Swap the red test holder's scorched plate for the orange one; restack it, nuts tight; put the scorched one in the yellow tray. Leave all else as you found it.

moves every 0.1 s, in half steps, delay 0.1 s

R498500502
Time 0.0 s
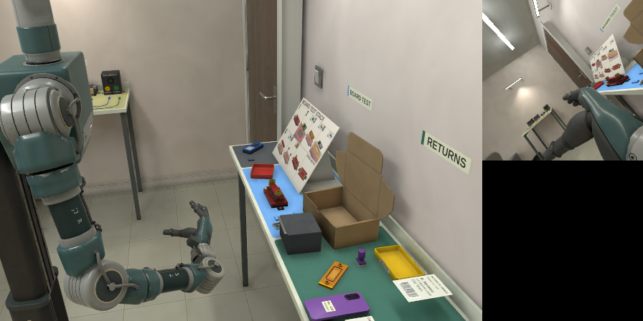C524 R450666522423499564561467572096t515488623i521606624m504606625r487607622l472604602e423640424

hold
Ri501500500r500489501l500498501
Ri502500500m501500500r500458494l502476507
Ri502500500m502500500r502437467l506446496
Rm502500500r503449447l507439468
Rr502477457l505461455
Rl501489465
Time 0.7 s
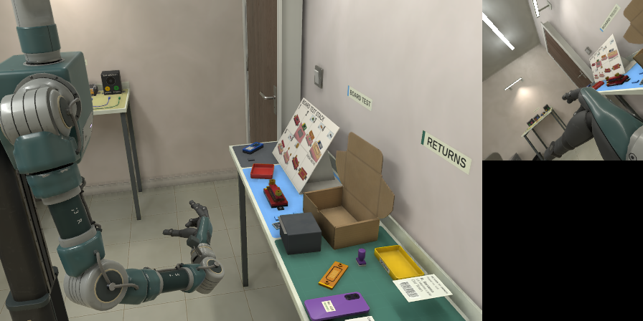C524 R450666522423498564561467572096t515488623i523605624m506606625r489543590l477550597e423640424

Rl500500486
Ri501498501r500501495l500501493
R499488506504496491500t500506501i500491501m500494500
R503472513511490476500t500511501i500486501m500488500
R507452522522482458500t500511501i500488500m500488500
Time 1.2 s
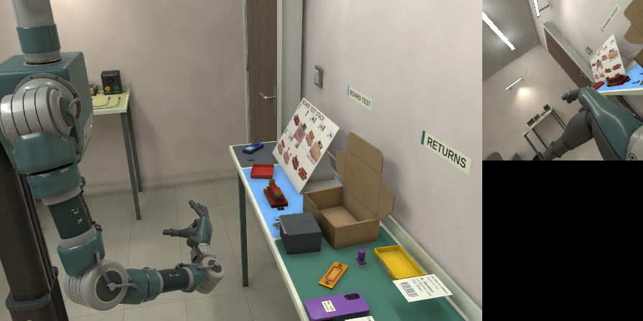C524 R450665522423499563560465572096t515489623i524602625m506605625r490540567l478539560e423640424

R510436529531476443500t500512500i500490500m500488500
R509424533535472434500t500513500i500489500m500488500
R507420534536472430500t500512500i500489500m500488500
R505418532536470428500t500513500i500489500m500488500
R505418532538470429500t500511500i500489500m500488500e569468550
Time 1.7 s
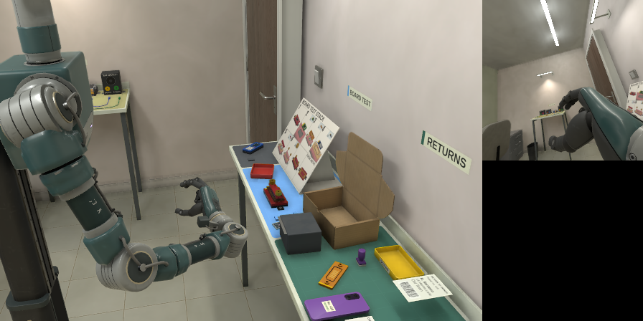C524 R452650529417525550517427566059t515509624i523582626m506585625r490540566l478539559e438636433

R508420528538468430500t500510500i500495500m500495500e568462552
R505424526537466432500t500502500i500496500m500495500e568456552
R506426520537460432500t500502500m500497500e585438543
R505428515537456432500t500504499i500496499m500497499e599418532
R507432508537452434500t501520495i499489497m500491497r500500497l501501498e602400529
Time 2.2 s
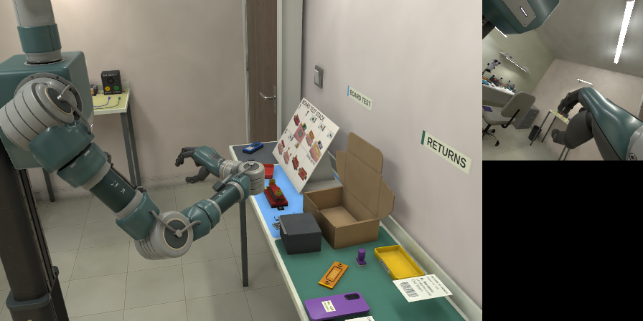C524 R455632535430559541451419533038t515520624i523572626m506573625r490540566l478539559e457625445

R506438501536446438500t500503500i500498500m500498500r500500499l501500500e597382525
R505440495536442440500t500496501i501504501m500501501r500500501e591368526
R504442491534440440500e576364527
R507442487529436441500r500500501e561356528
R510440482527432442500i500501500e549344527
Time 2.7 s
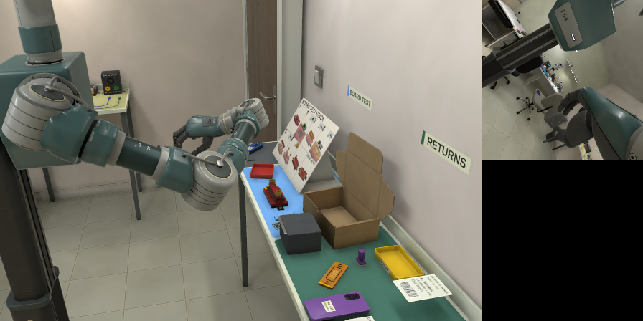C524 R459616535452580535412458476032t515524624i524570625m506570625r490540566l479539559e481595451

R516436475520426447500e534332530
R519430467513424450500e516322528
R525428462502422453500e496320530
R528428457493422456500e479338530
R531426453486430460500e473376521
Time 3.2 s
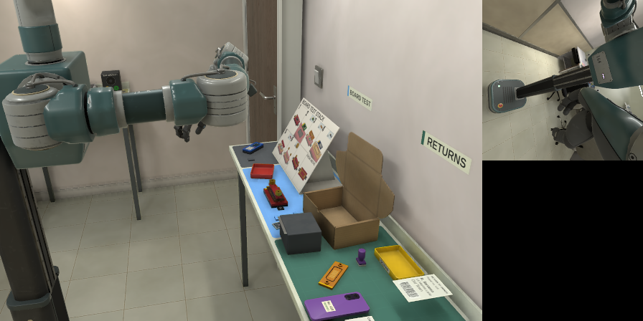C524 R464600527473593525440503420034t515522624i524571625m506571625r490540566l479539559e488552458

R536424448480440461500e469392510
R542434448477480466500e470408496
R540452456479532475500e482440482
R535474469487574487500e496476471
R529492482495594495500
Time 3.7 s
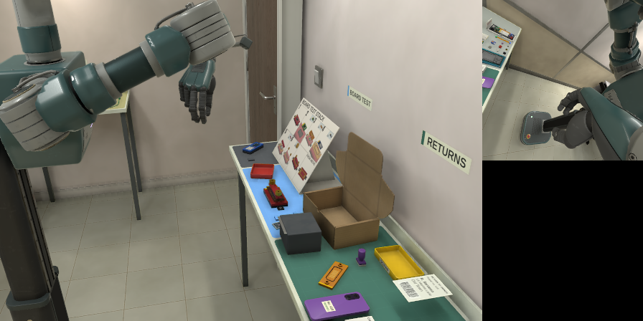C524 R476583513499600501460501408034t515522624i524571625m506571625r490540566l479539559e481524457

R523504491500602498500
R518506492500602500500
R516504491500602500500
R516504493502602500500
R516504493502602500500e497492420
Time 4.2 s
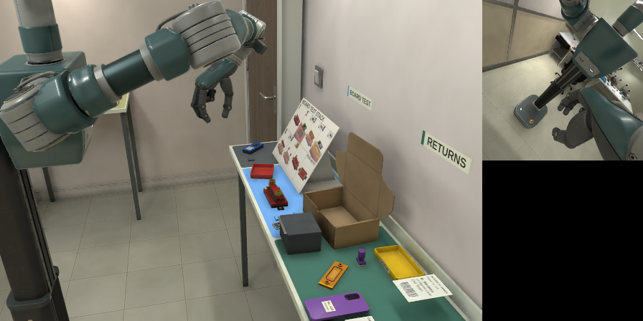C524 R482583510500600500406500466034t515522624i524571625m506571625r490540566l479539559e483525446

R518504492502600500500
R518504494502600500500
R518506494502602500500
R518506494500600500500
R516504493500596498500
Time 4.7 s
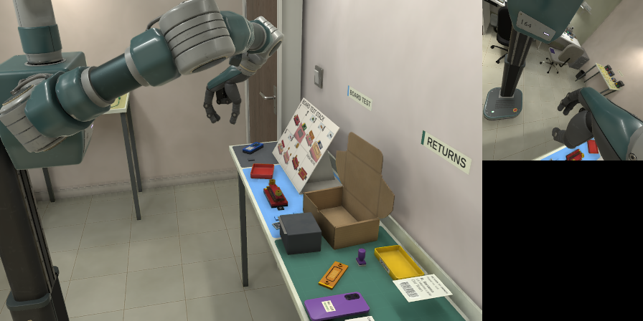C524 R487585508500600500415500553034t515522624i524571625m506571625r490540566l479539559e481522424

R513502497502582498500e464460451
R508502500502564498500
R504502501500538500500
R502502502500516500500
R500500502
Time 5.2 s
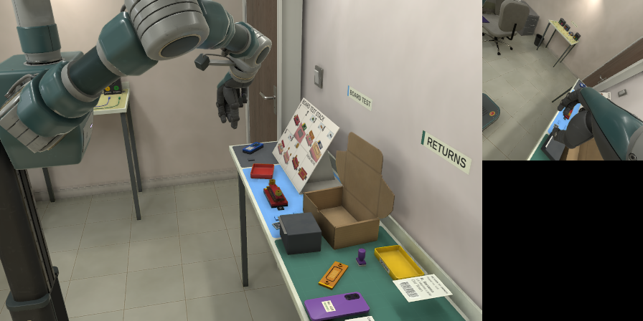C524 R491586506500600500465500594034t515522624i524571625m506571625r490540566l479539559e473513414

hold
hold
hold
hold
R493498505
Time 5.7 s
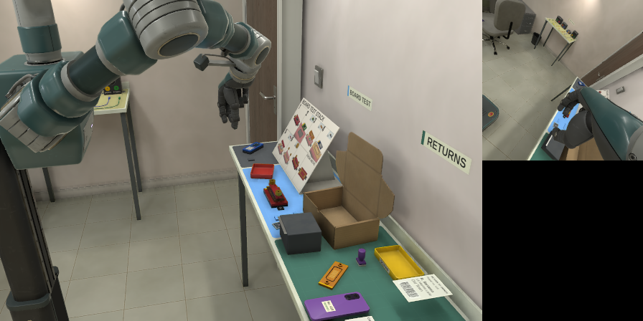C524 R491586506500600500466500594034t515522624i524571625m506571625r490540566l479539559e472513413

hold
hold
hold
B501501500
B504506500
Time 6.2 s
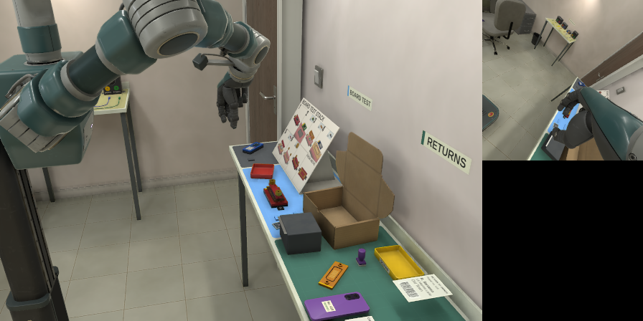C524 R491586506500600500466500594034t515522624i524571625m506571625r490540566l479539559e472513413

R497500503 B510515500
B516525500
B522534501
B526542501
B530548501
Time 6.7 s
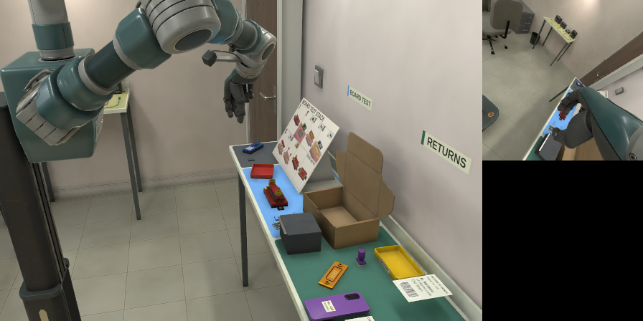C524 R496586519500600500466500594034t515522624i524571625m506571625r490540566l479539559e477513424

B533553500
B536556501
B538559501
B538560501
B538559500
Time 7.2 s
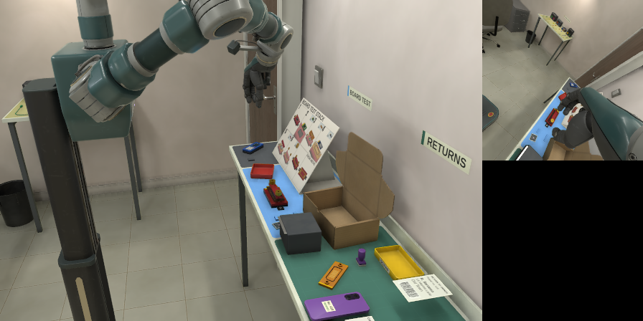C524 R509586550500600500466500594034t515522624i524571625m506571625r490540566l479539559e489513454

B536557500
B534554501
B531549501
B528543501
B523536500
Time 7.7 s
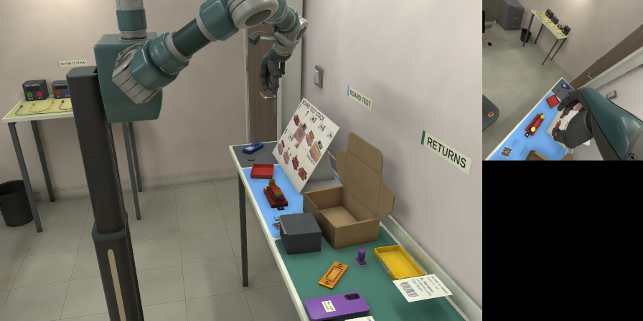C524 R522586581500600500466500594034t515522624i524571625m506571625r490540566l479539559e502513485

B518528500
B512519500
B506509500
hold
hold
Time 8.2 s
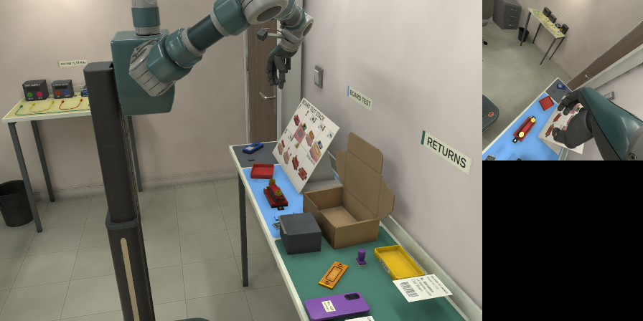C524 R527586594500600500466500594034t515522624i524571625m506571625r490540566l479539559e509513500

hold
hold
hold
hold
hold
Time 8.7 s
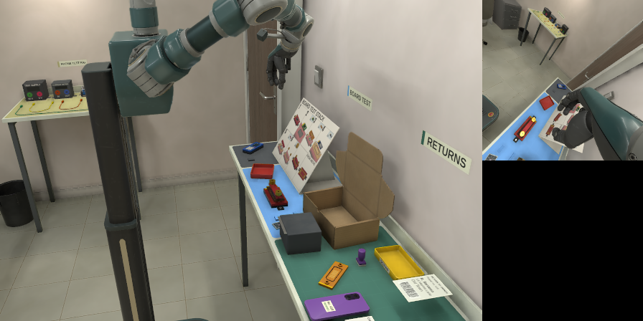C524 R527586593500600500466500594034t515522624i524571625m506571625r490540566l479539559e509513500

hold
hold
R498502502
R497508503e502512500
R497518503e502522500
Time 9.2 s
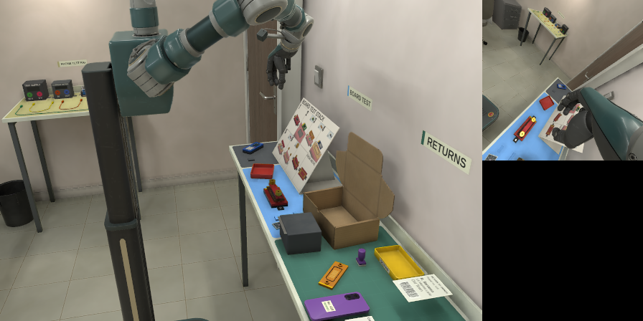C524 R527586593500600500466500594034t515522624i524571625m506571625r490540566l479539559e509513500

R495528503e502530500
R498534502e502536500
R496542501e502544500
R498550502e504550501
R497552503e504550501
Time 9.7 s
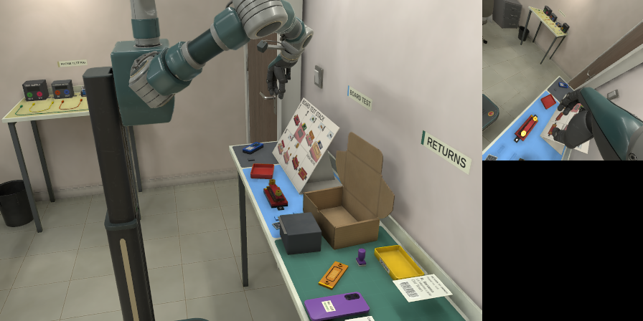C524 R527597593500600500466500594034t515522624i524571625m506571625r490540566l479539559e509523500

R497548503e504548501
R496540501e500544498
R496538501e500544498
R496540501e500544500
R498544502e502546500
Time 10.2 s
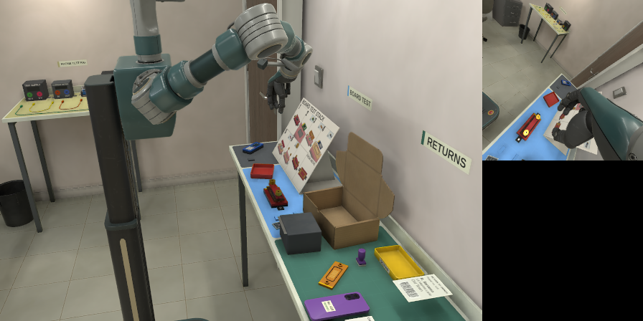C524 R527607593500600500466500594034t515522624i524571625m506571625r490540566l479539559e509532500

R498542502e502546500
R497544503e502546500
R497542503e502546500
R498540502e500544500
R498542502e500546498
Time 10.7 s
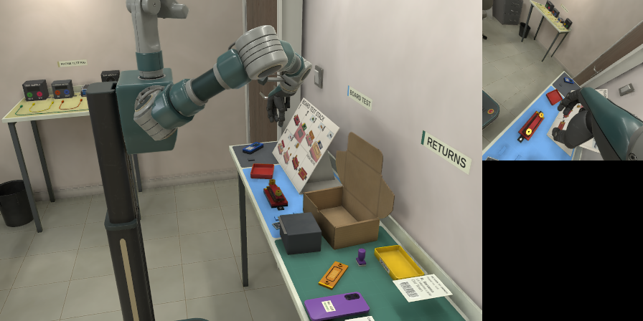C524 R527618593500600500466500594034t515522624i524571625m506571625r490540566l479539559e509543500

R498546502e502548498
R496544501e502548498
R498542502e502546500
R498540502e500544500
R497542503e502546500
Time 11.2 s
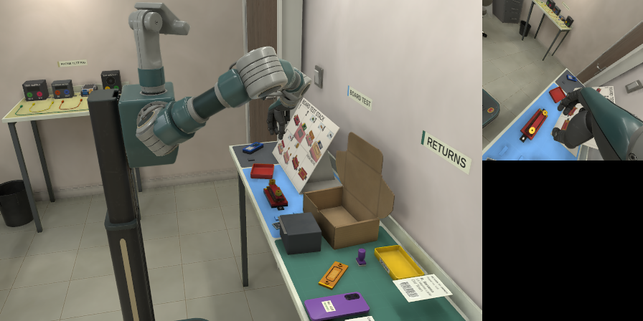C524 R527630593500600500466500594034t515522624i524571625m506571625r490540566l479539559e509555500

R495542503e502546500
R496542501e502546500
R498540502e500544500
R498542502e500546500
R498544502e502548500
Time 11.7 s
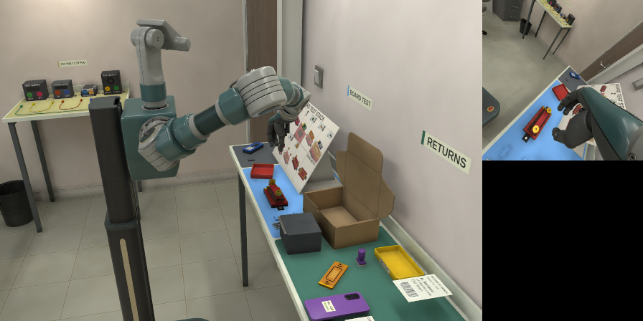C524 R527641593500600500466500594034t515522624i524571625m506571625r490540566l479539559e509566500

R498544502e502548498
R498544502e502546500
R498542502e500544500
R498536502e498544500
R498526502e498538498
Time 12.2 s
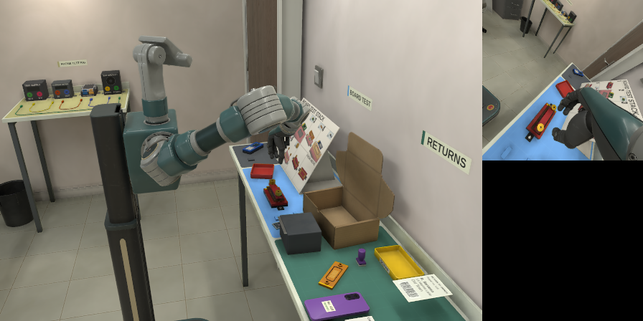C524 R527653593500600500466500594034t515522624i524571625m506571625r490540566l479539559e509579500

R498518502e500526498
Re502512500
hold
hold
hold
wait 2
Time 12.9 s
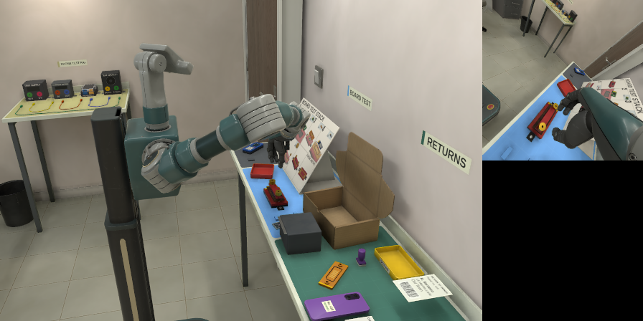C524 R527655593500600500466500594034t515522624i524571625m506571625r490540566l479539559e509582500

hold
hold
R498502502
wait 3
R499518504
R501540504
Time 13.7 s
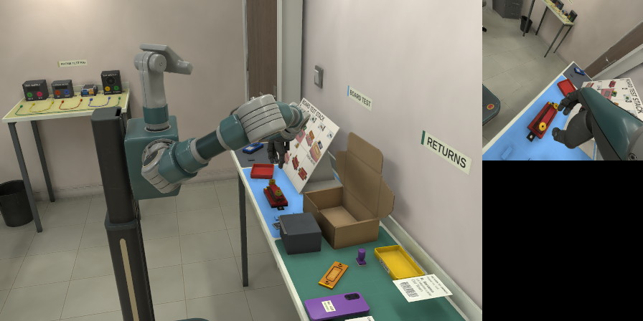C524 R527656593500600500466500594034t515522624i524571625m506571625r490540566l479539559e509582500

R501566506500498500500
R502580509
R502586509
R502580511
R500564508
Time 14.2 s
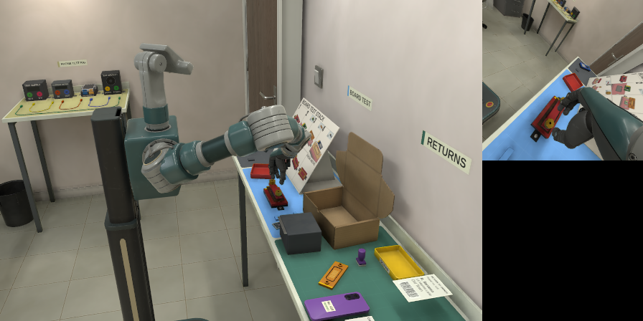C524 R528674595499600500465500594034t515522624i524571625m506571625r490540566l479539559e514590503

R501546506500498498500
R500524502
hold
hold
hold
hold
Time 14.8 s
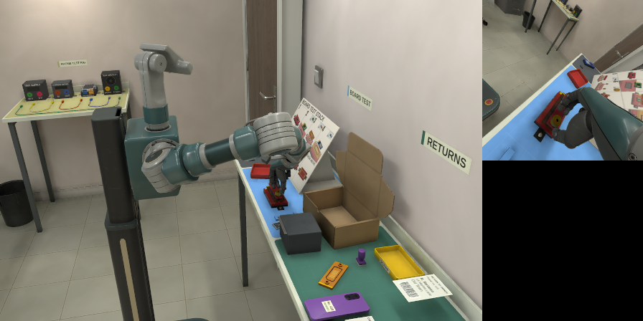C524 R528682595500600500464500593034t515522624i524571625m506571625r490540566l479539559e518595506

hold
R500498502
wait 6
R496512501t500503500i500498500m500499500
R496524499t501512498i499494499m500494499r500500498l500501498
R496520499t500504500i500495500m500495500r500500499l500501500
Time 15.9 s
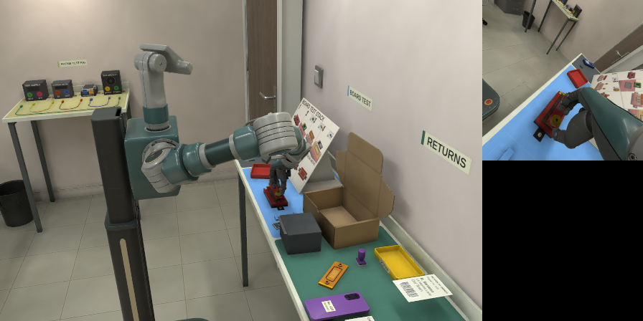C524 R528683595500600500464500593033t515523624i524571625m506571625r490540566l479539559e518595506

R498508502t500503500i500496500m500496500r500500501l500500501
Rt499496501i500497501m500496501r500500501
Ri500496500m500496500
Ri500495500m500495500
Ri500494500m500495500
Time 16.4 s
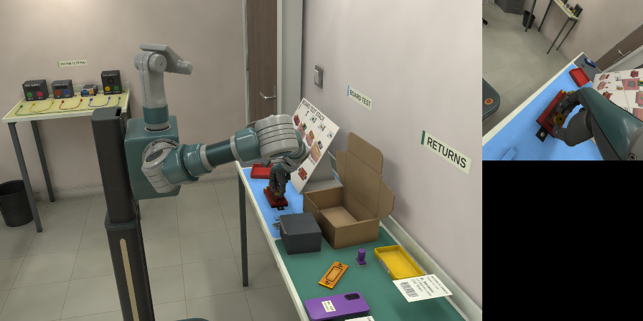C524 R528686595500600500464500593022t515526624i524564626m506563625r490540566l479539560e518597506

Rt500499500i500499500m500495500
Rt501507499i499496499m500498499
Rt502520495i498490496m500493496r500500497l500501498
Rt503531489i497484494m499487493l501500497
Rt503532486i497482492m499485491r500500497l501500497
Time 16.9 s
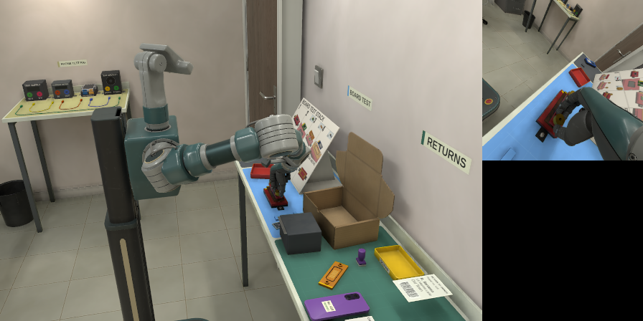C524 R528686595500600500464500593016t515529624i524562626m506559625r490540565l478539559e518597506

R498498500498492500500t504532486i497480492m499483492r500500497l501501497
R498498502498454500500m500485493r500500497l501500498
R497500503498412500500i496479492r500500497l500500498
R498500502498388502500m502488494r500500497l500500498
R496500501498382500500
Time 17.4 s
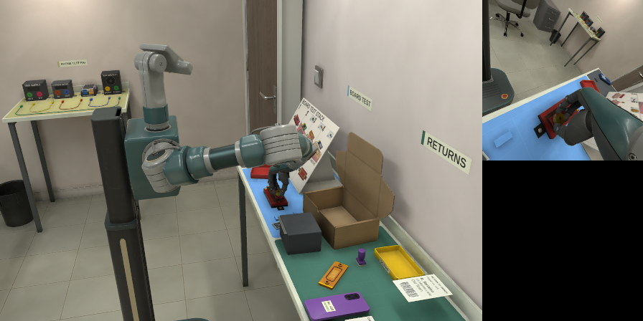C524 R528686595500600500423500563013t517531623i523563626m505556624r490540560l479540554e523607513

R496500501498382500500t501530487i497477491r500501497l500501498
R496500499498382500500
R497500497498382500500t500528489i498479492m499490495l500501498e499510600
R498500498498384500500t502531487i496478491m499488494r500501499
R500500498498384498500l500501499
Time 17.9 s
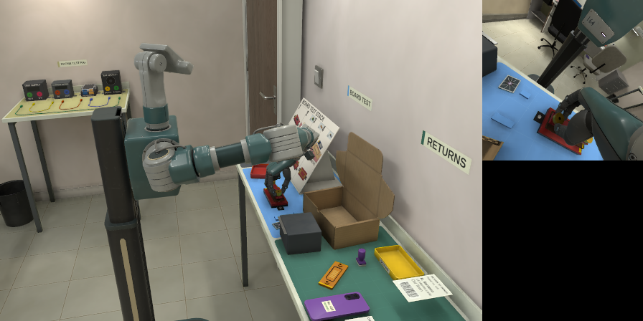C524 R527686596499600501406500465013t513532623i525562626m506557624r490541557l478541551e524612536

R502500498498382498500r499501499
R502500498498382498500t505530487r499501499
R502500500498382498500e492494529
R504500501498384498500
R504500501500384498500
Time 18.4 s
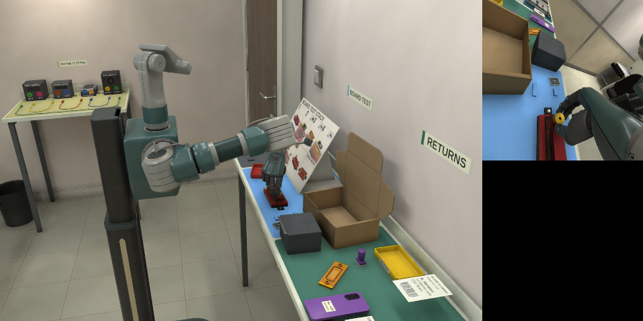C524 R527686595499600500474499404013t513532623i523562626m506558624r490542556l478542551e522611546

R503500503501382496500e490452492
R503498503501382496500
R503498505500382498500e498466461
R503500505500382500500t507530487m499486493r500501500
R501498504502382500500
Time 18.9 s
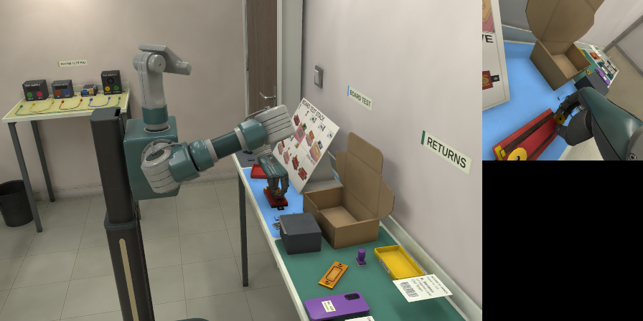C524 R528685594499600499570499428013t512531623i523562626m506558625r490542556l478542551e521602542

R499498506502382498500t509531486
R499498506502382500500
R496498507502380500500
R494498507502380500500e490492387
R494498507502382500500t509533486m499488495e484494394
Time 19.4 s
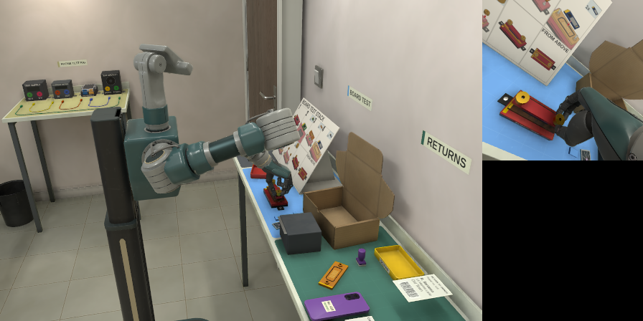C524 R529686594500600499597500524014t513530624i523560626m506557624r490543556l478542551e521597521

R493498505502388500500e478488413
R491498504502396502500t507532486i498481492m499490495
R491498504502424502500t502516495i499490497m500496498
R491498504504462501500t498500500i500499500m501501500
Rt499499500i499501500m501501500
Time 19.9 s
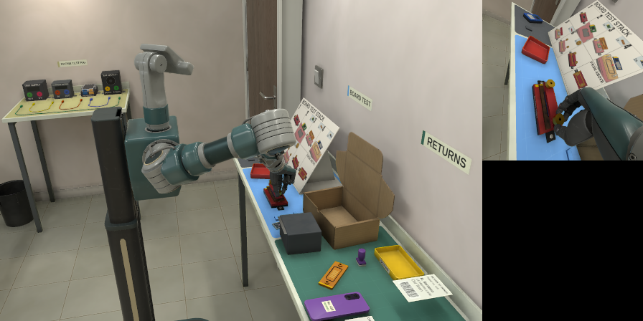C524 R529685595501600499548501588014t514529624i524561626m505556624r490543556l478542551e516592505

R491498502t500499500i499501500m501502500
Rt501499499i499502499m500502499
Rt501498499i500503499m500503499
Rt501494500i500507500m500510500r500499504l500499501
Rt501495501i501506501m500511501l501498505
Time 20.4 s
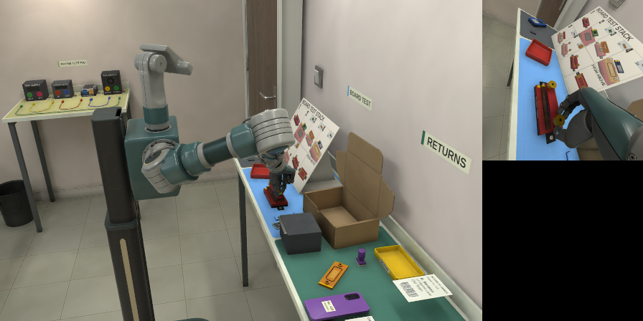C524 R528685595500600500546500589025t514525623i523566625m506563624r490542557l478541551e516592504

Rt501499501i501504500r500497504l500499504
Ri501501500m500502501r500499505l501498504
Rr500499505l501498503
Rr500500504l501499503
hold
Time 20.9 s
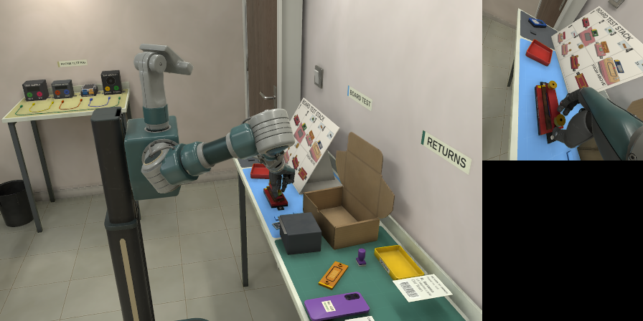C524 R528685595500600500546500589031t514524624i524570626m506570626r490540565l479538558e516592504

Rr500500501
Rr500500501l500500501
R498500502498524500500
R498502500498562500500e516528510
R498500502500590500500
R497498503502606500500e520514566
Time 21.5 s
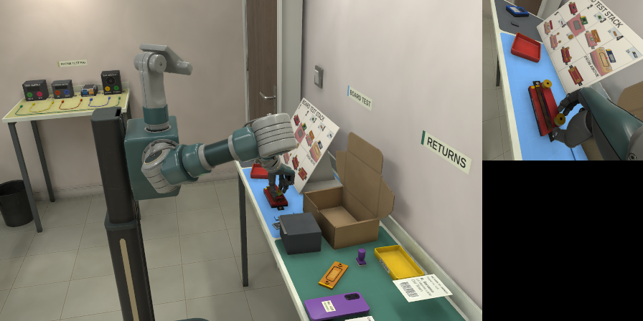C524 R528686595500600499569501573031t514524624i524570626m506570626r490540566l478538559e517595504

R497500503500614498500
R498500502498618498500
R498500502500618500500
R498500500500618500500e505518597
R496500499498618500500
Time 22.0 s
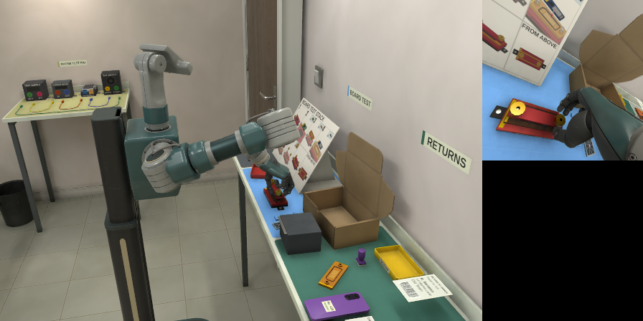C524 R528685595500600501598501480031t514524624i524569626m506570626r490540566l478538559e521599526

R496500501498618500500
R495500503500618500500
R495500503500618500500
R498500502500618502500e498526536
R498500502500616502500
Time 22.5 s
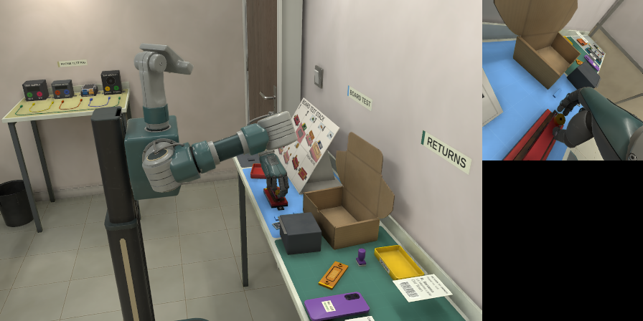C524 R528685595500600500531500405031t514524624i524569626m506570626r490540566l478538559e522607543

R498498502500616500500e500512510
R498500500500616500500
R500498500502618498500
R498500500502618500500e513518460
R498500500502616500500e514520444
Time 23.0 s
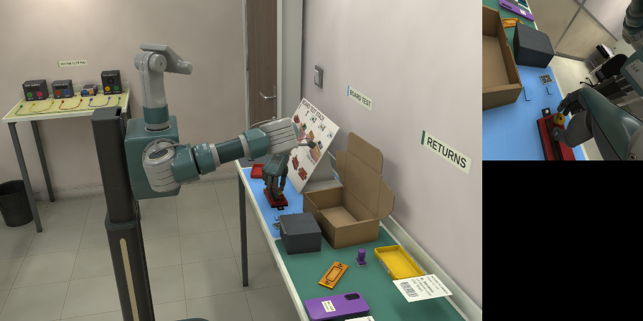C524 R528685595500600500433500426031t514524624i524569626m506570626r490540566l478538559e523612544

R500500502500616500500
R500500502502616500500
R500498500502616498500
R498498500502618498500
R498498500502618498500
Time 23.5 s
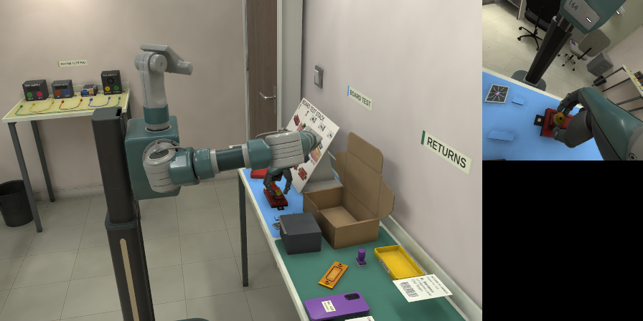C524 R528685595500600499402500520031t514524624i524569626m506570626r490540566l478538559e525614525

R498500500502616500500t501504500i500495500m500496500
R498498500502616498500t501505500i500494500m500495500e474448425
R498498500502602498500t500505500i500494500m500494500
R496496501502562498500t500504500i500494500m500494500
Rt500504500i500499500m500494500
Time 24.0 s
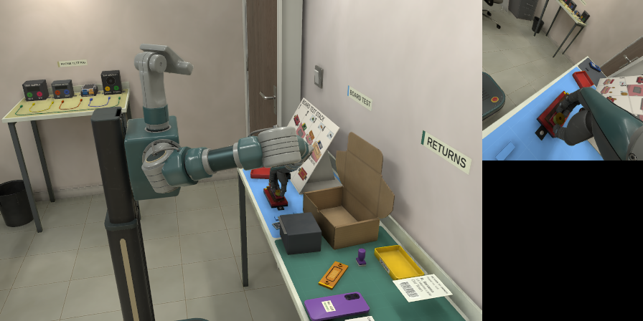C524 R528685595500600499461500592021t515529624i524564626m506564626r490540566l478538559e520603505

Rt500499500i500500499m500494500
Rt500502499i499496499m500499499
R498500502500486500500t501510497i499491498m500497498r500500498l501501499
R498502502498444500500t501516496i499489498m500495497r500500497l501501497
R498502502498404500500m500494497
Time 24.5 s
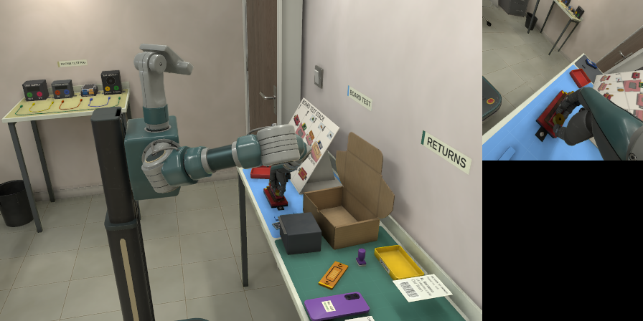C524 R528685595500600500458500591017t515529624i524562626m506561625r490540565l479539559e519602504

R496500501500386500500t501514496i498490497r500500497l501500497
R496500501500382500500t501515495i497489496m500492496r500500497
R496500501498382500500t502518494i497488496l500500498
R496500501498382500500t502519494m500491496r500500497l500500498e505512606
R496500499498382500500i498488496l500500498
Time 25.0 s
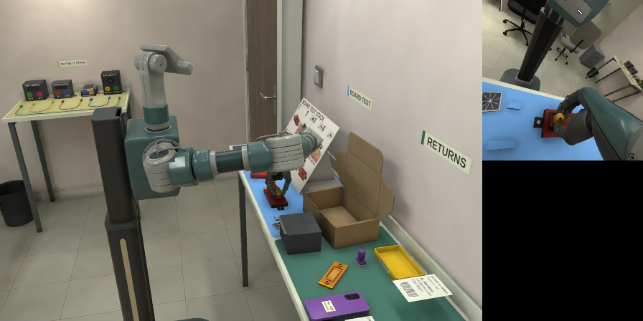C524 R528685595500600500401500513016t515530624i524562626m506560625r490540561l479539555e525614521

R498500500498382498500r500501497l500501498
R498500500498382498500l500501498
R498500498498382498500
R498500498498384500500t503519494r500501498l500501499
R500500498498384500500e487470532
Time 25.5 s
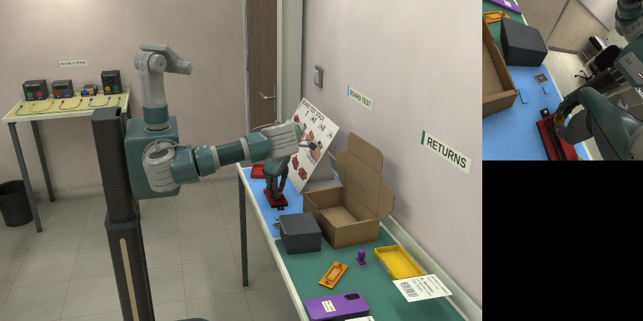C524 R527685595500600501440500420016t514530624i524561626m507560625r490541557l478540552e524614542

R500500498498384500500
R500500498498382498500r499502499
R500500498498382498500
R502500500500384500500
R502500500500384500500
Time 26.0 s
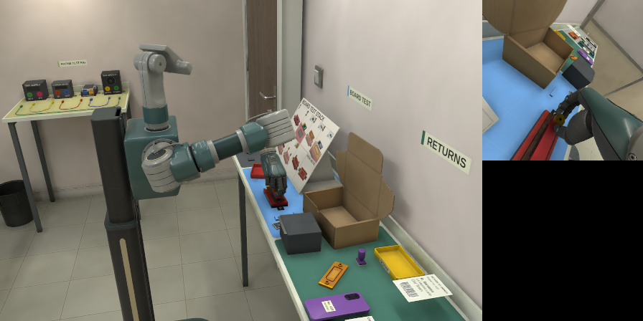C524 R528685595500600500539500408016t514530624i524561626m507560625r490543556l478541551e521606545

R502500500500384500500
R500500500500382500500e497464432
R500500500500382500500t505520494m499492497l500501500
R500500502500384500500
R500500502500384500500
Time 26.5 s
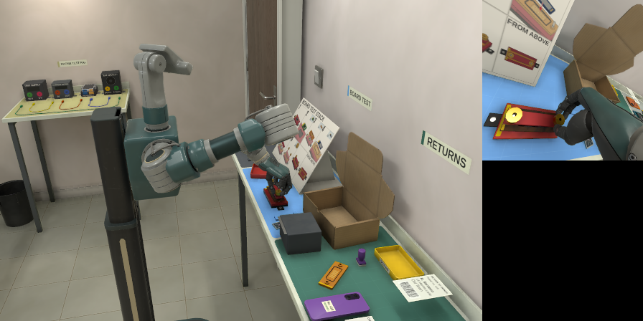C524 R528685594500600499599500488015t515529624i524561626m506559625r490543556l478542551e521598530

R500500502500382500500
R497500503502386500500e483496400
R497500503502394500500
R495500503500402502500t501519494i498490497m500495498
R498498502502432500500t500508498i499495499m500498499
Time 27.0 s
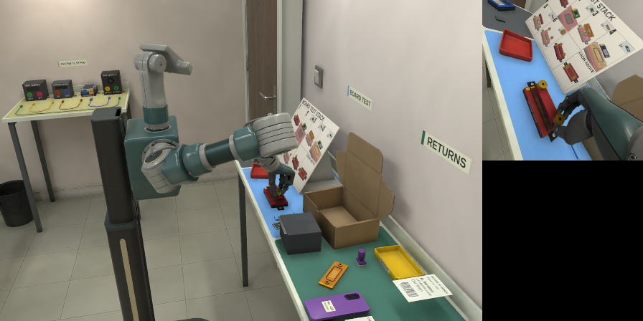C524 R528685595500600499565501576015t516530624i524561626m506559625r489543556l478542551e518595506

R498498502504470501500t500499500i500499500m500499500
R498500502502494500500t501498500i500501500m500500499
Rt501498500i500501499m500501499
Rt500498500i500502499m500502499
Rt500496500i500504500m500504500
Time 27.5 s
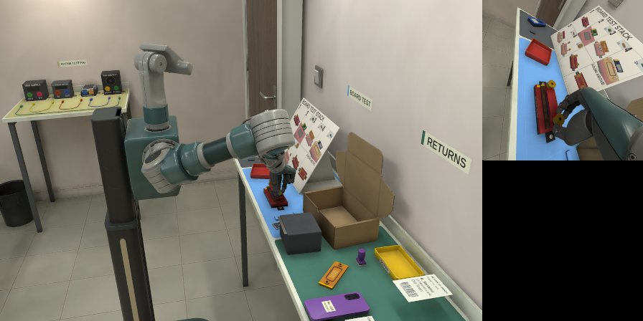C524 R528685595500600500546500589020t516527625i524564626m506561625r489543556l478542551e516592503

Rt499495500i500506500m500509501r500498504l501498503
Rt499498500m500507501r500499503l501497504
Ri499502500r500498507l500499503
Rr500499504l501498503
Rr500500504l501498503
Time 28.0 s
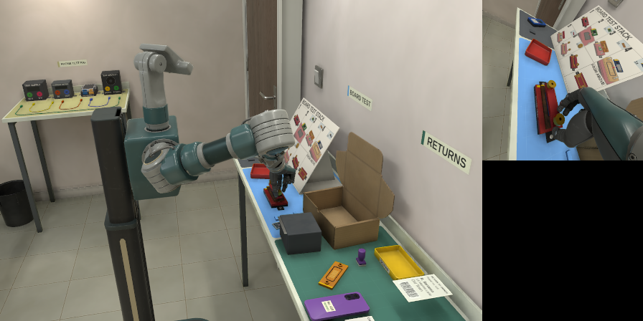C524 R528685595500600500547500588030t515524625i524569626m506569626r490541562l478540555e516592503

Rr500500502l501499503
Rr500500502
Rr500500502l500500501
Rl500500501
R496500501500526500500r500499501l500500501
R496500501500562500500e514526511
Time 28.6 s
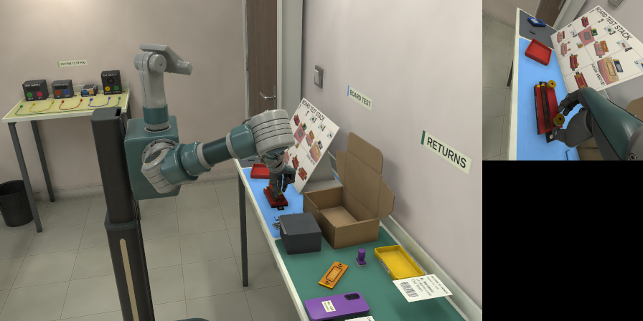C524 R528685595500600500548500588030t515524625i523569626m506569626r490541565l478538559e516593503

R498500502500590500500l501501501
R499498504500604500500
R500500502500614500500e518506594
R498500502500618498500
R496500501498618498500
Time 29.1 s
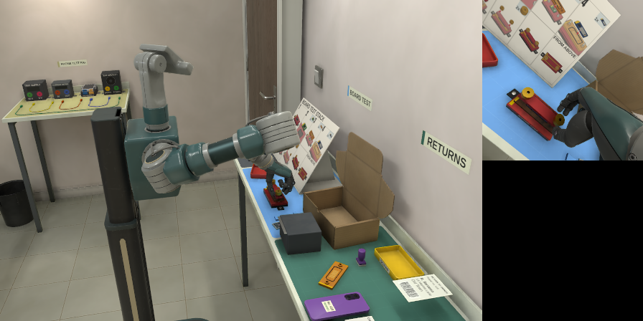C524 R529685595499600501598501521030t515524625i523569626m506569626r490540566l479539560e520597515

R496500501498618500500
R496500499500618502500e501522588
R496500499500618500500
R496500501498618500500
R497500503500618502500
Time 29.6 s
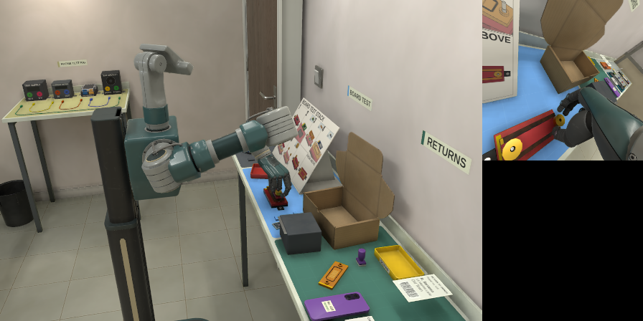C524 R528685594500600501567500426030t515524625i523569626m506569626r490540566l479539560e521602538

R498500502500616502500e502536535
R498500500500616500500e501524523
R496500501500616500500e499510514
R498500502500616500500
R498498502502616498500
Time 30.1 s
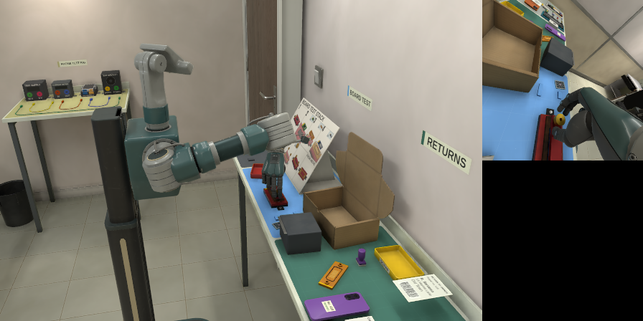C524 R528685595500600500469499405030t515524625i523569626m506569626r490540566l479539560e522609546

R498500500502618498500
R498498500502618500500
R500498502502616500500
R500498502502616500500
R498500500502616500500
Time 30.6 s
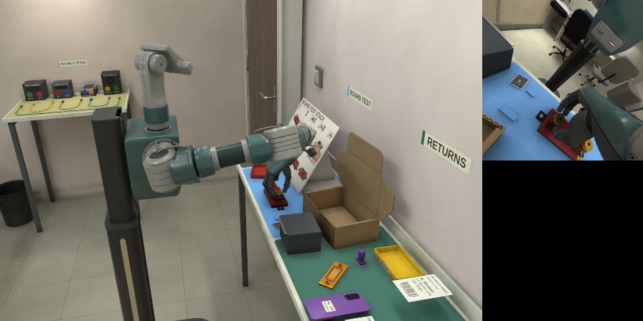C524 R528685595500600500402500479030t515524625i523569626m506569626r490540566l479539560e525613535

R498500500502618500500
R498500500502618500500
R500498500502616498500t500504500i500495500m500496500
R498498502502616498500t500506500i500494500m500495500
R498498502502602498500i500493500m500494500e470436448
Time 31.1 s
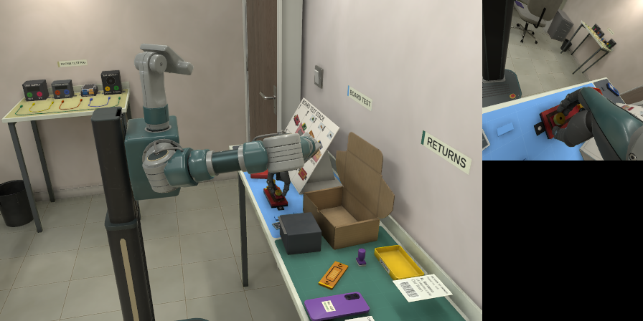C524 R528685595500600499433500574026t516526625i523567626m506568626r490540566l479539560e523610510

R496498501502560498500t499505500i500493500m500494500
R498498502502522498500t500505500i500499500m500494500
Rt500500499i500500499m500494500
Rt501507498i499494498m500498499
R496500501498484500500t501512496i499489497m500496497r500501498l500500498
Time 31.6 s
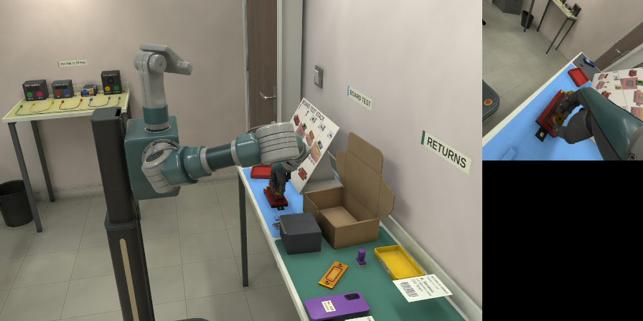C524 R528685595500600500465500594018t515529625i524564626m506560626r490540566l479539560e519600504

R496500501498444500500t501516496i498487497m500495497r500500497
R496500501498404500500m500494497l501500497
R496500501498386500500r500500497
R496500501498382500500r500500497l501501498
R496500501498382500500t502517495i498487496m500493497l500500498
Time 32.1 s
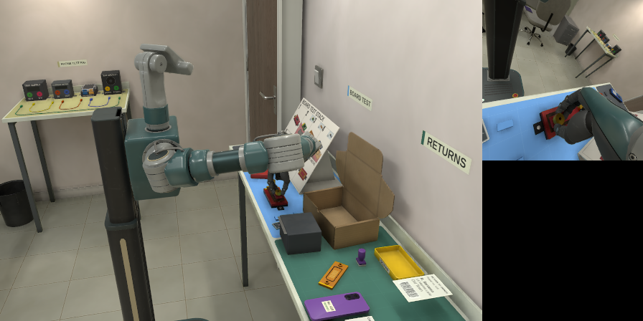C524 R528685595500600500414500552016t514531624i524562626m506560625r490540562l479539556e524610512

R496500499498382500500t503519494i498486496r500500497l500500498
R496500499498382500500t503520493i497485495m500492496l500500498e497504596
R497500497498382500500r500501497l500501498
R497500497498384500500t503516495i497488496m500494497l500501498
R498500498498384500500t503514496i498489496m500495498r500501498l500501498
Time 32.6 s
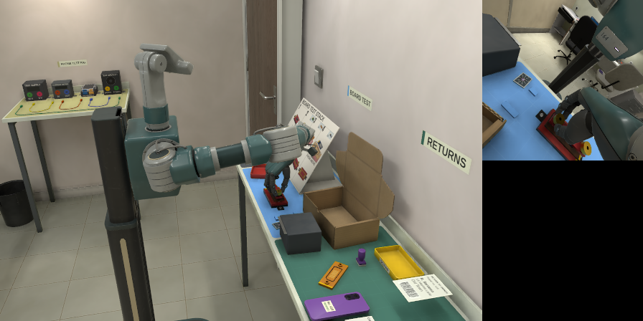C524 R528685595500600500413500451015t514531624i525561626m506560625r490540558l478540553e525614536

R498500498498382498500r500501498
R498500498498382498500t504515495r500501499l500501499e487470532
R500500498498384500500t504518494i497488496m500494497r500501499
R500500498498384500500t504520494m500493497r499502499
R502500498498384500500t505521493i497487496
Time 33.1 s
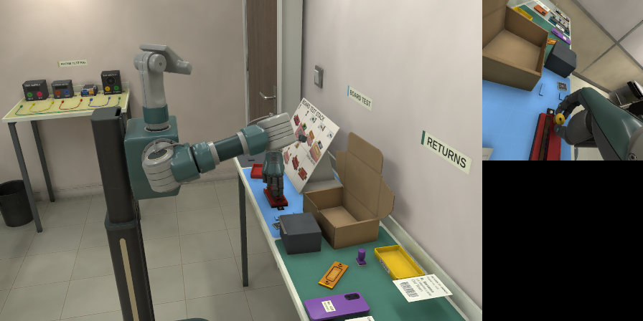C524 R527685595500600500498500400015t514530624i525561626m506560625r490542556l478542551e522609546

R502500498500384500500
R502498498500384500500
R502500500500382500500
R502500500498382500500e498468434
R502498502500384500500
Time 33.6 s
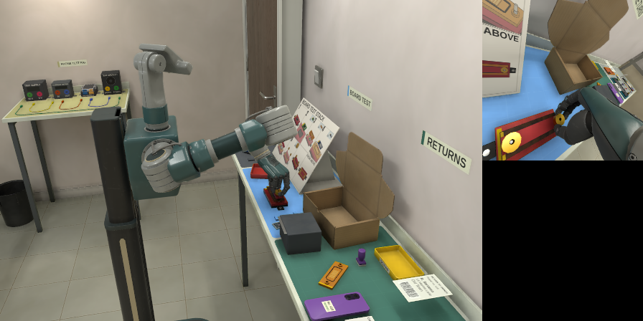C524 R528685594500600499591500458015t514530624i525561626m506559625r489543556l478542551e521599534

R502498502500384500500
R500500502502384500500e493490394
R499498504502382500500
R499498504500386500500
R497498503500394500500e480490424
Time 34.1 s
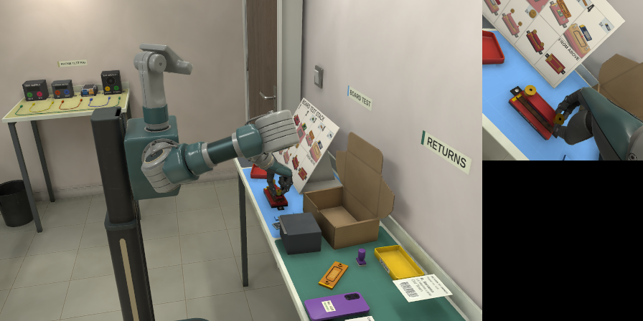C524 R528685595500600499588501548015t515530624i525561626m506559625r489543556l478542551e520596514

R498500502500402500500t503519494m500495498
R497500503502432500500t501509498i498494498m500498499
R497498503504470501500t500499500i499500500m500499500
Rt500499500i500501500m500501500
R498500502t501499500i500502500m500501500
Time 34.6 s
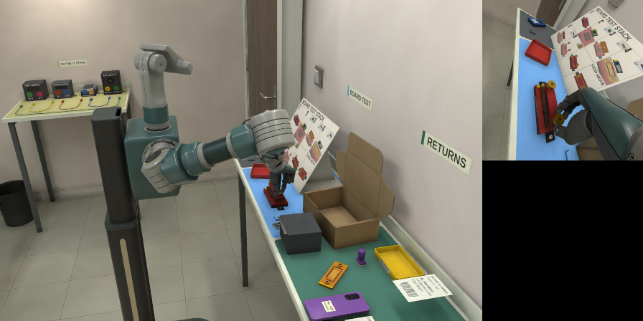C524 R528685595500600500546500589018t515529625i525562627m506560625r489543556l478542551e516592503

Rt501498500i500502500m500502500
Rt501496500i500504500m500504500
Rt500493500i499507499m500509500r500498504l501498503
Rt500496500i499505499m500507500r500499504l500499503
Rt500499500r500498507l501498506
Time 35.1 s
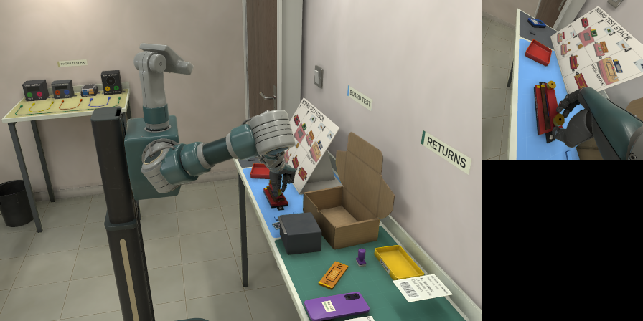C524 R528685595500600500546500589030t515523625i524568626m506567625r490542558l478541553e516593503

Rt500502500r500500504l500499503
Rr500500504l500500503
Ri500499500r500500502l500500502
Rr500500502
hold
Rr500500501l501500501
R496500501498526500500r500499501e510526494
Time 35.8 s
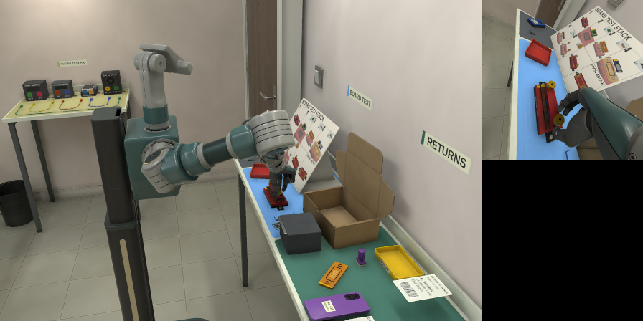C524 R528685595500600500547500588030t515524625i524569626m506569625r490541565l478539559e516593503

R498500502498562500500
R498500502500590500500r500499501
R500498502502604498500
R497500503500614498500
R498500502500618500500e515504608
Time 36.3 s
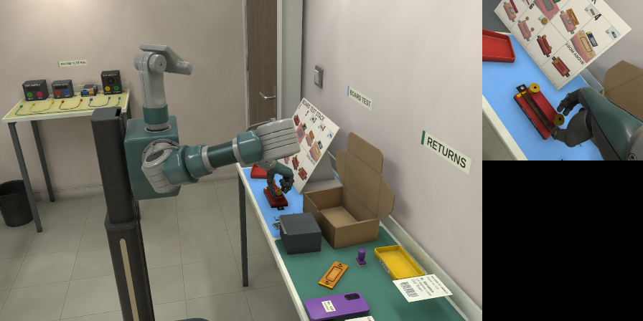C524 R528685595500600500591500541030t515524625i524569626m506569625r490540566l479539559e520600508

R496500501500618500500
R498498500498618500500
R496500501498618500500e500516594
R496500501498618500500e496516583
R496500501500618500500
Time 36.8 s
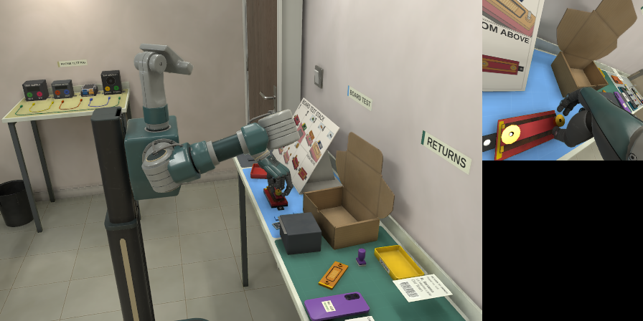C524 R528685595500600501581500442030t515524625i524569626m506569625r490540566l479539559e522603534

R496500501500618500500e499532549
R498500502500618500500e498524538
R497498503500618500500
R498500502502616500500
R498500500502616500500e508528490
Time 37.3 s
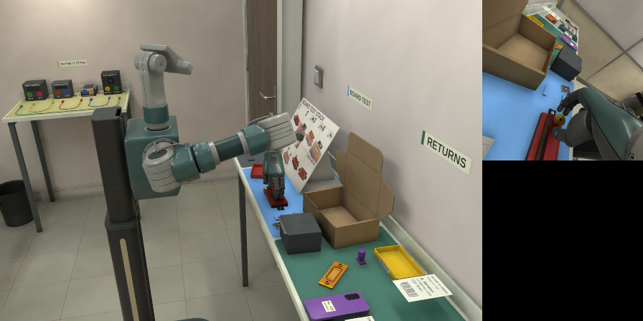C524 R528685595500600500489500401030t515524625i524569626m506569625r490540566l479539559e522609546

R498500500502616500500
R498498502502616500500
R498500502502616500500
R500500500500618500500
R500500500500618500500e507498422
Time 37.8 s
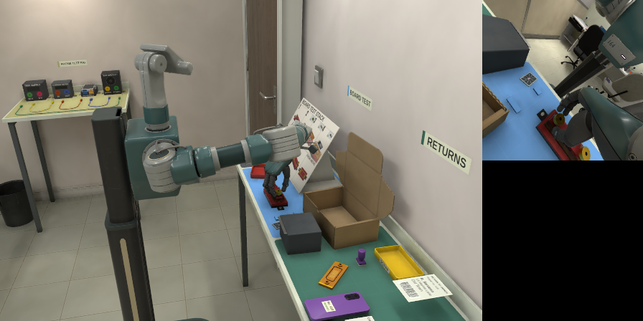C524 R528685595500600500409500459030t515524625i524569626m506569625r490540566l479539559e525615538

R498498502502616500500
R498498502502616498500
R498498500502616498500
R498500500502618498500t500504500i500495500m500496500
R498500500502618498500t500505500i500494500m500495500
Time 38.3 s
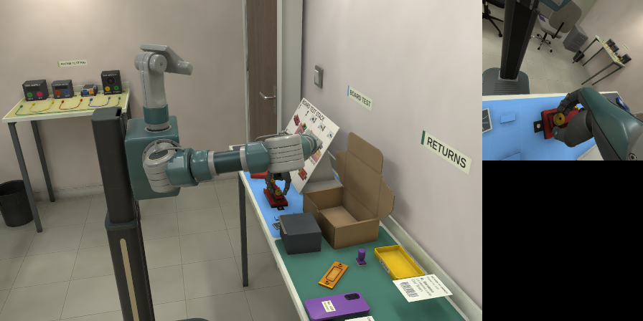C524 R528685595500600499419501558030t515524625i524569626m506569625r490540566l479539559e524612515

R498498500502602498500t500505500i500494500
R498496502504560499500t500505500i500496500m500495500
Rt500505499i499496499m500498499
R498500502500502500500t501512496i498493497m500496498r500500497l500500498
Rt502519493i498490496m500494496
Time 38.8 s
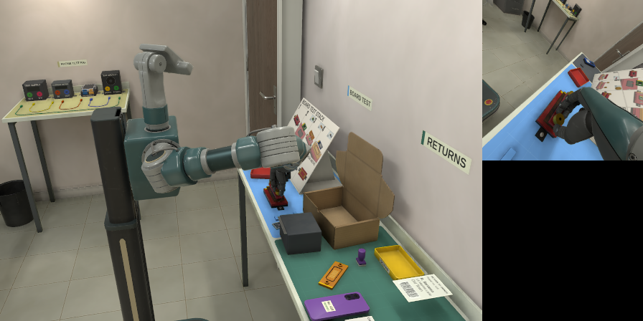C524 R528685595500600500465500594019t515529625i524563626m506563625r490540566l479539559e519602503

Rm500494497r500500497l501500497
R495500503500486498500t501512497i499491498m500496499r500500497
R495500503498444498500m500497500l501501498
R495500503498404500500t502512497r500500497l501501498e528558551
R497502503498386502500t503514496i498491497m500496499l500500498
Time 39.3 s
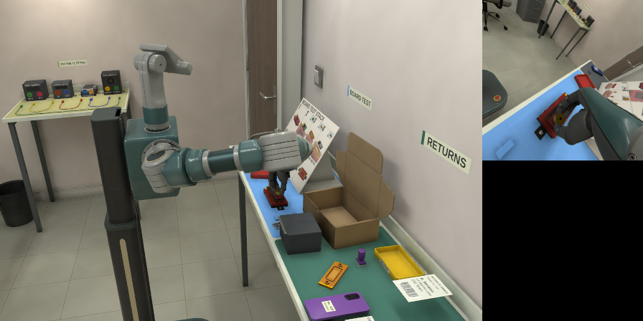C524 R528684595501600500442501582017t514531624i524563626m506562624r490540561l479540555e521606504

R495500503500384502500t503516495i498490497m500494498r500501497l500500498
R494500501498382500500t503518494i498489496m500494497l500500498
R496500501498382500500r500501498l500501498
R496500501498382500500r500501498l500501498
R496500499498382500500m500495498e492496590
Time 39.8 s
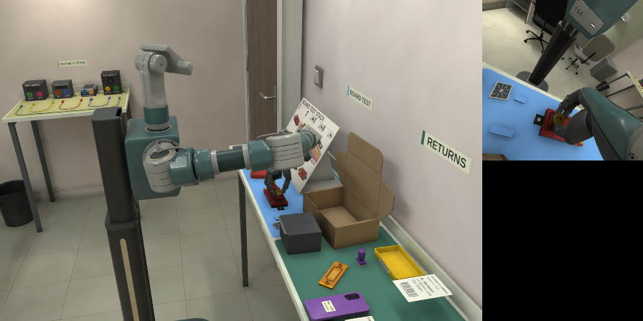C524 R528685595500600501400500492016t515531624i524563625m506561624r490541558l478541552e526615526

R497500497498382498500
R496500499497382497500r500501499l500501499
R497500497497382497500t503517495
R498500498498382498500t503518494r500502499
R498500498498384500500
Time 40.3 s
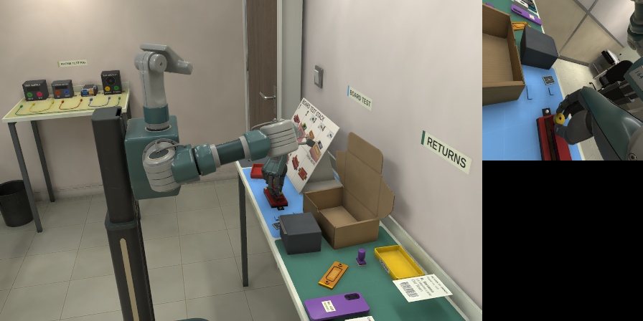C524 R527685595500600500458500409016t514531624i524563625m506561624r490542556l478542551e523613544

R500498498498384500500t504519494e491464504
R500498498498384500500
R500498498500384500500
R500500498500384500500
R502500498500384500500
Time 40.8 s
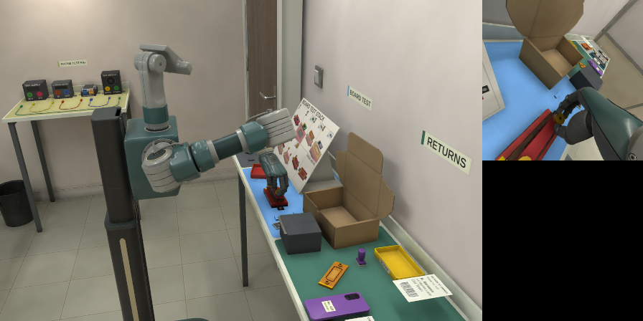C524 R527685595499600500557500418016t515531624i524563625m506561624r490543556l478542550e521605543

R502498500498384498500
R502498500500382498500e495470419
R502498502500382500500
R500498502500384500500
R500498502500384500500
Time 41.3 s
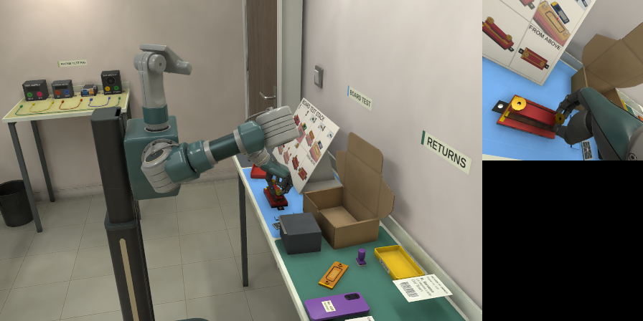C524 R528685594500600499600500509016t515531624i524563625m506560624r490543556l478542550e521597524

R499498504500386500500e483498398
R499498504502394500500
R497500503502404500500e477476454
R497496503502432500500e482476478
R499490504
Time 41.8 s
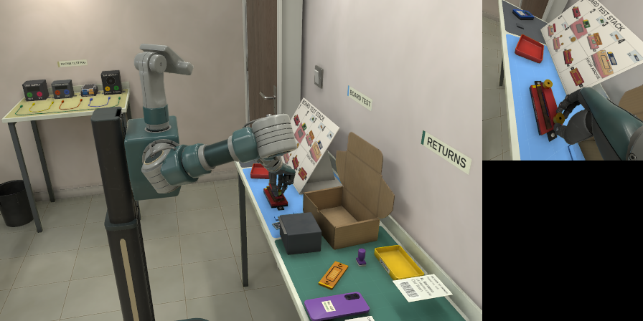C524 R528685594500600499553501585016t515531624i524563625m506561624r490543556l478542550e517595503

R497490503e498502489
R497494503500500500500t503517494
Rt502512496i498491497m500498499
hold
hold
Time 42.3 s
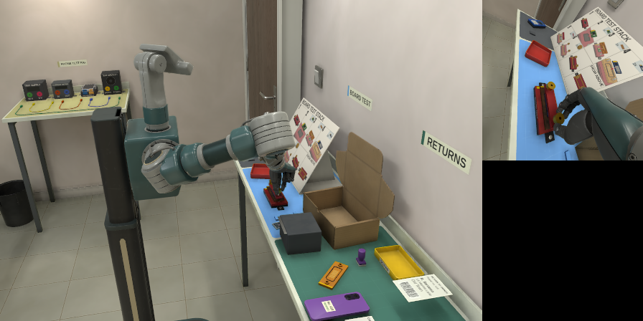C524 R528683595500600500546500589016t516531624i524564625m506561624r490543556l478542550e516593502

R508492500500506500500
R522480501500514498500
R548484504500528498500
R572500506500540500500
R569534505500538500500
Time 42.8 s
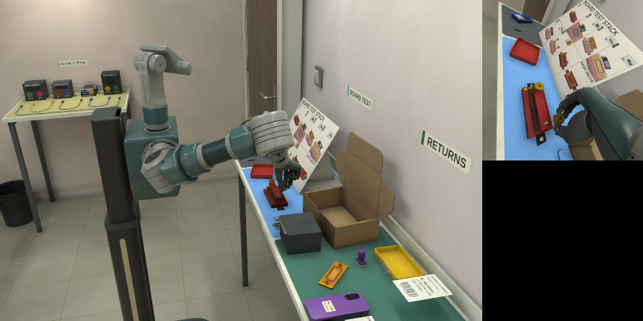C524 R538682595500600500562500579016t516531624i524564625m506561624r490543556l478542550e516594503

R544564504500524500500t502513496
R516572501t502515495i499489497m499496499e523550517
R504556501t501511497i499491498m500498500
R498530502500500498500t501505499i499496499m500499500
R496512501t500499500i499500500m501500500
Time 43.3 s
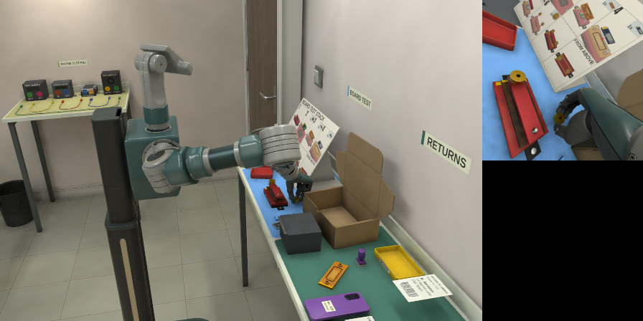C524 R544695595500600500570500572016t515532624i524564626m506562624r490543556l478542550e521603506

R496502501t500499500i499501499m500501499
Rt500498500i500502500m500502500
Rt500498500i500502500m500503500
Rt500496500i500504500m500504500
Rt500494500i500505500m500506500r500498504l500498503
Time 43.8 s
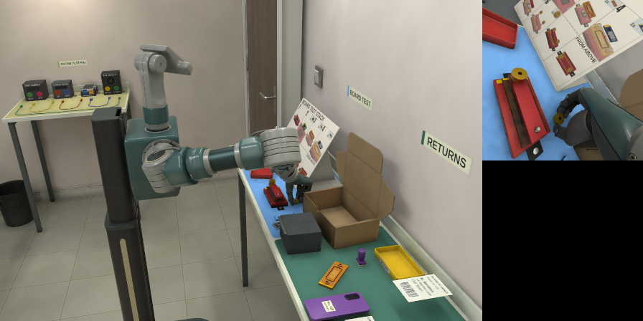C524 R544696595500600500570500572022t515528624i524567626m506564624r490543556l478542550e521605506

Rm500506501l500499503
Rr500498507l501498506
Rr500500504l501499503
Rr500500502l501498503
Rr500500502l501499503
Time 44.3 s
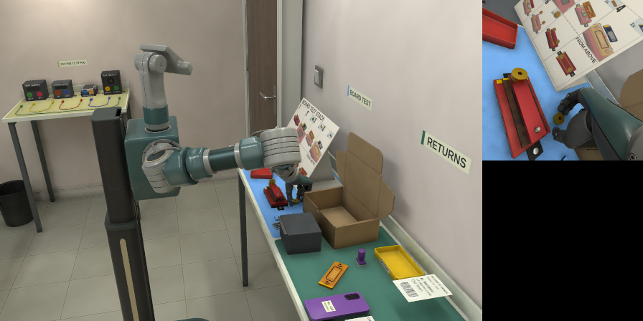C524 R544696595500600500570500572033t515523624i524571626m506571625r490541562l479539556e521605506

hold
Rl500500502
Rr500500502
R498482502
R498460502500502500500
R495434505500516500500r500499501
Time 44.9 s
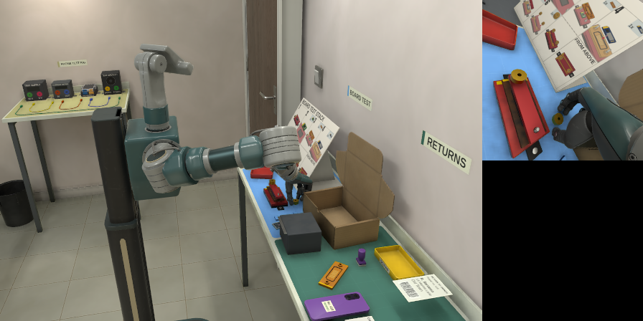C524 R544693595500600500570500571033t515523624i524571626m506571625r490541566l479539559e521604506

R490418510500536500500
R484434519500562500500e492452545
R478468524498584500500e502468582
R478492528498598500500e507484608
R478500528500602500500e503496617
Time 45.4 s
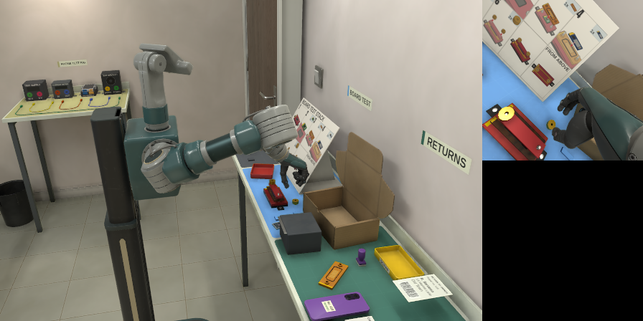C524 R541680599500600500595500530033t515523624i524571626m506571625r491540566l479539559e518593514

R476500525500602500500
R476500523500602500500
R476500525500602500500
R476502527500602500500e510572584
R476500527500600500500e523618562
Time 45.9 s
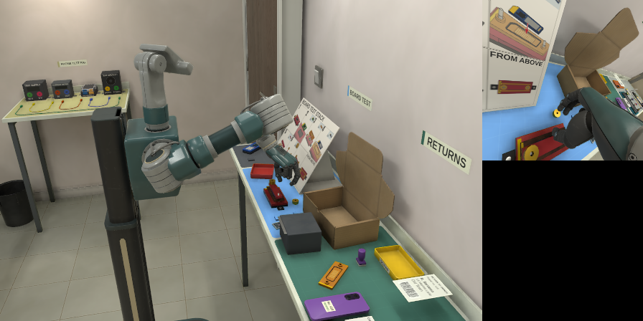C524 R535679605500600501582500443033t515523624i524571626m506571625r491540566l479539559e518595542

R476502523500602502500e517624553
R479502522500602502500e496574554
R477502522500602500500e483528558
R479500520500600498500e481504549
R484500515500600500500e487508532
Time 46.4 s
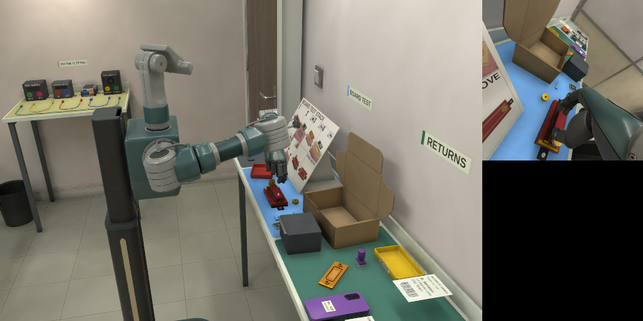C524 R530679611500600500506500400033t515523624i524571626m506571625r491540566l479539559e519615557

R489500512502602500500e497518516
R490500508502602500500e508534493
R492500507502602500500e515540477
R493498503502602500500
R493500503500600500500
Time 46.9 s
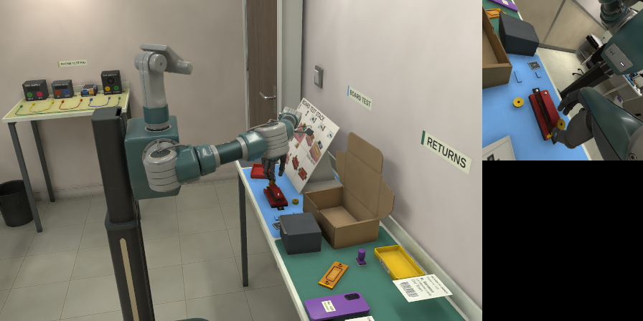C524 R527679614500600500425500434033t515523624i524571626m506571625r491540566l479539559e519620559

R493498505500600500500
R492498507502602500500
R493498505502602500500
R493500505502600500500
R491500504502600498500
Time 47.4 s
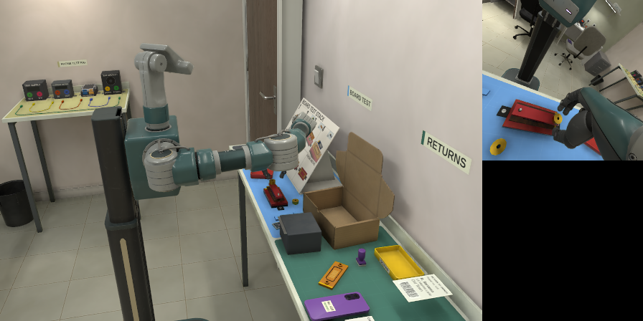C524 R526679616500600499404500527033t515523624i524571626m506571625r491540566l479539559e525623537

R491498504502600498500
R493498505502596500500
R493504505502578500500
R493512505500554498500
R495512505500530498500
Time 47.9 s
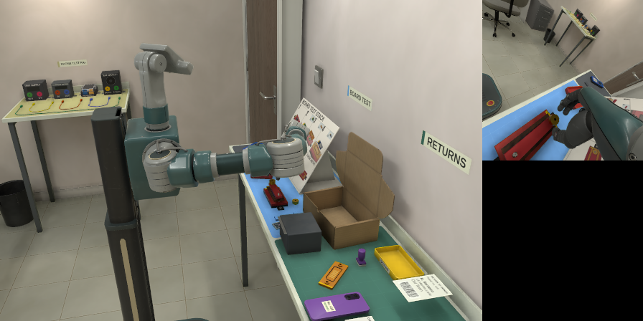C524 R525680616499600500444500583033t515523624i524571626m506571625r491540566l479539559e526618521

R497506503
hold
hold
hold
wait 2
R496510501t500502500i500498500m500499500
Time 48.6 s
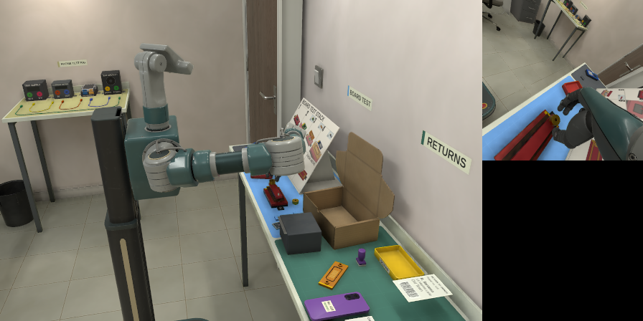C524 R525681617500600500451500587033t515523624i524571626m506571625r491540566l479539559e525616519

R494520501t501512498i499493499m500494499r500501498l500501499
R494522501t500503500i500497500m500499500r499500500l500500501
R496518501t500498501i500501500l500500501
R498510502r500500501
R498504502
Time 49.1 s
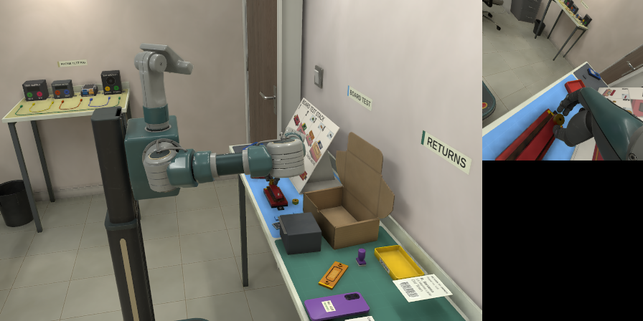C524 R524685617500600500451500587028t515526624i523568626m506569625r490540566l478539560e526618519

hold
Rt500504500i500497500m500498500
Rt500507500i500495500m500495500
Ri500495500
Rt500506500i500494500m500495500
Rt500500499i500494500m500495500
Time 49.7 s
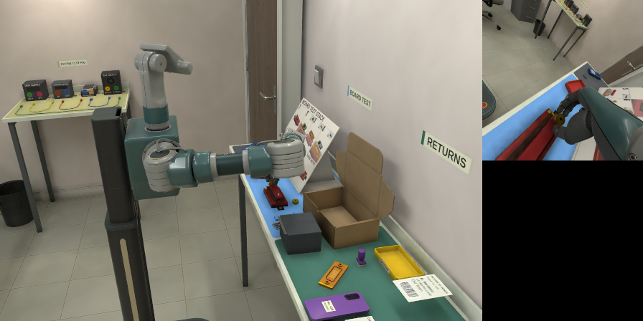C524 R524685617500600500451500587021t515529625i523565626m506565625r490540566l478539560e526618519

Ri500499500m500495500
Rt500509498i499496499m500498499
Rt502523493i499490496m500493496r500500497l500501498
Rt503529490i498487495m499491495l501500497
Rm499490495r500500497l501501497
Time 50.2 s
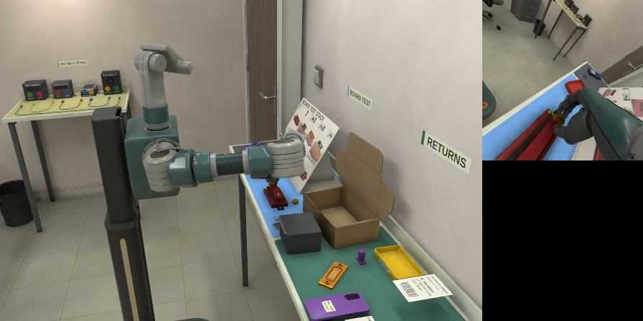C524 R524685617500600500451500587017t515531624i524563626m506562625r490540566l478539559e526618519

R497500503500492500500t502525491r500500497l501501497
R497500503500454500500i498487496r500500497
R497500503498412500500r500500497l500500498
R497500503498388500500t503527489i498486495m500489495r500500497l500500498
R495500503498382500500t503529488i497484494m500488495l500500498
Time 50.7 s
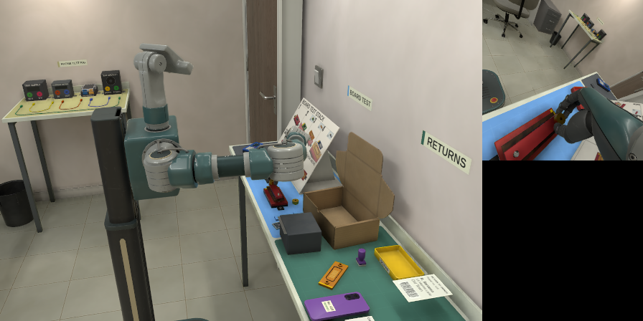C524 R524686617500600500427500569015t515532624i524563626m505562624r490540561l479540555e526623525

R494500501498382500500t503533485i497482493m500486494r500501497l500501498
R494500501498380500500t504534484i497481493l500501498e477516614
R494500501498380500500i497482493m500486493
R494500499498382500500r499501499l500501499
R495500497498382500500
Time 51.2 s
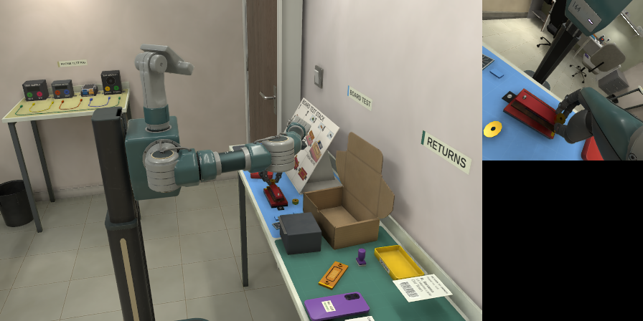C524 R524685617500600501404500471014t515532624i525561625m506562624r491541557l479541552e522628552

R495500497497382497500
R497500497497382497500r500501499e479470540
R497500495497380497500
R497500493498380500500e498472502
R499500494498382500500e508490483
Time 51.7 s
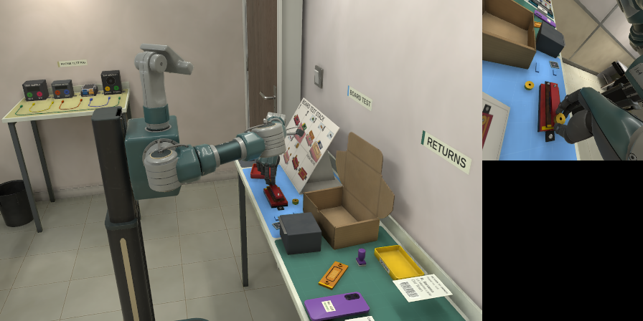C524 R524685617500600500476500403015t515532624i525561625m507561624r490542556l478542551e517621565

R499500494498382500500e516500467
R501500496498382498500e520500455
R501500496500380498500e525508440
R501500496500380498500e529518424
R503498497500382498500
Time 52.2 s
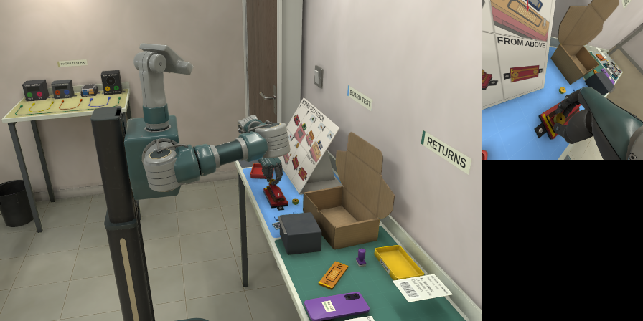C524 R524685617499600500572500431015t515532624i525562625m507562624r490542556l478542551e521620556

R502498498500382498500
R502498498500382498500e518484398
R502498498500382498500t506535484m498486494r500501500
R500498500500382498500
R500498500500382498500
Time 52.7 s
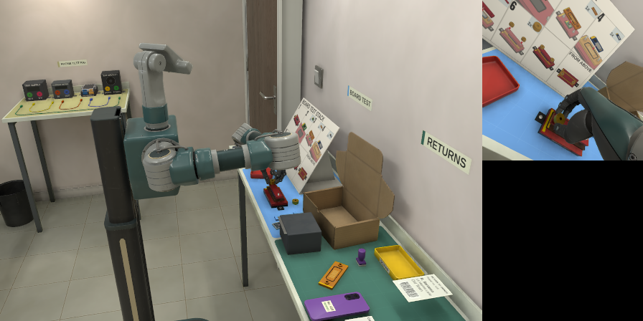C524 R524685616499600499596501528015t516532624i525561625m507561624r490543556l478542551e526619532

R500498502500388498500
R498500502502396500500t503533485m500489495e489458446
R500498502502424500500t501517495i498491498m500495498e488442473
R500498502502464498500t500499500i500499500m501500500
Rt500499500i500501500m500501500
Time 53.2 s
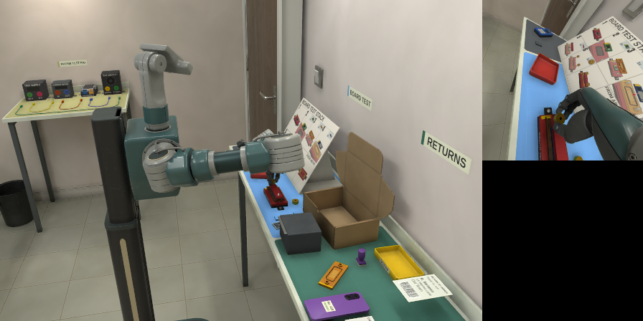C524 R524685616500600499537501593014t517532624i525563626m505560624r490543556l478542551e524611516

R498498502502500500500t499499500m500502500
Rt499499500i500502500m500502500
Rt499498500i500503500m500503500
Rt499493499i500506499m500507500r500500503l500500502
Rt498495499i499504499m501505500r500498506l501498505
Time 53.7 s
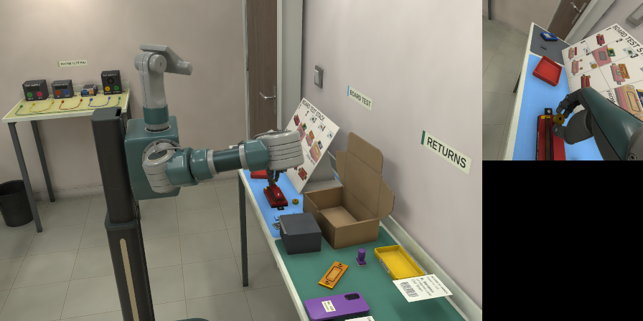C524 R524685617500600500534500594022t517528625i525566626m505564624r490543556l478542551e524610516

R498500502i499502500m501504501r500499504l500499503
Rt499500500r500498505l501498505
Rr500498504
hold
Rr500500502l500500502
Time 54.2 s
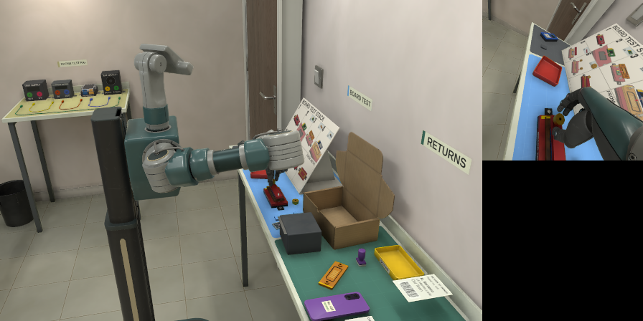C524 R524685617500600500534500594030t515524624i524569626m506569625r490540564l479539558e524610516

Rl500500501
Rr500500501
R496502501500522500500e505526503
R496502501500560500500e511558506
R498500502500590500500e512556531
R500498502500608500500
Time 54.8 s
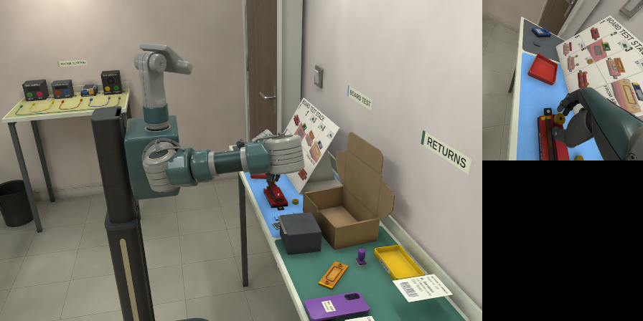C524 R524685616500600500550501586030t515524624i524569626m506569625r490540566l479539559e525615516

R500496502500616500500
R498500502500618498500
R498500502498618498500e490506610
R496500501498618500500e485508605
R496500501498618500500
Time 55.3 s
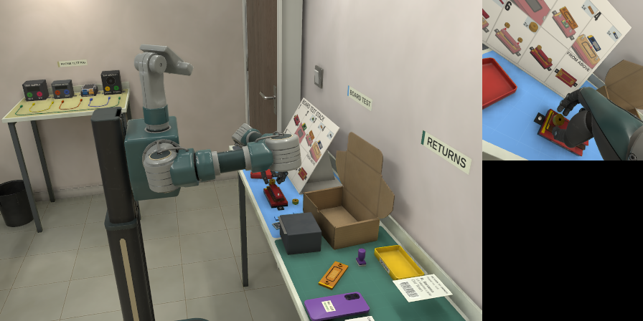C524 R524685616500600501600500504030t515524624i524569626m506569625r490540566l479539559e525620538

R496500499498618500500
R496502499498618500500
R496500499500618500500
R496500501500616500500e473462558
R498498502500616500500e476462544
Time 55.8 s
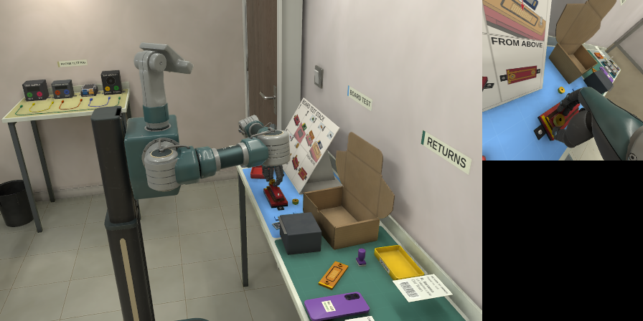C524 R524686616500600500554500416030t515524624i524569626m506569625r490540566l479539559e520625558

R498498502502618500500e485490530
R498498500502618500500
R498498500502616500500
R498500500502616500500
R498500500500616500500
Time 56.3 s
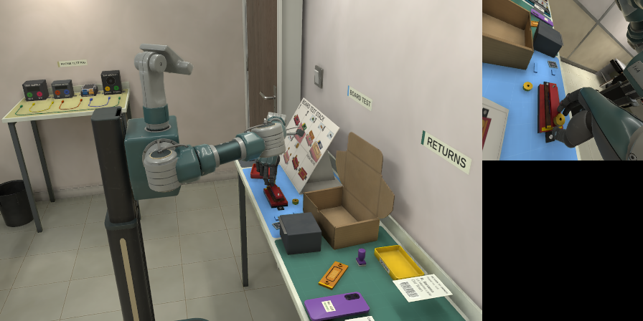C524 R524685617500600500454500411030t515524624i524569626m506569625r490540566l479539559e517623564

R498500498500616500500
R498498500502618500500
R498498500502618500500
R498498500502616500500
R498500500502616500500
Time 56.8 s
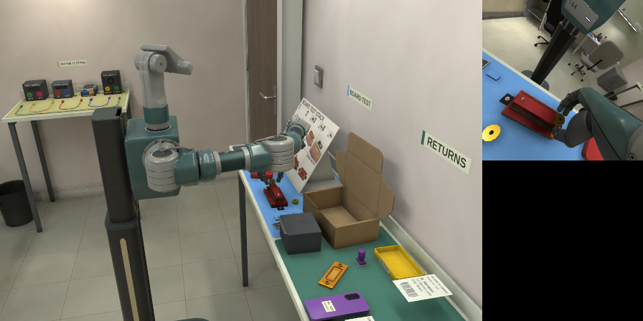C524 R524685617500600499400500495030t515524624i524569626m506569625r490540566l479539559e524628547

R500500500502618498500t500504500i500495500m500496500
R500500498502618498500t500505500i500494500m500495500
R498496500504602499500i500494500m500495500
R496498501504560501500t500504500i500494500m500495500
Rt499504500i500499500m500495500
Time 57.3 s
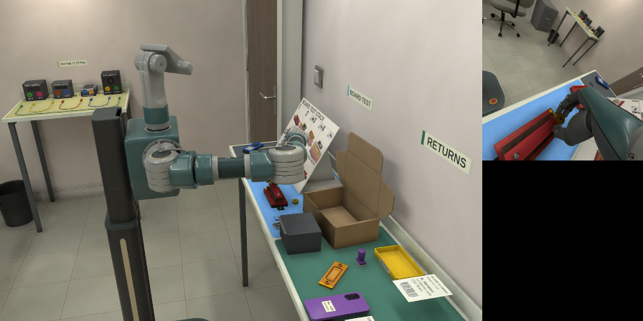C524 R524685617500600500448500585021t516529624i524564626m506564625r490540566l479539559e526621519

R498502502t500499500m500495500
R498500502500500498500t500504499i499495499m500498499
Rt501511497i499491498m500496498r500501498l500500498
Rt501513497r500500497
R498500500500486500500t501515496i499492497m500495497r500500497l501500497
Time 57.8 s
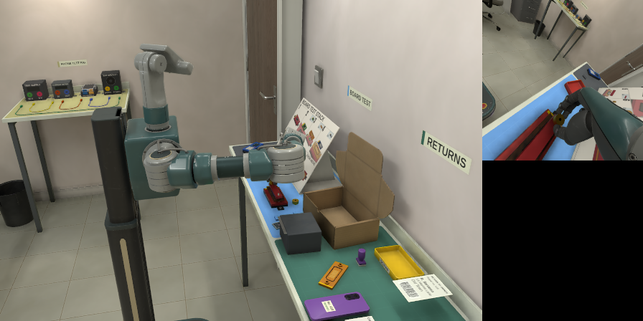C524 R524685617500600500451500587017t515529624i524562626m506561625r490540565l479539559e526621519

R498500502498444500500i498492497r500500497
R496500501498404498500i498491497m500494497r500500497l501501498
R496500501498386500500r500500497l500500498
R496500501498382500500t502514496i498490497r500500497l500500498
R496500501498382500500t502516495i498489497m500492497l500500498
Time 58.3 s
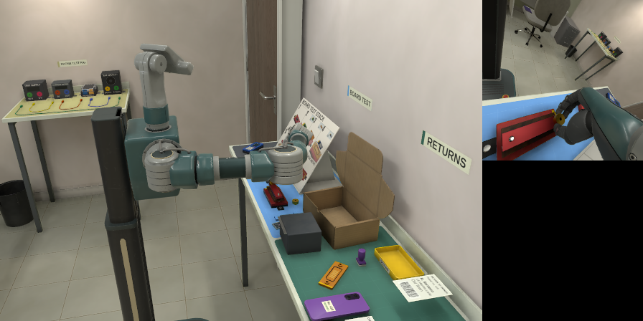C524 R524685617500600500412500548016t515531624i524562626m506561625r490540561l479540555e526627531

R496500499498382500500t502519494i498488496m499491497r500501497l500501498
R496500499498382498500m499492497l500501498
R497500497498382498500
R497500497498382498500t502519493r499501499l500501499
R497500497497382497500e474472552
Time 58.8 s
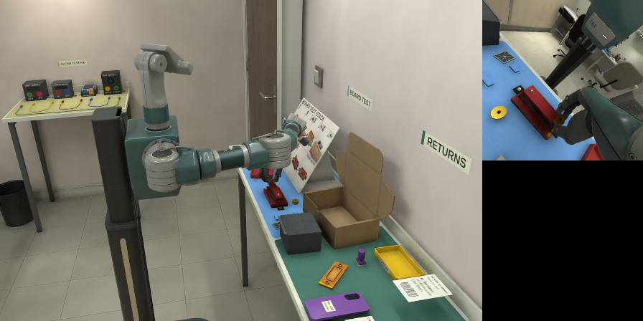C524 R524685617500600501414500448015t515530624i524561626m506560625r491541557l479541552e520627557

R498500498498382498500
R499500496498382498500r500502499
R499500496498382498500e500480498
R501500496498380498500e509490477
R500500498498382498500e516498465
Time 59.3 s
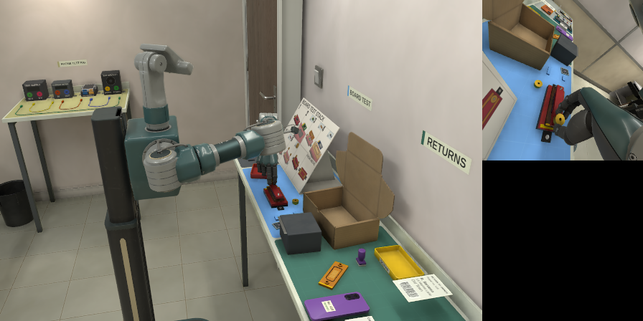C524 R523685617500600500512500401015t516530624i525561626m506560625r490543556l478542551e518620563

R500500498500382498500e520500453
R500500498500382500500e526506438
R500498498500382500500e526510426
R500500500500382500500
R500498500500382498500
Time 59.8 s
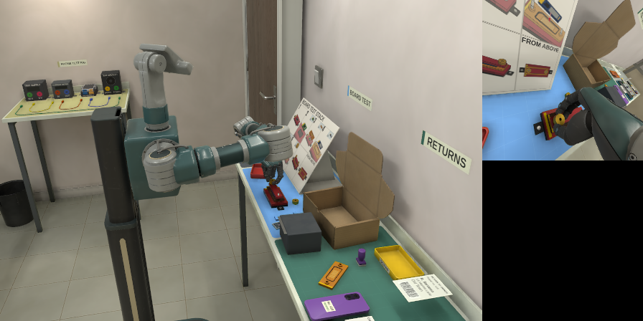C524 R524685616500600500588500452015t516530624i524561625m505560625r490543556l478542551e522621551

R500498500500384498500
R500500500500384500500
R498498502500382500500
R498498502500384500500
R498500502500392500500e496490425
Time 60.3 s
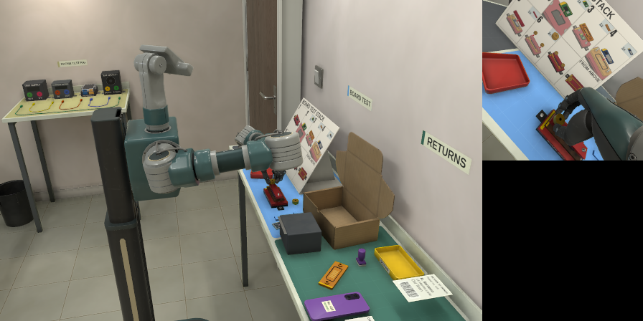C524 R524685617500600499586500552015t516530624i525561626m505560625r490543556l478542551e526616526

R496500501500402502500t501516495i498490497m500495498e489450455
R498498502502434500500t500507498i499496499m500497499e489448485
R500498502502472500500t500499500i500500499m500499500
R500498500502494502500t500499500i500501500m500501500
Rt500498500i500502500m500502500
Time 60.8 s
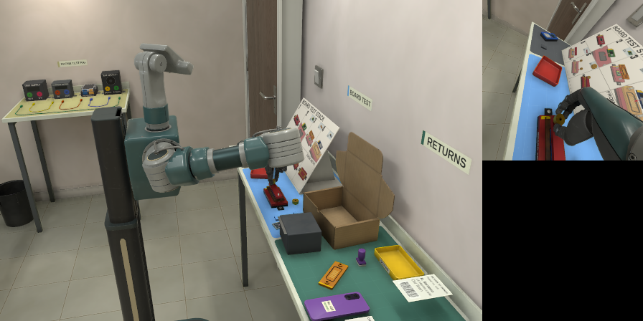C524 R524685617501600500533500594017t515529624i525562626m505561625r490543556l478542551e524608516

Rt500498500i500502500m500502499
R498500502t500496500i500504500m500505500
Rt500496500i499506499m500506500r500500503l500498504
Rt500498500r500499504l500499503
Ri499502500m501503500r500498507l501497504
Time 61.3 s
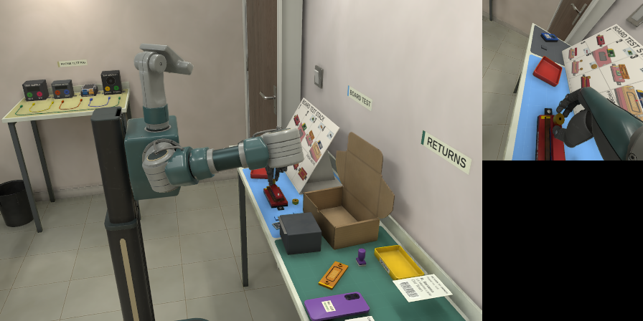C524 R524685617500600500533500594027t515525624i525567626m506567625r490543557l478541552e524608516

Rr500499504l501499504
Rr500500503l501499504
Rr500500502
Rr500500502
Rl500500501
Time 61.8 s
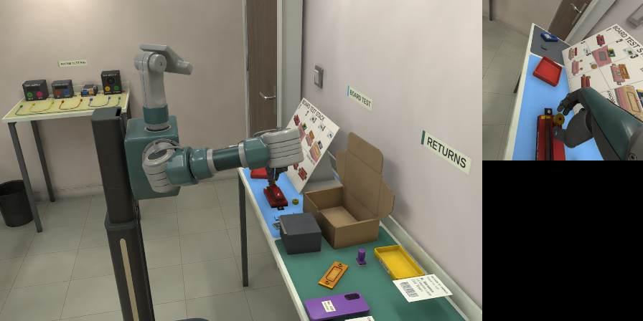C524 R524685617500600500533500594030t515525624i524569625m506570625r490541564l479539559e524609516

R498500502500502500500r500499501
R496500501498530500500r500499501e506528499
R496500501498566500500e512560509
R498500502500592500500r500499501
R500500502502606498500
R497498503500614498500
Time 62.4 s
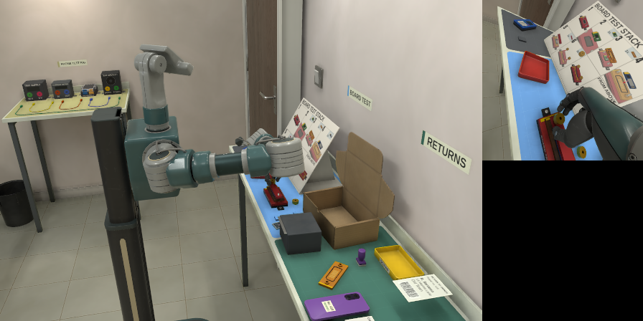C524 R524685616499600499566501575030t515525624i524569625m506570625r490540566l479539559e525616519

R495498503500618498500
R498500502498618500500e488504612
R498500500498618500500
R498498500498618500500e481540594
R496500499500618500500
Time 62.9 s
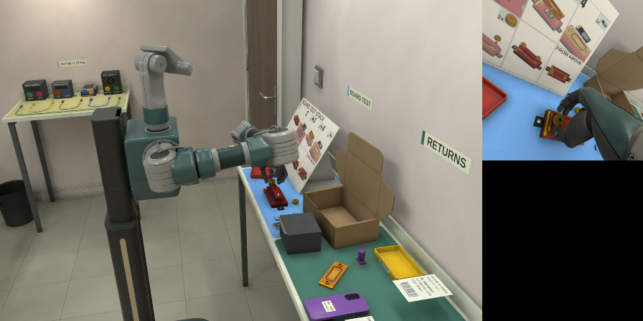C524 R524685616500600501598500482030t515525624i524569626m506570625r490540566l479539559e524619544

R496502499500618500500e477516575
R496500501498618500500e471476567
R496500501498618500500e473470558
R496500501500618500500e479486540
R498496500502616500500e488496526
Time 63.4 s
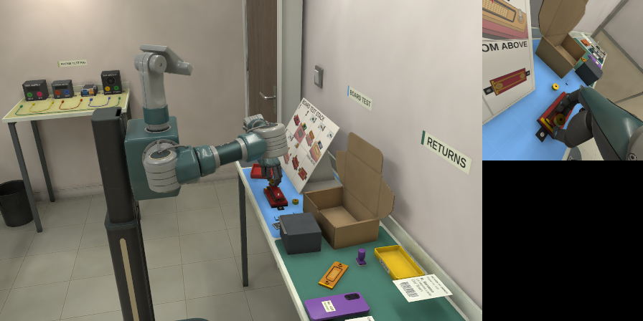C524 R524685617500600500533500406030t515525624i524569626m506570625r490540566l479539559e518621562

R496500499502616500500
R498498500502616500500
R498498500502616500500
R498500500502618500500
R498500500500618500500
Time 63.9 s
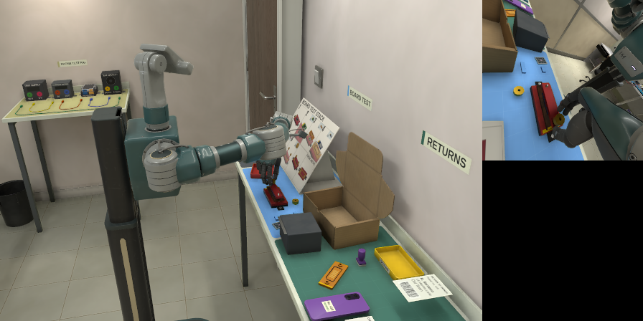C524 R523685617500600500435500424030t515525624i524569625m506570625r490540566l479539559e518624562

R498500498500616500500
R498498500502616500500
R500498500504618501500
R500498500502618500500
R498500500502616498500t500503500i500495500m500496500e512502388
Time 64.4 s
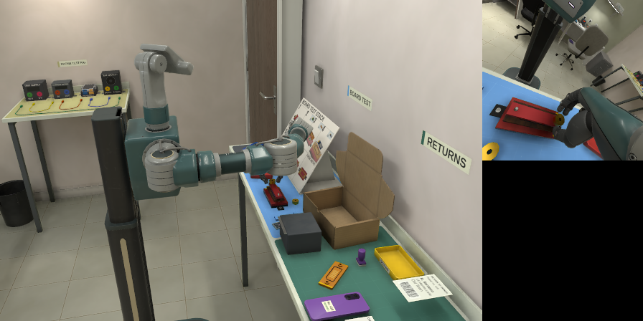C524 R524685617500600499402500518030t515525624i524569625m506570625r490540566l479539559e525628541

R498500500502616498500m500495500
R498498500504600499500t500503501i500494500m500495500
R496496501504556499500t500503501i500494500m500495500
R495498503502518498500t500504500i500499500m500495500
Rt500505500m500495500
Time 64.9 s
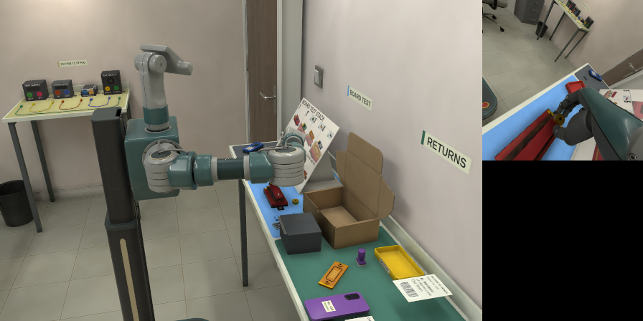C524 R524685617500600500451500587020t515528625i524563626m506563625r490540566l479539559e526623519

Rt500502499i500499499m500500499
Rt500509498i499494499m500497499r500500499
Rt501516495i499490498m499494497r500500497l500501498
R496502501t502522493i498488497m499490496l501500497
Rr500500497l501501497
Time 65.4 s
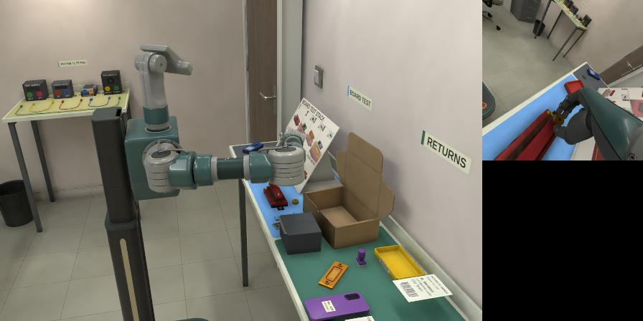C524 R524685617500600500451500587017t515529625i524562626m506561625r490540565l479539559e526623518

Ri498488496r500500497l501501498
Rt503521493r500500497l500500498
Rr500500497l500500498
R496500501498496500500
R496502501498462500500r500501497l500501498
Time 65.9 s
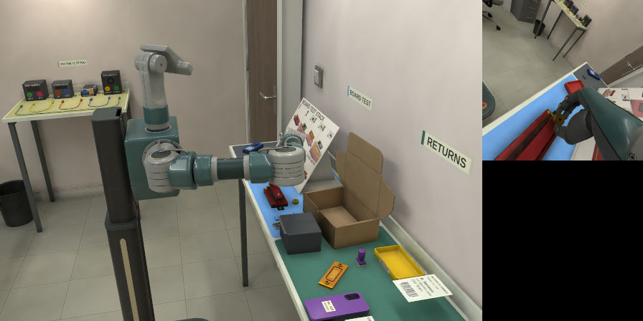C524 R524685617500600500450500587015t515530624i525561626m506560625r490540560l479540554e526623519

R496502501498418500500
R496502501498390500500
R494502501498382500500r499501498l500501498
R494500501498382500500
R494500499498382500500
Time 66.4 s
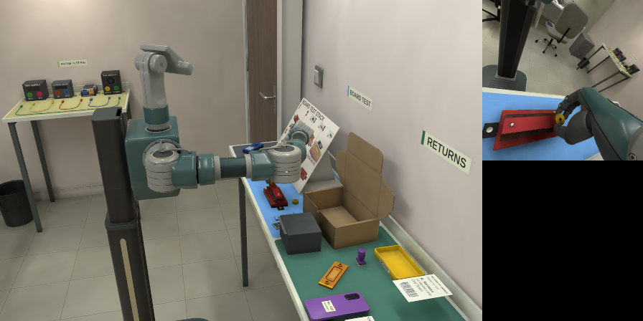C524 R524685617500600500404500527015t515530624i525561626m506560624r490541557l478541552e526629535

R494502499498382500500m500493497r500502499
R494502499498380500500
R497500497498380500500
R497500497498382498500e474472562
R497500497498382498500e478456544
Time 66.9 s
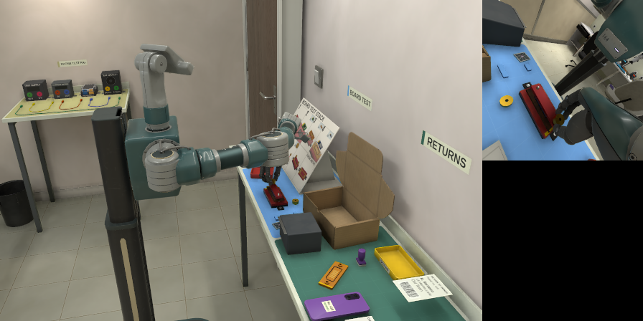C524 R523685617499600501428500430015t516530624i525561626m505559624r490543556l478541551e520627559

R498502498498380498500
R499502496496380499500e494476511
R499502496498382500500e505490485
R498500498498382500500e515502470
R500500498500380498500t501521493i497488496m500495498e519500459
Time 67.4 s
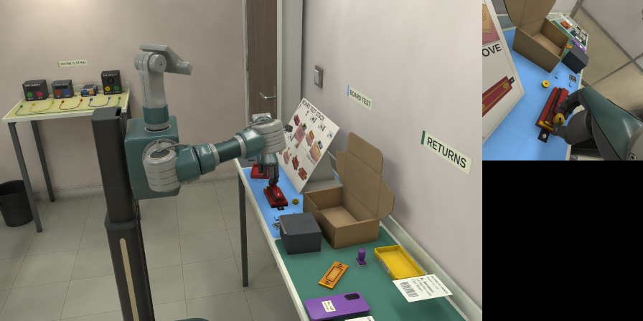C524 R523685617499600500524500403015t516530624i525561626m505559624r490543556l478541551e517619563

R500500500500380498500e525506444
R500500500500382500500e528520430
R500500500498382500500
R500500500500382498500
R498500500500382498500e517480403
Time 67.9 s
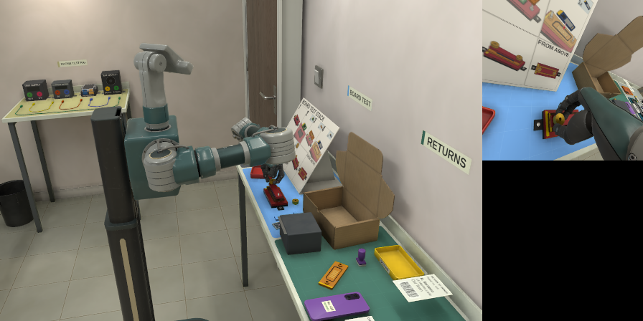C524 R524685616500600499596500472015t516531624i524562626m505560625r490543556l478541551e523621549

R498500502500382500500
R498500502500382500500
R498500502500382500500
R498500502500388500500t501520493i497486495m501493497
R496500501500394500500e492474441
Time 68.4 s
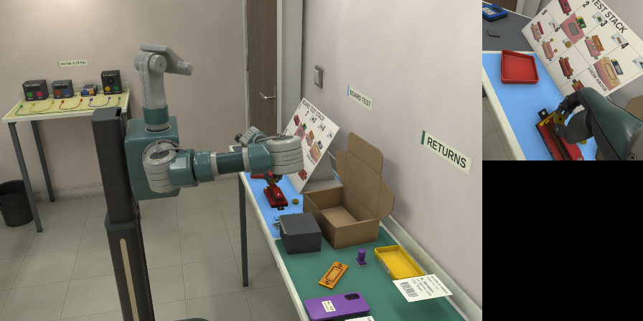C524 R524685616500600499565501576015t515531624i524562626m506560625r490543556l478541551e525617519

R496500501502418500500t501511497i498492498m500496499e488448471
R498500502502458500500t501501500i500499500m499499500
Rt501499500i500501500m499500500
R498500502t501499500i500501500m500501500
Rt501498500i500502500m500502500
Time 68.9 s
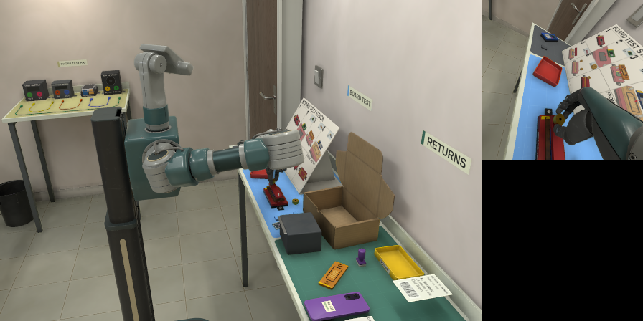C524 R524685617500600500533500594019t514529624i524564626m505562625r490543556l478541551e524610516

R498500502500500500500t501498500i500502500m500502500
Rt501494500i500507499m500507500r500499502l500499502
Rt500496500i500505499m501507500r500498506l501498505
Rt500498500m501505500r500499505l500499504
Rm501501500r500499503
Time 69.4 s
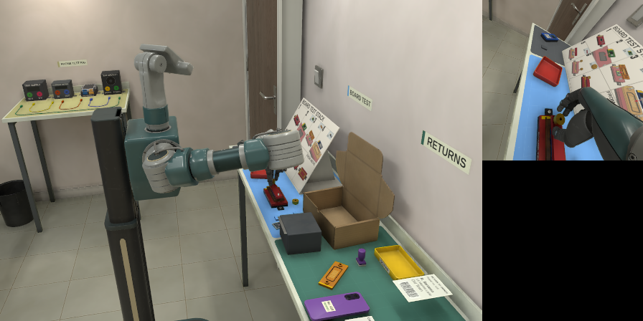C524 R524685617500600500533500594031t515524624i524570625m506569625r490541560l478540554e524610516

Ri499499500r500500502l500500502
Rr500500502
Rr500500502
Rr500500502l500500502
Rr500500502
R496500501500516500500r500500502e504518501
R496500501500552500500l501500501e511556506
R498500502500584500500r500499501e513560525
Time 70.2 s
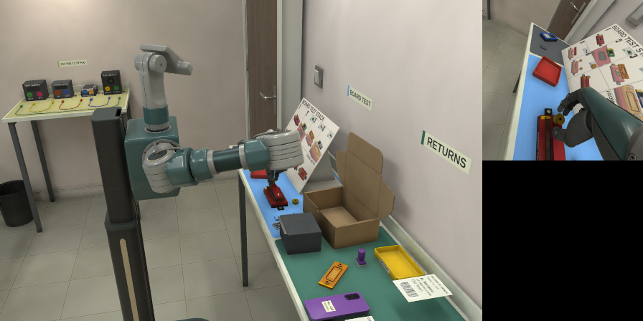C524 R524685617500600500537500593030t515524624i523569625m506569625r490541565l478540558e524611516

R500500502500606500500r500499501
R499500504500614500500l500499501
R497500503500618498500
R498500502500618498500e490502610
R496500499498618500500
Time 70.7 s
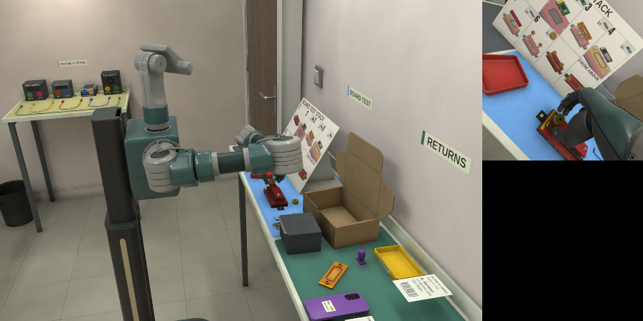C524 R524685617499600500596501530030t515524624i523569625m506569625r490540566l479539560e526620531

R496498499498618500500
R496500499498618500500
R496500499498618500500e477518579
R496500501500618500500
R496500501500618500500
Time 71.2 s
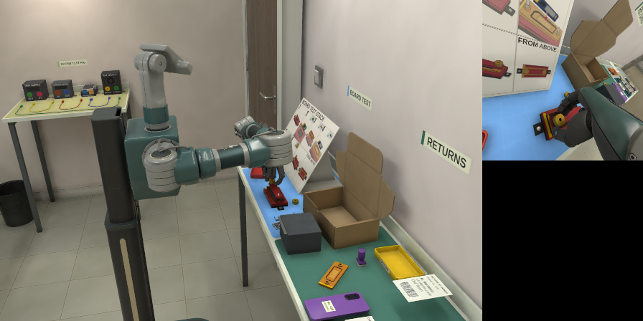C524 R524685616500600500573500432030t515524624i523569625m506569625r490540566l478539560e521624555

R496502499500618500500e476470546
R500498500500618500500e481478531
R500496502502616500500
R498496500502616500500
R498500500502616500500
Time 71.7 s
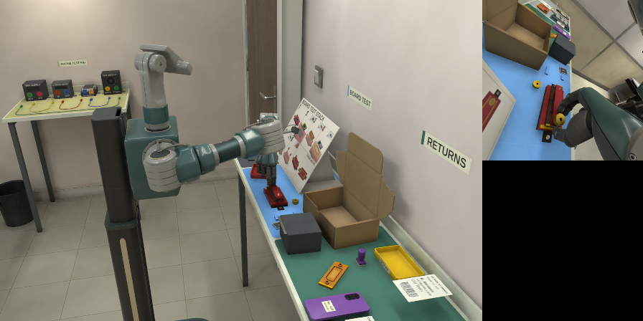C524 R523685617500600500478500403030t515524624i523569625m506569625r490540566l478539560e517621565

R498500500500618500500
R498500500500618500500
R498498498502618500500
R500498498502616500500
R500498498502616500500e527500395
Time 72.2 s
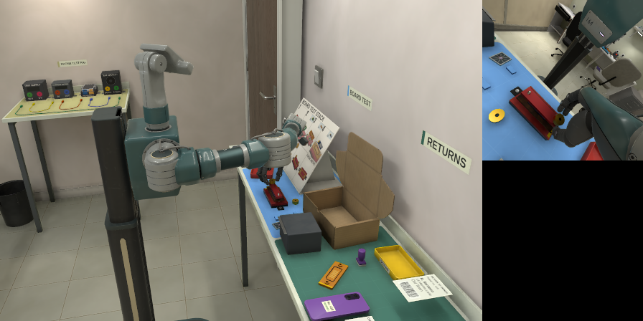C524 R523685617500600499404500471030t515524624i523569625m506569625r490540566l478539560e522627553

R498500500502616498500
R498500500502618498500t500503500i500497500m500497500
R498500500502618498500t500505500i500495500m500495500
R498498500502608498500t500505500i500495500m500495500
R496498501504570501500t500505500i500495500m500495500
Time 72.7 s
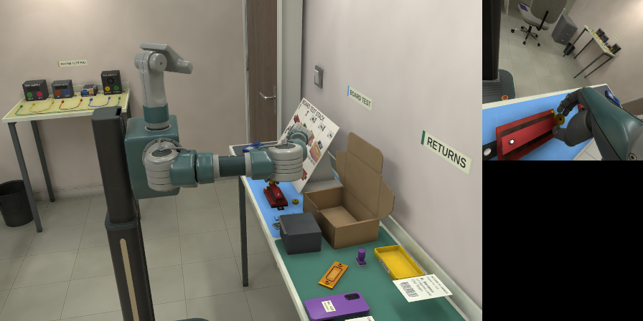C524 R524685617500600499434501575023t515528624i523566625m506566625r490540566l478539560e526621522

Rt500501500i500499500m500499500
Rt500508498i500496499m500497499r500500499l501501499
Rt501516495i499493498m500494497r500500497l501500497
R498500502500492498500t502520493i499491497m499492496l501500497
R498500502498454498500r500500497l501500497
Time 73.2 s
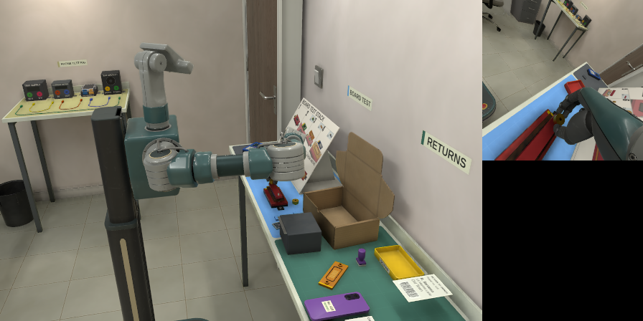C524 R524685617499600500451500587017t515530624i524563625m506562625r490540565l479539559e526620519

R495500503498412498500t502519494i499490497m500491497r500500497l501500497
R495500503498388500500m500491497r500500497
R495500503498382500500r500500497l500500498
R494500501498380500500i498490497r500500497l500500498
R494500501498380500500
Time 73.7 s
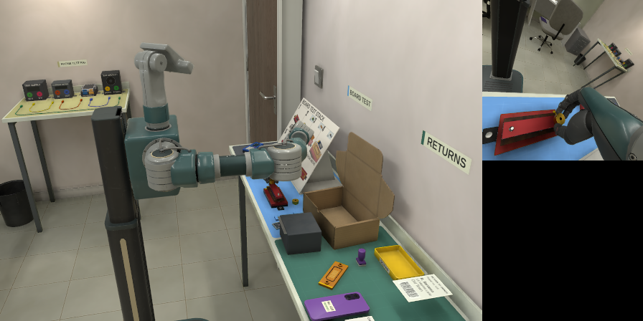C524 R524685617500600500406500533016t515531624i524562625m506561625r490540560l479539554e526627536

R494500501498380500500m500493497r500501498l500501498
R496500499498382500500
R496500499497382497500
R497500497497382497500t503520493r499501499l500501499
R497500497497380497500e479470540
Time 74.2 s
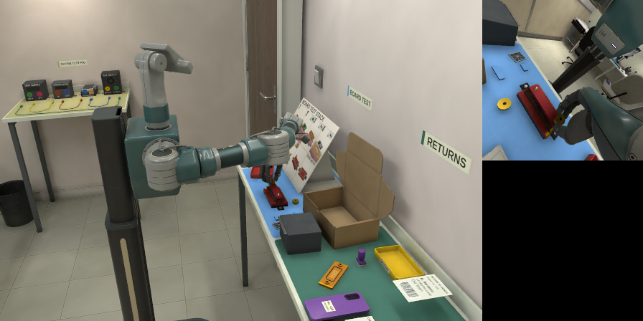C524 R524685617500600501424500435016t515531624i524562625m506561624r491540557l479540552e519625560

R498500498498380500500
R499500496498380500500r500502499l500501499e497478503
R499500496498382498500e507490485
R498500498498382498500e515500469
R500500498498382498500e520502457
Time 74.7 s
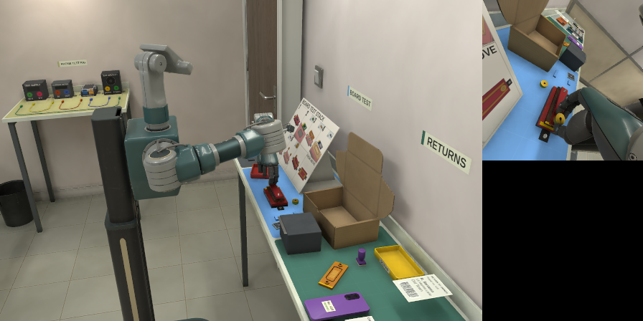C524 R523685617500600500529500404016t516531624i524562625m506561624r490543556l478542551e518620561

R500500498500382500500e525508440
R500500498500382500500e529516424
R500500498500384498500
R500500500500384498500
R500500500498382500500
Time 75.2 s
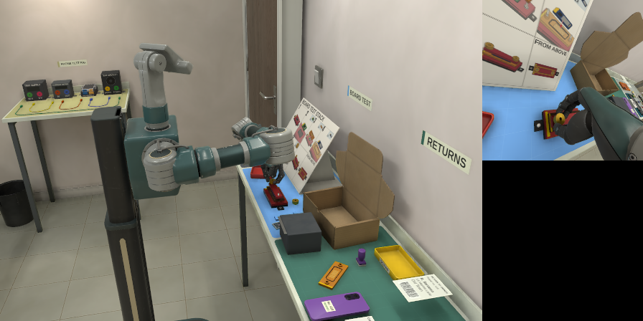C524 R524685617500600500594500467016t516531624i524562625m506561624r490543556l478542551e523621547

R500500500498382500500
R500500502500384500500
R498500502502384500500
R498500502502390500500
R498500502500398500500e489460448
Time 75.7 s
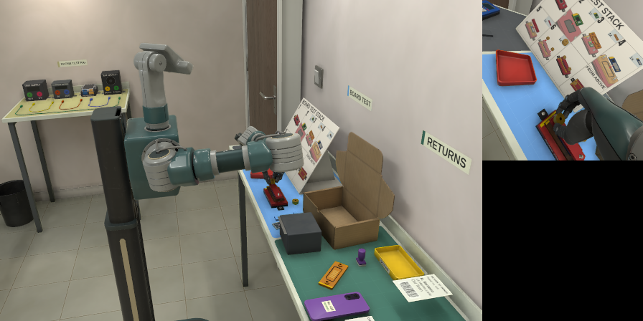C524 R524685617500600499576501565016t516531624i524562625m506561625r490543556l478542550e526616523

R499496504500426500500t502519494i498489496e487446483
R499490504502466500500
R500490502502492502500
hold
hold
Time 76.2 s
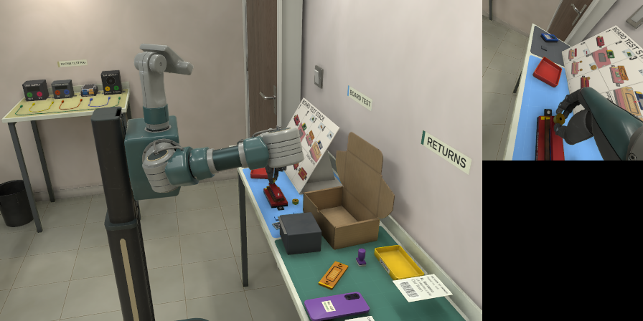C524 R524683617500600500533500595016t515531624i524562625m506562625r490543556l478542550e524608516

hold
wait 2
R500500502
hold
Rt504519493i497489496
hold
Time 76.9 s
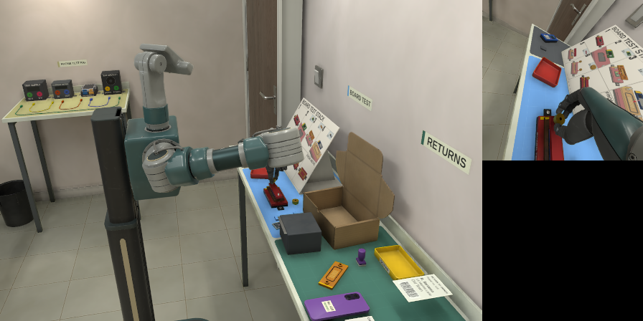C524 R524683617500600500533500594016t515531624i524562625m506562625r490543556l478542550e524608516

hold
R497498503
R501488513500502500500
R505478526500504500500
R514482550500508498500e500486547
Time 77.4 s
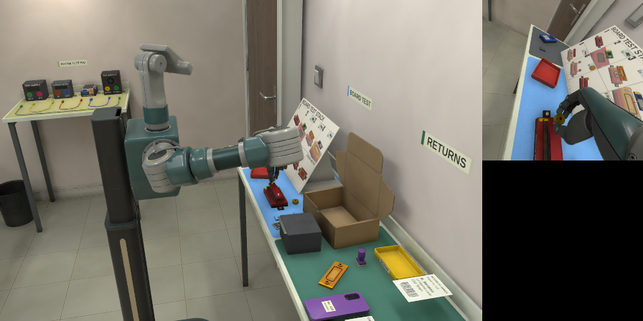C524 R525681619500600500534500594016t516531624i523563625m506562625r490543556l478542550e524607518

R519496572500512498500
R523514583500516500500
R520528576500514500500t501518494m500493498
R514548550500510500500
R505564522
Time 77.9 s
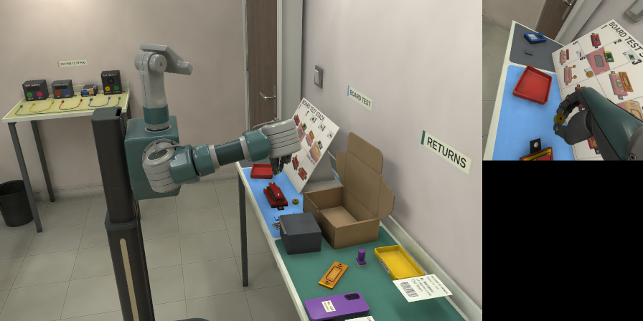C524 R530684636500600500544501590016t516532624i523563625m506562625r490543556l478542550e524609533

R499560504
R498542500t502514496i499491497m500494498
R498520500t501505499i500497499m500498499
R498508500t500499500i500501500m500501500
Ri500502500m500502500
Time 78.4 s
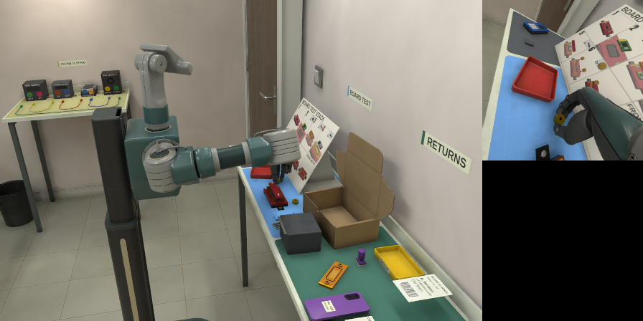C524 R531696637500600500545500589017t516530624i524563625m506562625r490543556l478542550e525617538

Rt500499500i499502500m500502500
Rt500498500i499502500m500503500
Rt500494500i500505500m500507500r500499501l500499501
Rt500493500i500506500m500507500r500497503l501497503
Rt500495500i501504500r500498506l500499504
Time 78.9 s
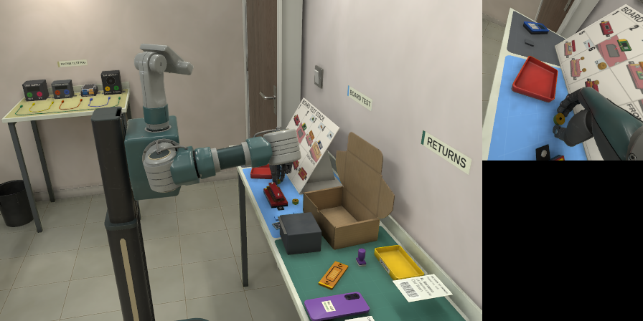C524 R531696637500600500545500589027t515526624i523568625m506568625r490542557l478541551e525617538

Rr500499504l500499503
Rr500500503l500500505
Rr500500502
Rr500500502l501500504
Rr500500502
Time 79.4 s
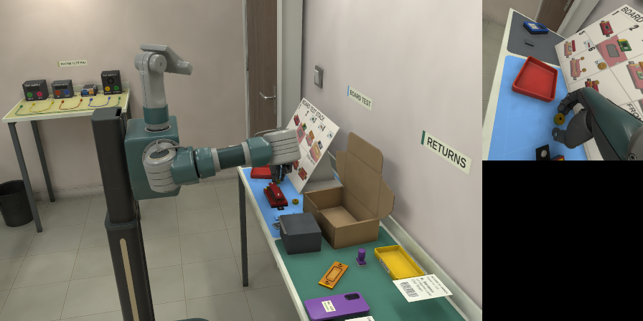C524 R531696637500600500545500589034t515522624i524571625m506572625r490540563l478539558e525617538

Rr500500502
R498496502m500499500r500500503
R498476502
R497450497500504498500
R495430476500520498500
R490426453500540500500
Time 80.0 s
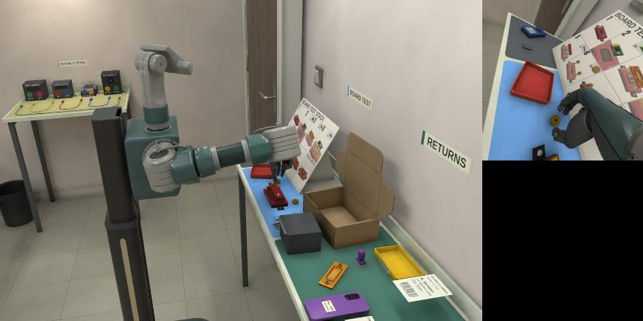C524 R531689636500600500547500588034t515522624i524571625m506571625r490540566l479540559e525614537

R486448423500566502500
R483476402500586502500e491458467
R483496392500594500500
R485504399498590500500
R489518428498566500500
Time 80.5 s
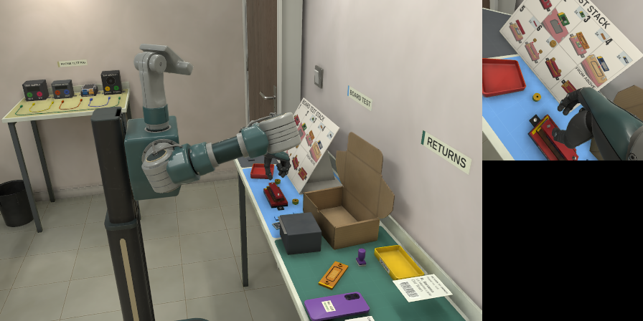C524 R527680614500600501591500541034t515522624i524571625m506571625r490540566l479540559e523603528

R493528458498538500500
R496524483498516500500
R497510495
hold
hold
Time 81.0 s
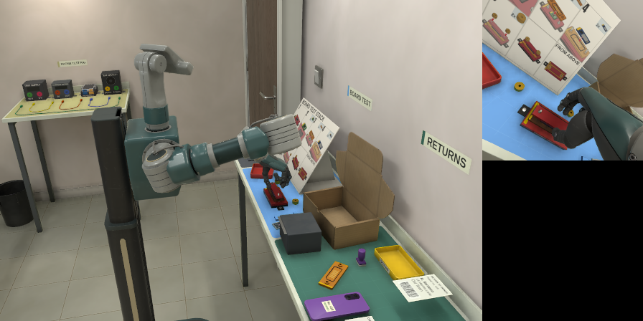C524 R526684606500600500599500517034t515522624i524571625m506571625r490540566l479540559e523604528

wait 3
R498510502
R498520502
R498524502
R498520502
hold
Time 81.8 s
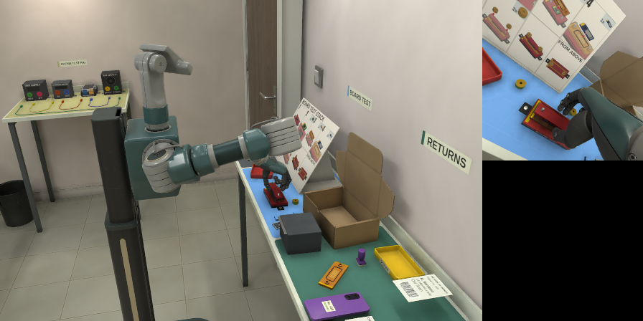C524 R526688606500600500599500517034t515522624i524571625m506571625r490540566l479540559e523606528

hold
hold
Rt500505500i500495500m500495500
R498500502
Ri500495500m500495500
Rt500504500i500495500m500495500
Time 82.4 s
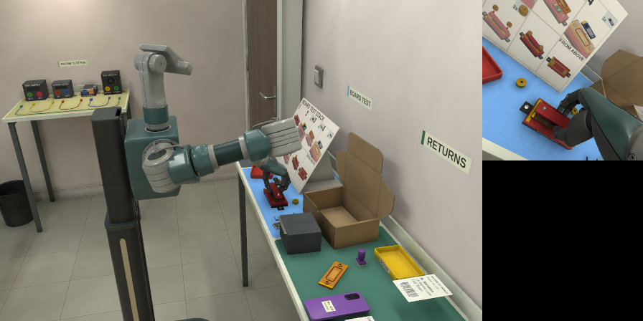C524 R526689606500600500599500517025t515526624i524567625m506566625r490540566l479540559e524607529

Rt500504500i500495500m500495500
Ri500495500m500494500
Rt500502499i500498499m500498499
Rt500508498i499497499m500497498r500500498l500500499
Rt501514496i499495498m500495497r500500497l500500497
Rt501515496i499494498m499494497
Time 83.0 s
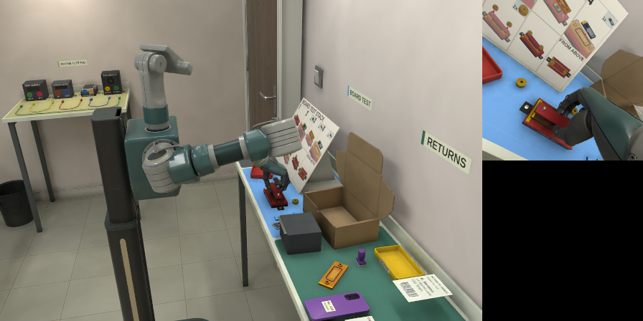C524 R526689606500600500599500517020t515528624i524563625m507563625r490540565l479540559e524607529

R498492502t501515496i499493498m499493497r500500497
R498480502r500500497l501501498
R498466502l501501498
R498462502t501514496r500500497l501501498
R488466516l500500498
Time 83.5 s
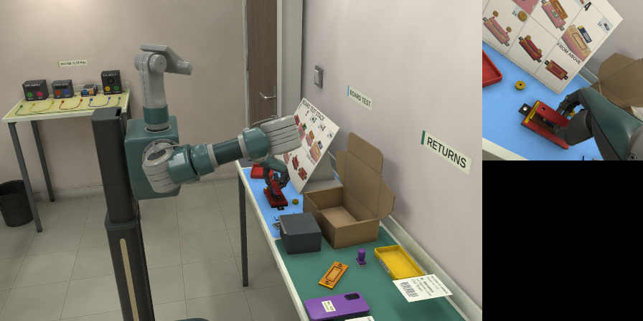C524 R526684606500600500599500517019t515529624i524563625m506563625r490540561l479540555e523604528

R471478541r500500497l500500498
R453492565
R442498579r500501498l500501498
R439506583e490526592
R439516581e495566587
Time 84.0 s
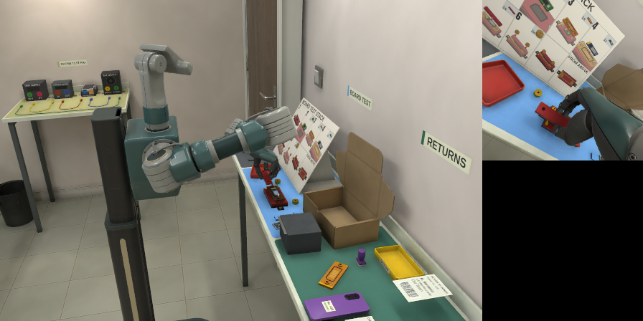C524 R517680619501600500598499517019t515529624i524563625m506563625r491541557l479541552e521602540

R454538562r499501499e502598564
R474562533e507614532
R489568512
R496556501r500502499
R498534500t501507498i499496499m500496499r500501500
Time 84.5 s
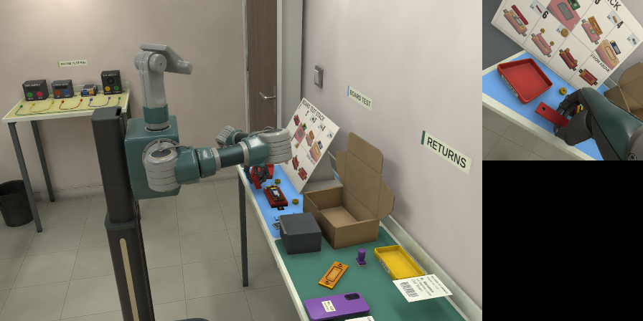C524 R509693630500600500599500517019t515529624i524563625m506563625r490542556l478542551e521623555

Rt501500500i500499500m500499500r500499500
R498502500t500499500i500501500m500501500
Rt500499500i500502500m500502500
Rt500499500i500503500m500503500
Rt500498500i500503500m500503500
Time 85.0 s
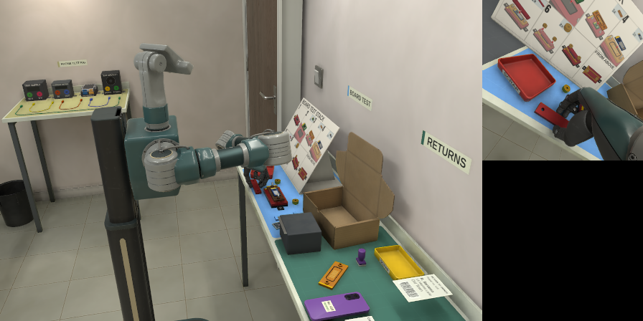C524 R509696630500600500599500517023t515527624i524564626m506564626r490541556l478542551e521626555

Rt500495500i500506500m500506500r500500502l500499501
Rt500497500r500499506l500498505
Rr500500505
Rr500500503l500499503
Rr500500502l500500502
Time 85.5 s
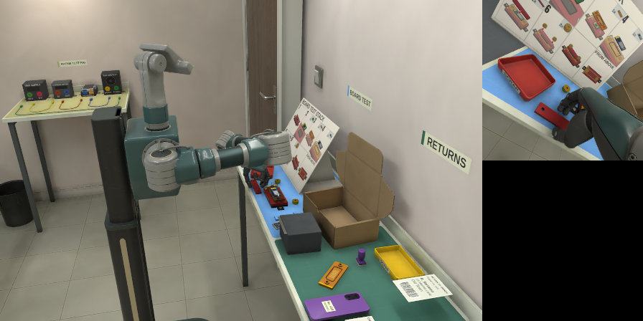C524 R509696630500600500599500517033t515523624i524571626m506571626r490540563l478539557e521626555

Rr500500502
Rr500500502l501500502
Rr500500502
Rr500500502l501500502
Rr500500502
hold
Re503548484
R498500498
hold
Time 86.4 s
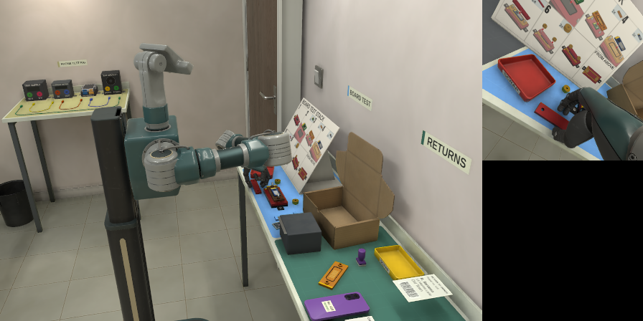C524 R509696630501600500598499517033t515523624i524571626m506571626r490540566l479539559e521629554

R498498500500500500500
hold
R498496502t500497500i500502500m500503500
R498486500t500492500i500508500m500508500e501512494
R498470500t500492500m500508500e502516492
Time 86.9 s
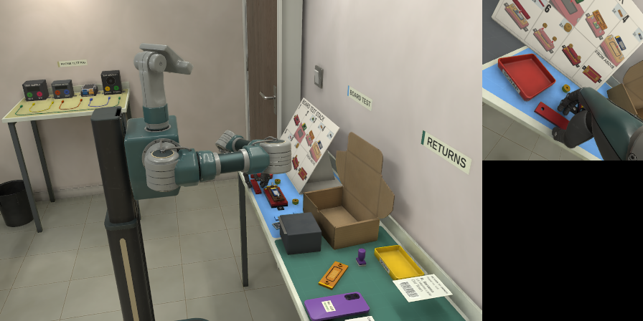C524 R509696630500600500598500517034t515523624i524571626m506571626r490540566l479539559e522632554

R500450498e505498489
R504436493e505478489
R521442468e515458460
R539460443
R553480426
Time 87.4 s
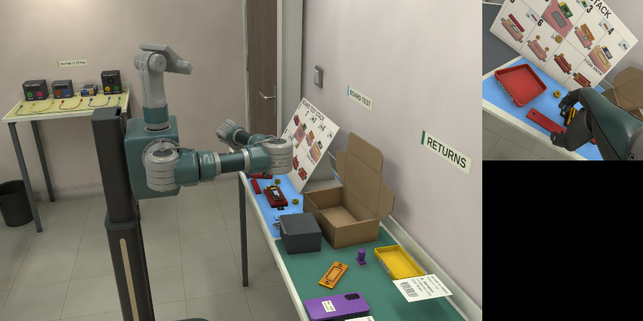C524 R511684628500600500598500517049t515515624i524579626m506579626r490540566l479539559e523629549

R554492420
R552504423
R545512434
R530524457
R514532481
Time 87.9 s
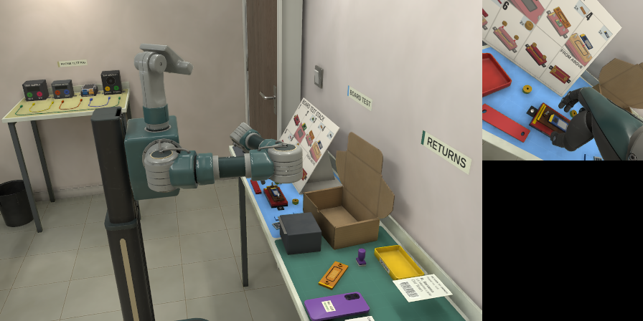C524 R524682608500600500599500517049t515515624i524579626m506579626r490540566l479539559e526625526

R503524497
hold
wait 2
R498500502
hold
hold
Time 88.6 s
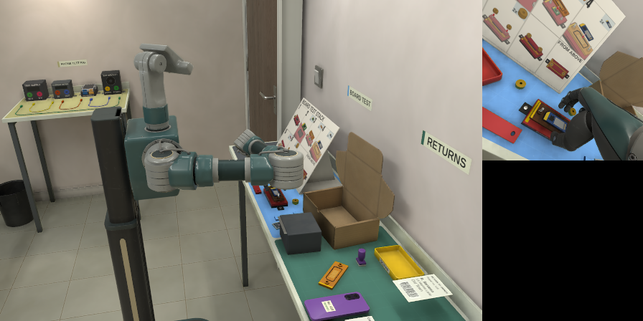C524 R526687606500600500599500517049t515515624i524579626m506579626r490540566l479539559e526628523

hold
hold
R497500503
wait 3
R498510502
R496522501
R496526501500502500500
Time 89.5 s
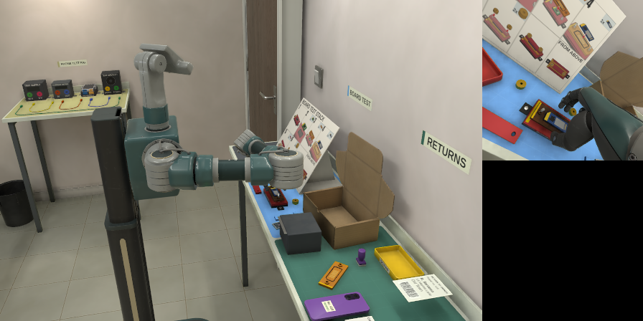C524 R526687606500600500599500517049t515515624i524579626m506579626r490540566l479539559e526628523

R498520502
hold
R498504502
hold
Rt500505500i500495500m500495500
hold
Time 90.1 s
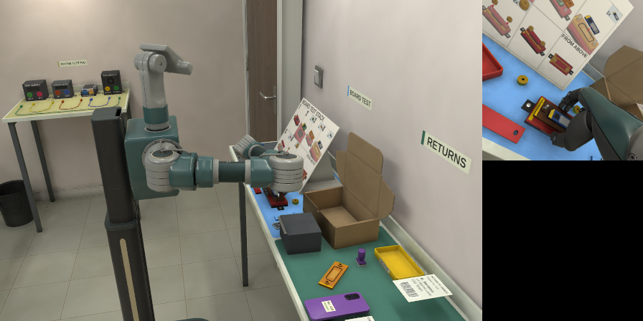C524 R526692606500600500599500516049t515515624i524579626m506579626r490540566l479539559e526630524

Rt500505500i500494500m500499500
Rt500504500i500494500m500500499
Rt500504500i500494500
Rt500503499i500498499m500496499
Rt500509498i499495498m500494499r500500498l500500498
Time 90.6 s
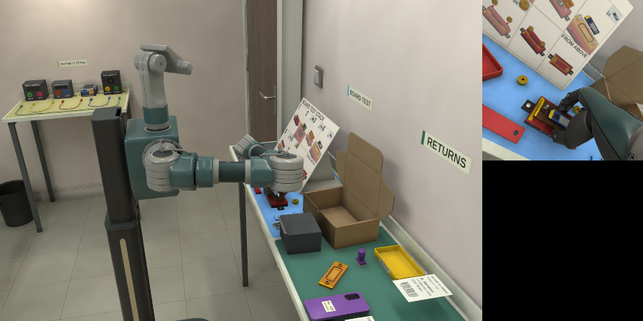C524 R526692606500600500599500516041t515520624i524572626m506579625r490540566l479539559e526630524

Rt501515497i499492498m500491498r500500497
R498492502t501516497i499491498l501500497
R500478502i499490498m500494499r500500497
R500466502t501516497i499489498m500494499r500500497l501500498
R498462502l500500498
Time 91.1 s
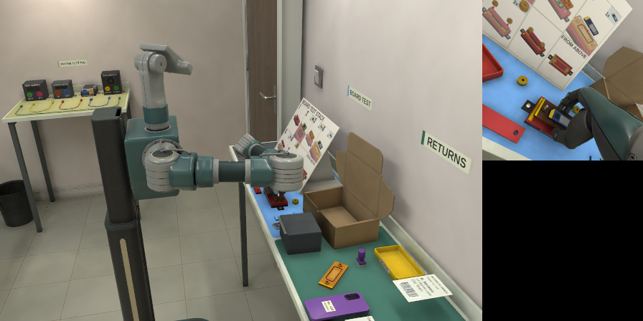C524 R526690606500600500599500516036t515522624i524572625m506573624r490540563l479539557e526630524

R498456502r500500497l500500498
R498452502
R499438494t502516496r500501497l500501498
R501424478
R502432451500502500500
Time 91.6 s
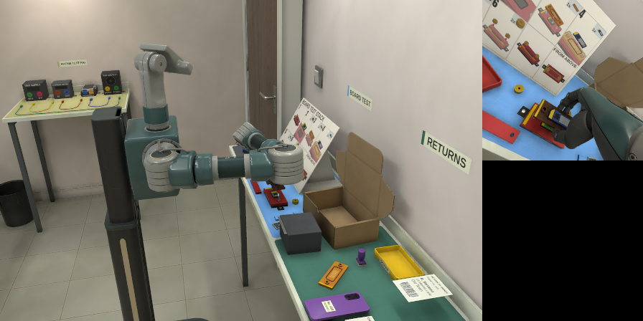C524 R526678606500600500599500516036t515522624i524572625m506573625r490540559l479540554e526623522

R505462419500504500500r500501498l500501498
R508488397498506500500
R509496392498506500500
R507500393500506500500t503516496r499501499
R507500395500506500500
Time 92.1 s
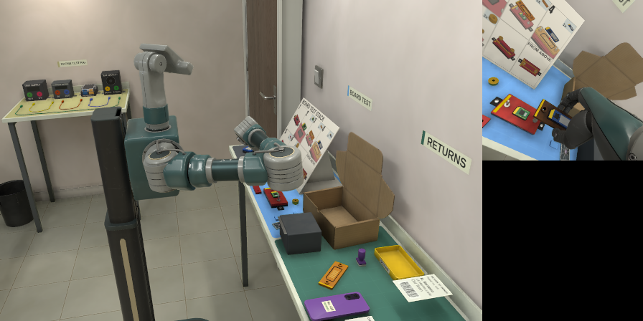C524 R528669585500600500599500513036t515522624i524572625m506573625r490542556l478541551e522618501

R509500393498506500500
R509498393498506500500
R509498393500506500500
R509498393500506500500
R509500393498506500500
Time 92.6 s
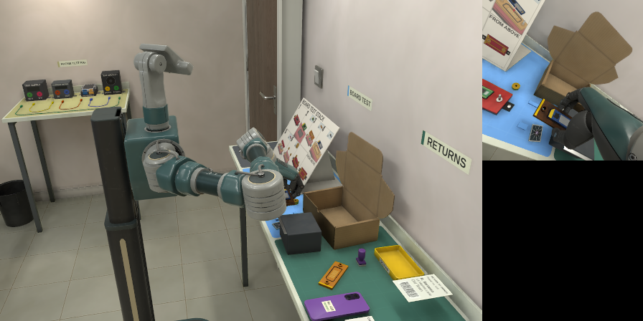C524 R531669556500600500600500508036t516522624i524572625m506573625r490542556l478541551e507620471

R509500395498506500500
R509498393500508500500
R509498393500508500500
R509498393498506500500
R509498393498506500500
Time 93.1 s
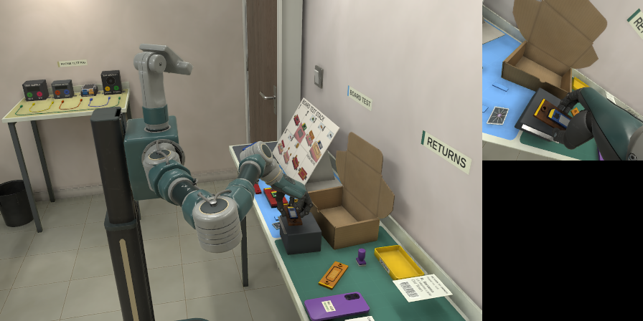C524 R533669528500600500600500501036t516522624i524572625m506573625r490542556l478541551e480625450

R509502393500506500500
R509510395500506500500
R507534413
R504568444498504498500
R502592474
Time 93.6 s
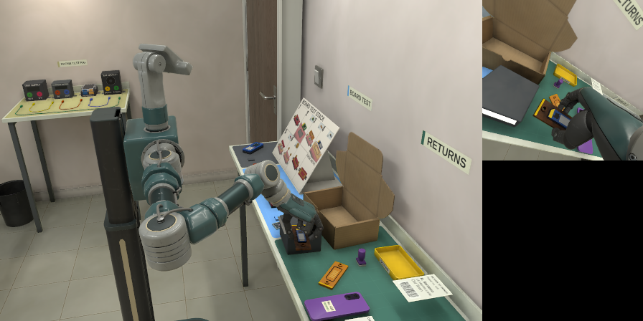C524 R536672501500600500600500497036t516522624i524572625m506573625r490542556l478541551e455627441

R502596492500502500500
R500582500
R497562503
R497536503t501508499i499495499m500497499
R498514502t499500500i500499500m500499500
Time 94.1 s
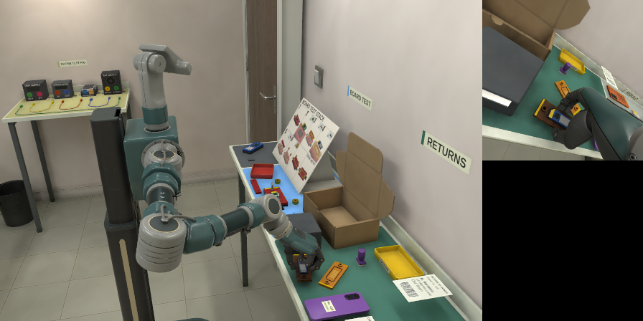C524 R536694498500600500600500496036t516522624i524572625m506573625r490542556l478541551e454628441

Rt500499500i500501500m500501500
Rt500499500i500502500m500502500
Rt500499500i500503500m500503500
Rt500498500i500503500m500503500
Rt500496500i500505500m500504500r500500503l500500502
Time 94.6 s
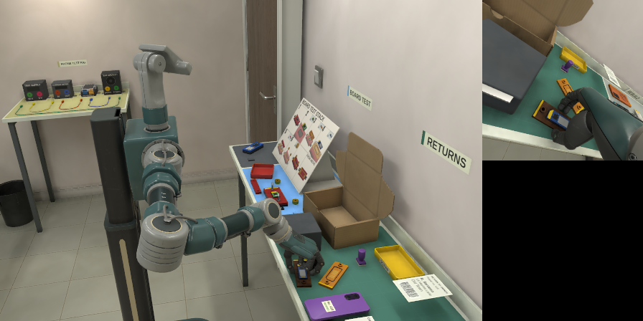C524 R536696497500600500600500495040t516519624i524574625m506575625r490542556l478541551e454628441

Rt500496500r500499503l500499503
Rr500498507l501498506
Rr500500504
Rr500500504l500500503
Rr500500502l500500502
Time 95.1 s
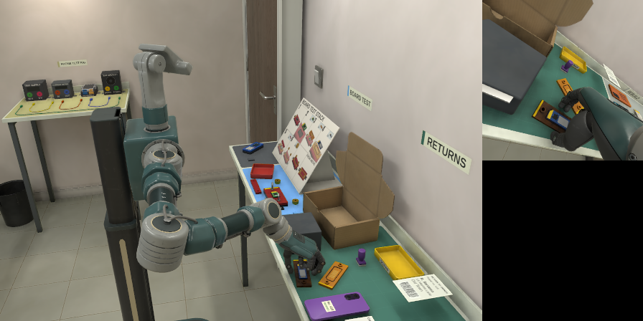C524 R536696497500600500600500495049t516515624i524579625m506579625r490541562l479539556e454628441

Rr500500502
Rr500500502
Ri499500500l501500501
R497488503
R498470502r500499501
R502448500t499500500
R511434498
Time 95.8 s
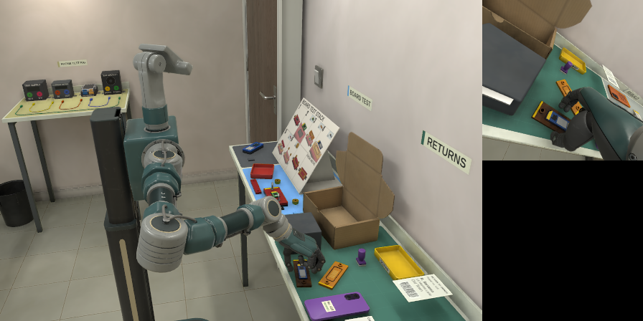C524 R536693498500600500600500495049t516515624i523579625m506579625r490541565l479539559e454628441

R523442499
R533468497
R529490496
hold
R502498500
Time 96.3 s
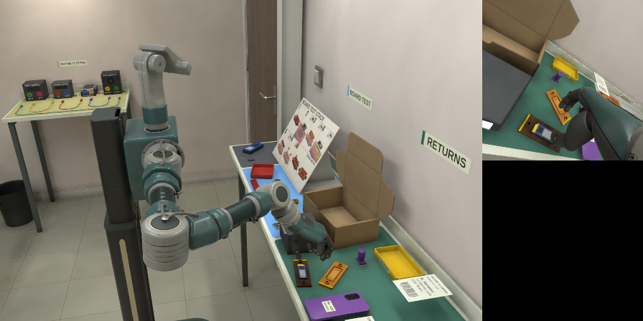C524 R542683497500600500600500496049t515515624i523579625m506579625r490540566l479539559e457628442

hold
hold
Rt500499500i500501500m500499500
Rt500493501i498508501m499490497
Rt500484501i495517501m498472479
Rt501477500i494522499m499467460
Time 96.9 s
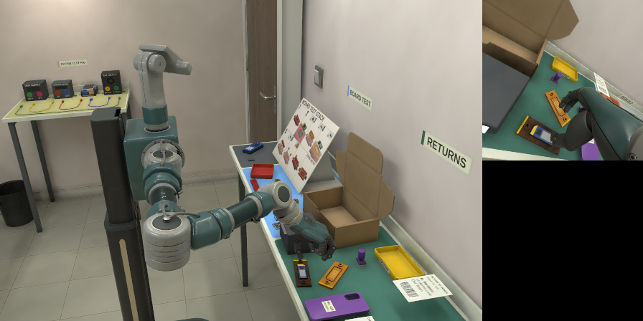C524 R543683496500600500600500495051t515513624i523582626m506576624r490540566l479539559e457628442

Rt501480498i494517497m501479461
Rt500488498m501492475
Ri498503499m501499488
Rm501499494
Rm500500496
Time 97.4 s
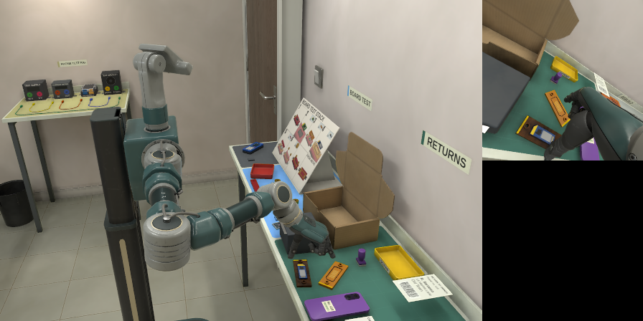C524 R543683496500600500600500496070t515488623i515603625m506544578r490540566l479539559e457628442

R500492502500508500500t500505501i500493501
R502482500500524500500t500511501i500489501
R510482502500548500500t500512501i500488501
R516494501500574500500t500511499i500488494
R520504500500594500500t500510493i500486486
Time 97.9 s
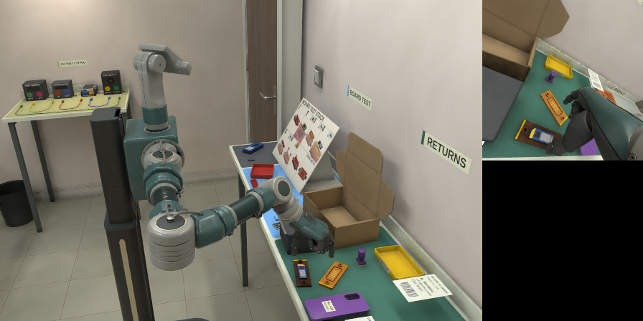C524 R544680496500600500596500472054t515500624i515593625m506544574r490540566l479539559e465628444

R523506499500602500500t500512485i500489484
R523506499500604500500t501510485i500497492
R523508499500604500500t500504496i499500500e602506557
R521506498500602502500t500504500i501495498m500500498r500500499l500500499
R519506498500598502500t499501499i500498499m501500500r500501500l500500501e576488554
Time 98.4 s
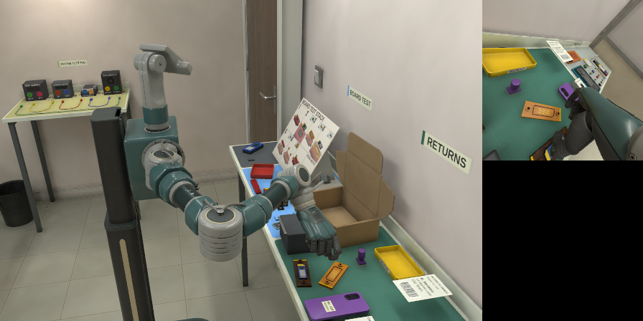C524 R550682496500600501546500411033t516514610i515580611m506544574r490540566l479539559e486630453

R516506500500596502500t500505496i501496498m500500498r500500499l500500499
R517502498500598500500t500508496i500494499m500500497r500500497l500500497
R515502499500602500500t501509498i501492498r500500497l501500497e552442554
R511500498500604500500t501497498i500503498m500500502r500500502l500500502e544450551
R508500500500604500500t500492500i499508500r500500502l500500502e532466542
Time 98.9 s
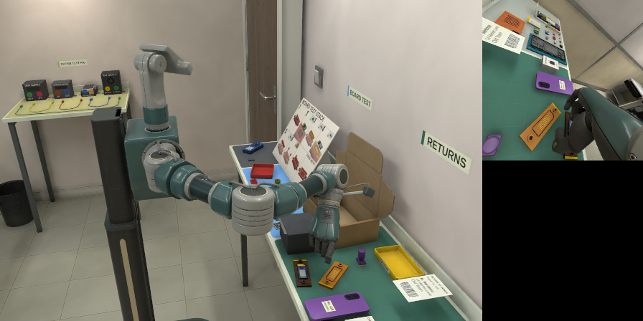C524 R555684495500600500461500408020t516522608i517572608m506544571r490540563l479539557e503623467

R502502498500602500500r500500502e525476534
R502500498500602500500r500500501l500500501e517478526
R504500501500602498500t500499500
R503500503502602498500
R502500500502602498500
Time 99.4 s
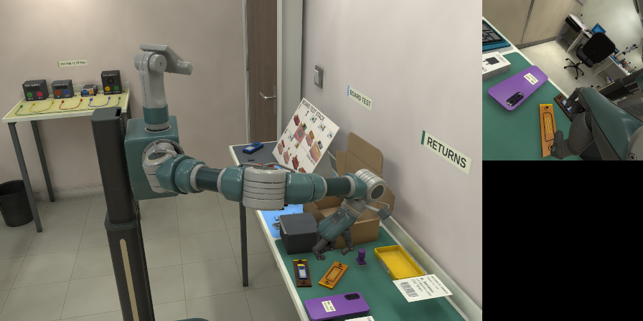C524 R557684494500600499403500476032t516515608i516579608m506544574r490540566l478539559e509616475

R502512498502598500500
R502536500502588500500
R502558502500568500500
R500558502500536500500
R498546502500512498500
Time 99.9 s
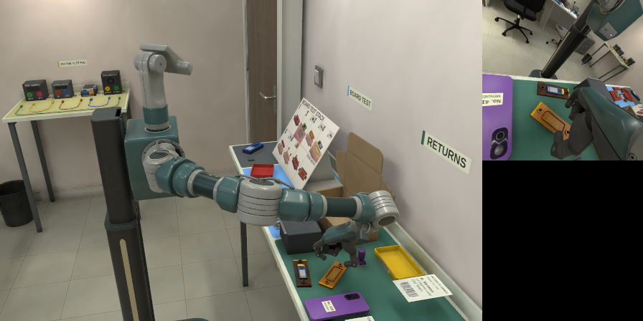C524 R558691494500600500415500553032t516515608i516579608m506544574r490540566l478539560e505623470

R497522503
R496506501
hold
hold
hold
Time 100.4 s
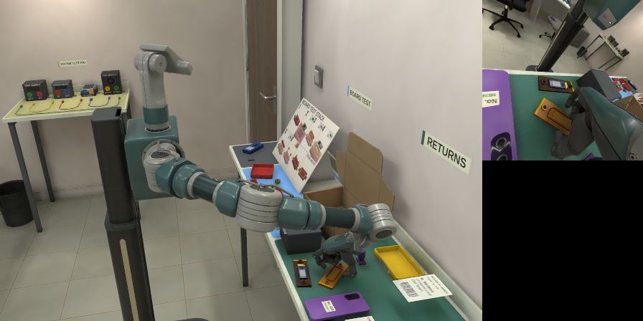C524 R558697494500600500418500558032t516515608i516579608m506544574r490540566l478539560e505625469

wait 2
R497506505
R496514507500502500500
R496518507e506502510
R497516503t500503499i500497499e505502507
Rt501505499i501495499
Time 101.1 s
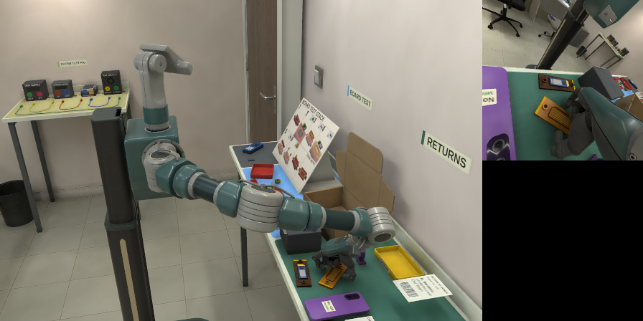C524 R558700495500600500419500559032t516515608i516579608m506544574r490540566l478539560e506626470

hold
Rt501505499i501495500
Ri500495500
Rt500503500i500495500
Rt499499500i500499500
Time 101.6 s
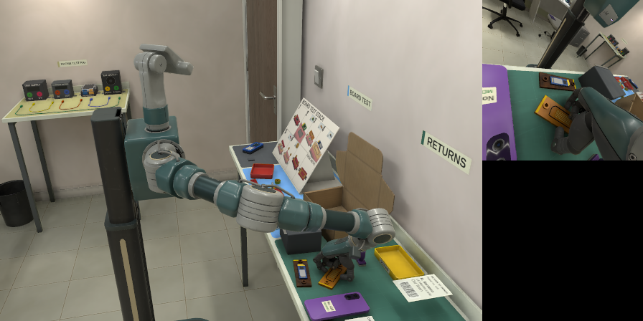C524 R558701495500600500419500559023t517521606i517573608m506544574r490540566l478539560e506626470

Rt499502499i500497499m500500498r500500498l501500498
R498500502t500505499i501495498m500500497r500500497
Rm500500497l501500497
R498496502t501507498i501493498m500500497r500500497
R498478502m500500497r500500497l501500498
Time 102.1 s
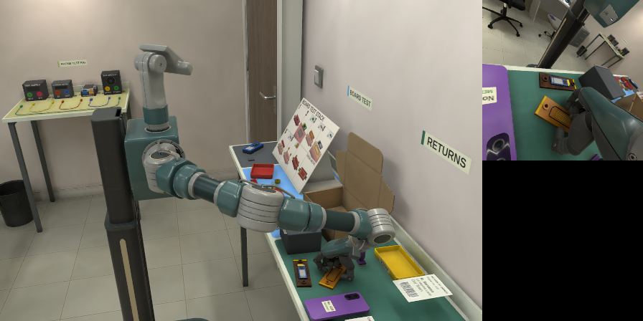C524 R558701495500600500419500559022t516521606i517572607m506544571r490540563l479539557e506626470

R498456502m500500497r500500497l501500498
R495426503m500500497r500500497l500500498
R493406505500498500500
R482402517500482500500m500500497r500501497l500500498
R466414535500460502500
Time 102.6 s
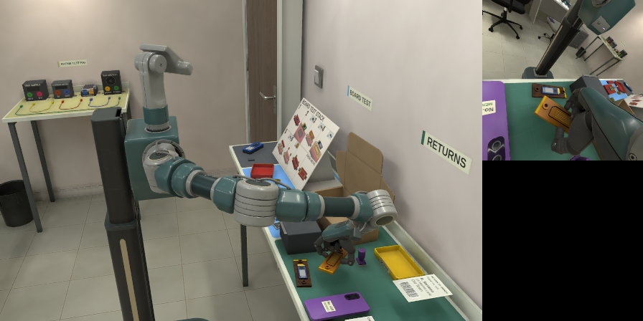C524 R558685495501600500418500557022t517521606i517572607m506544567r490540559l479539554e504621468

R446446558498434502500t500506499m500500497l500501498
R433476573498416500500m500501498r499501498e509476514
R425494582498406500500e514480519
R424498584500402502500e520476529
R430500585500402502500r500502499l500501499e527466543
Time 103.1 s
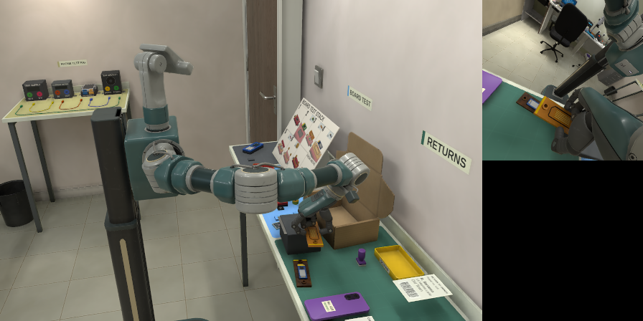C524 R543675512501600500400501494022t517521607i517572607m506545563r490541557l478540552e504614470

R440500589500402502500e534454561
R453498594500402502500e539452576
R464498597500402502500e540460587
R476500599498402500500e536454598
R484500601500402500500e531462601
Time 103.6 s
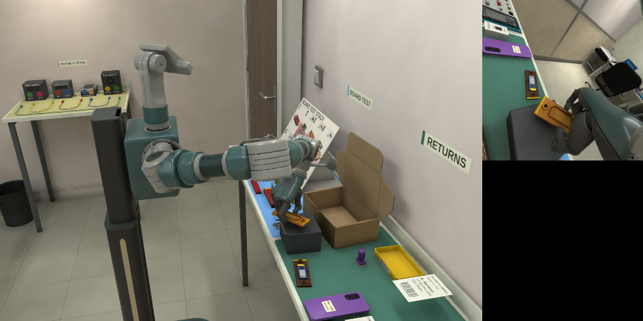C524 R531676535500600500442500418023t517521607i517572607m506545563r490543556l478541551e513603486

R486498603500400500500e521458601
R488498602500400500500e512458597
R488498602500402500500e505466587
R488500602500402500500e505482573
R488500602502402500500e503490560
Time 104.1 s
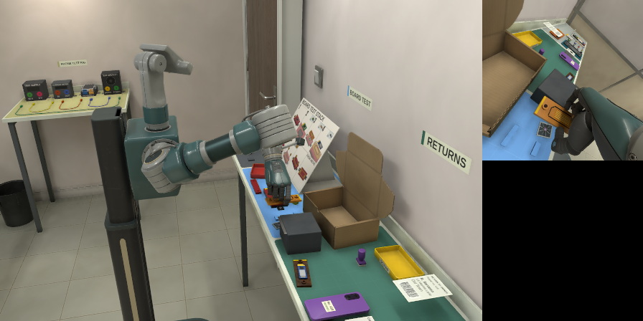C524 R528676562500600500527500404023t517521607i517572607m506545563r490543556l478541551e518592512

R490498602502400498500
R492498603502400498500
R493500605504402499500
R493500605506402499500e506516511
R494504601507404497500
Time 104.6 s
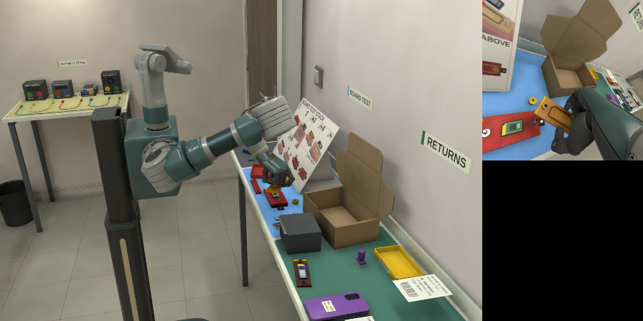C524 R526676588500600502592501461023t517521607i517572607m506545563r490543556l478541551e518591525

R496528585505416497500
R498550567504434499500
R497560540504462501500
R499550516502486500500
R500530502502498498500
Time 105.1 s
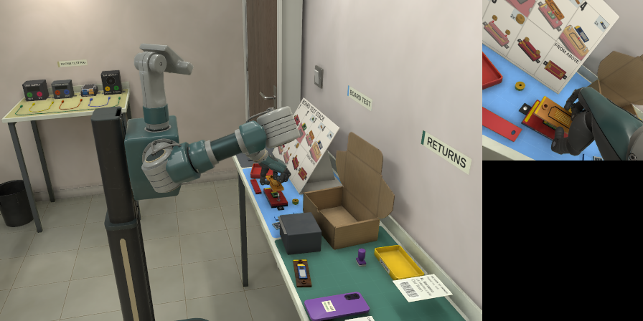C524 R525686605499600504598501517023t517521607i517572607m506545563r490543556l478541551e521599527

hold
hold
hold
hold
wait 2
R500500502498502502500
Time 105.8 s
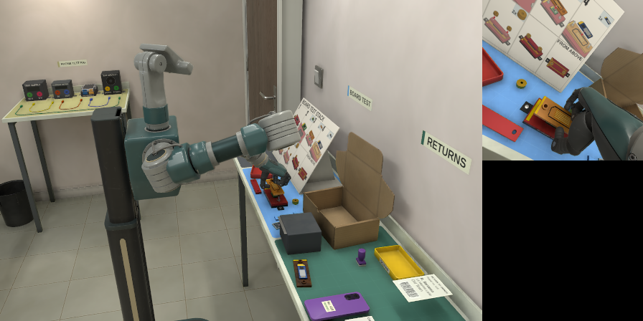C524 R526688605499600505598500518023t517521607i517572607m506545563r490543556l478541551e522601528

R500500502496502501500
R500502502
R500502502t501507498
R502504500
R502506500
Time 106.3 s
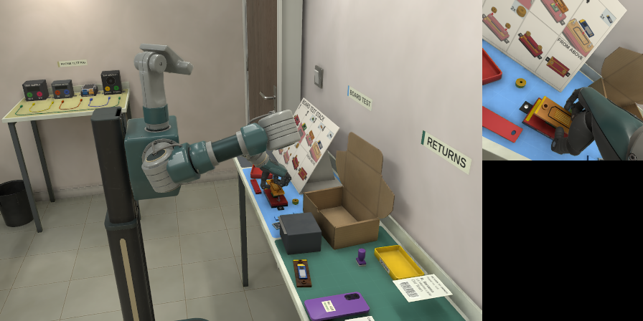C524 R526689605499600503599501517023t517521607i517572607m506545563r490543556l478541551e522601529

R500508502
R498506502
R498504502
hold
hold
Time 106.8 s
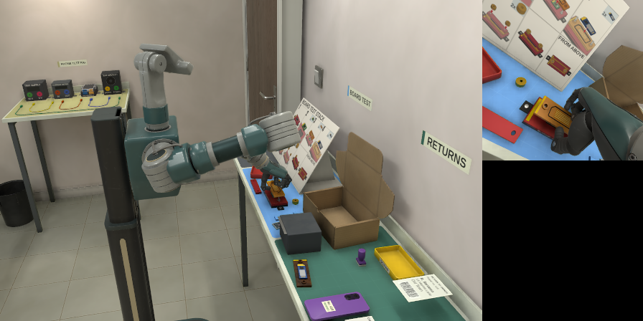C524 R526690605499600503599501517023t517521607i517572607m506545563r490543556l478541551e523602529

hold
R498504502
R498508502
R498510502
R500508502
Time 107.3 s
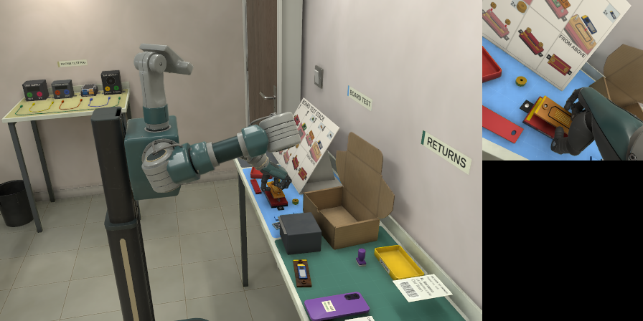C524 R526691605499600503599501517023t517521607i517572607m506545563r490543556l478541551e523603529

R500510502
R498510500e505520497
R498508500e505520495
hold
R500500502
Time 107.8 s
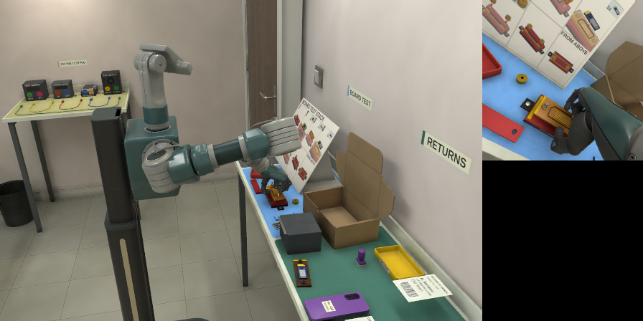C524 R526694605499600503599501517023t517521607i517572607m506545563r490543556l478541551e524606529

hold
hold
R498508502
R498516502t500505498i500496499
Rt500502500i500498500
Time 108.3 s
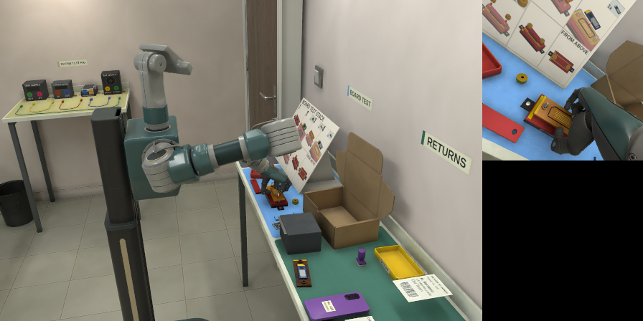C524 R526695605499600503599501517023t517521607i517572607m506545563r490543556l478541551e524607530

Rt500499501i500501500
R500506502t500498501
Rt500497501i500502500
Rt499497500i500502500
Rt498495502i499506501m500500502r500499501l500499501
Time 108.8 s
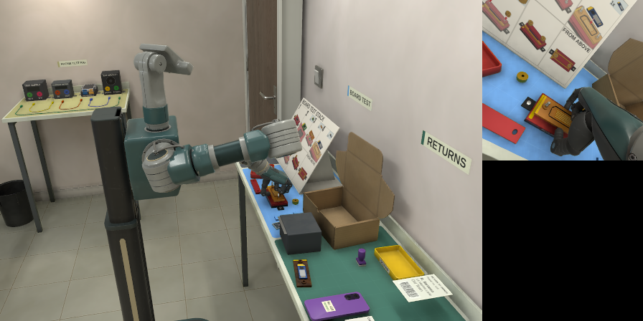C524 R527696605499600503599501517027t517518607i517574608m506545563r490543556l478541551e524608530

Rt498495501m500499505r500499502l501498503
Rt499498501m500500506r500498506l501498505
Rm500500506r500499504
Rt501501499m500500505
Rm500499505r500498503l500500502
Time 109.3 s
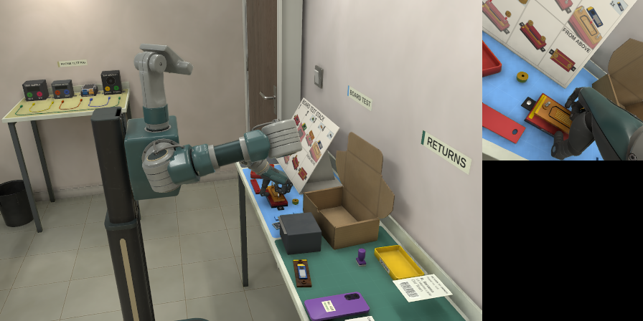C524 R527696605499600503599501517033t515514609i516579608m506544570r490541561l479539556e524608530

Rr500498503
Rr500499503l500500502
Rr500500502
R498498502t500503499i500497499r500501502l501500502
R498484502t501505499i501495499
R498466502
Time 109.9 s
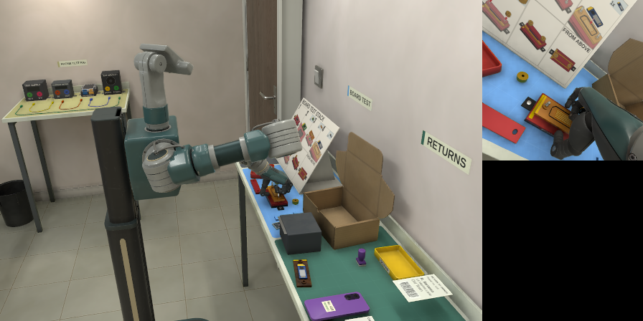C524 R526696605499600503599501517031t516515607i516578608m506543574r490539565l478539558e524608530

R498444500t501505500i501495500
R497428495t500504500i500495500
R495418478498502500500
R489422455498504500500
R484450423498504500500t500501500
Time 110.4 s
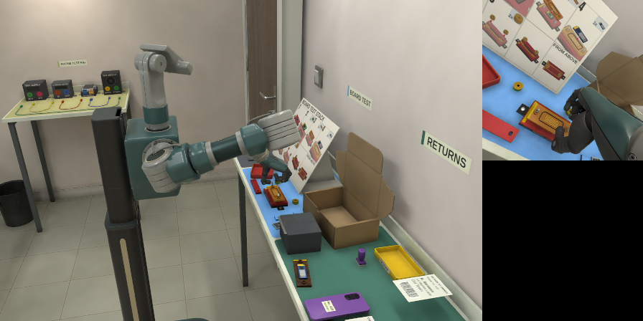C524 R526681603499600503599501516020t517522607i517570608m506543574r490540566l479539559e521599525

R481480402498504500500t500497500i500499500
R483498392496506499500t500500499i500497499m500500499r500500499l500500499
R487500391496506499500i500499500m500501500r500500501l500500501e471494399
R493498392496506499500t500504499i500498499m500500499r500500499l500500499
R499498391498506500500t501501500i500502500m500500501r500500501l500500501
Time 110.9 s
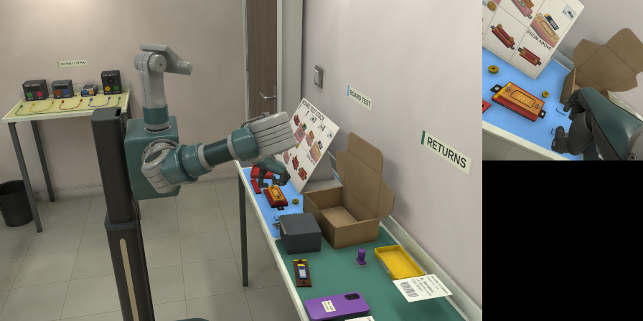C524 R523675579500600501599500512019t516522606i517568607m506544574r490540565l479539559e516594501

R508500391498506500500
R516500391498506500500t500500501
R519500394498506500500i500501501
R521498394498506500500e406564379
R521498394500506500500e394578387
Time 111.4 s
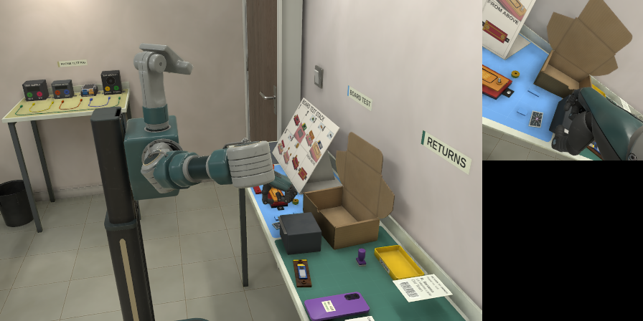C524 R526675547500600500600500506018t517524607i517570608m506544575r490540566l479539560e494604463

R522498392500506500500e386590401
R522500392498506500500
R522500390498506500500
R522498392498506498500
R521500394498506498500
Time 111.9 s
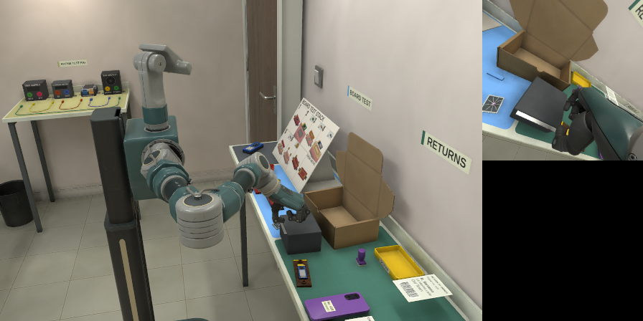C524 R531675522500600500600500502018t517524607i517570608m506544575r490540566l479539560e471621446

R520516400498506500500
R520536410500506500500
R513566441
R506584473
R501578496
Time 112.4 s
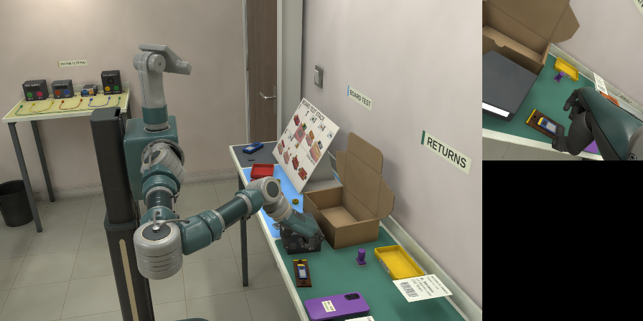C524 R536682498500600500600500497018t517524607i517570608m506544575r490540566l479539560e452632441

R500558502
R497532503
hold
hold
hold
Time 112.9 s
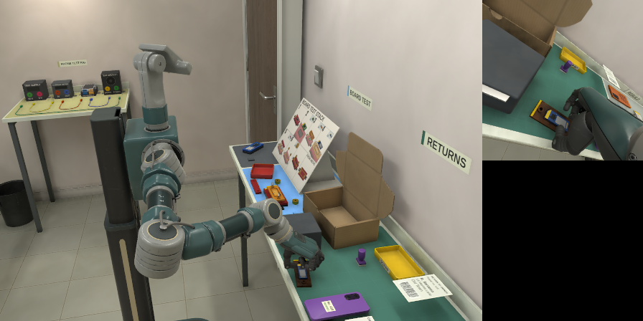C524 R536695497500600500600500497018t517524607i517570608m506544575r490540566l479539560e452632441

hold
hold
R500496502
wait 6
R498508502
R497518503
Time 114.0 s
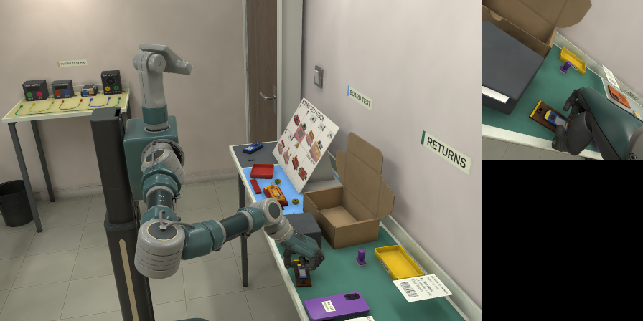C524 R537695497500600500600500497018t517524607i517570608m506544575r490540566l479539560e453632441

R498520502
R498516502
hold
hold
hold
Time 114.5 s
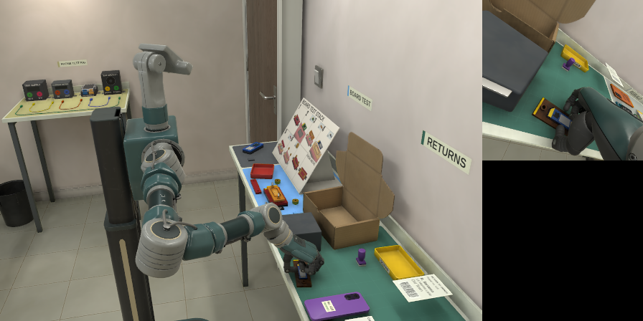C524 R537699497500600500600500497018t517524607i517570608m506544575r490540566l479539560e454631441

Rt501505500i501495500
hold
Ri500495500
Ri500495500
Rt500501500i500495500
Rt500502500i501495500
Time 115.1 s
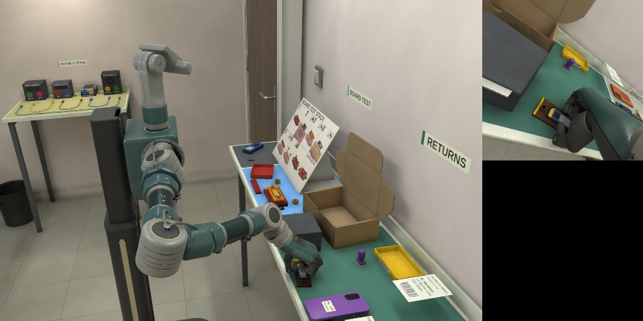C524 R537699497500600500600500497010t518529607i518564608m506544575r490540566l479539560e454631441

Rt500503500i501495500
Rt500500499i500499499
Rt500502498i500497498m500500498r500500498l500500498
Rt500503497i500496497m500500497r500500497l501500497
Rt501505498i501495498m500500497r500500497
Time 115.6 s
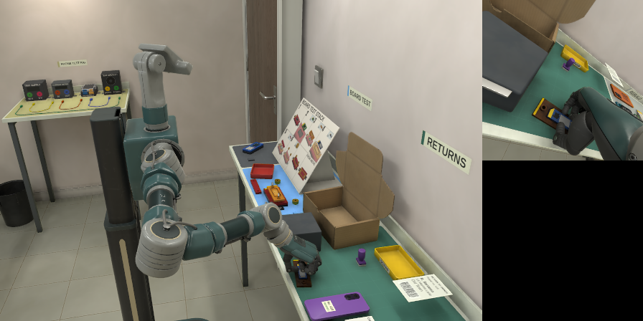C524 R537699497500600500600500497008t518529607i518561608m506544573r490540565l479539559e454631441

Rt500504498m500500497r500500497l501500497
Rm500500497r500500497
Rm500500497r500500497l500500498
Rm500500497r500500497l500500498
R498488502
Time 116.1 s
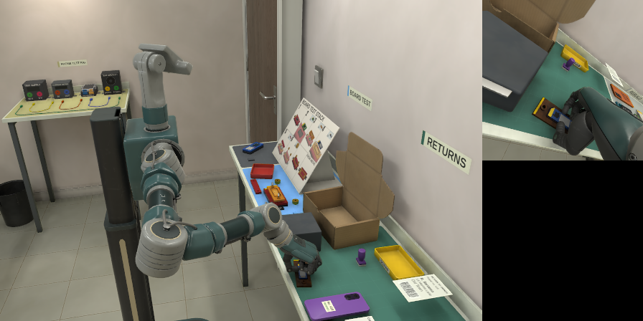C524 R537699497500600500600500497008t518530607i518562609m506544569r490540561l479539555e454631441

R498470502m500500497r500501498l500501498
R500442502
R500418502
R500408516m500501499r499501499l500501499
R503414542500498500500
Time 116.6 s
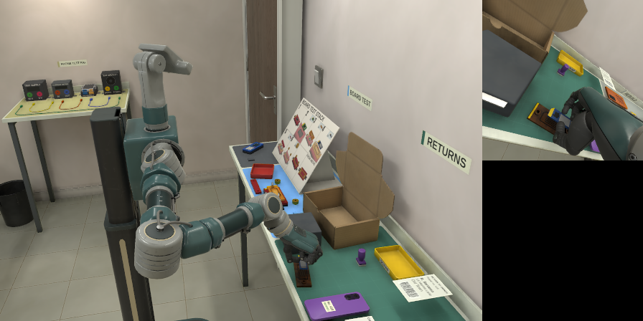C524 R537688497500600500600500497008t518530607i518562609m506544565r491541558l479540553e452632441

R509436572500496500500
R514468595500494500500
R514492605500494502500
R511500609500494502500
R505500610500494500500
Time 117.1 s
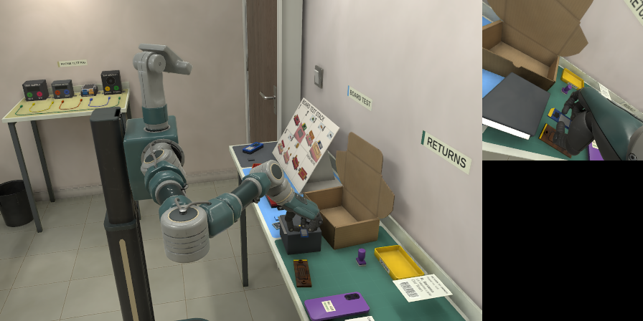C524 R540675515500600500600500500008t518530607i518562609m506545565r490541558l478541552e469623445

R494500609
R484498609500494498500e592468565
R476498607500494500500e587468570
R471500604500494500500e581470577
R467500605500494500500e578476583
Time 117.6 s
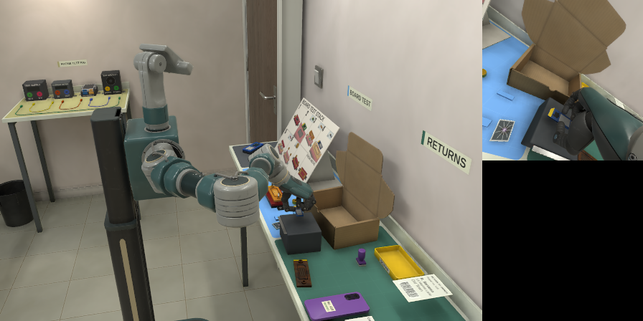C524 R538675543500600500600500505008t518530607i518562609m506545565r490541558l478541552e496614461

R467500605500494500500e574478594
R469500606500494500500e568482599
R471500604500494500500e560486601
R475500605502494500500e550490607
R478498608502494500500
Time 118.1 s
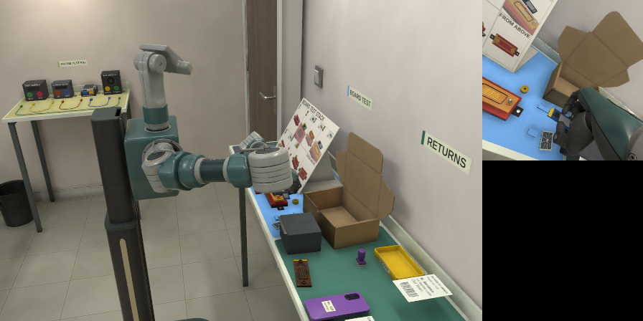C524 R531675570500600499599500510008t518530607i518562609m506545565r490541558l478541552e515608487

R482498609500494500500
R485504607500494500500
R487512606500494500500
R489534588
R493564558502496500500
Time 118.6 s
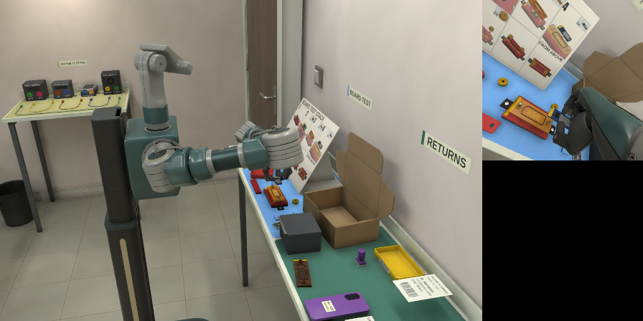C524 R527676597500600499599500515008t518530607i518562609m506545565r490541558l478541552e524608516

R496576528
R498564510
R498540502500500498500
R498518500
hold
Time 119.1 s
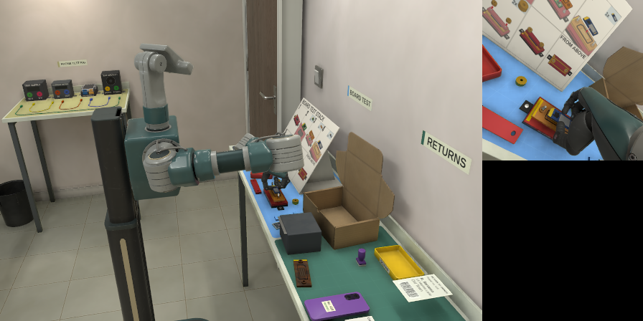C524 R527691605499600500599501517008t518530607i518562609m506545565r490541558l478541552e526617526

R498500502
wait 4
R496500501
hold
R498500502
hold
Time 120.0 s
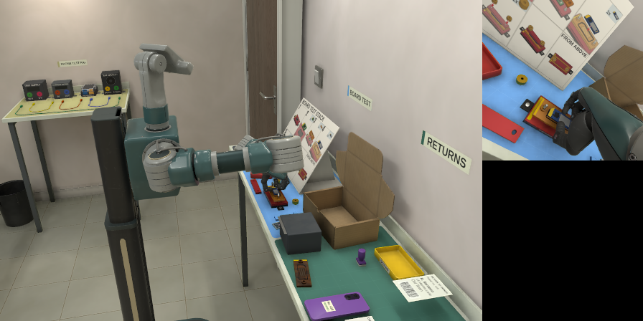C524 R526692605500600500599500517008t518530607i518562609m506545565r490541558l478541552e526618526

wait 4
R498500500500500498500
R498502500503498497500
hold
R498502500502498498500
R498504500500498498500
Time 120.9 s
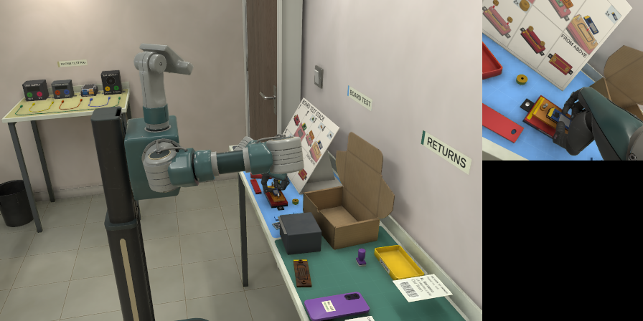C524 R526692605501600501598498518008t518530607i518562609m506545565r490541558l478541552e526618525

R498506500t500502499i501495497r500501500
Rt500501500i500498499
Rt500499500i500501500r500499500
Rt500498500i500502500r500499500
Rt500497500i500503500
Rt500497500i500503500
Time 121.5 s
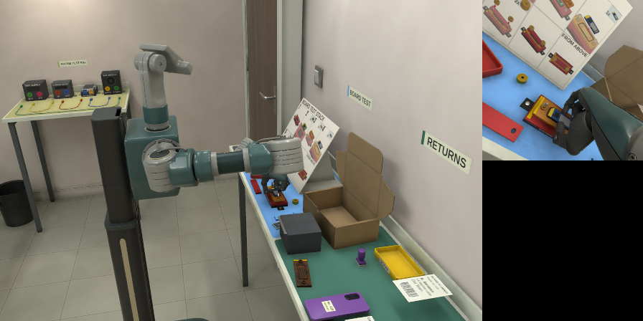C524 R527693605502600502598498519009t518529607i518562608m506545565r490541558l478541552e526618525

Rt499494500i499507500m500500502r500500501l500500501
Rt499494500m500499505r500500503
Rt499497500m500500506l501498505
Rm500500506l501498505
Rt500501500m500500504r500500502l500500503
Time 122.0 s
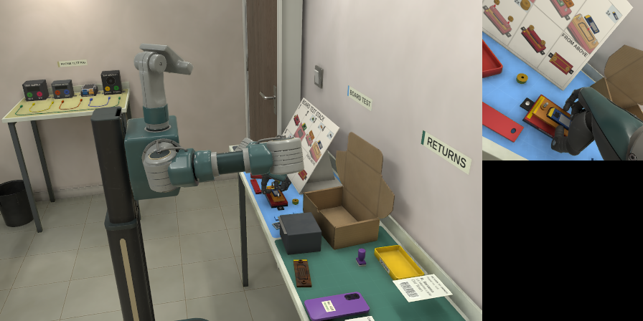C524 R527693605502600502598498519020t517522607i517570608m506544569r490541560l478540554e526618525

Ri500500499m500499503r500500502l500500503
Rr500500502l500500502
Rr500500502
Rr500500502
R498498502i499501500r500500502
R498486502r500500502
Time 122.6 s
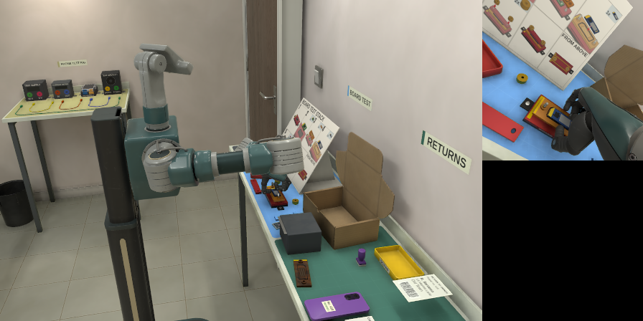C524 R527693605502600502598498519019t517523607i517570607m506543574r490541564l478539559e526618525

R495474503
R489464512
R480464524
R465476550500502502500
R450492571498504502500
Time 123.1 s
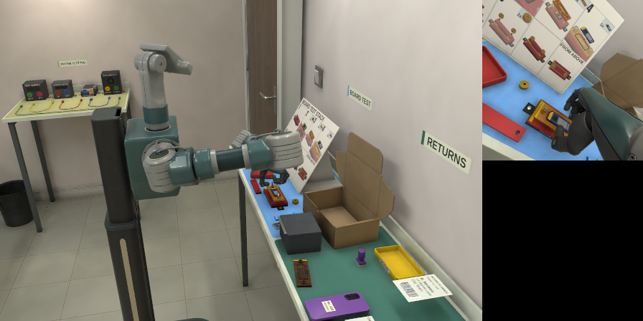C524 R524686608502600502598498519019t517523607i517571607m506543574r490541566l478539559e526615527

R441502583498504502500
R441508583498502502500e484530599
R450528569500502502500e487564577
R462548551500502502500e490588555
R479554528e492588529
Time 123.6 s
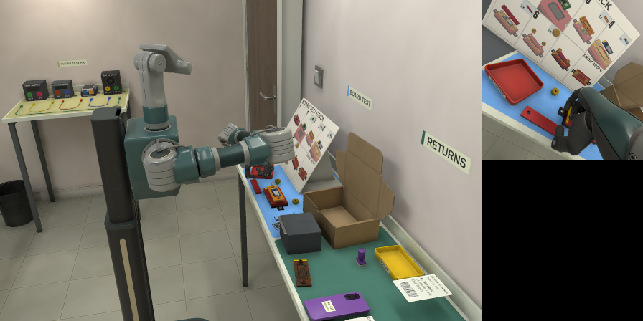C524 R511690627500600500599500516019t517523607i517571607m506543574r490541566l478539559e523621550

R492544510e494572509
R498524500e499540496
Re499520496
R498500500
hold
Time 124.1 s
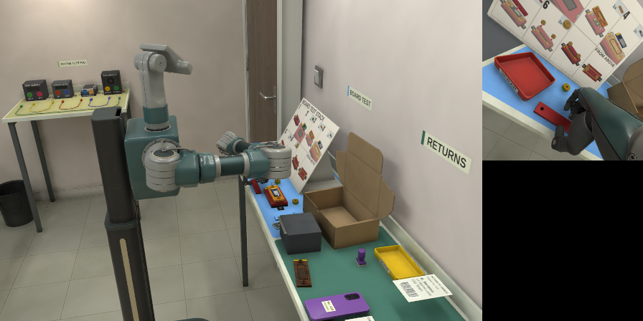C524 R509697630500600500599500515019t517523607i517571607m506543574r490541566l478539559e522636553

hold
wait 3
R498510500
R498520502e495526503
R498522502e497536497
R498518502500502500500e497532497
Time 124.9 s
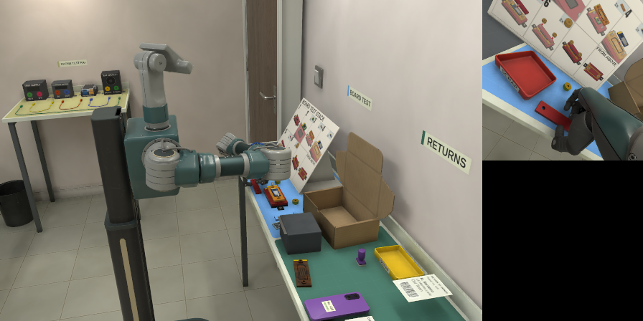C524 R509699630500600500599500516019t517523607i517571607m506543574r490541566l478539559e521638553

R498510500e499518496
Rt500499500
hold
Rt500503500i500498501
Rt500505500i500496501
hold
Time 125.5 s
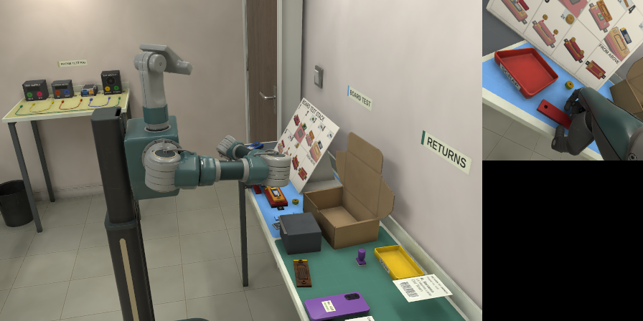C524 R509701630500600500599500515019t517523606i517571607m506543574r490541566l478539559e521642552

Ri500496501
Ri500496501
Ri500496501
Rt500502501i500496501
Rt500503501i500496501
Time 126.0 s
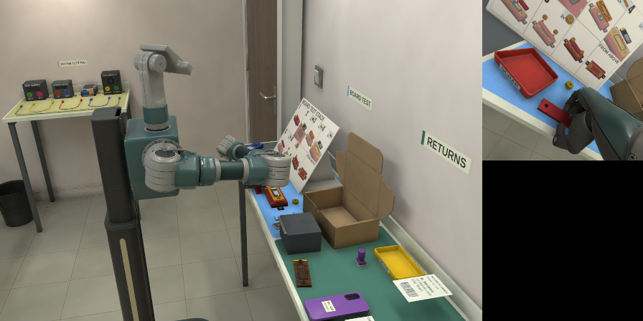C524 R509701630500600500599500515011t517528606i518565607m506543574r490541566l478539559e521642552

Rt500499500i500499500
Rt500502499i500498499m500500499r500500499
Rt501504498i501496498m500500497r500500497l501500497
Rt501505498i501495498
R498500500t501506498i501494498m500500497r500500497
R498482502m500500497r500500497l501500498e501504496
R498460500m500500497l500500498e504496493
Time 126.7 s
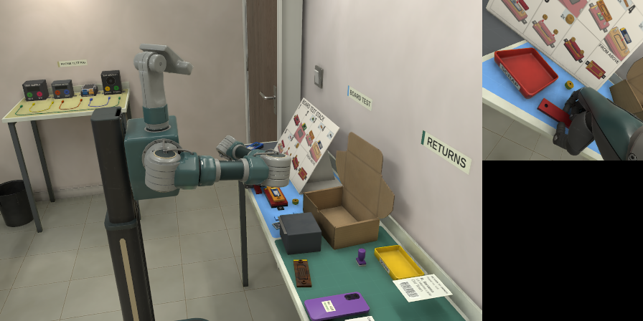C524 R509701630500600500599500515009t517529606i518564607m506543571r490541563l479539556e521642552

R505434487m500500497r500500497l500500498e510476482
R516422473500498498500m500500497l500500498e517452467
R534442446m500500497r500501497l500501498e522452437
R552472423500496500500
R560494411m500501498r500501498l500501498
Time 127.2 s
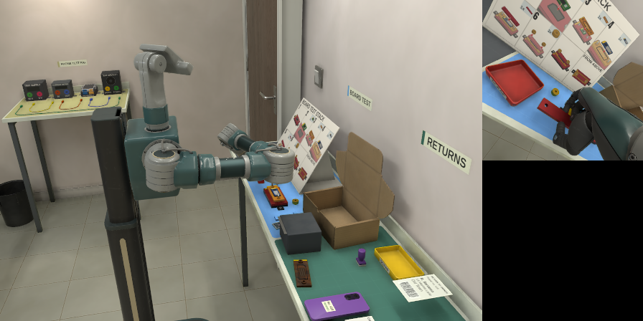C524 R513687625501600500599499516009t518530606i518564607m506543566r490541559l479540553e524635546

R558500414500496500500
R541506435
R525512460500498500500m500501499r499501499l500501499
R510510484
R503504497
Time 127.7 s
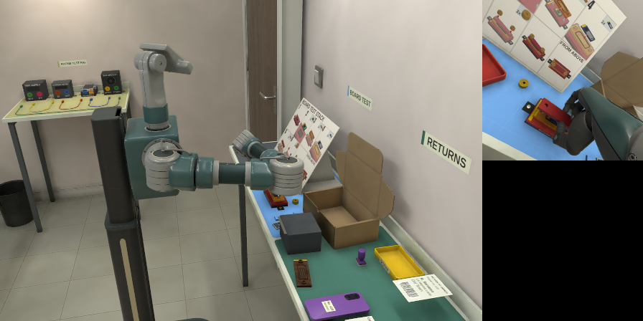C524 R525688606500600501598500518010t518530606i518564607m506545564r490542557l478541551e526633522

hold
hold
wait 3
R496498501502498500500
hold
R496500501502498498500
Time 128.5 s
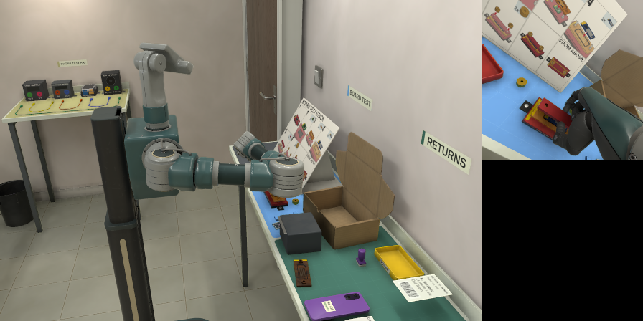C524 R526688605500600501598500519010t518530606i518564607m506545563r490542556l478542551e526633521

R498504502
R500506502
R502506502
R502506502
R498506502
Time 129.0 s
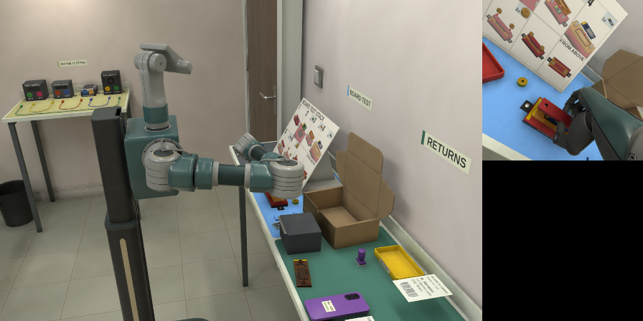C524 R526689605500600502598499520010t518530606i518564607m506545563r490542556l478542551e526634520

hold
R496502501
R498500502
hold
hold
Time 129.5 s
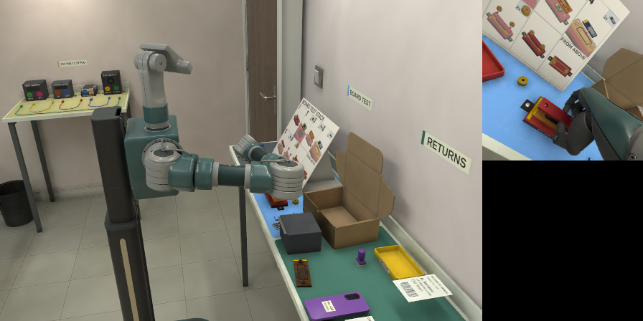C524 R526690605500600502598499520010t518530606i518564607m506545563r490542556l478542551e526634520

R498504502
R498508502
R498510502
R500508502
R500508502
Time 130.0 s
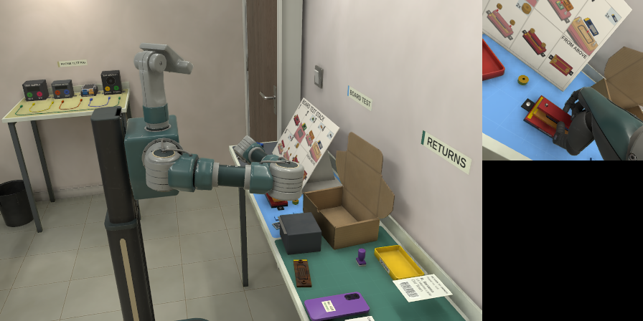C524 R526692605500600502598499520010t518530606i518564607m506545563r490542556l478542551e526635520

R498508502t499504498i501495498r500501500
Rt500501499i500498499
Rt500499500i500501500r500499500
Rt500498500r500499500
Rt500497500i500502500
Rt500497500i500503500
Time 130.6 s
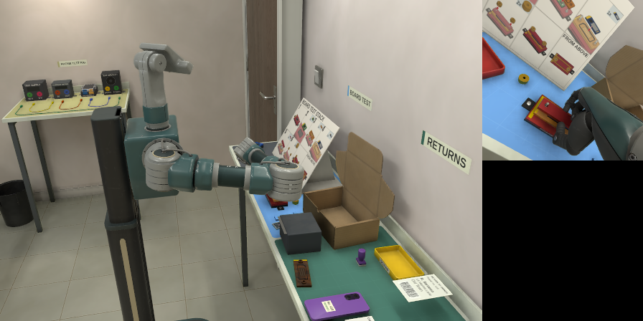C524 R526693605500600502598499520011t518529606i518565607m506545563r490542556l478542551e526636520

Rt499495500i499505500m500499502r500500501l500499501
Rm500499505r500498503l500499503
Rm500498507r500499506
Ri500501500m500499507l501499506
Rm500500506r500500503l501500504
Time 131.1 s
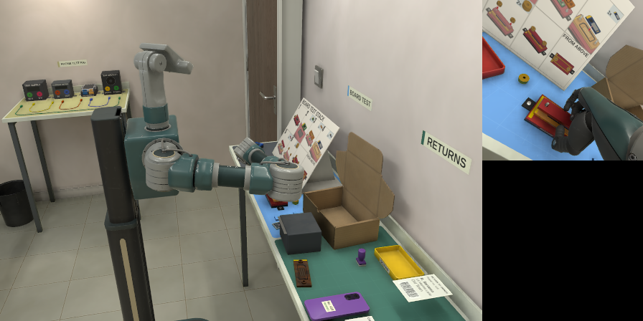C524 R526693605500600502598499520019t517523606i517570608m506544568r490540559l478541553e526636520

Rr500500502l500500503
Rr500500502l500500502
Rm500500501r500500502
Rr500500502
R498496500r500500502
R498480500l501499501
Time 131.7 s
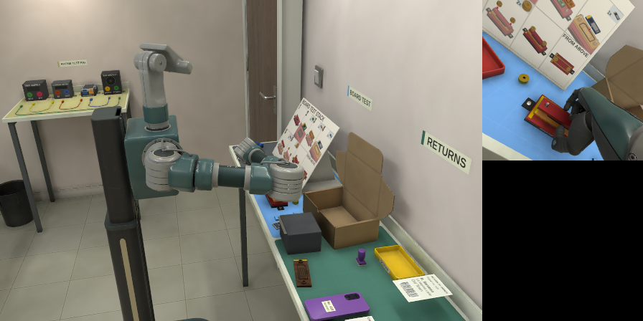C524 R526693605500600502598499520019t517523606i517571608m506543574r490540565l478540558e526636520

R497462503
R499444516
R501436531
R504454554
R507482569
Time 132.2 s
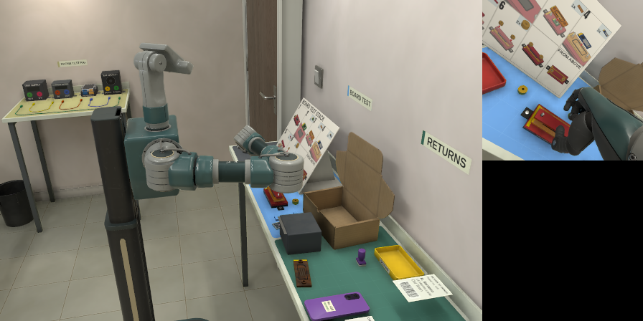C524 R527681609500600502598499520019t517523606i517571608m506543574r490540566l479539559e526630523

R508498567
R506500548500500500500
R501500525
R498500508
hold
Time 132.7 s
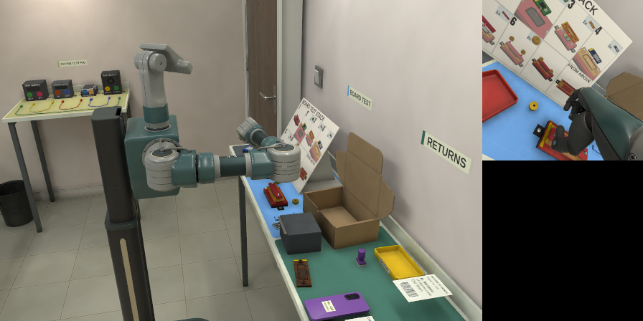C524 R528681621500600502598500520019t517523606i517571608m506543574r490540566l479539559e526628535

hold
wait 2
Rt501498504i500504506m500500504
Rt501489514i501515515m499505523
Rt501477517i501527516m498525542
Rt499471512i506525510m499549543
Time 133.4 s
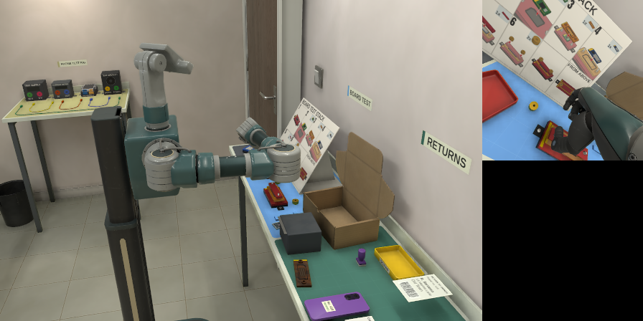C524 R528681621500600502598500520032t518516616i517582620m506545589r490540566l479539559e526628535

Rt499476504i506518502m500551528
Rt498487500i505508499m502537508
Rt498495499m502520500
Rm501509499
hold
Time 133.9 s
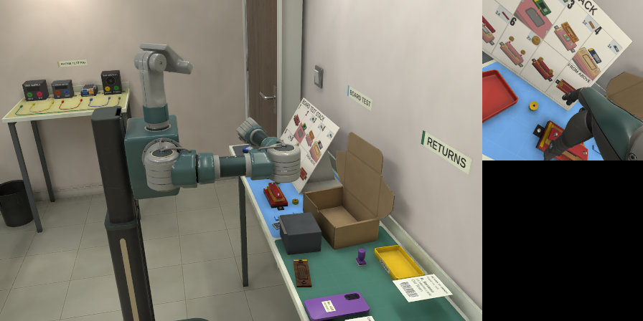C524 R528681621500600502598500520096t516488623i523605624m506602626r490540566l479539559e526628535

R498496502t500504501i500497501m500496500
R499488506500492500500t500510501i500491501m500490500e501500494
R500480510500482500500t500513501i500489501m500488500e504496491
R501484515498474500500t500513500i500488500m500488500e502494490
R500492518498468498500t500512500i500489500m500488500e502496490
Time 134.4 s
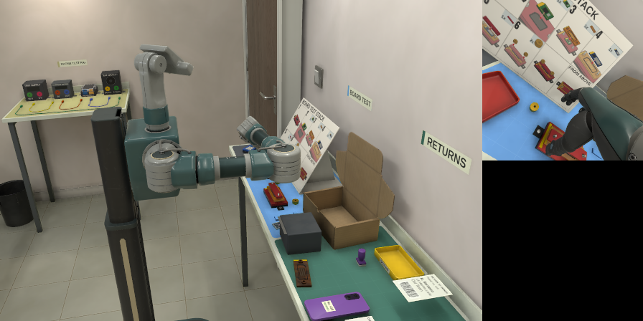C524 R529679622500600502597500526084t515497624i523597626m506597625r490540566l479539559e526628534

R500504520500464500500t500513500i500489500m500488500
R502504521500464500500t500514500i500489500m500488500
R502502521500464500500t500512500i500489500m500488500
R500502520500464498500t500509500i500489500m500489500
R500502520500464498500t500502500i500499500m500498500
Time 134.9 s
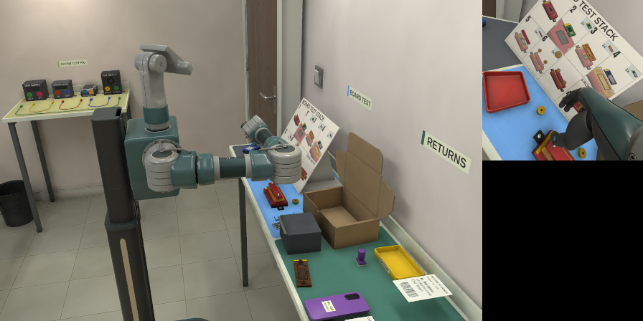C524 R529678627499600501584500554046t515517624i523579626m506578625r490540566l479539559e526628532

R502502521498464500500t500499500i500498500m500499500
R502502521498464500500i500498500m500499500
R501502523500466500500t500504499i500495499m500496499r500500499
R500506520500466500500t500502500i500497500m500498500r500499500
R502510521500464498500t500503500i500498500m500499500r501500500
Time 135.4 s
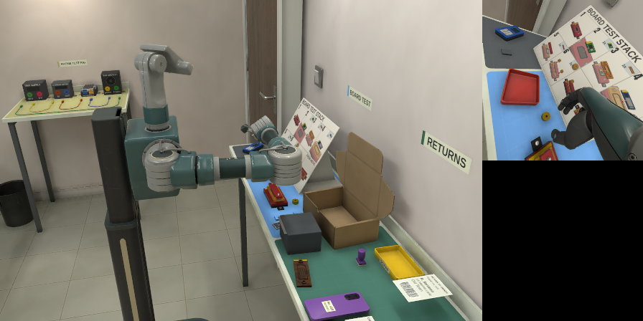C524 R530679632500600500563500578038t515520624i523573625m506572625r490540566l479539559e526628531

R502520519500466498500t500506499i500497499m500497499r500500499l500500499
R500530518500470500500t500501500i501500500m501500500r500501500l500500501
R499536512500478500500i500501500m500501500l500500501
R498538508500488500500r500500501
R497536503500494500500
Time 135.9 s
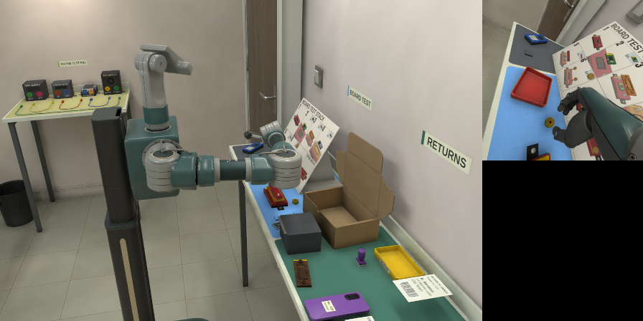C524 R531685637500600500539500592032t515524624i524571625m507571625r490541566l479539560e526632532

R497534503t500499500
R498520502
hold
R498500500
hold
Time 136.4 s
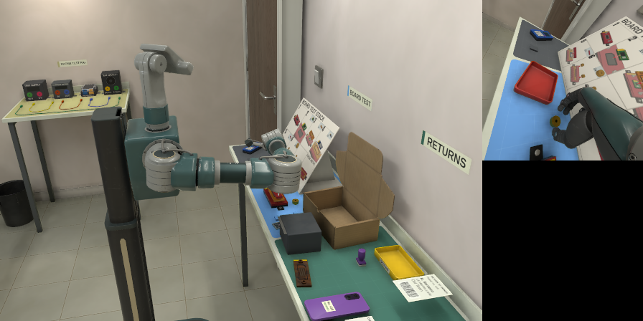C524 R531692637500600500537500593034t515522624i523571625m506572625r490540566l479539560e526636532

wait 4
R498508502t500501500l500500499
R496518499t500507499i500497499m500497499r500500499
R496522499t500501500i501500500m500499500r500500499
R498518500t500506499i500497500m500497500r500500499l500500499
Rt500498501i500500501m500499501r500500501l501500500
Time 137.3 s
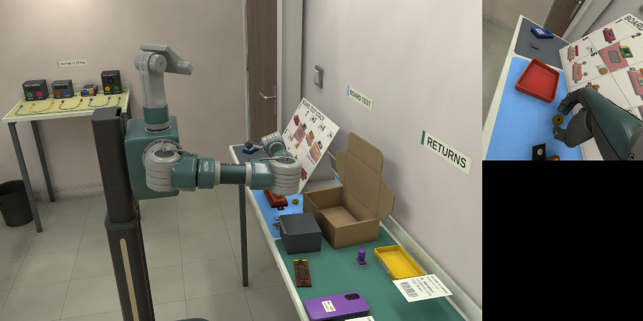C524 R531695637500600500537500593029t515526624i524570625m506570624r490540566l478539559e526637532

R498504502t500503500i500499500m500499500r499500500
Rt500497500r500500501l500500501
Rt500504500i500495500m500495500
Ri500496500m500496500
Ri500496500m500496500
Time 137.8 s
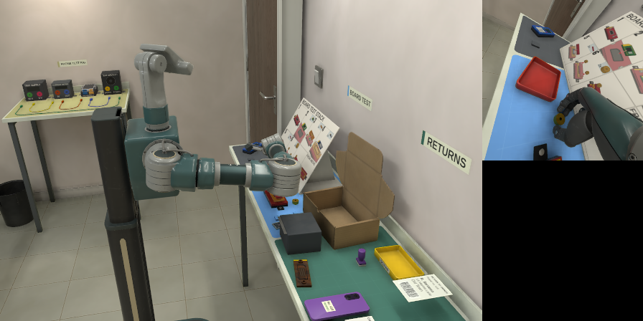C524 R531696637500600500537500593024t515528624i524567625m506567625r490540566l478539560e526638532

Rt500503500i500495500m500495500
Rt500504500
Rt500499500i500501500m500498500
Rt501506498i499498499m500499499r500500499l501500499
Rt501513496i499495498m500496498r500500497l501500497
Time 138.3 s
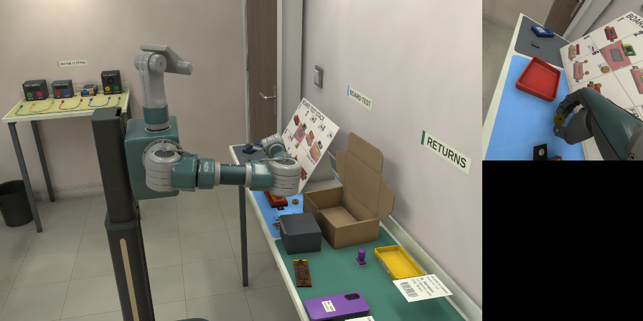C524 R531696637500600500537500593020t515529625i524564626m506563626r490540566l478539560e526638532

Rt501515496i499493498m500495498
Ri499493498m500494497r500500497l501500497
R498490502i499492498m500493497r500500497l501500497
R498474502t502513496r500500497
R496450499t502514496r500500497l500500498
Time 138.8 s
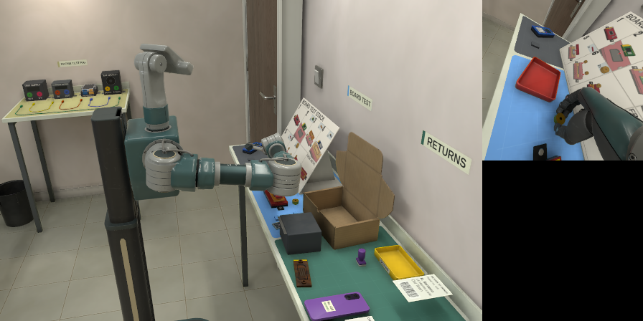C524 R531695637500600500537500593016t515531624i524563625m506562625r490540562l480539555e526638532

R495430495r500500497l500500498
R489432475500498500500t502515495l500501498
R481450447i498492497m499493497r500501498l500501498
R476472423500496500500
R473488416500496500500
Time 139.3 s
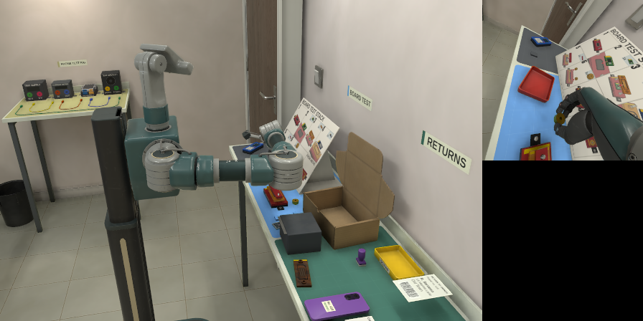C524 R528681630500600500536500593016t515532624i524563625m506562625r491540558l479540552e526630526

R476502431498496500500r499501499l500501499
R483516455498496500500
R490518479
Rr500501499l500501499
hold
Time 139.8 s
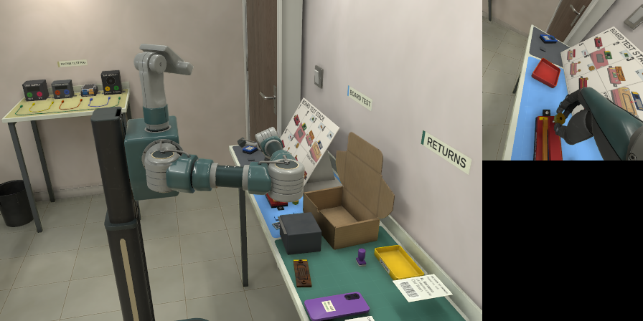C524 R524682616500600500533500594016t515532624i524563625m506562625r490542557l478541551e525630511

hold
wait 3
R496506501
R496512499
R496514499
R498510500500506500500e498520498
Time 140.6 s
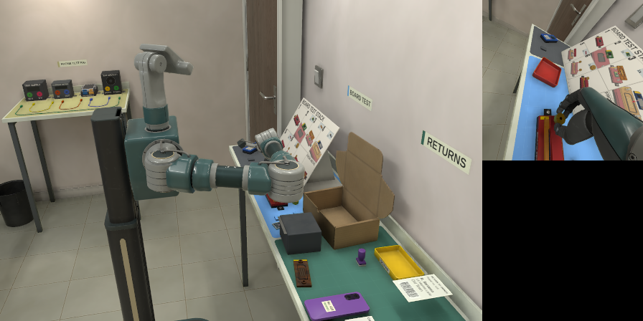C524 R524684616500600500533500594016t515532624i524563625m506562625r490542556l478542551e525631511

R498506502500540500500e501524515
R496502501500578500500
R496500501500602500500
R498500502500612500500e503516587
R498500502500618500500
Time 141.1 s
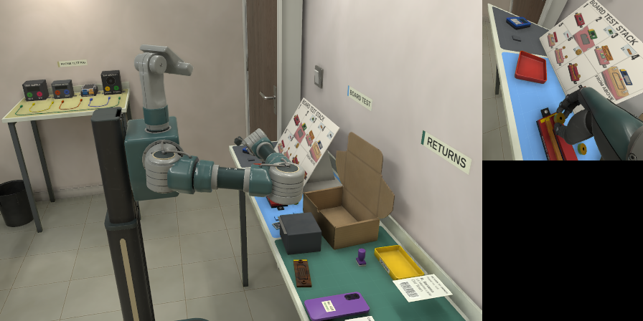C524 R524685616500600500578500563016t515532624i524564625m506562625r490542556l478542551e526636522

R498502502500620500500e496486610
R498502502498618500500e491442615
R500500502498618500500t500514496i499491498r500501499e484438609
R500500500498618500500
R500500500500618500500
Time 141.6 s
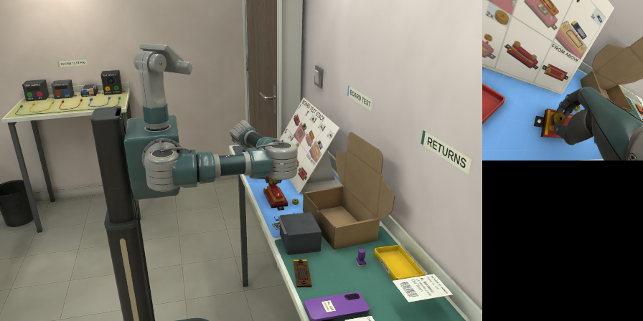C524 R524685617500600500596500473016t515532624i524563625m506562624r490542556l478542550e524629545

R498502498500618500500t502516495
R498500498500618500500e472438563
R498500498500618500500e475456550
R500500498502616500500e483482533
R500502498502616500500
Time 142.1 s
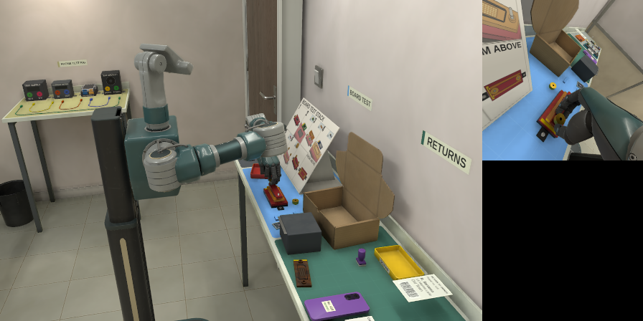C524 R524685617500600499515499401016t514531624i524562625m506561624r490543556l478542550e517620564

R500500498502618500500
R498500498502618500500
R498502498502618500500
R498500498504618501500
R498500498504618499500t504516495
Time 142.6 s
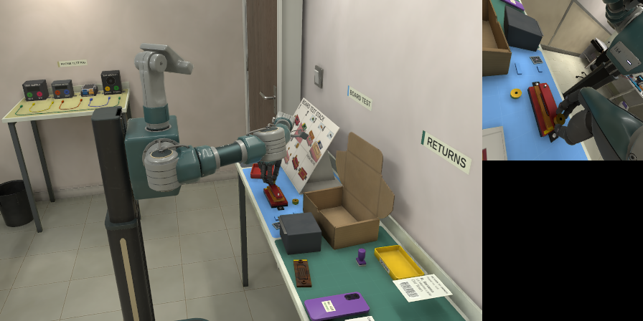C524 R524685617500600499429499430016t513531624i524562625m506561624r490543556l478542550e518626562

R498500498502618498500e533506407
R498500498502618500500
R500500498504618501500
R500500498504618499500
R498500498504618499500
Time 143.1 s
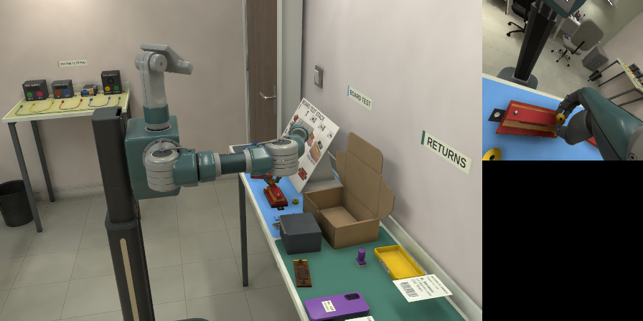C524 R524685617500600498403501526016t514531624i524562625m506561624r490543556l478542550e525627539

R498500498504616499500
R498498500504584499500e495458429
R498498500504540499500
hold
hold
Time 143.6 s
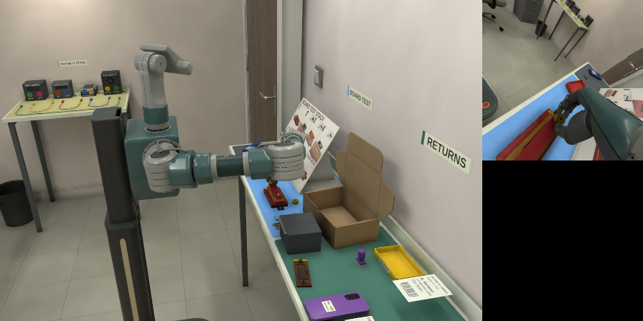C524 R524685617499600499451500587016t514532624i524563625m505562625r490543556l478542550e526620519

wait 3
Rt502508498i499496499m500497499
Rt499500500i500499500m500499500
Rt500499500i500501500m500501500
Rt500498500i500502500m500502500
Rt501498500i500502500m500502500
Rt500498500i500503500m500503500
Rt501496500i500504500m500504500r500499504l500499503
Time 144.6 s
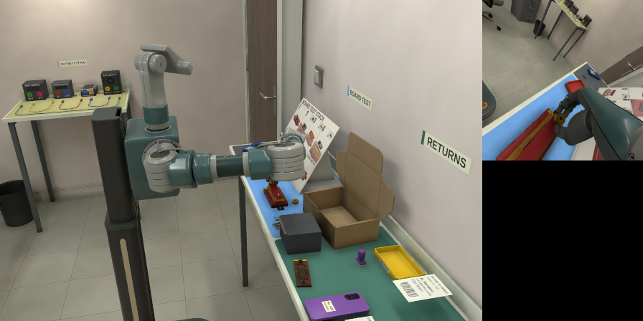C524 R524685616500600500451500587021t514529624i524565626m505565625r490543556l478542550e526620518

hold
Rt501497500i499502500m501502500r500498507l501498506
Rr500499504l500499503
Rr500500504
Rm500501500r500500502l500500502
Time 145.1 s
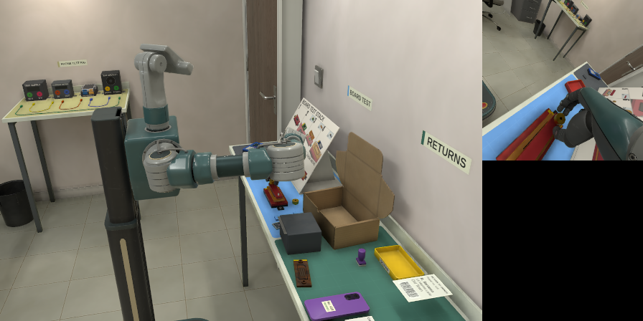C524 R524685616500600500451500587029t515525624i524569626m506569625r490541562l479540556e526620518

Rr500500502
Rr500500502
Rr500500502l500500502
R498500502498476500500r500499501
R498500502498432500500
R495502503498396500500l501499501
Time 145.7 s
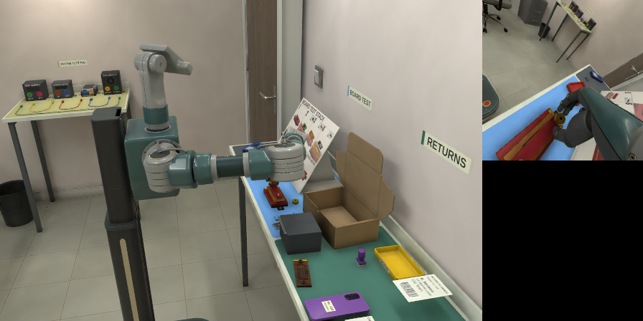C524 R524685616500600499441501581030t515525624i523569626m506570625r490540566l478540559e526621520

R495502503500384500500
R493500503498382500500
R494500501498382500500
R496498501498382500500
R496500499498382500500
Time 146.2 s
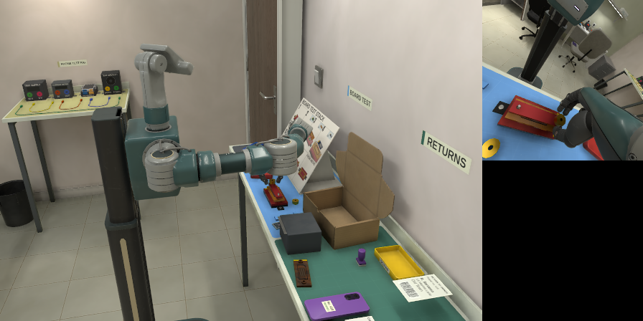C524 R524685617500600501400500492030t515525624i523569626m506570625r490540566l479539560e524627544

R496500499497382497500
R498500498497382497500
R498498498498382498500
R498498498498382498500e483462529
R500498498498382498500e491464514
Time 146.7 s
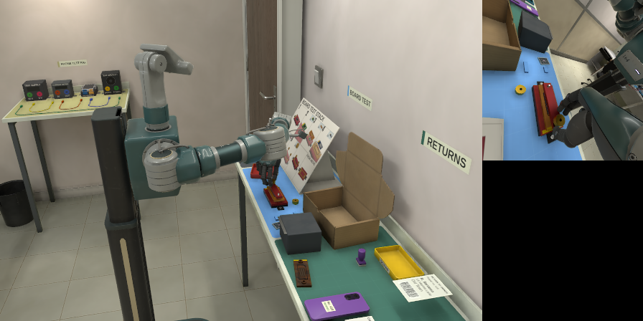C524 R523685616500600501457500410030t515525624i523569626m506570625r490540566l479539560e518624563

R500500498498382500500e501482496
R498500498498382500500e511498478
R498498498498382500500e519506459
R498498500498382500500e521502451
R500500500500384500500e527514434
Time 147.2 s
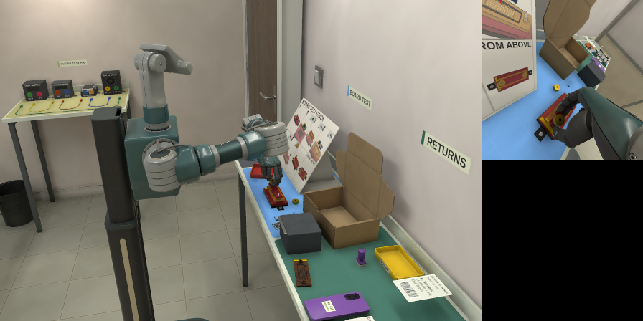C524 R524685616500600500557500418030t515525624i523569626m506570625r490540566l479539560e519620560

R500500500500384498500e525504426
R500500500500384498500
R500500500498384500500t500504500i500494500m500495500
R500496502498384500500
R498498502500408500500i500494499m500495500
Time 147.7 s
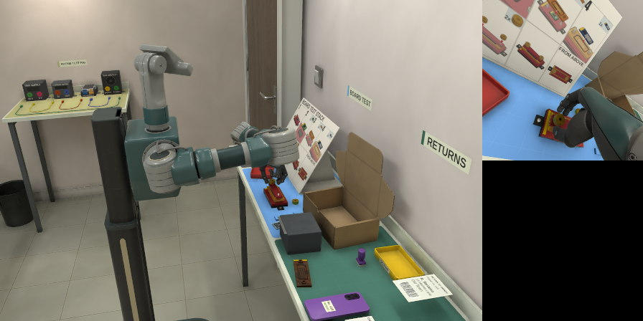C524 R524685616500600499600500508025t515527624i524566626m506567625r490540566l479539560e524618541

R498498500502452500500t500503500i500494499m500495500
Rt500503500i500499500m500495500
R497500503500500500500t500504500m500495500
Rt500499500m500495500
R498500502t501507498i499494498m500497498l500500499
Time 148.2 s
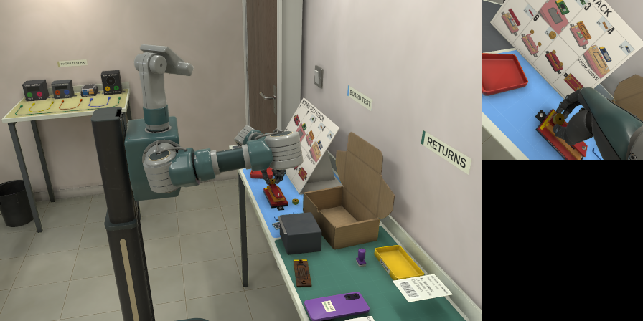C524 R524685616500600500592500539019t515529624i524564626m506561626r490540566l479539560e525616530

R498500502500526500500t502514496i499491498m500494497r500500497l500500498
R498502502500570500500t502522493i498488496m499491495l501500497
R498500502500604500500t502514496i499492498m500495498r500500497
R498500502500616500500t503516495i498491497m500495497r500500497l501501497e488538592
R498500502500618500500t504518494i498490497m500494497r500500497
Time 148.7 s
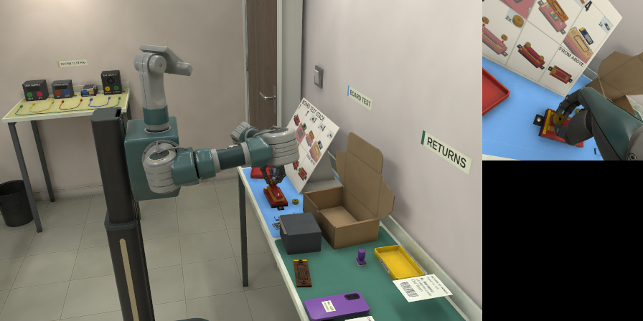C524 R524685616500600500599500488015t513530624i524562625m506559625r490540563l479539557e525618540

R498500502500620500500t505520493i498489496m500493496r500500497l500500498
R498500502500620500500m499493497r500500497l500500498
R498500500500618500500l500500498
R500500500498618500500r499501498l500501498e473462558
R500500500498620500500e476468542
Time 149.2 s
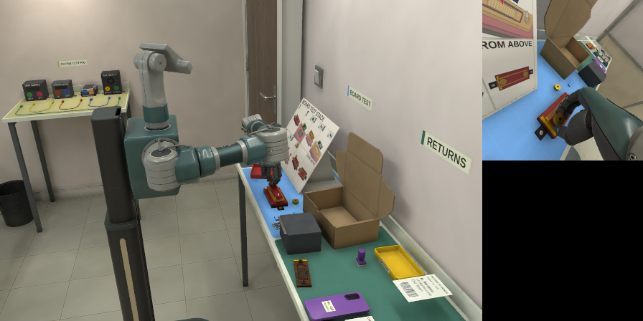C524 R523685616500600500540500408014t513531624i524562625m505558624r491540558l479540553e520624559

R500500500500620500500e487496522
R500500500502620500500t506520494r500501499l500501499
R500500498502620500500
R500500498502620500500
R500500498502620500500r500501499l500501499
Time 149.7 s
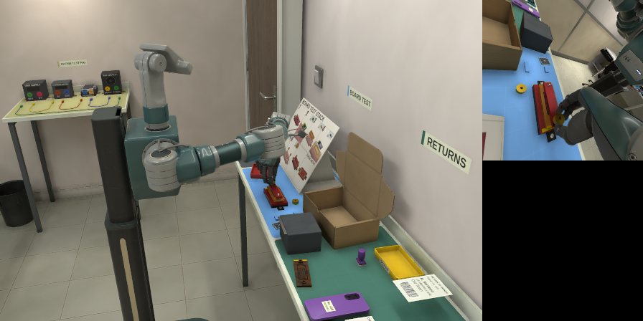C524 R523685617500600500441500420014t514531624i524562625m505558624r490541557l478541552e517624564

R500500498502618500500
R501500496502618500500
R501500496502620502500t505520493m501495498r500502499
R499500496502620502500
R499500496502620500500
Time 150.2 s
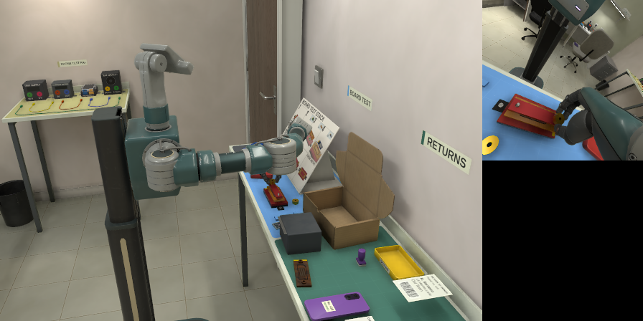C524 R524685617501600500401501511015t514531624i524562625m506558624r490543556l478542551e524628545

R499500496502620500500
R499500496502618500500e501462400
R497498497503592503500t503510497i499494498m500497499
R495498497503548503500t500499500i500499500m500499500
R494500499502516500500i500501500m500500499
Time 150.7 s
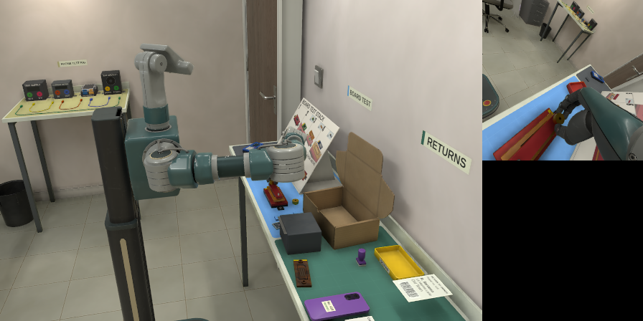C524 R524685617500600500449500586015t513531624i524563625m506560625r490543555l478542551e526621520

Rt501498500i500502500m500501499
R496500499t501498500i500502500m500502500
Rt501498500i500503500m500502500
Rt502495500i500504500m500507500r500498504l500498503
Rt501496500m500508500l500499503
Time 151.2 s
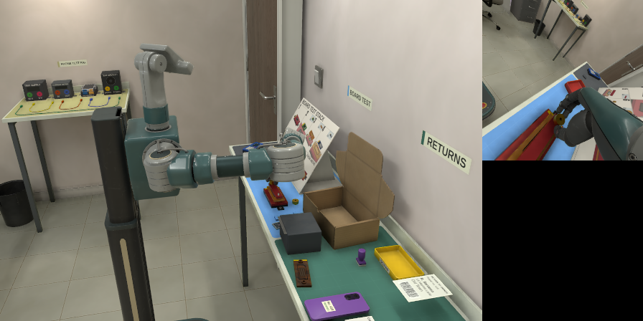C524 R524685617500600500451500587023t513527624i524566625m506563625r490543556l478542551e526620519

Rt501498500r500498507l501498506
Rm500502501r500500504l501499504
Rr500500504l500500503
Rl500500502
Rr500500502
hold
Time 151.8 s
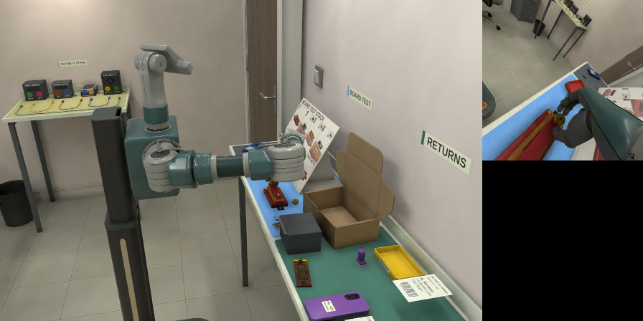C524 R524685617500600500451500587030t515524624i524569625m506570625r490541564l478540558e526620519

Rr500499502l500500501
R498500502498476500500
R498500502498430500500
R497500503498396500500l501499501
R495500505500384500500
R493500503498382500500
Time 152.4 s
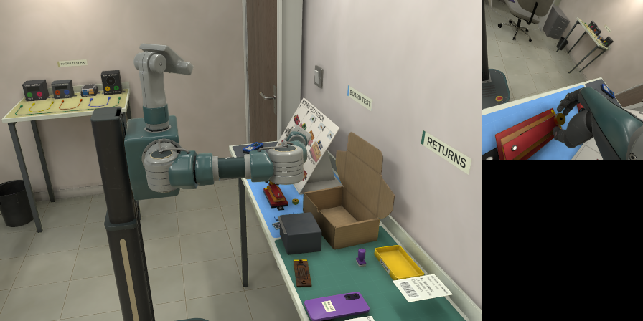C524 R524686617500600500420501561030t515524624i524569625m506570625r490540566l478539559e526626528

R494498501498382500500
R496498499498382500500
R496500499498382500500
R498500500497382497500
R498498500497382497500
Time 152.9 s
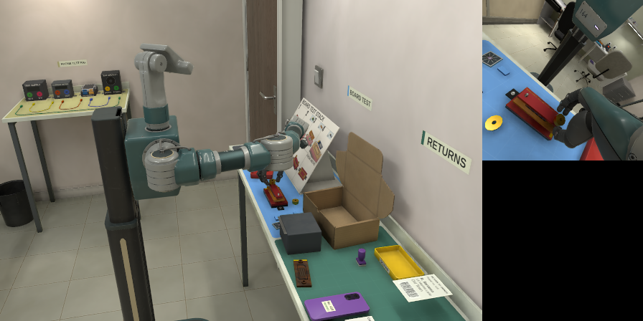C524 R523686617500600501408500462030t515524624i524569625m506570625r490540566l479539560e522627554

R498498498498380498500
R499498496498380498500e485466530
R499500496498382498500
R498500498498384500500e501482494
R498500498498384500500e511498478
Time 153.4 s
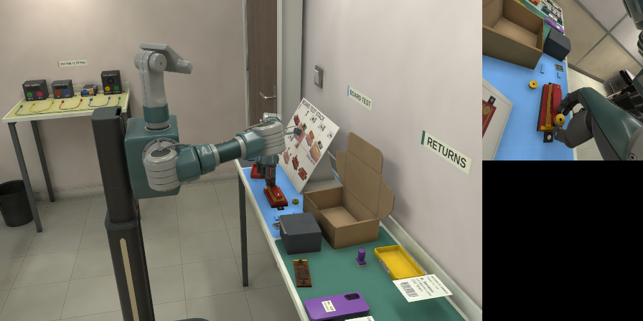C524 R523685617500600501488501401030t515524624i524569625m506570625r490540566l479539560e517620564

R500498498498382500500e519506461
R500498500498382500500e521500449
R498500500500384500500e524510438
R500498500500384498500t500504500i500495500m500495500e525502426
R500498500500384498500
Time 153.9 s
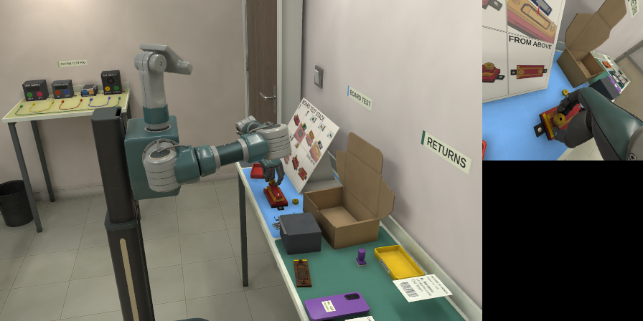C524 R524685616500600500580500440030t515524624i524569625m506569625r490540566l479539560e521621554

R498498500498408498500i499495500m500495500
R496500499498452500500t500503500i499495500m500495500
R498500502t500499500i500495500m500495500
Ri500499500m500494500
Rm500494499
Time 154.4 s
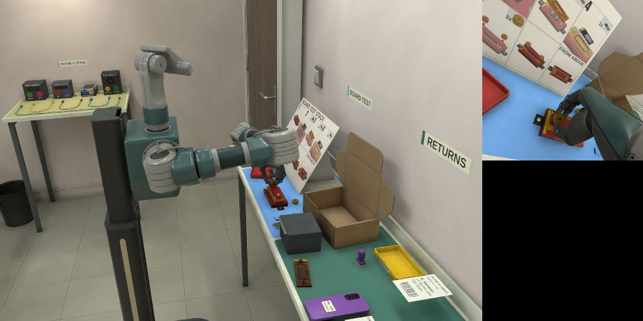C524 R524685616500600499600500498019t515528624i524563626m506562626r490540566l479539560e524618541

R498500500502526500500t501505499i499495498m500498498
R498500502502570500500t502514497i499491498m500495497r500500497l500500498e493532550
R495500503500604500500t502521494i498488496m499492496
R495500503500616500500t502519495l501500497
R498502502500618500500t504520494i498488496r500500497l501501497
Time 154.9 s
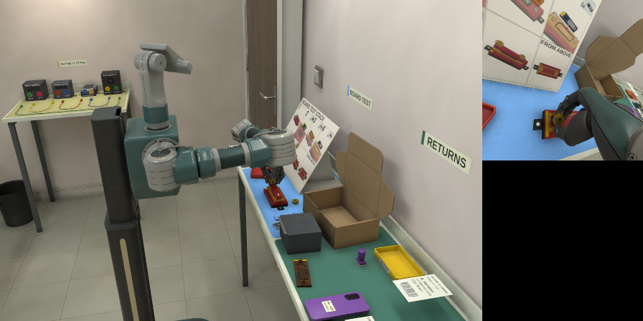C524 R524685616500600500591500458016t513529624i524561626m506558625r491540564l479539558e523622549

R498502502500618500500m500492496
R498500502500618500500r500500497l500500498e473458558
R498500502500620500500m500493497r499500497l500500498e478472542
R500500502500620500500e487498524
R500500502502620500500t505519494r500501497l500501498
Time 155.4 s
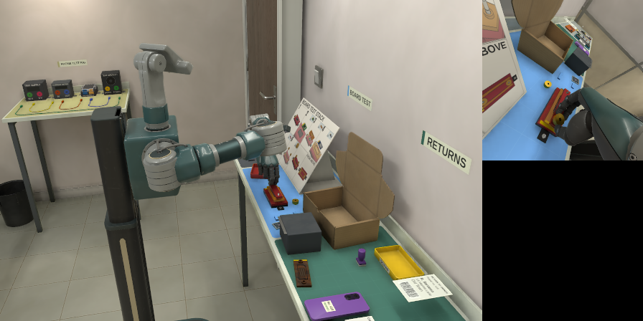C524 R523685616500600500509500400014t513530624i524561626m506558624r490540560l479539554e517621564

R500500502502618500500
R502500500502618500500
R502500500502620500500r499501499l500501499
R500500498502620500500
R500500498502620500500
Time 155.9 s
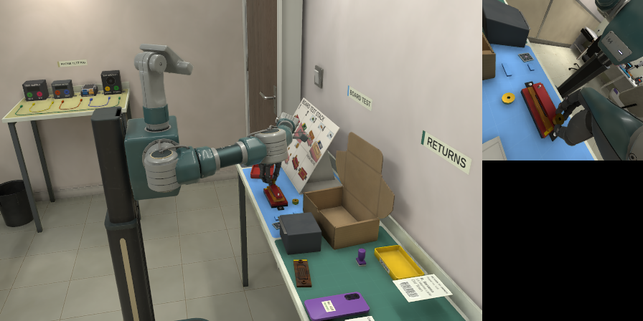C524 R523685617500600500419500442015t514530624i524561626m506558624r490541557l479541552e520626559

R502500498502618500500m500494497r500501499l500501499
R500500498502618500500
R501500496502620500500
R501500496502620500500
R501500496502620500500
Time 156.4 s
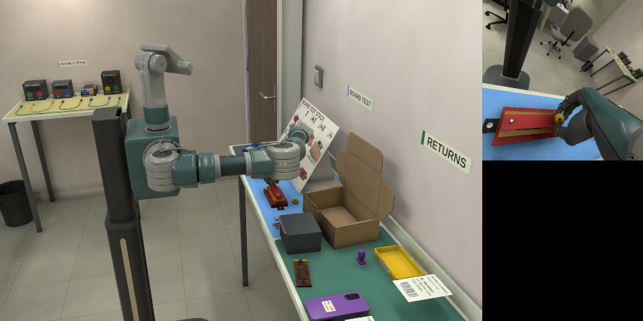C524 R524686617501600499409501541015t514530624i524561626m506558624r490542556l478542551e526627534

R499498496504594501500t503510497i498494498m500497499e497458428
R497498497504548501500t501500500i500499500m500499500
R496500499502514500500t500499500i500501500m500500499
Rt501498500i500501500m500501499
Rt501498500i500502500m500502500
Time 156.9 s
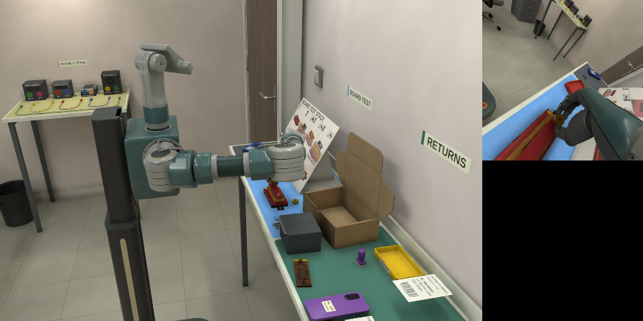C524 R524685617500600500451500587018t513528624i524562626m506559625r490542556l478542551e526621519

Rt501498500i500503500m500502500
R498500500t501495500i500507499m500508500r500500503l501498502
Rt501497500m500510500r500499504l500499503
Rt501499500r500497505l501498505
Ri500501500m500502500r500499506l500499504
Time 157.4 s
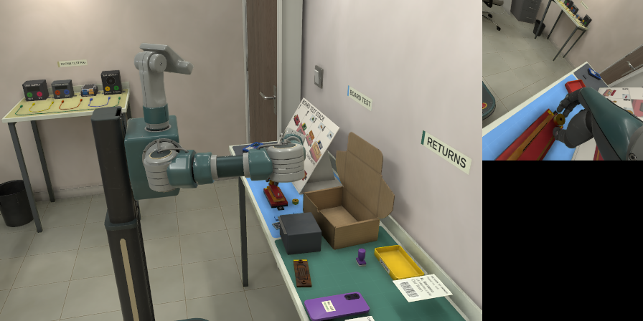C524 R524686617500600500451500587030t514523624i524569625m506567625r490542558l478541553e526621519

Rm500499500
Rr500501503l500500502
Rr500500502
Rl500500502
hold
R498500502498476500500r500500501
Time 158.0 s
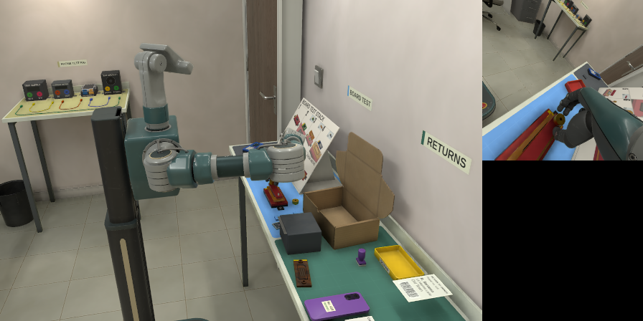C524 R524686617500600500451500587030t514524624i524570625m506569625r490540565l478540558e526621519

R498500502498434500500l501500501
R497500503498400500500
R495500503500388500500l501499501
R493500503500386500500
R494500501498386500500
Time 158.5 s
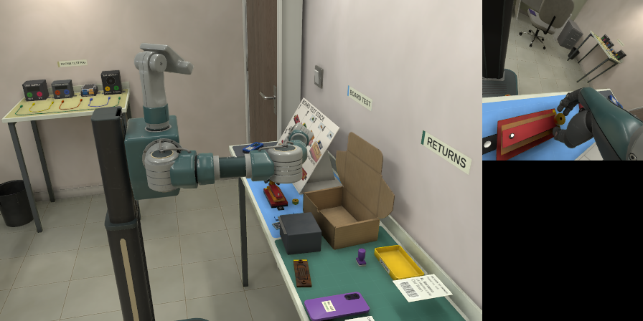C524 R524686617500600500410500545030t514524624i524570625m506569625r490540566l479539560e526627533

R496500501498384498500
R496498499498384498500
R498498500497386497500
R498500498497386497500
R498500498497386497500
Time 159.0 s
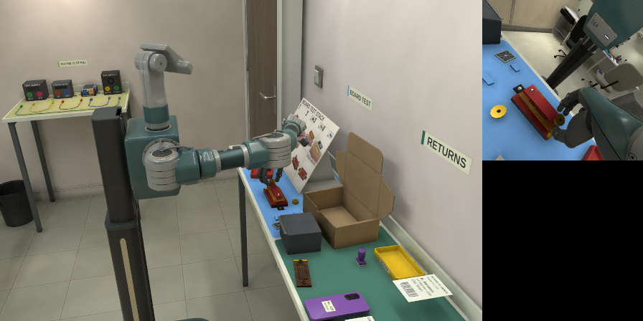C524 R523686617500600501415500447030t514524624i524570625m506569625r490540566l479539560e520627557

R498498498498386498500e482466535
R500498498498386498500i500498500
R507500495498386498500i501495500e498476498
R513500495499386496500i501493499e509490479
R522500495501384496500i504492499e518502465
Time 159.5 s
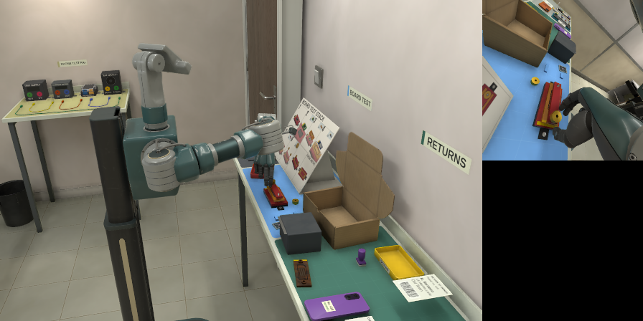C524 R520686617498600500500500400033t514524624i520575626m506569625r490540566l479539560e517621565

R527500498501384494500i506492499m501500501e520494453
R534500505504384493500i508493499e526504438
R509504504500382498500i503499500e528518426
R496498501500382498500i500502500e523488423
R492498498500384498500t500501500i500497500m500495500
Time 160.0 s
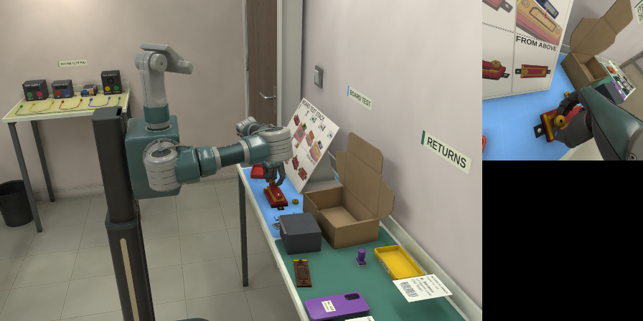C524 R525686616499600499589501455028t515524624i524566625m506568625r490540566l479539560e523621548

R496498499500386498500t500499500
R498498500500410500500m500495500
R498498500500452500500i500497500m500496500
Rt501509499i499498500m500497499r500500499l500500499
R497500503t502522494i498492497m499492496r500500497l500500497
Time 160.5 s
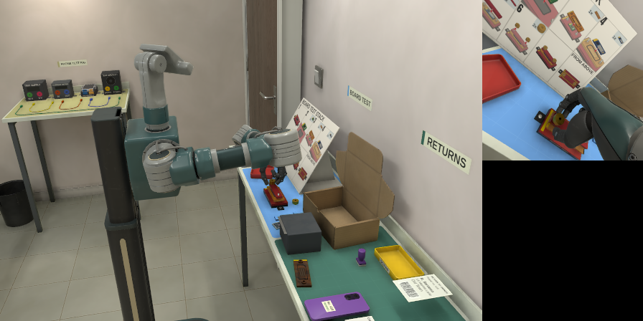C524 R524686616500600499597500525025t514523624i524564625m506563625r490540566l479539560e525616534

Rt504532488i497486494m499488493
Rt504530487i498484494m499487493r500500497l501500497
R498498502502508500500t504530487i498482494m500487494r500500497l501501497
R500498502502546500500r500500497
R499500504500586500500r500500497l500500498
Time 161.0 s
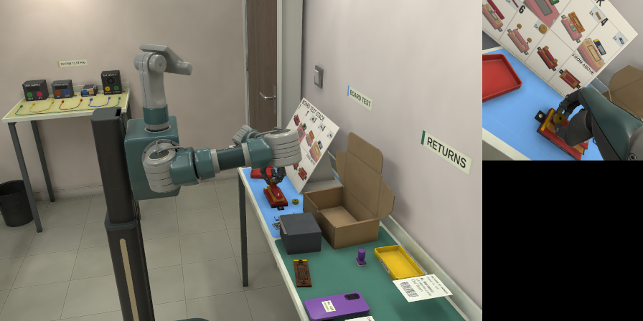C524 R524686616500600500597500524014t515532623i524563625m506558623r490540562l479539556e525616534

R497500503500610500500t505530487m499489495r500500497l500500498e487538589
R497500503500614500500e484552582
R498500502500616500500t508527490i496486495m499490496r500501497l500501498
R498500502498616500500t508524491i497488495m499491496
R498500502500616500500t508522492i497489496m499492497
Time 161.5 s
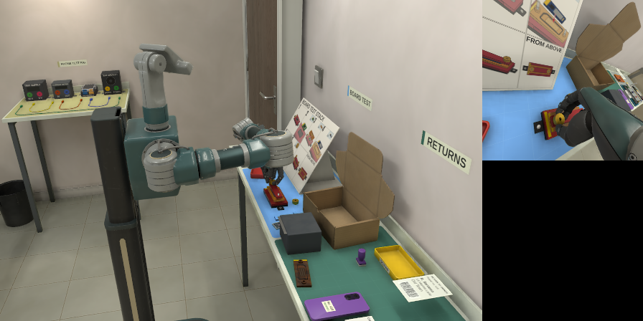C524 R524686616500600501580500440013t512531623i524561625m506558623r490540558l479540553e522625553

R500500502500614500500t507520493i498489496m500494497r499501499l500501499e474460554
R500500500500614500500m500494498e479470540
R500500500500616500500t506522492i498487495m500493497r500501499l500501499e487492524
R502500500502616500500t506524491i497486495m500492497r500502499
R502500500502616500500t506526490i497485494m500491496
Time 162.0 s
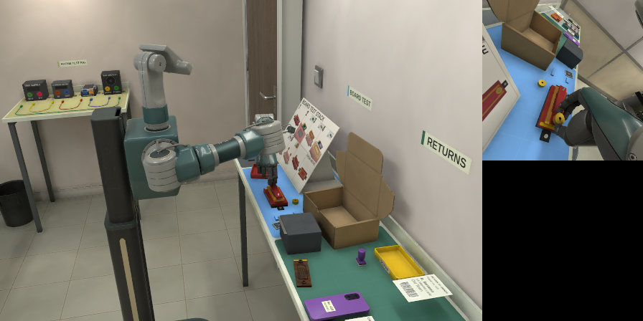C524 R523686617500600500492500400014t514531623i524562625m506558624r490542556l478541551e517621565

R500500498502616500500t506527489i497484494
R500500498500616500500i498483494
R501500496500616500500m499491496
R501498496502608500500
R501498496502570502500
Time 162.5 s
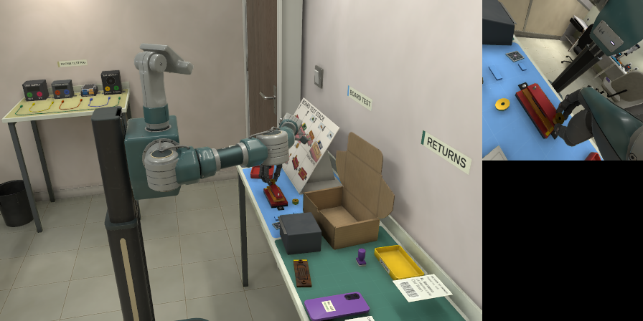C524 R523686617501600499407500463014t514531623i525562625m506558624r490543556l478542551e522627553

R499498496502530502500t507525491i497486495m500492497
Rt508523492i497487495m500493497
Rt508521492i497488495
Rt508518494i497490496m500495498
Rt508517495m500496498
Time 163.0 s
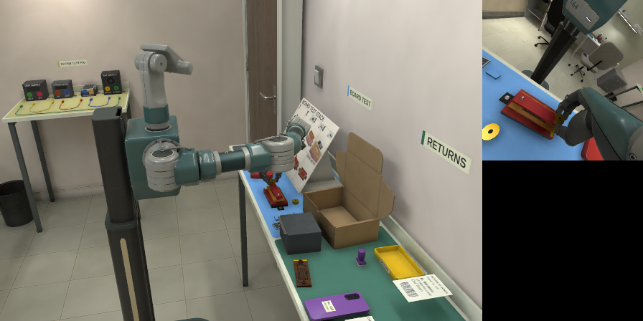C524 R524686617500600500401500484014t513531623i524561625m506558624r490543556l478542551e523628550

Rt508519494m500495498
Rt507521492i498488496m500494497
Rt507523491i498487495m500493497
Rt507526490i498485495m500492497
Rt508529488i497484494m499490496
R499500496498508500500t508530487i497483493m499490495
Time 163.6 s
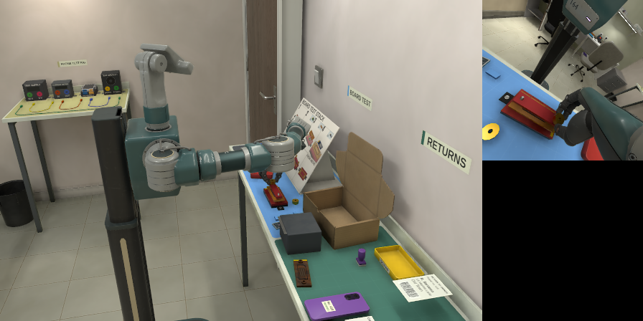C524 R524686618500600500401500484014t514531623i524562625m506558624r490543556l478542551e523628549

R499500496498544500500t508528489i497484494m500492496
R498500498500578500500t508526490i497485495m500493497
R499498496502564500500t508524491i497486495m500495498
Rt507521492i497487495m500495498
R497500497500506500500t508518494i498489496m500495498
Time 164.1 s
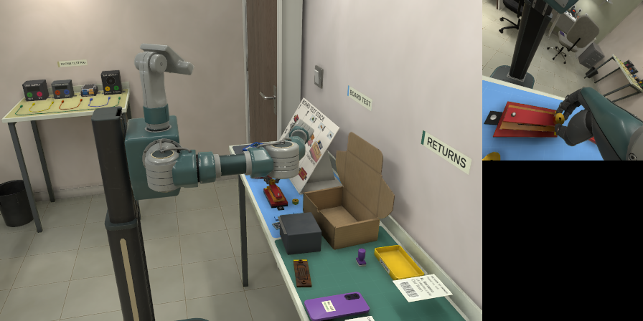C524 R524686617500600500403500523014t513531623i523562625m505558624r490543556l478542551e525628540

Rt508517494m500496498
Rt508516494i498490496
Rt508516495
Rt509521493i498488496m500494498
Rt509529488i498483494m500490496
Rt510532486i498482493m500489495
Rt510533485i497480492m500487494
Rt510531487i497481493m500489495
Rt509529489i497482494m500490496
R497498497500508500500t509524491i497486495m500493497
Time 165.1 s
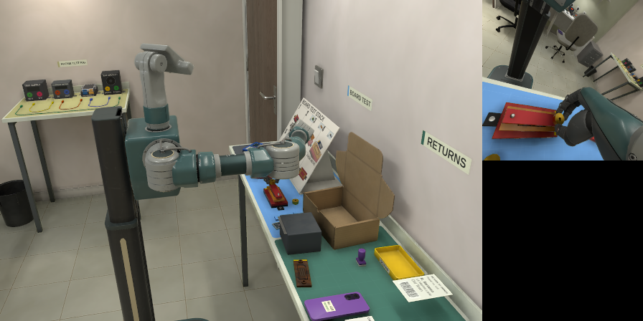C524 R524686618500600500403500523013t513531623i524561625m506557624r490543556l478542551e525628539

R499500496500546500500t509519494i497488496m500496499
R499500496500578500500t509514496i497490497m500498499
R499500496500564500500t507510498i498493498m500499500
Rt506508498i498494498m500499500
R498500500500508500500t504506499i499495499m500499500r500500501
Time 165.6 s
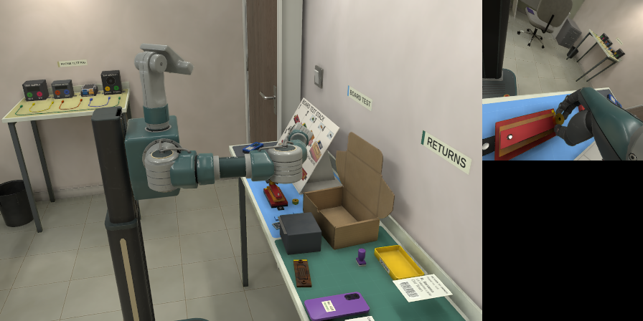C524 R524685617500600500418500557016t514530624i524562626m506560625r490543556l478542551e526627529

R498500500500502500500t502509498i499494498m500497499l500500501
R498500500t502513497i499492498m500495498
Rt503515496i498491497m499493497
Rr500500499l501500500
Rt502512497i499492498m500495498
Rt502513496i499492497m500494498
hold
Rt502511497i498493497m500496498
Rt502509498i499494499
R498500502500508500500t502512497i498493498m500495498
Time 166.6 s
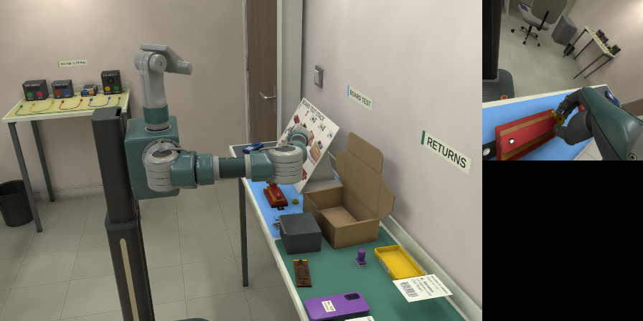C524 R524686617500600500420500560016t516530624i524561625m506560626r490543556l478542551e526627528

R500500500500546500500t502514496i498492497m500494498
R500500500500578500500
R498500500502562500500t504515495i498491497m500493497
R498500500502528500500t506517495i498489497m500492497
Rt508518494i498488496m500491496
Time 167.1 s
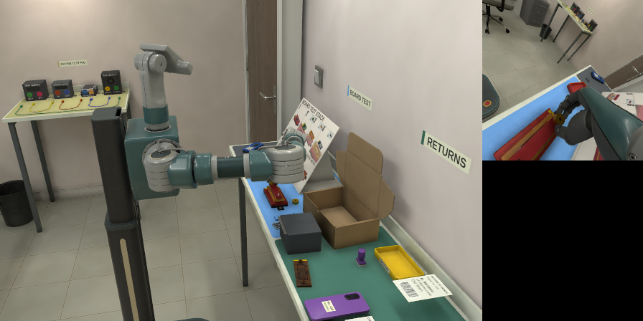C524 R524686617500600500449500586015t512531624i523562625m506560625r490543556l478542551e526622519

Rt508519494
Rt509517495i498489496
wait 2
Rt509516496i498490497m499492497
Rt509515496
hold
Rt509514496i499491497m499493497
Rt507510498i499493498m500495498
Rt502503499i499498499m500498499
Rt500499500i499500500m500501500
Rt500499500i499501500m500501500
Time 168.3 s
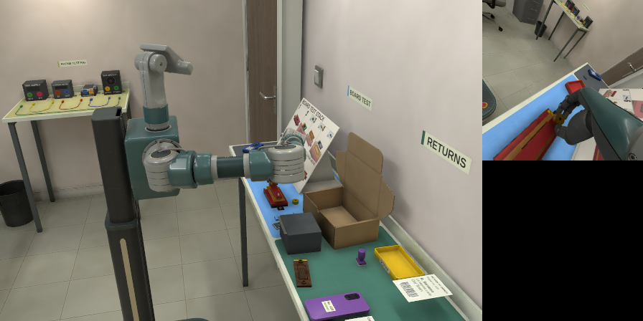C524 R524686617500600500450500586017t512530624i524563626m506560626r490543556l478542551e526622519

Rt500498500i500502500m500502500
Rt501498500i500502500m500502500
Rt501495500i500506500m500507500r500499501l500499501
Rt502496500m500509499r500500503l500498504
Rm500506499r500499504l500499503
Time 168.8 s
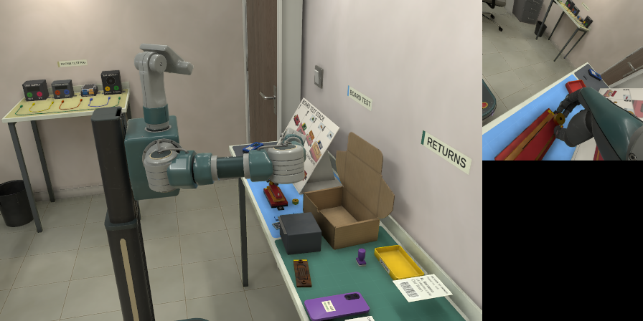C524 R524686617500600500450500587026t513526624i523568626m506566626r490542557l478541552e526622519

Ri500501500m500502500r500497505l501499505
Rt501500500r500497504
Rm500499500r500498504l501499504
Ri500499500r500500502l500500502
Rr500500502l500500502
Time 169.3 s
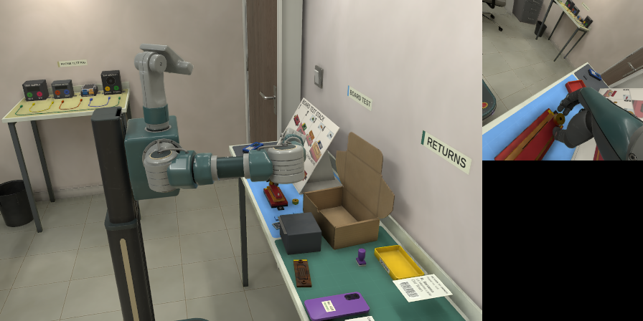C524 R524686617500600500450500587031t514524624i523570626m506570625r490539564l479539558e526622519

hold
R498496502500498500500t500498500i500502499m500502500r500500502
R498478502498490500500r500501501
R498462500498476500500i500502500
R500468498498448498500
R503486497500422500500
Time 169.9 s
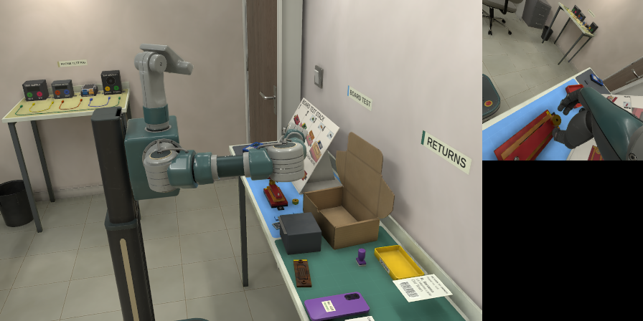C524 R524681617500600500440500580034t514522624i523571625m506571625r490540566l479539560e526621520

R502498498498406500500
R502500498498402500500
R501500496498400500500
R501500494498400500500
R503500495498400500500
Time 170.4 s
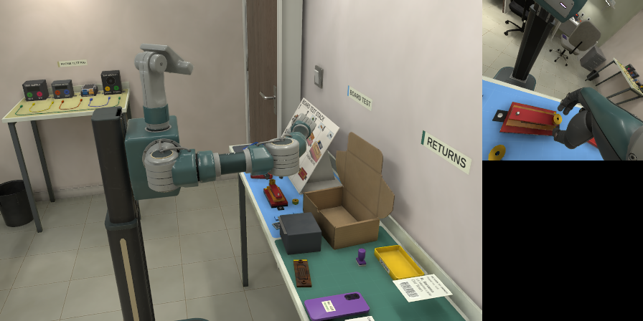C524 R526680615500600501400500508034t514522624i523571626m506571625r490540566l479539560e525625539

R503500495498400498500
R503500495497398497500
R503500495497398497500e476478564
R503500495497400497500e477458550
R506500491498400498500
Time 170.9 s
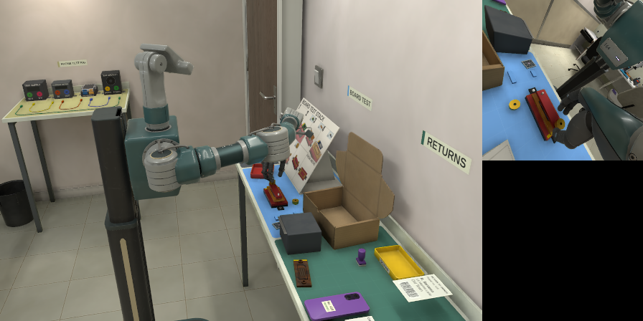C524 R527680614500600500438500422034t514522624i523571626m506571625r490540566l479539560e519620560

R508500490498400500500e489462514
R509500486498400500500e499474496
R512498482498400500500e509490475
R514500481500400500500e518500457
R519500480500400500500e522506447
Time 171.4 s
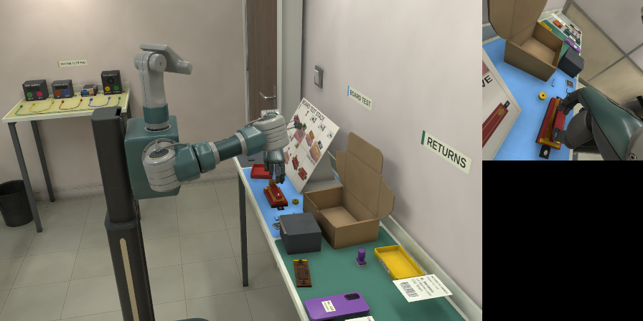C524 R530680611500600500514500401034t514522624i523571626m506571625r490540566l479539560e519615559

R519498478500400500500e522498437
R519498478498400500500e518480428
R520498476498400498500e512464419
R520498476500402500500
R518498475500402500500
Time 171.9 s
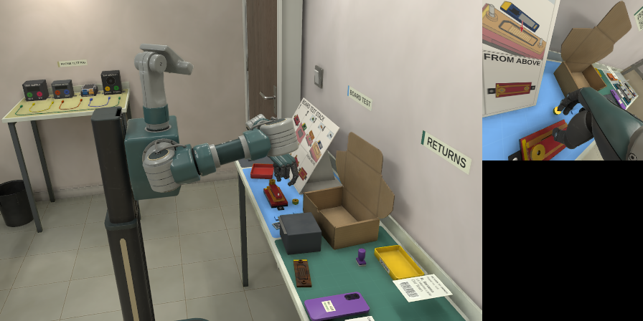C524 R535680605500600500586500449034t514522624i523571626m506571625r490540566l479539560e523611542

R519498478500400500500
R519500478500400500500
R519500478498402500500
R519504478500402500500
R516524481500412500500
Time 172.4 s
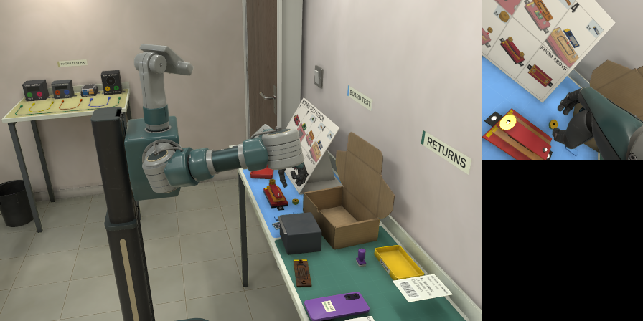C524 R541680599500600499594500534034t514522624i523571626m506571625r490540566l479539560e523608513

R516550483500426498500e490530434
R510560492500456500500
R504550499502482500500
R498530502
hold
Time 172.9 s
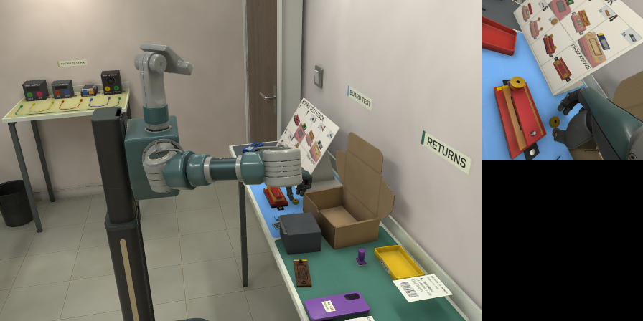C524 R544691596500600500570500572034t514522624i523571626m506571625r490540566l479539560e522615500

hold
hold
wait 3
R498510502t501501500i500499500
R498518502t501507499i500496499m500497499r500500499l500500499
R498522502t501501500i500499500m500499500r499500500l500499500
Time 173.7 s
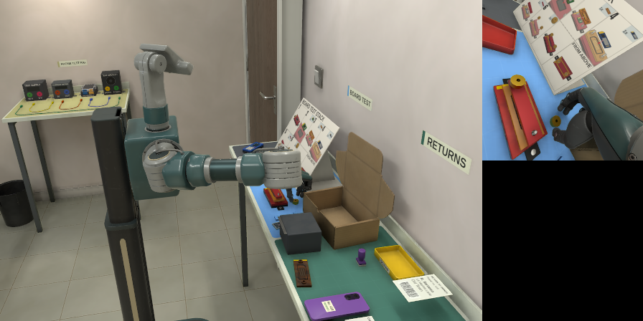C524 R544692596500600500570500571034t515522624i523571626m506571625r490540566l479539560e522616500

R498518502t501506499i500497499m500497499r500500499l500500499
Rt500499501i500499501m500499501r500500501l500500501
Rt500502501i500496501m500496501
Rt499502501
Rt500504500i500493500m500495500
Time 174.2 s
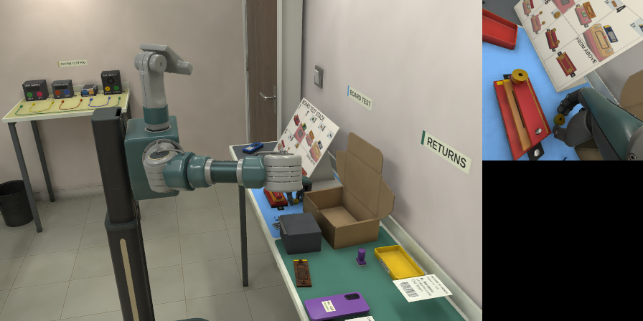C524 R544696596500600500570500571027t515526624i523568626m506568625r490540566l478539560e522619500

Rt500505500i500492500m500494500
Rt500505500i500492499m500494500
Rt500500499i500499499m500494500
Rt501506498i499495498m500498498r500500499l501500499
Rt502514496i499492497m500496497r500500497l501500497
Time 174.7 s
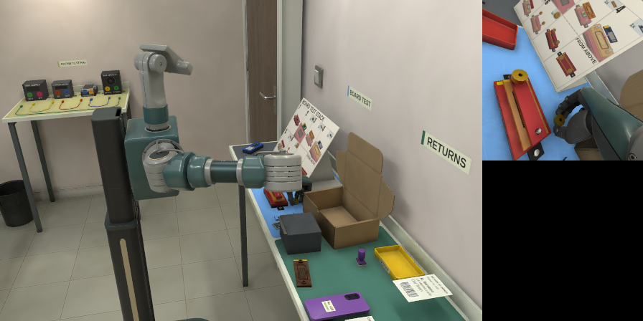C524 R544696596500600500570500571019t515527625i524561626m506561626r490540566l478539560e522619500

R498498502t502516496i499491498
R498480502r500500497l501500497
R498458502m500495498r500500497l501500497
R487432501498494500500r500500497
R473422500498486500500r500500497l500500498
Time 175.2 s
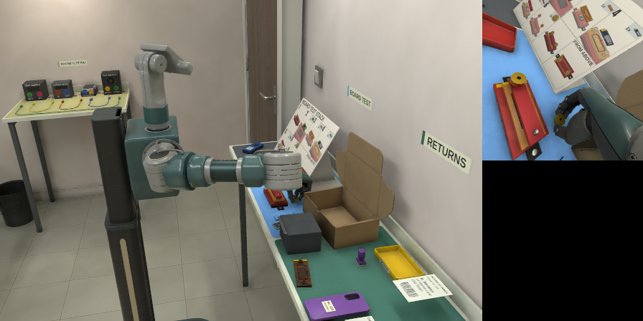C524 R544692596500600500570500571016t515530624i525561626m506561625r490540562l479539556e522616499

R443440498500472500500r500500497l500500498
R421472495500460500500
R429502495500464500500i498491497r500501498l500501498e491496484
R455514498500476500500t503516496i498490497m499494498e497502495
R477514501t503517495r499501498
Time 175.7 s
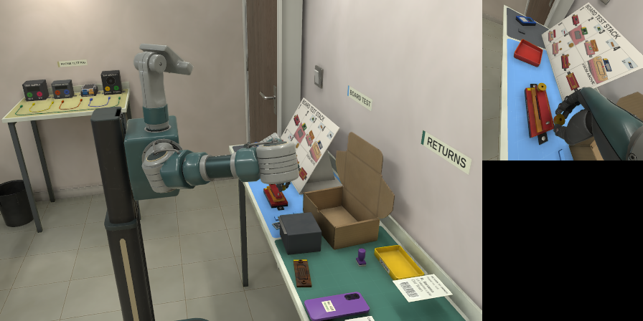C524 R530681595501600500551500586016t515530624i525561626m506561625r491540558l479540553e518609494

Rr499501499l500501499
Ri497489496
R498500502
Rr500501499l500501499
hold
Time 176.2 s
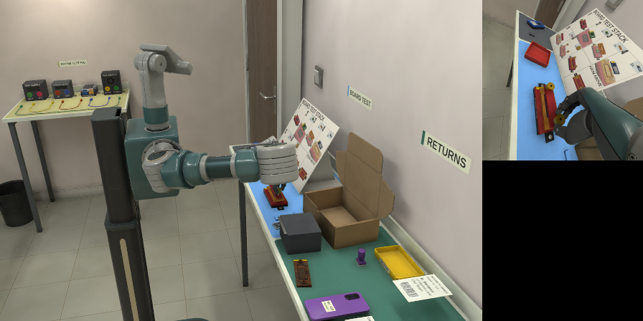C524 R528682595500600500547500588016t515530624i524561626m505561625r490541557l478541552e518609494

Rt503517495m500493497r500501499
Ri498488496r500501499
hold
Rt503518494r500501500
hold
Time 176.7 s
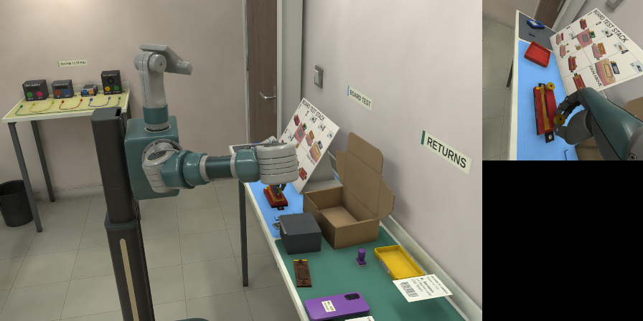C524 R528683595500600500547500588016t515530624i524561626m506561625r490543556l478542551e518609494

R498500502
R500506502
R499510504
R499512504
R500510502500506500500
R498508502498538500500e510524510
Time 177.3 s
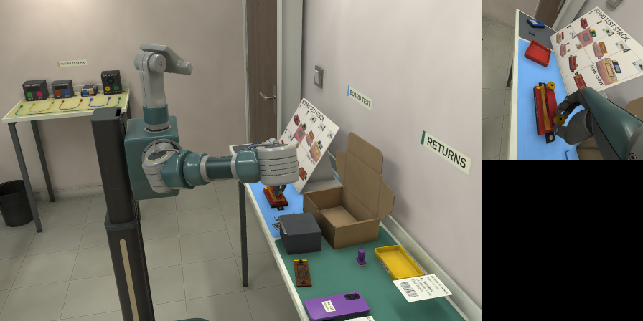C524 R528684595500600500547500588015t515530624i524560626m506561625r490543556l478542551e519611495

R498504502498572500500
R500502502500598500500
R500502500500612500500
R500502500500618500500
R498502500500620500500
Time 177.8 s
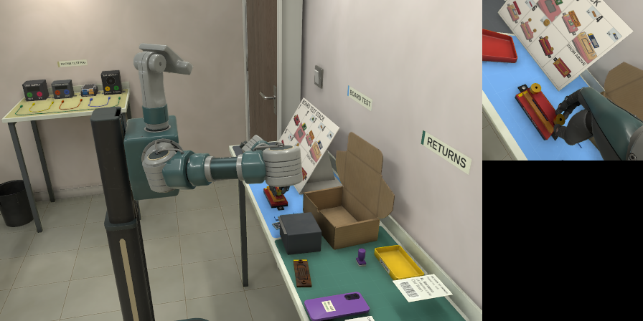C524 R528685595499600500590501543015t515530624i525560626m506560625r490543556l478542551e523616505

R498502500500618500500e510506611
R498504500498618500500t504519494m500495498e500476613
R497504497498618500500e486442612
R497502497498620500500e478438600
R497502497498620500500e481466578
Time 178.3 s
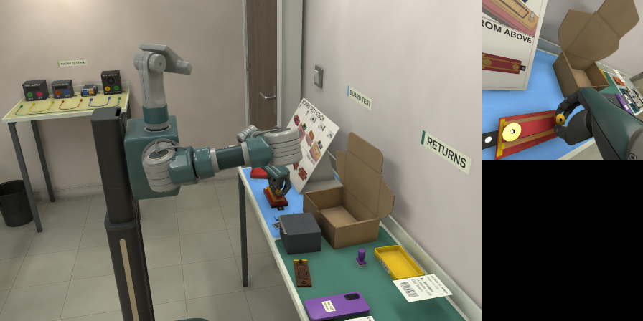C524 R528685595500600501577500436015t515530624i524560626m506560624r490543556l478542551e523608537

R497502497500620502500e485484560
R496502499500620502500
R496502499500620500500e500520518
R496502499500618500500
R496502499502618500500
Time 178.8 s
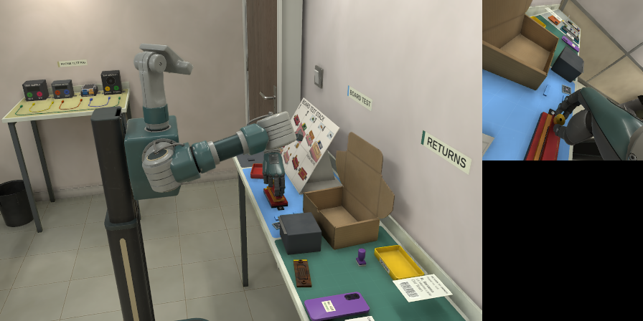C524 R528685595501600500492500400015t515530624i524560626m506560624r490543556l478542551e522608546

R496502499502618502500
R496502501502620502500
R496502501502620500500
R496502501502620500500
R498502502502618500500
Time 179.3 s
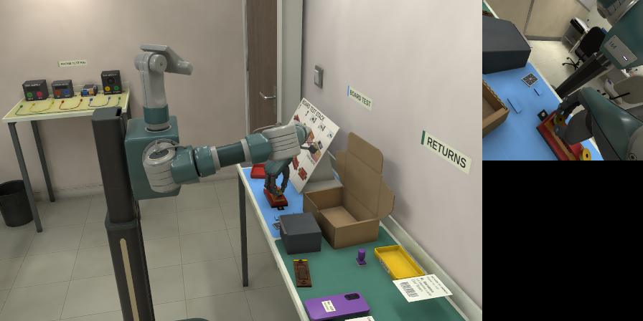C524 R528685595501600499410500457015t515530624i524560626m506560624r490543556l478542551e525614536

R498502502502618500500
R498500502504620501500
R500500502504620501500
R500500502502620500500
R500500502502618500500i497488496m501496499
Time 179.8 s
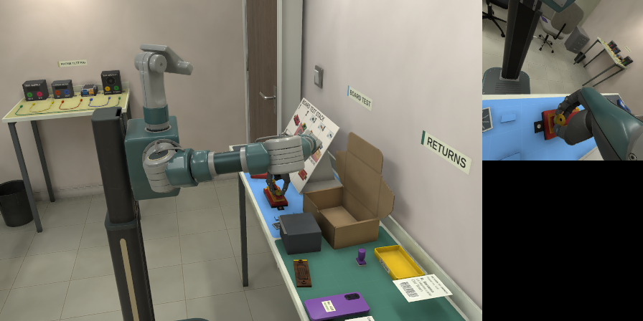C524 R528685595500600499417501556015t515530624i524560626m506560625r490543556l478542551e524612512

R500500502504590501500
R500500502504544501500
hold
hold
R498500502
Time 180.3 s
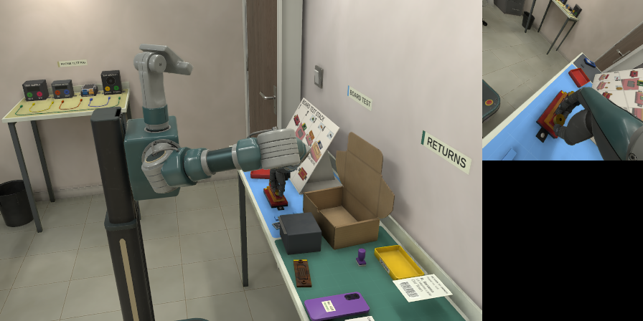C524 R528685595499600500465500594016t515530624i524560626m507561625r490543556l478542551e520604502

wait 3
Rt502510498i499494498m500497499
Rt500499500i500499500m500499500
Ri500501500m500501500
Rt500499500i500502500m500502500
Rt500499500i499502500m500503500
Rt500498500i499503500m500503500
Rt500494500i499509499m500507500r500498503l500499503
Rt500496500i500507499r500497504
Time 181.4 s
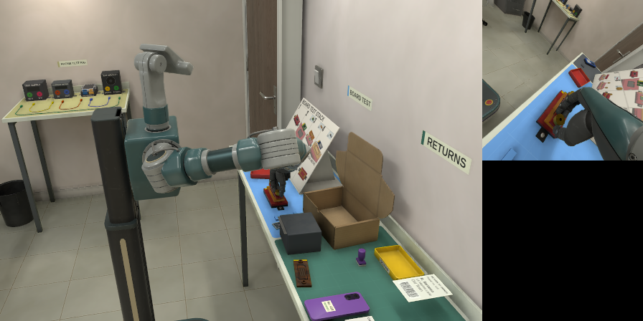C524 R528685595500600500464500593023t515526625i524564626m507564625r490543556l478542551e520604502

Rt500499500i500504499r500498506l501498506
Rr500499503l500499503
Rr500500502l500500503
Rr500500502l500500502
hold
Rr500500502
Rr500500502l501500501
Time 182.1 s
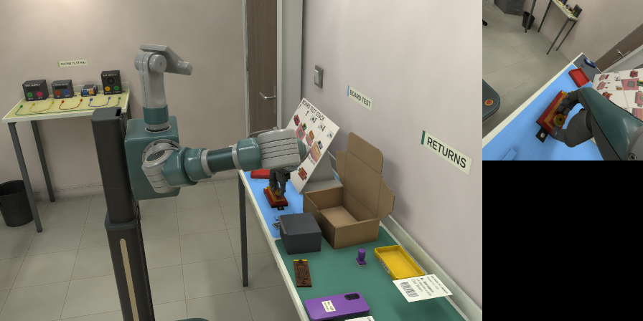C524 R528685595500600500464500593031t515524625i524570625m507570625r490540563l478540558e520604502

R498500502498476498500r500500502
R497500503498432498500r500500502
R497502503498398500500l500499501
R497502503498384502500e526546586
R495500503498382500500
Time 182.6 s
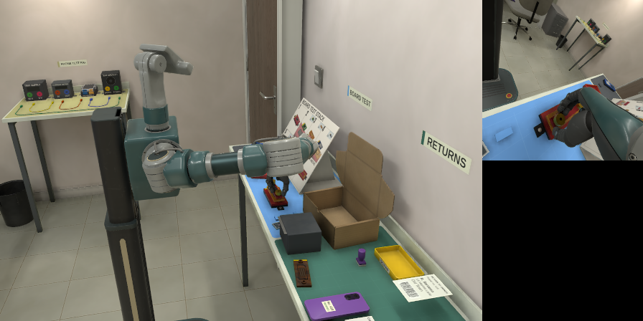C524 R528685595500600500423500564031t515524625i524570625m507570625r490540566l479539559e523611508

R493498503498382500500
R494500501498382500500
R496500501498382500500
R496500501498382500500
R496498501497382497500
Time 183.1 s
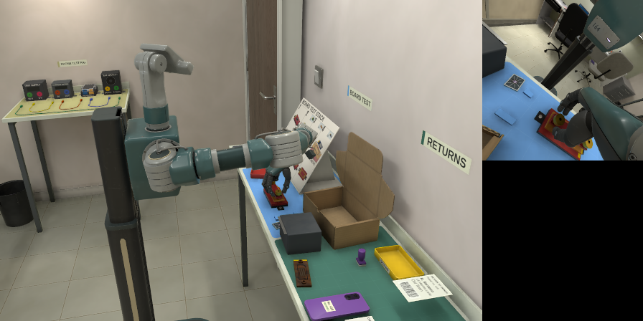C524 R527685595500600501406500465031t515524625i524570625m507570625r490540566l478539559e525616532

R496498499497382497500e486480563
R498498500497382497500
R498500500498382498500e487466532
R498500498498384500500e487460520
R498500498498384500500e486448507
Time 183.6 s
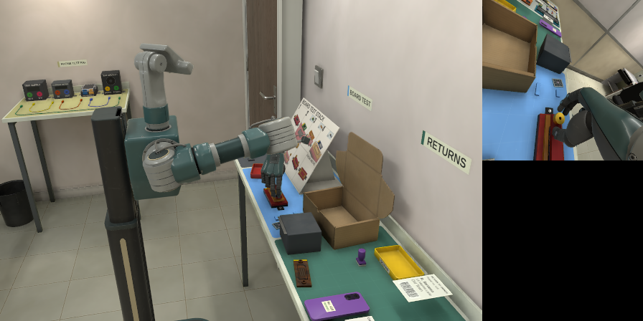C524 R527685595500600500483500401031t515524625i524570625m507570625r490540566l478539559e523611545

R498498498498384500500
R498498498498382500500
R500500498498382500500
R500500500500384500500
R500498500500384500500
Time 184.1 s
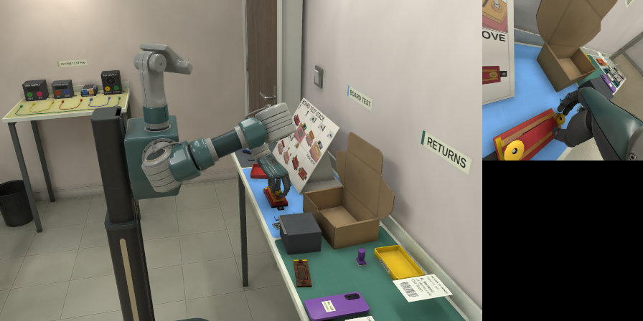C524 R528685595500600500583500444031t515524625i524570625m507570625r490540566l478539559e521599538

R500498500500384500500t500506500i500496500m500495500
R500498500500384500500
R498498500500408498500t500506500i500496500m500495500
R498498500500452498500t500505500i500496500m500495500
Rt500505500i500501500m500495500
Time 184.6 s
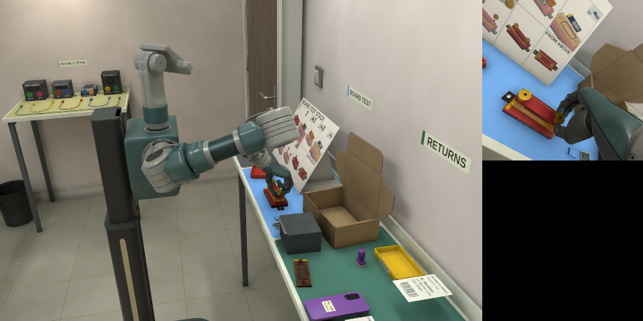C524 R528685594500600500597500523020t515530625i524566625m507564625r490540566l478539559e520596519

Rt500500499m500495500
Rt501506498i500497499m500498499
R498500502500526500500t502514496i499492499m499495497r500500498l500501498
R498502502500570500500t503521494i499490498m499492496r500500497l501500497
R497502503500604500500t502517495i499492498m499494497l501501497e507516592
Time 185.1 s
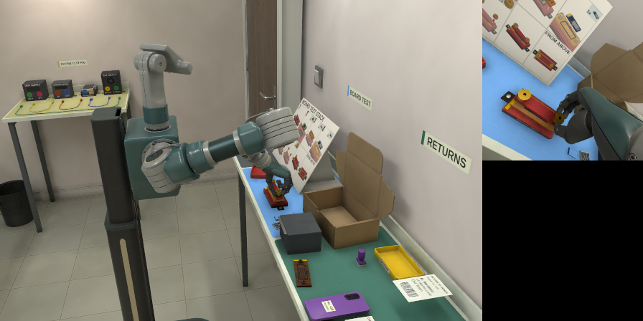C524 R528685594500600500599500513016t514532624i524565625m506561625r490540565l478539558e520596519

R499500504500618500500t503518494i499491497m500494498r500500497l501501498
R499500504500620500500t504520493i498490497m500494497r500500497l501500498
R500500502500618500500t506521492m500493497l500500498
R500500502500618500500r500500497l500500498e500532557
R500500502500620500500l500500498
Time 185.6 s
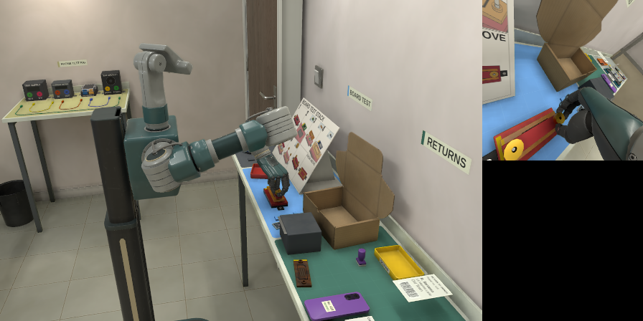C524 R527685595500600500563500422014t513533624i524564625m506560624r490540561l479540555e521602540

R500500502500620500500
R500500502500620500500r500501498l500501498
R500500500500620500500
R500500500500618500500
R500500498500618500500i498489497r499501498l500501499
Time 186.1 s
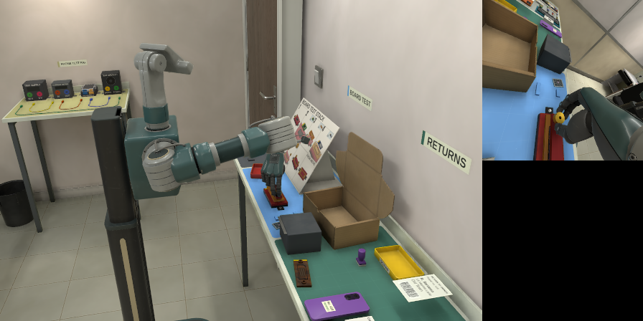C524 R527685596500600500464500407014t514533624i524564625m506559624r490541558l479541552e522611546

R500500498502620500500e512516455
R498500498502620500500
R498500498502620500500i498489496m500495498r500502499
R498500498502620500500
R498500498502618500500
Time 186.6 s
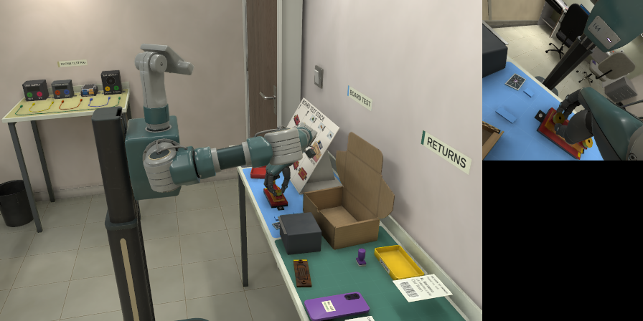C524 R528685596501600500401501485014t514532624i523564625m506559624r490543556l478542551e525615533

R498500498502618500500
R498500498502620502500e485476399
R498500498502620502500
R496500499502618500500
R496498499502594500500t503511497i499494498m500497499
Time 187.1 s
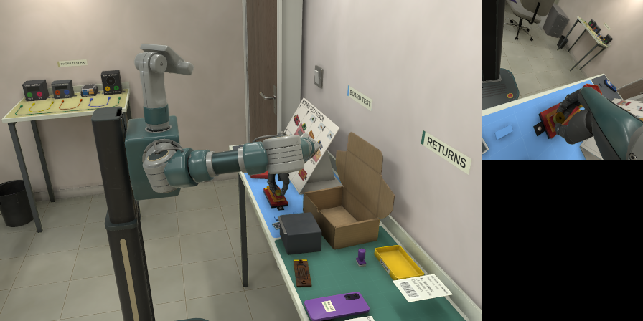C524 R529686595500600499437501578014t514532624i523564625m506559624r490543556l478542551e523610509

R494498501502550500500t500499500i500499500m500499500
Ri500501500m500501500
R496500501t501499500i500502500
Rt501499500i500503500m500503500
Rt501498500i500503500m500503500
Rt502495500i500504500m500508500r500498504l501498502
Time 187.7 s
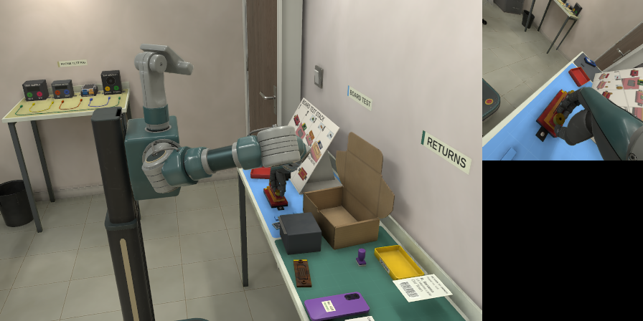C524 R528685595500600500465500594020t513529624i523566625m506562625r490543556l478542551e519602503

Rt502495500m500508500l501498503
Rt501497500i500501500m500505500r500498507l501498506
hold
Rl500499503
Rr500500502l500500502
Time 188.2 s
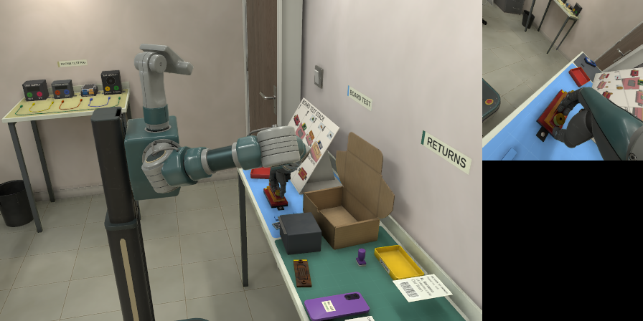C524 R528686595500600500465500594030t515524624i523569625m506570625r490541563l479539557e519602503

Rr500500502l500500502
Rr500500502
hold
R498500502500476500500
R497500503500432500500
R497500503498396500500
R497500505498384500500
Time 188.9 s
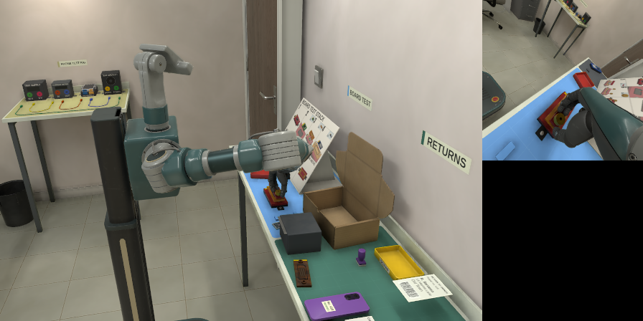C524 R528685595500600500446500584031t515524624i523569625m506570625r490541565l479539559e521607505

R495500505498382500500
R493500503498382500500e512520605
R494498501498382500500
R494498501498382500500
R494500501498382500500
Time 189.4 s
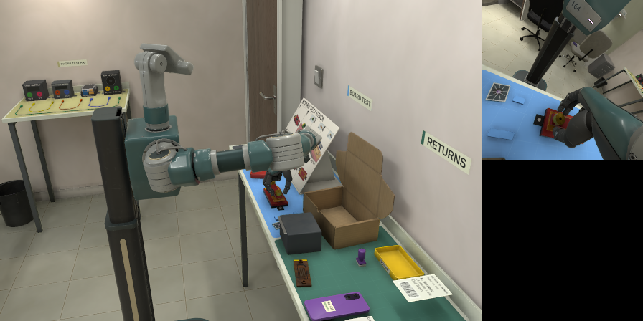C524 R528685595500600501400500496030t515524624i523569625m506570625r490541565l479539559e526616528

R496500501497382497500
R496500499497382497500e486480564
R496498499497382497500
R498498498498382498500
R498500498498382500500
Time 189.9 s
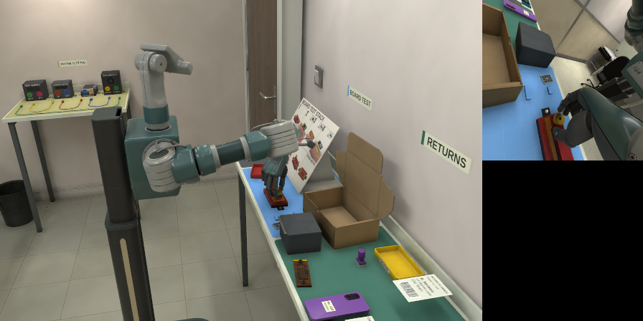C524 R527685595500600500453500412030t515524624i523569625m506570625r490541566l479539559e523613544

R498500498498382500500
R498498500498382500500
R498498498498384500500e496460471
R498500498498384500500
R500498498500384500500t500505500i501497500m500496500
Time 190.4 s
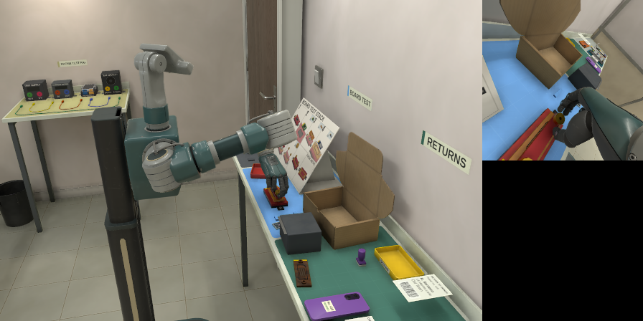C524 R527685595500600500553500415030t515524624i523569625m506570625r490541566l479539559e522605542

R500498500500384500500
R498498500500408500500t500505500i500497500
R496498501500452498500t500504500i500496500m500496500
Rt500504500
R499500504t500504500i500501500m500496500
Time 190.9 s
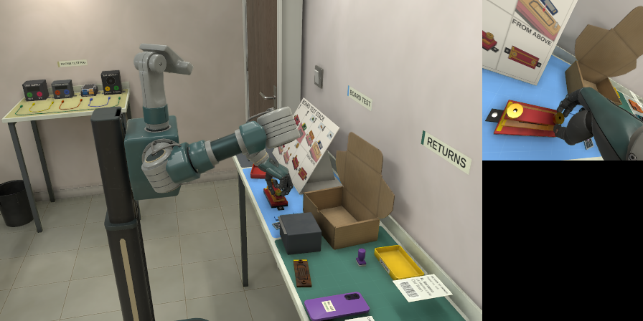C524 R527685594500600500599500483021t515529624i524566625m506565625r490541566l479539559e521599528

Rt500499500m500496501
R498500500500526500500t501499500m500499501
R498502502500570500500t502509498i499495500m500498499e501512553
R497502503500604500500t502517495i499492498m500496497r500500497l500500498
R497500505500616500500t502519494i499491498m500495497l501500497
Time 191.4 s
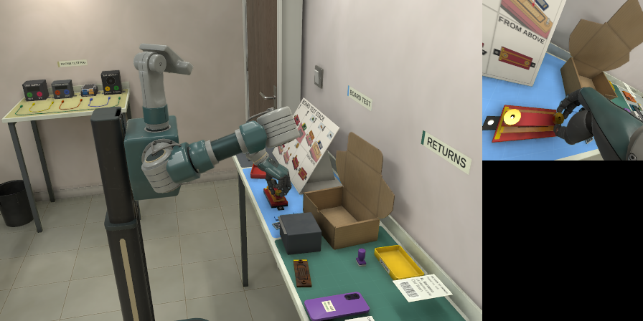C524 R527685594500600500593500463019t514530625i524566625m506561625r490541566l479539559e522600532

R499500504500618500500t504520493i499491497m500494497r500500497
R499498504500620500500t506520493i498489497m500493497r500500497l501501497
R500498502500620500500e499526531
R502498502502618500500r500500497l500500498
R502498500500618500500m500495498r500500497l500500498e501510506
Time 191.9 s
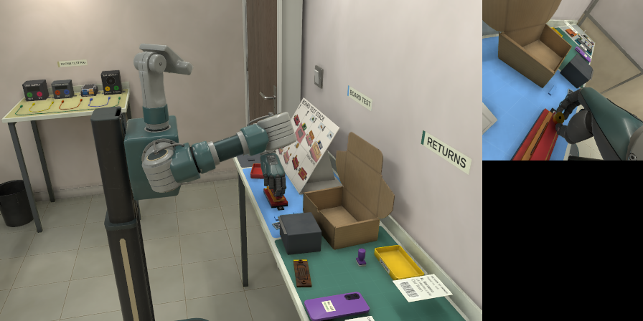C524 R527685595500600500515500401014t512533624i523565625m506559624r490541561l479540555e522608546

R502500500500620500500
R502498500500620500500i499489496m500496498r500501498l500501498
R502498498502620500500
R501498496502618500500
R501498496502618498500t507520493r499501499l500501499
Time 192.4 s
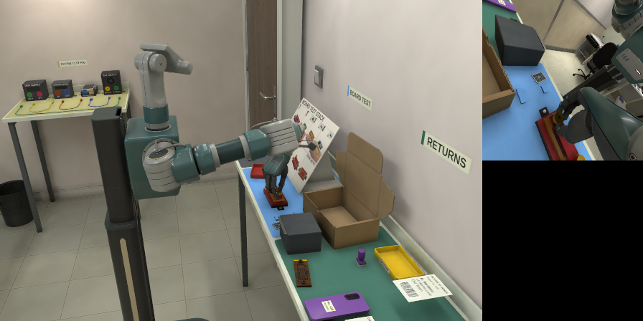C524 R527686596500600500422500437013t512533624i524564625m506558623r490541558l479541552e524613542

R499498496502620500500
R499498496502620500500
R499498496502618500500t508520493m500497499r500501499
R497498495502618500500
R497498495502620500500
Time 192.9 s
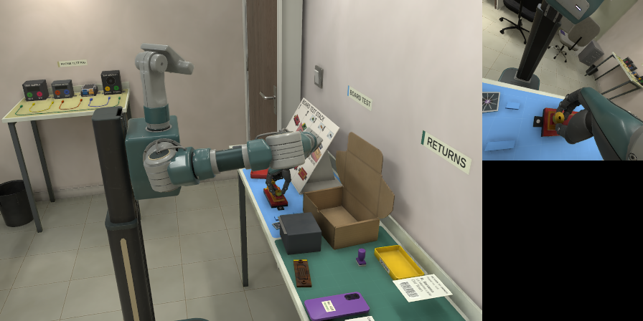C524 R528686596501600499407501536013t512533624i524564625m506558623r490542557l478541551e525612519

R495498495502620500500
R495498497504594501500t504510497i499494498m500498499
R492498498504548501500t500499500i500499500m500499500
Rt500499500i500501500m500501500
R494498501t501499500m500501500
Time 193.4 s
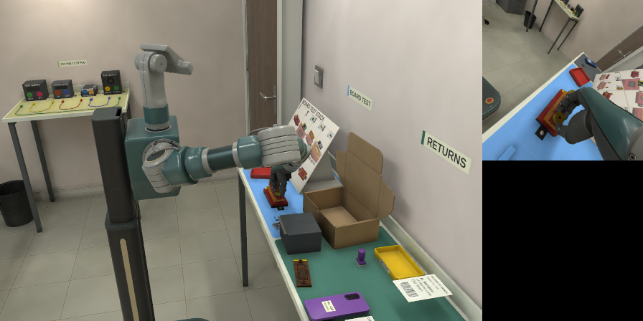C524 R529686595500600500464500593015t512532624i524565625m506559624r490543556l478542551e519602503

Rt501499500i500502500m500502500
Rt501498500i500503500m500503500
Rt502494500i500505500m500507500r500499504l500499501
Rt503493500i500503500m500509500l501498505
Rt503496500i499500500m500507501r500497504l500499504
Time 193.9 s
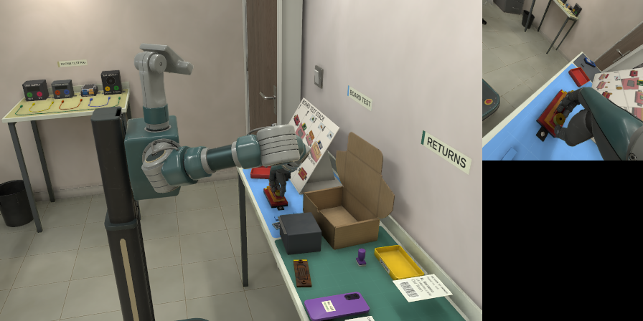C524 R528685595500600500465500594026t513527624i524570625m506565624r490542558l478541552e519601503

Rm500502501r500499505l500499503
Rr500499505l500500502
hold
Rr500500502l501500502
Rr500500501
Rr500500501l500500502
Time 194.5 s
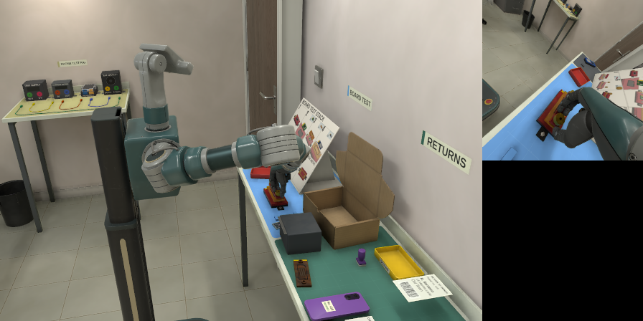C524 R528685595500600500465500594030t515524624i523569625m506569625r490540565l478540557e519602503

R497500503498476500500l500500502
R497500503498432500500e522548531
R497502503498398500500
R497500503498384500500
R495500503498382500500
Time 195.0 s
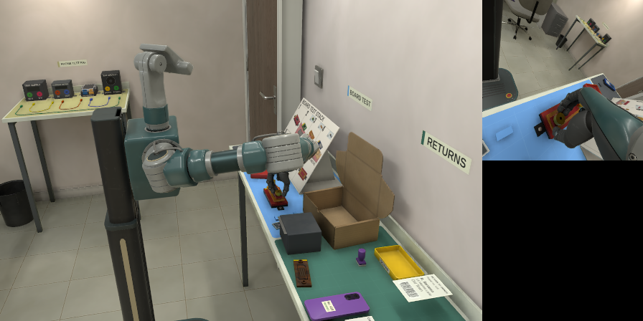C524 R528686595501600500423500564030t515524624i523569625m506569625r490540566l478539559e523609509

R493498503498382500500
R493498503498382500500
R496500501498382500500
R496500501496382499500e490496590
R496500499496382499500
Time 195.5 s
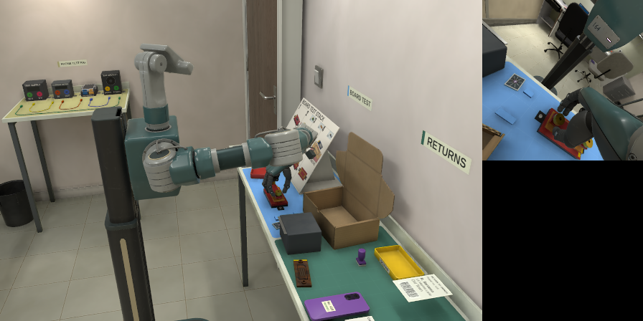C524 R528686595500600501406500466030t515524624i523569625m506569625r490540566l478539560e525615532

R496500499497382497500
R496500499498382498500
R498498500498382498500
R498498498498382500500e489464514
R498500500498384500500
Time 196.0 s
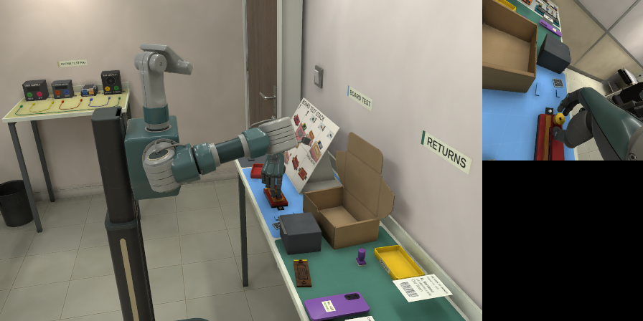C524 R527685595500600500483500401030t515524624i523569625m506569625r490540566l478539560e523611545

R498500500498384500500
R498500500498384500500
R500498498500384500500
R500498498500384500500
R498500500500382500500e500470426
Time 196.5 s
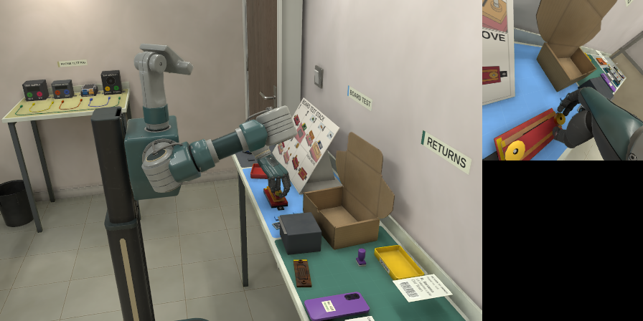C524 R528686595499600500577500436030t515524624i523569625m506569625r490540566l478539560e521602540

R498500500500382498500
R498498500500384498500
R500498502500384500500t500504500i500496500m500495500e490488395
R500498502500384500500
R500498502500408498500i500496500m500495500
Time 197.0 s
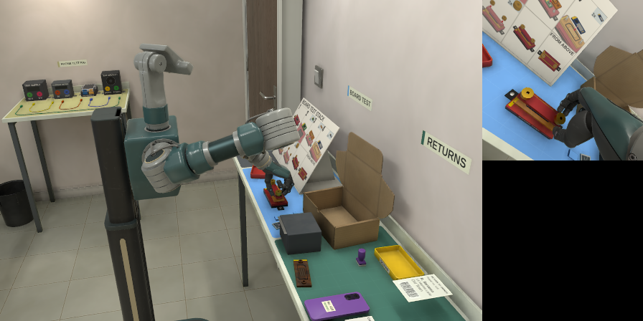C524 R528686595500600500594500534026t515526624i523567625m506567625r490540566l478539560e520596518

R502498500500452498500t500503500i500496500m500495500
Rt500503500i500501500m500498500
Rt500503500i500501500m500501500
R498500502t500499500i500499500m500499500
R498500502500526500500t501505499i500495499m500496499r500500499l501500499
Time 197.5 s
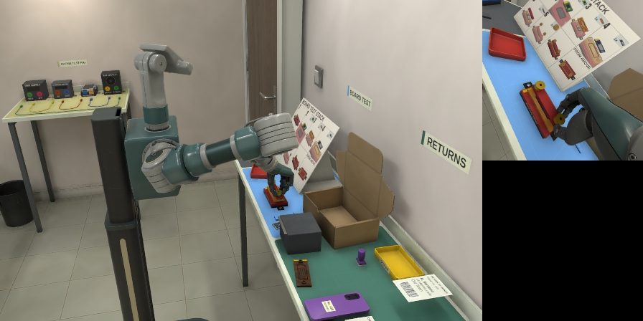C524 R528685595501600500578500562021t515529624i524566625m506564625r490540566l478539560e518596507

R498500502500570502500t501509498i499494499m500494498r500500497l501500497e512504558
R497502503500604500500i499494499m500495498
R497500503500618500500t501511497i499494498m500494497r500500497l501500497e511508607
R496500501500620498500t502513496i499494498r500500497l500500498
R496500501500618500500t503515495i499493498m500493497l500500498
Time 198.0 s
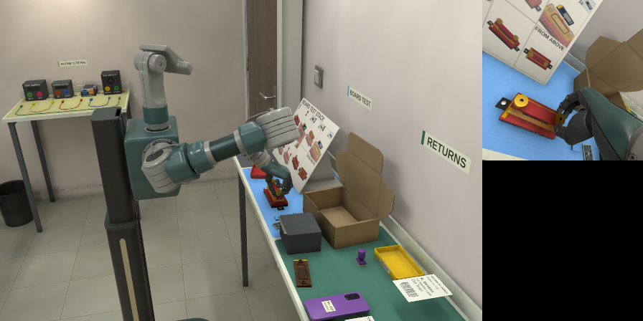C524 R528685595499600500600501494017t514530624i524563625m506561625r490540563l479540556e521597523

R496500501500618500500t503517495i499492498m500492497r500500497l500500498
R498500502500618500500t502518494i499491497m500491496l500501498
R498500502498620500500r500501497l500501498e499532559
R498500502500618500500l500501498
R498500502500618500500t503519494m499492497r500501498l500501498
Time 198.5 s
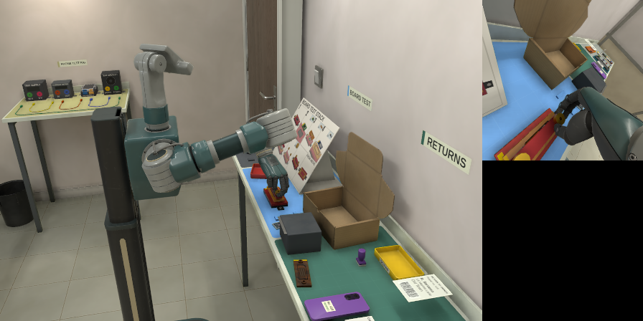C524 R527685595500600500544500410016t515531624i524562625m506561625r490540558l479541553e522605542

R498500502502618500500
R498500502500616500500
R498500502502616500500r499501499
R498500502502616500500
R498500502502618500500e511516457
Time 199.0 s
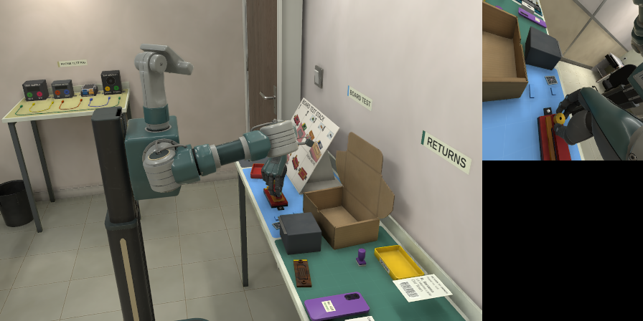C524 R528686595500600500436500423015t515531624i524563625m506560625r490541556l478541551e524615542

R498500502500616500500i498491497r500502499
R498500502502616500500
R498500500502616500500
R498500500502618500500
R498500502502618500500
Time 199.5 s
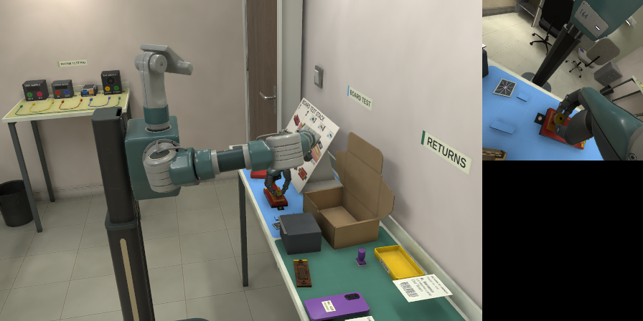C524 R528686595500600500400500506015t512531624i524562625m505560625r490543556l478541551e526616528

R498500500502618500500t507518494e487474403
R498498498500616500500
R497498497500616498500t511517494i498490497m500497499
R495498497502592498500t507507498i499495498m500499499
R493498496502548500500t501498501i500499500m500502501
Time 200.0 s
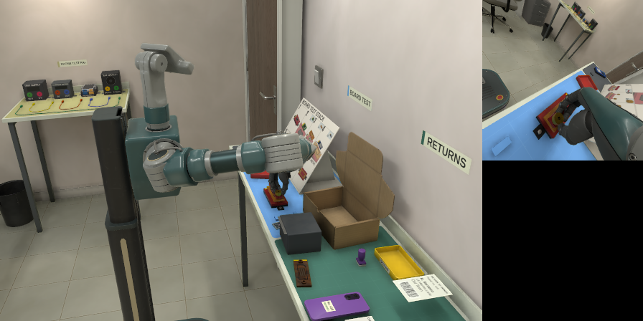C524 R529686596500600500454500589008t508536622i524563625m505555623r490543556l478541551e522608505

Rt502496501i500501500m500503501
Rt502497501i500502500m500503501
Rt502497500i500502500m500503500
Rt502497500i500503500m500503500
Rt504494500i500504500m500509500r500498504l500499502
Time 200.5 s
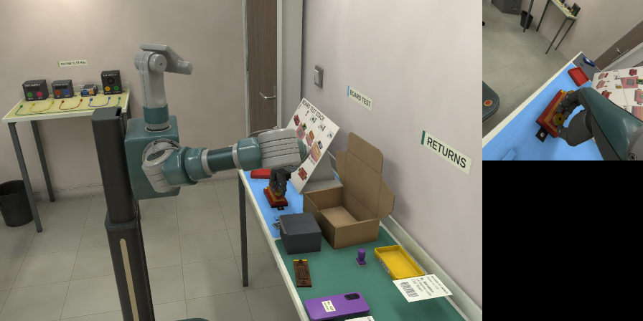C524 R528686595499600500466499594017t508530623i524565625m505560624r490543556l478541551e520603502

Rt506494501m501510501r500499503l501498505
Rt505496501r500498507l500499504
Rm501503501
Rm500500501r500500504l500500502
Rr500500502
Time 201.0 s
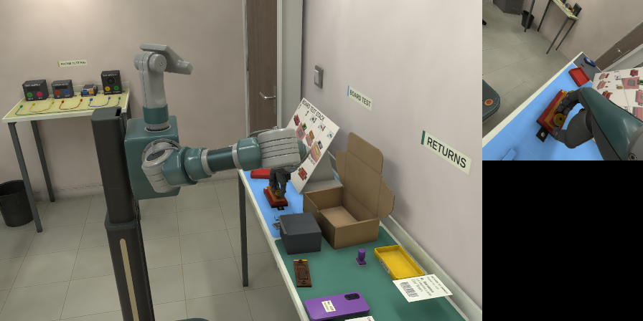C524 R528686595500600500465500594030t514524624i524569625m506570625r490541563l478540556e520603502

Rr500500502
Rl500500502
Rr500500502
R496500501500476498500
R496500501498430498500l501500501
R497500503498396500500
R497500505498384502500l501499501
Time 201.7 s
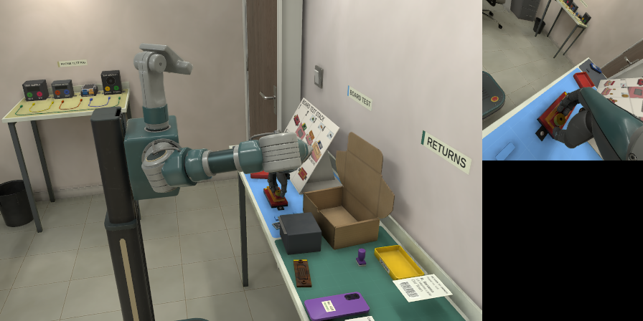C524 R528686595501600500446501584030t514524624i524569625m506569626r490541566l478540559e521608504

R495500505498382502500
R493500503498382500500
R494500501498382500500
R494500499498382500500e497500600
R496498499496382499500
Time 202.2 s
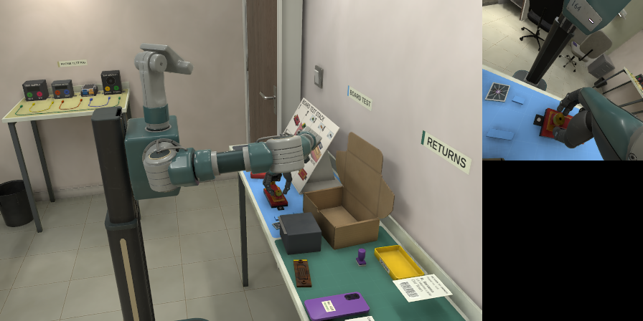C524 R528686595500600501400500496030t514524624i524569625m506569626r490541566l479539560e526617527

R498498500497382497500
R496498501498382498500
R496500499498382498500
R498500500498382498500e487466532
R498498500498382498500e486452517
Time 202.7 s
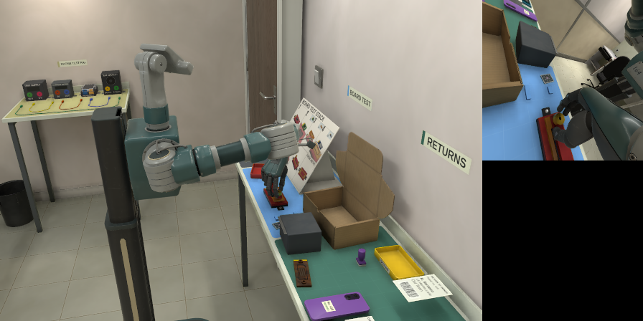C524 R527686595500600501463500407030t514524624i524569625m506569626r490541566l479539560e523612545

R498498500498382500500e486446509
R498498498498384500500
R498500498498384500500
R498500498498384500500
R500498498498384500500
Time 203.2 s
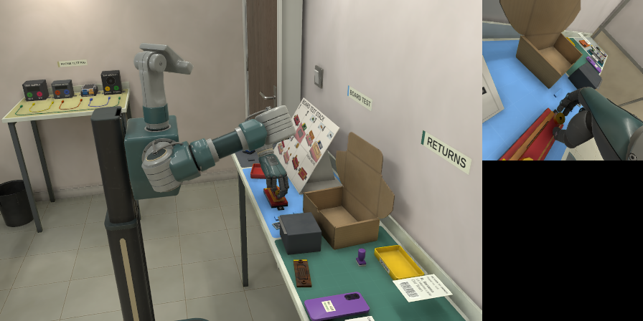C524 R527686595500600500553500415030t514524624i524569625m506569626r490541566l479539560e521602543

R500498500500384500500
R498498500500382500500
R498498500500382500500
R500498500500384498500
R502500502500384500500
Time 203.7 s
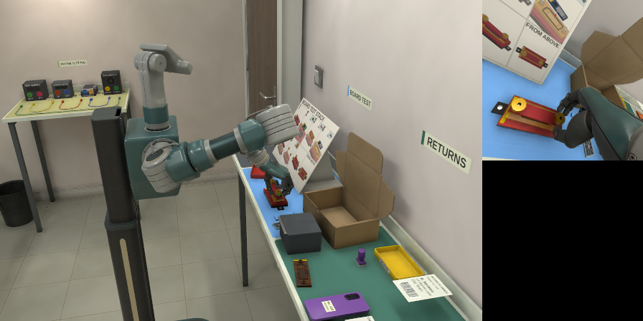C524 R528686595499600500600501504030t515524624i524569625m506569626r490541566l479539560e521596524

R500500502500388500500t500504501i499497501m500494500e482494406
R500498502500394500500
R502498502502410500500t500505500i500501500m500494499
R501498504502446500500t500506500i500502500m500499500
Rt501506498i500496499m500496498r500500499
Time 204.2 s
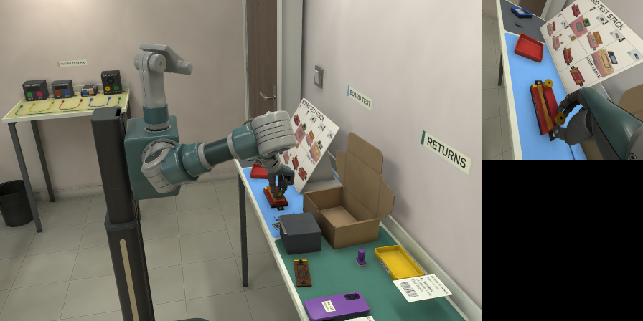C524 R528686594500600499554501584023t515528625i523567626m506565626r490541566l479539560e516593504

R500498502t502516495i499488498m500492497r500500497l500500498
Rt503524491i498484496m500487495
Rt503523491i498489496m500488495r500500497l501500497
Rt502524491i498488496m499488495r500500497l501501497
Rr500500497
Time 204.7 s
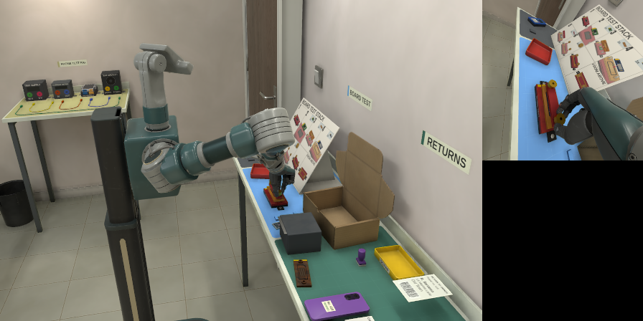C524 R528686595500600500547500588016t515532624i523563625m507562625r490541563l479539557e516592504

Rr500500497l500500498
R500498502t503527489i498487496m500487494r500500497l500500498
Rt503529488m500486494l500500498
Rt504532486i498485494m500485493r500501497l500501498
Rt503530488i498485495m499485494l500501498
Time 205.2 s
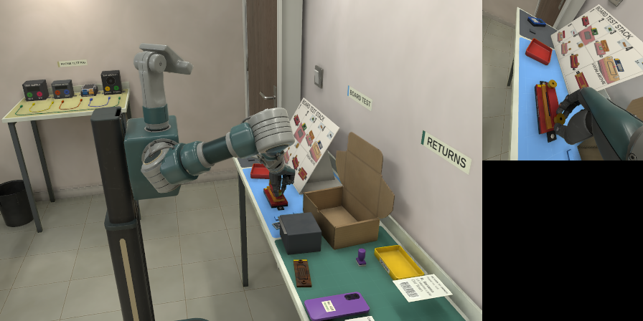C524 R528686595500600500547500588015t515532624i524562625m506561625r490541558l479540553e516592504

Rt503526490i498487496m499487495
R498498502500524500500t502524491i498489496m500489495r499501499l500501499
R498500502500562500500t501520493i498491497m501491496l500501499e514528509
R498500502500590500500t501514496i499494498m500494497r500501499
R498500500500606498500t503508498i499497499m499495498r500501499
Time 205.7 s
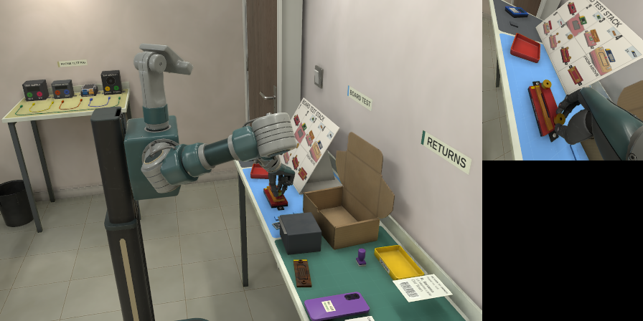C524 R528685595499600500569500572015t512532624i524562625m507563626r490542557l478541551e517595504

R498500500500612500500t506509498e519508592
R498498502500614500500t507511497i498495498
R495498505500614500500t508516495i498491497m500495498
R495500505498614500500t508519494i498490497e504516601
R497500505498614500500t510521493i498489497m500494498
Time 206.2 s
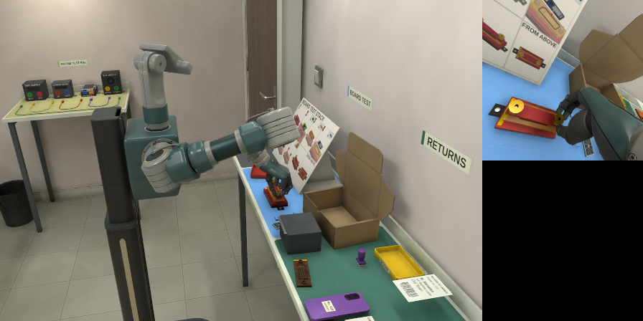C524 R528685594500600501598500482013t510533623i524563625m506558624r490543556l478542551e521598525

R496500507500614500500m500496499
R498500508502614500500t514516495m500498499
R500498508502616500500t509510497i498491497m500498499
R502498511500616500500t509505499i499494498m500500501e500532537
R504498509500616500500t509502500i499495499m500501501e501530525
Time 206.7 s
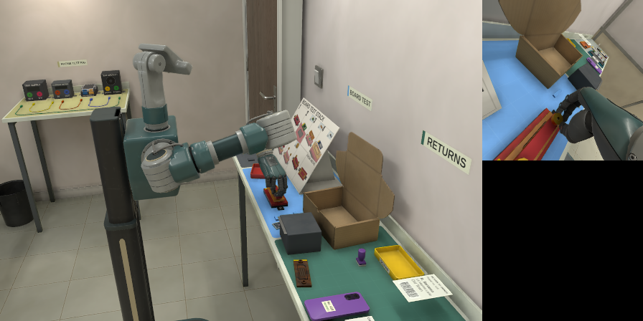C524 R527685594500600500537500407004t506539621i524562625m506555623r490543556l478542551e522606543

R504498509502614500500t510499501i499496499m500502501e504530509
R505498507502614500500t511497502i499497499m500502500r500500501l501500501e508530493
R505500505502616500500t510498502r500499502l501499502
R505500503502616500500t509499502i500497500m500501501r500499503l501499503
R502500500504616501500t506502500m500499500r500499503l500499503
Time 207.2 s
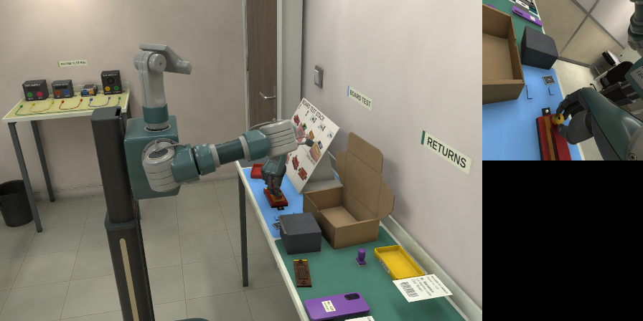C524 R527685596500600499433499425015t510532624i524564626m506560625r490542558l479541553e524615543

R500500500502616498500t503505499
R500500500502616500500t502505499i499497499e508502424
R502500500504616501500t504504499i499498499r500500501
R502498500504598501500t505503500l501500501
R500498500502558500500t505503500m500499500r500500502
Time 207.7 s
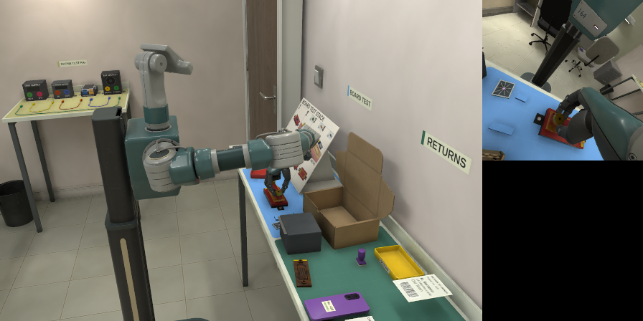C524 R528685596500600499400500506015t509531624i524563626m506560625r490541560l478540555e526615528

Rt504505499m500497499l501499501
hold
Rt503505499m500498499
Rt502506499m500497499
Rt501508498i500497499r500500499l500501499
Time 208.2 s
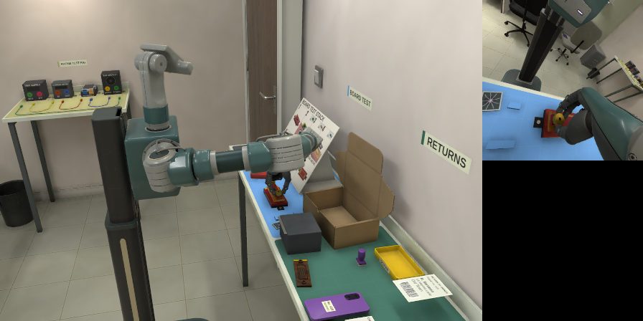C524 R528685595500600499402500522017t511530624i524563626m506561626r490541562l479539556e525615522

R496502499t501509498m500496498r500500498
Rt502508498r500500497l500501498
Rt502508498r500501498
Rt502510498r500501498l500501498
Rt501513497i499497500m500496499r500501498l500501498
Rr500501498
Rt502510497r499501498l500500498
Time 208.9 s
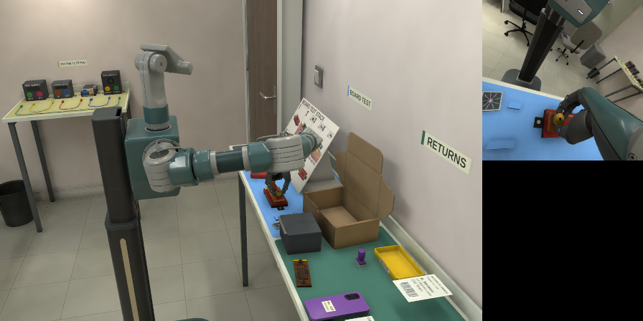C524 R528685595500600500402500522016t510531624i524563626m506560625r490542558l478541553e525615522

Rt503508498m500496498
Rt504506499i500498499m500497499l501500500
Rt504505499r500499501l501500502
Rm500498499r500499503l501499503
Rt503505499r500499503
R498500502500502500500r500499503l500499502
R498500502500536500500t502508498m500497499
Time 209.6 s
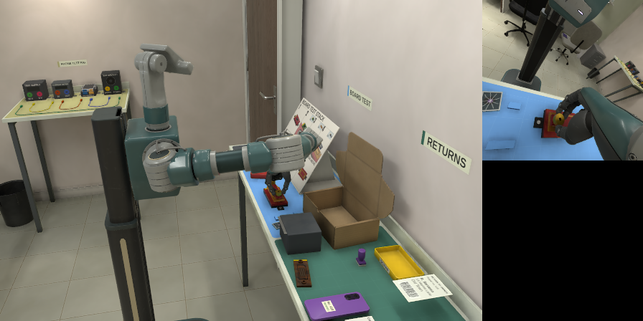C524 R528685595500600500402500522017t511530624i525563626m506560625r490542560l479540554e525615522

R498500500500576498500t501510498i499497500r500500499
R498500498502570500500i499497499l501501499
R496500499502534500500r500501497l501501498
Rt505506499i500498499
Rt506504500r500500499
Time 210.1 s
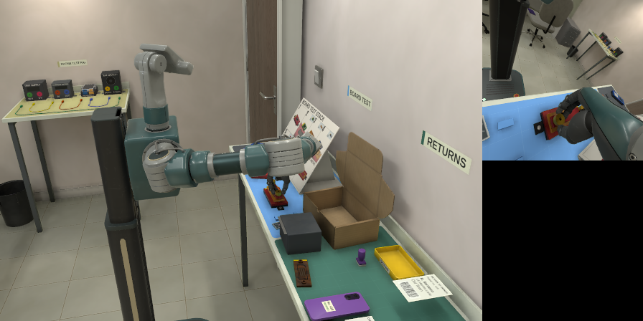C524 R528685595500600500419500558014t507533624i524562626m506561626r490542559l479541553e524613512

Rt507503500m500498499r500499501l500500501
Rr500499502l500499502
Rt506503500i499499500r500499503
Rl501499502
Rt506503500r500500502l501500502
Rm500499500r500500502
hold
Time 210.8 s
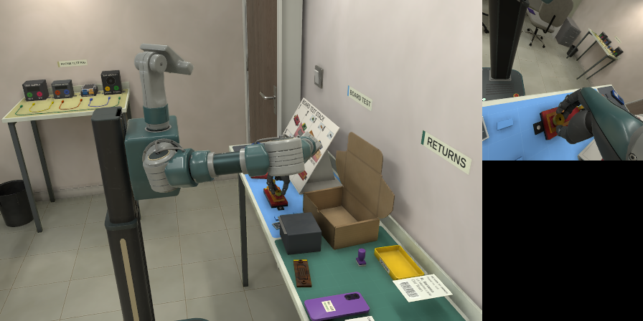C524 R528685595500600500419500558016t510531625i524563626m506560625r490541562l479540556e524613512

Rt504503500l500500501
Rt501501500i500499500m500499500
Rt499500500i500501500m500500499r500500499l500500499
Rt500499500m500501500l500500499
Rt501498500i500502500m500502500
Rt501498500i500503500m500503500
Rt501495500i500505500m500505500
Rt503495500i500505500m500507500r500500502l501500502
Rt504497500m500505500l500500502
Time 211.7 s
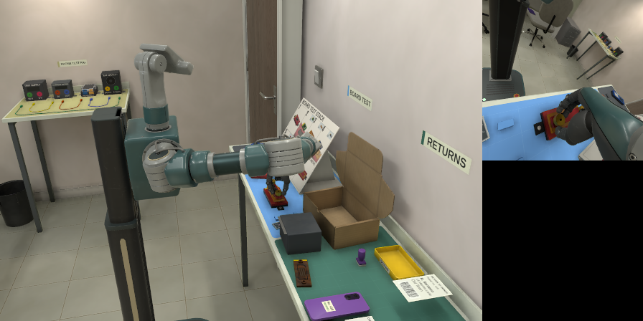C524 R528686595500600500419500558024t509527625i524567626m506564625r490541562l478540556e524613512

Rt504499500i500501500r500500502l501499502
Rr500500502l500500501
Rt502500500l500500501
Rl500500501
Rr500499501
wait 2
Rt500506500i500493500m500495500
Rt500507500
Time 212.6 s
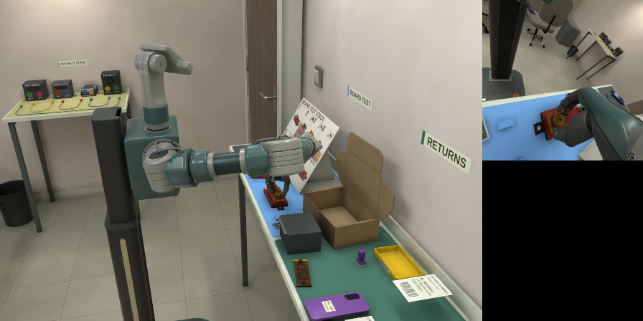C524 R528686595500600500419500558030t515524625i524570626m506569625r490540566l478539559e524613512

R500498502i499493500m500495500
Rt500503499i499497499m500499499
Rt501512496i499493498m500496498r500501498l501500499
Rt502522492i498489496m500491496r500500497l501500497
Rt503530488i498484494m500488495r500500497
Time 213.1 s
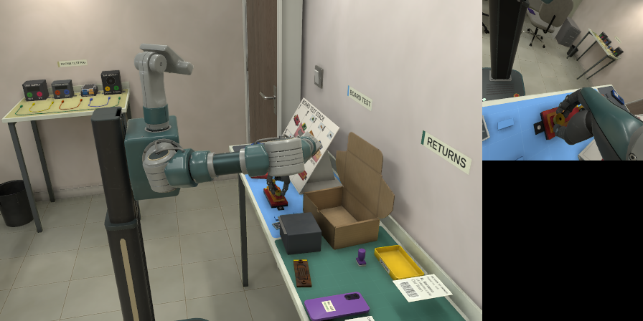C524 R528686595500600500419500558017t515530624i524563626m506562624r490540565l479539559e524613512

Rt504532485i497482492m499487494r500500497l501500497
Rt504531487i497483493m499489495r500500497l501500498
Rt503524491i497487495m500493497r500500497l500500498
Rt503526489i497485494m500492496r500500497l500500498
R496498501500518500500t503528488i497484494m500491496l500500498
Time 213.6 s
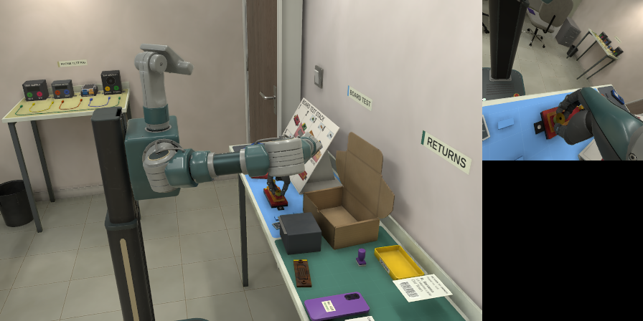C524 R528686595500600500419500558015t515531624i524562625m506560624r490540560l479539555e524613512

R498498502500558500500t503526489i497485494m500492496r500501497l500501498
R498498502502578500500t503525490i497486495m500493497l500501498
R498496502502552500500t505522491i497487495m500494497
R498498502500518500500t507516495i498490497m500496499r499501499l500501499
R497498503t509518494i498489496m500494497
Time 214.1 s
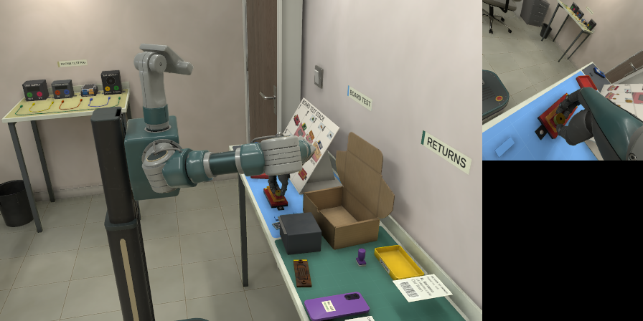C524 R528686595499600500448500585014t510533623i524562625m506561624r490541557l479540552e521608504

Rt510522492i498487496m500492497r499501499l500501499
Rt510524491i497486495r500502499
Rt510525491m500492497
Rt510524491
hold
Rt510523492i498487495m500494497
Rt511522492
hold
Rt507513496i498492497m500496498
Rt501502500i499499500m500499500
Rt499499500i500501500m500501500
Rt500499500i500502500m500502500
Rt501499500i500502500m500502500
Rt501499500i500503500m500503500
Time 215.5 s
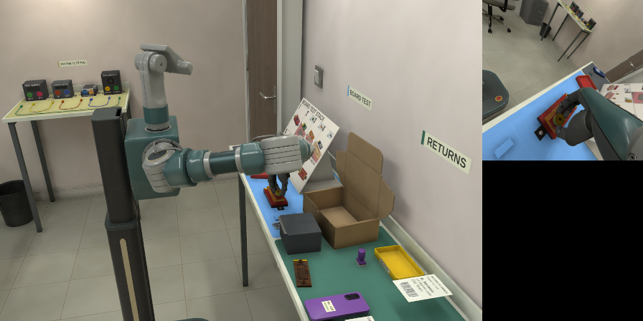C524 R528685595500600500448500585019t510529624i524564625m506562624r490543556l478541551e521608504

Rt502495500i500504500m500506501r500498502l500499501
Rt504494500i500504500r500499504l500499503
Rt503496500m500504501r500497504l501498506
Rt502499500r500499506
Rr500500504
Rm500501500r500500504l500500502
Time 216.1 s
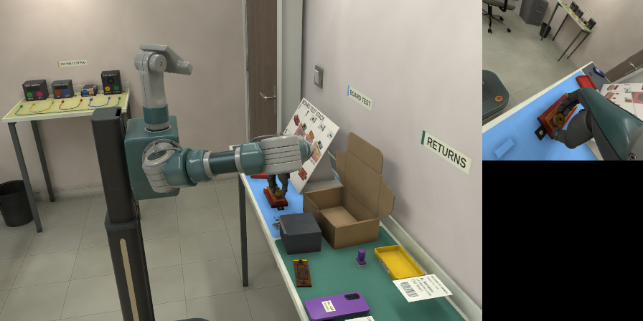C524 R528685595500600500448500585030t514523624i524569625m506568625r490540561l479539556e521608504

Rl500500502
Rr500500502
Rl500500502
R498494502r500500501
R498478502
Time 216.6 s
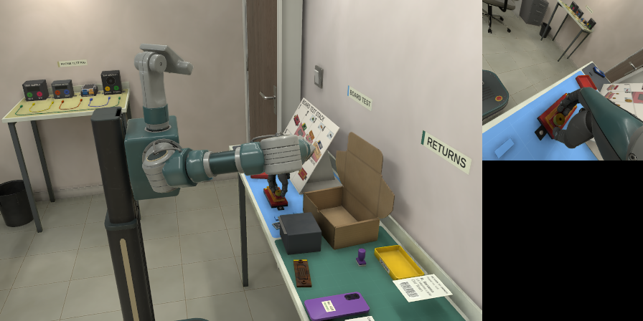C524 R528685595500600500448500585030t514524624i524569625m506569625r490541566l478539559e521608504

R498464502
R498462502
R498468502
hold
hold
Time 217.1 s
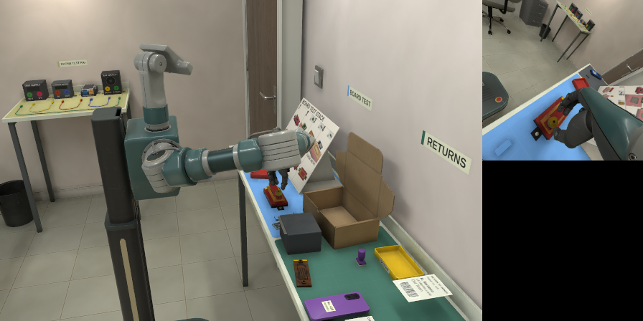C524 R528678595500600500448500585030t514524624i524569625m506569625r490540566l478539560e520605503

hold
Ri500501501
Rt500494502i499509502m499493496
Rt500482502i496521502m499482482
Rt500471500i495530499m499475462
Rt501471497i494527496m500482460
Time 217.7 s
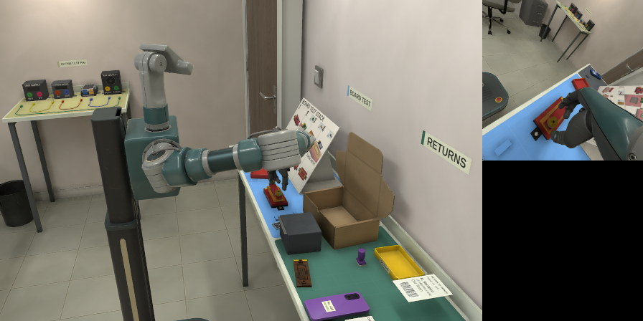C524 R528678595500600500448500585042t514512626i522584628m506555613r490540566l478539560e520604503

Ri495516496m501495474
Rm501499489
Rm501500494
hold
hold
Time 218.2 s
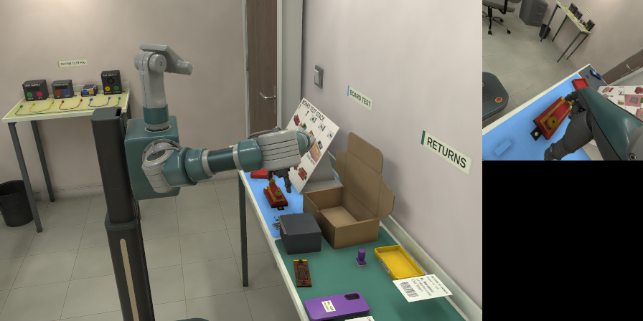C524 R528678595500600500448500585071t515488623i516606624m506543576r490540566l478539560e520604503

hold
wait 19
R486488491500490500500t500511502i499494502
R468478477500476500500t500516501i499489502
R444480457500456498500t500516496i500489501
R423492442500438498500t500512491i500488497e492504472
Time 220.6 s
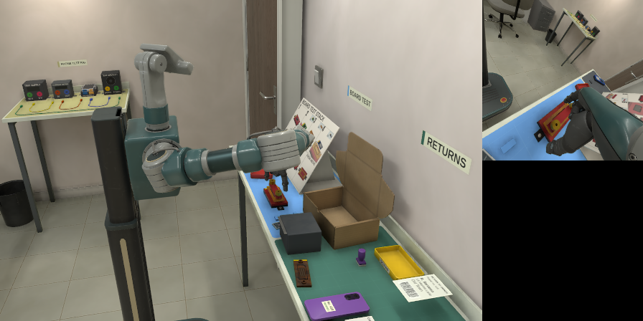C524 R524675592500600500439500579055t515500624i515597626m507543575r490540566l478539560e519604501

R412500434498428500500t500511485i500490492e495508478
R411500431498426502500t500506490i500488484e495506485
R409502431498424502500t500504493i500496493
R411502429498424500500i500497492
R419502423498416500500t498501498i500498496
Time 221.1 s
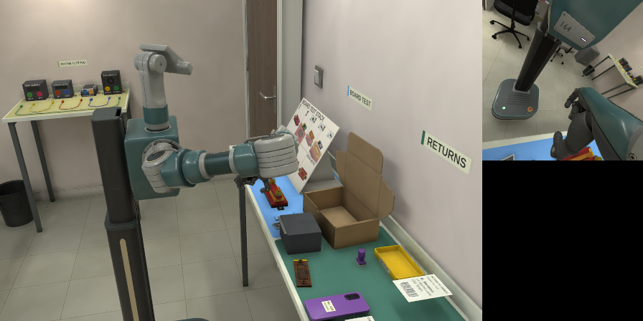C524 R502675574500600500404500527034t515514609i515582613m507543575r490540566l478539560e517605495

R434500418498410502500t500501499
R465500415498402502500
R498500414498398500500t501500500e498498502
R531500417496396499500e497496495
R551500417496396499500e491494486
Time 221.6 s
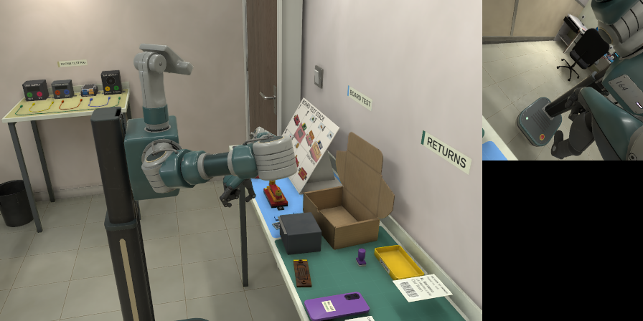C524 R493675553501600501416501446031t515515608i516579609m507543575r490540566l478539560e517605493

R563500418496396499500e478470477
R566498416496396499500e465452466
R565496418496394499500e453446453
R565498418498394500500e441470426
R565498418498394498500e426504398
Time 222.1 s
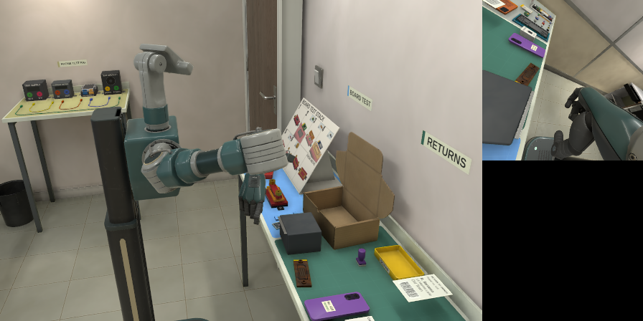C524 R509675531499600501492501400031t515515608i516579609m507543575r490540566l478539560e510597485

R561498417497396497500e407546371
R556498424497404497500e390566367
R550498429497412497500e372584376
R547496437499416496500e356596393
R542498440499420496500e351620412
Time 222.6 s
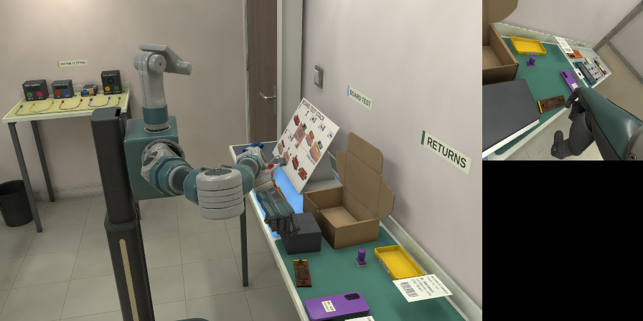C524 R524675511499600500570501428031t515515608i516579609m507543575r490540566l478539560e485608455

R542500440499420496500
R545518434497420497500
R547540435499420496500e385586483
R533568452499442496500e426540494
R516590475499472496500e464504496
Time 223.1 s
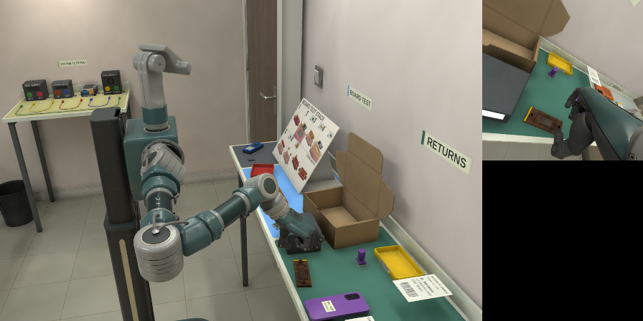C524 R536682494499600500600501493031t515515608i516579609m507543575r490540566l478539560e449635441

R503586495e494488499
R500566502e502488498
R500536502500500500500e504492499
R498514502
R498502502
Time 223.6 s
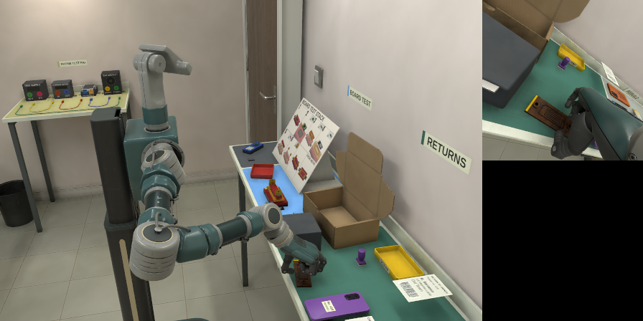C524 R536697493500600499600500497031t515515608i516579609m507543575r490540566l478539560e450633441

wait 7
R500498502
hold
hold
hold
R499508504
R499518504500502500500
R499522504
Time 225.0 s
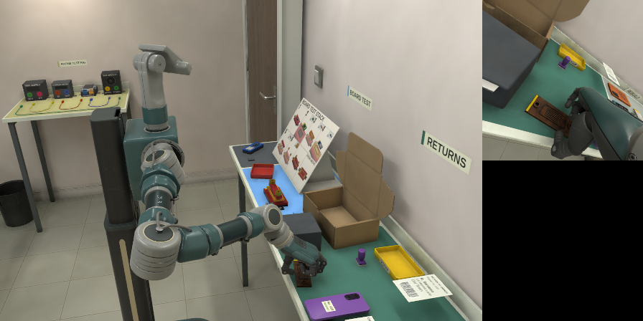C524 R537699493500600500600500496031t515515608i516579609m507543575r490540566l478539560e451632441

R500518502
hold
R498504502
Rt501503499i501497499
Rt501505499i501495499
hold
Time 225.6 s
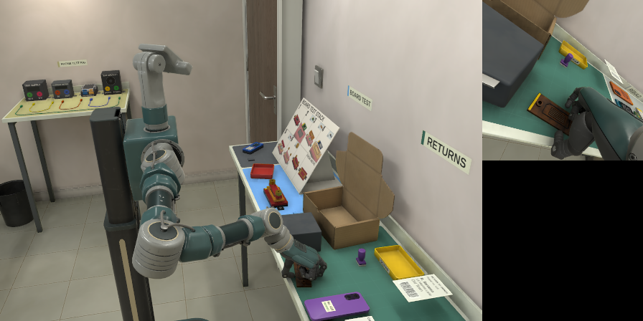C524 R537701494500600500600500496031t515515607i516579608m507543575r490540566l478539560e452632441

Rt501505500i500495500
Rt501504500i501495500
Ri501495500
Rt500501499i500498499m500500499
Rt500505498i500495498m500500497r500500498l501500498
Rt500509497i501491496r500500497
Rt501510498i502490497m500500497l501501497
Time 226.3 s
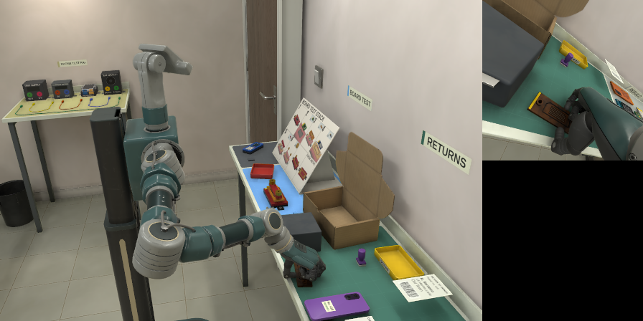C524 R537701494500600500600500496022t516520606i517572607m507543574r490540566l478539559e452632441

R498494502t501511498i502489497m500500497r500500497
R498476502t501511497m500500497r500500497l501500498
R500452502500500498500m500500497r500500497l500500498
R502422502i501489496m500500497r500500497l500500498
R508404502
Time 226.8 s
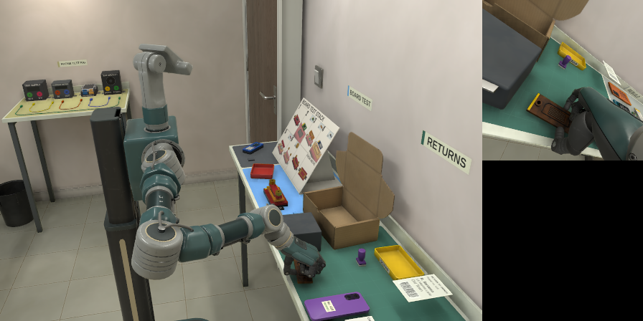C524 R537697494500600500600500495022t516521607i517572608m507543569r490540561l479540555e451632441

R536410504494496499500m500500497r500501497l500501498
R571432505490494500500
R598462509487492501500m500500497l500501498
R610486510488490499500
R612498510486490499500m500501498r499501499l500501498
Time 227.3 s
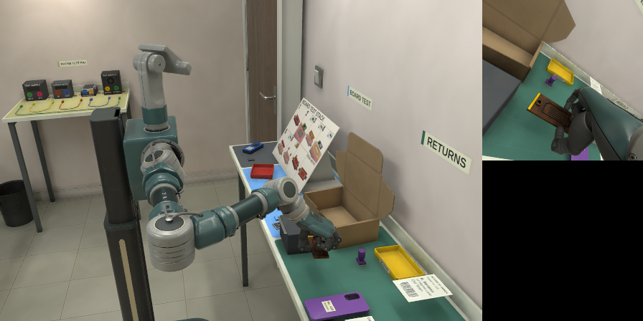C524 R553678494500600493600500500022t517521607i517572608m507543564r490541557l478541552e467625444

R613498508486490497500
R613498508486490497500
R613498508486490497500m500501500r500501499e587474552
R613498508486490497500e587476560
R611502508486490497500
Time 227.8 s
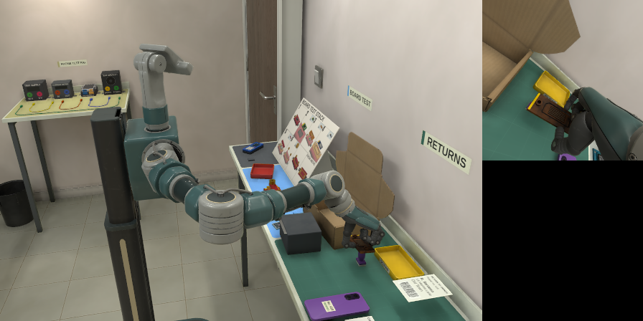C524 R583678496502598482600500509022t517521607i517572608m507545563r490542556l478542551e492618457

R601522506486490497500
R585542504488492497500
R551552503
R518550500497498497500
R500532498
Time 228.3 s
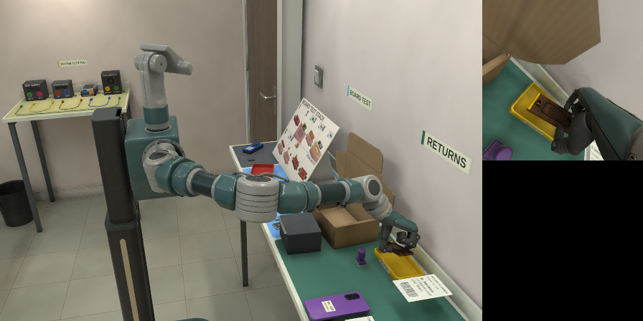C524 R604685497503597474599501516023t517521607i517572608m507545563r490543556l478542551e505620469

hold
hold
hold
hold
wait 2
R495512503
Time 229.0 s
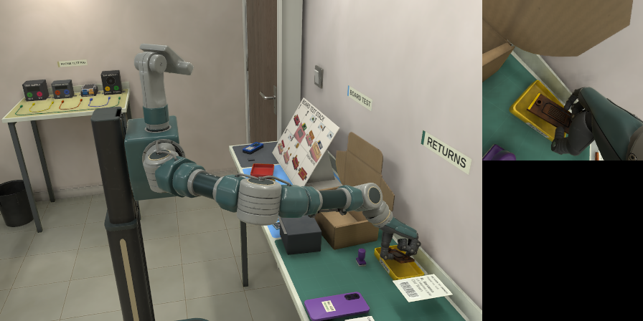C524 R604689496504596473599500516023t517521607i517572608m507545563r490543556l478542551e505621470

R495526505
R495532505
R497524503500502500500t500509498i501491497
R498514502t500503499i500497499
Rt500499500i500501500
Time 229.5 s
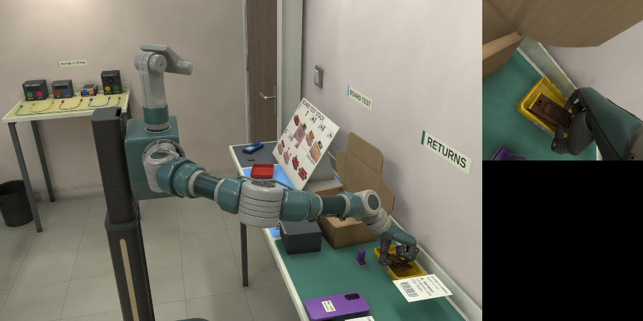C524 R604695497504596473599500516023t516521607i517572608m507545563r490543556l478542551e506623470

R496500501t500498500
Rt500497500i500502500
Rt499497501i500502500
Rt499497501i500503500
Rt499497501
hold
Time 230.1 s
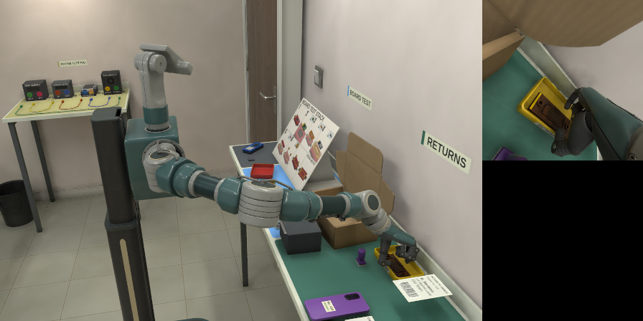C524 R604695497504596473599500515028t515518607i517575608m507545563r490543556l478542551e506624471

Rt500497500
hold
Rt501498500
Rt502498500
R498498502
R498484502
R498464502t501499500
R498436502t500501500m500499503r500499502l500499501
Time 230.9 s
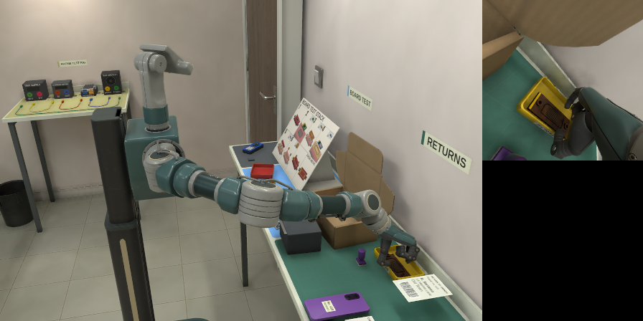C524 R604695497504596473599501515031t517515607i517576608m507545563r490543556l478542551e506623470

R493420503501502496500t500502499m500499507r500497503l501497503
R481414504508512490500m500498507r500498506l500499504e473470476
R467420503514522481500m500499507r500499504l500499503e459476462
R454442504521532472500t499501500r500500503l501499506
R450466505524538466500m500501503r500500502
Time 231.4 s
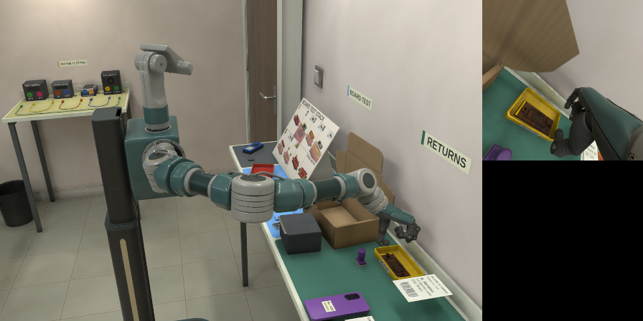C524 R600674497511597479599489504028t517517607i517576608m507543572r490540561l478540555e498617462

R447480507526540465500r500500502
R447482507526540465500r500500502
R445482508526540465500r500500502
R445482508526540465500m500500501r500500502
R447482509526540465500
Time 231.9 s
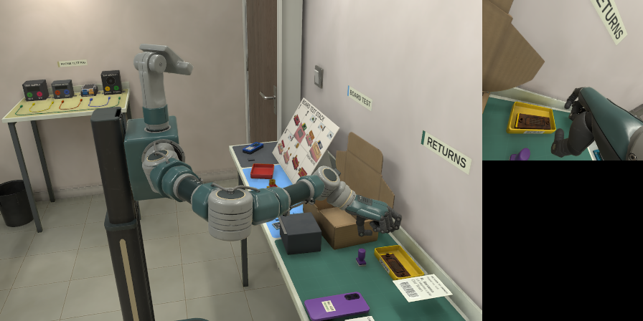C524 R589669499534593491588465469027t516518607i517576608m507544574r490540564l479539559e489621455

R447482507526540465500
R447484509526540465500
R449484509526540467500e510492508
R450484512526540467500e521462515
R453482508523538468500e528456522
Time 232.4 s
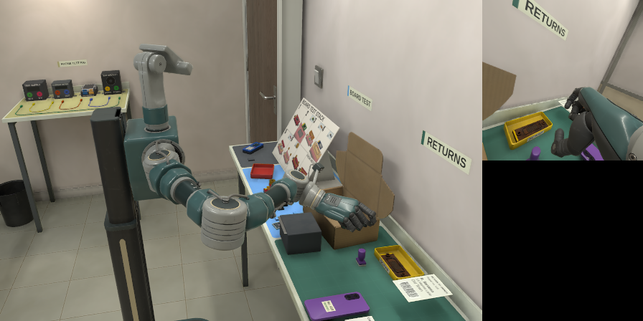C524 R576664501560580494557452433027t516518607i517576608m507544575r490540566l479539559e486624453

R462486506518530475500e524474520
R472492504514522483500e517490514
R485498503508512492500
hold
R498498502
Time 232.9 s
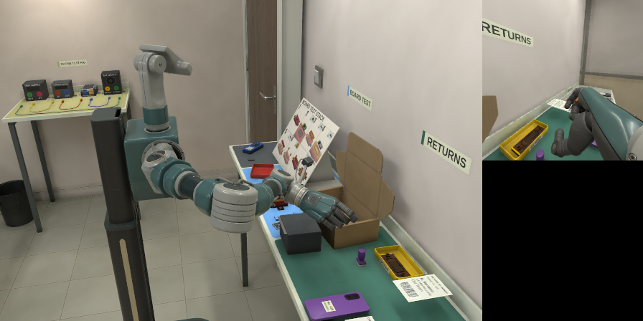C524 R569661502574567490529455416027t516518607i517576608m507544575r490540566l479539559e492618458

hold
hold
hold
hold
hold
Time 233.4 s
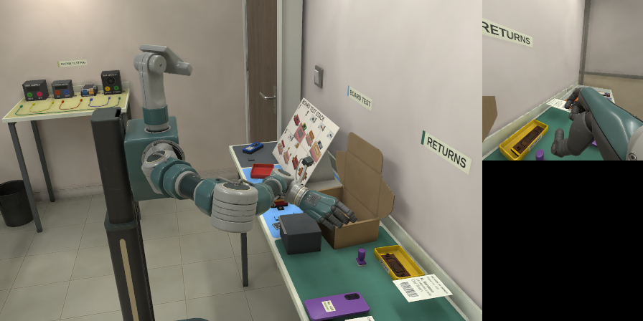C524 R568661502574567490529455416027t516518607i517576608m507544575r490540566l479539559e492618458

hold
hold
hold
hold
hold
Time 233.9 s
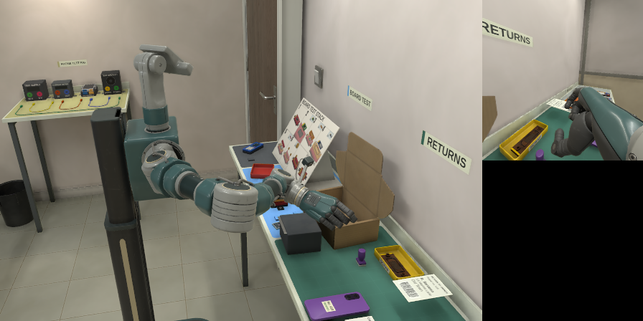C524 R568661502573567490529455416027t516518607i517576608m507544575r490540566l479539559e492618458

done
